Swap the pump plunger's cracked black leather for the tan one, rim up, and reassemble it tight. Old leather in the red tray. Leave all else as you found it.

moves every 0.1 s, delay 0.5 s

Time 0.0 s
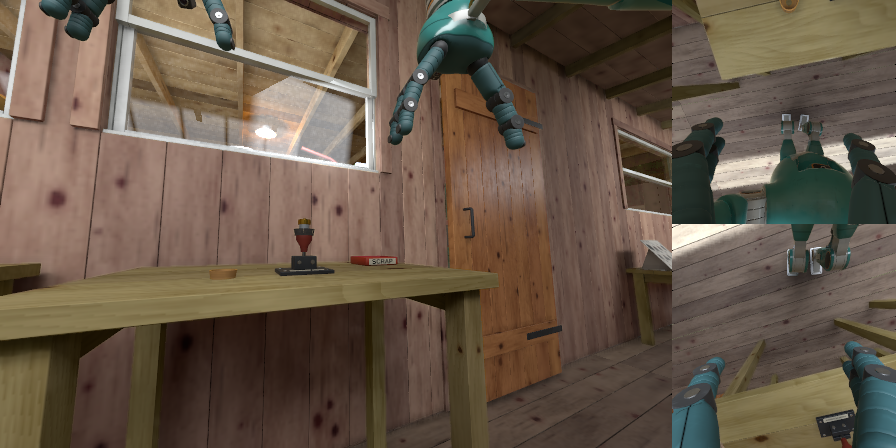C494 R534468313500600499401500484126t500425646i512574647m488574647e603434295 L449443305500600499599500516126t500575645i512426647m488426647e396420266 E491494

hold
R500498500 L500498500
R500493499e499499504 L500493499e501493499
R500486499e498496506 L500486498e501486497
R500481500501500500500e498491505 L500480499e502481496
R501476500e497488504 L500476500501500500500e504479497
R500476500e497486503 L501476500e504479497
R500479500e497485502 L501479500e503480498
R500481500e498485501 L500481500e502480498
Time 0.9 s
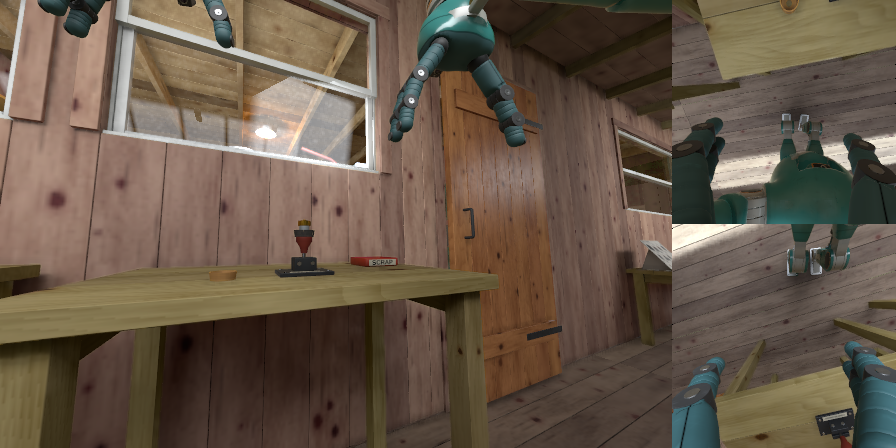C494 R534467312500600499401500484126t500425646i512574647m488574647e603436295 L449443304500600499599500516126t500575645i512426647m488426647e396421266 E491494

R500480500e499484500 L499480500e502480497
R500479500e498483500 L500479499e502479496
R500479500e499483500 L500480499e502479497
R500480500e499482499 L500480500e502480498
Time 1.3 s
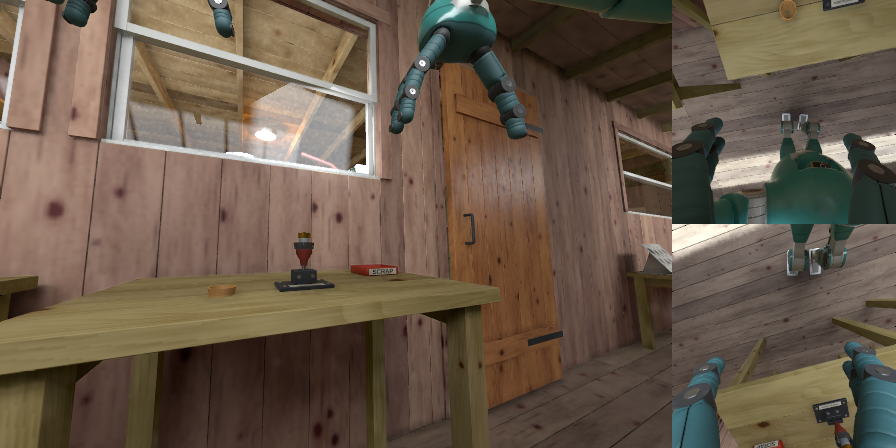C494 R534465312500600500401500484126t500425646i512574647m488574647e601438297 L450440303500600500599500516126t500575645i512426647m488426647e398420264 E491494

R500480500e500481498 L500480500e502480498
R501480499e499482498 L500480500e502479497
R500480499501500500500e499482498 L500480500e502479497
R500481500e499482498 L500481500e502481498
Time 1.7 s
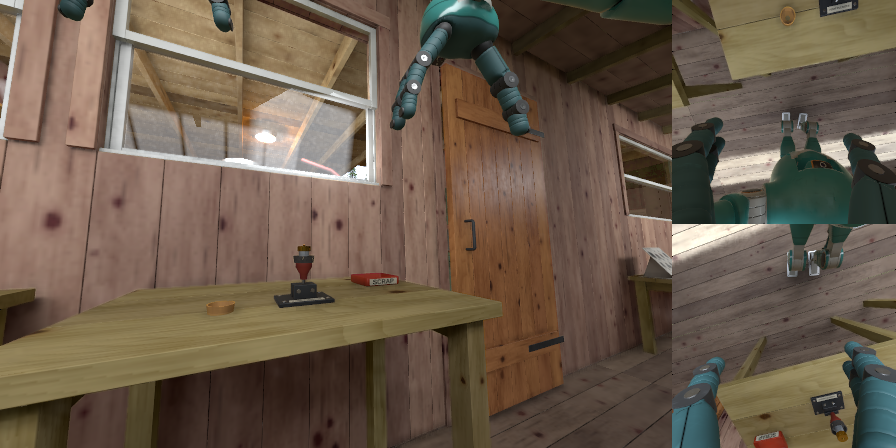C494 R534465311500600500401500484126t500425646i512574647m488574647e601440296 L450440302500600500599500516126t500575645i512426647m488426647e399420262 E491494

R500482501e499482498 L500481501e502481498
R500485501499500500500e500483498 L500485501e501482499
R500492501e500487498 L500492502e499485499
R499499502499500500500e500497501 L500500503499500500500
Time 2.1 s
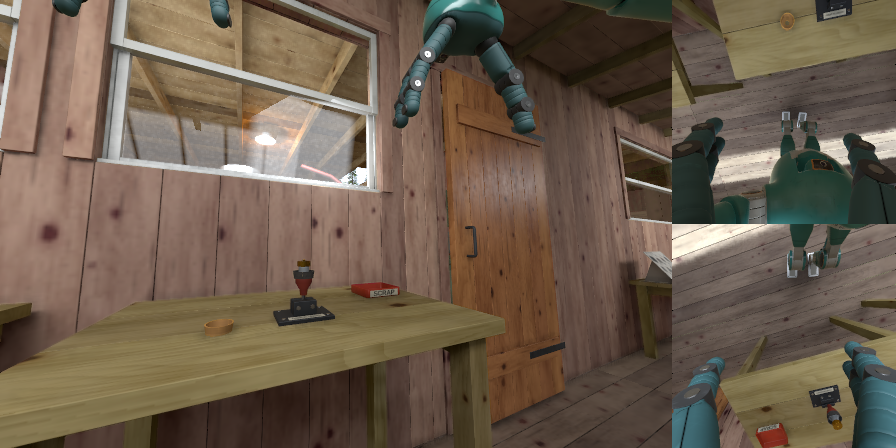C494 R534465309500600500401500484126t500425646i512574647m488574647e601441294 L450440301500600500599500516126t500575645i512426647m488426647e400420259 E491494

hold
hold
hold
hold
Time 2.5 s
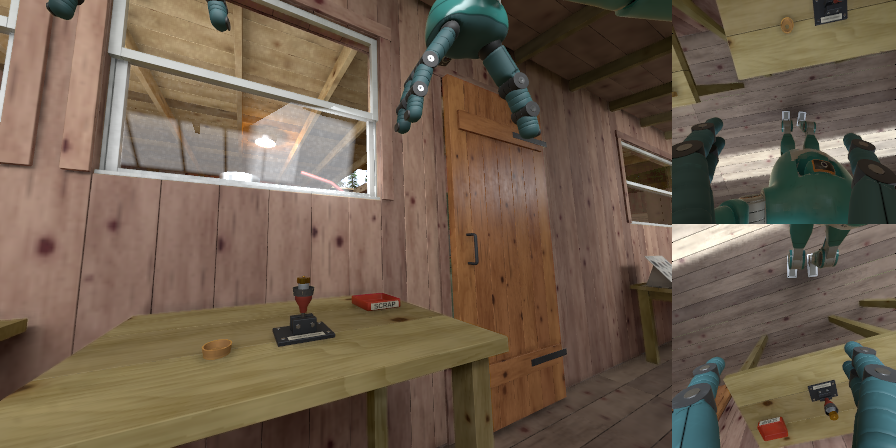C494 R534468308500600500401500484126t500425646i512574647m488574647e600443292 L450443300500600500599500516126t500575645i512426647m488426647e401422257 E491494

E500529
hold
hold
hold
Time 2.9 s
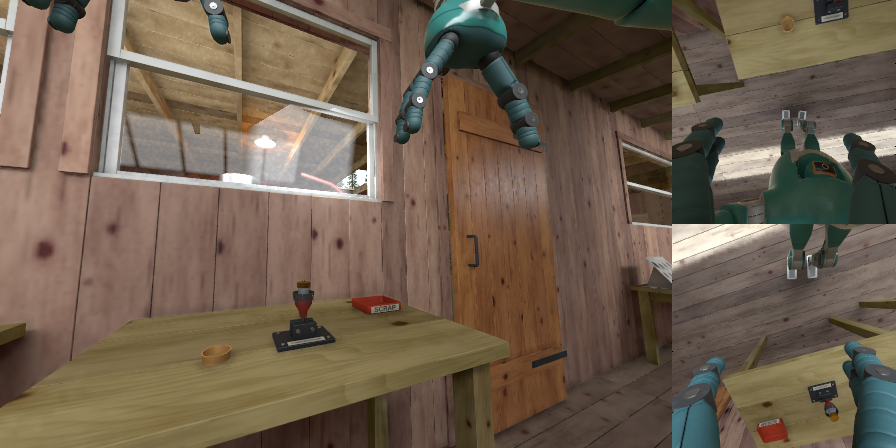C494 R534470309500600499401500484126t500425646i512574647m488574647e600444292 L450445301500600499599500516126t500575645i512426647m488426647e400422257 E491494

hold
hold
hold
B505497504
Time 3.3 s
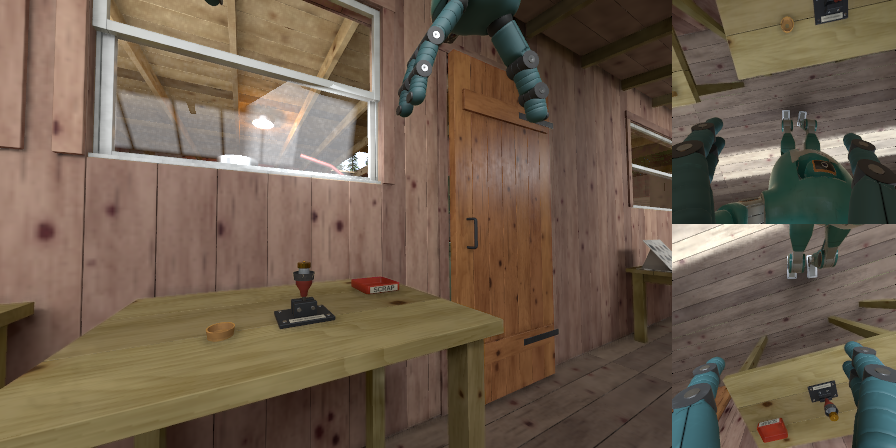C499 R534468308500600499401500484126t500425646i512574647m488574647e600442291 L450443300500600499599500516126t500575645i512426647m488426647e400420256 E491499

B514491511
B525485519
R502502505 B534480526
B542476532
B548473537
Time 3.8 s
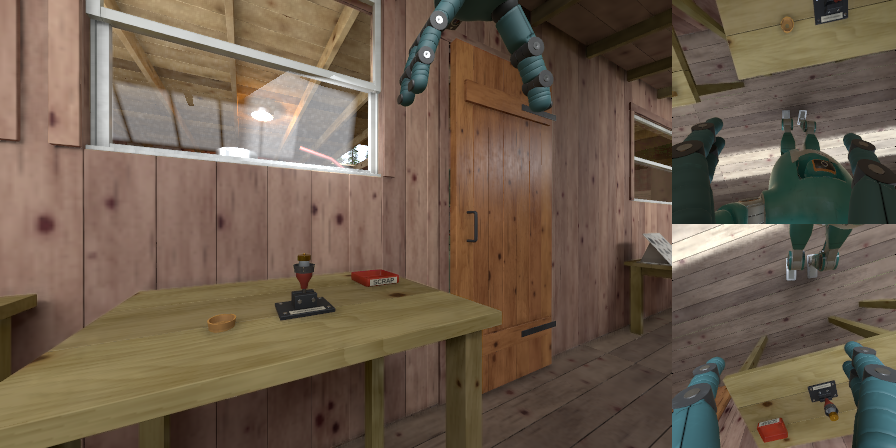C500 R534467308500600499401500484126t500425646i512574647m488574647e600442291 L450443300500600499599500516126t500575645i512426647m488426647e400419256 E491500

B553470541
B555469542
B556469542
B554469541
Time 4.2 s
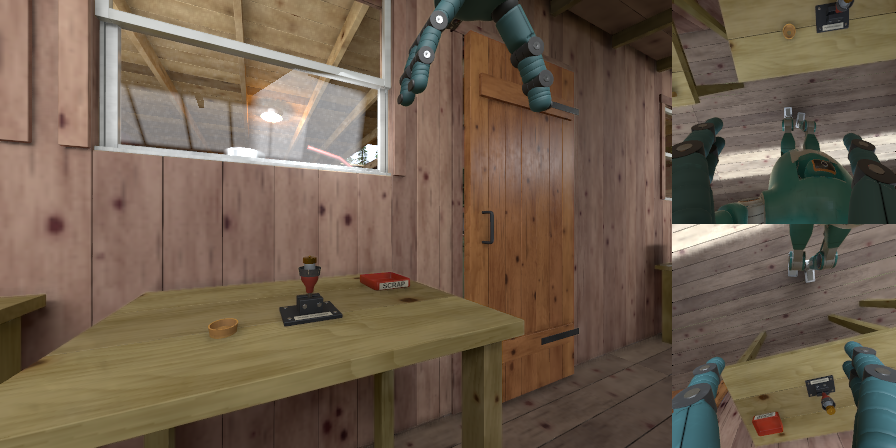C500 R534467308500600500401500484126t500425646i512574647m488574647e600442292 L450442300500600500599500516126t500575645i512426647m488426647e400420257 E491500

B551471540
B546474536
B539478530
B531482524
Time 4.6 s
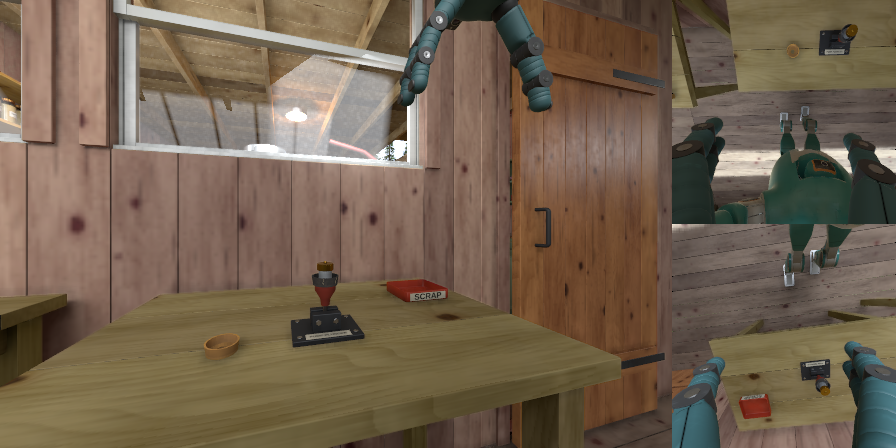C500 R534467308500600499401500484126t500425646i512574647m488574647e600442292 L450442300500600499599500516126t500575645i512426647m488426647e400419256 E491500

B522487517
B511493509
hold
hold
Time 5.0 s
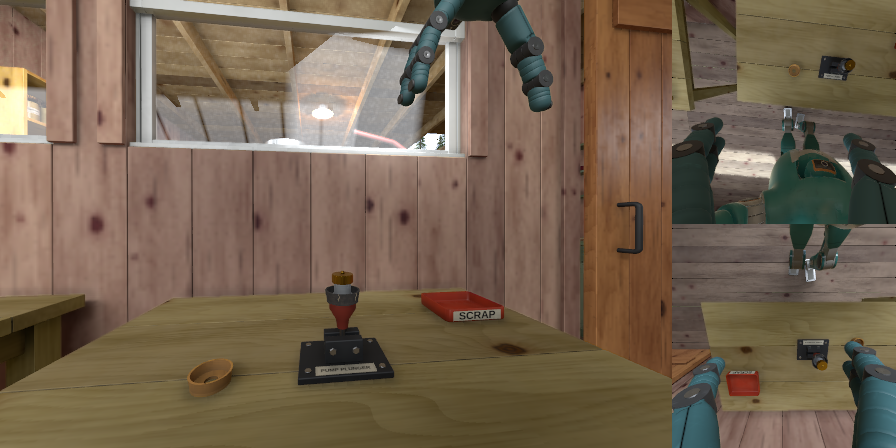C500 R534467308500600499401500484126t500425646i512574647m488574647e600442291 L450442300500600499599500516126t500575645i512426647m488426647e400419256 E491500

hold
hold
hold
hold
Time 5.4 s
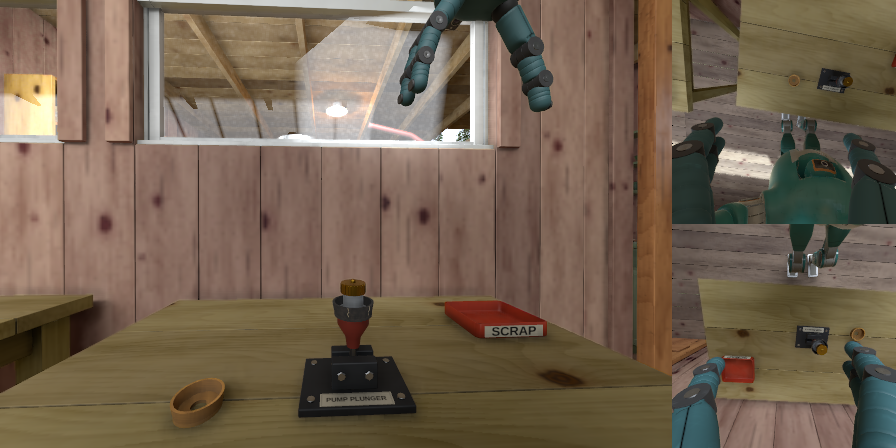C500 R534467308500600499401500484126t500425646i512574647m488574647e600442291 L450443300500600499599500516126t500575645i512426647m488426647e400419256 E491500

hold
E500501
E497515
E493540
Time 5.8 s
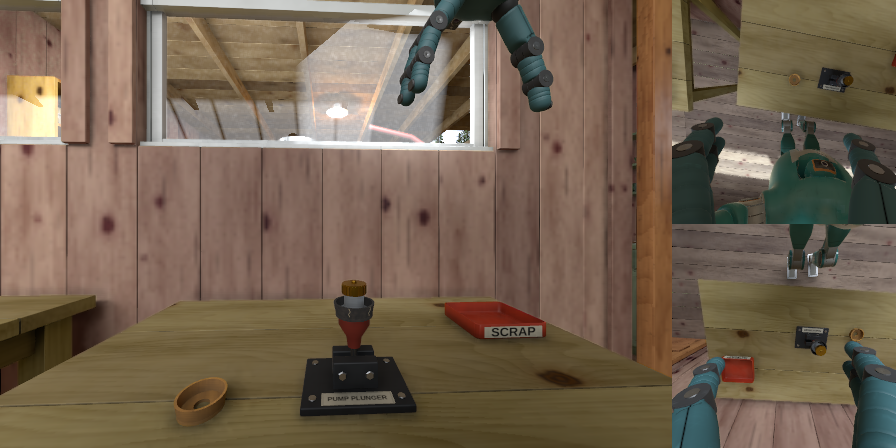C500 R534467308500600499401500484126t500425646i512574647m488574647e600442291 L450442300500600499599500516126t500575645i512426647m488426647e400419256 E491500

E490563
E489568
E492551
hold
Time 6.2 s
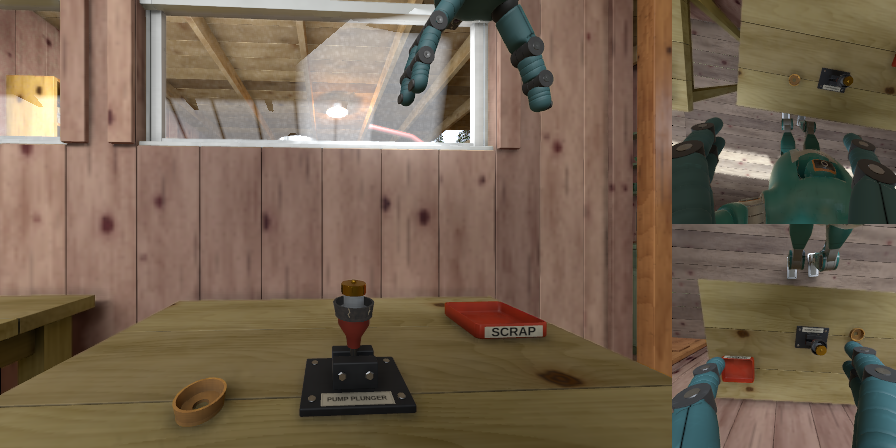C500 R534467308500600499401500484126t500425646i512574647m488574647e600442291 L450442300500600499599500516126t500575645i512426647m488426647e400419256 E491500

hold
hold
hold
hold
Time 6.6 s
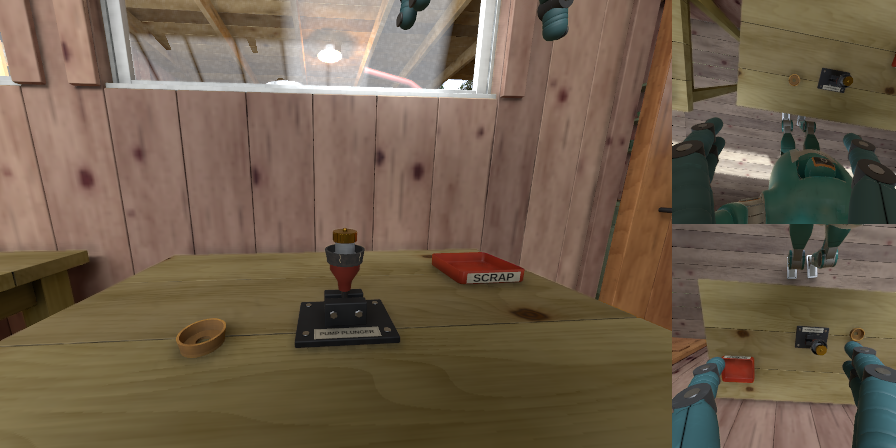C512 R531462308500600499402500480126t500425646i512574647m488574647e598437294 L448438297500600499598500520126t500575645i512426647m488426647e399414252 E489512

hold
R496505503500499500500t500502500i500498500m500498500e499497499 L501508503t500497500i500503500m500503500
R491511507t500511500i500489500m500489500e497496500 L502517507t500489500i500511500m500511500
R483520512500498500500t500512500i500488500m500488500e492494502 L503530512t500488500i500512500m500512500
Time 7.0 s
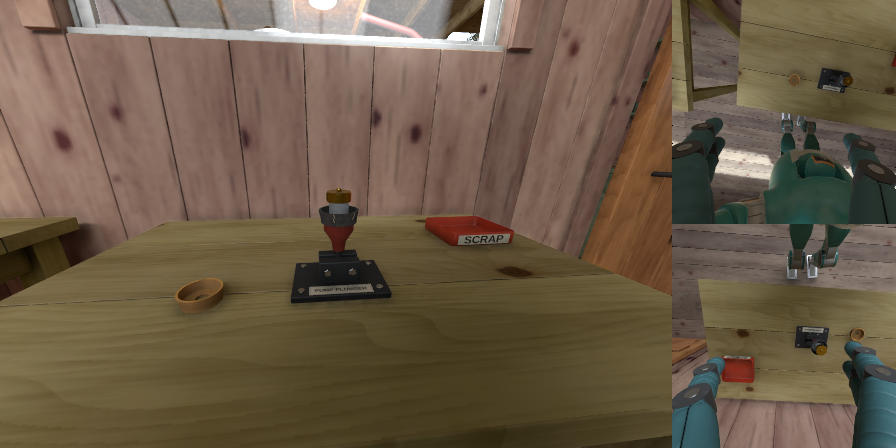C518 R530460308500600499402500478126t500425646i512574647m488574647e597435296 L446435296500600499598500521126t500575645i512426647m488426647e399412250 E488518

R476527517500496500500t500510499i500489499m500489499e487491503 L505541516t500490500i500511500m500511500
R473532519500495500500t500507499i500490499m500490499e483492505 L505547518t500492500i500511500m500511500
R473533520500496501500t500506500i500489500m500489500e481500510 L506549519t500494500i500511500m500511500
R473533521501496501500t500506500i500488500m500488500 L506548519t500494500i500511500m500511500
R472534521501495500500t500506500i500487500m500487500 L507549519t500494500i500511500m500511500
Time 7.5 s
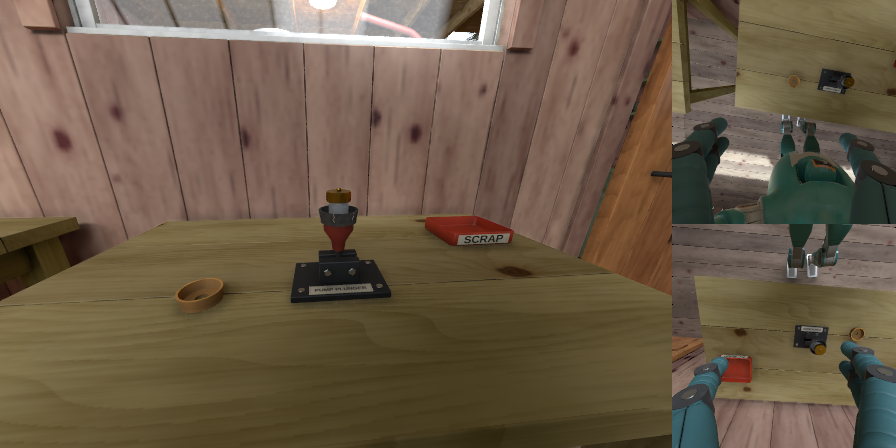C518 R527464310500600499403500477117t500432646i512567647m488567647e596434296 L447440298500600499598500521117t500568646i512433647m488433647e398414251 E488518

R473534520500496500500t500508500i500488500m500488500 L507550519t500493500i500511500m500511500
R475530518500496501500t500508500i500488500m500488500 L506549518501500500500t500492500i500511500m500511500
R481522513t500509500i500488500m500488500 L506548518t500492500i500512500m500512500e504516514
R489513508501498500500t500509500i500494500m500494500 L505544517t500491500i500512500m500512500
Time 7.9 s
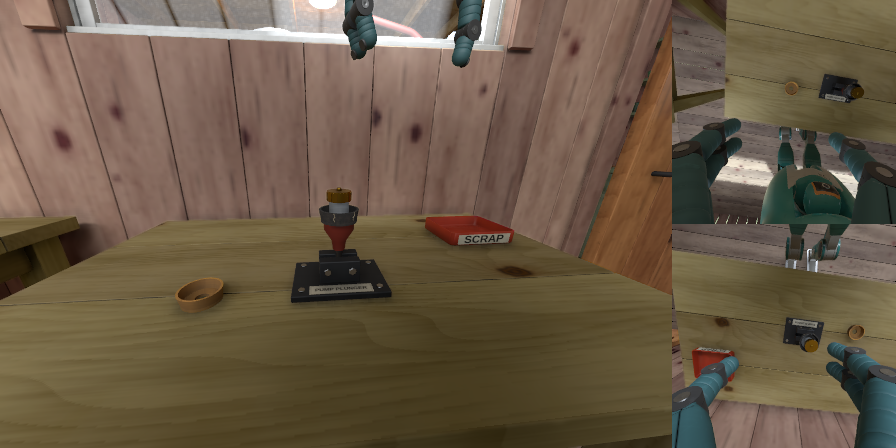C518 R515477319500600499404500471094t500442646i512553647m488553647e589432298 L450461306500600499598500522094t500558646i512447647m488447647e396420256 E488518

R495506504t500509500i500495500m500495500 L504533513t500491500i500512500m500512500
Rt500509500i500496500m500496500 L503521508t500491500i500511500m500511500
Rt500508500i500499500m500499500 L502510504t500489500i500506500m500506500
Rt500508499i500492499m500492499 Lt500488500i500505500m500505500
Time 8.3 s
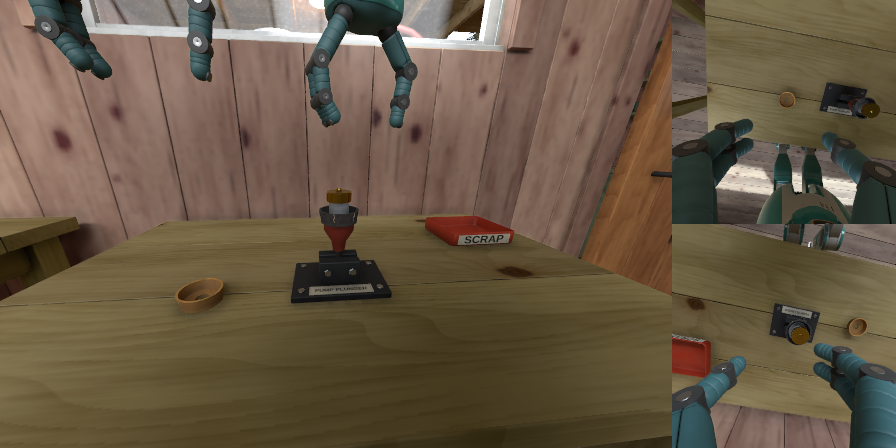C518 R504492327500600499406500465071t500451646i512539647m488539647e578438306 L452484314500600499598500521072t500550646i512460647m488460647e397429263 E488518

Rt500503500i500499500m500499500 Lt500487500
Rt500506499i500496499m500496499 Lt500492498i500508498m500508498
R500502499500501500500t500502500i500502500m500502500 Lt500496500i500501500m500501500
R498507497500503500500 Lt500498500i500499500m500499500
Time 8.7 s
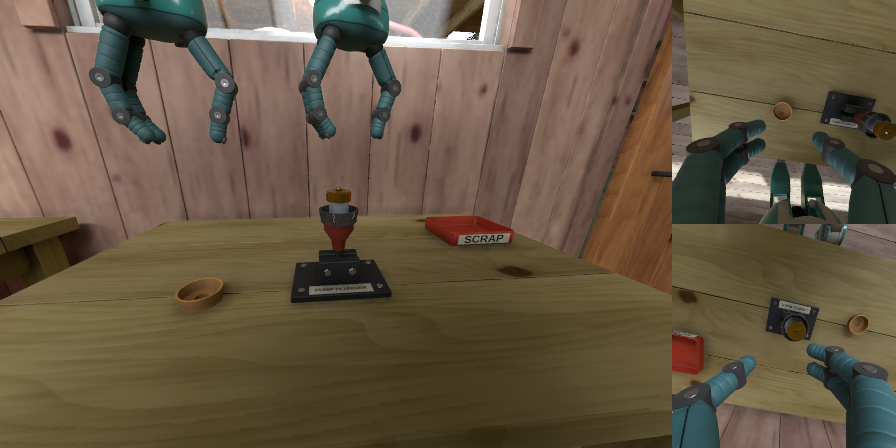C518 R502494329500600500407500464054t500461646i512532647m488532647e574440307 L454496319500600499598500521048t500539646i512473647m488473647e399435268 E488518

R496514495500506500500
R493524491500510500500
R491531488500513500500
R492529491500513501500
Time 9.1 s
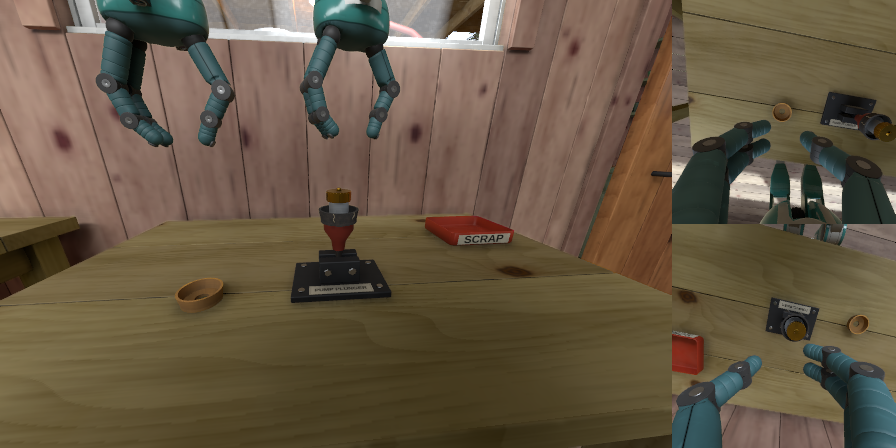C518 R502494329500600500407500464043t500468645i512529646m488529646e575440307 L454497319500600500598500521029t500526645i512479646m488479646e399435268 E488518

R496523495500511501500
R499519498500509500500
R499515500500508500500
R500508500e500500500
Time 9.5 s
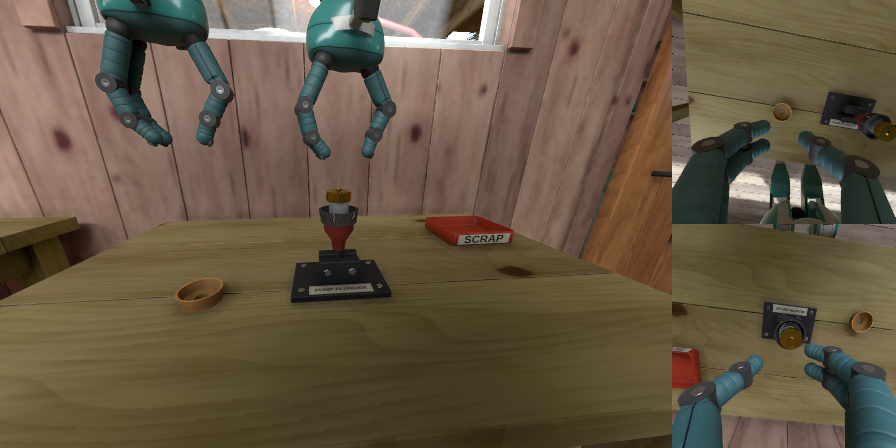C518 R500502325501600500403501475045t500468645i512530646m488530646e574442308 L454496319500600500598500521030t500524646i512477647m488477647e399435268 E488518

hold
hold
hold
R501502500
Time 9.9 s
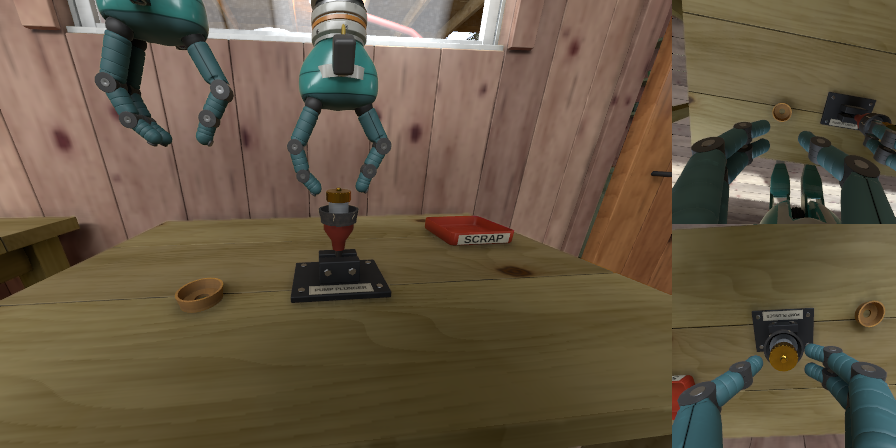C518 R498512323500600500400500491045t500468645i512530646m488530646e572446310 L454496319500600500598500521030t500524646i512477647m488477647e399435268 E488518

R501504499t500503500i500497500m500497500
R501503499t500504500i500496500m500496500
Rt500504500i500496500m500496500
Rt500504500i500496500m500496500
Rt500504500i500496500m500496500
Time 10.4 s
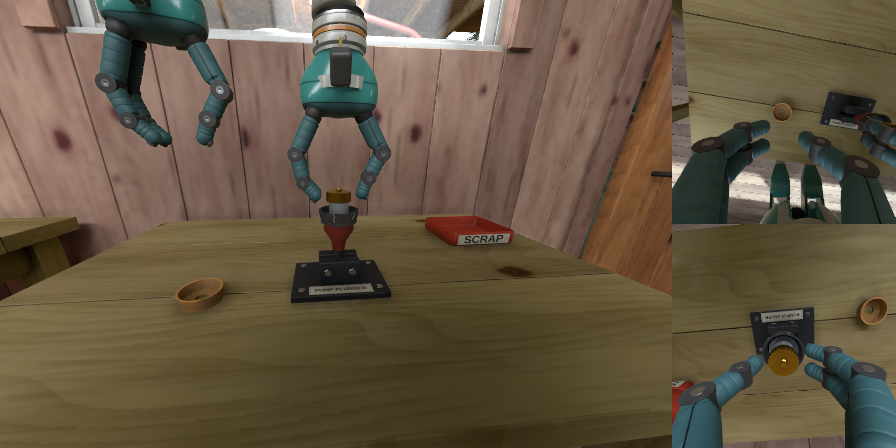C518 R498513323500600500400500494045t500468645i512530646m488530646e572446310 L454497319500600500598500522030t500524646i512477647m488477647e399435268 E488518

Rt500504500i500496500m500496500
Rt500504500i500496500m500496500
Rt500504500i500496500m500496500
Rt500504500i500496500m500496500
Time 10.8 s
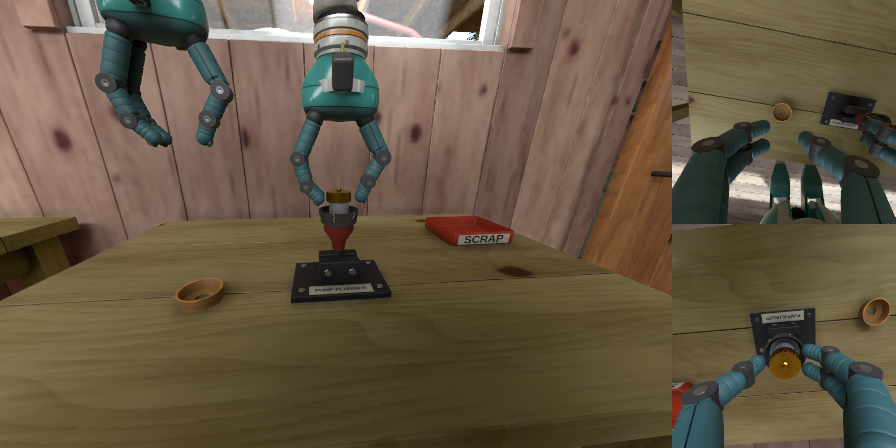C518 R499515323500600500400500493038t500472645i512527646m488527646e573447310 L454497319500600500598500522030t500524646i512477647m488477647e399435268 E488518

Rt500499500i500496500m500501500
Rt500505498i500497499m500496499
Rt500518493i500488496m500486496
Rt500525489i500483493m500481493
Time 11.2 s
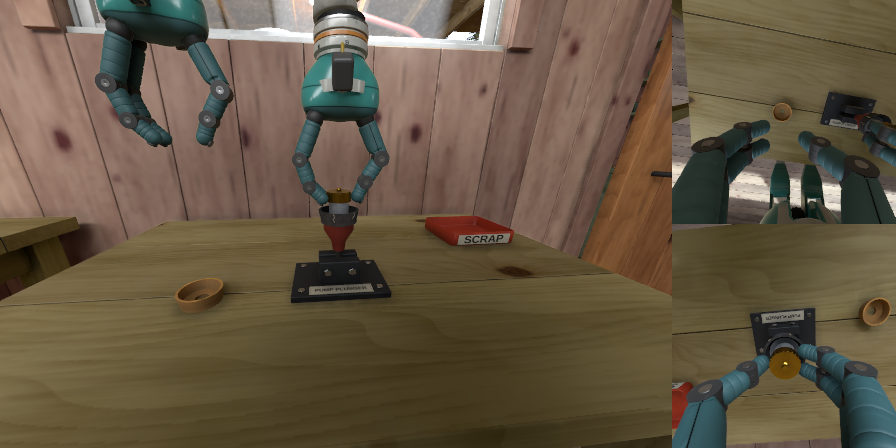C518 R499515323500600500400500493029t500476645i512523646m488523646e573447310 L454497319500600500598500521030t500524646i512477647m488477647e399435268 E488518

hold
Rt500523490i500483494m500482493
R500499501500496500500
R500499501500490500500
R500500501500484500500
R500500501500480500500t500526488i500481493m500479492
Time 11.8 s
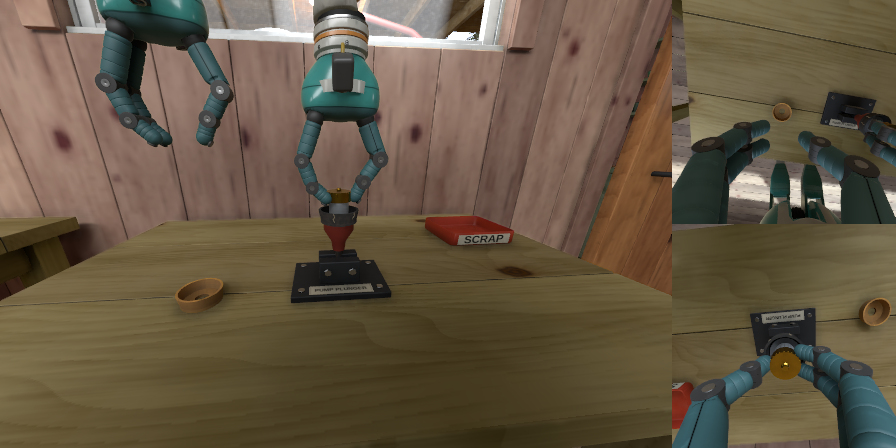C518 R499515323500600500400500493023t500480644i512519646m488520646e573447310 L454497319500600500598500521030t500524646i512477647m488477647e399435268 E488518

R499499501500473500500t500529486i500479491m500477491
R499499501500465500500t500531484i500476490m500474489
R499499501501457500500
R499499500501451500500
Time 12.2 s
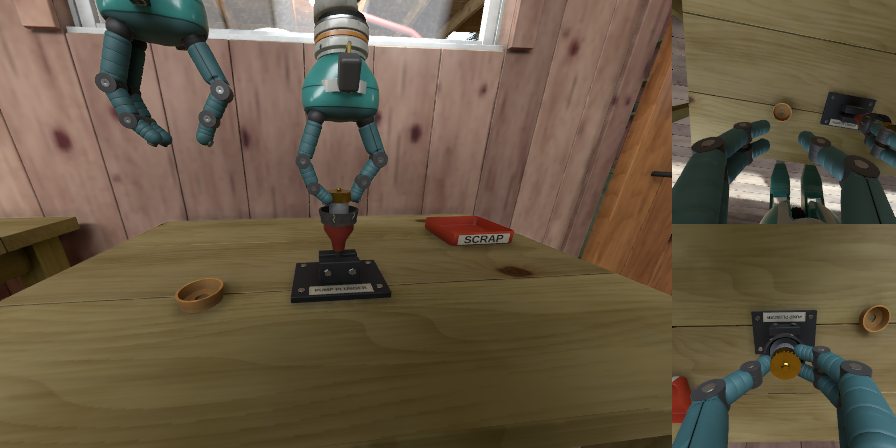C518 R499515323500600500401500483022t500480644i512519646m488520646e573447310 L454496319500600500598500521030t500524646i512477647m488477647e399435268 E488518

R499499500500448499500e499503501
R499499500500447499500
R499499500500448500500
R499499500500448500500
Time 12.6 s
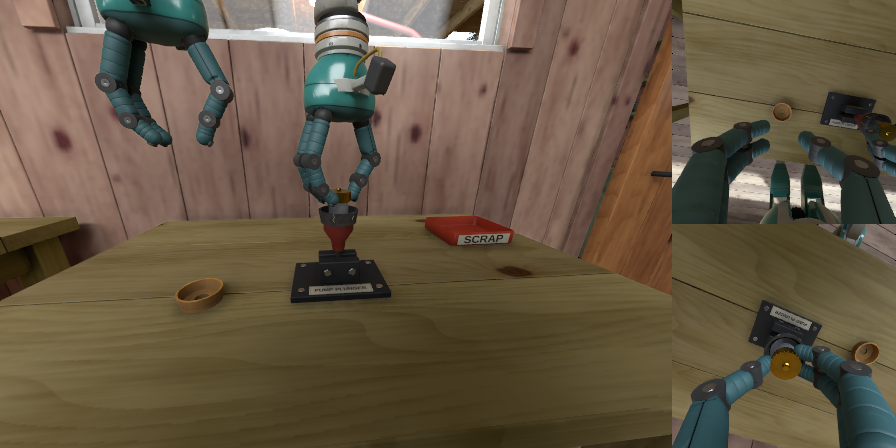C518 R499515323500600500419500441022t500480644i512518646m488520646e573449310 L454496319500600500598500521030t500524646i512477647m488477647e399435268 E488518

R499499499501447500500
R499499499501448500500e500501500
R499499499500448500500
R499499499500448500500
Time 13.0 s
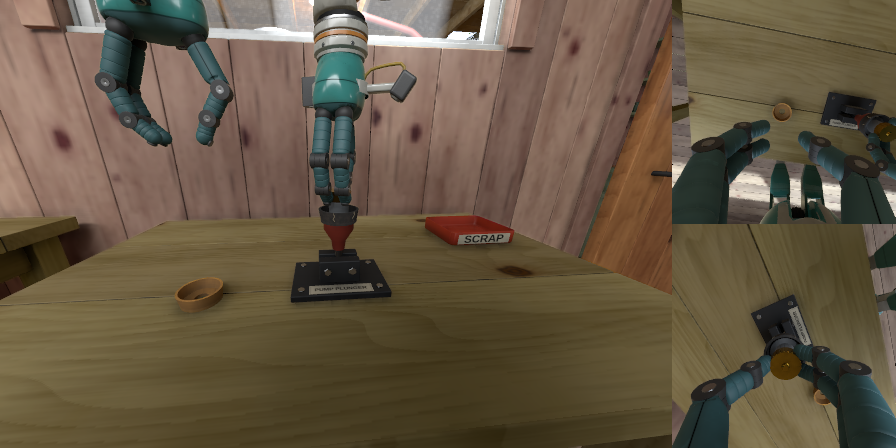C518 R499514323500600500485500401022t500480644i512518646m488520646e573451311 L454496319500600500598500522030t500524646i512477647m488477647e399435268 E488518

R500499498500448500500
R500499498500448500500
R500499498500447500500
R501499498501447500500e501501500
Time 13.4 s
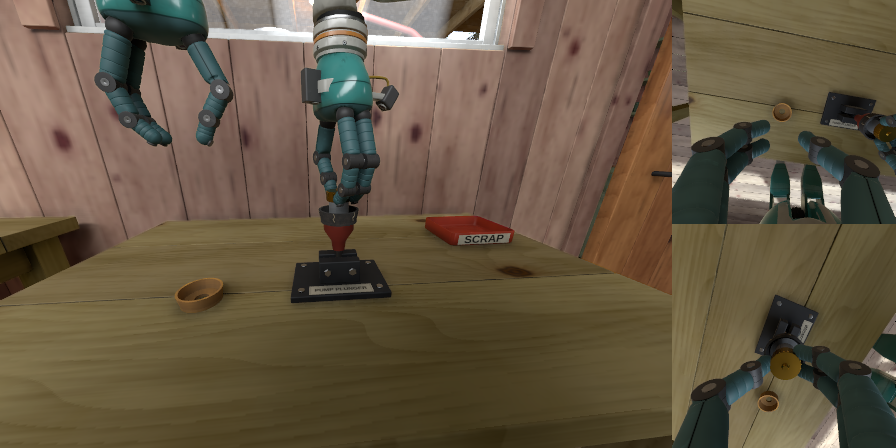C518 R498515323500600500560500420022t500480644i512518646m488520646e573453311 L454496319500600500598500521030t500524646i512477647m488477647e399435268 E488518

R501499498501448500500
R502499498500448500500
R502499499500448499500
R502499499500448499500
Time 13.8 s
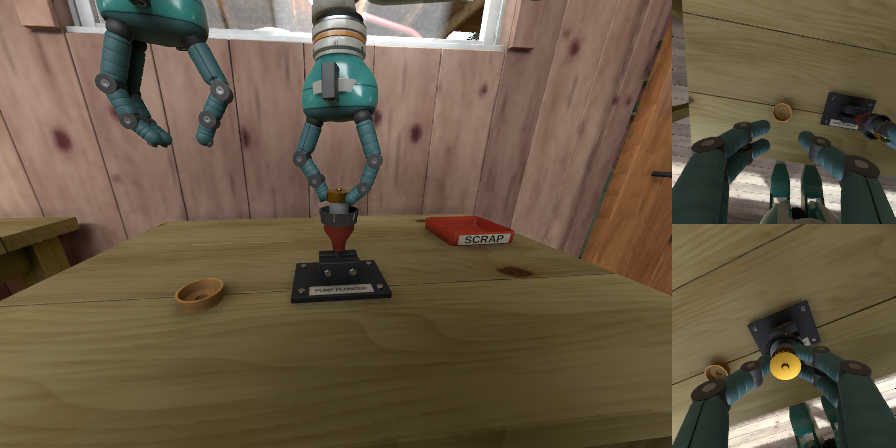C518 R498515323500600499599500486022t500480644i512518646m488520646e573455311 L454497319500600500598500522030t500524646i512477647m488477647e399435268 E488518

R502499499500448500500
R503499500500448500500e501501500
R503499500500448499500
R503499500500448499500
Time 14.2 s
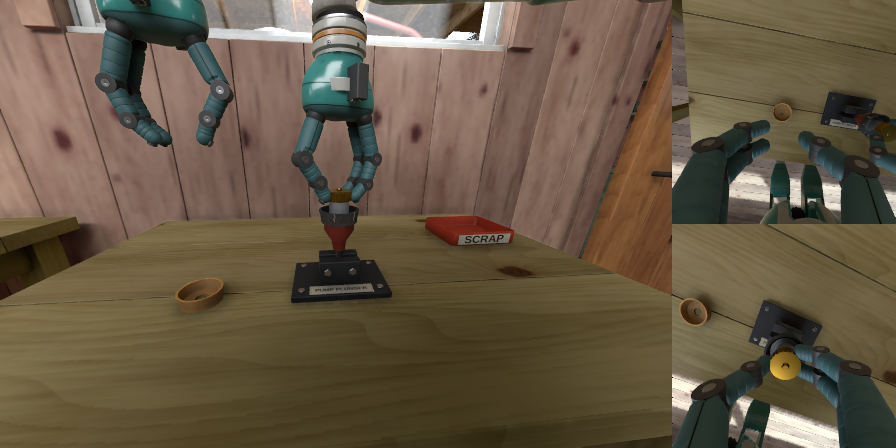C518 R498514323500600500579500561022t500480644i512518646m488520646e573457312 L454497319500600500598500521030t500524646i512477647m488477647e399435268 E488518

R503499501500448500500
R503499501500448500500
R502499501500448499500e500501500
R502499502500449499500
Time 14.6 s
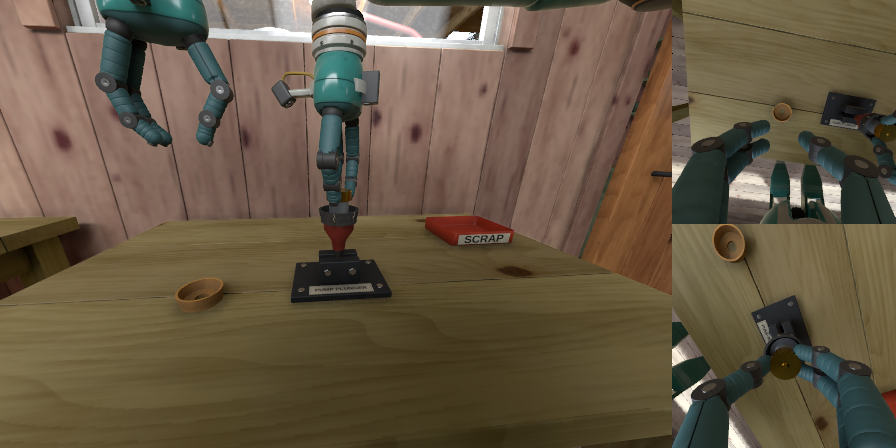C518 R498514323500600500511500599022t500480644i512518646m488520646e573458312 L454496319500600500598500521030t500524646i512477647m488477647e399435268 E488518

R502499502500457500500
R502499502501468500500t500524489i500482492m500480492
R502499502501479499500t500508497i500494498m500493498 L500500500
R501499502500489499500t500499500i500501500m500501500
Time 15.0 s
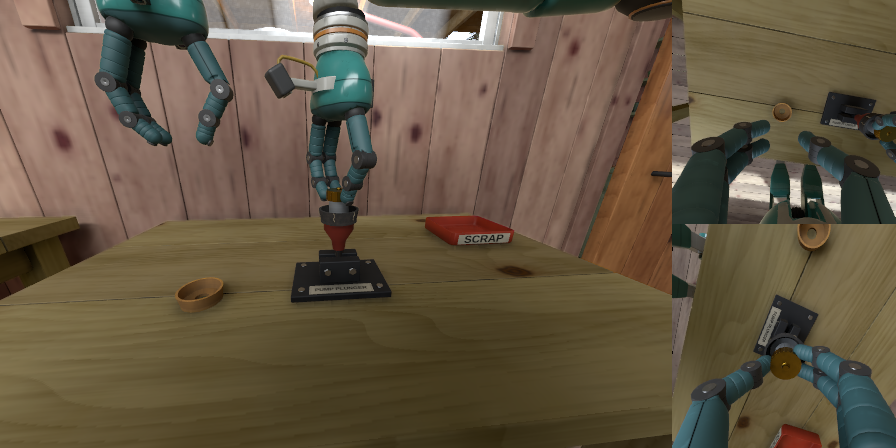C518 R498514323500600500438500578022t500480644i512518646m488520646e574460312 L454496319500600500598500522030t500524646i512477647m488477647e399435268 E488518

Rt500498500i500501500m500502500
Rt500497500i500502500m500503500
R501500501i500503500m500503500
Rt500498500
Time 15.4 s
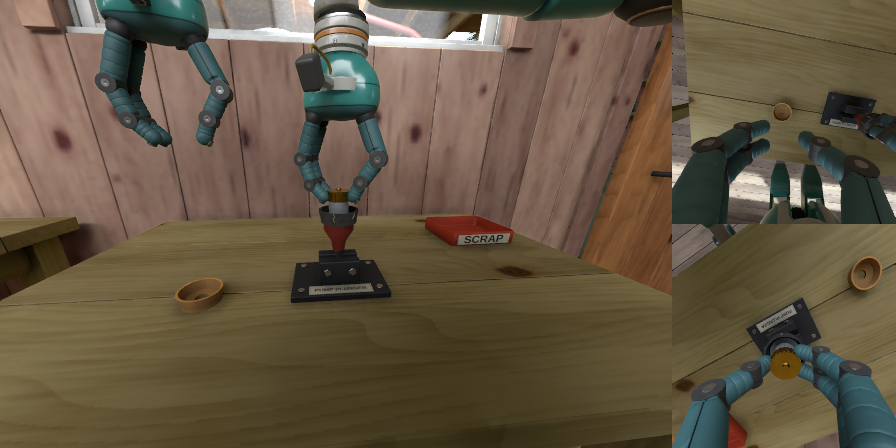C518 R498514323500600500405500530022t500480644i512518646m488520646e574461312 L454496319500600500598500522030t500524646i512477647m488477647e399435268 E488518

R501500500500502500500t500499500
R501500500500513500500
R500500500500526500500e502495499
R500500500500538500500
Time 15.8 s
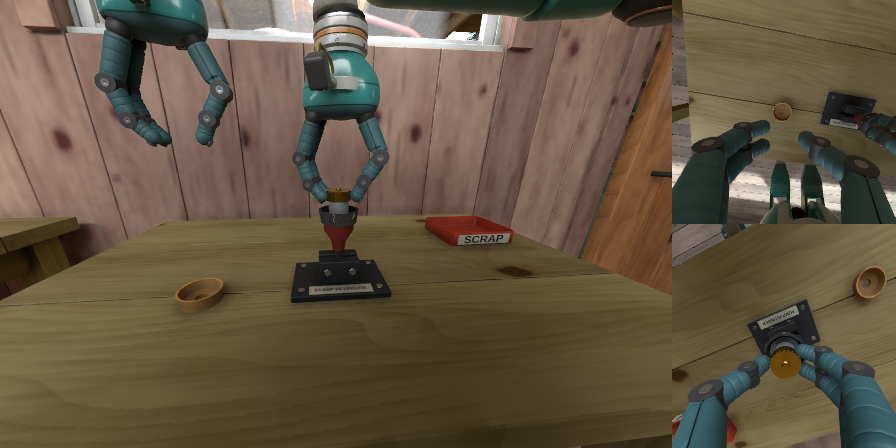C518 R498514323500600500403500524029t500476645i512522646m488523646e573461312 L454496319500600500598500521030t500524646i512477647m488477647e399435268 E488518

R500500500500547500500i500501500
R500501499500551501500
R499500499500552501500t500499500i500501500
R499500500500551500500t500498500i500502500m500501500
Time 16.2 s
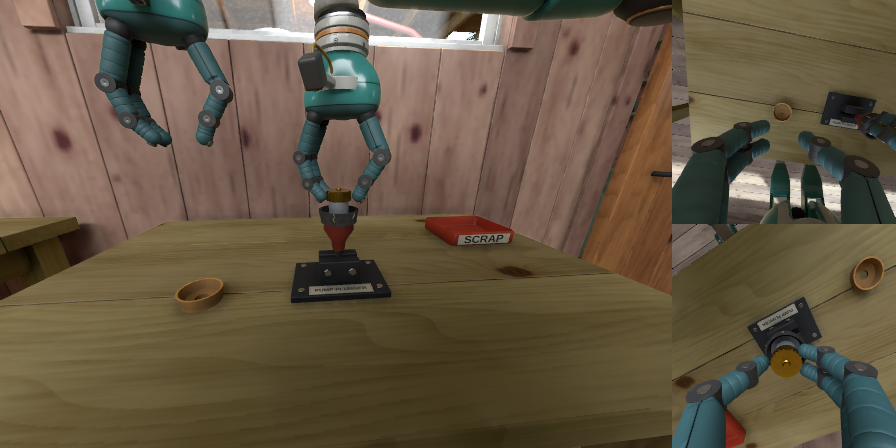C518 R499514323500600500407500537032t500475645i512523646m488525646e574461312 L454496319500600500598500521030t500524646i512477647m488477647e399435268 E488518

R499500500500552500500e498495500
R500500500500552500500
R500499500500551501500
R499500500500551501500
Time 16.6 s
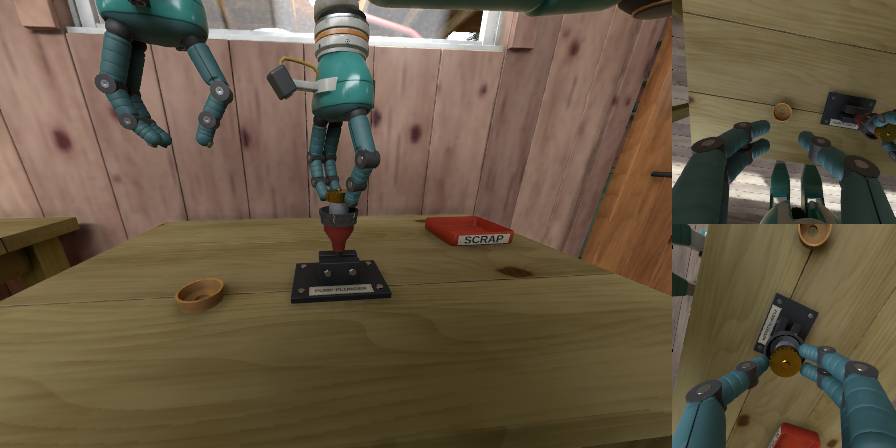C518 R499514323500600500453500588032t500475645i512524646m488525646e574460312 L454497319500600500598500522030t500524646i512477647m488477647e399435268 E488518

R499500500500551500500e500493499
R499500500499551500500
R499499500500552500500
R500501500500552500500
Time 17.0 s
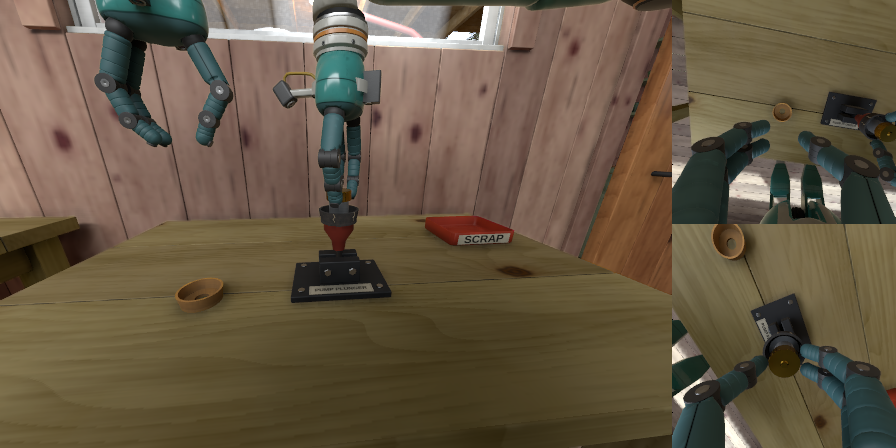C518 R498514323500600500530500595035t500473645i512526646m488526646e573458312 L454496319500600500598500522030t500524646i512477647m488477647e399435268 E488518

R500500500500552500500t500499501
R500500501500552500500
R500500501500551501500e500493499
R500500500500551501500
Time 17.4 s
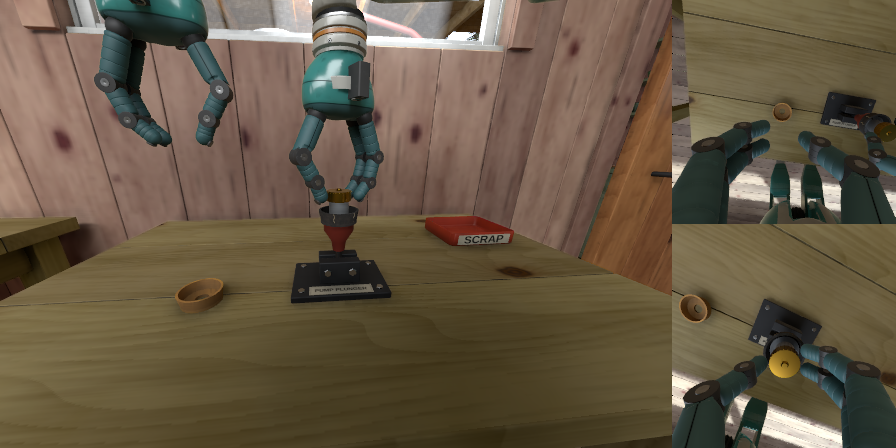C518 R498514323500600500588500547035t500473645i512526646m488526646e573456312 L454497319500600500598500522030t500524646i512477647m488477647e399435268 E488518

R500500500500552500500
R500499501500551500500
R500500500500551500500
R501500500500551500500
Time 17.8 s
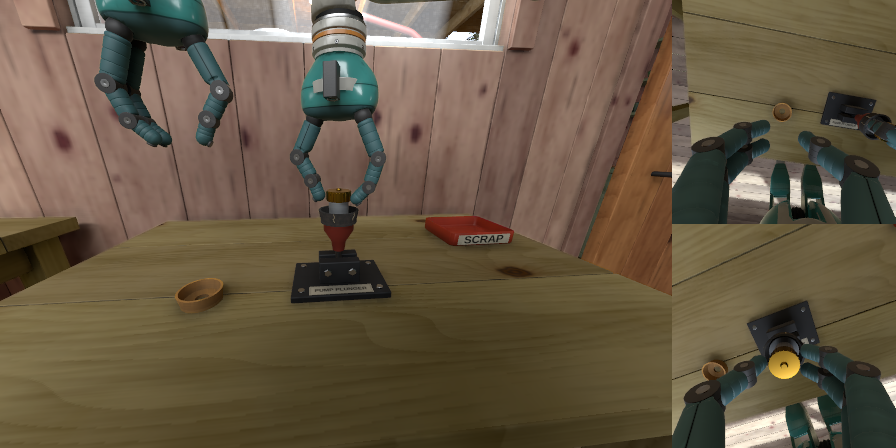C518 R498514323500600500596500471036t500472646i512526646m488526646e573455311 L454497319500600500598500521030t500524646i512477647m488477647e399435268 E488518

R500500500500552501500e501492498
R500500500500552501500
R501500500499552500500
R501501500499552500500
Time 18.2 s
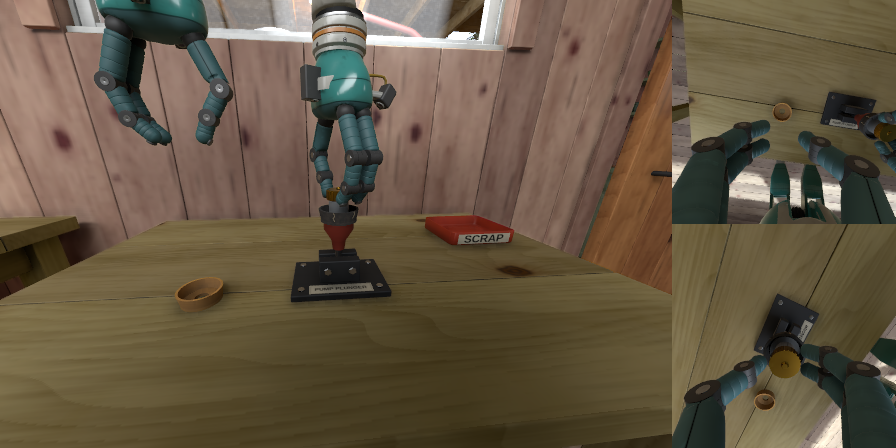C518 R498514323500600500547500412036t500472646i512526646m488526646e573453311 L454496319500600500598500521030t500524646i512477647m488477647e399435268 E488518

R500500500500551500500
R500499499500551500500
R501499499500550500500t500505500i500496500m500496500e500492498
R501500500500542500500t500506500m500495500
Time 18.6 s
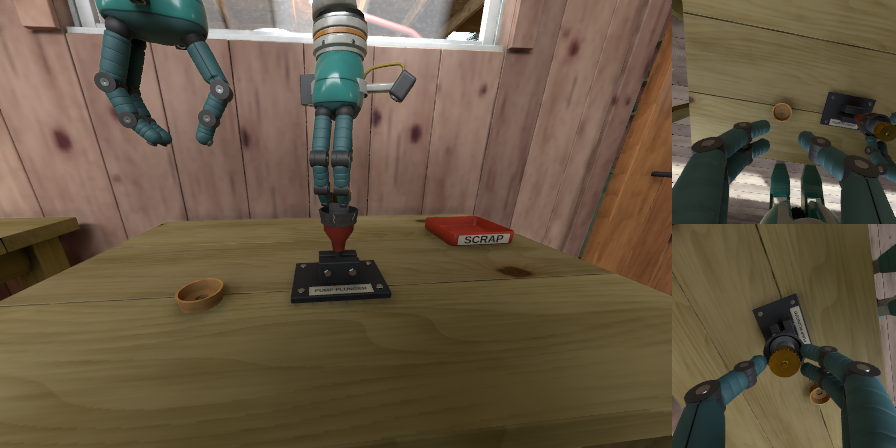C518 R498514323500600500471500404036t500472646i512526646m488526646e573450311 L454496319500600500598500521030t500524646i512477647m488477647e399435268 E488518

R500500500500533501500t500506500i500496500
R500501500500520500500t500506500i500496500m500495500
R500500500500509500500t500501500i500496500m500495500
R499500500500501500500i500496500m500501500
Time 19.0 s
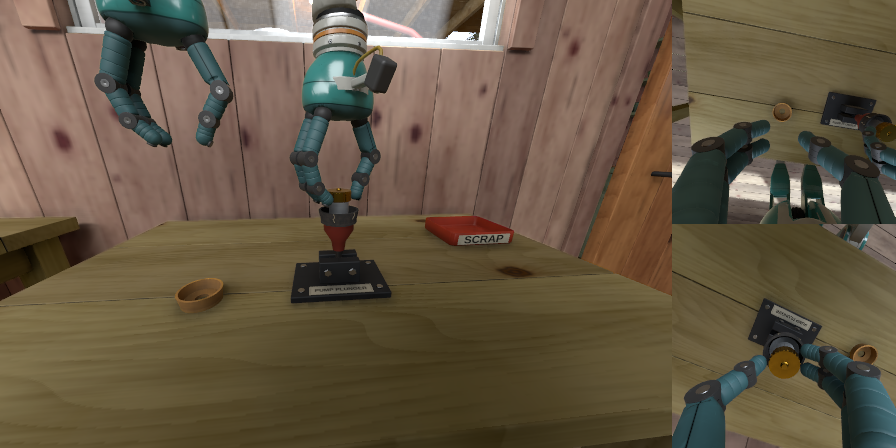C518 R499514323500600500412500452036t500472646i512526646m488526646e573449310 L454497319500600500598500521030t500524646i512477647m488477647e399435268 E488518

R500500500500495500500t500509497i500495499m500495498
R500500500500484500500t500518493i500491497m500489496
R500500500500472500500t500524489i500486494m500484494
R500500500500459500500t500522490i500485494
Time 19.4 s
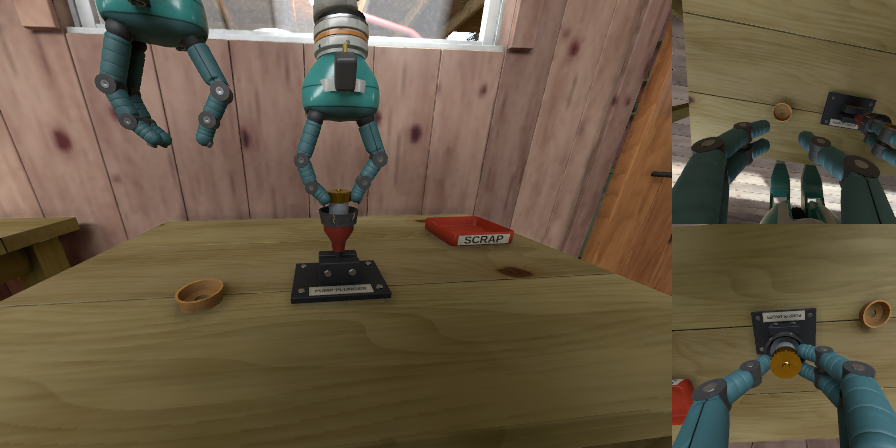C518 R499514323500600500400500492026t500479646i512521646m488521647e573447310 L454497319500600500598500521030t500524646i512477647m488477647e399435268 E488518

R499499500500450500500t500522491m500484495
R499499500500446500500e499503501
R499499500500445500500
R499499499500446500500
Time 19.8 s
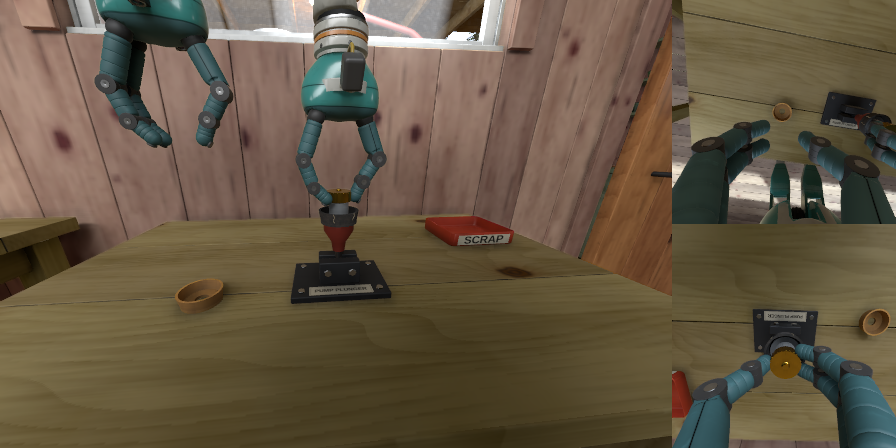C518 R499514323500600500403500476023t500480645i512520646m488520646e573447310 L454497319500600500598500521030t500524646i512477647m488477647e399435268 E488518

R499499499501446500500
R500499499501445500500
R500499499500445499500
R500500499500446499500e498503501
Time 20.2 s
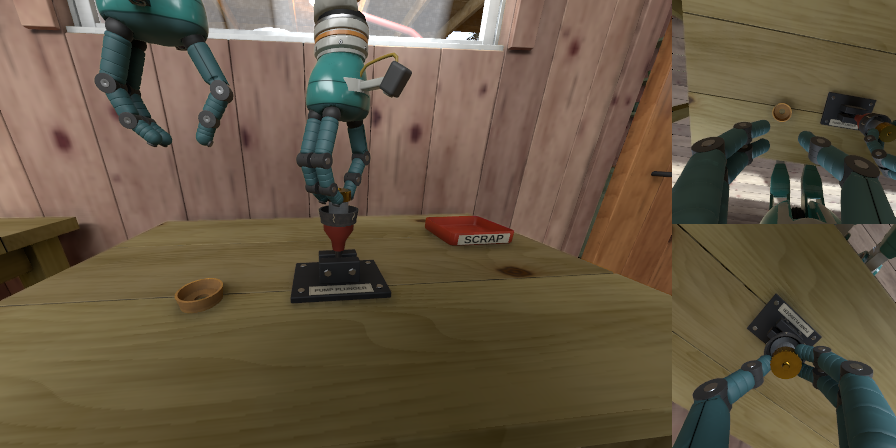C518 R499514324500600500446500416022t500480645i512520646m488520646e573449310 L454497319500600500598500521030t500524646i512477647m488477647e399435268 E488518

R500499499501445500500
R501499499501446500500
R501499499500446499500
R501499499500445499500
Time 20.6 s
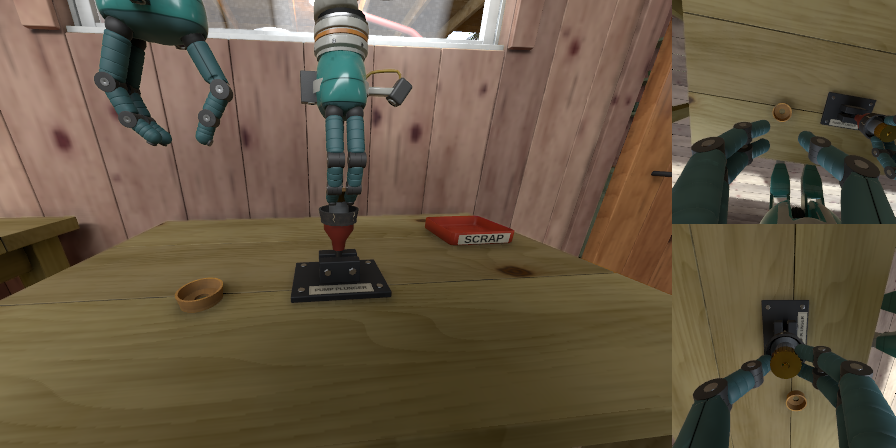C518 R498514324499600500525500403022t500480645i512519646m488520646e574452311 L454496319500600500598500521030t500524646i512477647m488477647e399435268 E488518

R501500499500445500500e501501500
R502499499500445500500
R502499499501446500500
R502499500501445499500
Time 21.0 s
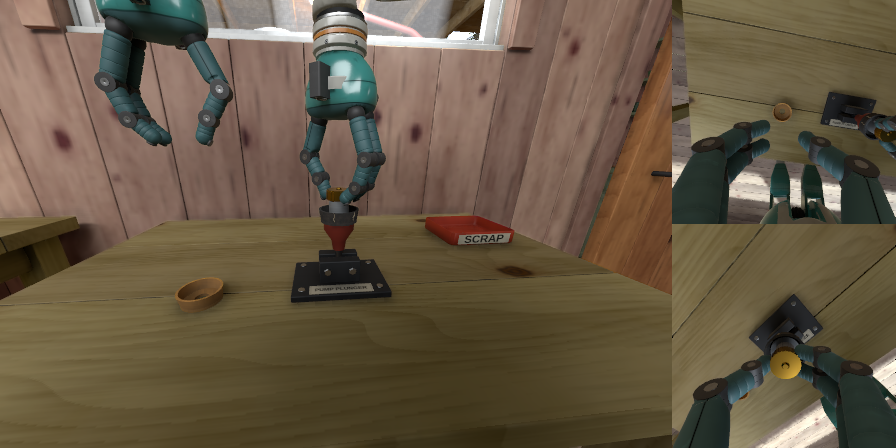C518 R498514323499600500588500453022t500480645i512519646m488519646e573454311 L454496319500600500598500521030t500524646i512477647m488477647e399435268 E488518

R502499500500445499500
R502499500500446500500
R502499501500445500500e501502500
R502499501501445499500
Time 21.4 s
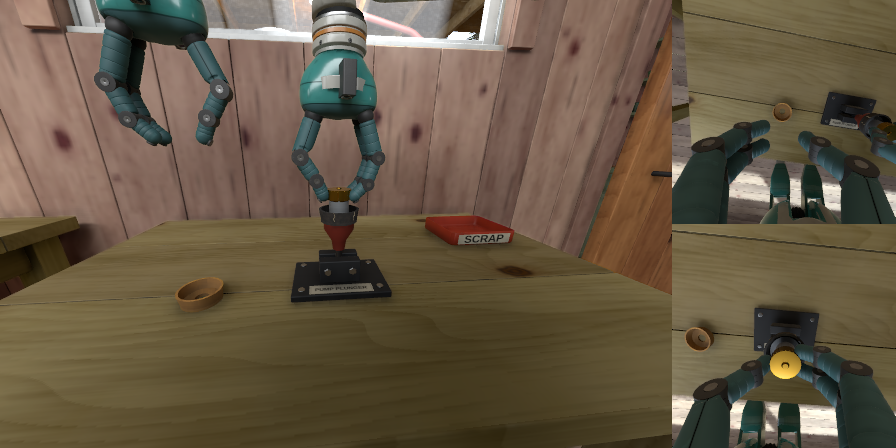C518 R498514323499600499594501534022t500480645i512519646m488519646e573455312 L454496319500600500598500521030t500524646i512477647m488477647e399435268 E488518

R502499501501445499500
R502499501500446500500
R502499501500446500500
R502499502500446500500e500501500
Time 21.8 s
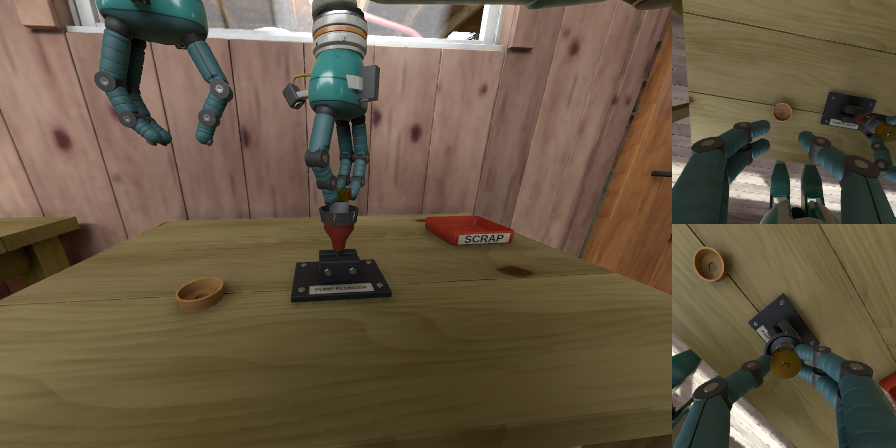C518 R498514323499600499539501592022t500480645i512519646m488519646e573458312 L454496319500600500598500521030t500524646i512477647m488477647e399435268 E488518

R501499502500447499500
R501499502501455500500
R501499501501465500500t500516493i500488496m500488496
R501499501500478500500t500506498i500496499m500496499
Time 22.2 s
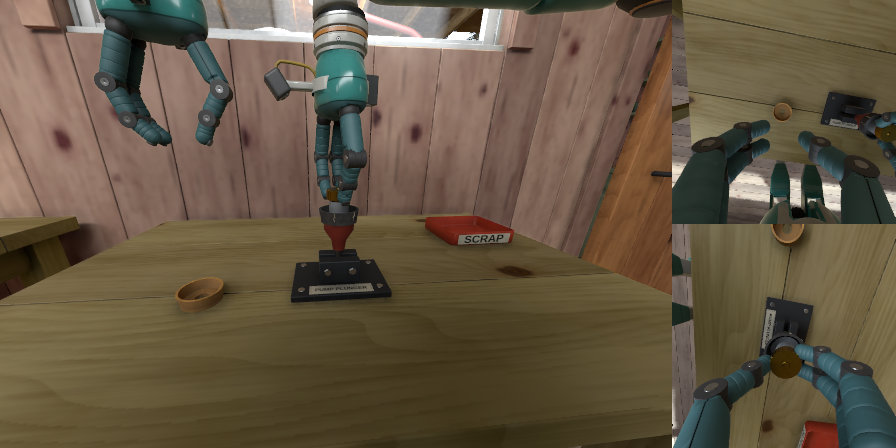C518 R498514323500600499458500591022t500480645i512520646m488519646e573459312 L454496319500600500598500522030t500524646i512477647m488477647e399435268 E488518

R501500501500488500500t500499500i500501500m500501500
Rt500498500i500502500m500502500
R500500501t500497500i500503500m500503500
Rt500496500i500503500m500503500
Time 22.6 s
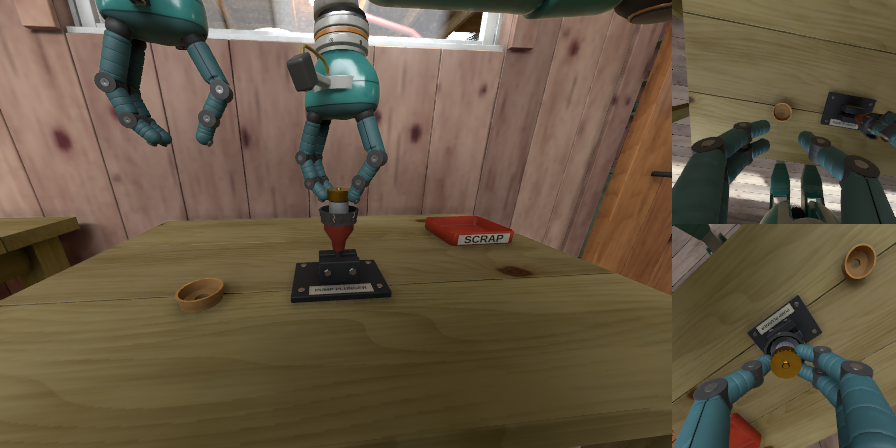C518 R499514323500600500408500539022t500480645i512520646m488520646e574461312 L454496319500600500598500521030t500524646i512477647m488477647e399435268 E488518

Rt500495500i500505500m500504500
Ri500503500
R500500499500502500500i500501500
R500500499500512500500
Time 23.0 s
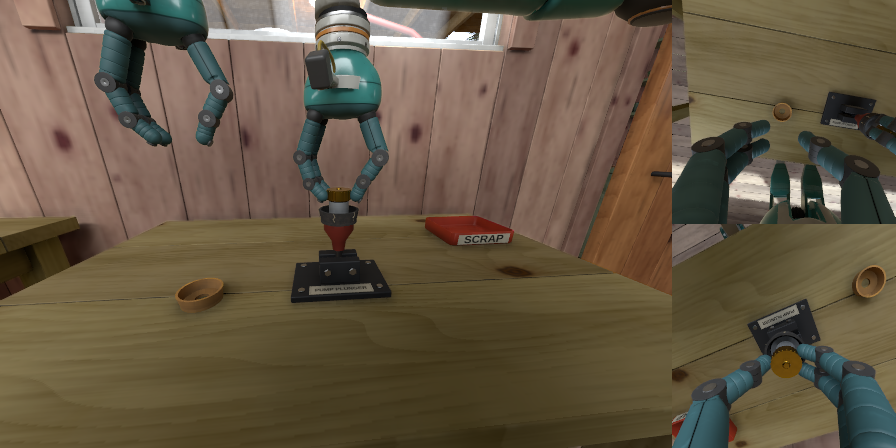C518 R499514323500600500403500524027t500478646i512522647m488522647e574461312 L454496319500600500598500521030t500524646i512477647m488477647e399435268 E488518

R500500500500525500500
R500499500500538500500e498495500
R499500499500547500500
R500500499500551500500
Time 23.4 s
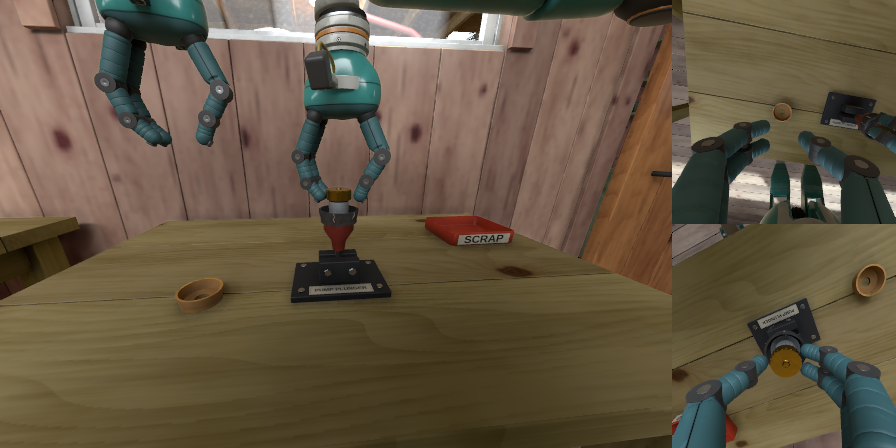C518 R499514323500600500403500525036t500473646i512526647m488526647e574461312 L454496319500600500598500521030t500524646i512477647m488477647e399435268 E488518

R500500500500552501500
R500500500500552501500e501494499
R499500500500551500500
R499499500500551500500
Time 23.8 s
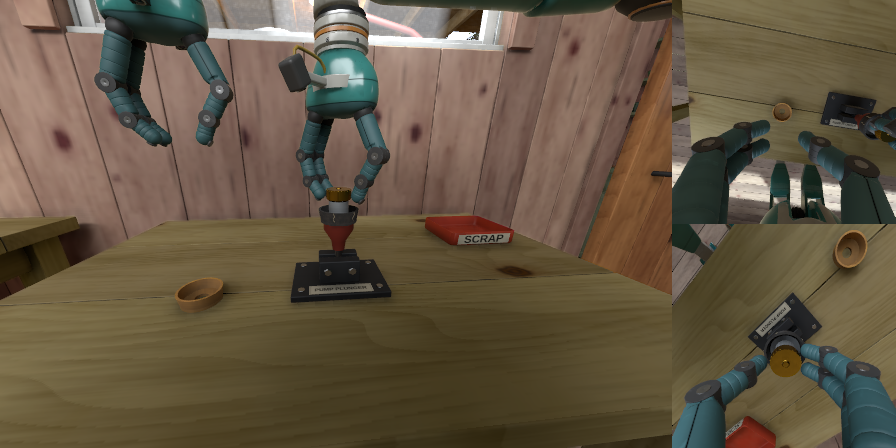C518 R499514323500600500423500564036t500473646i512526647m488526647e573460312 L454496319500600500598500521030t500524646i512477647m488477647e399435268 E488518

R499500500500551501500
R500500500500552501500
R500500500499552500500
R499500500499551500500e500493499
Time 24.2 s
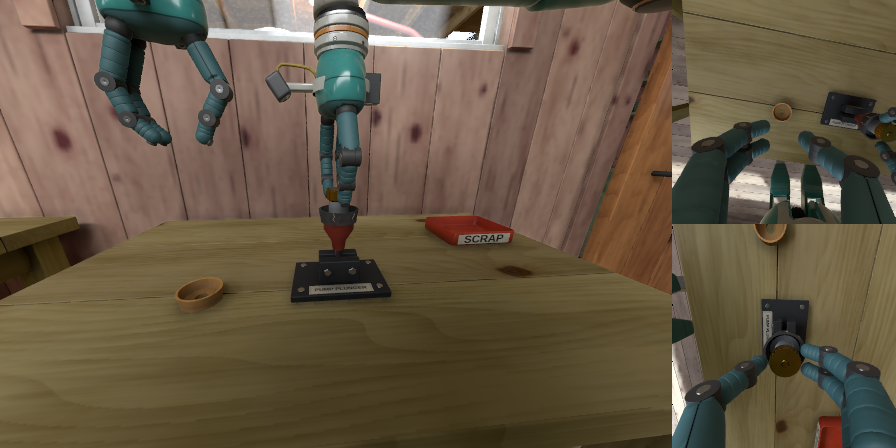C518 R499514323500600500491500600036t500473646i512526647m488526647e574459312 L454496319500600500598500522030t500524646i512477647m488477647e399435268 E488518

R499500500500552500500
R500500500501552500500
R500500500500551500500
R500500501500551500500
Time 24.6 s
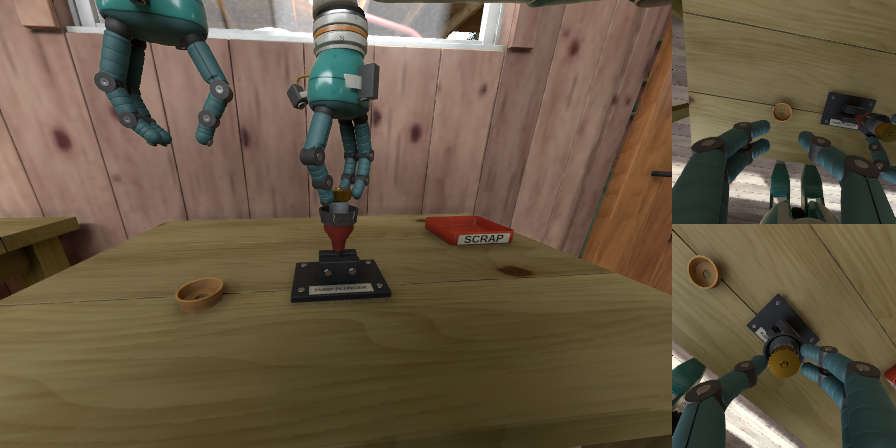C518 R498514323500600500564500577036t500473646i512526647m488526647e573458312 L454496319500600500598500522030t500524646i512477647m488477647e399435268 E488518

R500500501500551500500
R500500500500552501500e500494499
R500500500500552501500
R500500500500551500500
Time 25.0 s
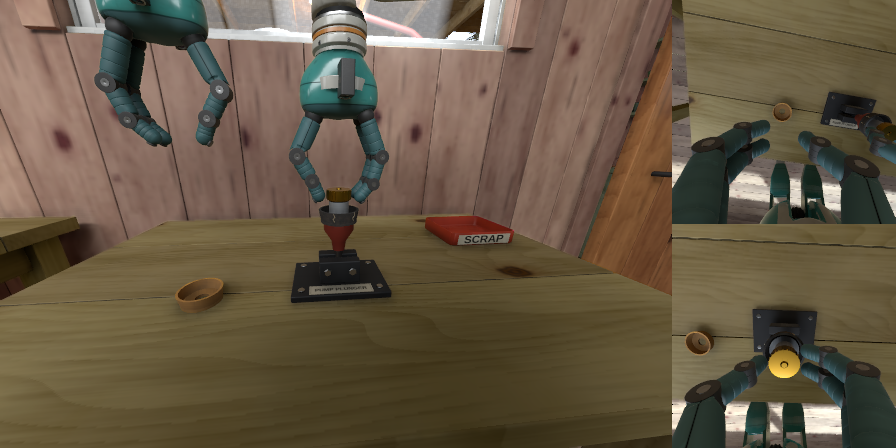C518 R498514323500600500600500510036t500473646i512526647m488526647e573455312 L454496319500600500598500521030t500524646i512477647m488477647e399435268 E488518

R500500500500551500500
R500500500500552500500
R501500500500552500500e501492498
R501500501500551501500
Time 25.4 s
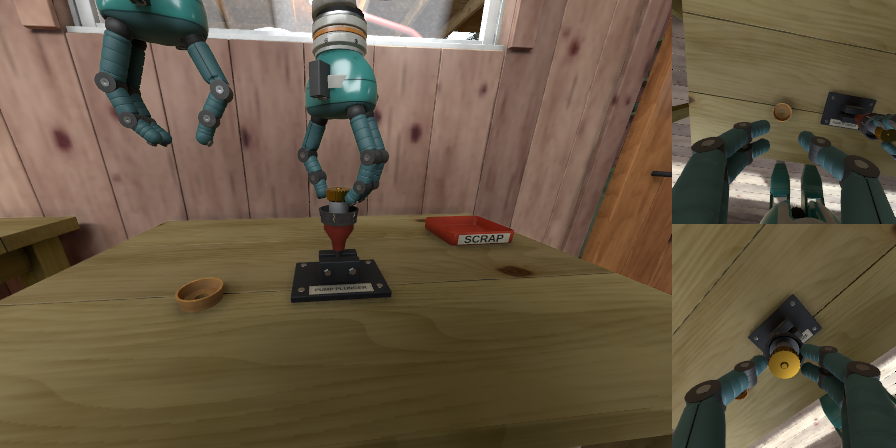C518 R498514323500600500577500436036t500473646i512526647m488526647e573454311 L454496319500600500598500521030t500524646i512477647m488477647e399435268 E488518

R500499500500551501500
R500501499499552500500
R500500500499552500500
R501500500500551500500e501492498
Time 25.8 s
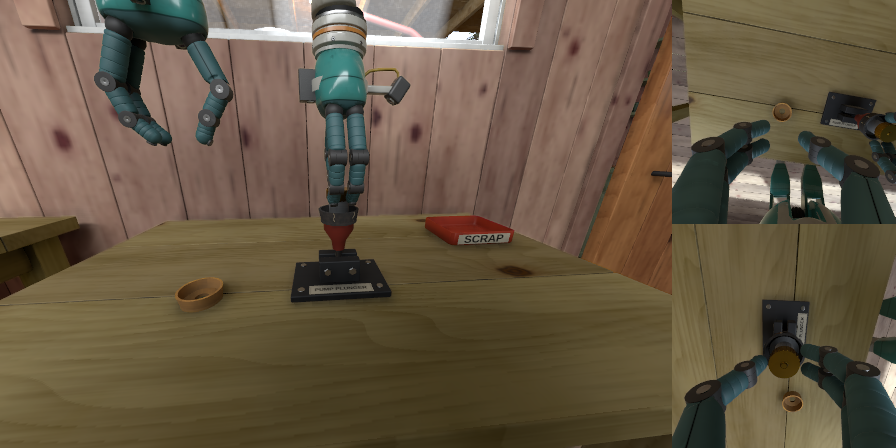C518 R498514323500600500510500400036t500473646i512526647m488526647e573452311 L454496319500600500598500522030t500524646i512477647m488477647e399435268 E488518

R501499500500550500500t500505500i500496500m500495500
R500500499500542500500i500495500
R500500500500533500500t500505500i500495500m500494500
R500500500500520500500t500505500i500495500m500494500
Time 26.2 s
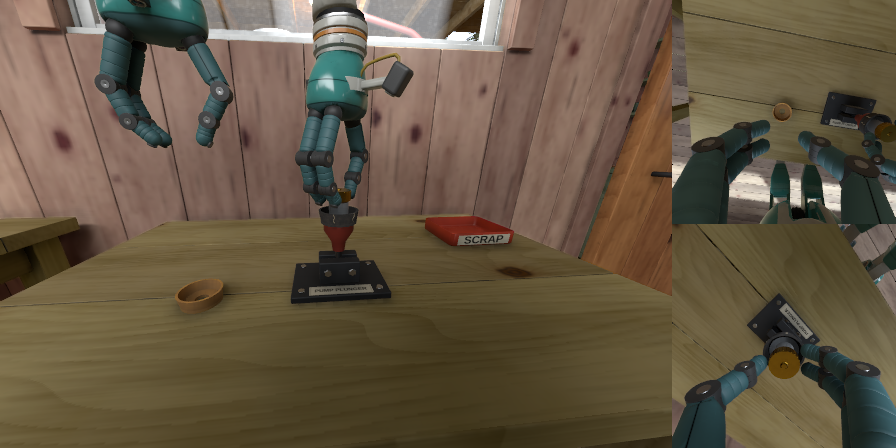C518 R498514323500600500437500423036t500473646i512526647m488526647e573450310 L454497319500600500598500522030t500524646i512477647m488477647e399435268 E488518

R500500500500509500500t500501500i500495500m500494500
R500500500500501500500t500501500i500499500m500499500
R500500500500495500500t500509497i500494498m500493498
R500500500500484500500t500518493i500489496m500488495
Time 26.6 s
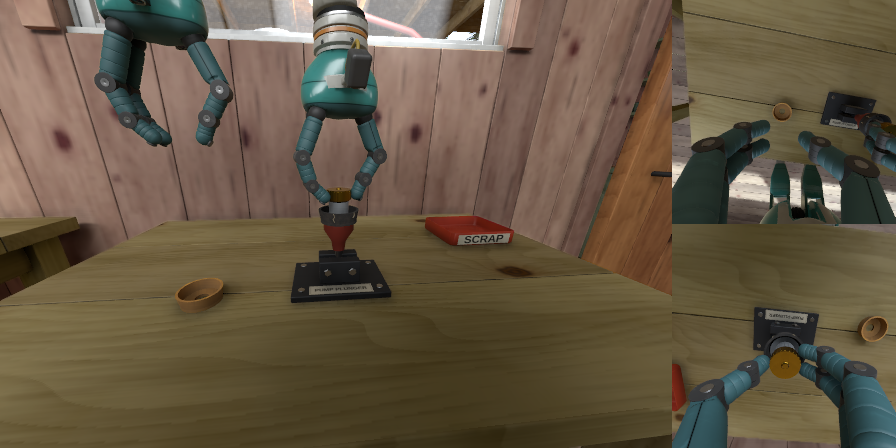C518 R499514323500600500402500480028t500477646i512523647m488523647e573447310 L454496319500600500598500521030t500524646i512477647m488477647e399435268 E488518

R500500500500472500500t500523490i500484494m500483493
R500500500500459500500
R500499500500450500500i500484494m500483494
R500499500500446500500e500504501
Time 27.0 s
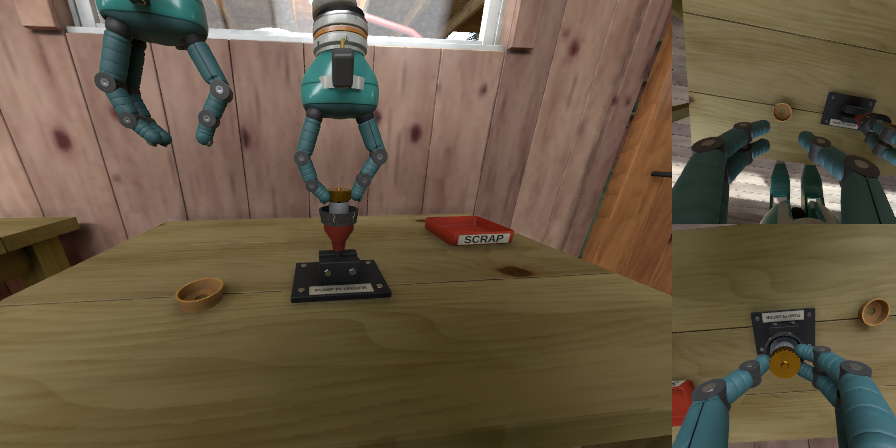C518 R499514323500600500400500491026t500477646i512520647m488520648e573447310 L454496319500600500598500521030t500524646i512477647m488477647e399435268 E488518

R500499500500445500500
R500499500500445500500
R500499500501445500500
R500499499501445500500e498503501
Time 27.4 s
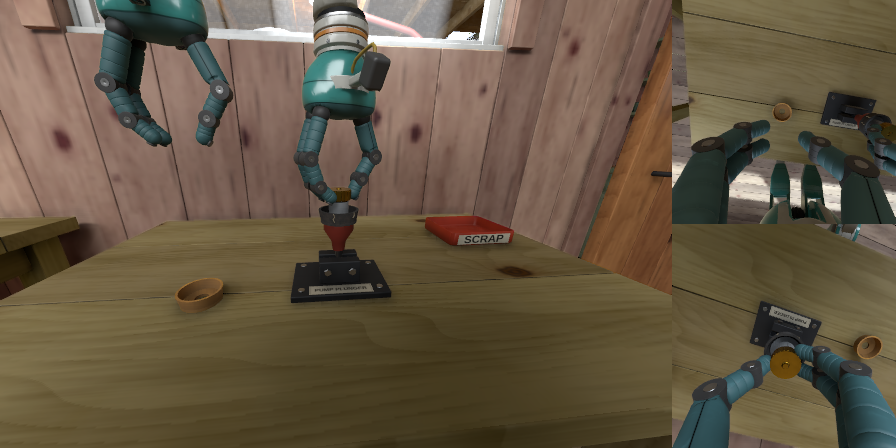C518 R499514323500600500416500445022t500480645i512519646m488519647e573448310 L454496319500600500598500521030t500524646i512477647m488477647e399435268 E488518

R500499499500445499500
R500499499500446499500
R500499499500445500500
R500499499500445500500e501502500
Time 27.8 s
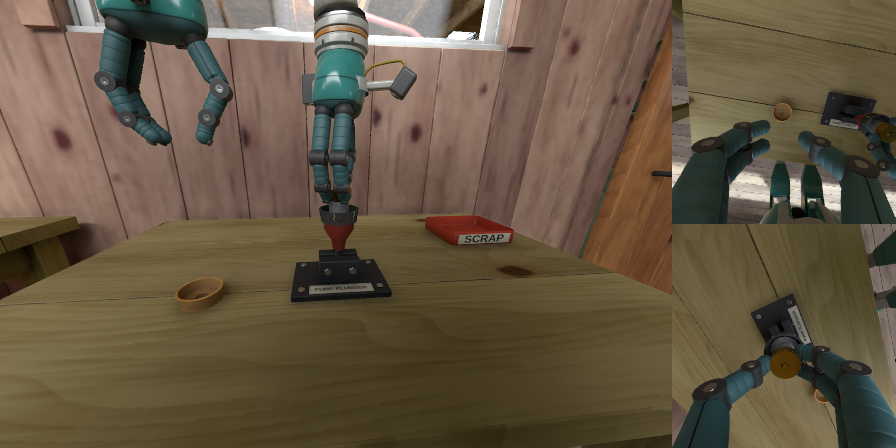C518 R498514323500600500484499401022t500480645i512519646m488519647e573451311 L454496319500600500598500522030t500524646i512477647m488477647e399435268 E488518

R501499499500445500500
R501499499501445500500
R501499499501445500500
R501499499500446500500
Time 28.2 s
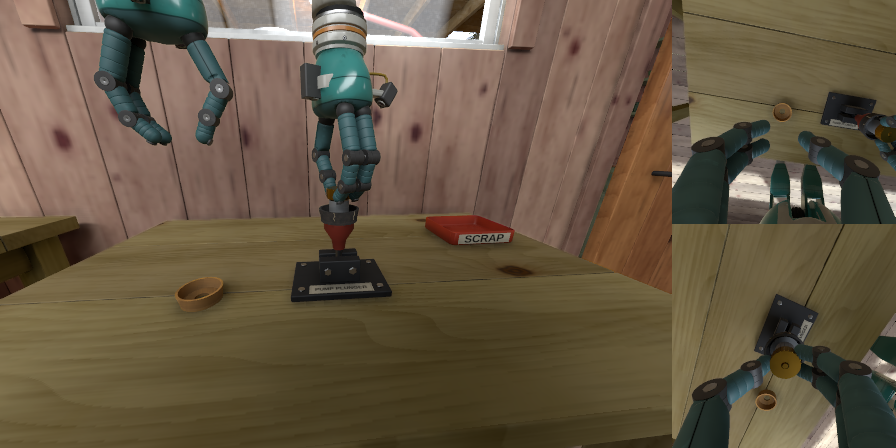C518 R498513323500600500562500422022t500480645i512519646m488519647e573453311 L454496319500600500598500521030t500524646i512477647m488477647e399435268 E488518

R501499499500446499500
R501499500500445499500e501501500
R502499500500445500500
R502499500500446500500
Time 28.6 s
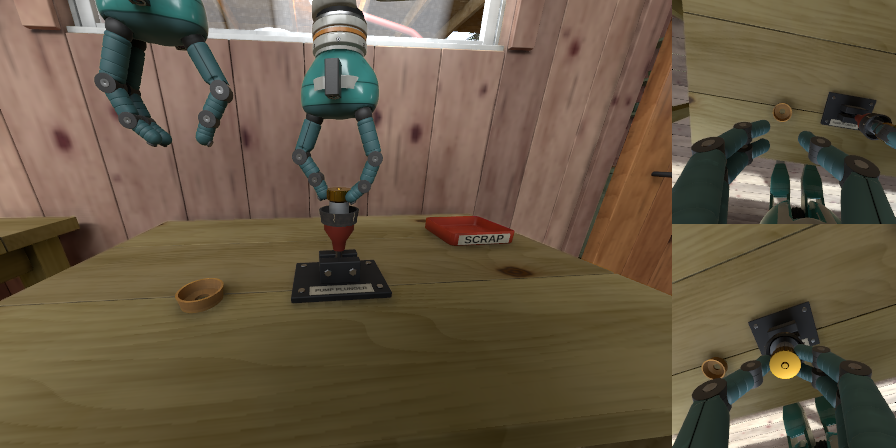C518 R498514323500600500600500494022t500480645i512519646m488519647e573455311 L454497319500600500598500522030t500524646i512477647m488477647e399435268 E488518

R502499500500445500500
R502499500500445500500
R502499500500445500500
R502499501500445500500e501500500
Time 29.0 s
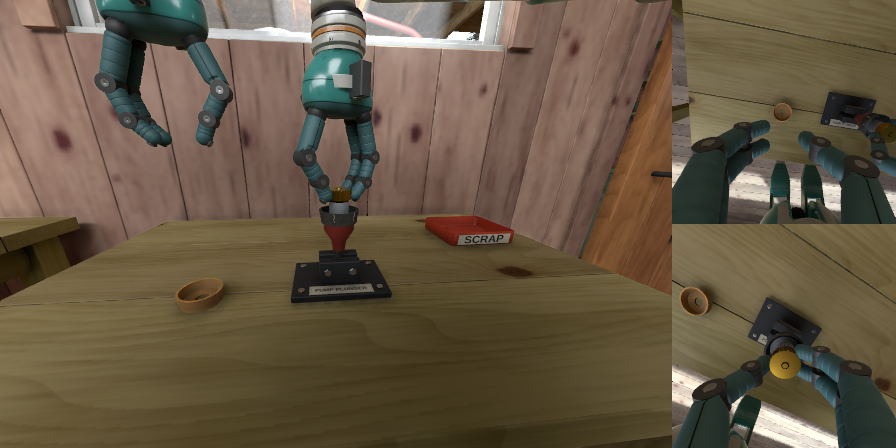C518 R498514323500600499572500569022t500480645i512519646m488519647e573457312 L454497319500600500598500521030t500524646i512477647m488477647e399435268 E488518

R502499501501445499500
R502499501501446499500
R502499501500447500500
R501499501500455500500
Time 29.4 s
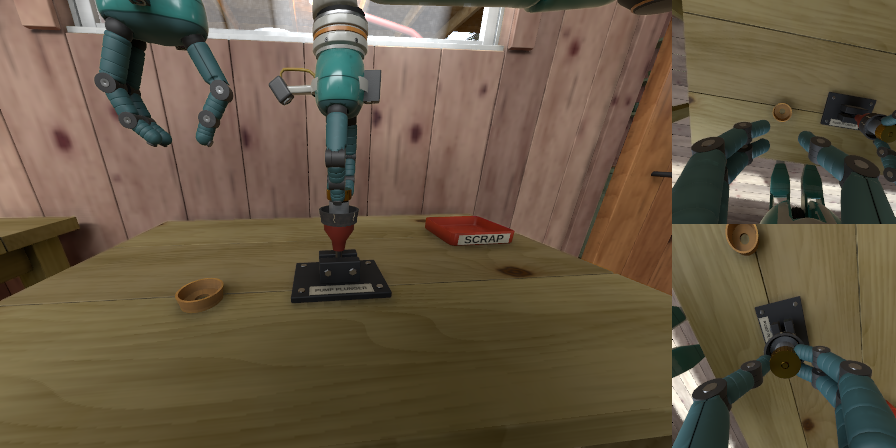C518 R498514323500600499498501600022t500480645i512519646m488519647e573459312 L454497319500600500598500521030t500524646i512477647m488477647e399435268 E488518

R501499501500465500500t500516494i500488496m500487495
R501499501500478500500t500506498i500496499m500495499
R501499501500489500500t500499500i500501500m500501500
R501499501500496499500t500498500i500502500m500502500
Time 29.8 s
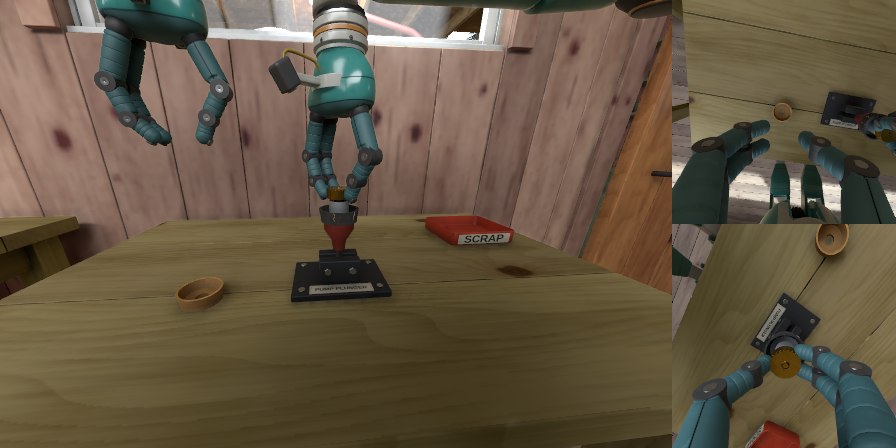C518 R498513323500600500425500566022t500480645i512519646m488519647e573460312 L454496319500600500598500521030t500524646i512477647m488477647e399435268 E488518

Rt500497500i500503500m500503500
R500500500500500500500t500496500i500503500m500503500
Rt500496500i500504500m500505500
Rt500497500m500503500
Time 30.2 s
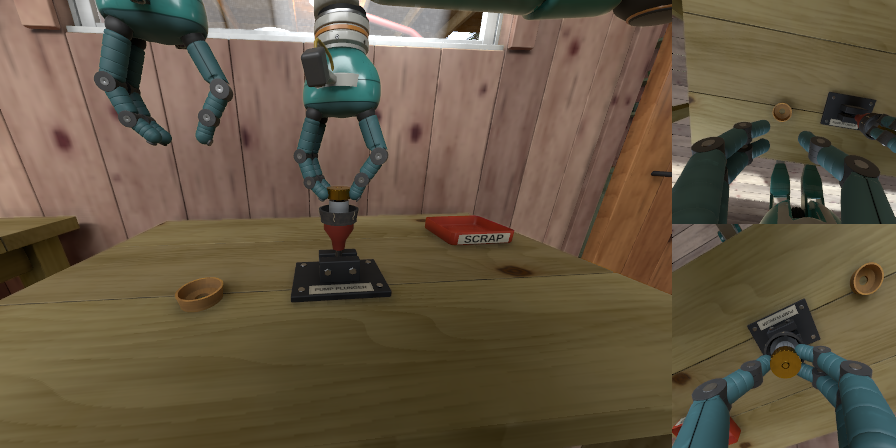C518 R498513323500600500403500526023t500479645i512520647m488520647e574461312 L454496319500600500598500521030t500524646i512477647m488477647e399435268 E488518

R500500500500502500500m500502499
R500500500500513500500t500499500
R500500499500526500500
R500500499500538500500e501494499
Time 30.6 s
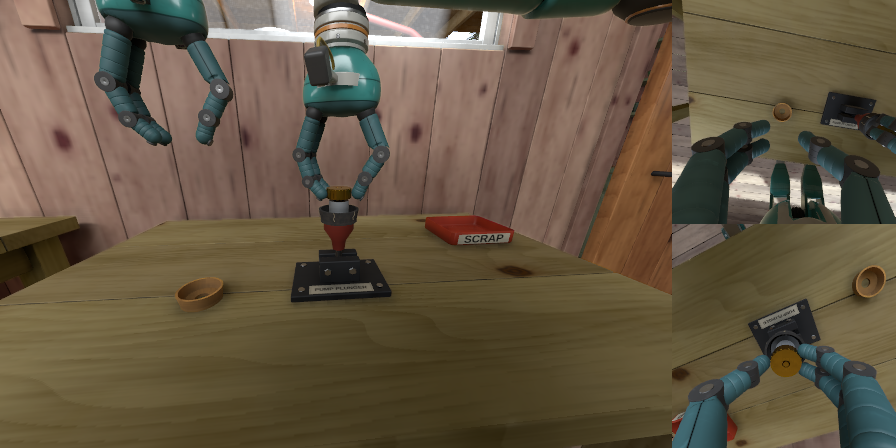C518 R499513323500600500403500524031t500475645i512524647m488523647e573461312 L454496319500600500598500522030t500524646i512477647m488477647e399435268 E488518

R500500500500547500500
R499500500500551501500
R499500499500551501500
R500499500500551500500
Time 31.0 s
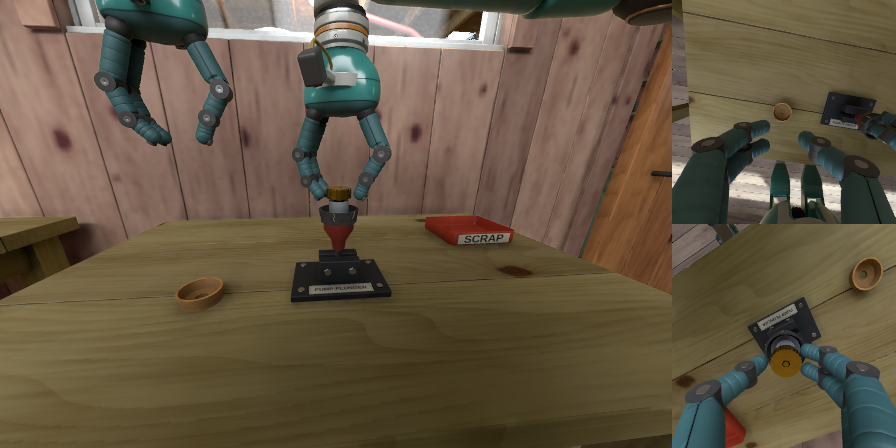C518 R499513323500600500407500537036t500473645i512526647m488526646e573461312 L454496319500600500598500522030t500524646i512477647m488477647e399435268 E488518

R500499500500552500500
R499500500500552500500e501493499
R499500500500551500500
R499499500500552500500
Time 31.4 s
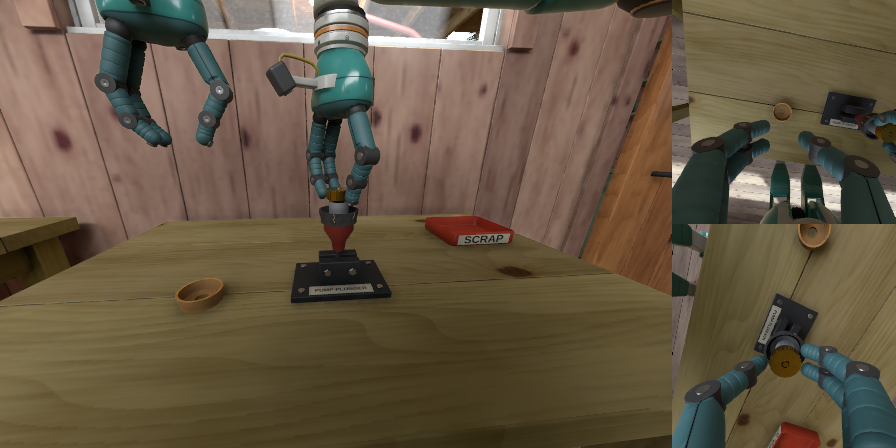C518 R498514323500600500453500588036t500473645i512526647m488526646e574460312 L454497319500600500598500521030t500524646i512477647m488477647e399435268 E488518

R500500500500551500500
R500500500500551501500
R500500500500552501500
R500499500500552500500e500493499
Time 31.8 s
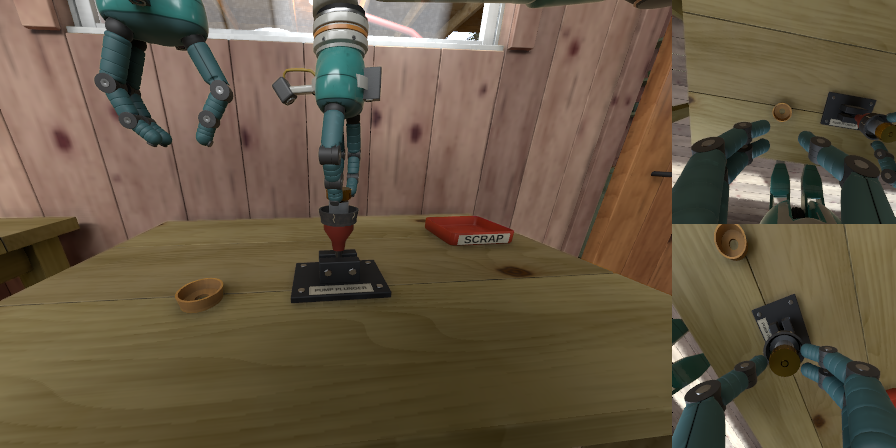C518 R498513323500600500530500596036t500473645i512526647m488526646e573458312 L454497319500600500598500521030t500524646i512477647m488477647e399435268 E488518

R499499500500552500500
R499499500500552500500
R500500500500551500500
R500501501500551501500
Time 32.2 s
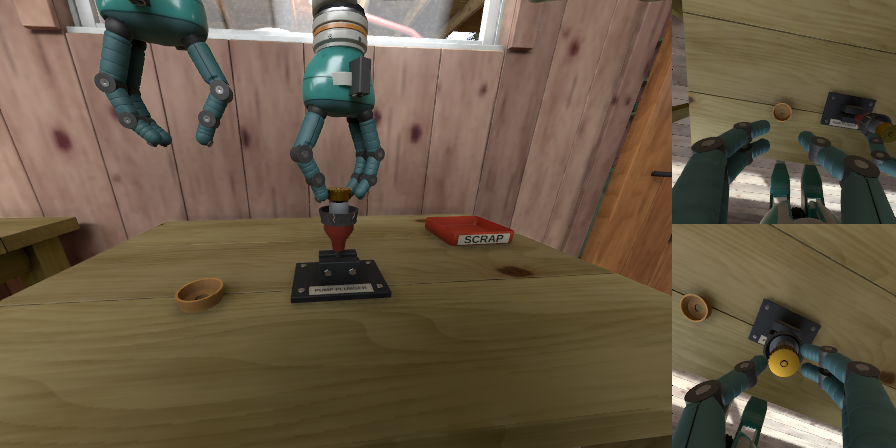C518 R498513323500600500588500547036t500473645i512526647m488526646e573457312 L454497319500600500598500521030t500524646i512477647m488477647e399435268 E488518

R500500501500552501500e500495499
R500500500499551500500
R500499500500552500500
R501501500500552500500e499494499
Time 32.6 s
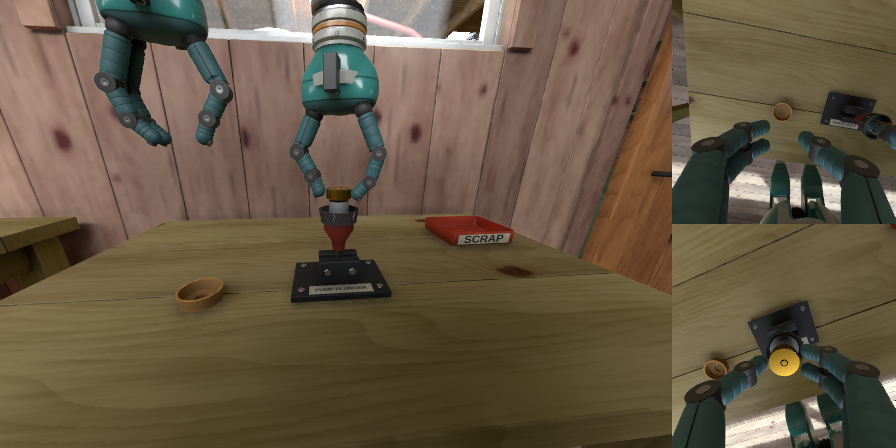C518 R498513323500600500596500471036t500473645i512526647m488526646e573454311 L454496319500600500598500522030t500524646i512477647m488477647e399435268 E488518

R501500500500552500500
R500499500500551501500
R500500500500551501500
R501500500499551500500e501492498
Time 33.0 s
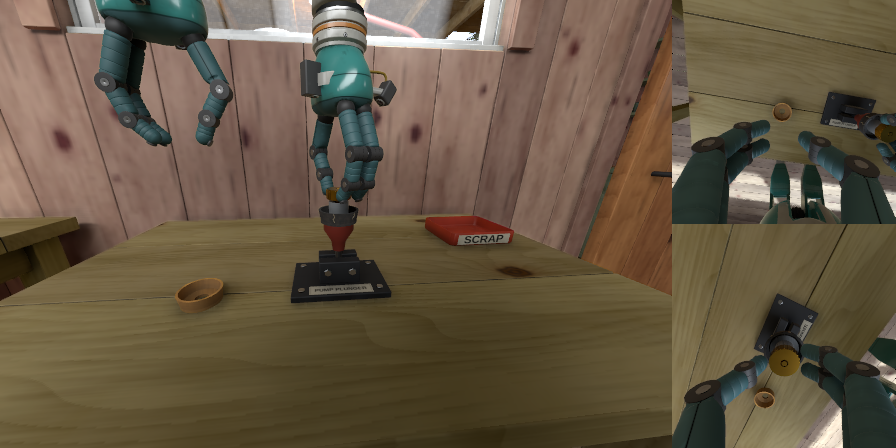C518 R498513323500600500548500412036t500473645i512526647m488526646e573453311 L454496319500600500598500522030t500524646i512477647m488477647e399435268 E488518

R501500500499552500500
R500500500500552500500
R500500499500550500500t500504500i500495500m500496500
R500499499500543500500t500505500
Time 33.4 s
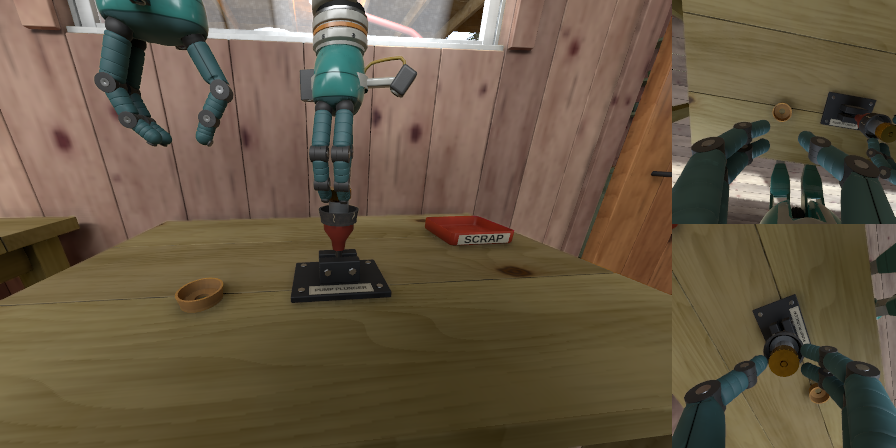C518 R498513323500600500471500404036t500473645i512526647m488526646e573450310 L454496319500600500598500521030t500524646i512477647m488477647e399435268 E488518

R500500500500533500500t500505500i500495500m500496500
R500501500500520500500t500505500i500494500m500496500
R500500500500508500500t500501500i500494500m500496500
R500500500500501500500t500499500i500499500m500499500
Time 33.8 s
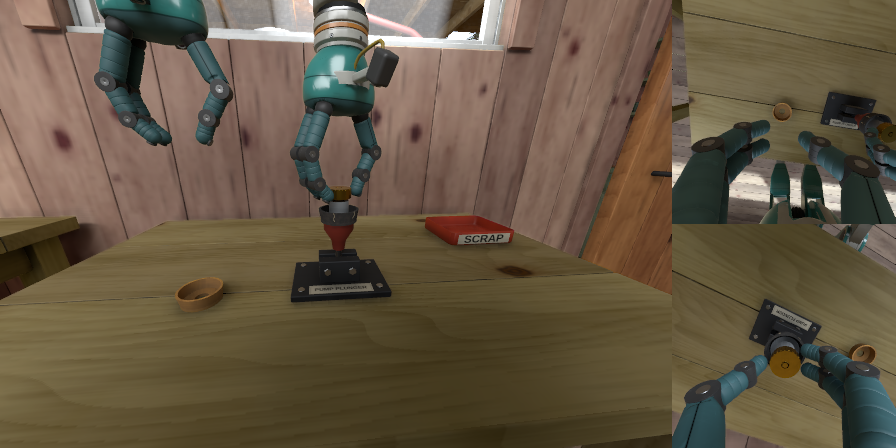C518 R499513323500600500412500452036t500473645i512526647m488526646e573447310 L454496319500600500598500521030t500524646i512477647m488477647e399435268 E488518

R500500500500496500500t500509497i500494497m500495498
R500500500500485500500t500517493i500488495m500489496
R500500500500473500500t500523491i500483494m500485495
R500500500500461500500i500484494
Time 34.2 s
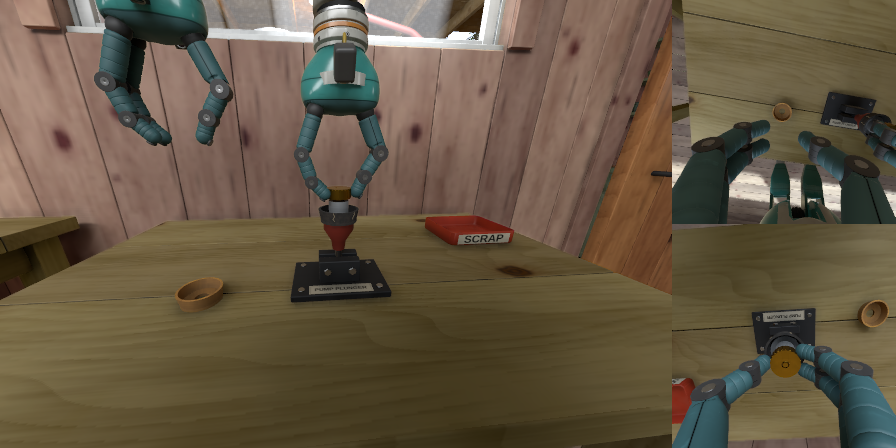C518 R499513323500600500400500492026t500478646i512521647m488522646e573446310 L454496319500600500598500521030t500524646i512477647m488477647e399435268 E488518

R499500500500453500500e499503501
R499499500500450500500m500485495
R499499500500448500500
R499500500500448500500m500486495
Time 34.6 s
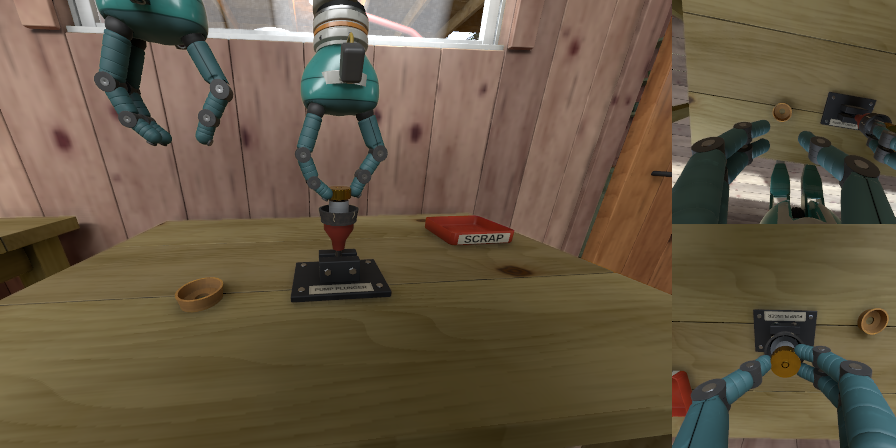C518 R499513323500600500403500477023t500479645i512519646m488520646e573446310 L454496319500600500598500521030t500524646i512477647m488477647e399435268 E488518

R499499499500448500500
R499499499500448500500
R499500499501448500500e500501500
R500499499501449500500
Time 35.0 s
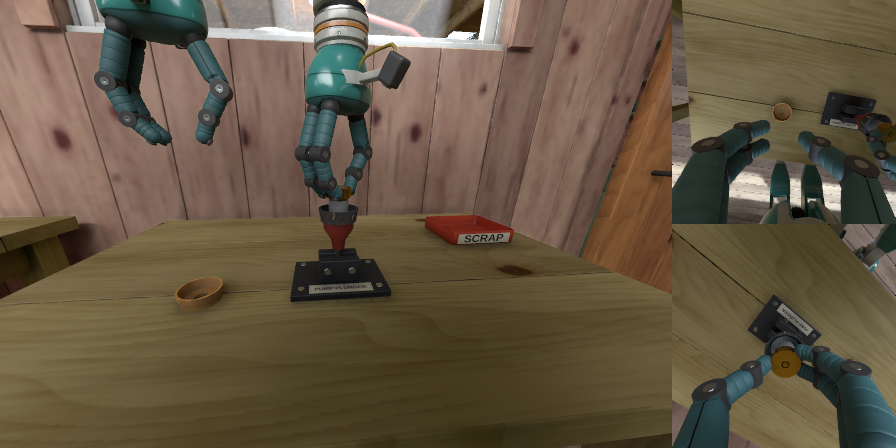C518 R499513323500600500441500419022t500480645i512519646m488520646e573448310 L454496319500600500598500521030t500524646i512477647m488477647e399435268 E488518

R500499499500449499500
R500500499500448499500
R500499498500448500500
R500499498500448500500
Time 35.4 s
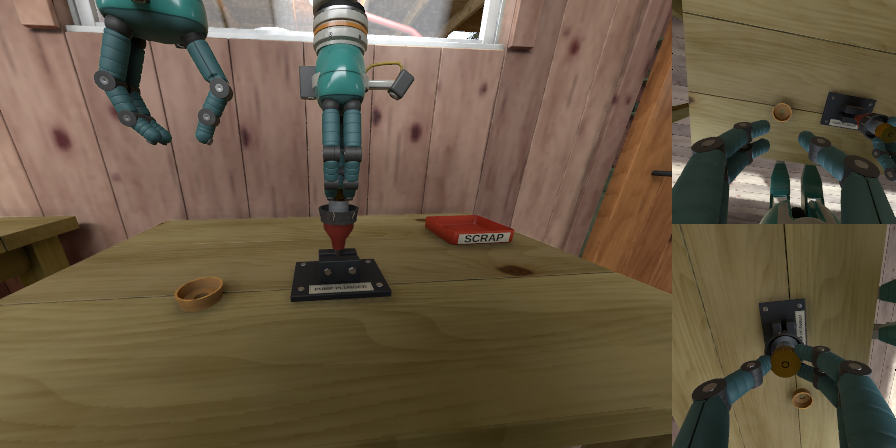C518 R498513323500600500516500401022t500480645i512519646m488520646e573451311 L454496319500600500598500522030t500524646i512477647m488477647e399435268 E488518

R501500499500448500500
R501499499500449500500
R501499499501449499500e500501500
R501500499501448499500
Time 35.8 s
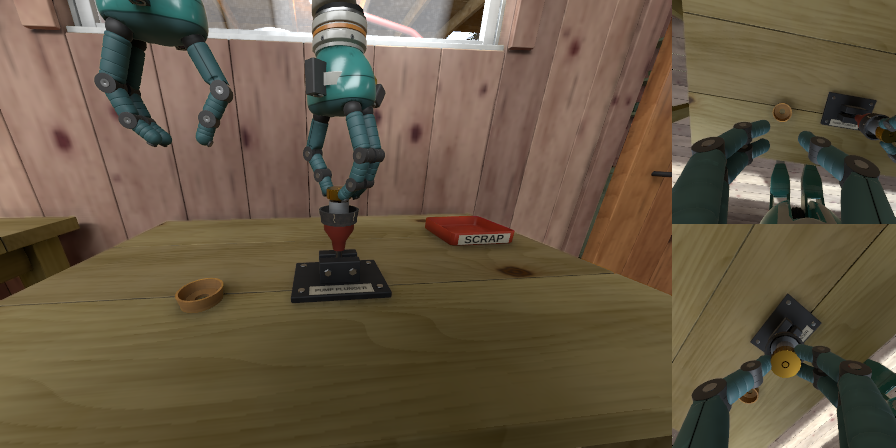C518 R498513323500600500581500441022t500480645i512519646m488520646e573453311 L454497319500600500598500522030t500524646i512477647m488477647e399435268 E488518

R502499499500448500500
R502499499500449500500
R502499499500449499500
R502499500500448499500
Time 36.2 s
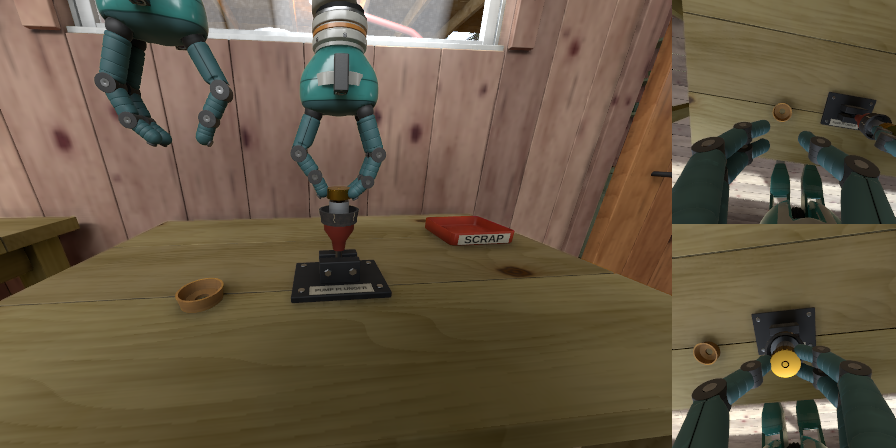C518 R498513323500600500599500515022t500480645i512519646m488520646e573456311 L454497319500600500598500521030t500524646i512477647m488477647e399435268 E488518

R502499500500449500500e501500500
R502498500500449500500
R502498500501448499500
R502498501501449500500
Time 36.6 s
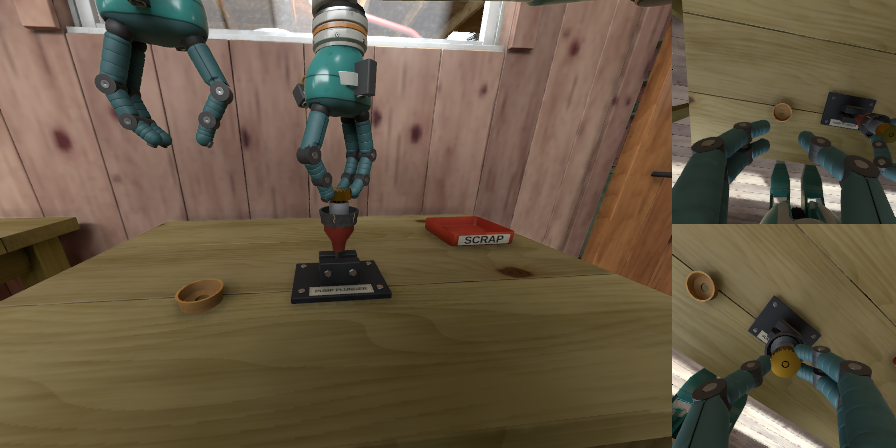C518 R498513323500600500559500580022t500480645i512519646m488520646e573457312 L454497319500600500598500521030t500524646i512477647m488477647e399435268 E488518

R502497501500449500500
R502497501500448499500
R501497501501450499500
R501497501500458500500e500499500
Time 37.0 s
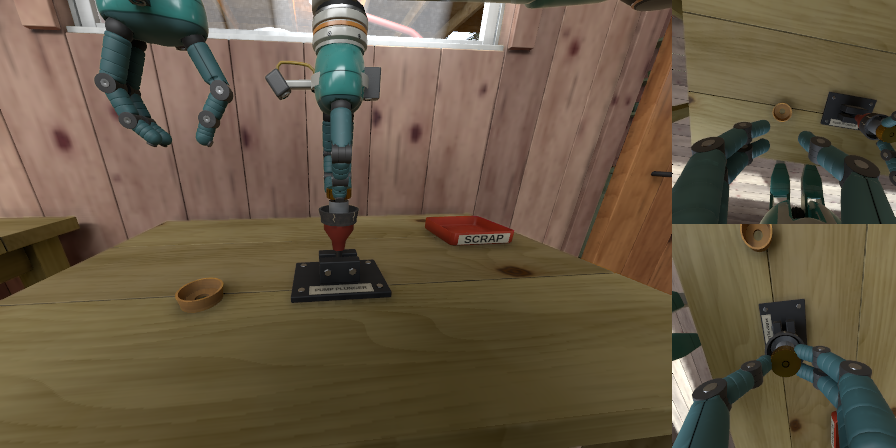C518 R498513323500600499485501599022t500480645i512519646m488520646e573458312 L454496319500600500598500522030t500524646i512477647m488477647e399435268 E488518

R501497501500468500500
R501497501500482500500
hold
hold
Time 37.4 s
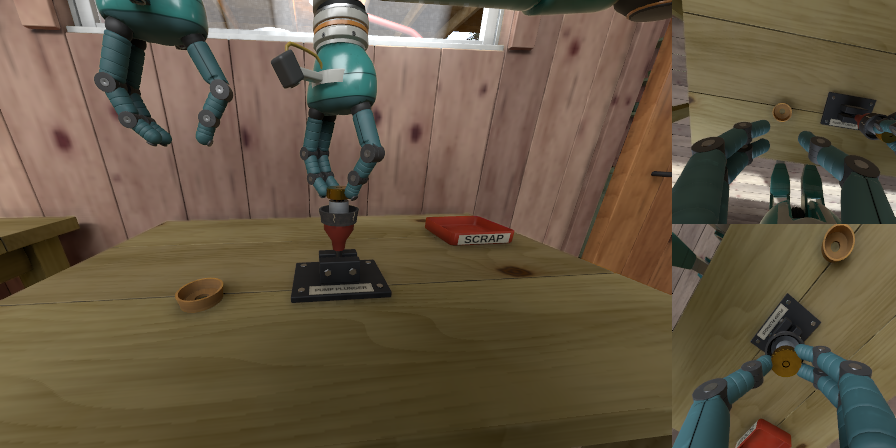C518 R498513323500600500420501560022t500480645i512519646m488520646e573460312 L454496319500600500598500521030t500524646i512477647m488477647e399435268 E488518

R500498501501501500500t500515494i500487496m500488496
R500498501501502500500t500505498i500496499m500496499
R501499501500505500500t500499500i500501500m500501500
R501500501500509500500t500498500i500502500m500502500
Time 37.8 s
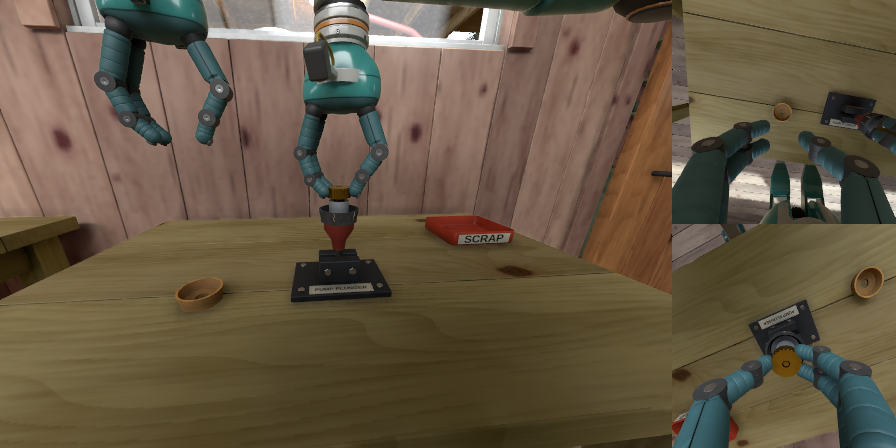C518 R499512323500600499403500524022t500480645i512519646m488520646e573460312 L454496319500600500598500522030t500524646i512477647m488477647e399435268 E488518

R500500500500518500500t500497500i500503500m500503500
R500500500500529500500t500496500i500504500m500504500
R500501500500541500500
R500501500500550500500m500501500e501495499
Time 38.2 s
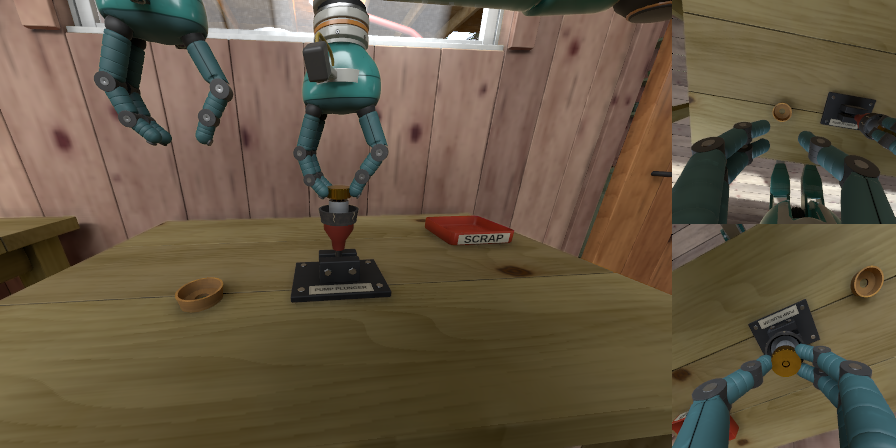C518 R499512323500600500403500525024t500479645i512520647m488521646e573460312 L454496319500600500598500522030t500524646i512477647m488477647e399435268 E488518

R500500499500553501500t500498500
R499499500500554501500
R499501500500555500500m500501500
R499500500500555500500
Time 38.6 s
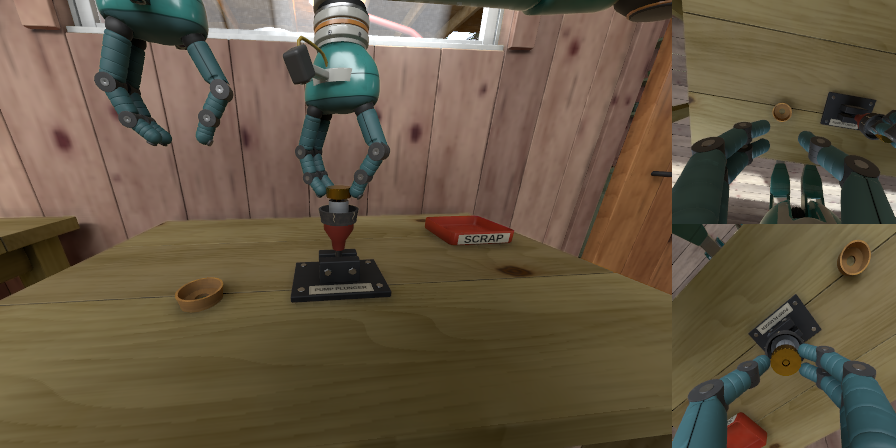C518 R499512323500600500417500556032t500476645i512524647m488525646e573460312 L454496319500600500598500522030t500524646i512477647m488477647e399435268 E488518

R500500499500554500500e501493499
R500500500500554501500
R499499500500555501500
R500500500499554500500
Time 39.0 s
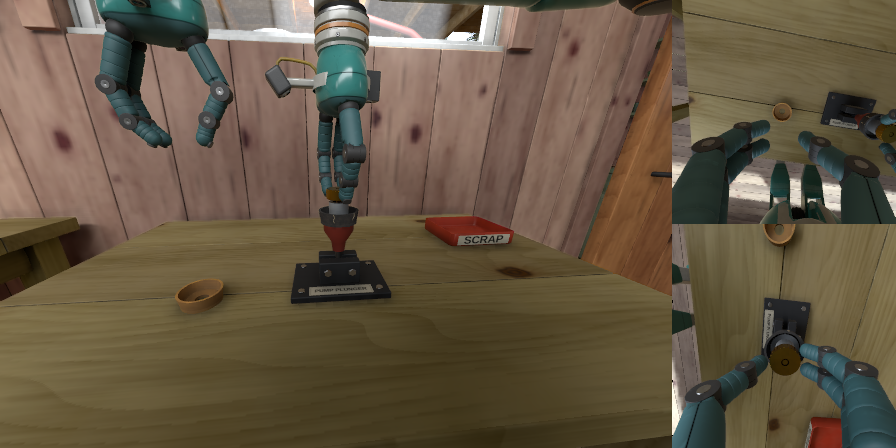C518 R498513323500600500484500599035t500473645i512525647m488525646e574459312 L454497319500600500598500521030t500524646i512477647m488477647e399435268 E488518

R500500500499555500500
R499500500500554500500e501494499
R500500501500555500500
R500500501500555500500
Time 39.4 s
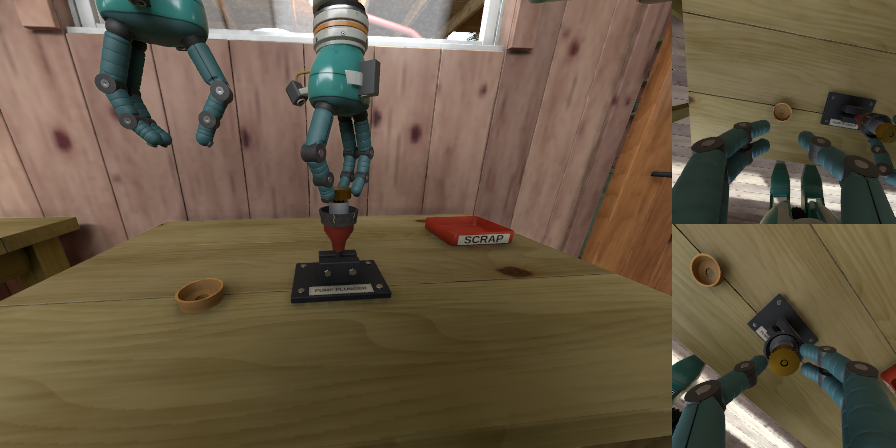C518 R498513323500600500562500579036t500473645i512525647m488526647e574457312 L454497319500600500598500521030t500524646i512477647m488477647e399435268 E488518

R500500500500555500500
R500500500500554500500
R500500500500554500500e500494499
R500500500500555500500
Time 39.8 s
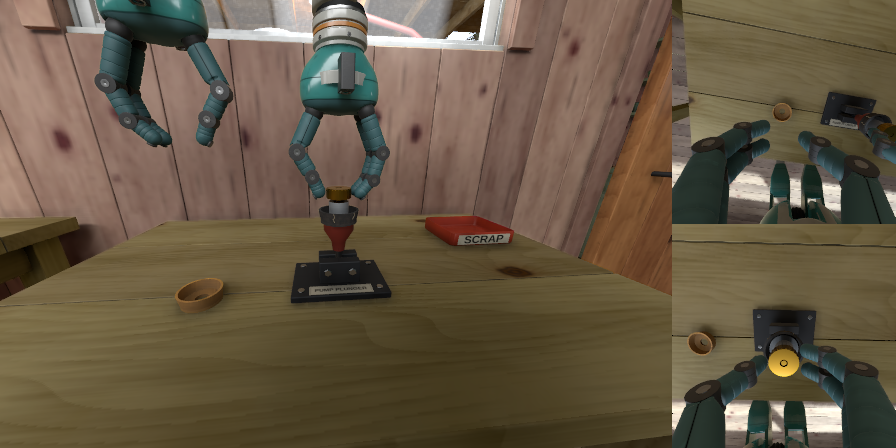C518 R498513323500600500600500508036t500473645i512525647m488526647e573455311 L454497319500600500598500521030t500524646i512477647m488477647e399435268 E488518

R500499500500554501500
R501500500500555501500e501492498
R501500500500554500500
R500499500500554500500
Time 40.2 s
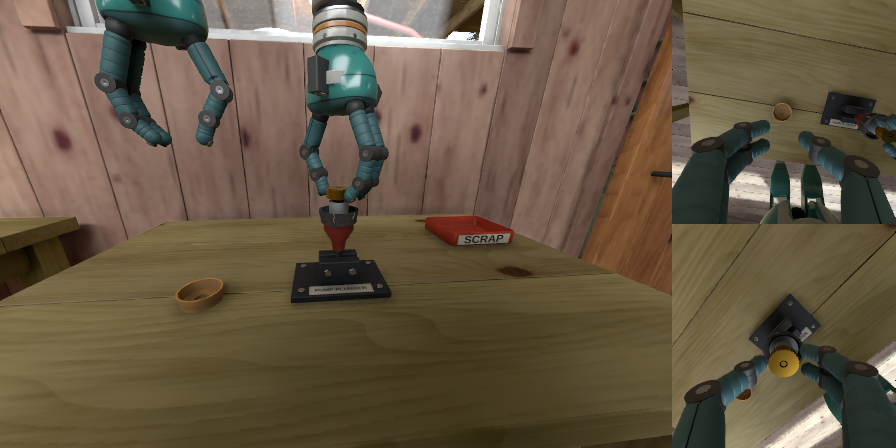C518 R498513323500600500573500431036t500473645i512525647m488526647e573454311 L454496319500600500598500521030t500524646i512477647m488477647e399435268 E488518

R500500500499554500500
R500500500499554500500
R500500500500554500500
R500500499500553500500t500504500i500495499m500496500e500492498
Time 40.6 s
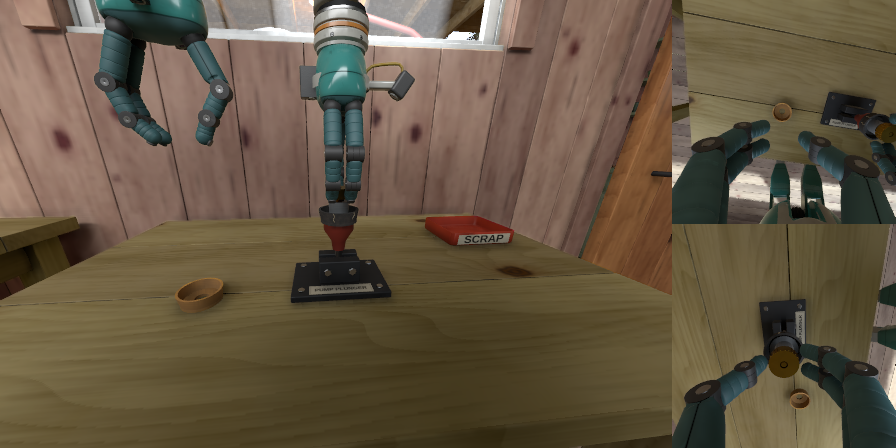C518 R498513323500600500498500400036t500473645i512525647m488526647e573451311 L454496319500600500598500522030t500524646i512477647m488477647e399435268 E488518

R500500499500545500500t500505500i500494499m500495500
R500500500500534500500t500505500i500494500
R500500500500521500500t500505500i500495500m500495500
R500500500500510500500t500499500i500495500m500495500
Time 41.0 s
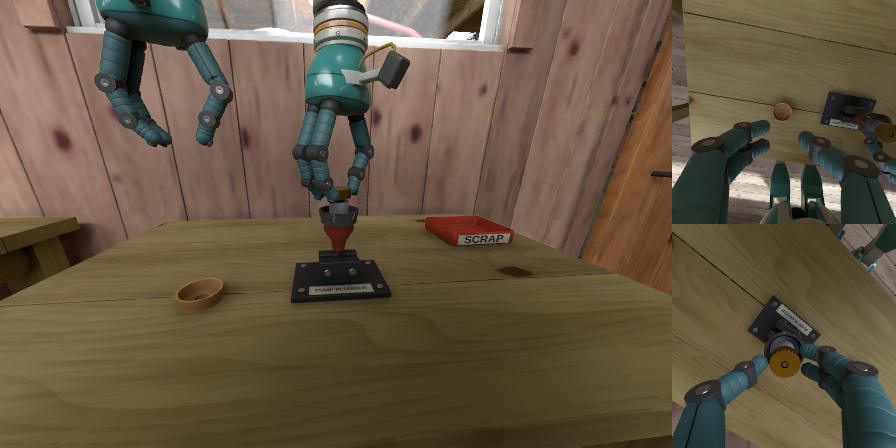C518 R499513323500600500425500433036t500473645i512525647m488526647e573449310 L454497319500600500598500522030t500524646i512477647m488477647e399435268 E488518

R500500500500501500500t500499500i500501500m500495500
R500500500500495500500t500508497i500494498m500495498
R501501500500485500500t500518494i500488496m500490496
R501500500500473500500t500518494i500487496m500490496
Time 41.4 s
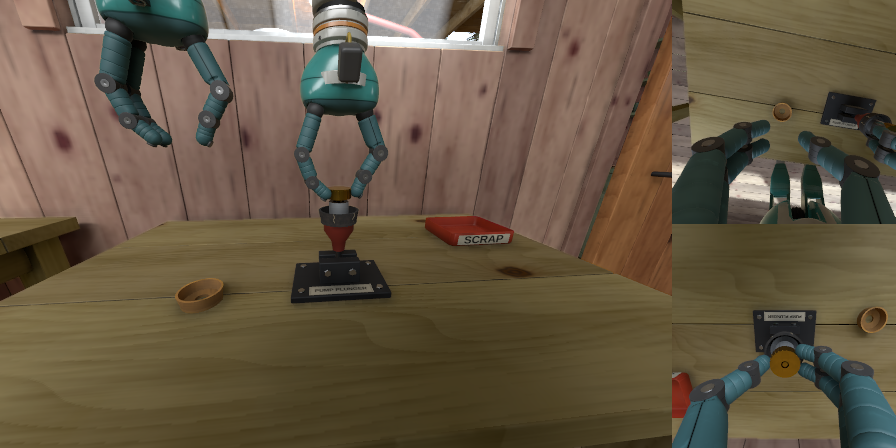C518 R499513323500600500401500488027t500477646i512520647m488522647e573446310 L454497319500600500598500521030t500524646i512477647m488477647e399435268 E488518

R500500500500462500500t500515495i500488496
R500500500500453500500
R500500500500449500500
R499500500500448500500t500517494i500486495m500487496e499503501
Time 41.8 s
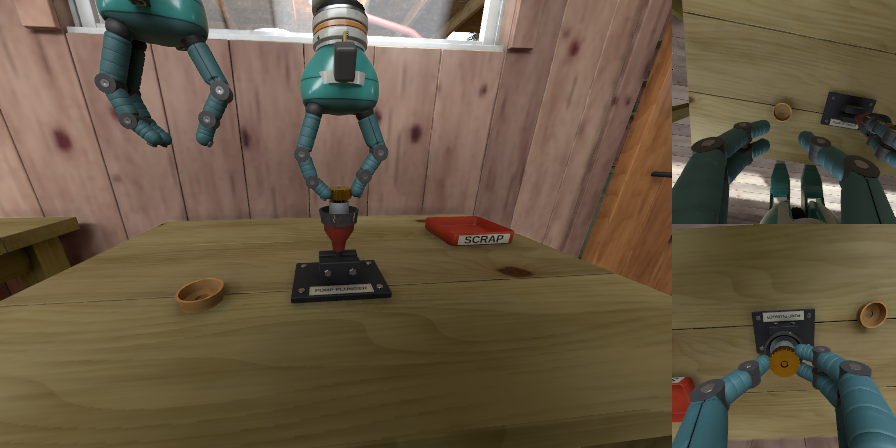C518 R499513323500600500401500487024t500478645i512519647m488520647e573446310 L454497319500600500598500521030t500524646i512477647m488477647e399435268 E488518

R499500500500449500500t500519492i500485494m500486495
R499500499501449500500t500521491i500483493m500485494
R500500499501448500500i500484494
R500499499500448500500
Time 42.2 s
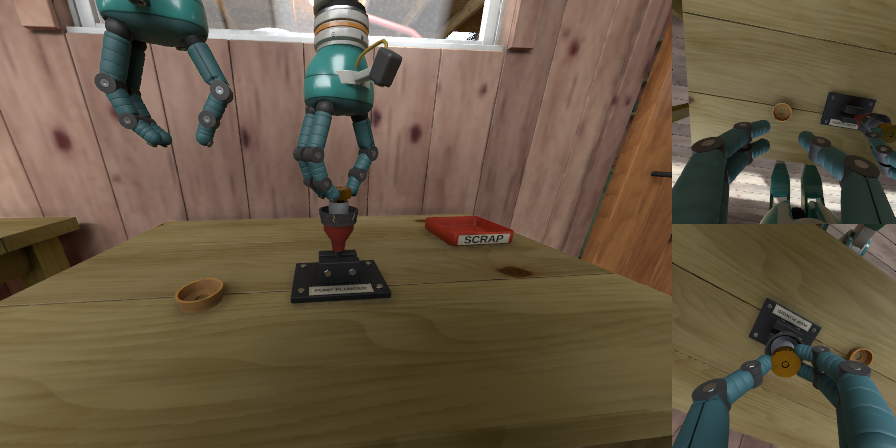C518 R499513323500600500427500432023t500480645i512519647m488520646e573449310 L454497319500600500598500521030t500524646i512477647m488477647e399435268 E488518

R500499499500449499500
R500499499500449499500e498503501
R500499499500448500500
R500499499500448500500
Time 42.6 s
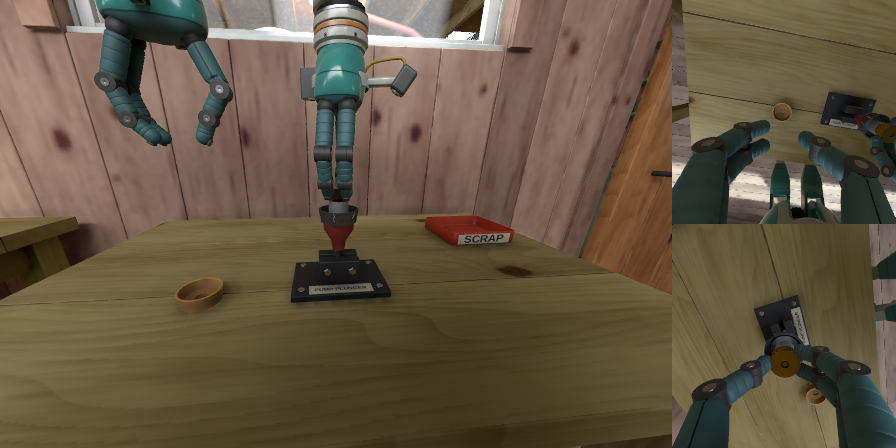C518 R498513323500600500496500400022t500479645i512518646m488519646e573450310 L454496319500600500598500522030t500524646i512477647m488477647e399435268 E488518

R500499499500449500500
R500499499500448500500e500501500
R501499498500448500500
R501499498501449500500
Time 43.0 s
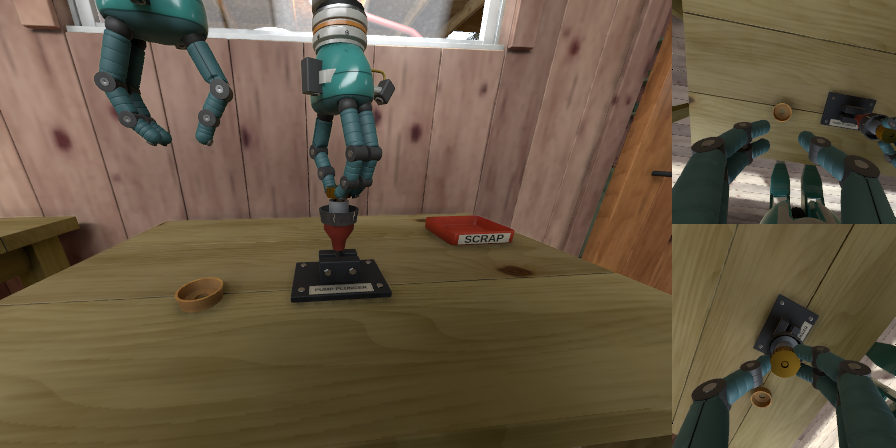C518 R498512323500600500567500426022t500479645i512518646m488519646e573453311 L454496319500600500598500522030t500524646i512477647m488477647e399435268 E488518

R501499499501449499500
R501499499500448499500
R502499499500448499500
R502499499500449500500
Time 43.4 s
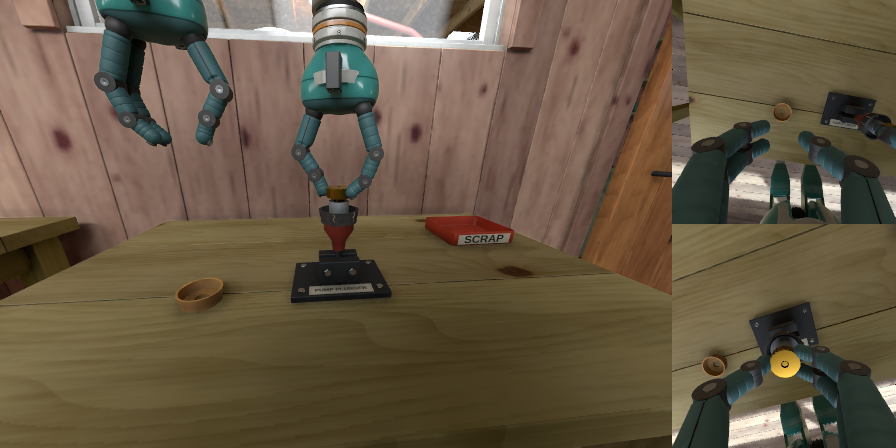C518 R498513323500600500600500496022t500479645i512518646m488519646e573455311 L454496319500600500598500521030t500524646i512477647m488477647e399435268 E488518

R502499499500448500500e501500500
R502499500500448499500
R502498500501449499500
R502498500500448500500
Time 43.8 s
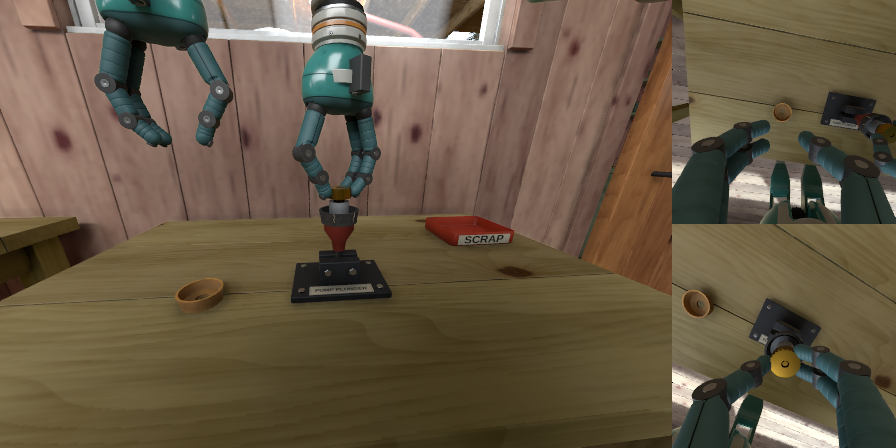C518 R498513323500600500574500567022t500480645i512518646m488519646e573457312 L454497319500600500598500522030t500524646i512477647m488477647e399435268 E488518

R502498500500449500500
R502497501500449499500
R502497501501448499500
R502497501501449500500e502499499
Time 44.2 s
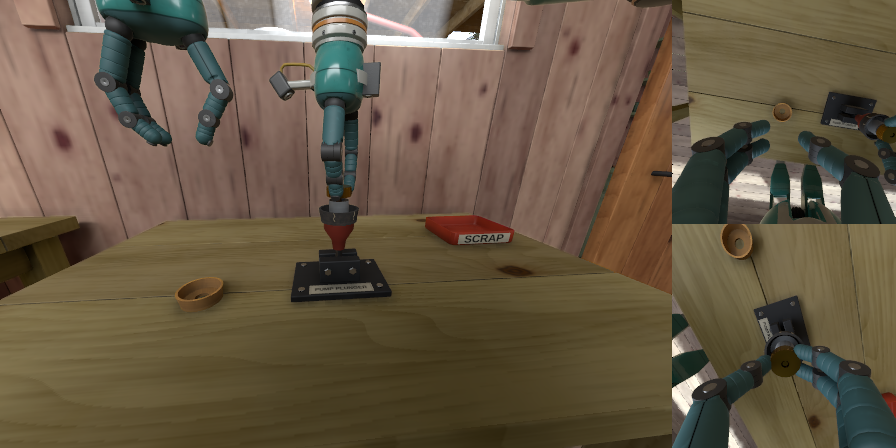C518 R498512323500600500505500600022t500480645i512518646m488519646e573457312 L454496319500600500598500521030t500524646i512477647m488477647e399435268 E488518

R502496501500458500500
R501497501500468500500
R501497501500482500500
hold
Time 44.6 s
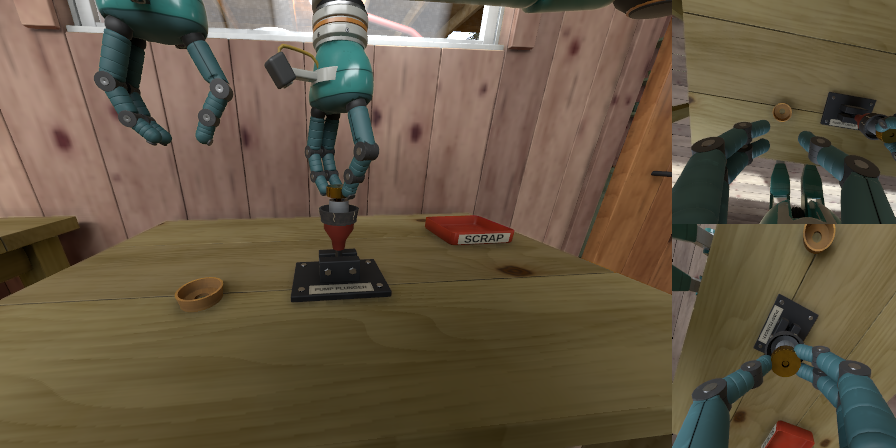C518 R498512323500600499433501574022t500480645i512519646m488520646e573460312 L454496319500600500598500521030t500524646i512477647m488477647e399435268 E488518

hold
R501498501501501500500t500515494i500487495m500488496
R501498501501503500500t500505498i500495499m500496499
R501499501500505500500t500499500i500501500m500501500
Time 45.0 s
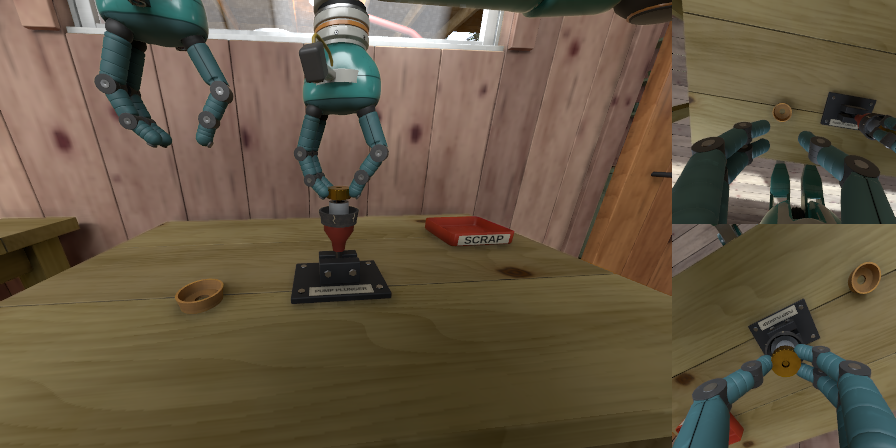C518 R499513323500600499403500526022t500480645i512519647m488520646e573461312 L454497319500600500598500521030t500524646i512477647m488477647e399435268 E488518

R501500501500509500500t500498500i500502500m500502500
R501500500500518500500t500497500i500503500m500503500
R501500500500529500500t500496500i500504500m500504500
R500500500500541500500t500496500i500505500m500504500
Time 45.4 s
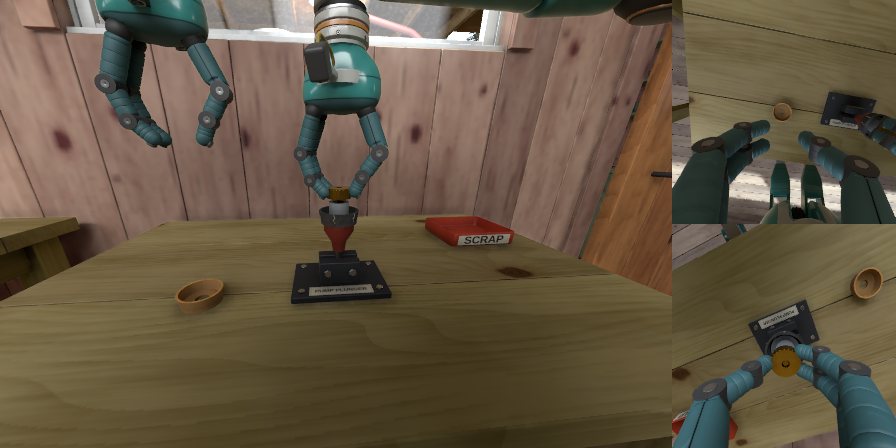C518 R499513323500600500403500524022t500480645i512519647m488520646e574461312 L454497319500600500598500521030t500524646i512477647m488477647e399435268 E488518

R499500500500550500500t500497500i500505499m500502500
R499500500500554500500t500498500i500502499e499495500
R500500500500554500500
R500500500500554501500
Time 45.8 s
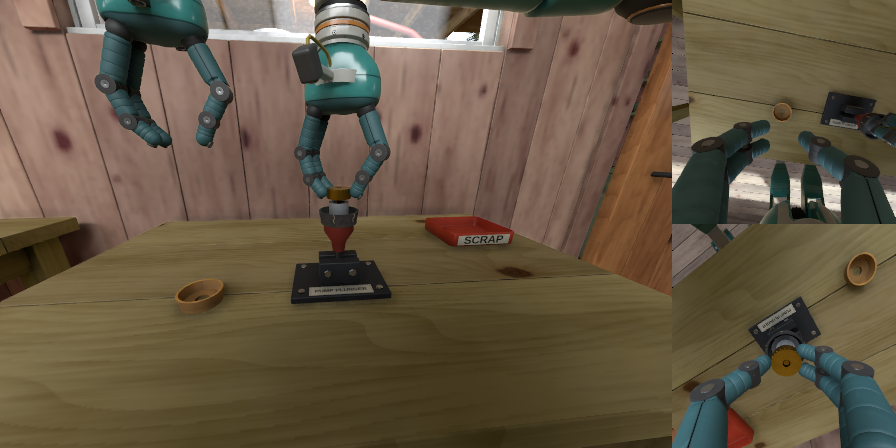C518 R499512323500600500410500544029t500477645i512523647m488523647e574461312 L454497319500600500598500522030t500524646i512477647m488477647e399435268 E488518

R499500500500555501500e501495499
R499500500500555500500
R499500500500555500500
R499501499500554501500
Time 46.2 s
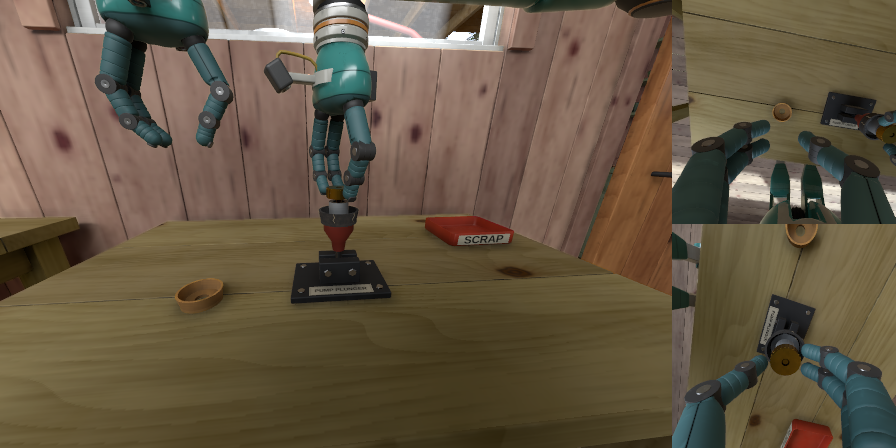C518 R499512323500600500464500593036t500473645i512527646m488526647e573459312 L454497319500600500598500521030t500524646i512477647m488477647e399435268 E488518

R500500500500554501500e501494499
R500499501500555500500
R500499501500555500500
R500500500500554501500
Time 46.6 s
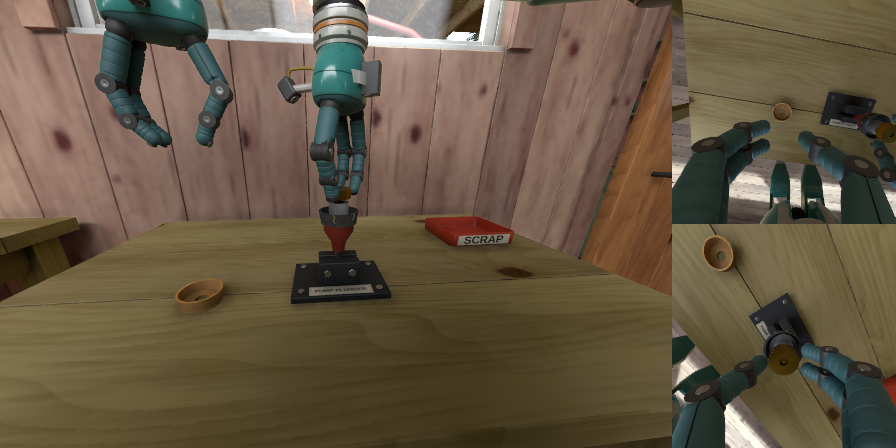C518 R498513323500600500545500589036t500473645i512527646m488526647e573458312 L454497319500600500598500521030t500524646i512477647m488477647e399435268 E488518

R500500500500554501500
R500500500499554500500e499492499
R500500500499555500500
R500500500500555500500
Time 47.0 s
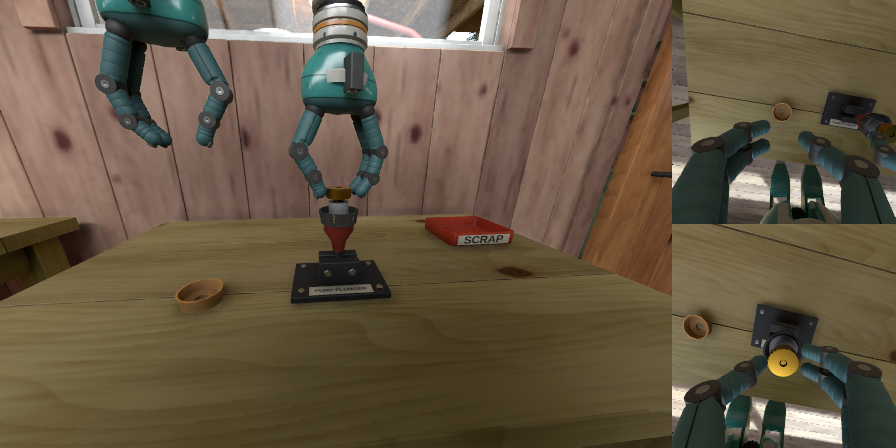C518 R498512323500600500596500527036t500473645i512527646m488526647e573456311 L454497319500600500598500521030t500524646i512477647m488477647e399435268 E488518

R500500500500555500500
R501500500500554500500
R501500500500554500500
R500500500500555501500e501492498
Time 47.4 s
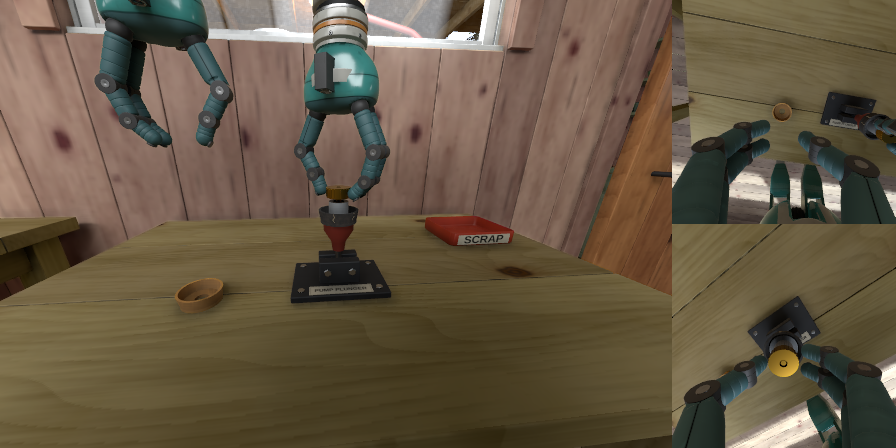C518 R498512323500600500585500448036t500473645i512527646m488526647e573454311 L454497319500600500598500521030t500524646i512477647m488477647e399435268 E488518

R500500500500555501500
R500499500500555500500
R500500500499554500500
R500500500500554500500
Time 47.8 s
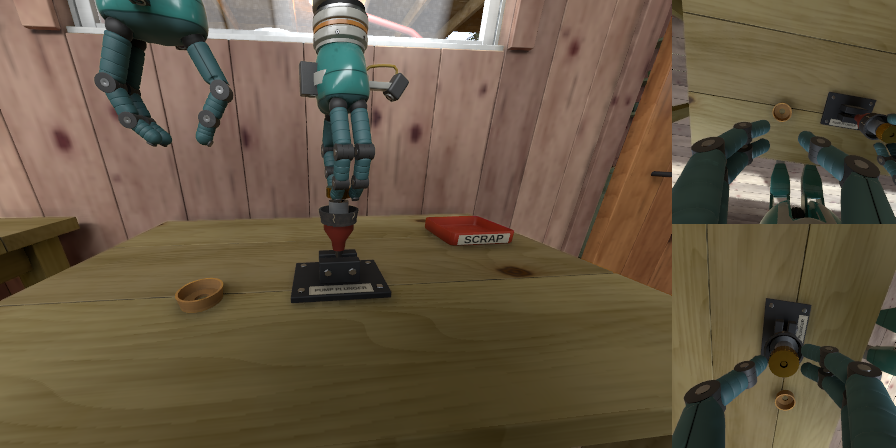C518 R499512323500600500520500402036t500473645i512527646m488526647e573452311 L454496319500600500598500522030t500524646i512477647m488477647e399435268 E488518

R501500500500553500500t500504500i500497500m500496500
R500500499500545501500t500505500i500496500m500495500e500492498
R500500499500534501500m500495500
R500499500500520500500t500505500i500496500m500495500
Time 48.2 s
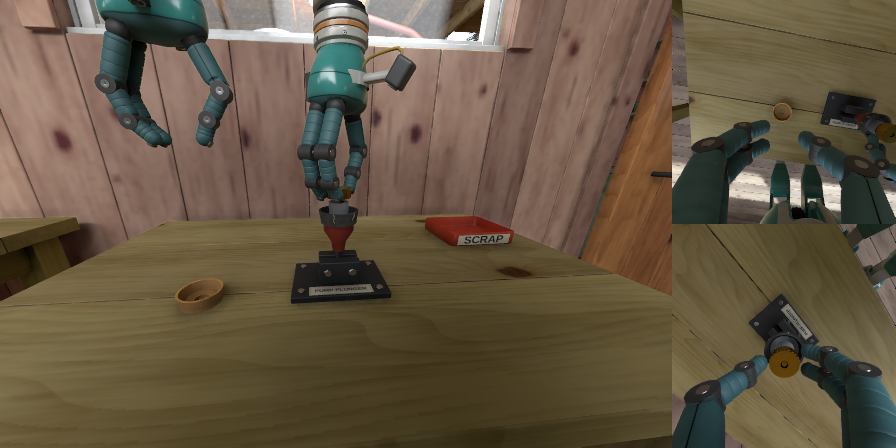C518 R499512323500600500440500420036t500473645i512527646m488526647e573449310 L454497319500600500598500521030t500524646i512477647m488477647e399435268 E488518

R500500500499510500500t500505500i500496500m500495500
R500500500500502500500t500499500i500496500m500499499
R500500500500495500500i500496501
R500500500500484500500t500505499i500499500m500496499
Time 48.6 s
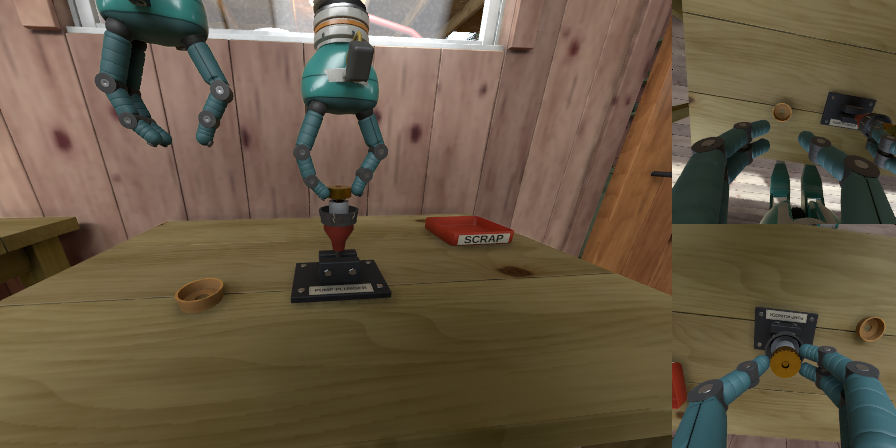C518 R499512323500600500402500479029t500477645i512524646m488523647e573446310 L454497319500600500598500521030t500524646i512477647m488477647e399435268 E488518

R500500500500473500500t500514496i500493497m500489497
R500500500500462500500t500518494i500489496m500486496
R500500500500453500500t500516494i500489496
R500500500500450500500
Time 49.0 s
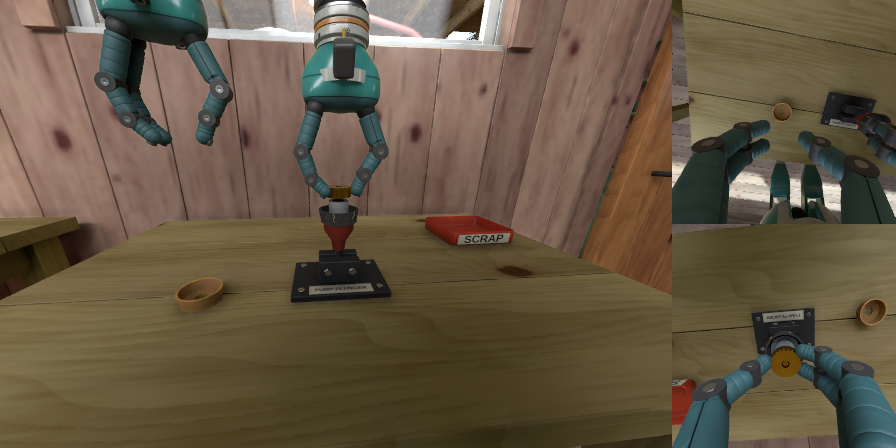C518 R499512323500600500400500492026t500478646i512521646m488522647e573446309 L454496319500600500598500521030t500524646i512477647m488477647e399435268 E488518

R499500500501449499500t500517493i500488496m500485495
R499500500501448499500t500519492i500487495m500483494
R500500500500448500500t500522491i500485495m500482494e501501500
R500500500500449500500
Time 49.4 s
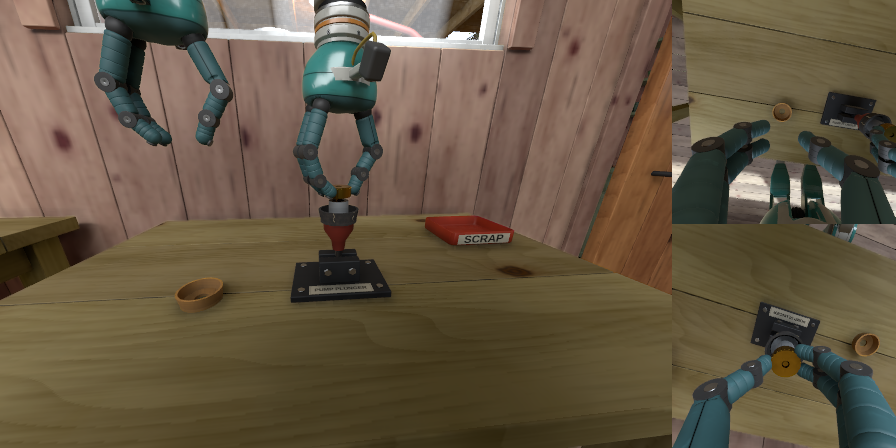C518 R499512323500600500415500448023t500480645i512519646m488520647e573447310 L454496319500600500598500521030t500524646i512477647m488477647e399435268 E488518

R500499499500449500500i500486495
R500500499500449499500
R500500499500448499500
R500500499500448500500
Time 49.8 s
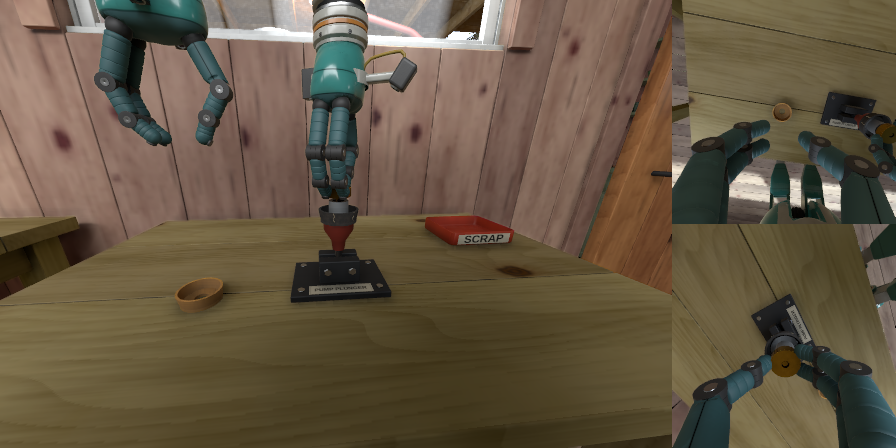C518 R498512323500600500477500403022t500480645i512519646m488520646e573450310 L454496319500600500598500522030t500524646i512477647m488477647e399435268 E488518

R500500499500448500500
R500499499500449500500
R501499499500449500500e501502500
R501500498500448499500
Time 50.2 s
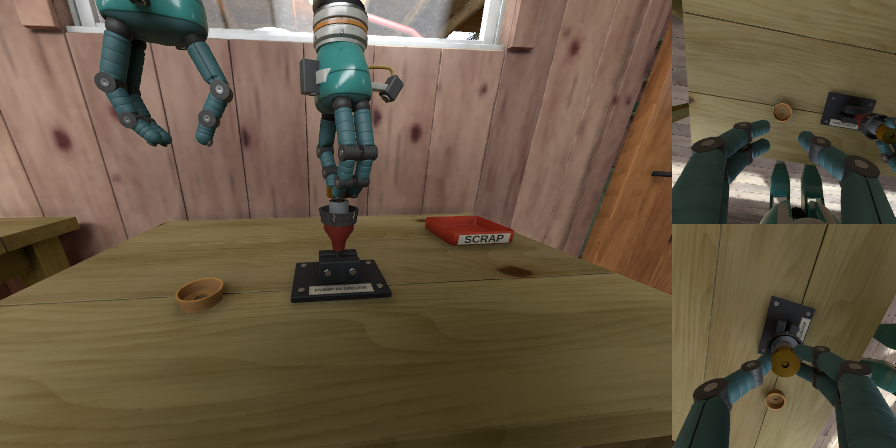C518 R498512323500600500552500414022t500480645i512519646m488519647e573452311 L454496319500600500598500522030t500524646i512477647m488477647e399435268 E488518

R501500498501448499500
R501500499500449500500
R502500499500449500500
R502500499500449499500
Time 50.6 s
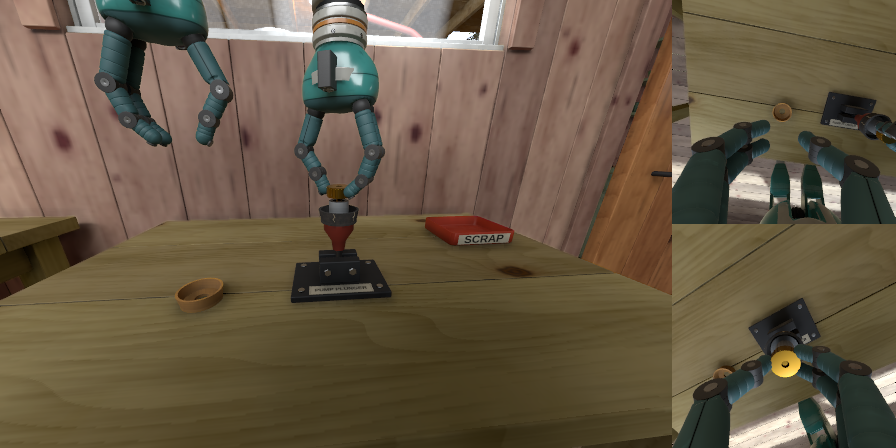C518 R498512323500600500597500476022t500480645i512519646m488519647e573455311 L454496319500600500598500521030t500524646i512477647m488477647e399435268 E488518

R502499499500448499500e500501500
R502499500500448500500
R502499500500449500500
R502499500500449499500
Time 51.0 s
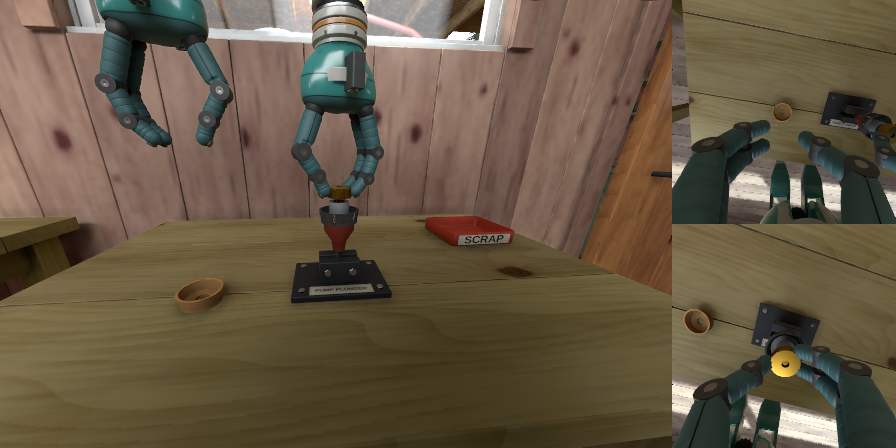C518 R498512323499600500586501551022t500480645i512519646m488519647e573456311 L454497319500600500598500521030t500524646i512477647m488477647e399435268 E488518

R502498500501449499500
R502498500501449500500
R502498501500449500500m500482493e501500500
R502499501500448499500
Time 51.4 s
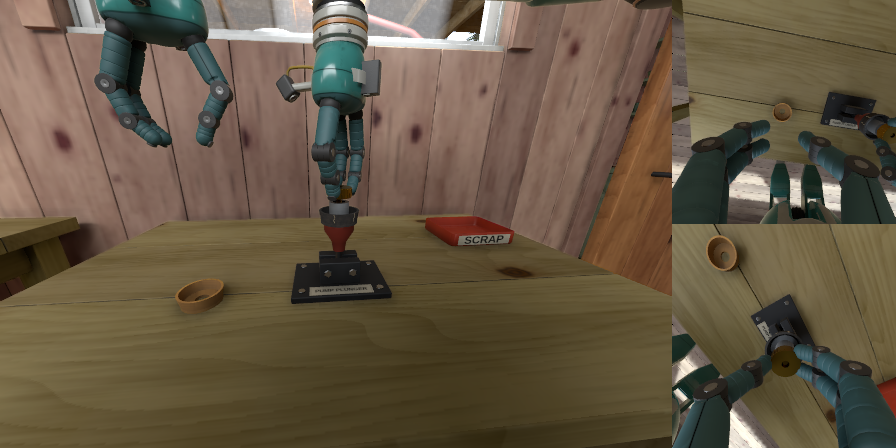C518 R498512323499600500524501597022t500480645i512519646m488519647e573458312 L454497319500600500598500521030t500524646i512477647m488477647e399435268 E488518

R501499501500450499500
R501499501500458500500
R501499501500468500500
R501499500500482500500
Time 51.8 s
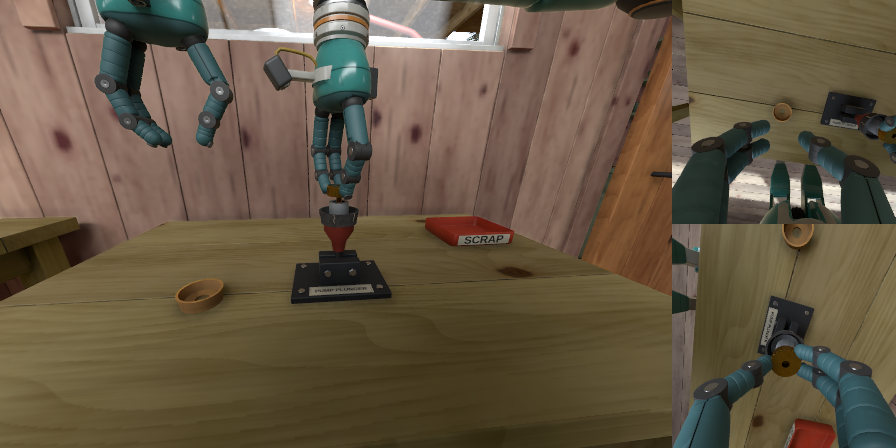C518 R498512323500600500449500586022t500480645i512519646m488520647e574460312 L454497319500600500598500521030t500524646i512477647m488477647e399435268 E488518

hold
hold
R501492500 L506501500
R503485499 L514503501
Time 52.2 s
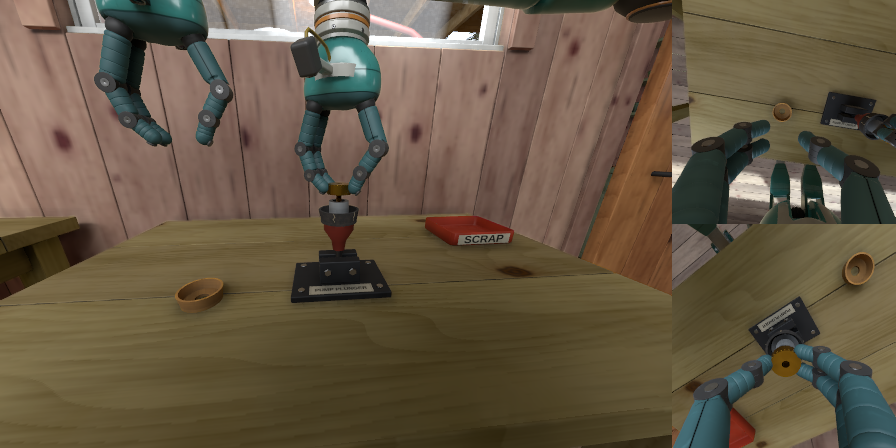C518 R499511323500600500406500534022t500480645i512519646m488520647e574460312 L454496319500600500598500521030t500524646i512477647m488477647e399435268 E488518

R513485492501503500500m500481492 L526505503
R524490484500505500500t500515493i500491497m500485494 L537508504
R535498478500508500500t500515494i500492498e535492488 L544509504
R539508474500510500500t500517493i500490497m500484494 L545509504
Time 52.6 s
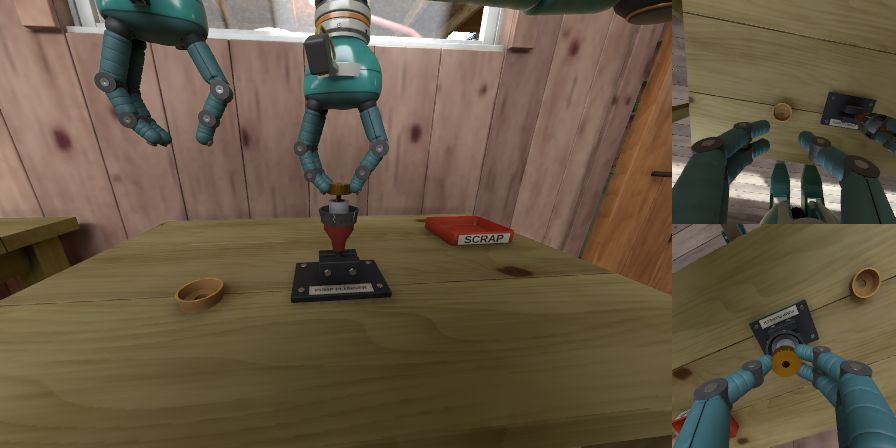C518 R499511323500600499403500524022t500480645i512519646m488520647e574461312 L454496319500600500598500522030t500524646i512477647m488477647e399435268 E488518

R536522476500510499500t500519492i500488496m500482493 L545509504
R531535480500510499500t500521490i500486495m500481492 L545510504
R526542484500510500500 L543510504e538503512
R522544486499510500500t500521491 L539508504
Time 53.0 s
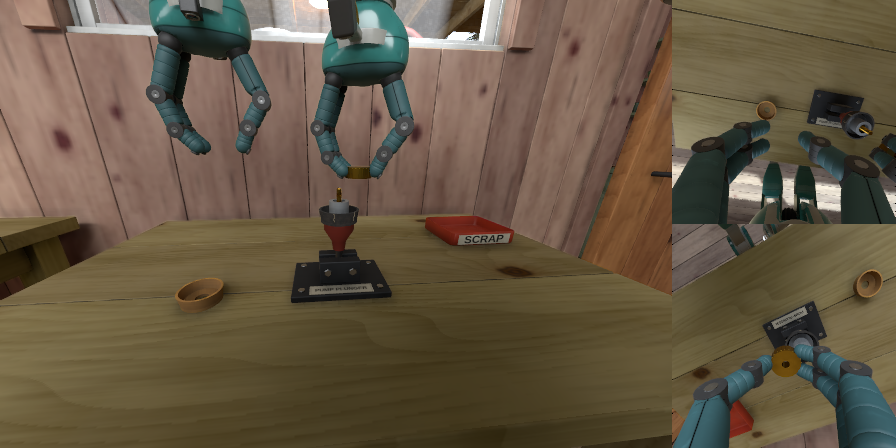C518 R506506318500600500404500530022t500480645i512519646m488520647e579458310 L467499320500600500598500521030t500524646i512477647m488477647e406436273 E488518

R519545487499508500500m500480492 L529506503
R515544490500506500500 L517504502
R508536495500504500500 L508502501
R502527498e502512499
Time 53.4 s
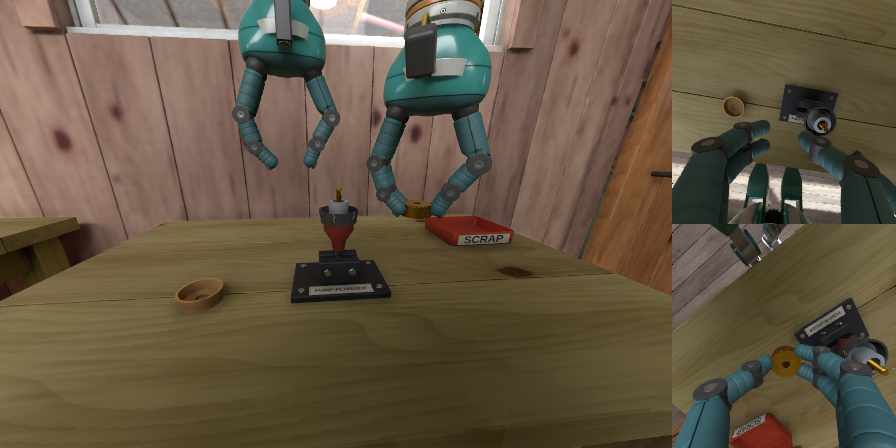C518 R521517309500600501410500544022t500481645i512519646m488520647e595460304 L487504322500600499598500521030t500524646i512477647m488477647e422438281 E488518

R500518500e498506501
R499511501t500516494i500489497m500485495
R499506500t500505498i500496499m500495498
R500501500t500499500i500501500m500501500
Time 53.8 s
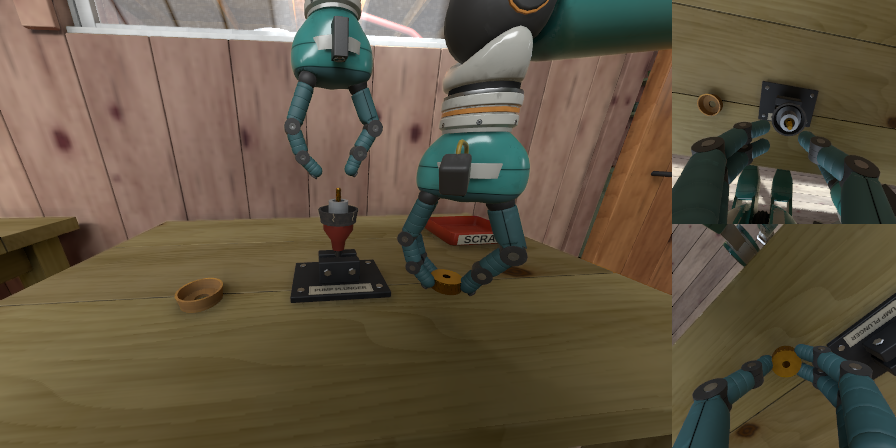C518 R529537303500600500416500554022t500481645i512519646m488520646e604468300 L498506323500600500598500522030t500524646i512477647m488477647e434440284 E488518

Rt500498500i500502500m500502500
Rt500497500i500503500m500503500
Rt500497500i500504500m500504500
Rt500493500i500508500m500507500
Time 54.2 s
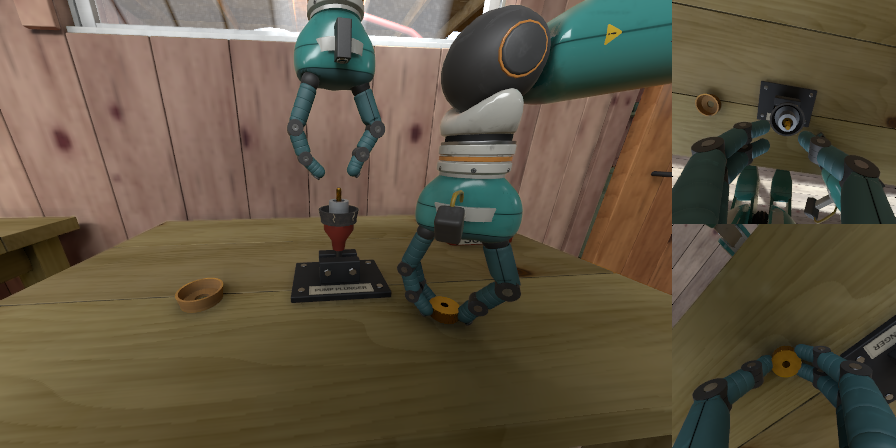C518 R529544303500600500416500555022t500480645i512520646m488520647e604472300 L498506323500600500598500522030t500524646i512477647m488477647e435440284 E488518

Rt500493500
Ri500504500
hold
hold
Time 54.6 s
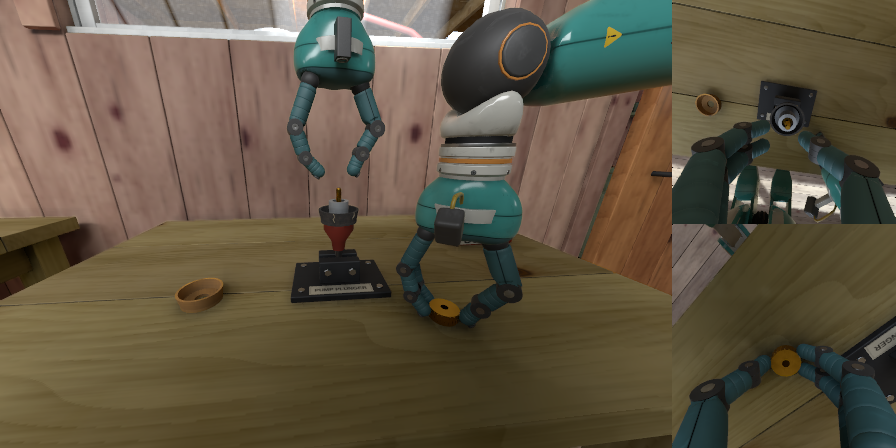C518 R529544303500600500416500555028t500477645i512522647m488523647e604472300 L498506323500600500598500521030t500524646i512477647m488477647e435440284 E488518

hold
L502507500
L503514501
L503518501
L503518501
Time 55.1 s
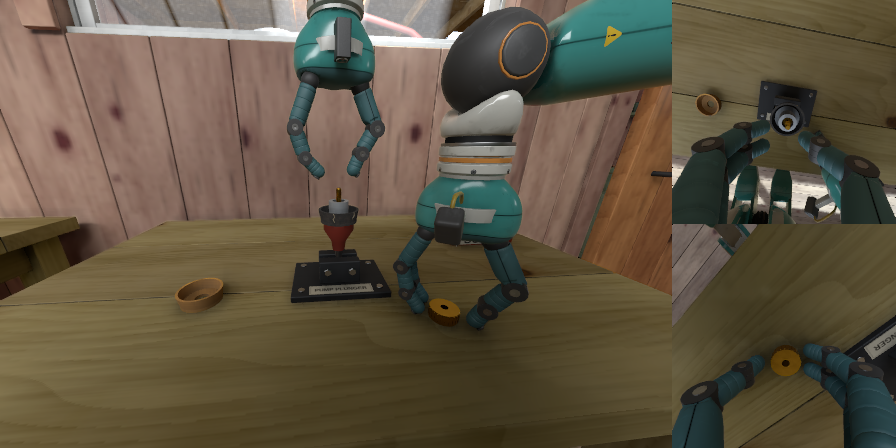C518 R529544303500600500416500555042t500470645i512529647m488530647e604472300 L498506323500600500598500522030t500524646i512477647m488477647e435440284 E488518

L502517500
L501513500
L500507500
hold
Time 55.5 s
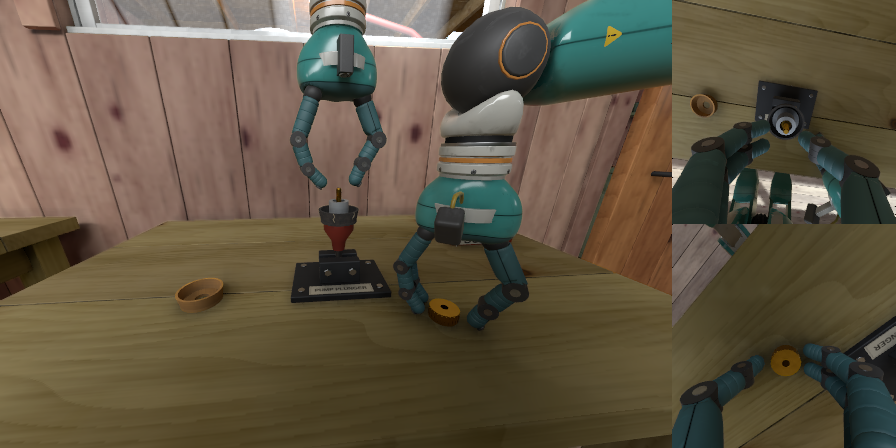C518 R529544303500600500416500555042t500470645i512529647m488530647e604472300 L499510323500600500598500521030t500524646i512477647m488477647e435441285 E488518

hold
Lt500495500i500504500m500504500
Li500505500m500505500
Lt500497500i500505500
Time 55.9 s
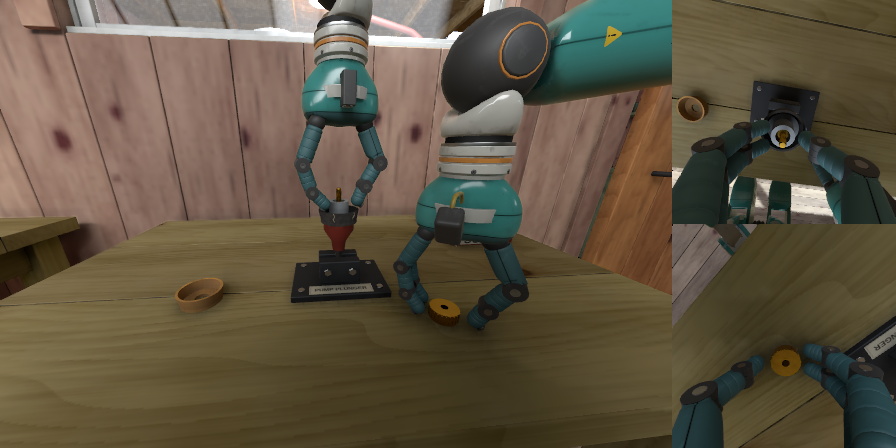C518 R529544303500600500416500555042t500470645i512529647m488530647e604472300 L500516323500600500598500521030t500524646i512477647m488477647e436445286 E488518

Lt500501500i500505500m500505500
Li500505500m500505500
Li500505500m500505500
Li500500499m500505500
Li500499500m500505500
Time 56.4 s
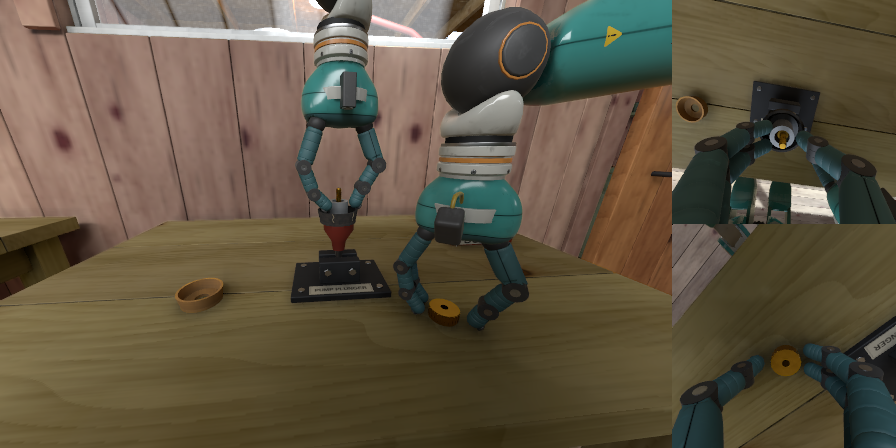C518 R529544303500600500416500555042t500470645i512529647m488530647e604472300 L500517323500600500598500521024t500522646i512480647m488480647e436445286 E488518

Lt500496499i500503499m500502499
Lt500492498i500507499m500504498
R500499500 L501498500
R500492500 L500492500t500492497i500507498m500505498
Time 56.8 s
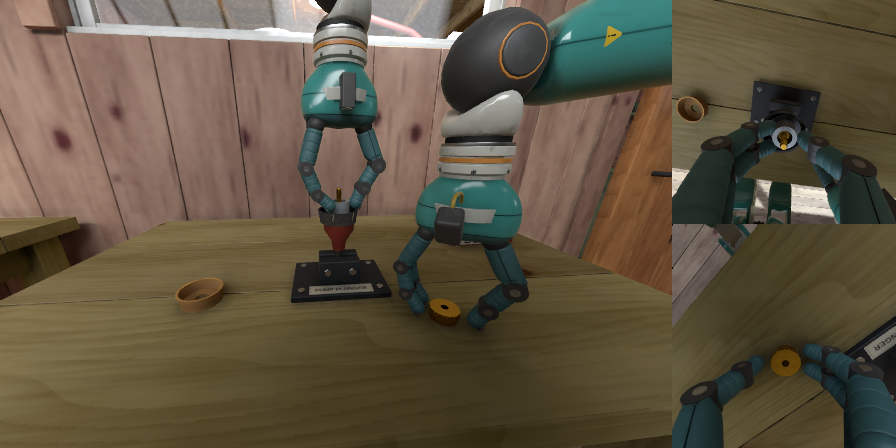C518 R529544303500600500416500555042t500470645i512529647m488530647e604472300 L500517323500600500598500522021t500523646i512484647m488485647e436445286 E488518

R500483500t500496500i500505500m500504500 L500484500t500492497m500506498
R498473501t500488500i500512500m500512500 L500475500
R496465502 L499471499
R491458505i500508500 L491474497t500492498i500507498
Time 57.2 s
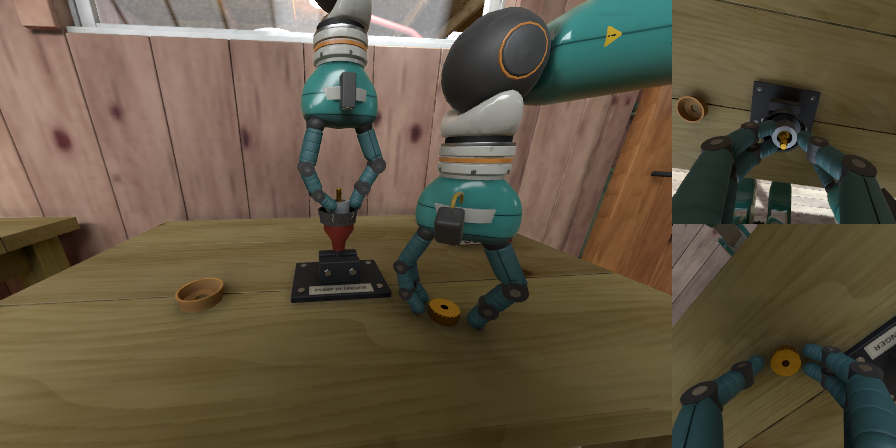C518 R529544303500600500416500555042t500470645i512529647m488530647e604472300 L500517323500600500598500522020t500522646i512484647m488486647e436445286 E488518

R485454509 L480481495t500491497i500508497m500506498
R481452512500500500500 L464492491t500490496i500509496m500507497
R479454514e479479510 L453502488m500508497e455493487
R471463518 L451513487
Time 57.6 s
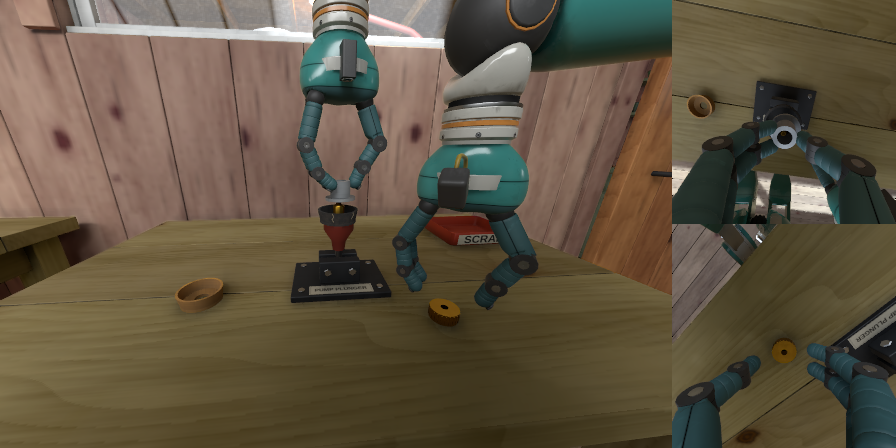C518 R529535304500600500416500555056t500463645i512536647m488536647e604469299 L500508323500600500598500521018t500521645i512485647m488487646e436442285 E488518

R464475522 L454523487m500507497
R460489526 L458531489
R460499527 L460534490
R469504520 L462535490
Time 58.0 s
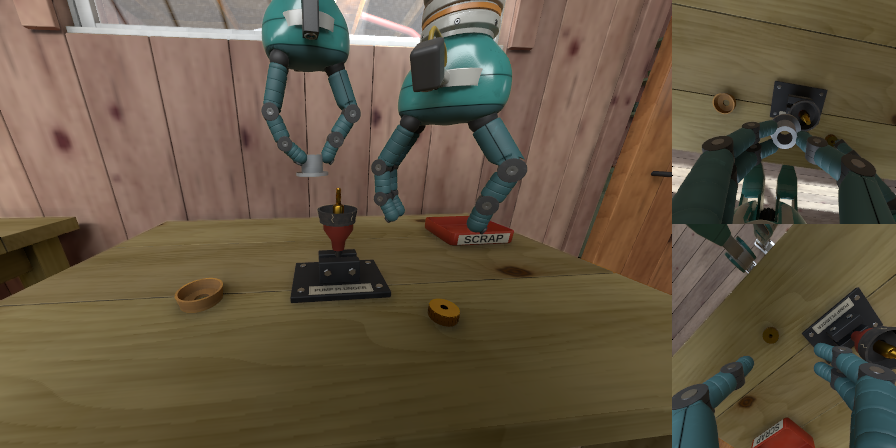C518 R522514308500600500416500555066t500458645i512541647m488541647e599461302 L488502320500600500598500521017t500521645i512485647m488487646e427438282 E488518

R481503512500500501500 L465533491
R491501506 L475525493e482507490
L484516495e489503493
L492506498
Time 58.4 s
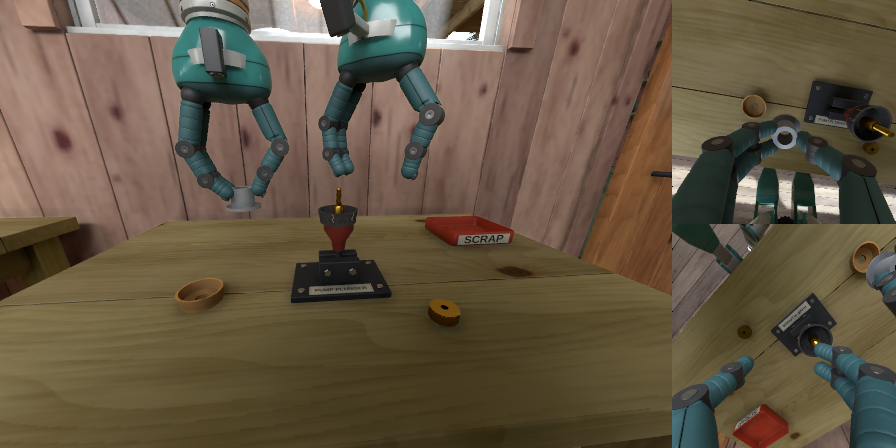C518 R506505318501600500416501555066t500458645i512541647m488541647e583456309 L468513315500600500598500521017t500521645i512485646m488487646e408440276 E488518

L497502500
hold
hold
R500506500 L501506500
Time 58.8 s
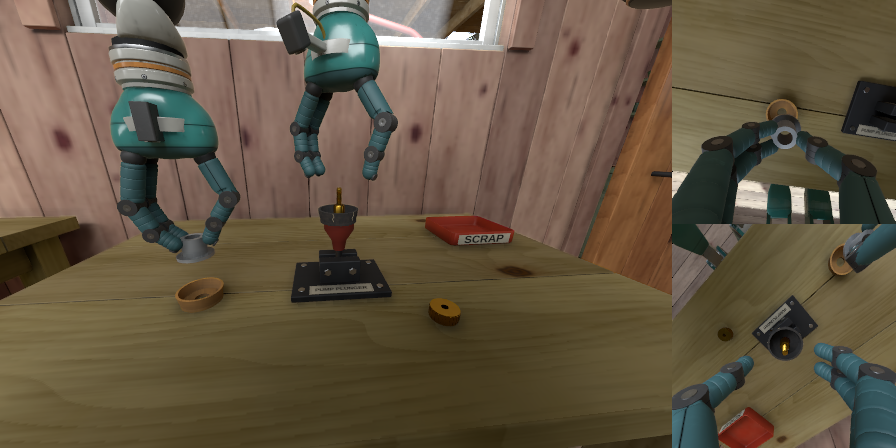C518 R498506323500600499416501554066t500458645i512541647m488541647e573458312 L455526311500600500598500521017t500521645i512485646m488487646e396446271 E488518

R500513499 L502514501t500491497i500508497m500506498
R499520499e501505500 L502519501m500505498
R499523499e501506500 L502520501t500492498
R499520500e500510501 L502518500i500507498m500505499
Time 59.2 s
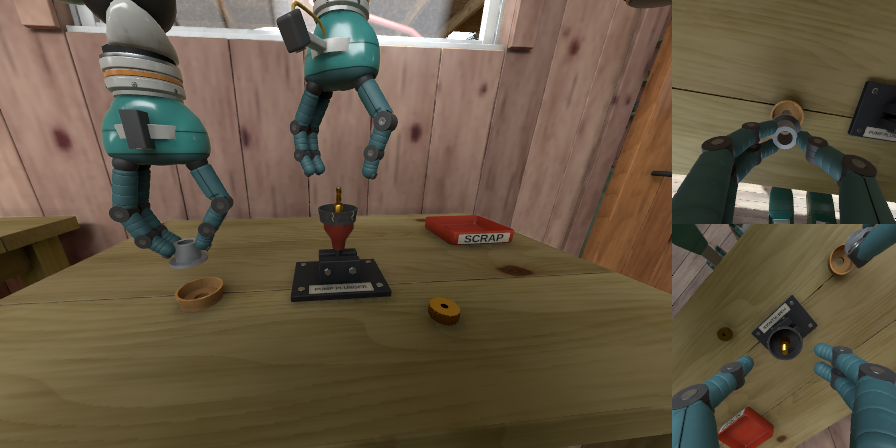C518 R498506323500600500416500555066t500458645i512541647m488541647e573458312 L453527311500600500598500521017t500521645i512485646m488487646e394446270 E488518

R500517500 L501516500
R500513500 L500511501m500504499
R500510500t500504500i500496500m500496500 L500509500t500494498i500505498
R500506499t500505500i500495500m500495500 L500507499t500498499i500502499m500501499
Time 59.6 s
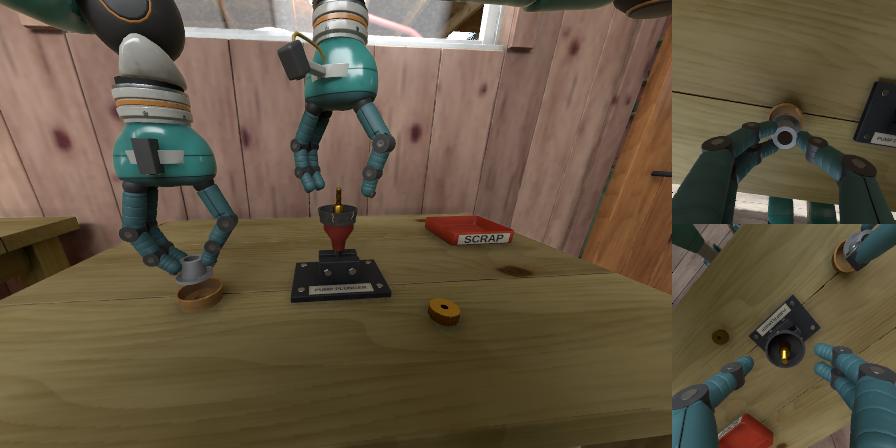C518 R498513323500600500416500555066t500458645i512541647m488541647e573460312 L454533311500600500598500522017t500521645i512485646m488487646e395449271 E488518

Rt500505500 Lt500501500i500499500m500499500
Rt500505500i500495500m500495500 Lt500503500i500498500m500498500
Rt500505500i500495500m500495500 Lt500504500i500497500m500496500
R500500501t500505500i500495500m500495500 Lt500504500i500497500
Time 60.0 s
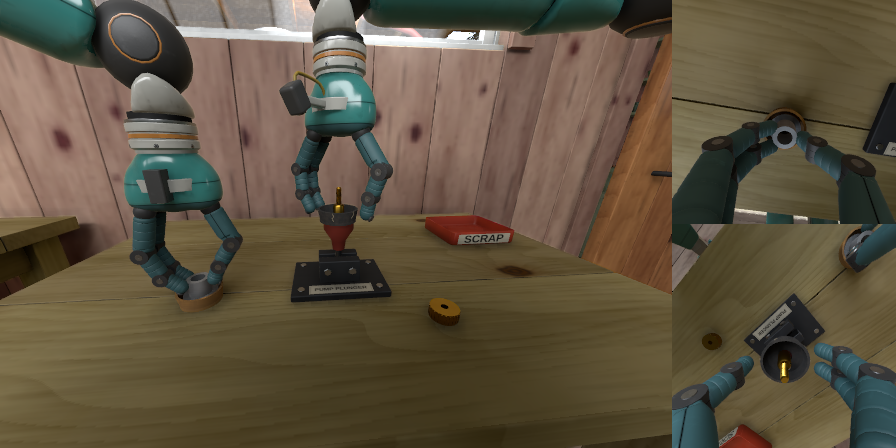C518 R498520323500600500416500555066t500458645i512541647m488541647e573463312 L454540311500600500598500522018t500521645i512485647m488486647e396453273 E488518

Rt500505500i500495500m500495500 Lt500505501
Rt500505500i500495500m500495500 Lt500505501i500497500m500496501
Rt500500501i500498500m500494500 Lt500506501m500495501
Rt500502499i500498499m500498499 Lt500507502i500496501
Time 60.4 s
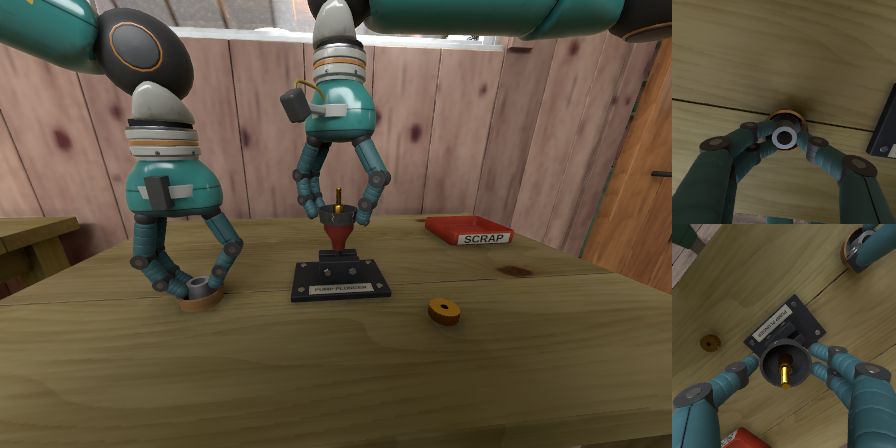C518 R498521322500600500416500555054t500464645i512535647m488536647e573464312 L454541311500600500598500521020t500521645i512483647m488486646e396454273 E488518

Rt500506499i500496499m500497499 Lt500507502m500494502
Rt500510498i500494499m500496499 Lt500508502
R500499500t500509498m500495499 Li500496501m500494502
R500492500i500493499m500493499 L500499500t500509502
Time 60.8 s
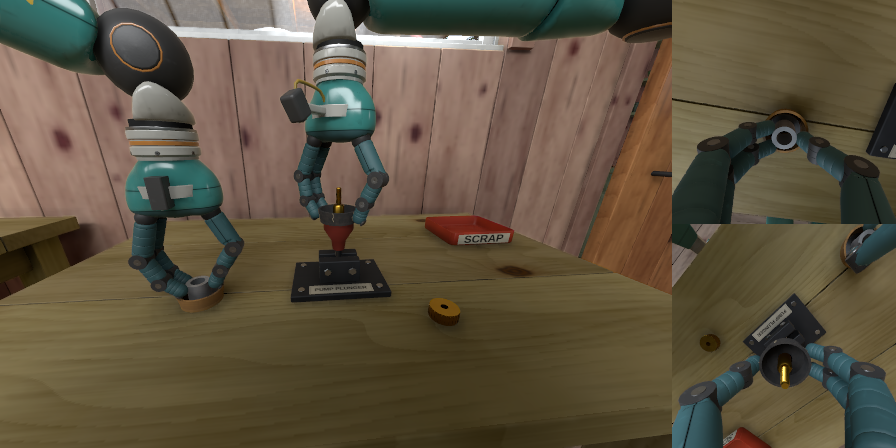C518 R498521323500600500416500555046t500468646i512531647m488531647e573464312 L454541311500600500598500521021t500522644i512482646m488485645e396454273 E488518

R500483500 L500497500t500513502i500489502m500487502
R500476500 L500497500t500522500i500482500m500476500
R501472501500501500500 L500497499t500518499i500480500m500478499
R506473504500505500500 L500497499t500508499i500486499m500486499
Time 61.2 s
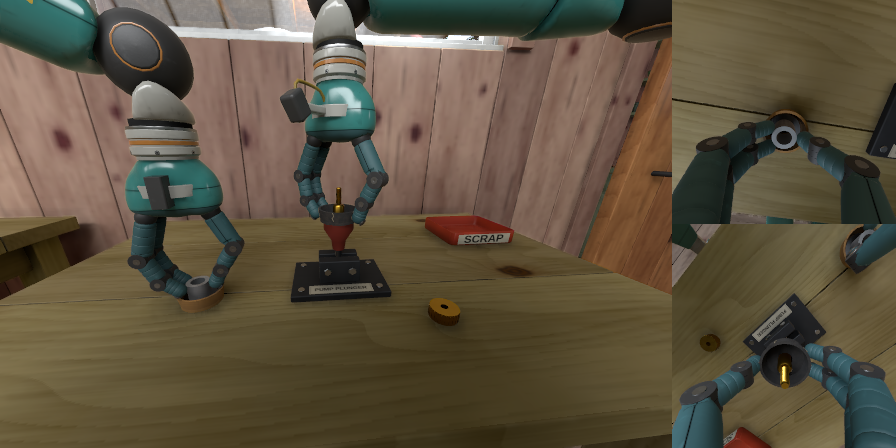C518 R498520323500600500416500555044t500469646i512530647m488531647e573464312 L454540311500600500598500521023t500523645i512482646m488484646e396454273 E488518

R514478509500510500500 L500497500t500500499i500493500m500495500
R528488518500520500500 Lt500497500i500498500
R539498526500528500500
R544506529500532500500
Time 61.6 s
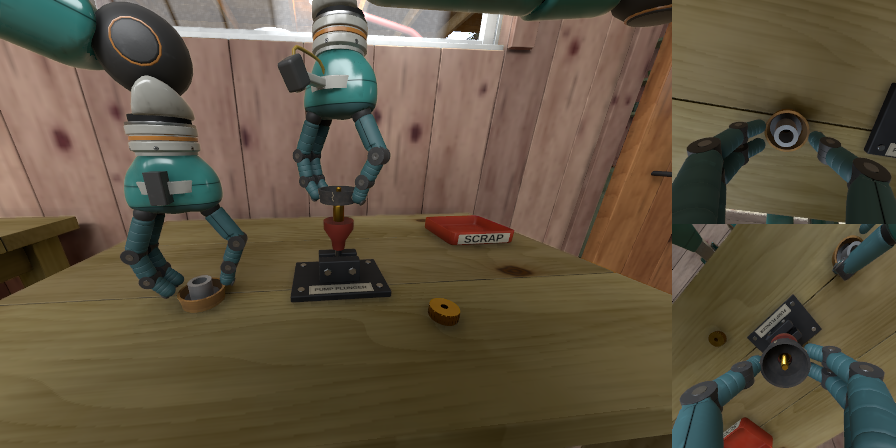C518 R498512323500600500416500555043t500470645i512529647m488530647e573461312 L454539311500600500598500521055t500540646i512469647m488467647e396453273 E488518

R545510529500534500500e529500489
R543514528500534500500e526501489
R542518528500533500500e524504489
R543520528500534499500
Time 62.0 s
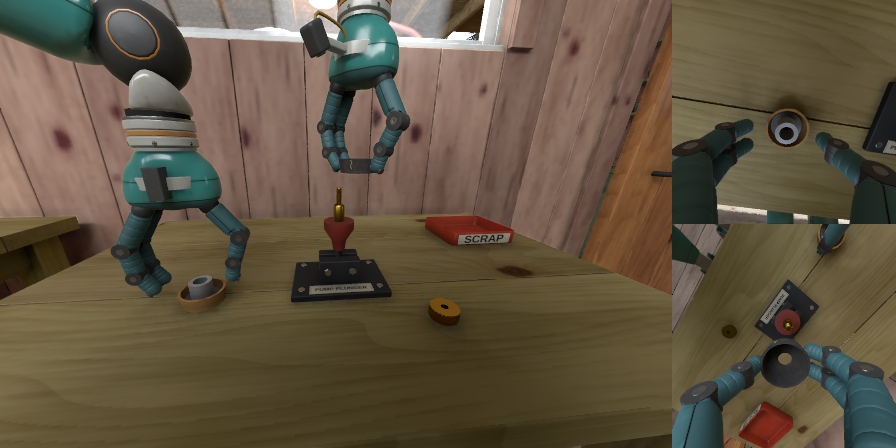C518 R507505329500600500431500572043t500470645i512529647m488530647e578457311 L454538311500600500598500521067t500543645i512459647m488458647e396453273 E488518

R543519529500534499500
R542519528500533500500
R542519528501533500500
R543519528501533500500
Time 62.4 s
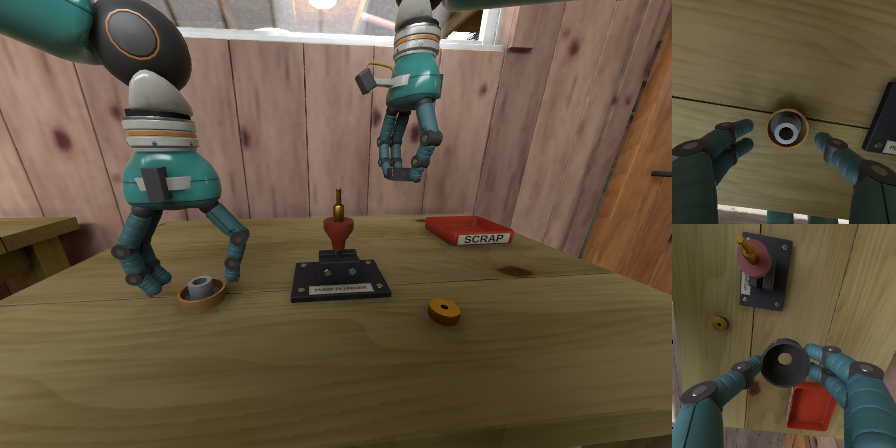C518 R526510342499600500476500597043t500470645i512529647m488530647e591457306 L454539311500600500598500522067t500543645i512459647m488458647e396453273 E488518

R542519528500533500500
R541519527500532500500
R537517525501529500500
R528513519501522499500
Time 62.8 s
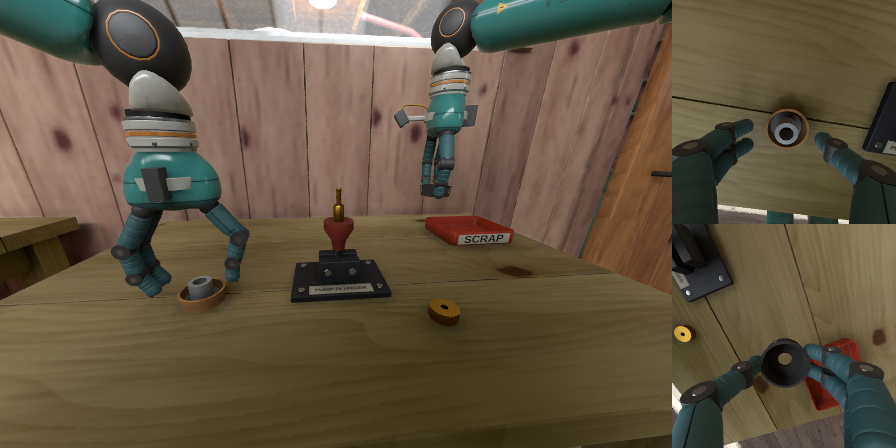C518 R545519355500600499527501596043t500470645i512529647m488530647e599460302 L454539311500600500598500522067t500543645i512459647m488458647e396453273 E488518

R517508512501514500500
R508504505500507500500
R503501501
hold
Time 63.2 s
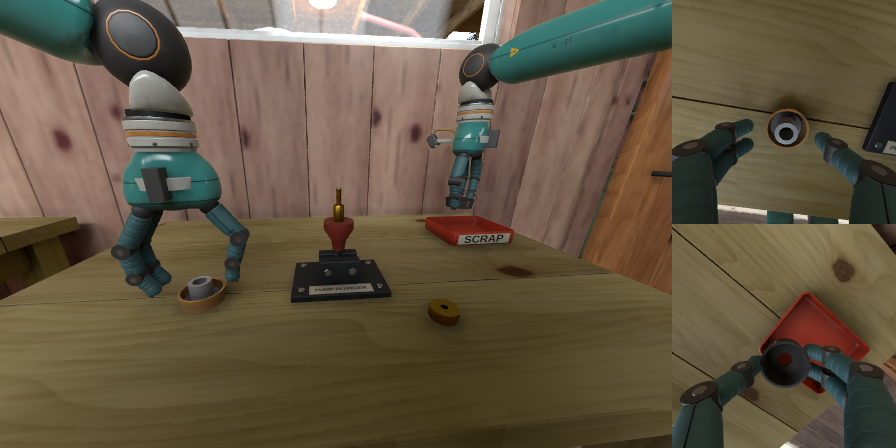C518 R563527367499600499570501571043t500470645i512529647m488530647e601464301 L454539311500600500598500522067t500543645i512459647m488458647e396453273 E488518

hold
R500505501 L501502501
R500512502501500500500 L502504501
R501518502 L503506501
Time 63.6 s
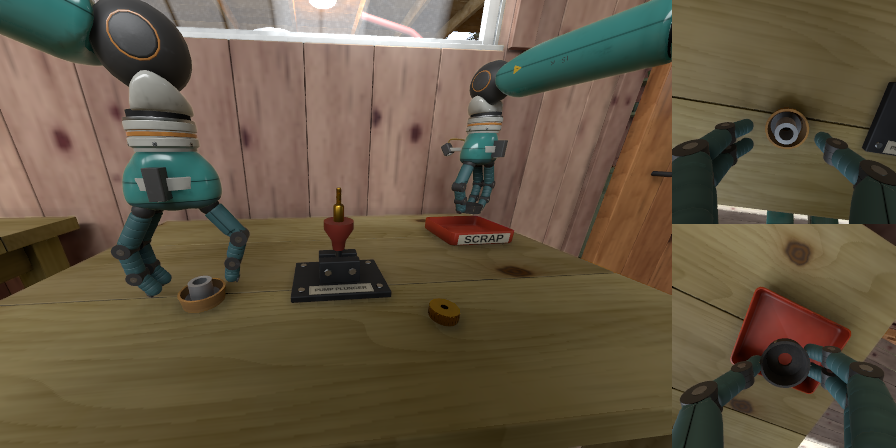C518 R570530372499600500582501557043t500470645i512529647m488530647e600467302 L454539311500600500598500521067t500543645i512459647m488458647e396453273 E488518

R501520502 L503508501
R500518501 L501508500
R500516500 L500508500
R500513500 L500507500
R500511500t500506499i500496499m500496499 L500505500t500496500i500504500m500504500
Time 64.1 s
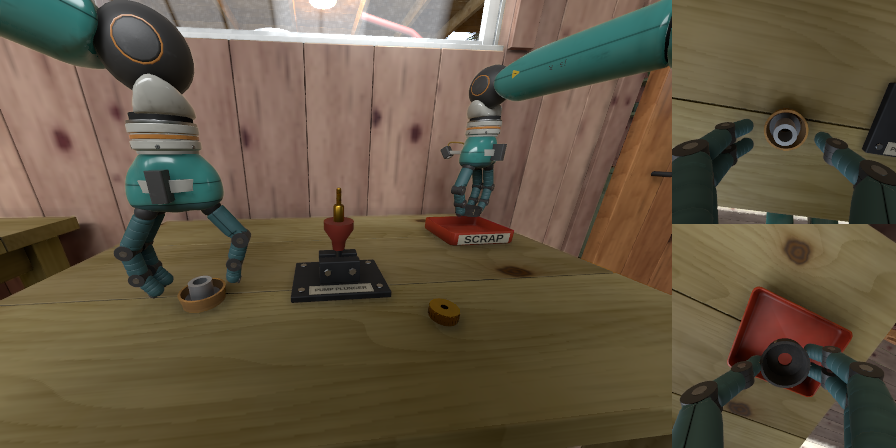C518 R570533372500600500582500557043t500470645i512529647m488530647e600468302 L455539311500600500598500522067t500543645i512459647m488458647e396453273 E488518

R500506500t500502500i500498500m500499500 Lt500495500i500505500m500505500
Rt500499500i500501500m500501500 L500501500t500495500i500505500
Rt500498500i500502500m500502500 Lt500495500i500505500m500505500
Rt500497500i500503500m500503500 Lt500495500i500505500m500505500
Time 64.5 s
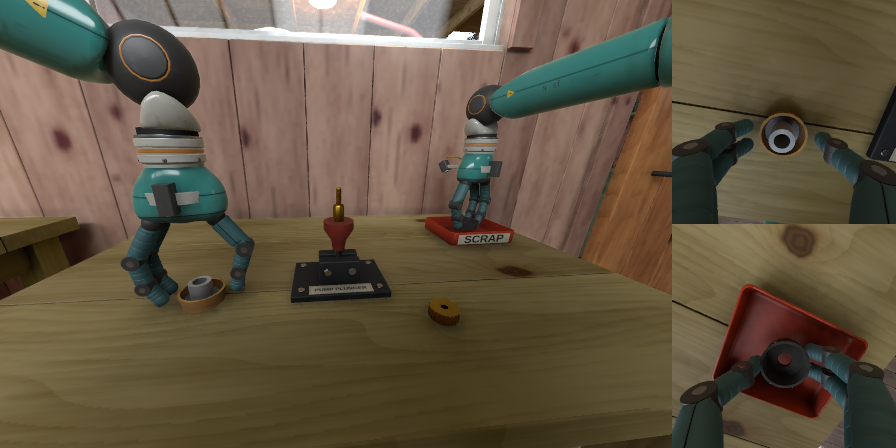C518 R571540373500600501582500557043t500470645i512529647m488530647e599471303 L456543312500600500598500522067t500543645i512459647m488458647e397455274 E488518

Rt500496500i500504500m500505500 Lt500495500i500505500m500505500
Rt500493500i500508500m500509500 Lt500495500i500505500m500505500
Rm500507500 Lt500495500i500505500m500506500
Rm500504500 Lt500500499i500501500m500506500
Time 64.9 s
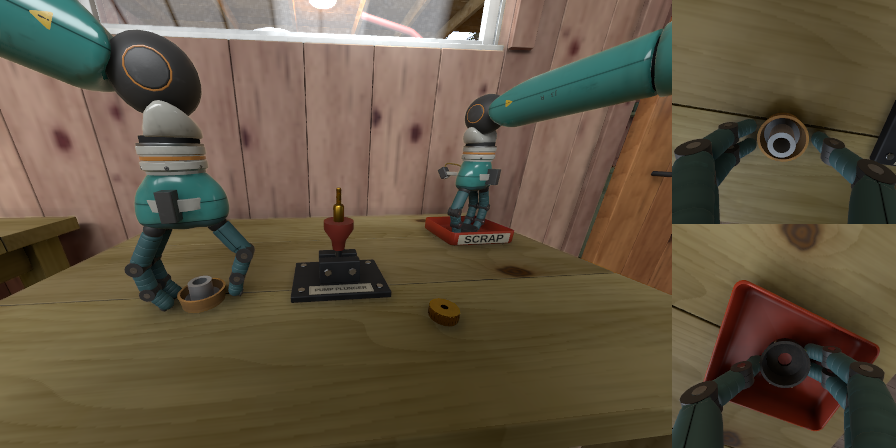C518 R571543373500600501582500557044t500469646i512530647m488530647e599473303 L456544312500600500598500522059t500538645i512463647m488462647e397456274 E488518

Ri500502500 Lt500498499i500502499m500502499
Lt500494499i500504499m500503499
Lt500490498i500506498m500505498
R500499500 L500499500i500506499
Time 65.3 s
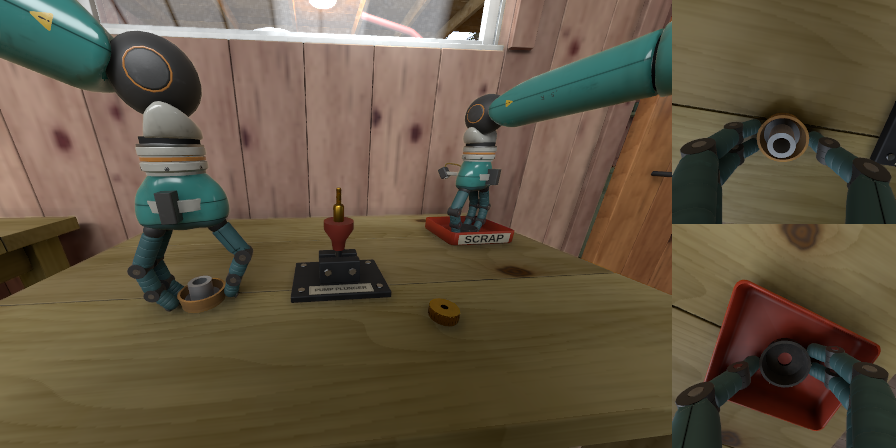C518 R571543373500600501582500557053t500464646i512534647m488535647e599473303 L456544312500600500598500522048t500533646i512468647m488467647e397456275 E488518

R500492500 L500492500m500506499
R500484500 L500484500
R499475499500499500500 L501475500t500492499i500507499
R497471495499496500500t500504500i500496500m500496500 L504468501
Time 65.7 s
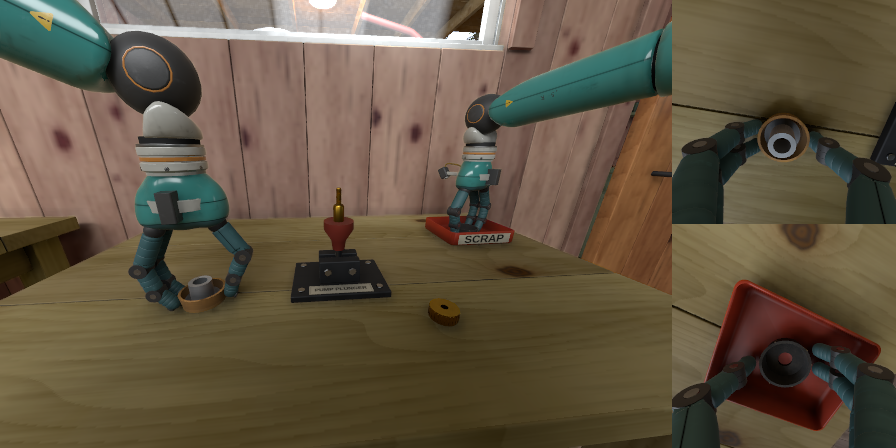C518 R571543373500600501582500557061t500460645i512539647m488539647e599473303 L456544312500600500598500522046t500532645i512469647m488469647e397456274 E488518

R489477483500486500500t500505500i500495500m500495500e511484493 L512465503
R481489470500475500500t500505500i500495500m500495500 L519466504
R477497461500468500500t500505500i500495500m500495500 L523466505e516482505
R475501457500465499500t500505500i500495500m500495500 L523467506e519482506
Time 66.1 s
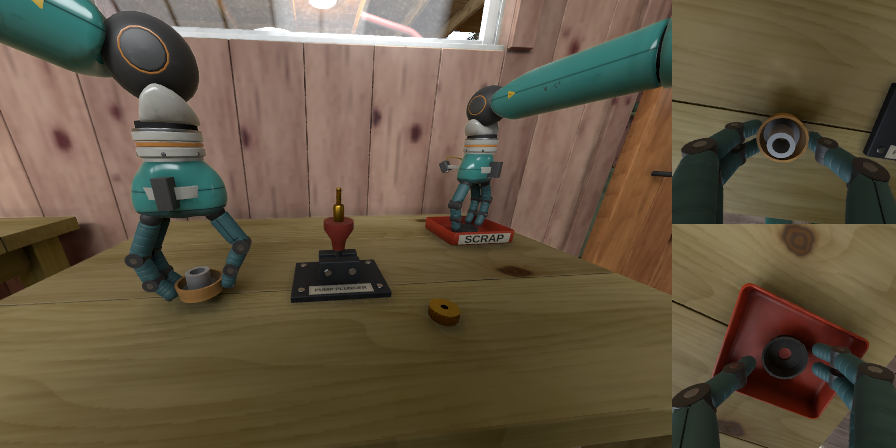C518 R571539373500600501582500557061t500460645i512539647m488539647e599471303 L456540312500600500598500521045t500532645i512469647m488469647e397454274 E488518

R473501457500464499500t500502500i500498500m500498500 L524467506
R473502457499464500500t500506499i500495499m500495499 L524468506
R473501457499464500500t500502500i500498500m500498500 L528470508
R473502457499464500500t500505499i500496499m500496499 L532477508
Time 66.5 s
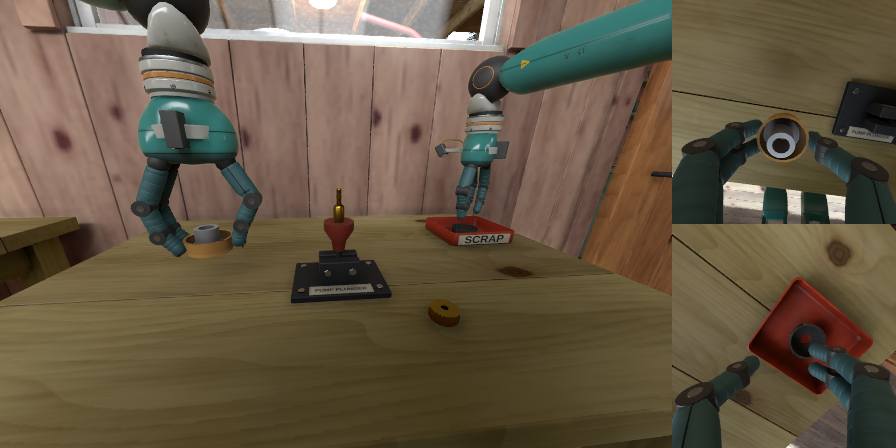C518 R565531363500600501564500577052t500465646i512534647m488534647e604465299 L462525313500600500598500522045t500532645i512469647m488469647e400448274 E488518

R473502458499465500500t500499500i500500501m500500501e499496500 L536486509
R473502457499464500500i500501500 L538494511
R473502457499464500500i500501500m500501500 L539500511
R474503457499465500500 L537504510
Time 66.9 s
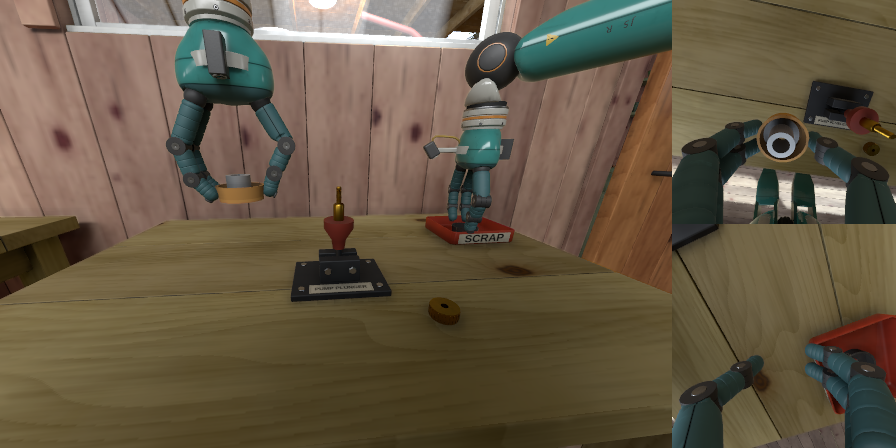C518 R553531344500600501514499599042t500470645i512530647m488530646e610463295 L472510316500600500598500522045t500532645i512469647m488469647e408440276 E488518

R475502459499466500500 L529503508
R477501463499470500500 L519502505
R482501473500478500500 L509501502
R489501483500486500500
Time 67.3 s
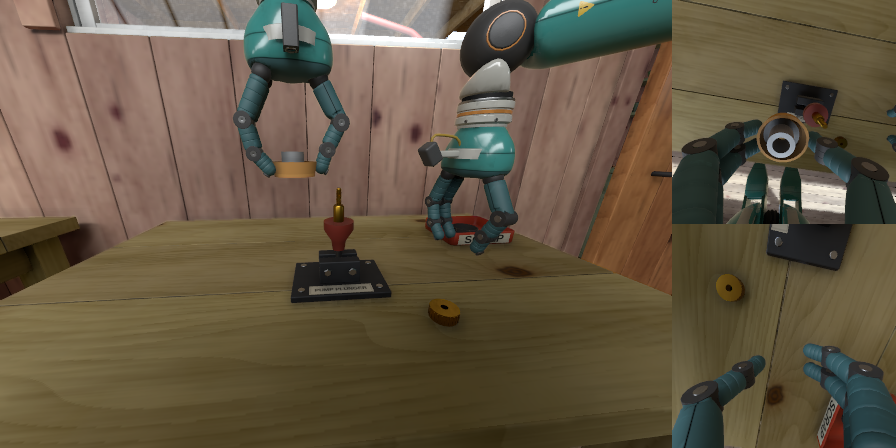C518 R542532324500600501460499591042t500471645i512529647m488529647e611462294 L488505320500600499598500522045t500532645i512469647m488469647e423438281 E488518

R495500492499493500500
hold
hold
hold
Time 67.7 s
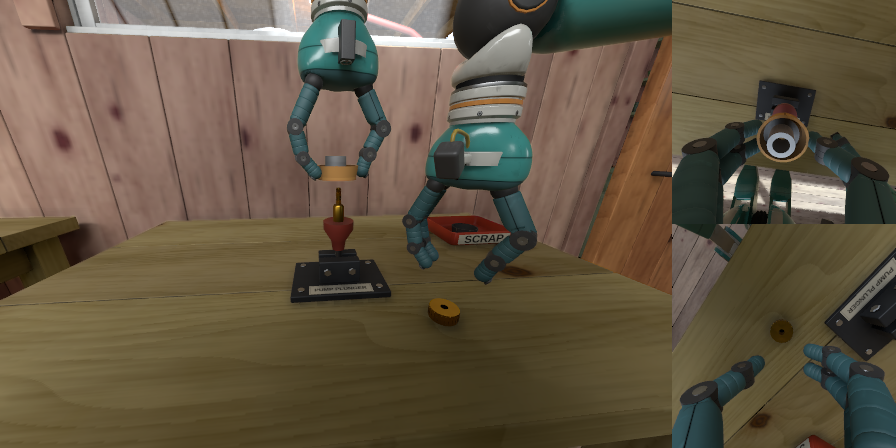C518 R531532307500600500421500562042t500470645i512529646m488529646e607464297 L500506323500600499598500521045t500532645i512469647m488469647e436441285 E488518

R500504500 L500506500
R500508500 L500512500
R500514499 L500516500
R500517499e498505501 L500516500
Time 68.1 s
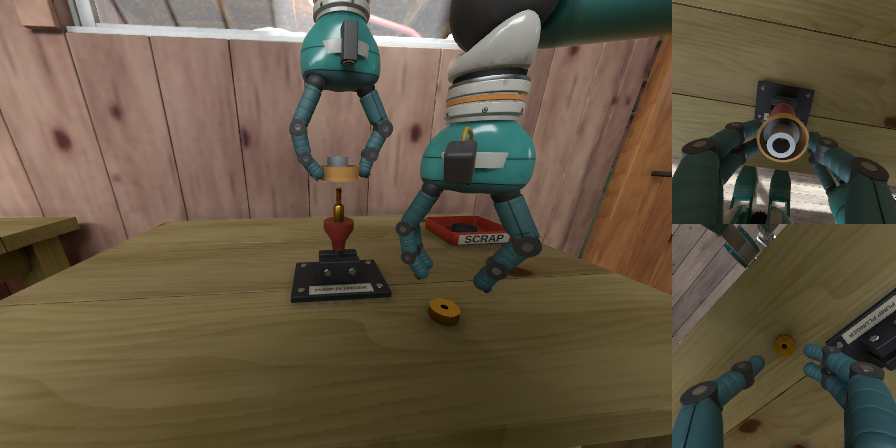C518 R529532304500600500416500554042t500470645i512529646m488529646e604465299 L500506323500600500598500521045t500532645i512469647m488469647e436441285 E488518

R500515500 L500514500
R500512500 L500512500
R500511499 L500512500
R500509500 L500512500
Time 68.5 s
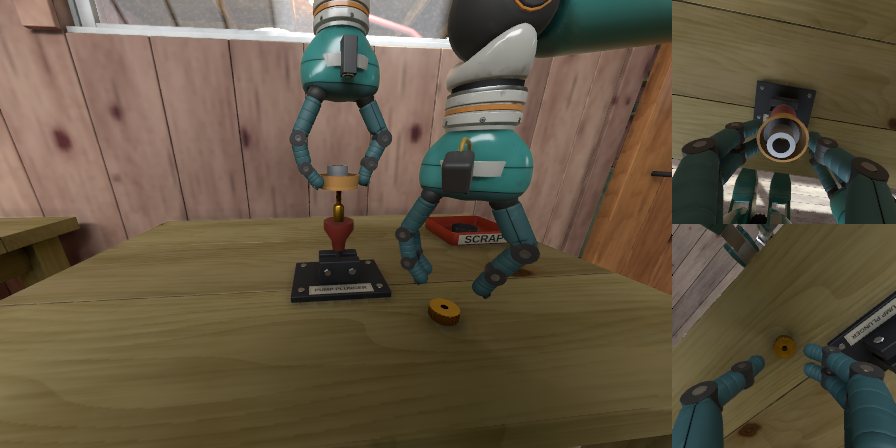C518 R529535304500600500416500554042t500470645i512529646m488529646e604466299 L500510323500600500598500521045t500532645i512469647m488469647e436442285 E488518

R500508501 L500511500
R500507500 L500509500
R500504500 L500505500
hold
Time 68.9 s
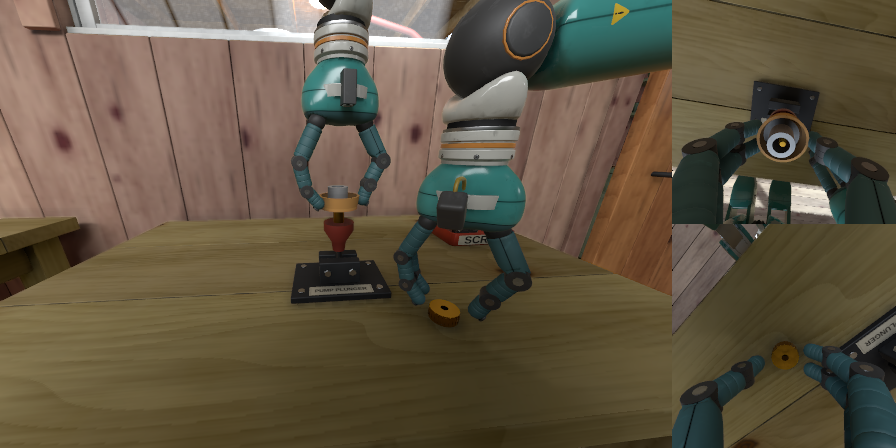C518 R529542303500600500416500554042t500470645i512529646m488529646e604469299 L500517323500600500598500521045t500532645i512469647m488469647e436446286 E488518

hold
Rt500504500i500496500m500496500 Lt500496499i500503499m500503499
Lt500499500i500500501m500500501
Rm500496500 Lt500502500i500498500m500498500
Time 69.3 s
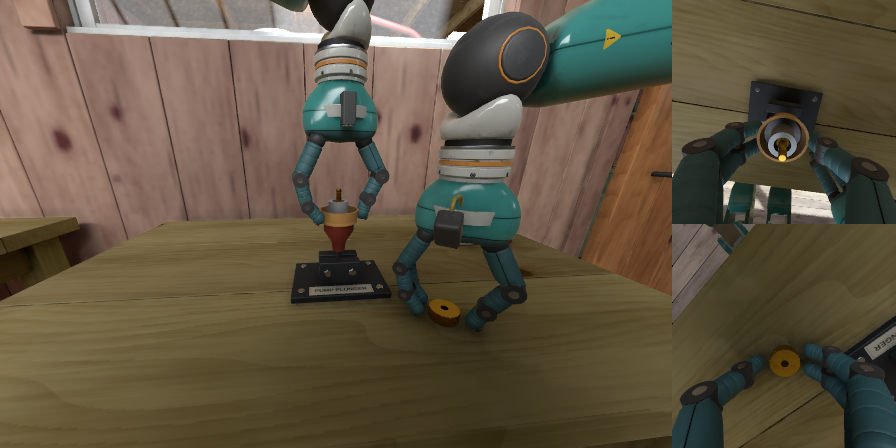C518 R529545304500600500416500555042t500470645i512529646m488529646e604471300 L500521323500600500598500522045t500532645i512469647m488469647e436448287 E488518

Rt500504500i500496500m500496500 Lt500503500i500497500m500497500
Rt500504500i500496500m500496500 Lt500504500i500496500m500496500
Rt500504500m500496500 Lt500507500i500493500m500493500
Rt500504500i500496500m500496500
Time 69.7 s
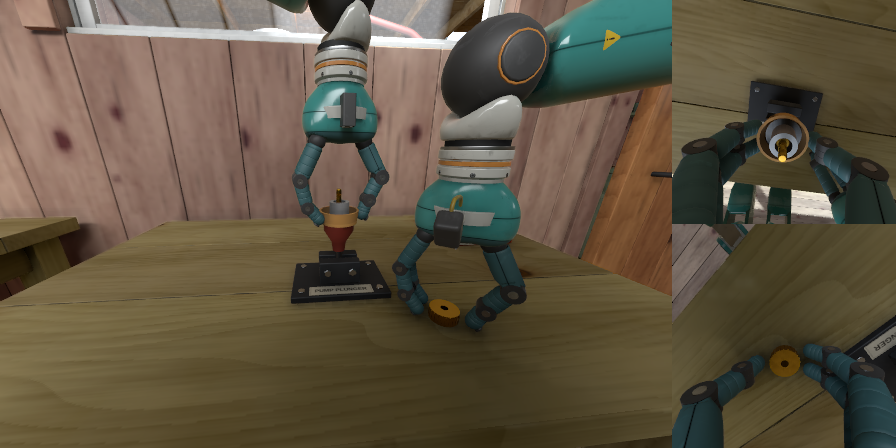C518 R529545304500600500416500554040t500471645i512528646m488528646e604471300 L500521323500600500598500522046t500532645i512469646m488469647e436448287 E488518

Rt500504500i500496500m500496500
Rt500504500m500499500 Lt500502500
Rt500505500i500496500m500501500
Ri500496500
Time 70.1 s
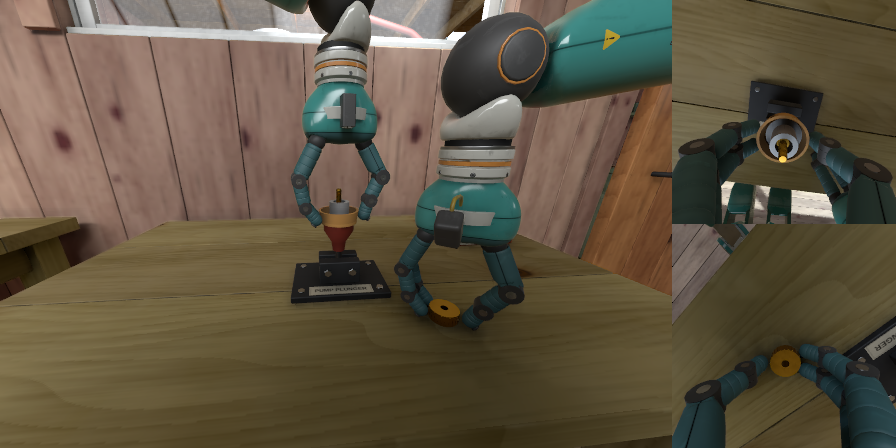C518 R529545304500600500416500554032t500474645i512524646m488523646e604471300 L500521323500600500598500522053t500535646i512465647m488466647e436448287 E488518

Rt500501500i500501500m500500501
R500502500t500506498i500496499m500495499
Rt500512495i500492497m500490497
Rt500516494i500488496m500488496
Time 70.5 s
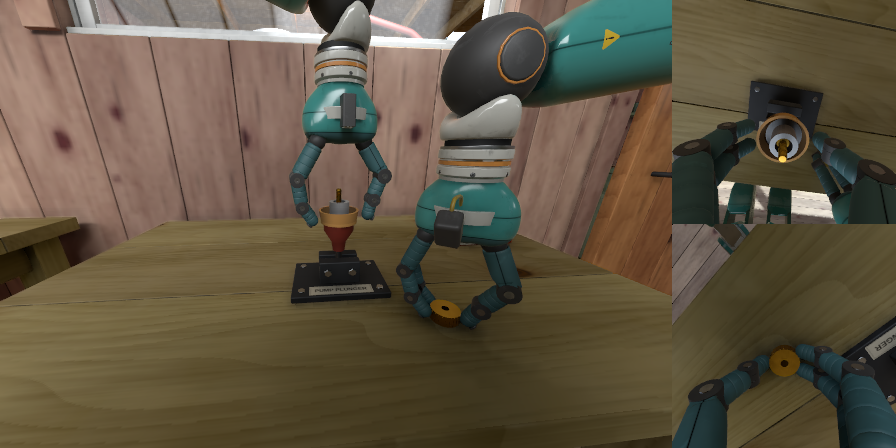C518 R529545304500600500416500554027t500477646i512520646m488521646e603471300 L500521323500600500598500521063t500541646i512460647m488461647e436448287 E488518

Ri500488496
Rm500489497 L500496500
L500489500
R500497500 L500481500e501487497
R500488500 L500475500
R499477500 L498472499
R498467501501499500500 L493472498
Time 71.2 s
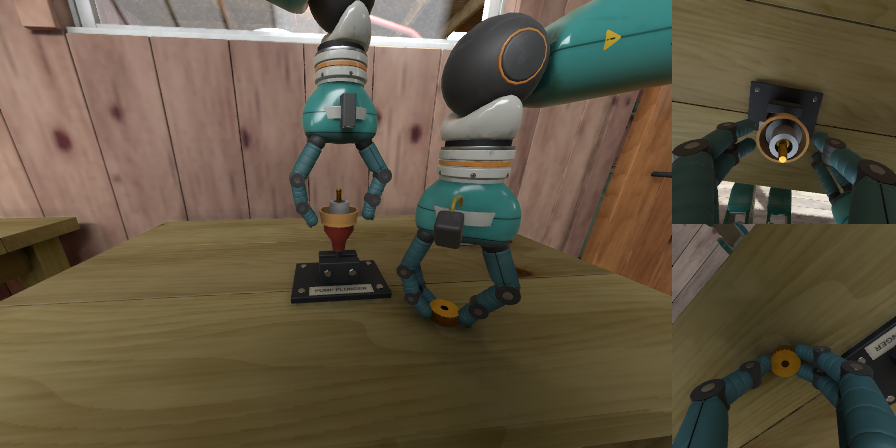C518 R529545304500600500416500554023t500479645i512519646m488519646e604471300 L500521323500600500598500521063t500541646i512460647m488461647e436448287 E488518

R493460504500496500500 L481479496
R488454508500494499500 L465487493
R483452510500492499500e484476508 L454493491
R480451511500491500500 L449495490
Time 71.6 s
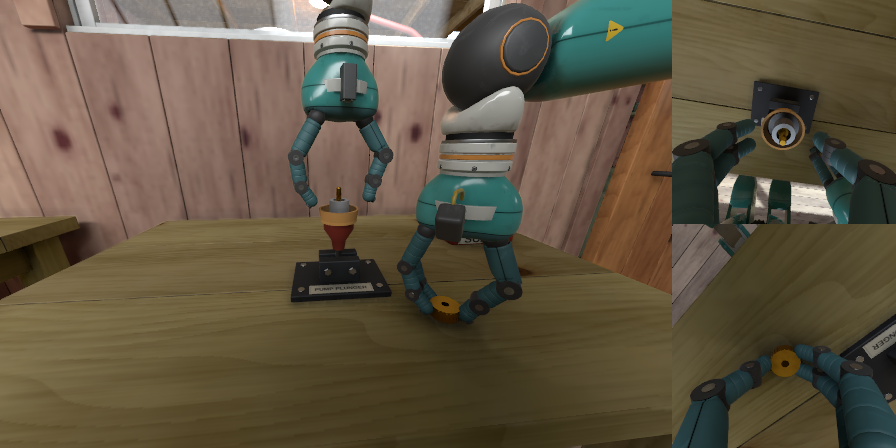C518 R529542304500600500416500555023t500479645i512519646m488519646e604470300 L500513323500600500598500521063t500541646i512460647m488461647e436443285 E488518

R475457515499490500500 L450495490
R467468521499489500500 L450494490
R461481526500490500500 L451494491e461496477
R457494528500491500500 L452495491e465496476
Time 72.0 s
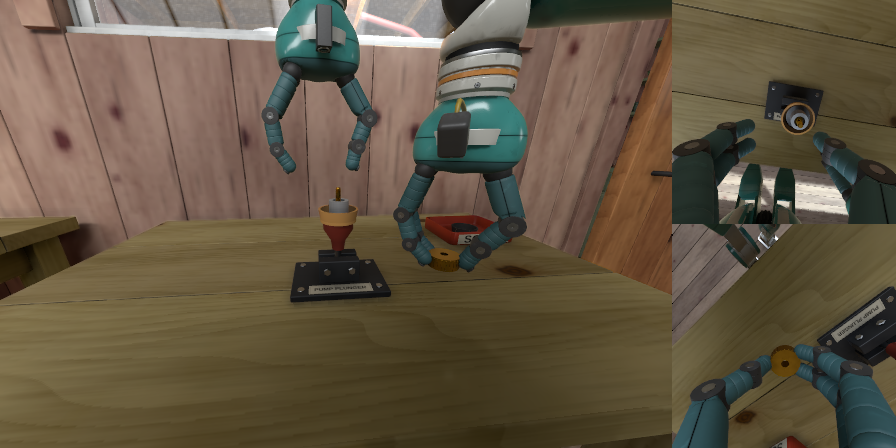C518 R526525306500600500413500550023t500479645i512519646m488519646e602462301 L491504322500600500598500521063t500541646i512460647m488461647e427438282 E488518

R463504523500492500500 L460495491
R476508516501494500500 L472496494
R488508509 L485498497
L495499499
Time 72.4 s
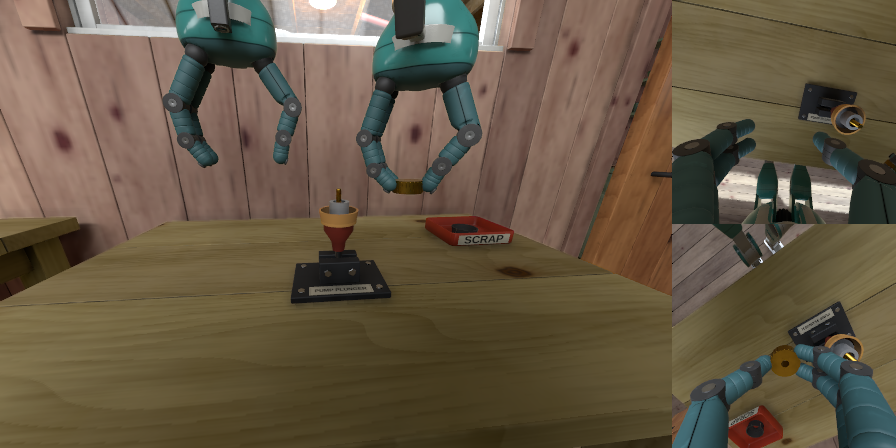C518 R515507312500600500407500536023t500479645i512519646m488519646e590455306 L469501317500600500598500521063t500541646i512460647m488461647e407437274 E488518

hold
hold
hold
R499502500
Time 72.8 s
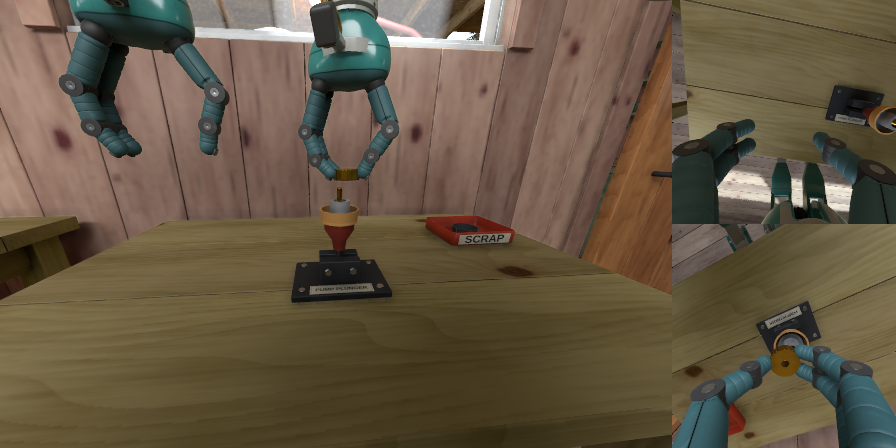C518 R500507322501600500403501525023t500479645i512519646m488519646e574457312 L452499314500600500598499521063t500541646i512460647m488461647e395436265 E488518

R498505500
R499506500
R500506500
R500504500
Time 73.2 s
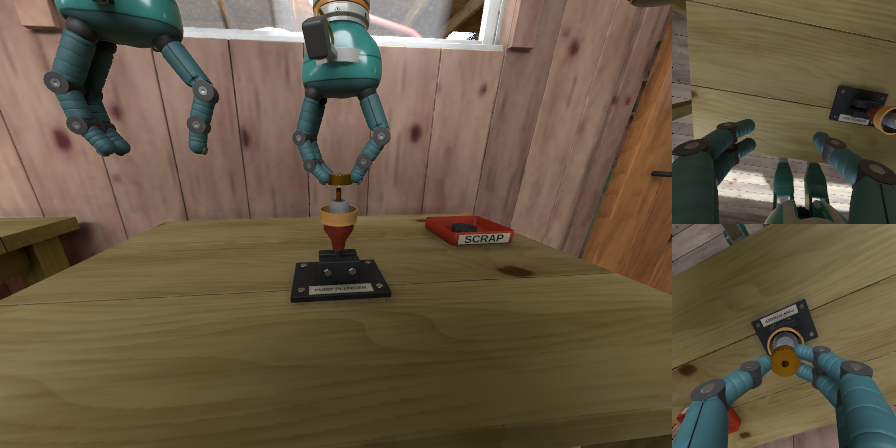C518 R499508323501600500403500525023t500479645i512519646m488519646e573457312 L450499313500600500598500521063t500541646i512460647m488461647e394436264 E488518

hold
hold
R500503500t500517494i500486495m500487495
R500506500500502500500t500518493i500484495m500485495
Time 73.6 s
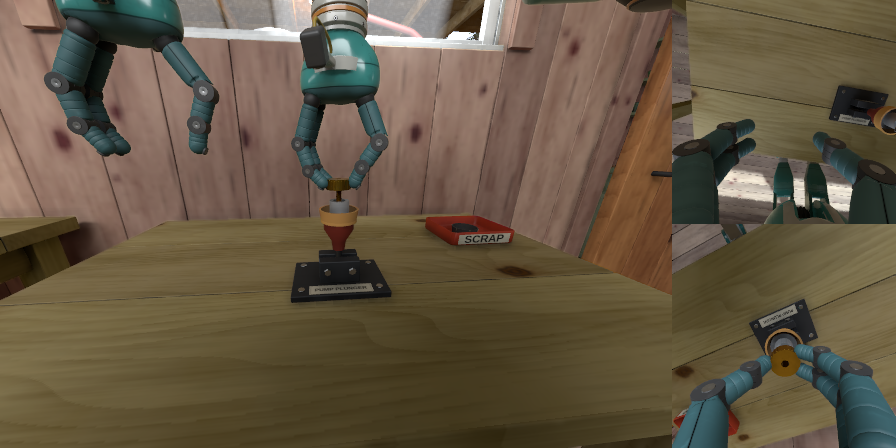C518 R498510323500600500403500525023t500479645i512519646m488519646e573458312 L450499313500600500598500522063t500541646i512460647m488461647e394436264 E488518

R500504500500512500500t500519492i500484494m500484494
R499501500500525501500
R499501500500538501500e501494499
R499500500500547500500
R499500500499551500500
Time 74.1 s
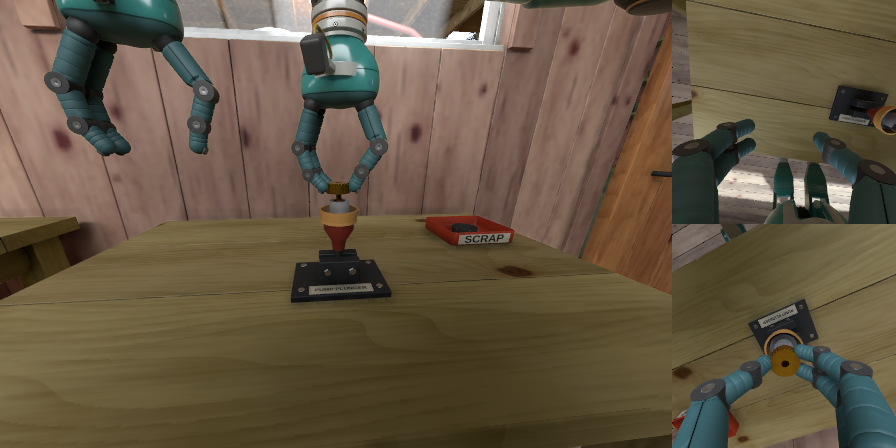C518 R498511323500600500403500525022t500479645i512519646m488519646e573459312 L450499313500600500598500521063t500541646i512460647m488461647e394436264 E488518

R499501500499552501500
R499500501500552501500
R499500501500551500500
R499500501500551500500
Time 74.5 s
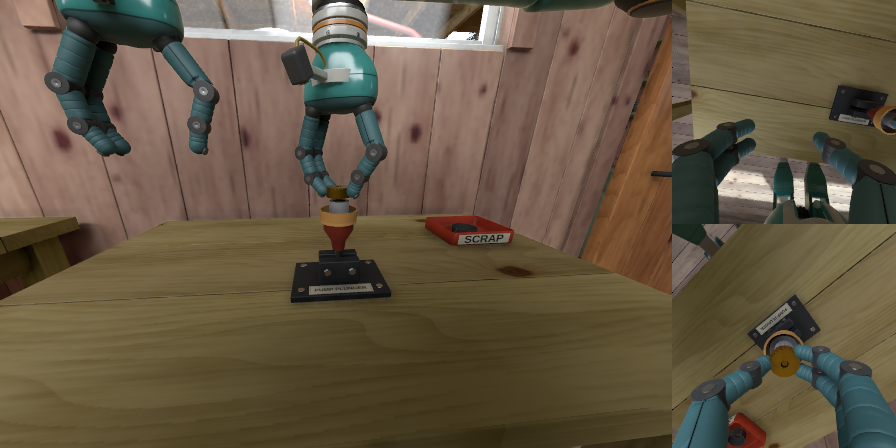C518 R498512323500600500418500557022t500479645i512518646m488518646e573459312 L450499313500600500598500521063t500541646i512460647m488461647e394436264 E488518

R499500501500551501500e500494499
R499500501500551501500
R499500501500552500500
R499500502500552500500
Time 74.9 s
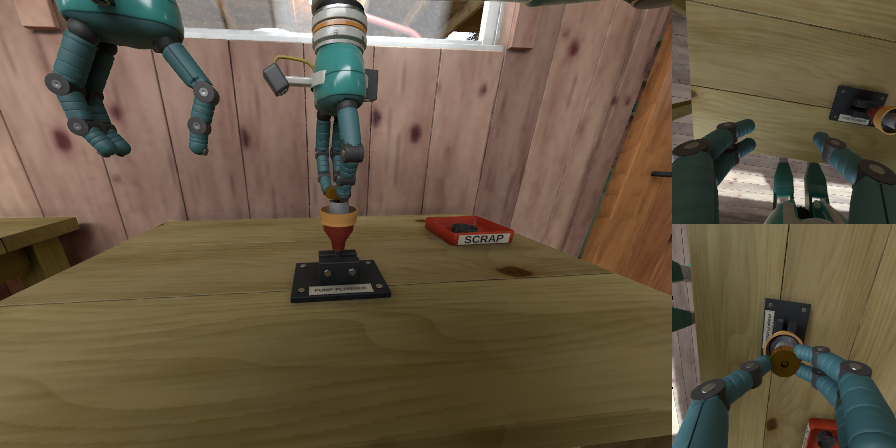C518 R498513323500600500481500598022t500479645i512518646m488518646e573458312 L450499313500600500598500521063t500541646i512460647m488461647e394436264 E488518

R499500502500551501500
R500500502500551501500e501494499
R500500501500552500500
R500500501500552500500
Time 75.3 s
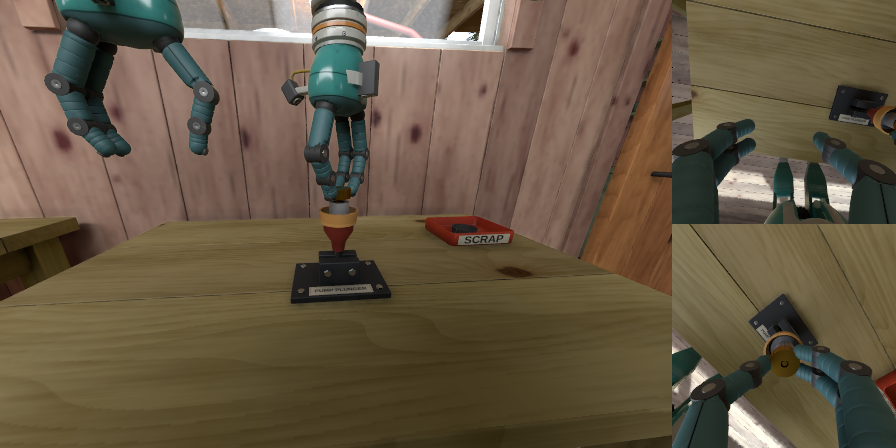C518 R498513323500600500555500583022t500479645i512518646m488518646e573456312 L450499313500600500598500521063t500541646i512460647m488461647e394436264 E488518

R500500501500551501500
R500500501500551501500
R500500501500551500500e501491498
R501500501500552500500
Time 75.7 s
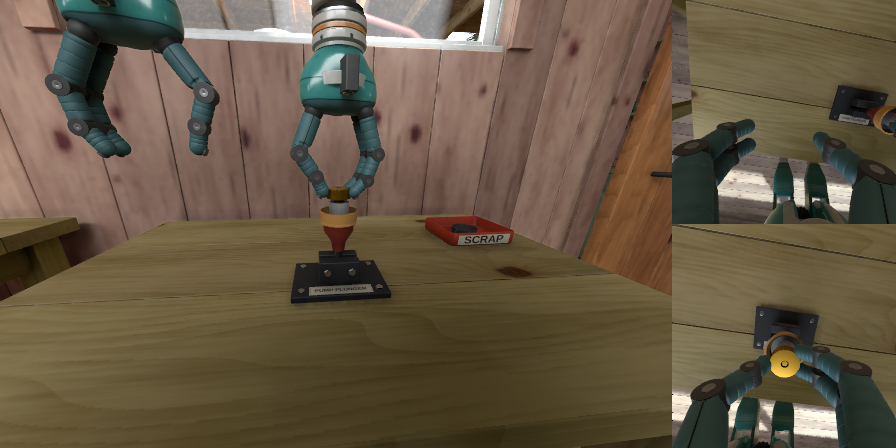C518 R498513323500600500598501520022t500479645i512518646m488519646e573454311 L450499313500600500598500521063t500541646i512460647m488461647e394436265 E488518

R501500500500552500500
R501500500500551500500
R500500500500552500500
R500500500500552500500
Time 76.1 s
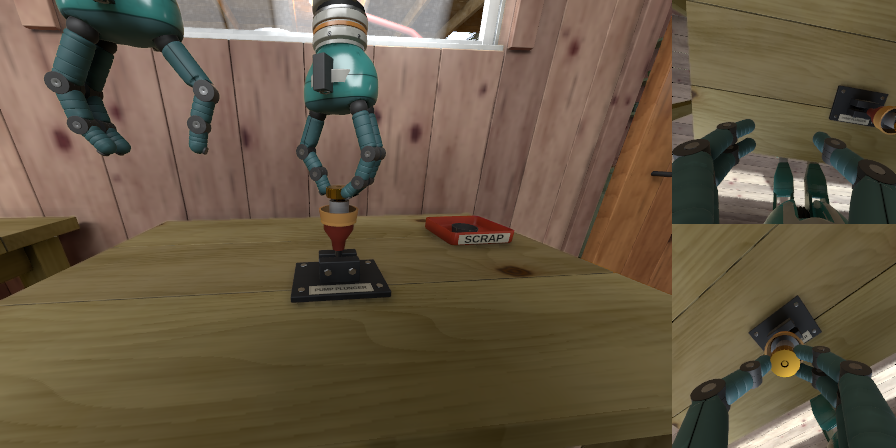C518 R498512323499600500584500446022t500479645i512518646m488519646e573453311 L450499313500600500598500521063t500541646i512460647m488461647e394436265 E488518

R500500499500551501500
R500500499500552501500e500492498
R500500499500551500500
R500500499500551500500
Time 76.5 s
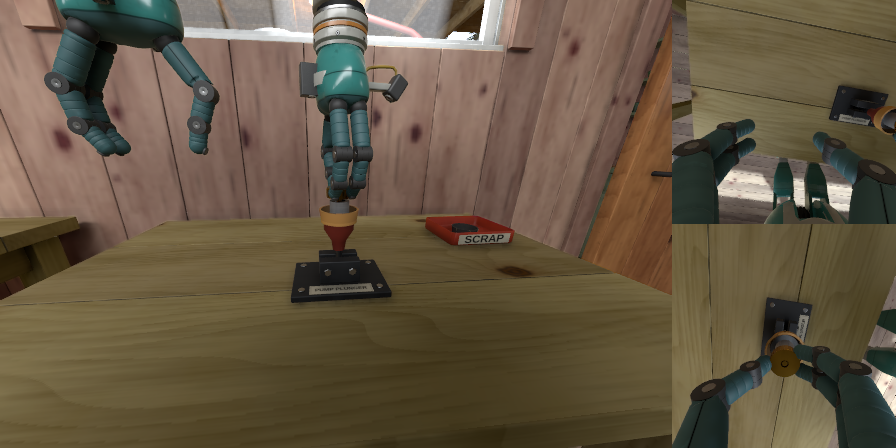C518 R498513323500600500521500402022t500479645i512518646m488518646e573450310 L450499313500600500598500522063t500541646i512460647m488461647e394436264 E488518

R499500499500550500500
R499500499500542500500
R499500499500532500500t500515494i500488496m500489496
R499500499500521501500t500505499i500496499m500496499e499496499
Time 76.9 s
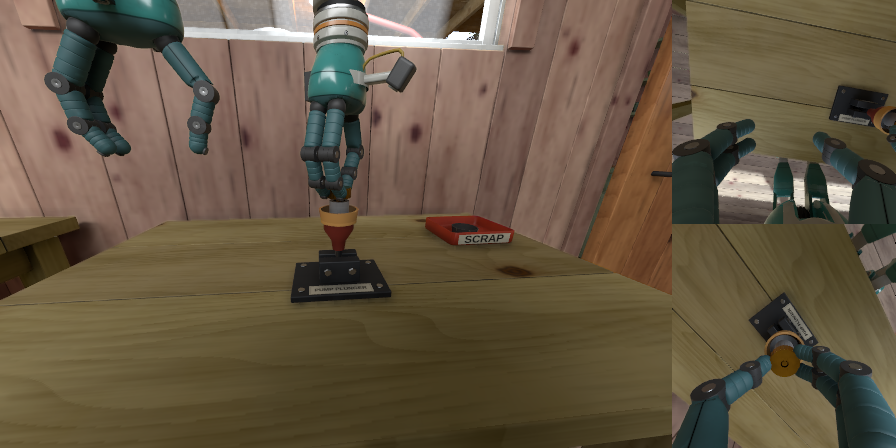C518 R498513323500600500445500416022t500479645i512518646m488518646e573447310 L450499313500600500598500521063t500541646i512460647m488461647e394436264 E488518

R499500499499511501500t500499500i500501500m500501500
R499500499499504500500t500498500i500502500m500502500
Rt500498500i500504500m500504500
Rt500498500i500504500m500504500
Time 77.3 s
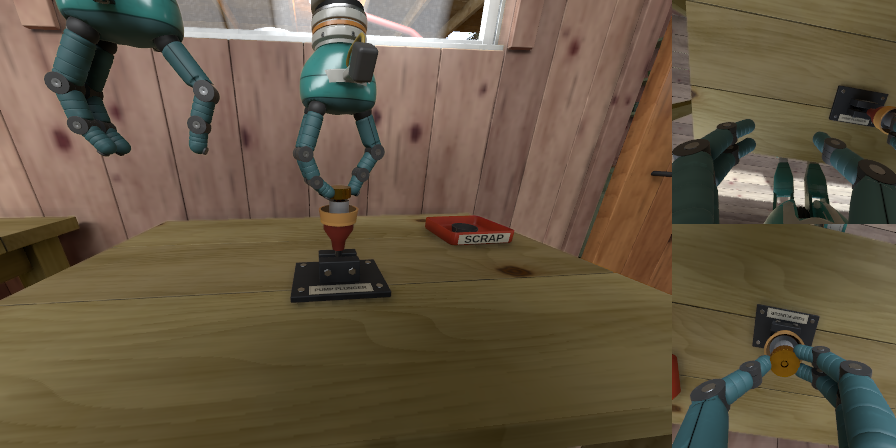C518 R498513323501600501404501473022t500479645i512518646m488518646e572445309 L450499313500600500598500521063t500541646i512460647m488461647e394436264 E488518

hold
R500500500500498500500t500499499
R501500500500487500500
R501501500501474500500i500501500m500501500
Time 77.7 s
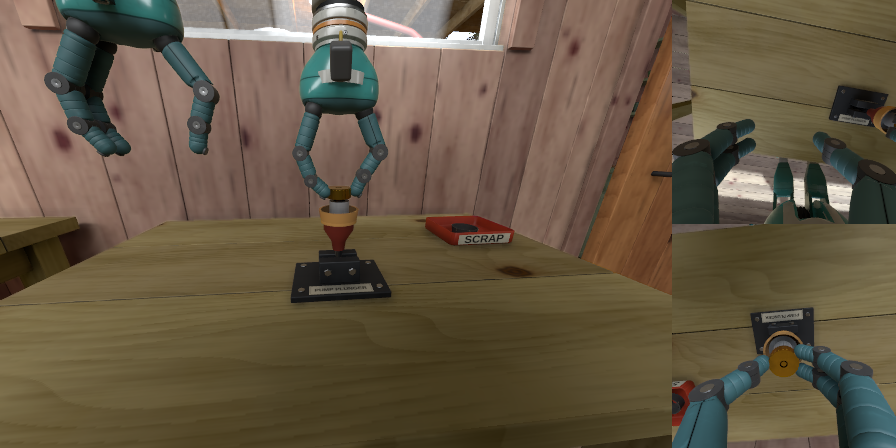C518 R498513323500600500400500494026t500476645i512519646m488520646e572444309 L450499313500600500598500522063t500541646i512460647m488461647e394436264 E488518

R501501501501462500500t500500501i500502500m500502500
R500500501500453500500t500499501
R500500501500450500500i500502501e500504501
R500501500500449499500
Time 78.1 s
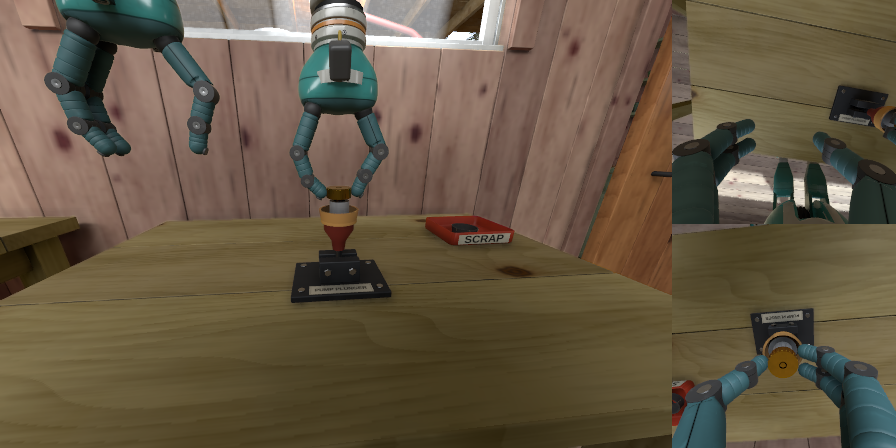C518 R498513323500600500400500492032t500474645i512523646m488523646e572444309 L450499313500600500598500522063t500541646i512460647m488461647e394436264 E488518

R500501500501448499500m500501500
R500501500500449500500
R501500500500449500500
R501500501500449500500
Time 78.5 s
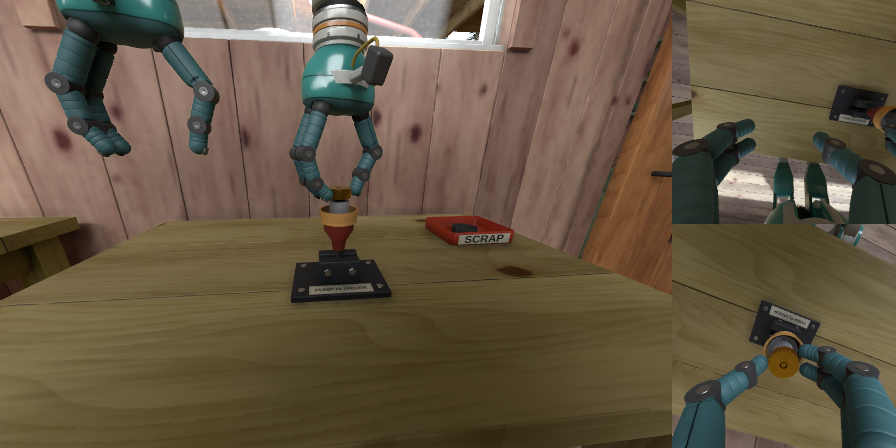C518 R498513323500600500419500442034t500474645i512524646m488525646e573447310 L450499313500600500598500521063t500541646i512460647m488461647e394436264 E488518

R501500500501448499500e501501500
R500501500501448499500
R500500500500448500500
R500501500500448500500
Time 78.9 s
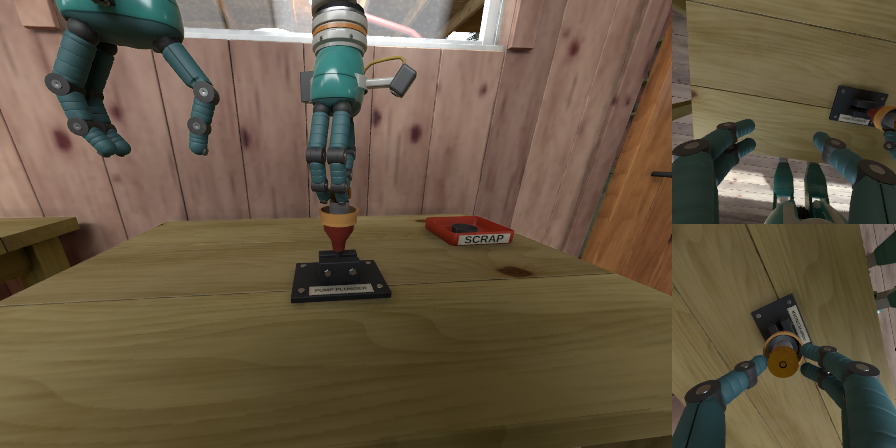C518 R498513323500600500483500401035t500473645i512526647m488526646e573449310 L450499313500600500598500521063t500541646i512460647m488461647e394436264 E488518

R500500500500449500500
R500501500500449499500
R500500501501449499500
R500500500500448500500e501501500
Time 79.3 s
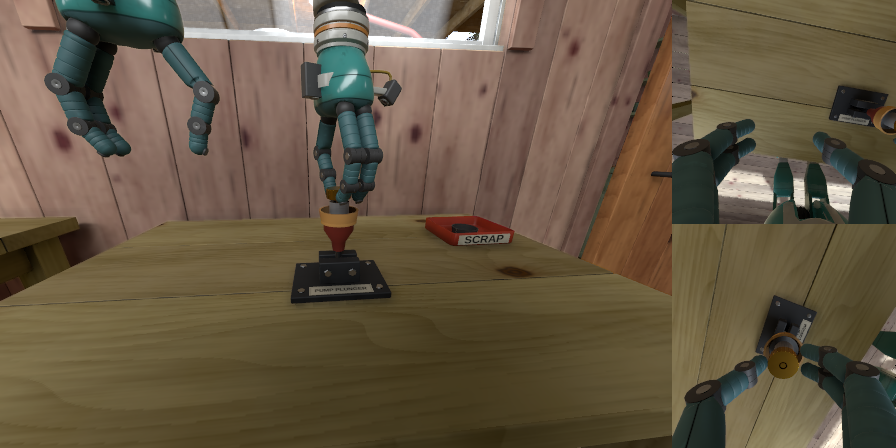C518 R499513323500600501557501418035t500473645i512526647m488526646e574451310 L450499313500600500598500522063t500541646i512460647m488461647e394436264 E488518

R500500499500448500500
R500500500500448500500
R500501500500449499500
R500500500500449499500
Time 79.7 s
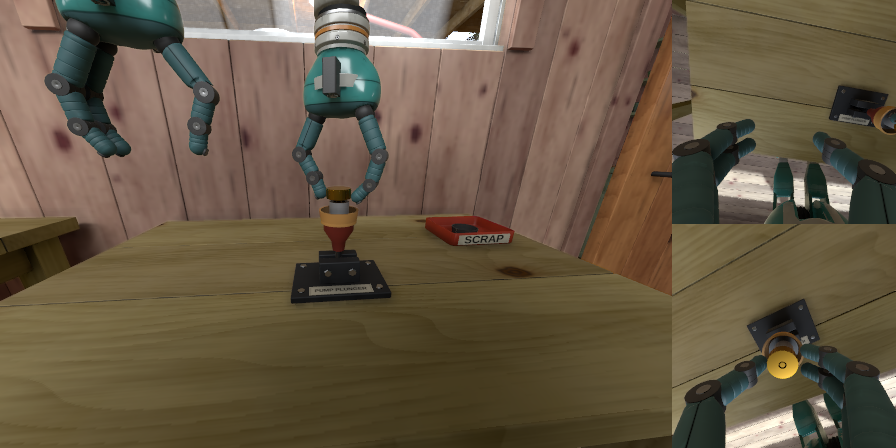C518 R499514323500600500598500482035t500473645i512526647m488526646e574454311 L450499313500600500598500522063t500541646i512460647m488461647e394436264 E488518

R500500500500449500500
R500500500500448500500
R500500500501449500500e500500500
R500500500500449500500
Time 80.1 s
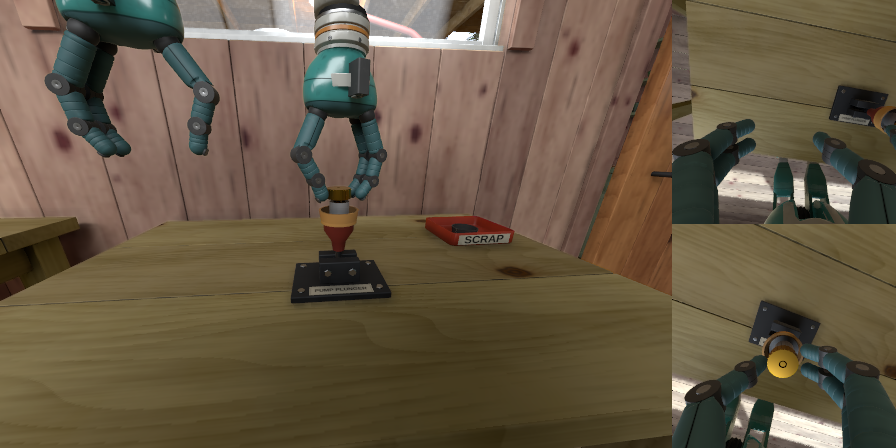C518 R499514323499600500582501558035t500473645i512526647m488526646e574455311 L450499313500600500598500521063t500541646i512460647m488461647e394436264 E488518

R500500500500448499500
R500500500500448499500
R500500500500448500500
R500500500500451500500t500504500i500495500m500497500
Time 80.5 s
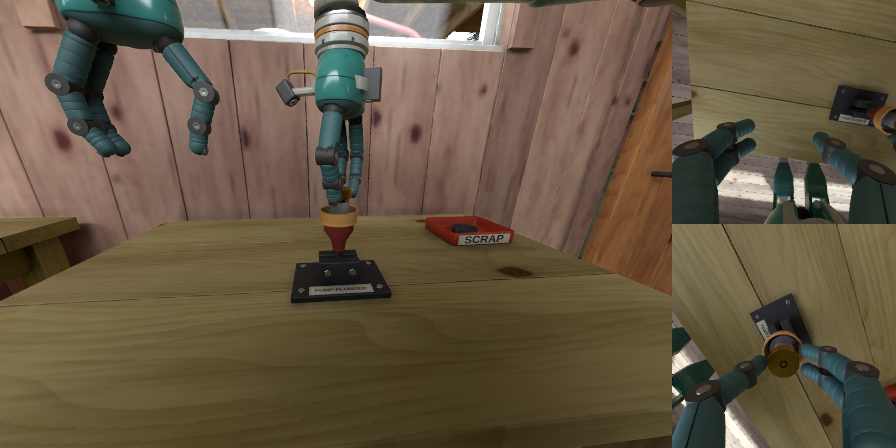C518 R499514323500600500518500598035t500473645i512526647m488526646e574458312 L450499313500600500598500521063t500541646i512460647m488461647e394436264 E488518

R500500500500458499500t500505500m500496500
R500500500501467500500t500505500i500494500m500496500
R500500500500480500500t500505500i500494500m500496500
R500500500500491500500t500499500i500494500m500496500
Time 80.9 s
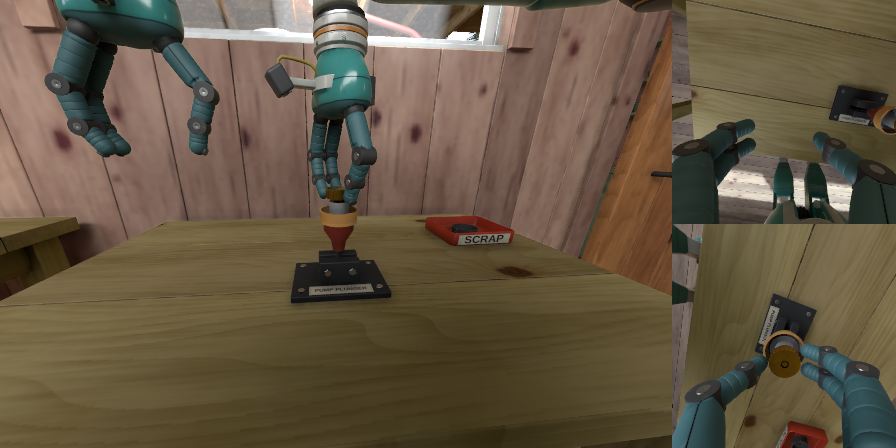C518 R498514323500600500443500582035t500473645i512526647m488526646e573459312 L450499313500600500598500522063t500541646i512460647m488461647e394436264 E488518

R500500500500499500500t500499500i500499499m500496500
R500500500500505500500t500501500i500498499m500501500
R501500500500516500500t500511497i500492498m500496499e499496500
R501500500500528500500t500518494i500486496m500490497
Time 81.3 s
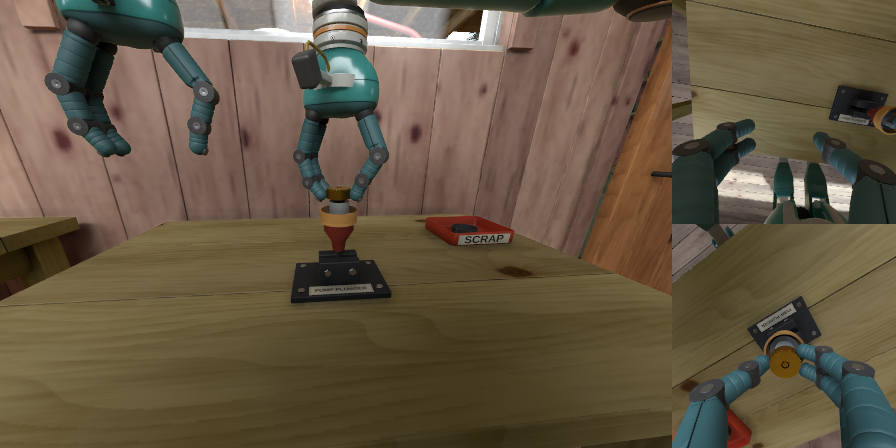C518 R498514323500600500405500532028t500477645i512522647m488523646e573460312 L450499313500600500598500522063t500541646i512460647m488461647e394436264 E488518

R500500500500541500500t500520492i500484494m500486495
R500500500500550500500i500483494m500486495
R500500500500554501500t500519492i500482494m500486495e500495499
R500500500500554501500t500521491i500481493m500485495
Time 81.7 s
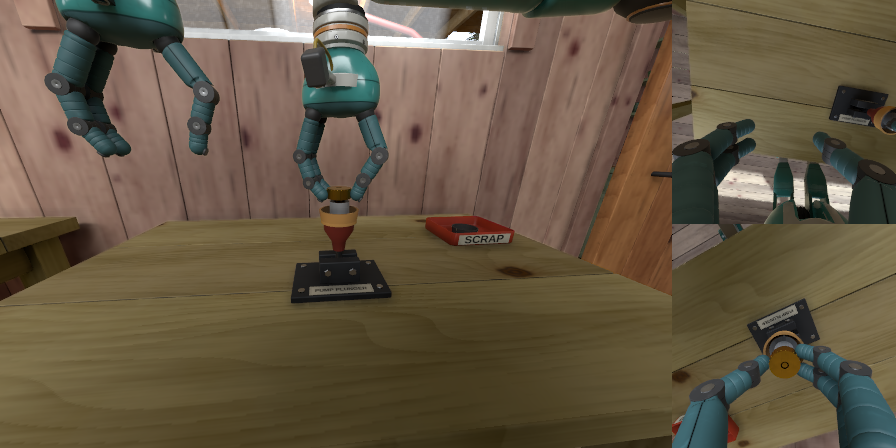C518 R498513323500600500404500528027t500477646i512520647m488521647e573461312 L450499313500600500598500522063t500541646i512460647m488461647e394436264 E488518

R500500500500555501500
R500500501500555500500
R500500501499555500500e498495500
R500500500500555501500
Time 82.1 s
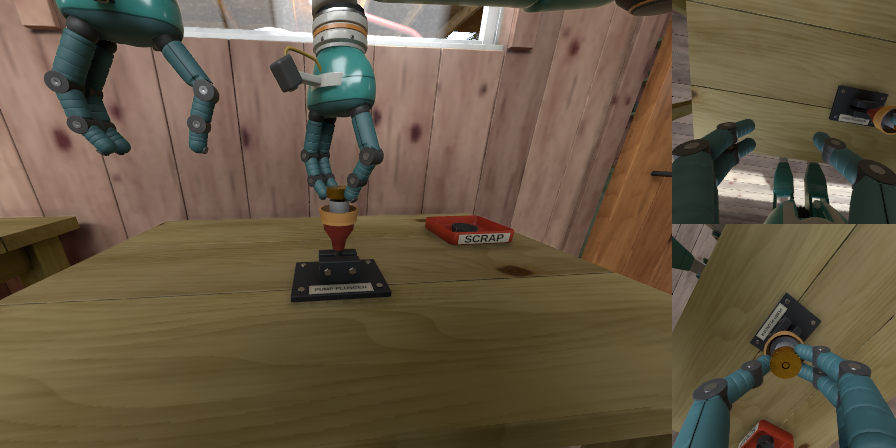C518 R498513323501600500435500576022t500480645i512519647m488520646e573459312 L450499313500600500598500522063t500541646i512460647m488461647e394436265 E488518

R500500500500554501500
R500500501500555500500
R500500500500555500500e499493499
R500500500500555500500
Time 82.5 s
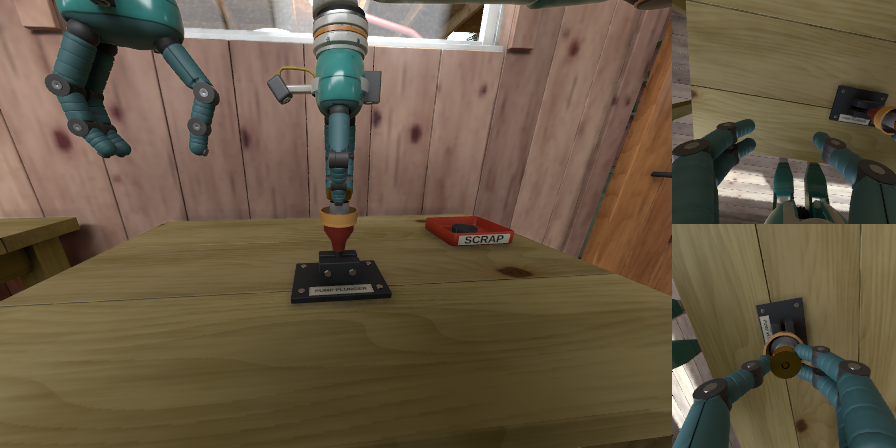C518 R498514323500600500512500599022t500480645i512519647m488519646e573458312 L450499313500600500598500522063t500541646i512460647m488461647e394436264 E488518

R501500500499555501500
R501500500499554501500
R501500500500554500500
R500500500500554500500e499493499
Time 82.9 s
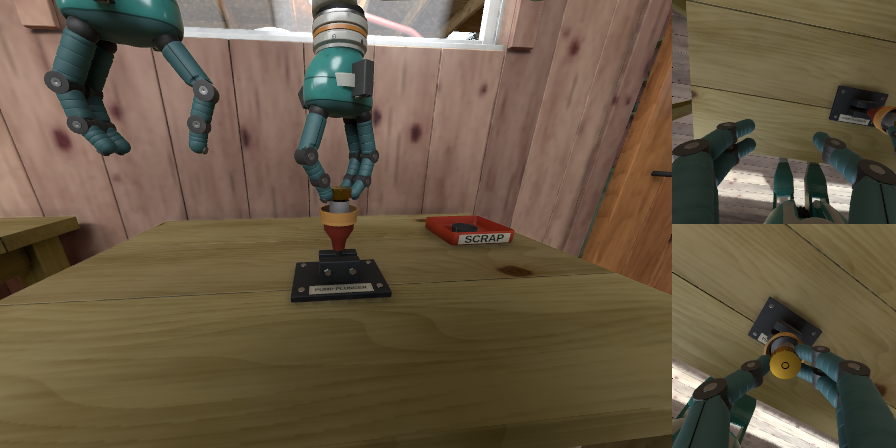C518 R498513323500600500581500558022t500480645i512519647m488519646e573456312 L450499313500600500598500521063t500541646i512460647m488461647e394436264 E488518

R500500500500554500500
R501500499500555501500
R501500499500555501500
R500500499500555500500e498494499
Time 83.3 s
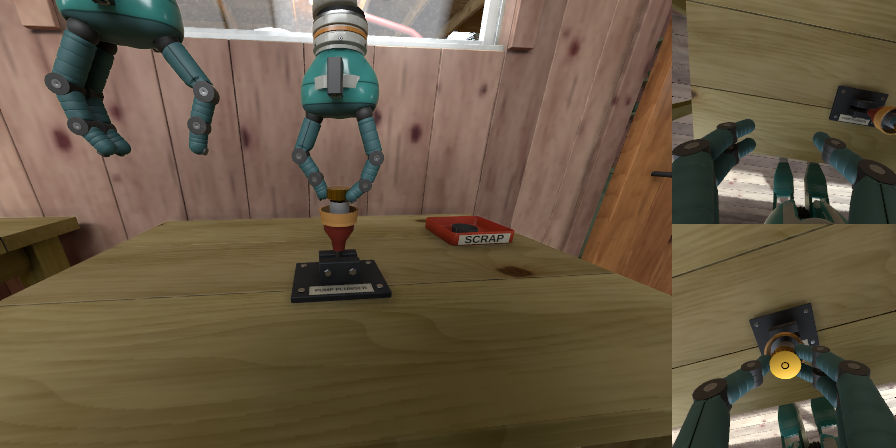C518 R498514323499600500598501479022t500480645i512519647m488519646e573454311 L450499313500600500598500522063t500541646i512460647m488461647e394436264 E488518

R500500499499554500500
R500500499500554501500
R500500499500555501500e500491498
R500500499500555501500
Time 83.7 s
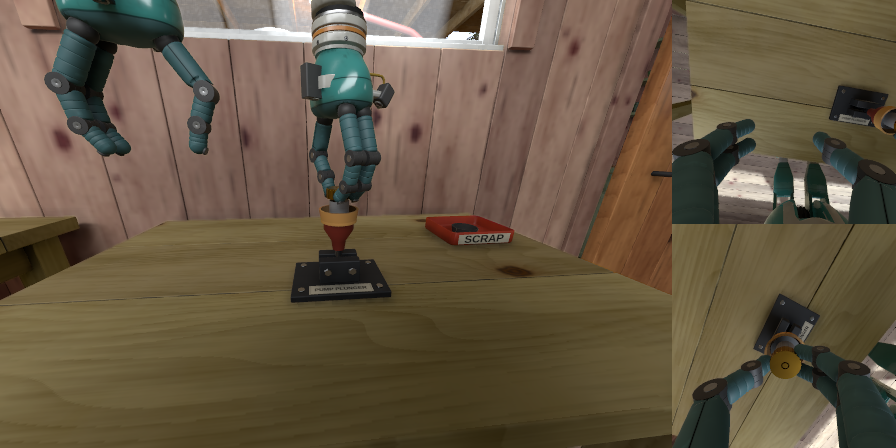C518 R498514323500600501551501414022t500480645i512519647m488519646e573451311 L450499313500600500598500521063t500541646i512460647m488461647e394436264 E488518

R500500499500555500500
R499500499499553500500
R499500499499545501500
R499500499500535501500t500517493i500486495m500489496
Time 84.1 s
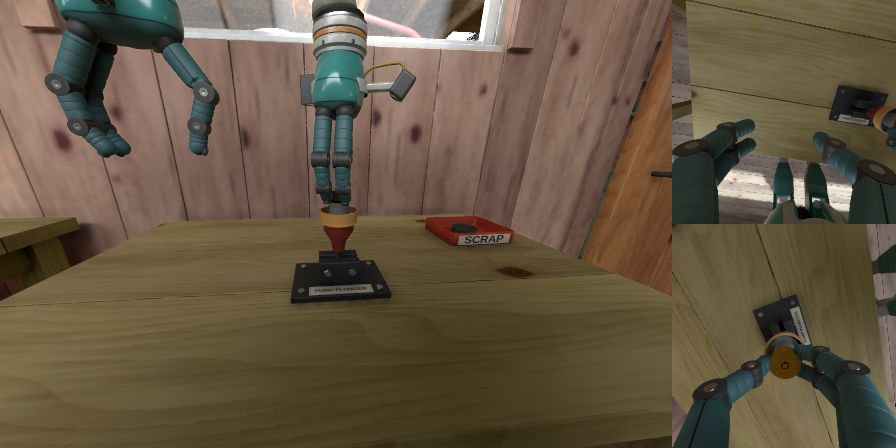C518 R498514323500600501470501404022t500480645i512519647m488519646e573450310 L450499313500600500598500522063t500541646i512460647m488461647e394436264 E488518

R499500499500522500500t500506498i500495499m500496499
R499500499500511500500t500499500i500501500m500501500
R499500499500504500500t500498500i500502500m500502500
Rt500498500i500504500m500504500
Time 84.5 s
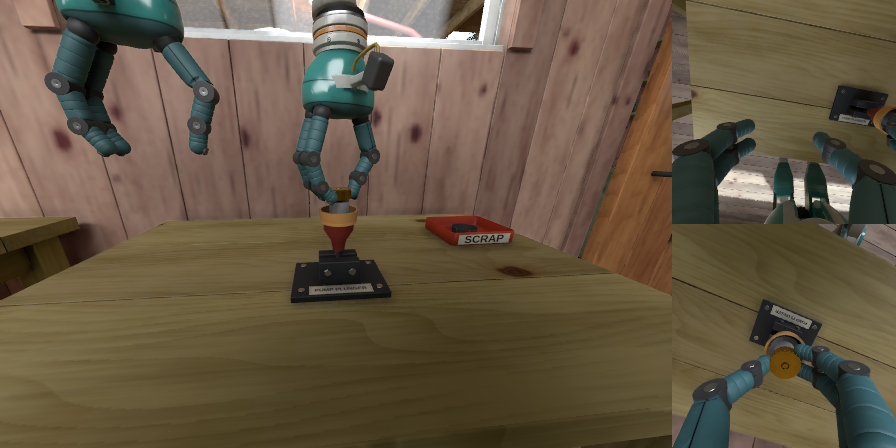C518 R499514323501600500410501457022t500480645i512519647m488519646e572446310 L450499313500600500598500521063t500541646i512460647m488461647e394436264 E488518

R500500499500500500500t500497500i500505500m500504500
R500500500t500496500i500506500m500505500
hold
R500500501500498500500
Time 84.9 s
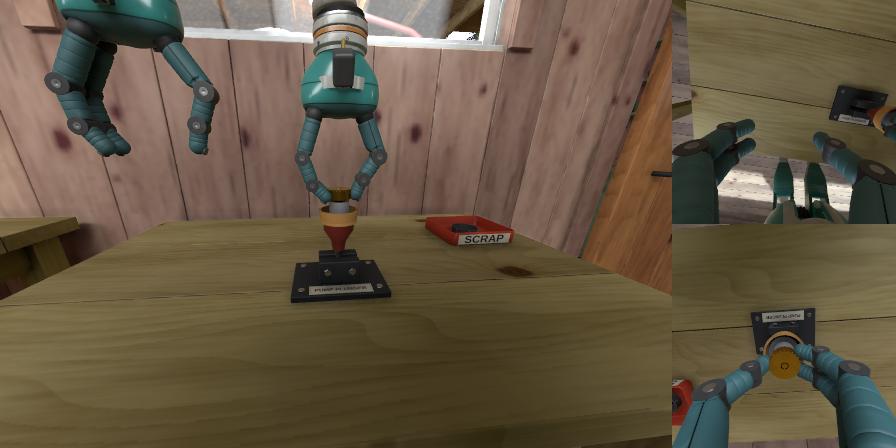C518 R499514323500600500400500493024t500478646i512519647m488520646e573446309 L450499313500600500598500521063t500541646i512460647m488461647e394436264 E488518

R500500500500487500500
R500500500500474500500
R501500500500462500500e500500500
R501500501501453499500
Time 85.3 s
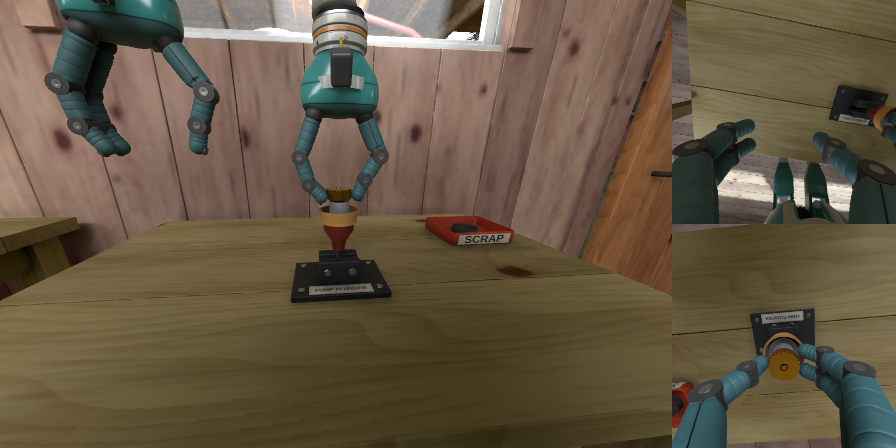C518 R498514323500600500400500494032t500474646i512524647m488524646e572446309 L450499313500600500598500522063t500541646i512460647m488461647e394436264 E488518

R500500501501449499500
R499500500500449500500
R500500500500449500500
R500500501500449500500
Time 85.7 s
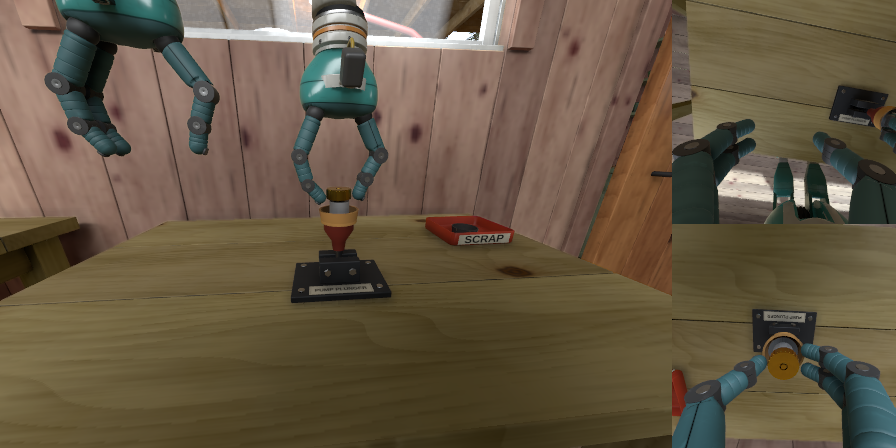C518 R498514323500600500403500474037t500472646i512527647m488526646e573446310 L450499313500600500598500522063t500541646i512460647m488461647e394436264 E488518

R500501500500448499500
R500500500501448499500
R500500500501448500500e501501500
R500500500500449500500
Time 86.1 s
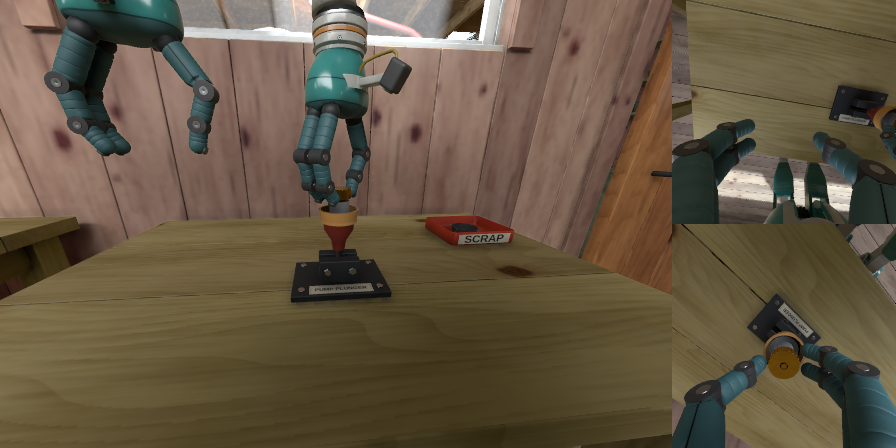C518 R498514323500600500447500415037t500472646i512527647m488526646e573448310 L450499313500600500598500521063t500541646i512460647m488461647e394436264 E488518

R500500500500449499500
R500500500500449499500
R499500500500449500500
R499500500500448500500
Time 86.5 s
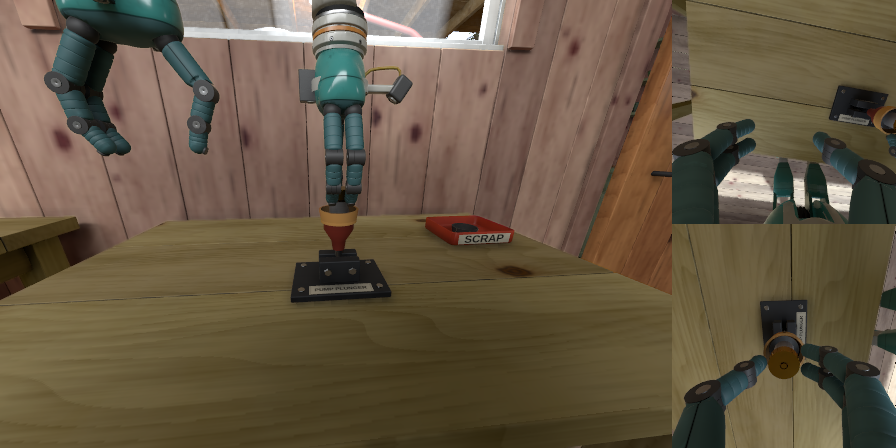C518 R498514323500600501522501402037t500472646i512527647m488526646e573451311 L450499313500600500598500522063t500541646i512460647m488461647e394436264 E488518

R500500500500449499500
R500500500500449500500e500501500
R500500499500448500500
R501500499501448500500
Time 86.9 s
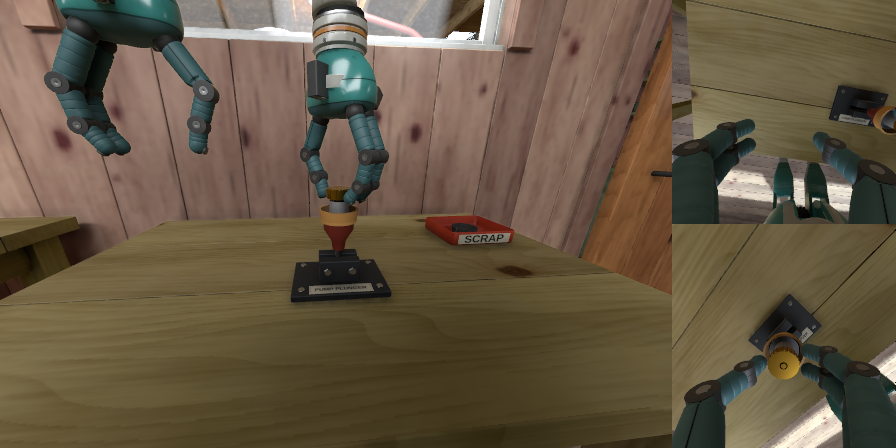C518 R498514323500600500584500446037t500472646i512527647m488526646e573452311 L450499313500600500598500522063t500541646i512460647m488461647e394436264 E488518

R500501499500449499500
R500500500500449499500
R500500500500448500500
R501500500500448500500
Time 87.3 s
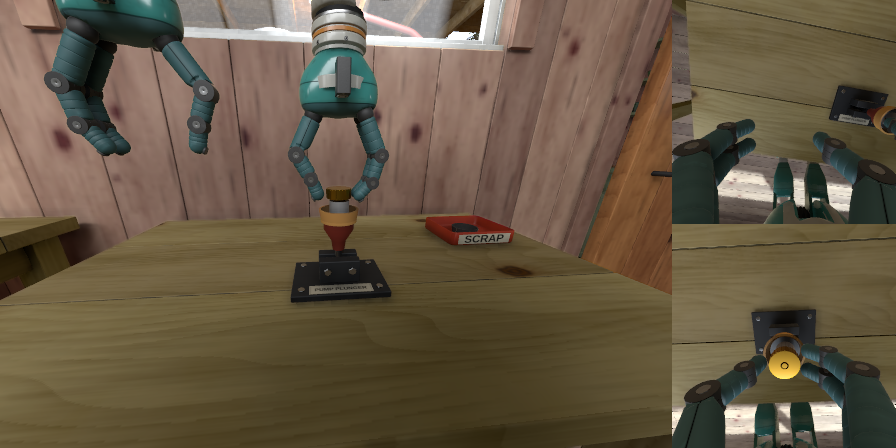C518 R498514323500600500598500521037t500472646i512527647m488526646e573455311 L450499313500600500598500522063t500541646i512460647m488461647e394436264 E488518

R501500500500448500500e500501500
R500500500500448499500
R500500500500449499500
R500500500500449500500
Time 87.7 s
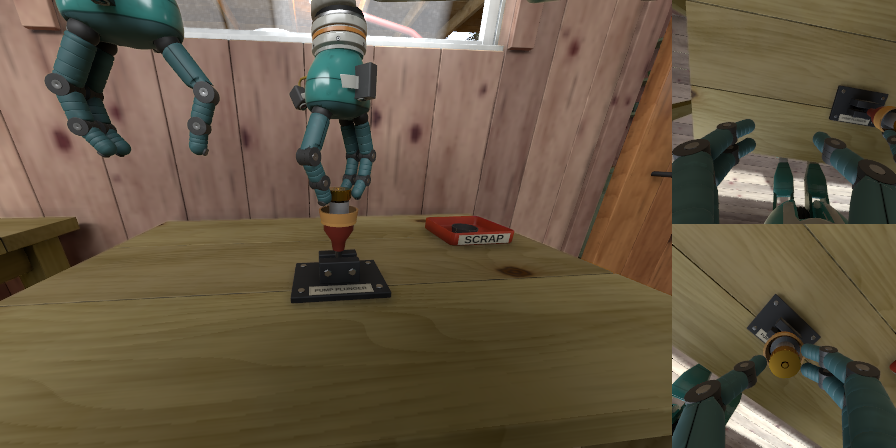C518 R498514323500600500554500584037t500472646i512527647m488526646e573457312 L450499313500600500598500521063t500541646i512460647m488461647e394436264 E488518

R501500501500448500500
R501500501500450500500t500505500i500495500m500497501
R500500500500457500500t500506500i500494500m500496501
R500500500501467499500i500494500m500495501e500498500
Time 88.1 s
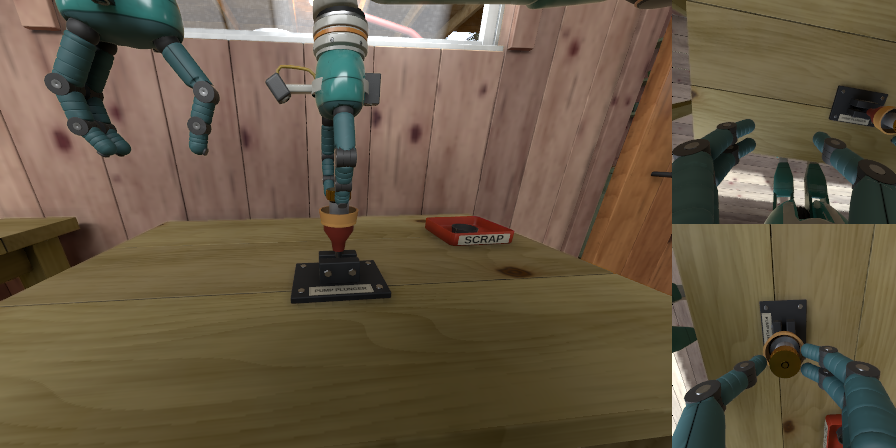C518 R498514323500600500479500598037t500472646i512527647m488526646e573458312 L450499313500600500598500522063t500541646i512460647m488461647e394436264 E488518

R500500500501480499500t500506500i500494500m500494500
R500500500500492500500t500501500i500497500m500494500
Rt500501499i500498499m500498499
R500500500500505500500t500509496i500492497m500493497
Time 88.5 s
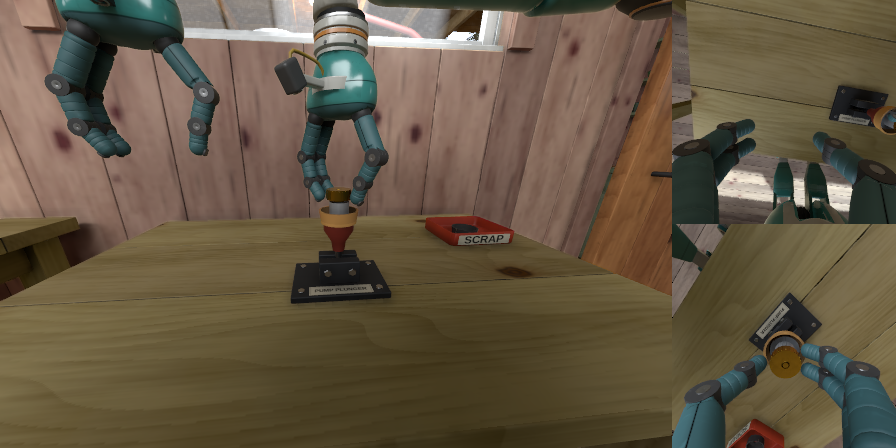C518 R498514323500600500417500555035t500473646i512526647m488526646e573460312 L450499313500600500598500522063t500541646i512460647m488461647e394436264 E488518

R500500500500517500500t500518493i500486495m500487495
R500499500500528500500t500520493i500485495m500485495
R500499500500541501500t500519493i500485495
R500499500500550501500m500485495
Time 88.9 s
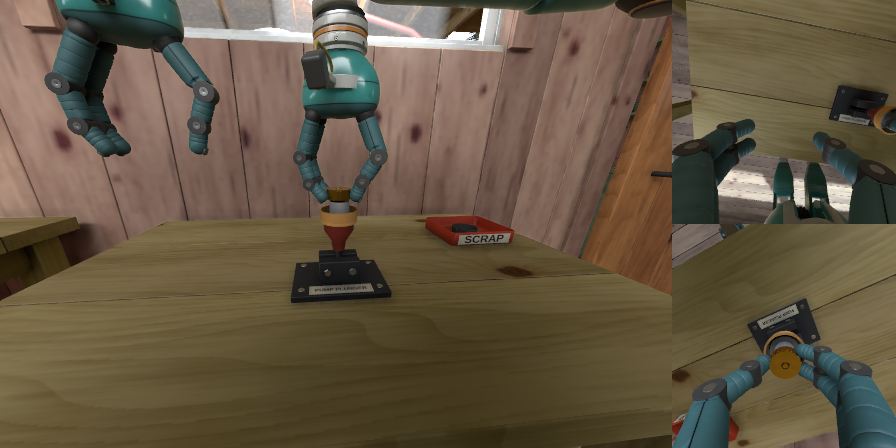C518 R498514323500600501403500525026t500478646i512521648m488521648e573460312 L450499313500600500598500522063t500541646i512460647m488461647e394436264 E488518

R500499500500553501500t500520491i500484494m500484494e501494499
R500499500500555500500t500521491i500483494
R500499500500555500500
R500499500500555501500
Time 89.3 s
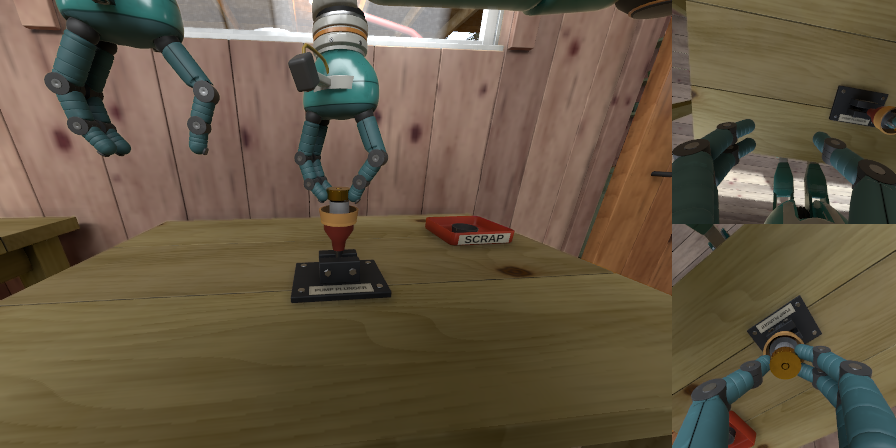C518 R498514323501600500412500547023t500480645i512520647m488520647e573460312 L450499313500600500598500521063t500541646i512460647m488461647e394436264 E488518

R500499501500554501500
R500499501500554501500e501494499
R500499500500555500500
R500499500500555500500
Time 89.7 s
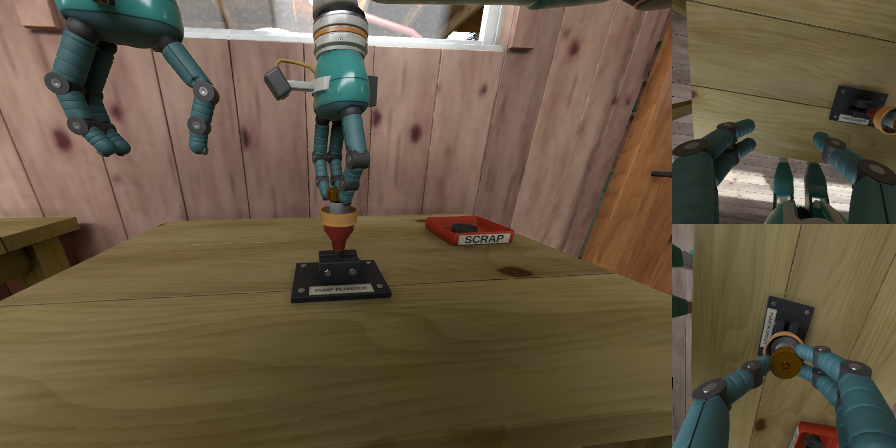C518 R498514323500600500471500596022t500480645i512519647m488519647e573458312 L450499313500600500598500522063t500541646i512460647m488461647e394436264 E488518

R500500501500555501500
R501499500500555501500e501494499
R501499500500555501500
R500500500499555500500
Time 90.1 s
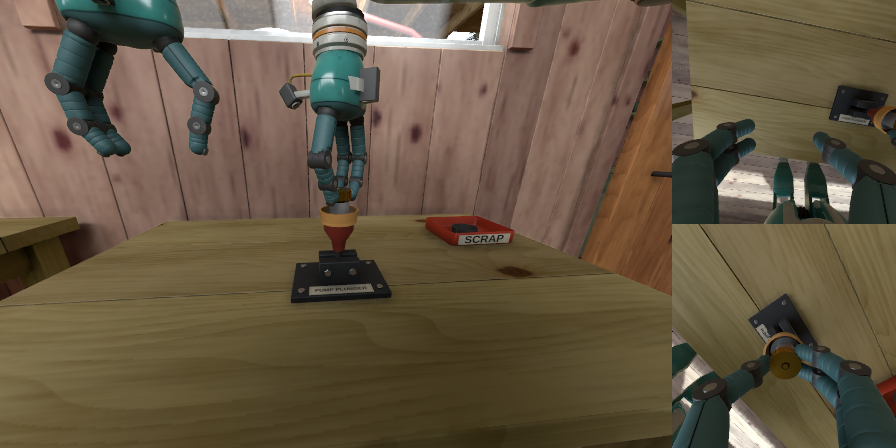C518 R498514323500600500551500586022t500480645i512519647m488519646e573457312 L450499313500600500598500522063t500541646i512460647m488461647e394436264 E488518

R501499500499555500500
R501499500500554501500e501492498
R501500500500554501500
R501500499500554500500
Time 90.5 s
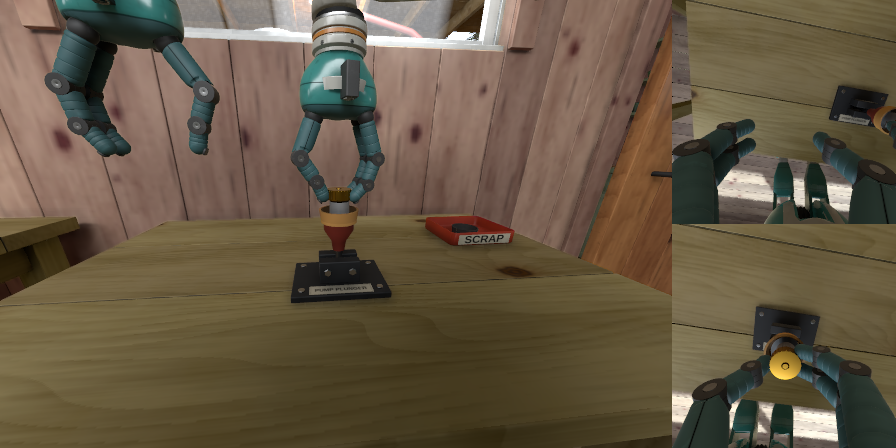C518 R498514323500600501598500520022t500480645i512519647m488519646e573455311 L450499313500600500598500521063t500541646i512460647m488461647e394436264 E488518

R500499499500555500500
R500499499500554500500
R500499499500554501500e499494499
R500500499500554501500
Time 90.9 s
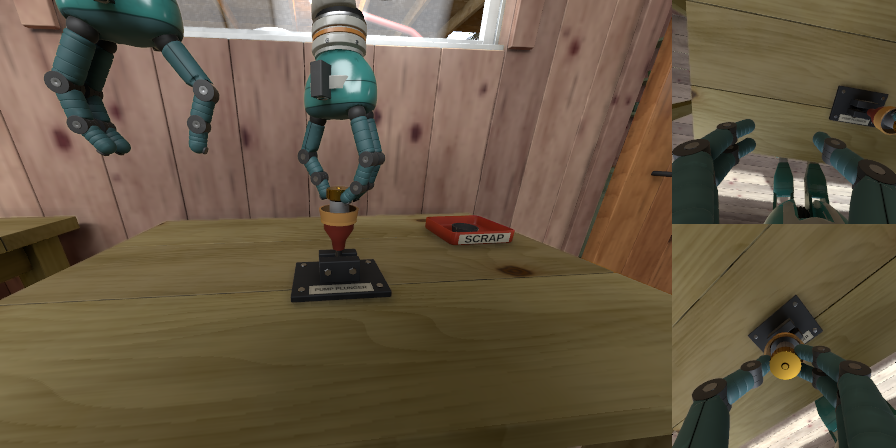C518 R498514323500600500581501441022t500480645i512519647m488519646e573453311 L450499313500600500598500522063t500541646i512460647m488461647e394436264 E488518

R500500499500555501500
R500499499500555501500e499491498
R500499499500554501500
R499500499499553500500
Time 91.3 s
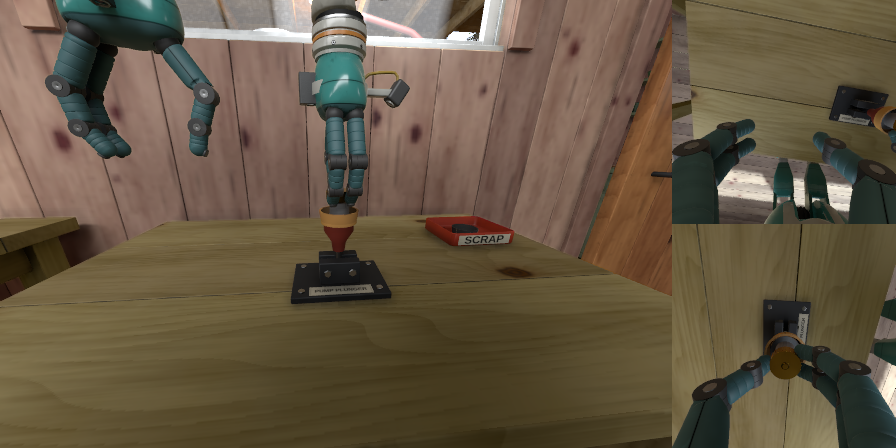C518 R498514323500600501511501401022t500480645i512519647m488519646e573451311 L450499313500600500598500521063t500541646i512460647m488461647e394436264 E488518

R499500499499545500500
R499499499500535500500t500516494i500487496m500488496
R499499499500522500500t500506498i500496499m500496499
R499500499500511500500t500499500i500501500m500501500
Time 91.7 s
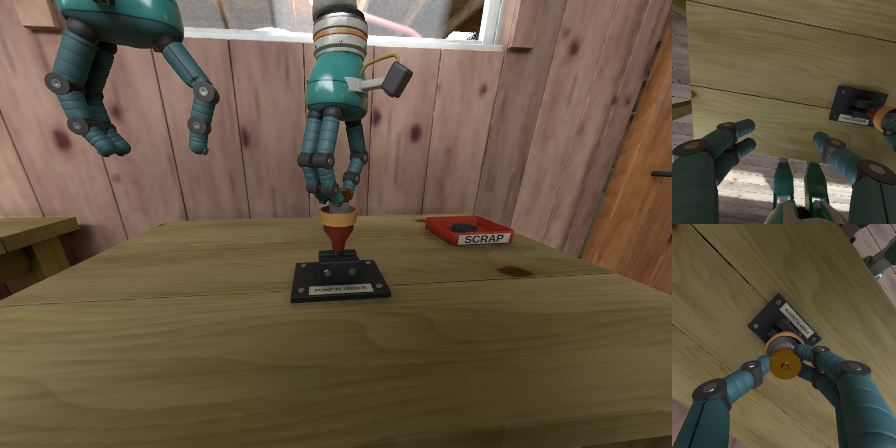C518 R499514323500600501434501425022t500480645i512519647m488519646e573448310 L450499313500600500598500521063t500541646i512460647m488461647e394436264 E488518

R500500499500504501500t500498500i500502500m500502500
Rt500498500i500504500m500503500
R500500499500500500500t500497500i500504500m500504500
Rt500496500i500505500m500505500
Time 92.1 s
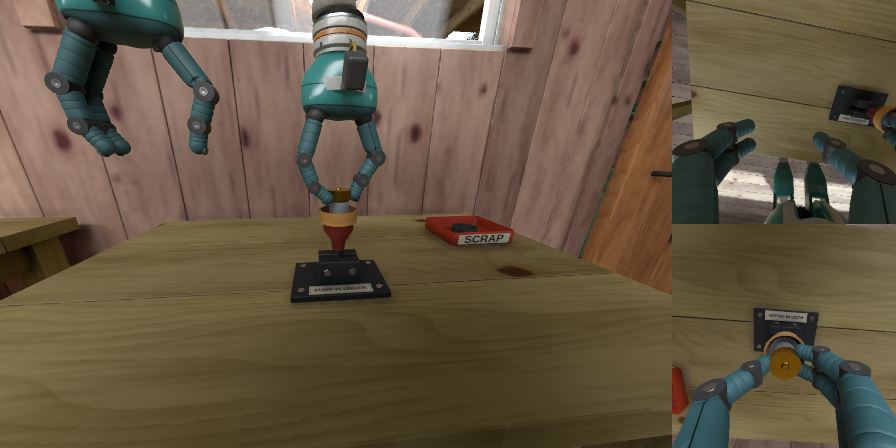C518 R499514323501600500401501483022t500480645i512519647m488519646e572446310 L450499313500600500598500522063t500541646i512460647m488461647e394436264 E488518

hold
R500500501500498500500m500502500
R500500501500488500500
R500500501500475500500
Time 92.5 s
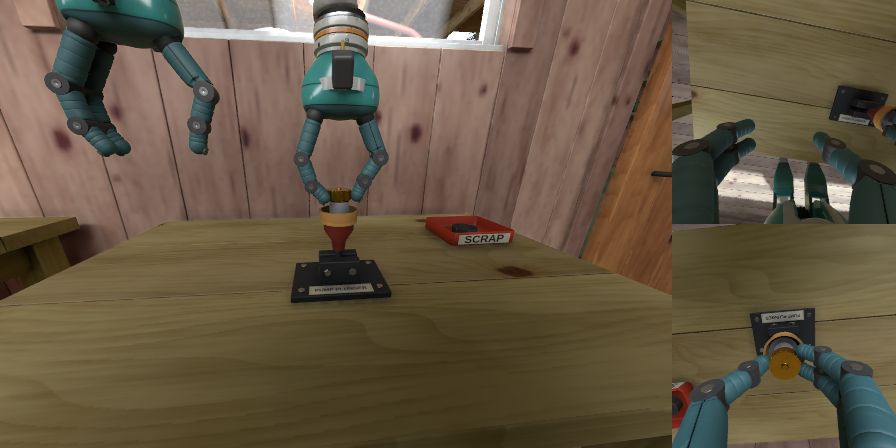C518 R499514323500600500400500493028t500477646i512521647m488521647e573446309 L450499313500600500598500522063t500541646i512460647m488461647e394436264 E488518

R500500501500462500500
R500500500501453499500e499503501
R500500500501449499500
R500500500500448500500
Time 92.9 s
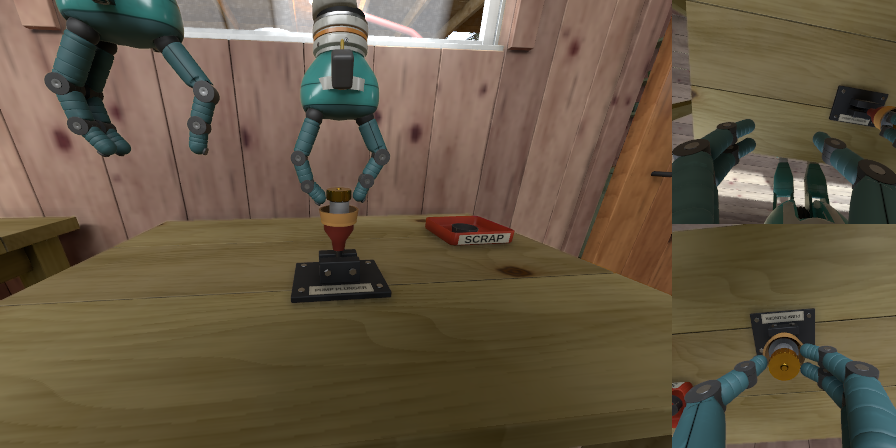C518 R498514323500600500400500492036t500473646i512526647m488526647e573446310 L450499313500600500598500522063t500541646i512460647m488461647e394436264 E488518

R500500501500449500500
R500500501500449499500e499504501
R499500500500448499500
R499500500500449500500
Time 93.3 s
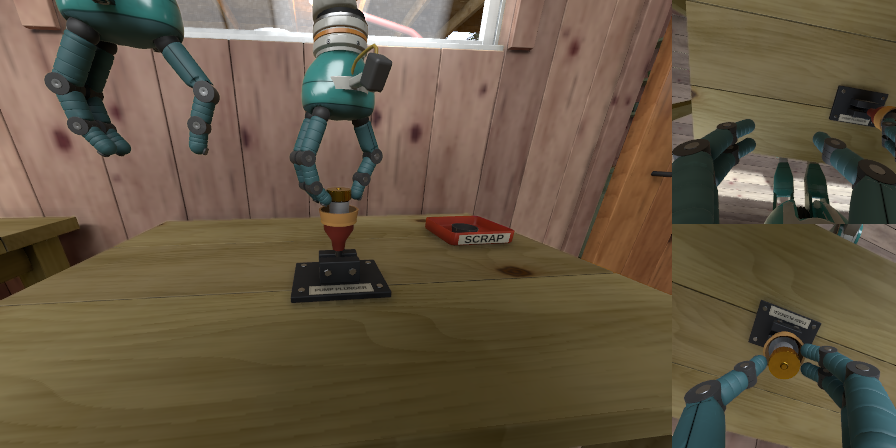C518 R498514323500600500418500442036t500473646i512526647m488526647e573448310 L450499313500600500598500521063t500541646i512460647m488461647e394436264 E488518

R500500500500449500500
R500500500500449500500e501501500
R500500499500448500500
R500500499501449500500
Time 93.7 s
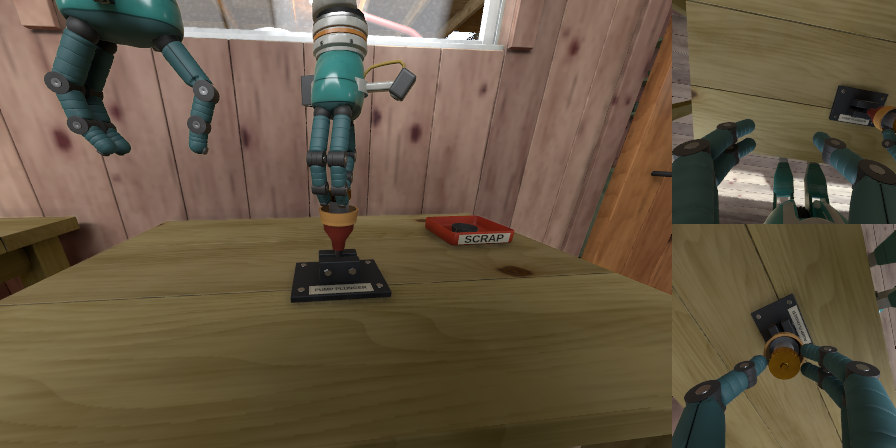C518 R498514323500600500483500401036t500473646i512526647m488526647e573450311 L450499313500600500598500522063t500541646i512460647m488461647e394436264 E488518

R500500500501449499500
R500500500500448499500
R500500500500448500500
R500500500500449500500
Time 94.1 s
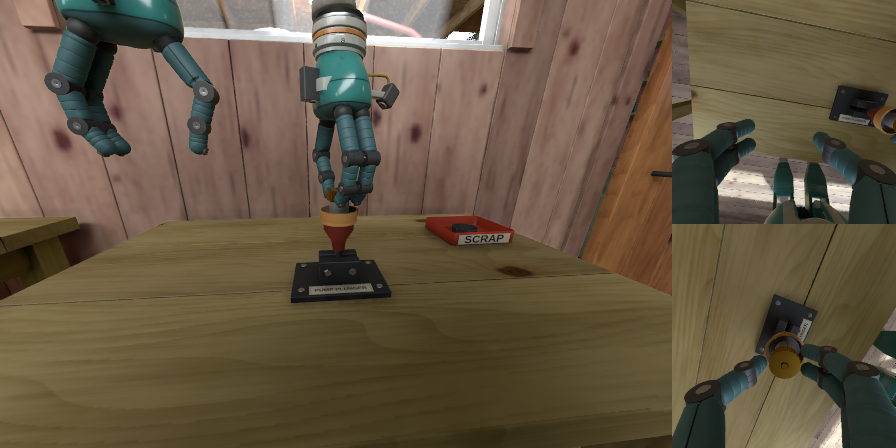C518 R498514323500600500557500418036t500473646i512526647m488526647e573452311 L450499313500600500598500522063t500541646i512460647m488461647e394436264 E488518

R500500499500449499500
R500500499500449499500e501501500
R500500500500448500500
R500500500500448500500
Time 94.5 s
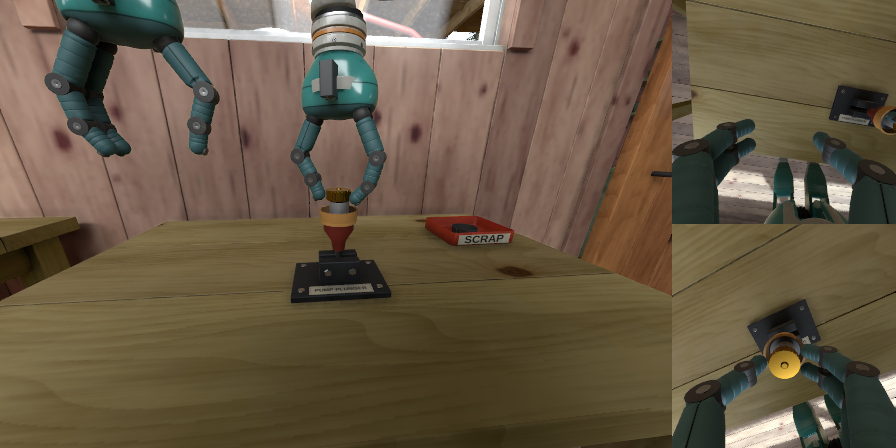C518 R498514323500600500598500482036t500473646i512526647m488526647e573454311 L450499313500600500598500522063t500541646i512460647m488461647e394436264 E488518

R501500500500449500500
R501500500500449500500
R501500500500448499500
R500500500500448499500e500499500
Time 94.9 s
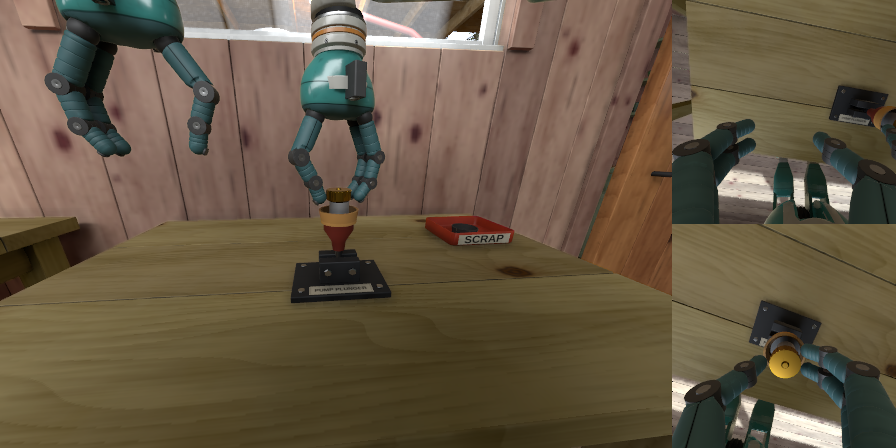C518 R498514323500600500582500557036t500473646i512526647m488526647e573456312 L450499313500600500598500521063t500541646i512460647m488461647e394436264 E488518

R500500500500449500500
R501500500500449500500
R501500500500449499500
R500500501500450499500t500505500i500495500m500495500
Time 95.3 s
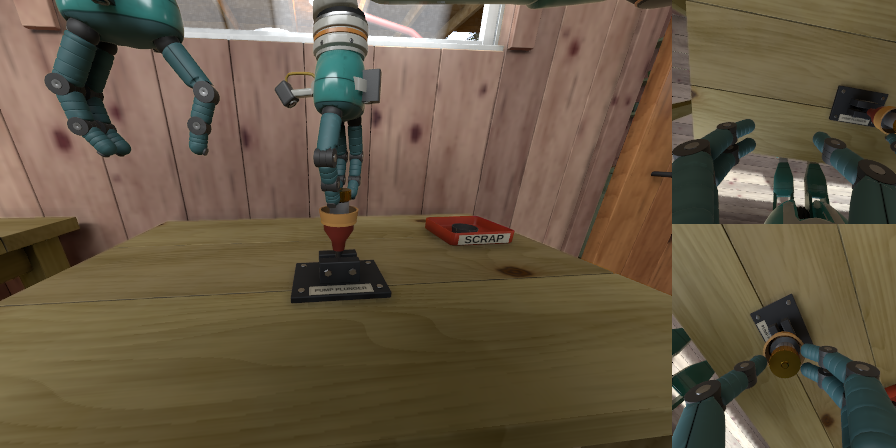C518 R498514323500600500518500598036t500473646i512526647m488526647e574458312 L450499313500600500598500521063t500541646i512460647m488461647e394436264 E488518

R500500501500457500500i500494500
R500500500500467500500t500505500m500495500
R500500500500480500500t500505500i500494500m500495500
R500500500500491500500t500503500i500499500m500499500
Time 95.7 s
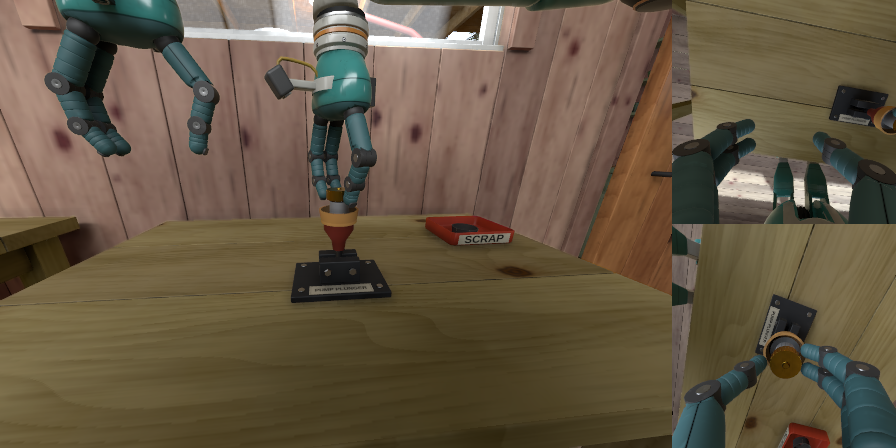C518 R499514323500600500444500583036t500473646i512526647m488526647e574459312 L450499313500600500598500521063t500541646i512460647m488461647e394436264 E488518

R500500500500499500500t500508497i500493498m500494498
R500501500500505500500t500516493i500487495m500488495
R500501500500516500500t500522490i500482493m500483493
R500500500500528500500t500520491m500484494e501494499
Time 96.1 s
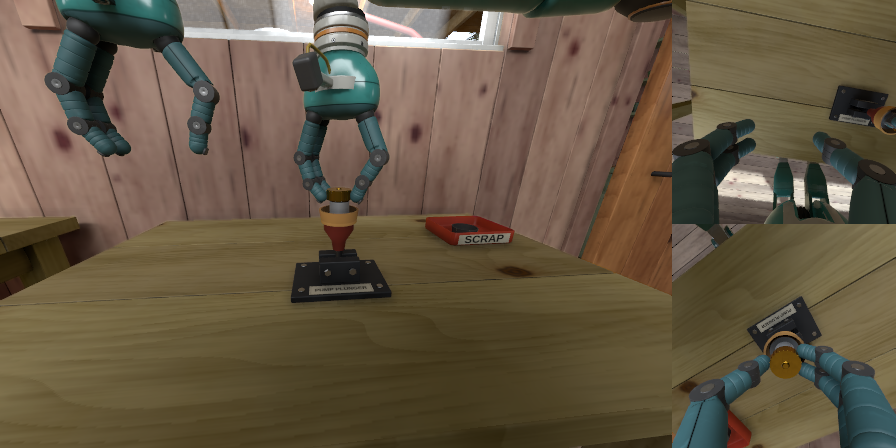C518 R499514323500600500405500532028t500477646i512522647m488522647e573460312 L450499313500600500598500521063t500541646i512460647m488461647e394436264 E488518

R500499500500541500500t500520492
R500499500500550500500
R500499500500554501500
R500500500500555501500
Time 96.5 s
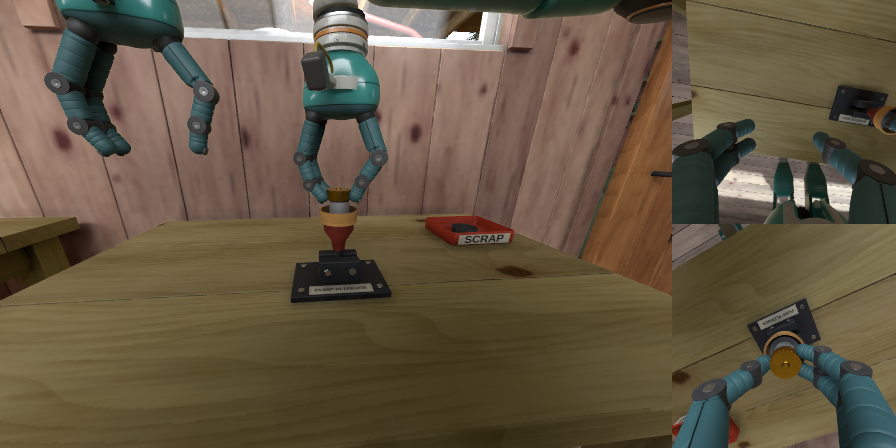C518 R498514323500600500404500528024t500479645i512520647m488520646e573461312 L450499313500600500598500522063t500541646i512460647m488461647e394436264 E488518

R500500500500555500500
R500499500500555500500e498495500
R500500500500555500500
R500500501500554500500
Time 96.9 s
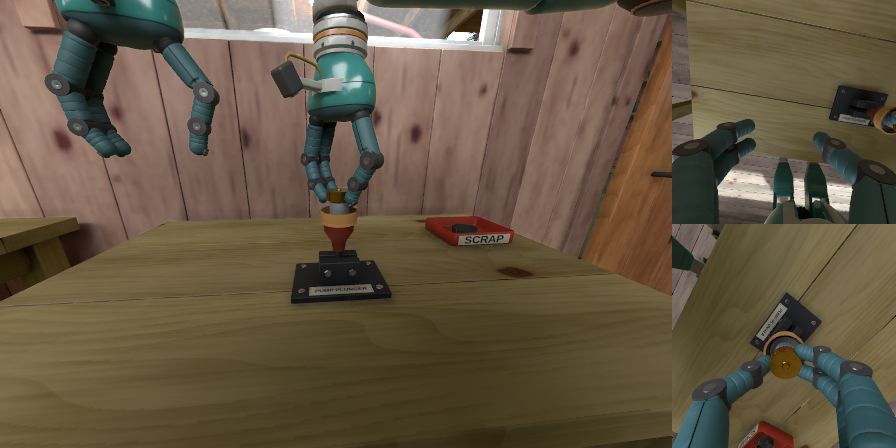C518 R498515323501600500435501576022t500480645i512520646m488519646e573459312 L450499313500600500598500522063t500541646i512460647m488461647e394436264 E488518

R500499501500555501500e500494499
R500500500500555501500
R500500500500554500500
R500500500500554500500
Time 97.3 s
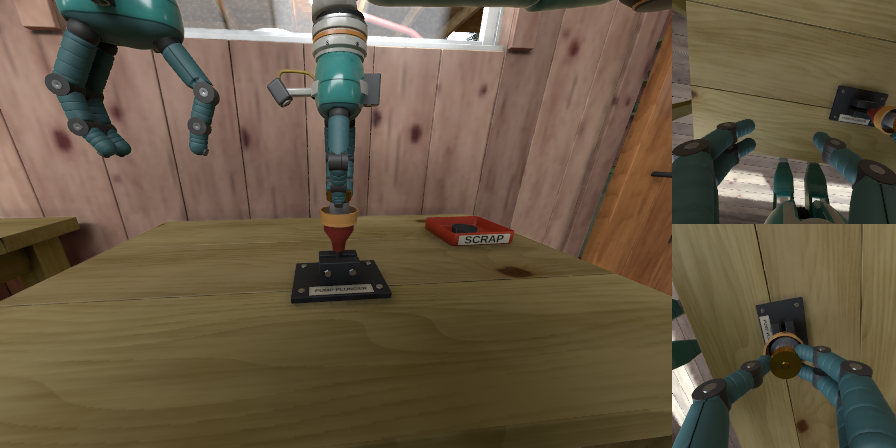C518 R498514323500600500512500599022t500480645i512520646m488519646e573458312 L450499313500600500598500521063t500541646i512460647m488461647e394436264 E488518

R501500500500555500500e500494499
R501500500500555500500
R501500500500555501500
R501500500500555501500
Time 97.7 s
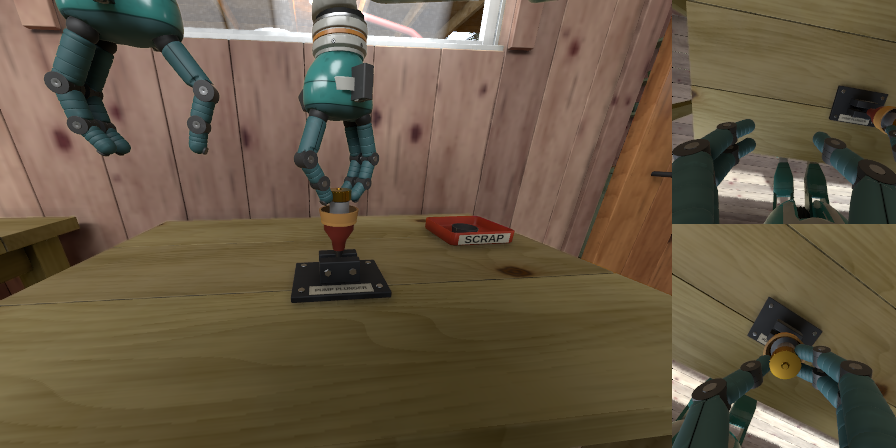C518 R498514323499600500582500558022t500480645i512519646m488519646e573456312 L450499313500600500598500522063t500541646i512460647m488461647e394436264 E488518

R501500500500555500500e499493499
R501500500499555500500
R501500499500555501500
R501500499500554500500
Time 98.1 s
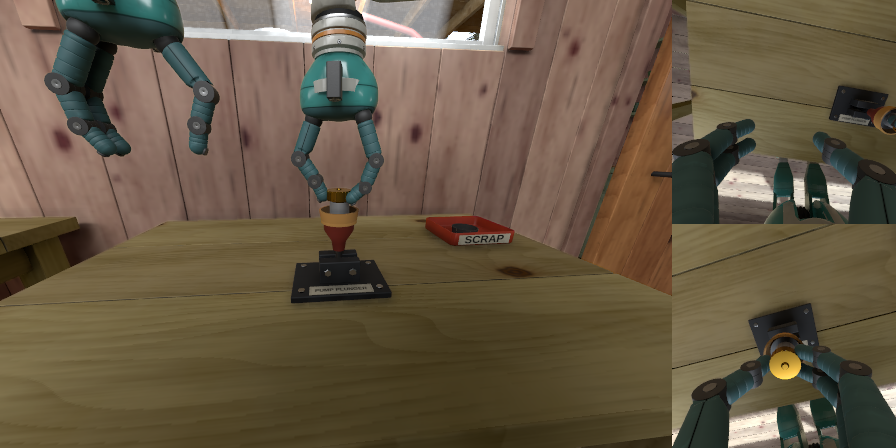C518 R498515323500600500598500479022t500480645i512519646m488519646e573454311 L450499313500600500598500521063t500541646i512460647m488461647e394436264 E488518

R501500499499555500500
R500500499500555501500e500491498
R500500499500554501500
R500500499500555500500
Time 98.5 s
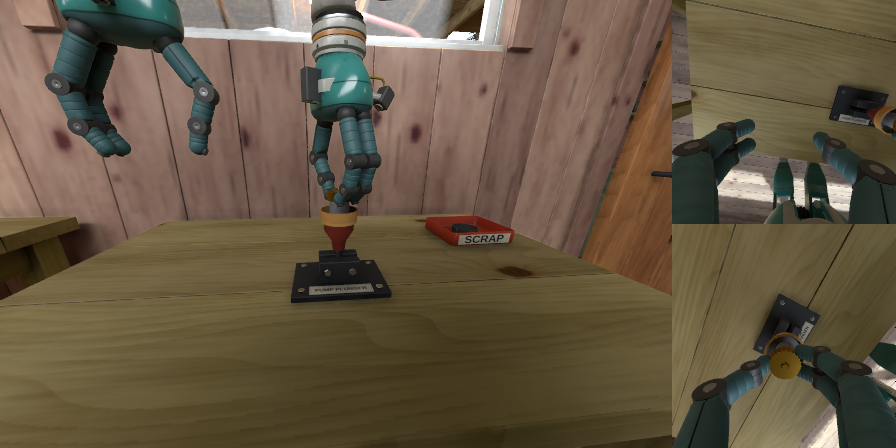C518 R498514323500600500550500413022t500480645i512519646m488519646e573452311 L450499313500600500598500521063t500541646i512460647m488461647e394436264 E488518

R500500499499555500500
R500500499499553501500
R500500499500545501500
R500500498500535500500t500516494i500488496m500489497
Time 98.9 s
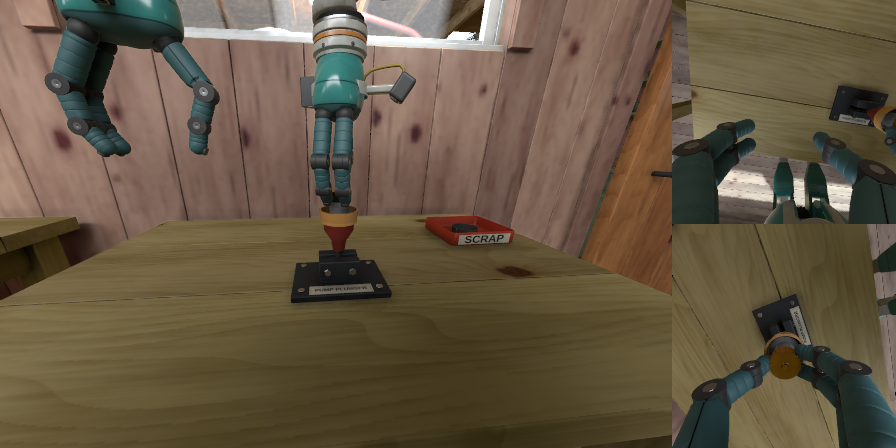C518 R498514323500600501470501405022t500479645i512519646m488519646e573450310 L450499313500600500598500521063t500541646i512460647m488461647e394436264 E488518

R500500499500522500500t500506498i500496499m500496499
R500500499500511500500t500499500i500501500m500501500
R500500499500504500500t500498500i500502500m500502500
Rt500497500i500503500m500503500
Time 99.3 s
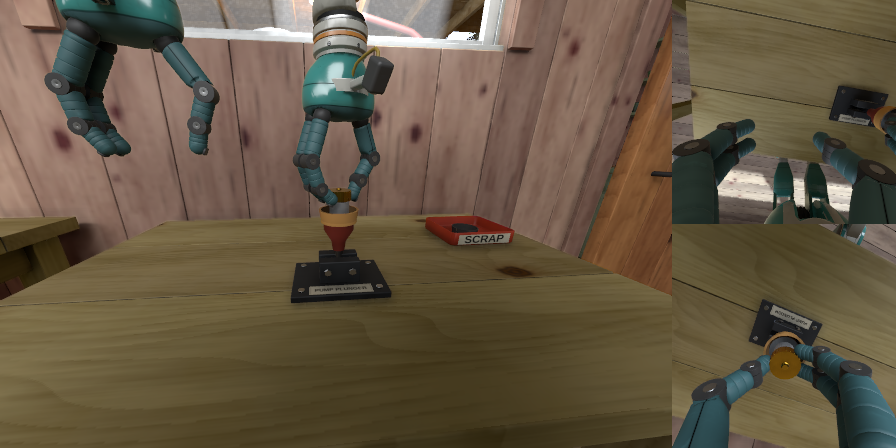C518 R499515323500600500410500457022t500479645i512519646m488519646e573448310 L450499313500600500598500522063t500541646i512460647m488461647e394436264 E488518

Rt500496500i500504500m500504500
R500500500500500500500
hold
R500500500500498500500i500502500
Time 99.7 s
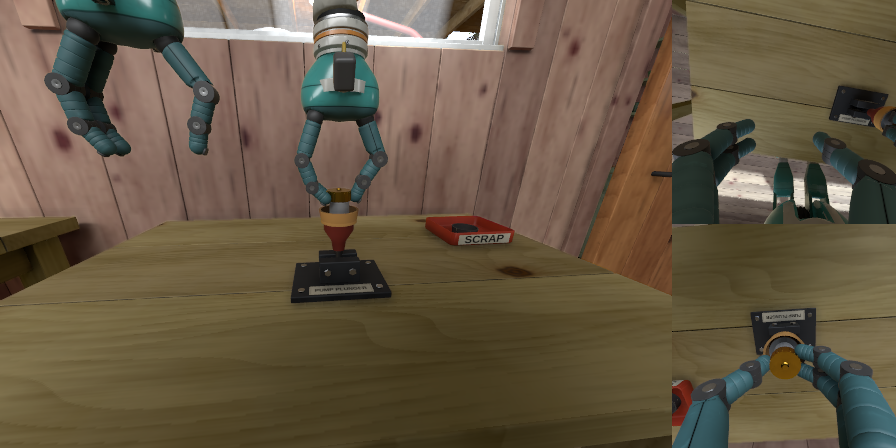C518 R499514323500600500400500493025t500478645i512520647m488520646e573447310 L450499313500600500598500522063t500541646i512460647m488461647e394436264 E488518

R500500500500487500500m500501500e498499500
R500500501500473500500t500499500
R500500501500459500500m500501500
R500500500500450500500
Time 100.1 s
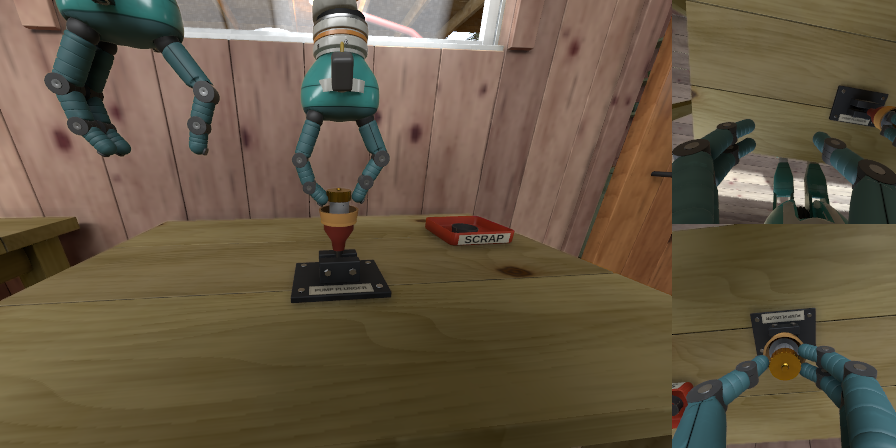C518 R499515323500600500400500494033t500474645i512524647m488524646e573447310 L450499313500600500598500522063t500541646i512460647m488461647e394436264 E488518

R499499500500446500500
R499500501500445499500e499503501
R500500501501445499500
R500500500501446500500
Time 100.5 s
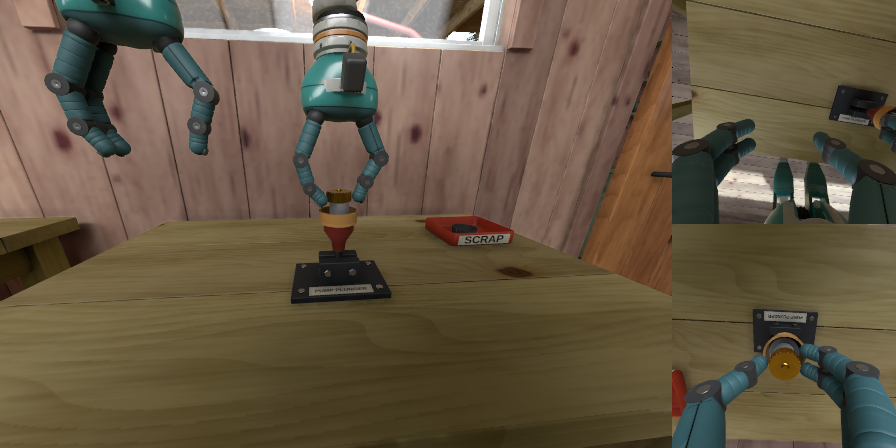C518 R499515323500600500404500473035t500473645i512526647m488525646e573447310 L450499313500600500598500521063t500541646i512460647m488461647e394436264 E488518

R500500500500446500500
R500500500500445499500
R499500500500445500500
R499500500500445500500e499504501
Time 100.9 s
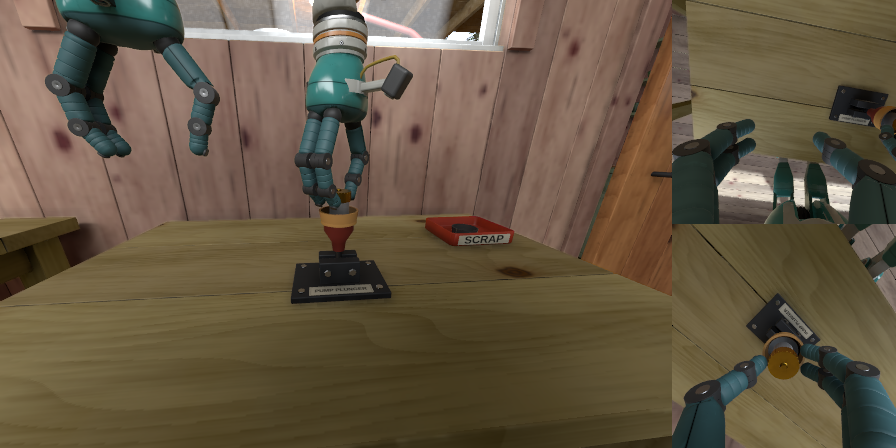C518 R498515323500600500452500412036t500473645i512526647m488526646e573450310 L450499313500600500598500521063t500541646i512460647m488461647e394436264 E488518

R500500500500446500500
R500500499501445499500
R500500499501446499500
R500500499500445500500e501501500
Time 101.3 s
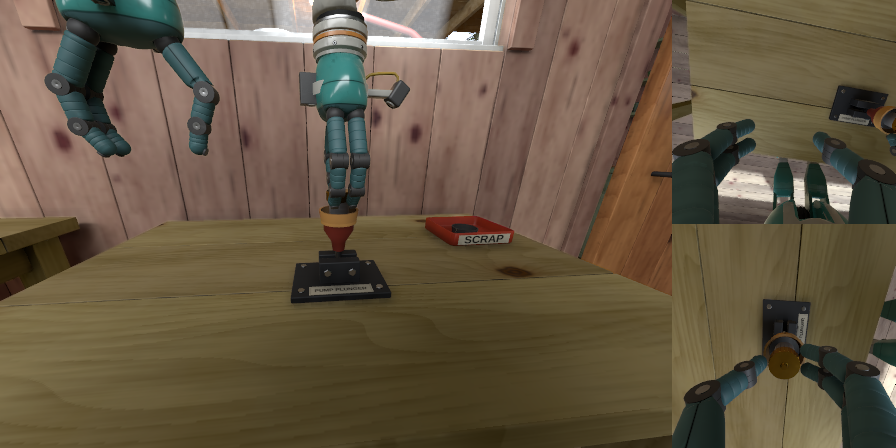C518 R498515323500600500532500405036t500473645i512526647m488526646e573452311 L450499313500600500598500521063t500541646i512460647m488461647e394436264 E488518

R500500500500445500500
R500500500500445499500
R500501499500445499500
R500500500500445500500
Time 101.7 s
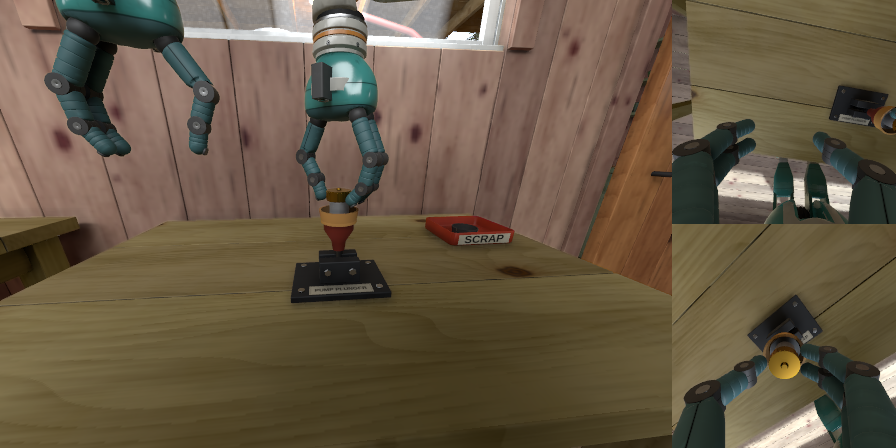C518 R498514323500600500591500460036t500473645i512526647m488526646e573454311 L450499313500600500598500522063t500541646i512460647m488461647e394436264 E488518

R501500500500445500500
R501500500500445499500
R500500500500446499500e500500500
R500500500500447500500t500504500i500496500m500496500
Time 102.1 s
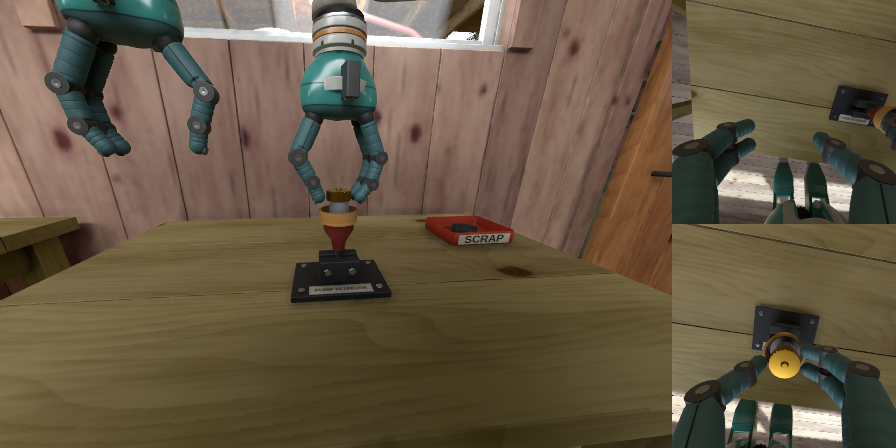C518 R498514323500600500591500541036t500473645i512526647m488526646e573455312 L450499313500600500598500521063t500541646i512460647m488461647e394436264 E488518

R501500500500455500500t500505500i500495500m500495500
R501500500500465499500t500505500i500495500
R500500500500479500500t500505500i500495500m500495500
R500500500500491500500t500505500i500499500m500495500
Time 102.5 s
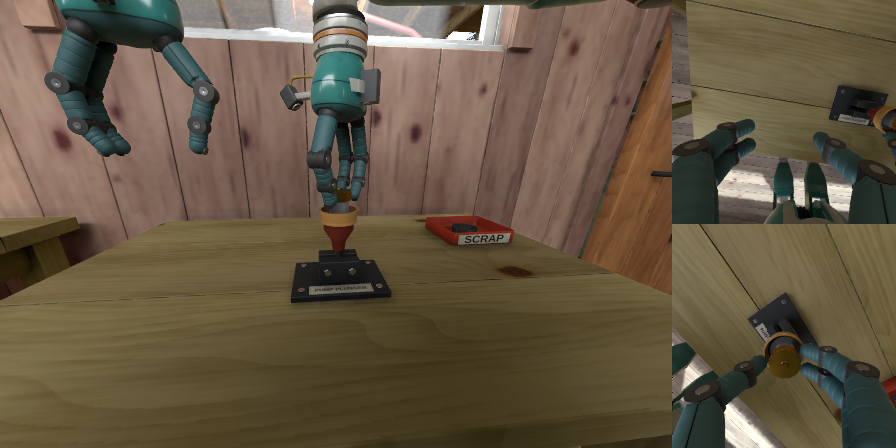C518 R498514323500600500532500595036t500473645i512526647m488526646e573458312 L450499313500600500598500521063t500541646i512460647m488461647e394436264 E488518

R500500500500499500500t500501500i500499500m500499500
R500500500500505500500t500508497i500493498m500495498
R500500500500516500500t500516493i500486495m500488495
R500500500500528500500t500521491i500482494m500484494
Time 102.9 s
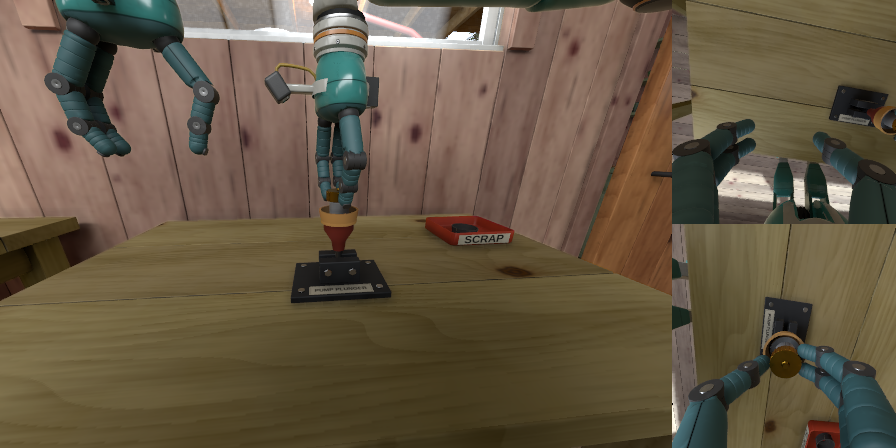C518 R498514323500600500465500594028t500477645i512522647m488522646e573459312 L450499313500600500598500522063t500541646i512460647m488461647e394436264 E488518

R499500500500540500500
R499500500500549501500t500520491i500483494m500484494e501494499
R500500500500553501500m500485495
R500500500500554500500i500484494
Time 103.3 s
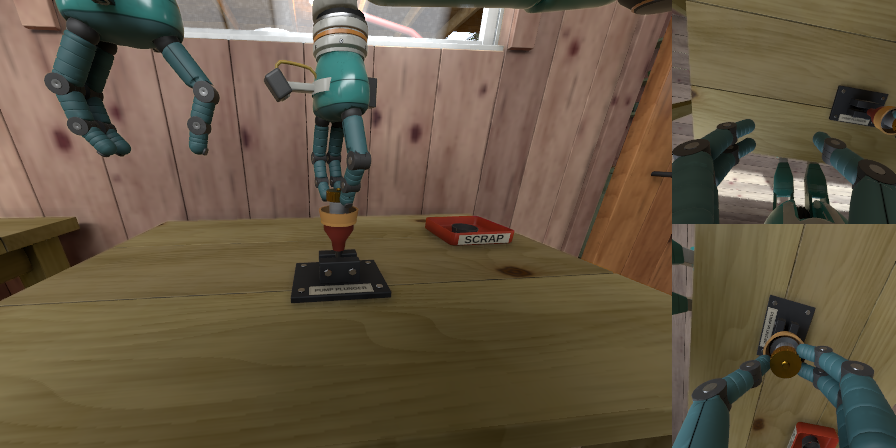C518 R498514323500600500460500592025t500479646i512521647m488521647e573459312 L450499313500600500598500522063t500541646i512460647m488461647e394436264 E488518

R500500500500554500500
R500500500500554501500
R500500501500554501500
R500500501500554500500e500493499
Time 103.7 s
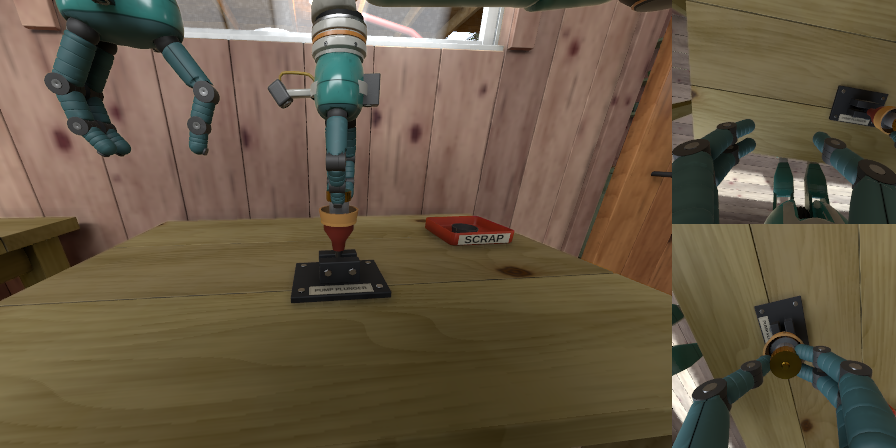C518 R498515323500600500517500599022t500480645i512519646m488519646e573458312 L450499313500600500598500521063t500541646i512460647m488461647e394436264 E488518

R500500500500554500500
R501500500500554501500
R501500500499554501500
R501500500499554500500
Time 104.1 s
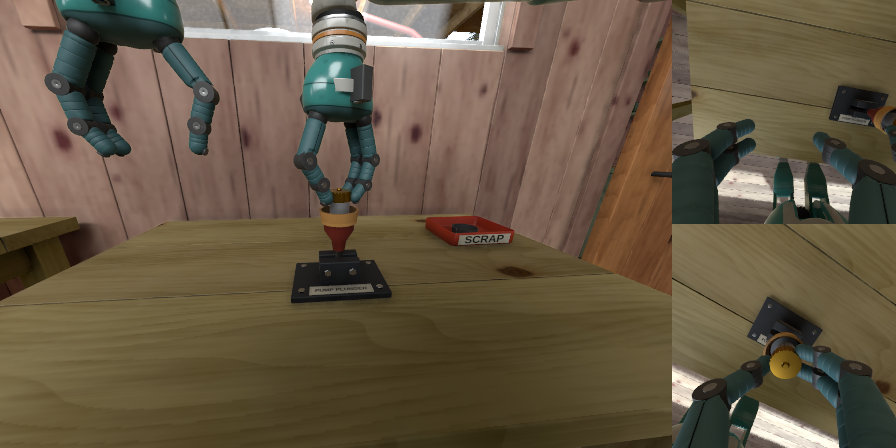C518 R498515323500600500583500555022t500480645i512520646m488519646e573457312 L450499313500600500598500522063t500541646i512460647m488461647e394436264 E488518

R501500500500554500500e500494499
R501500500500554500500
R501500499500554501500
R501500499500554501500e501492498
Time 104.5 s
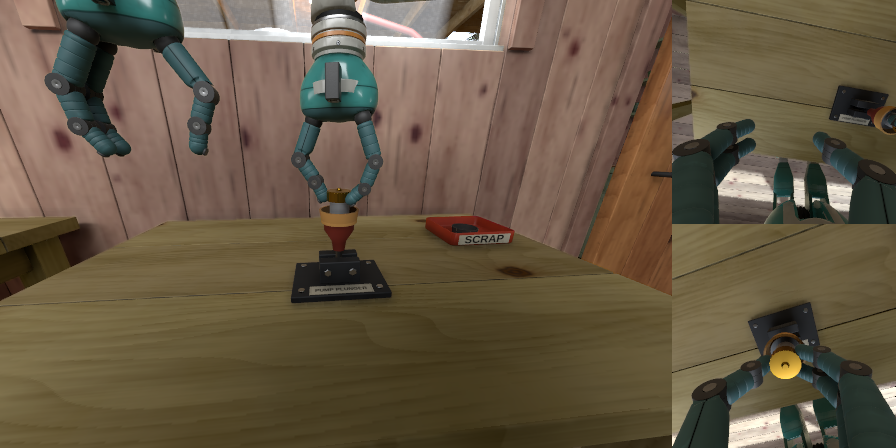C518 R498515323500600501597500476022t500480645i512519646m488519646e573454311 L450499313500600500598500521063t500541646i512460647m488461647e394436264 E488518

R501500499500554500500
R501500499500554500500
R501500498499554500500
R501500498499554501500
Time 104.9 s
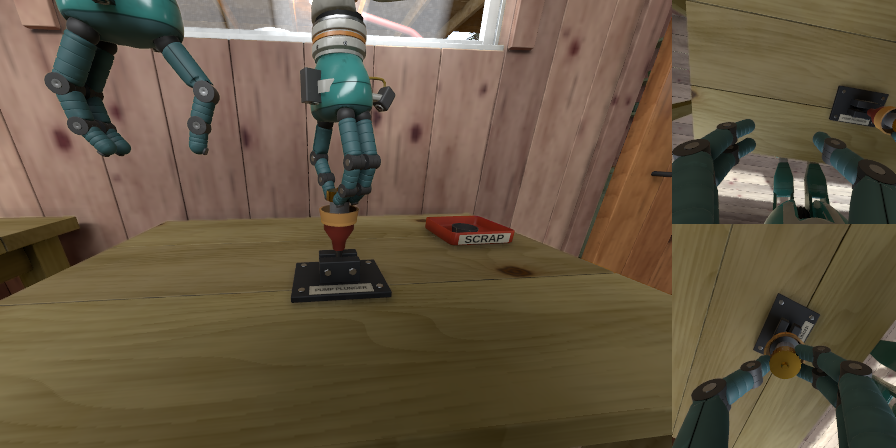C518 R498515323500600500548500412022t500480645i512519646m488519646e573452311 L450499313500600500598500522063t500541646i512460647m488461647e394436264 E488518

R500500498500554500500
R500500498500553500500e499491498
R500500498500545500500
R500500498500534500500t500516494i500488496m500489496
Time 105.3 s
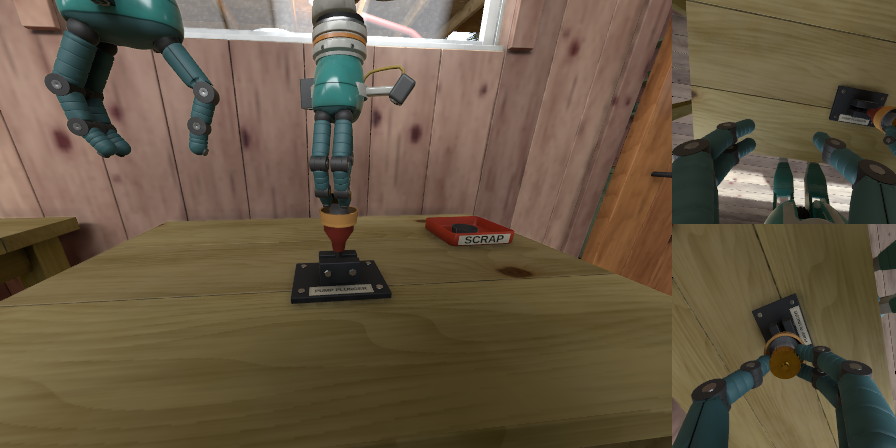C518 R498515323500600501469501405022t500480645i512519646m488519646e573450310 L450499313500600500598500522063t500541646i512460647m488461647e394436264 E488518

R500500498499521500500t500505498i500496499m500496499
R500500498499511500500t500499500i500501500m500501500
Rt500498500i500502500m500502500
Rt500497500i500503500m500503500
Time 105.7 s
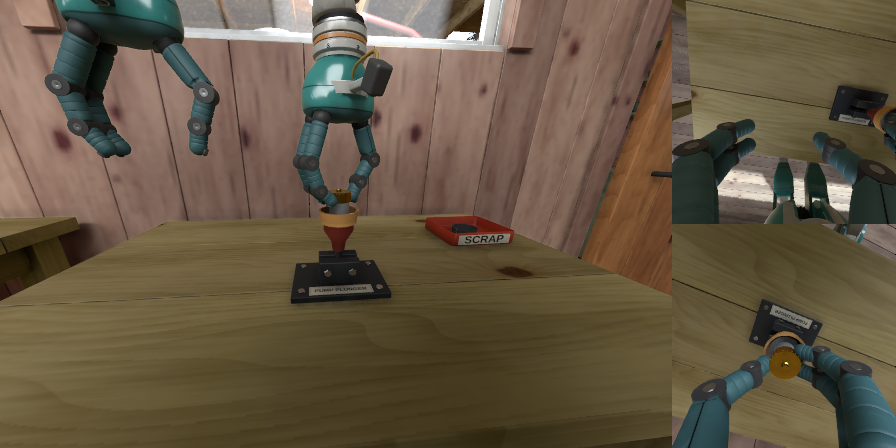C518 R499515323500600501409501458022t500480645i512519646m488519646e573448310 L450499313500600500598500522063t500541646i512460647m488461647e394436264 E488518

Rt500496500i500504500m500504500
hold
R499500500500498500500t500499500
R499500500501488500500t500499500i500502500m500502500
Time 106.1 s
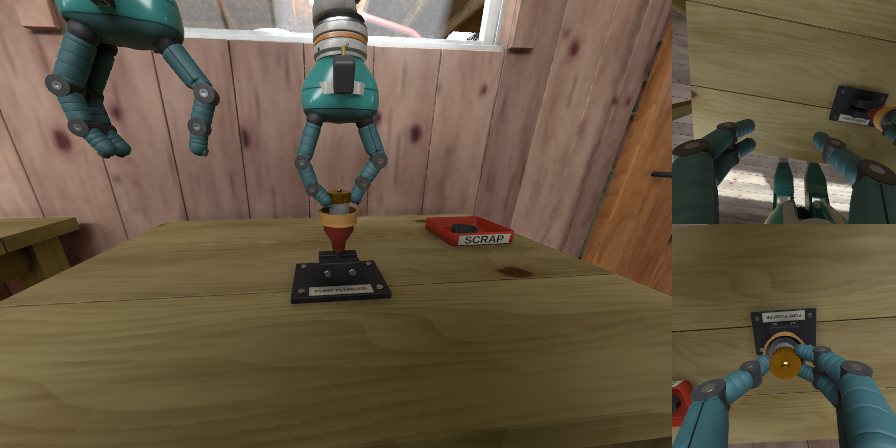C518 R499515323501600500400501493024t500478645i512520646m488520646e572447310 L450499313500600500598500521063t500541646i512460647m488461647e394436264 E488518

R500500501501476500500
R501500501500464500500
R500499501500455500500t500499500
R500499501500451500500
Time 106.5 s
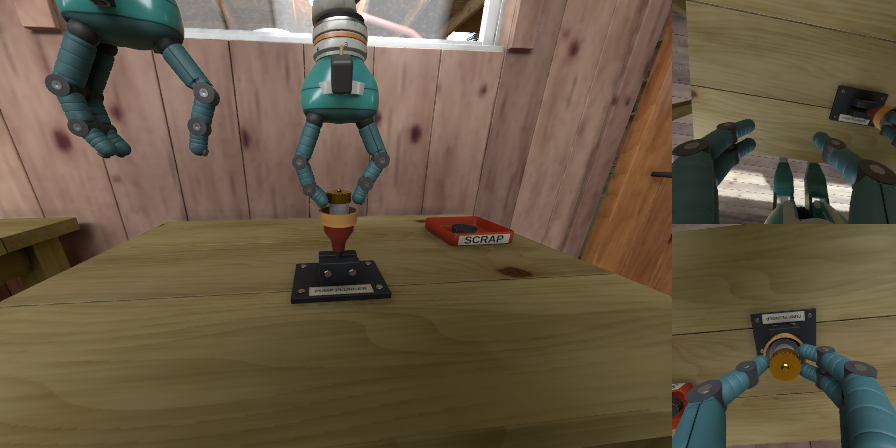C518 R499515323501600500400501494032t500474645i512524646m488524646e572447310 L450499313500600500598500521063t500541646i512460647m488461647e394436264 E488518

R500500500500451500500
R500500500500451500500e499503501
R500500500500451499500
R499500501501451499500
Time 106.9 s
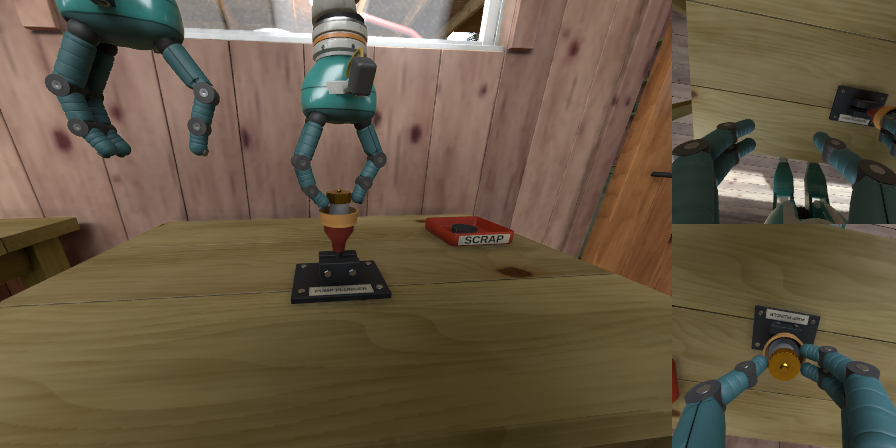C518 R499515323500600501408501461035t500474645i512526647m488526646e573448310 L450499313500600500598500521063t500541646i512460647m488461647e394436264 E488518

R499500501501451500500
R500501500500451500500
R500500499500451500500
R499500499500451499500e500500500
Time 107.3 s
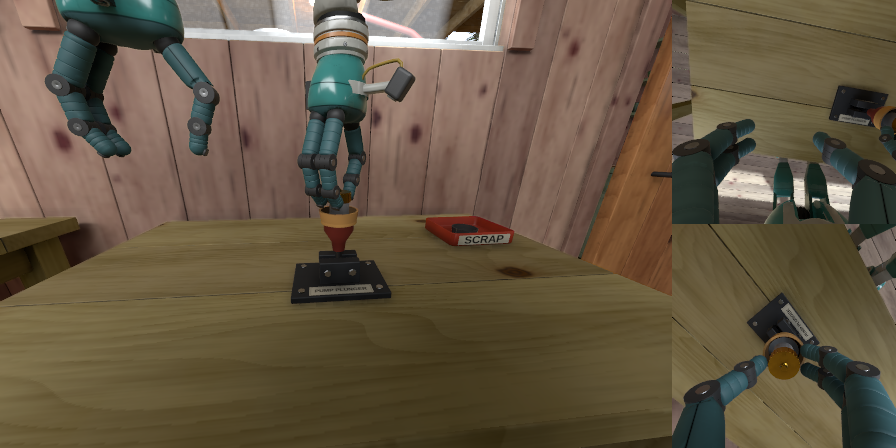C518 R498515323500600500459500409036t500473645i512526647m488526646e573450310 L450499313500600500598500521063t500541646i512460647m488461647e394436264 E488518

R499500500500452499500t500504500i500496500m500496500
R499499500500459500500i500495500
R500501500500469500500t500504500m500496500
R500500500501481500500t500504500i500495500m500496500
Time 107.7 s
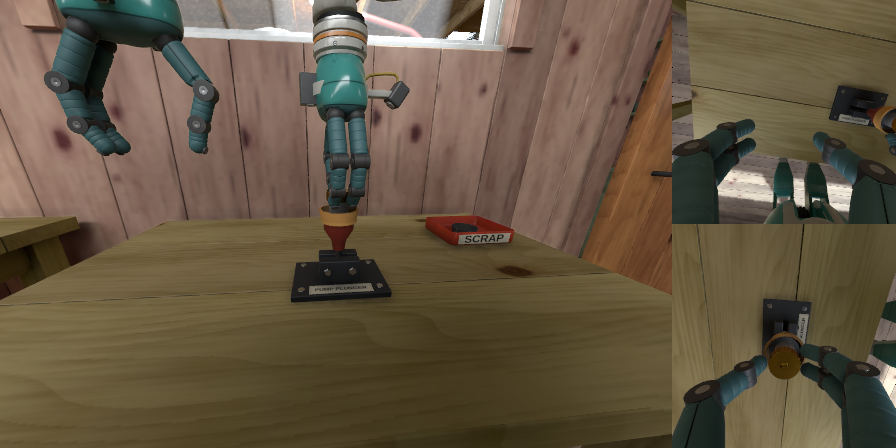C518 R498515323500600501532501405036t500473645i512526647m488526646e573452311 L450499313500600500598500522063t500541646i512460647m488461647e394436264 E488518

R500500500500492500500t500504500i500495500m500496500
R500500499500499500500t500499500i500498500m500496500
R500500500500505500500t500505498i500496498m500497499
R500500500500515500500t500519493i500486495m500487496
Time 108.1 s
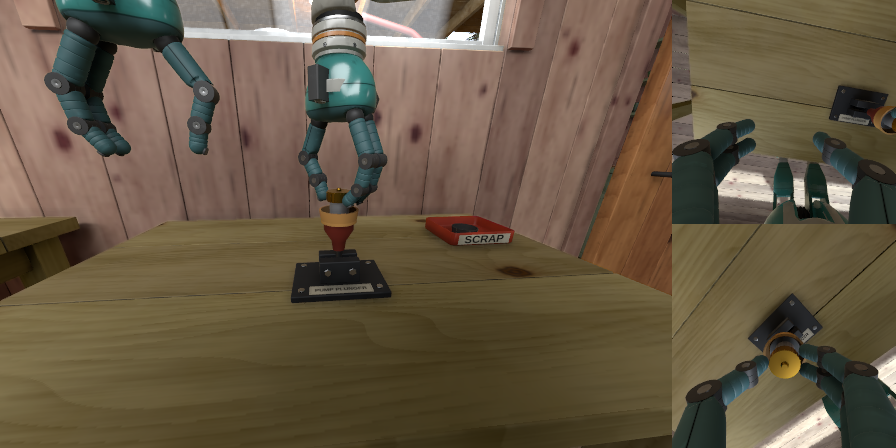C518 R498515323500600500585500448031t500476645i512523647m488523646e573453311 L450499313500600500598500522063t500541646i512460647m488461647e394436264 E488518

R500500500500526500500t500531485i500477490m500478491
R500500500500538500500t500533483i500474489m500475489
R500500500500547501500m500475489
R500500499500550501500t500532483i500474489e499494499
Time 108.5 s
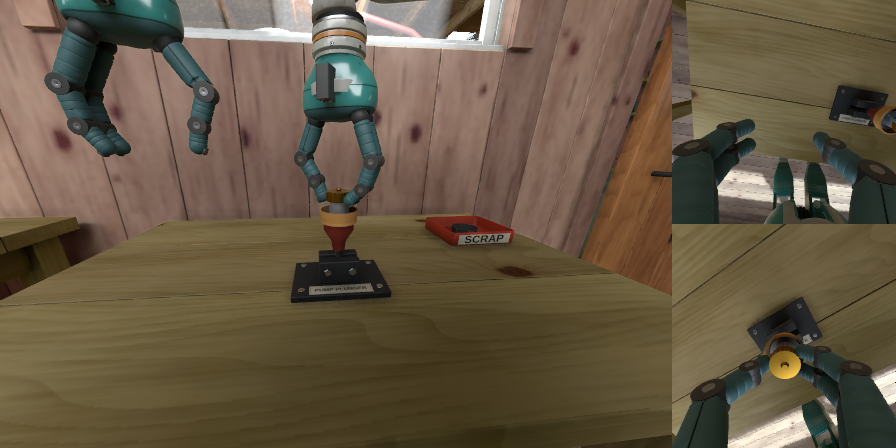C518 R498515323500600500593500463026t500477646i512520647m488520647e573454311 L450499313500600500598500521063t500541646i512460647m488461647e394436264 E488518

R500500499500551501500
R500500499499551500500
R500499499499550500500
R500500499500545500500e499494499
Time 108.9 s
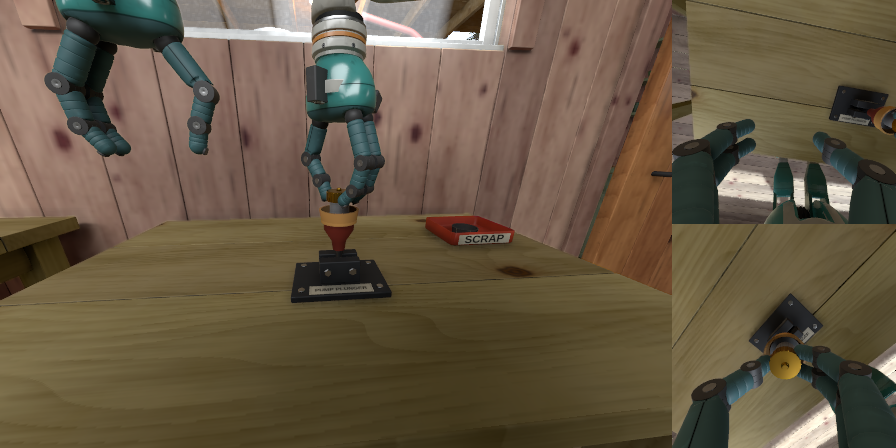C518 R498515323500600501572500431021t500480645i512519646m488518646e573453311 L450499313500600500598500521063t500541646i512460647m488461647e394436264 E488518

R500500499500540501500
R500499499500534501500
R500500499500528500500
R500500499500521500500
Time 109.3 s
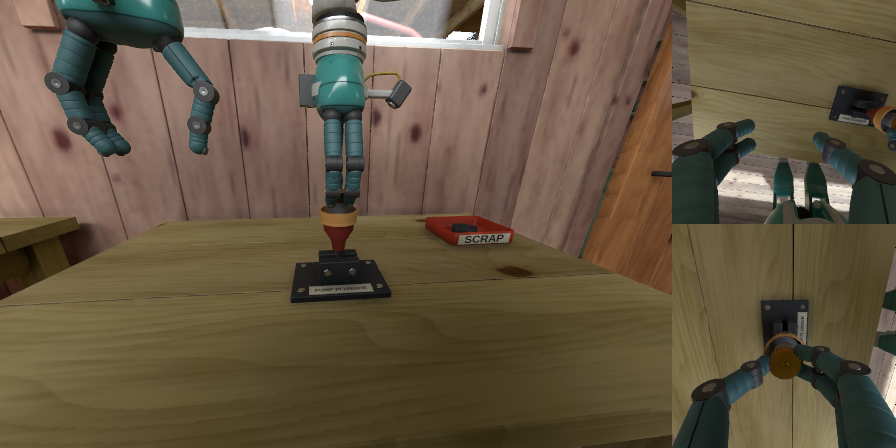C518 R498515323500600500504500400021t500480645i512518646m488518646e573451311 L450499313500600500598500521063t500541646i512460647m488461647e394436264 E488518

R500499499500514500500
R500500499500507500500
R499500499500503500500
hold
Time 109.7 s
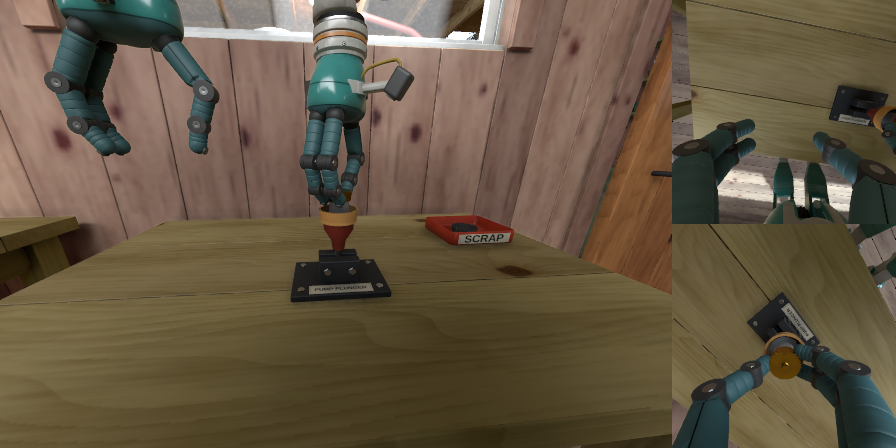C518 R498515323500600500445500416021t500480645i512518646m488518646e573449310 L450499313500600500598500522063t500541646i512460647m488461647e394436264 E488518

hold
R500500499500507500500
R500499499500515500500
R500499499500518500500
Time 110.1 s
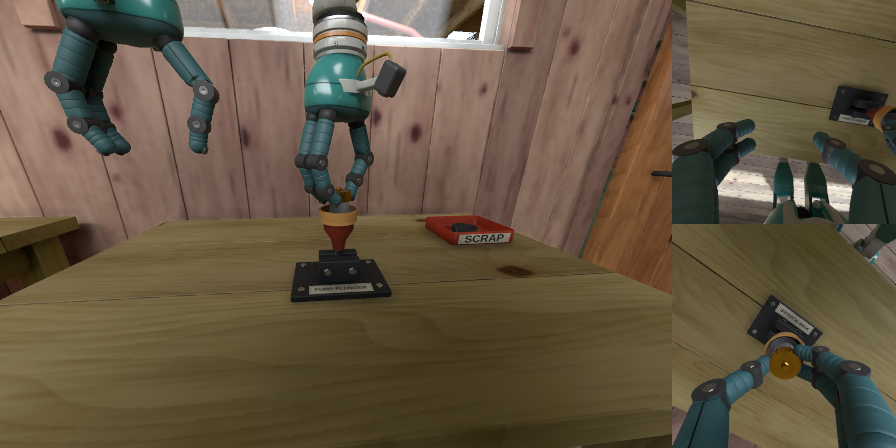C518 R498515323500600500428500430021t500480645i512518646m488518646e573449310 L450499313500600500598500522063t500541646i512460647m488461647e394436264 E488518

R499500499500517500500
R499500499500515500500e499495499
R500499499500512501500
R500499499500507501500
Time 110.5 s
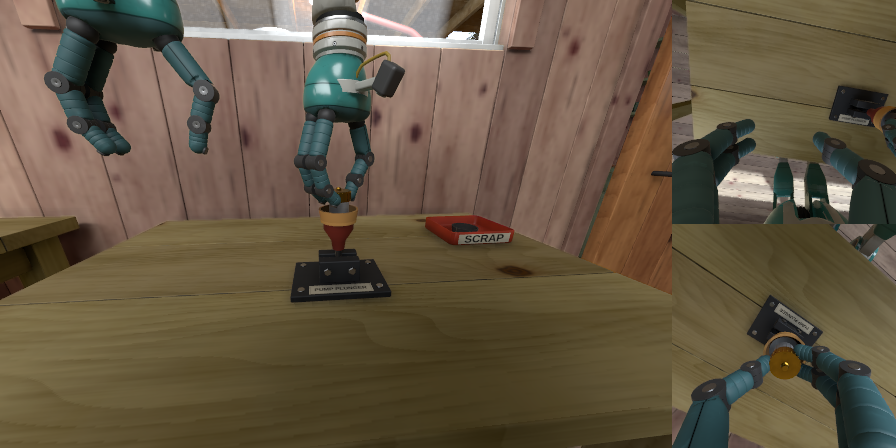C518 R498515323500600500425501434021t500480645i512518646m488518646e573449310 L450499313500600500598500522063t500541646i512460647m488461647e394436264 E488518

R499500499500503500500
hold
hold
Rt500517493i500487495m500487495
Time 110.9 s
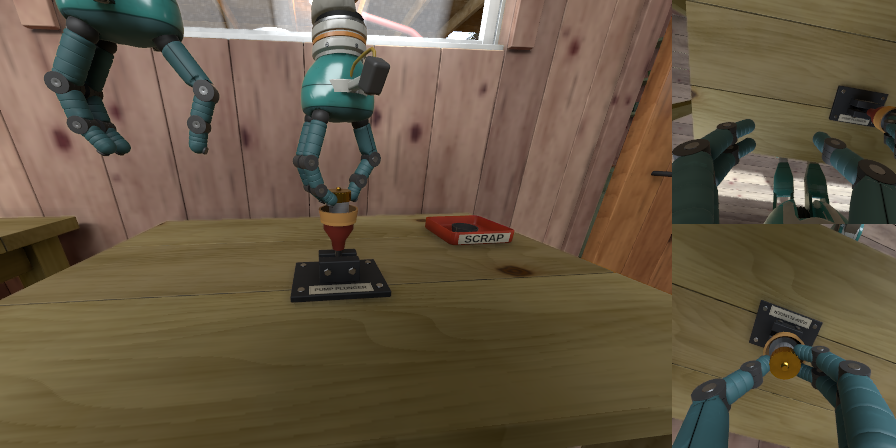C518 R498515323501600500411501454021t500480645i512518646m488518646e572448310 L450499313500600500598500522063t500541646i512460647m488461647e393436264 E488518

Rt500499500i500499500m500499500
Rt500499500i500501500m500501500
R500500499t500498500i500503500m500503500
Rt500498500i500504500m500504500
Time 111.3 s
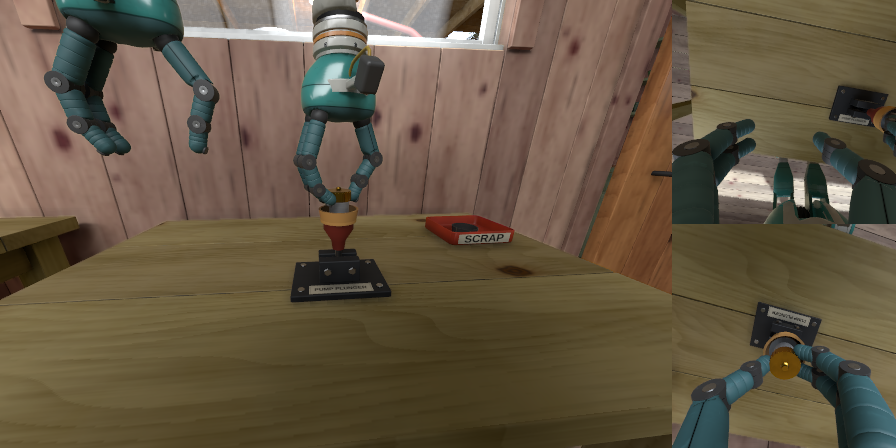C518 R498515323500600501409500459021t500480645i512518646m488519646e573447310 L450499313500600500598500521063t500541646i512460647m488461647e394436264 E488518

Rt500496500i500507500m500506500
Rt500496500
Rt500498500
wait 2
R500496500t500492500i500509500m500509500
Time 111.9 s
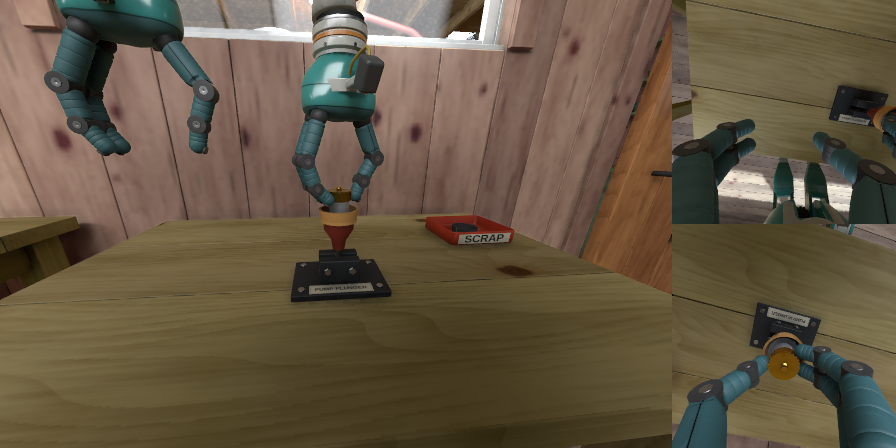C518 R498515323500600501408500460028t500476645i512520646m488521646e573447310 L450499313500600500598500522063t500541646i512460647m488461647e394436264 E488518

R500489500t500488500i500513500m500513500
R501480500t500489500
R502473499
R509470494
R521473487
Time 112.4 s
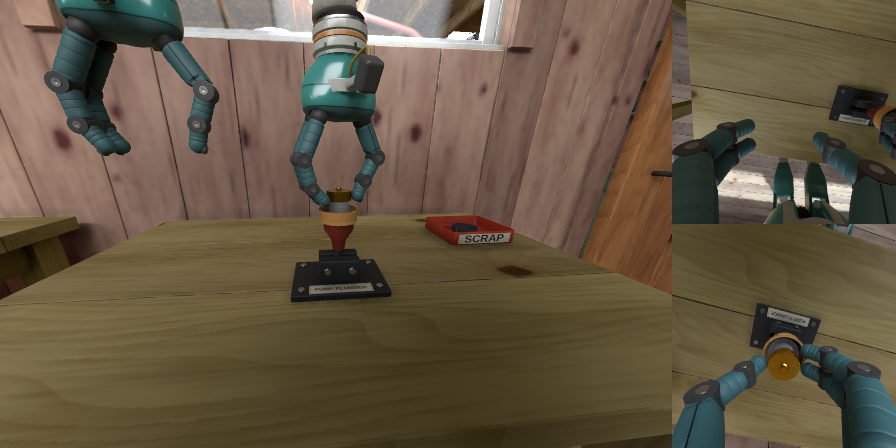C518 R498515323500600501408500460036t500472645i512526646m488526646e573447310 L450499313500600500598500522063t500541646i512460647m488461647e394436265 E488518

R531478482
R535482480
R531485482
R521490487
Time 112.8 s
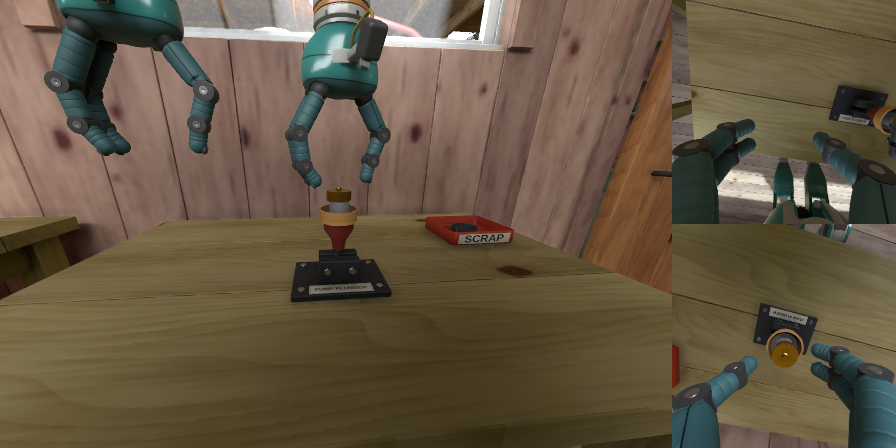C518 R499507323500600501408500460060t500461645i512538646m488538646e573444309 L450499313500600500598500521063t500541646i512460647m488461647e394436264 E488518

R511495493
hold
R501500500
hold
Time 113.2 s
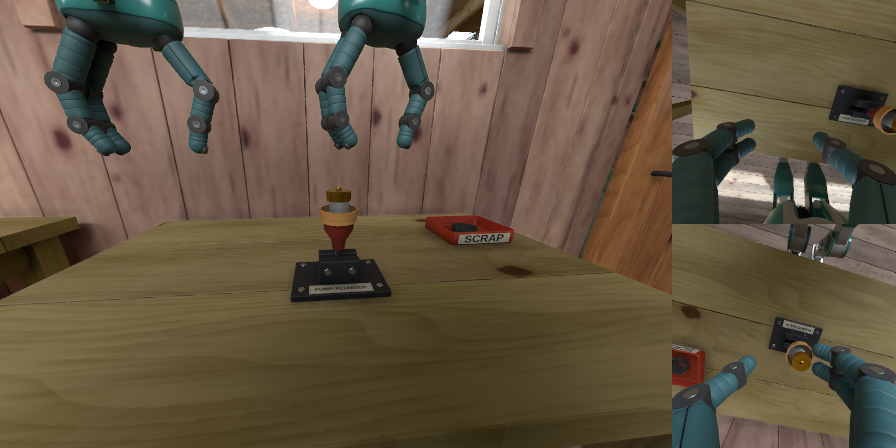C518 R511496316500600501408500460061t500460645i512539646m488539646e586439303 L450499313500600500598500521063t500541646i512460647m488461647e394436265 E488518

hold
hold
hold
hold
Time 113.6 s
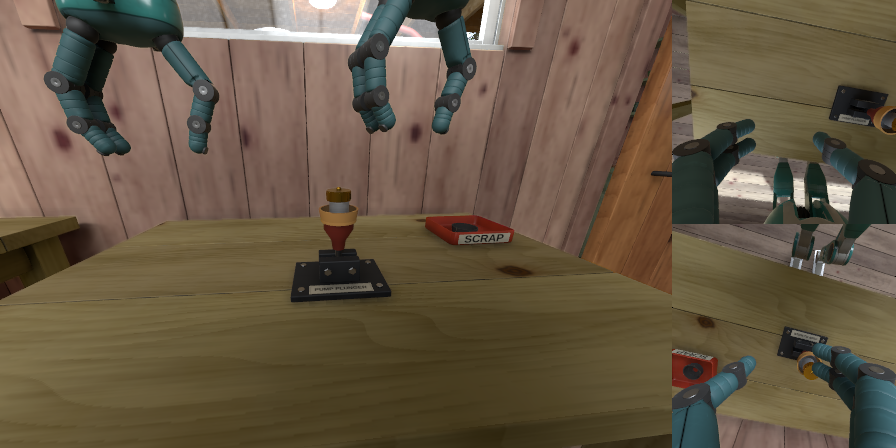C518 R517493312500600500408500460061t500460645i512539646m488539646e592438300 L450499313500600500598500522063t500541646i512460647m488461647e394436265 E488518

hold
hold
hold
hold
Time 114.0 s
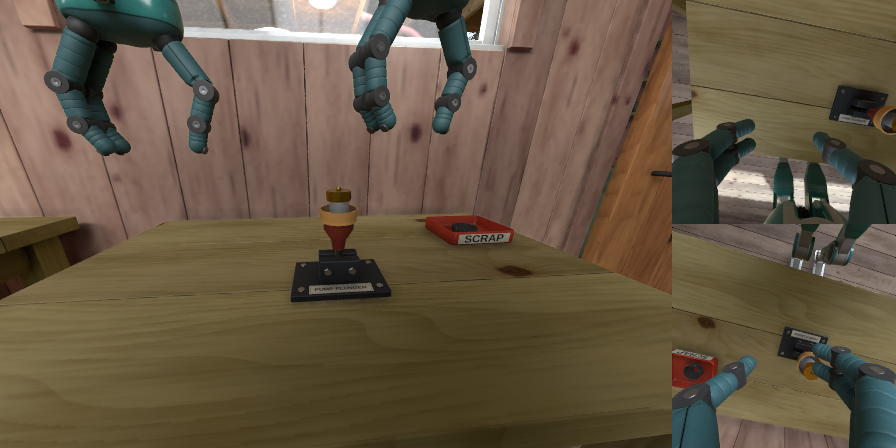C518 R517493312500600500408500460061t500460645i512539646m488539646e592438300 L450499313500600500598500522063t500541646i512460647m488461647e394436265 E488518

hold
hold
hold
hold
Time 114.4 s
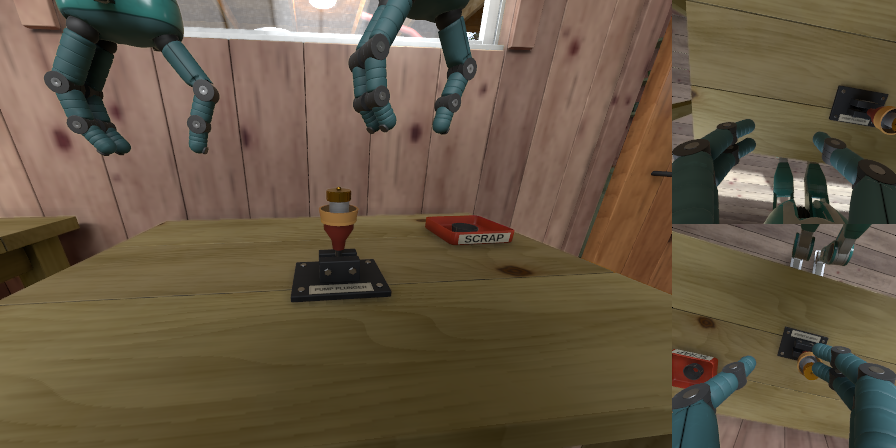C518 R517493312500600500408500460061t500460645i512539646m488539646e592438300 L450499313500600500598500522063t500541646i512460647m488461647e394436265 E488518

done
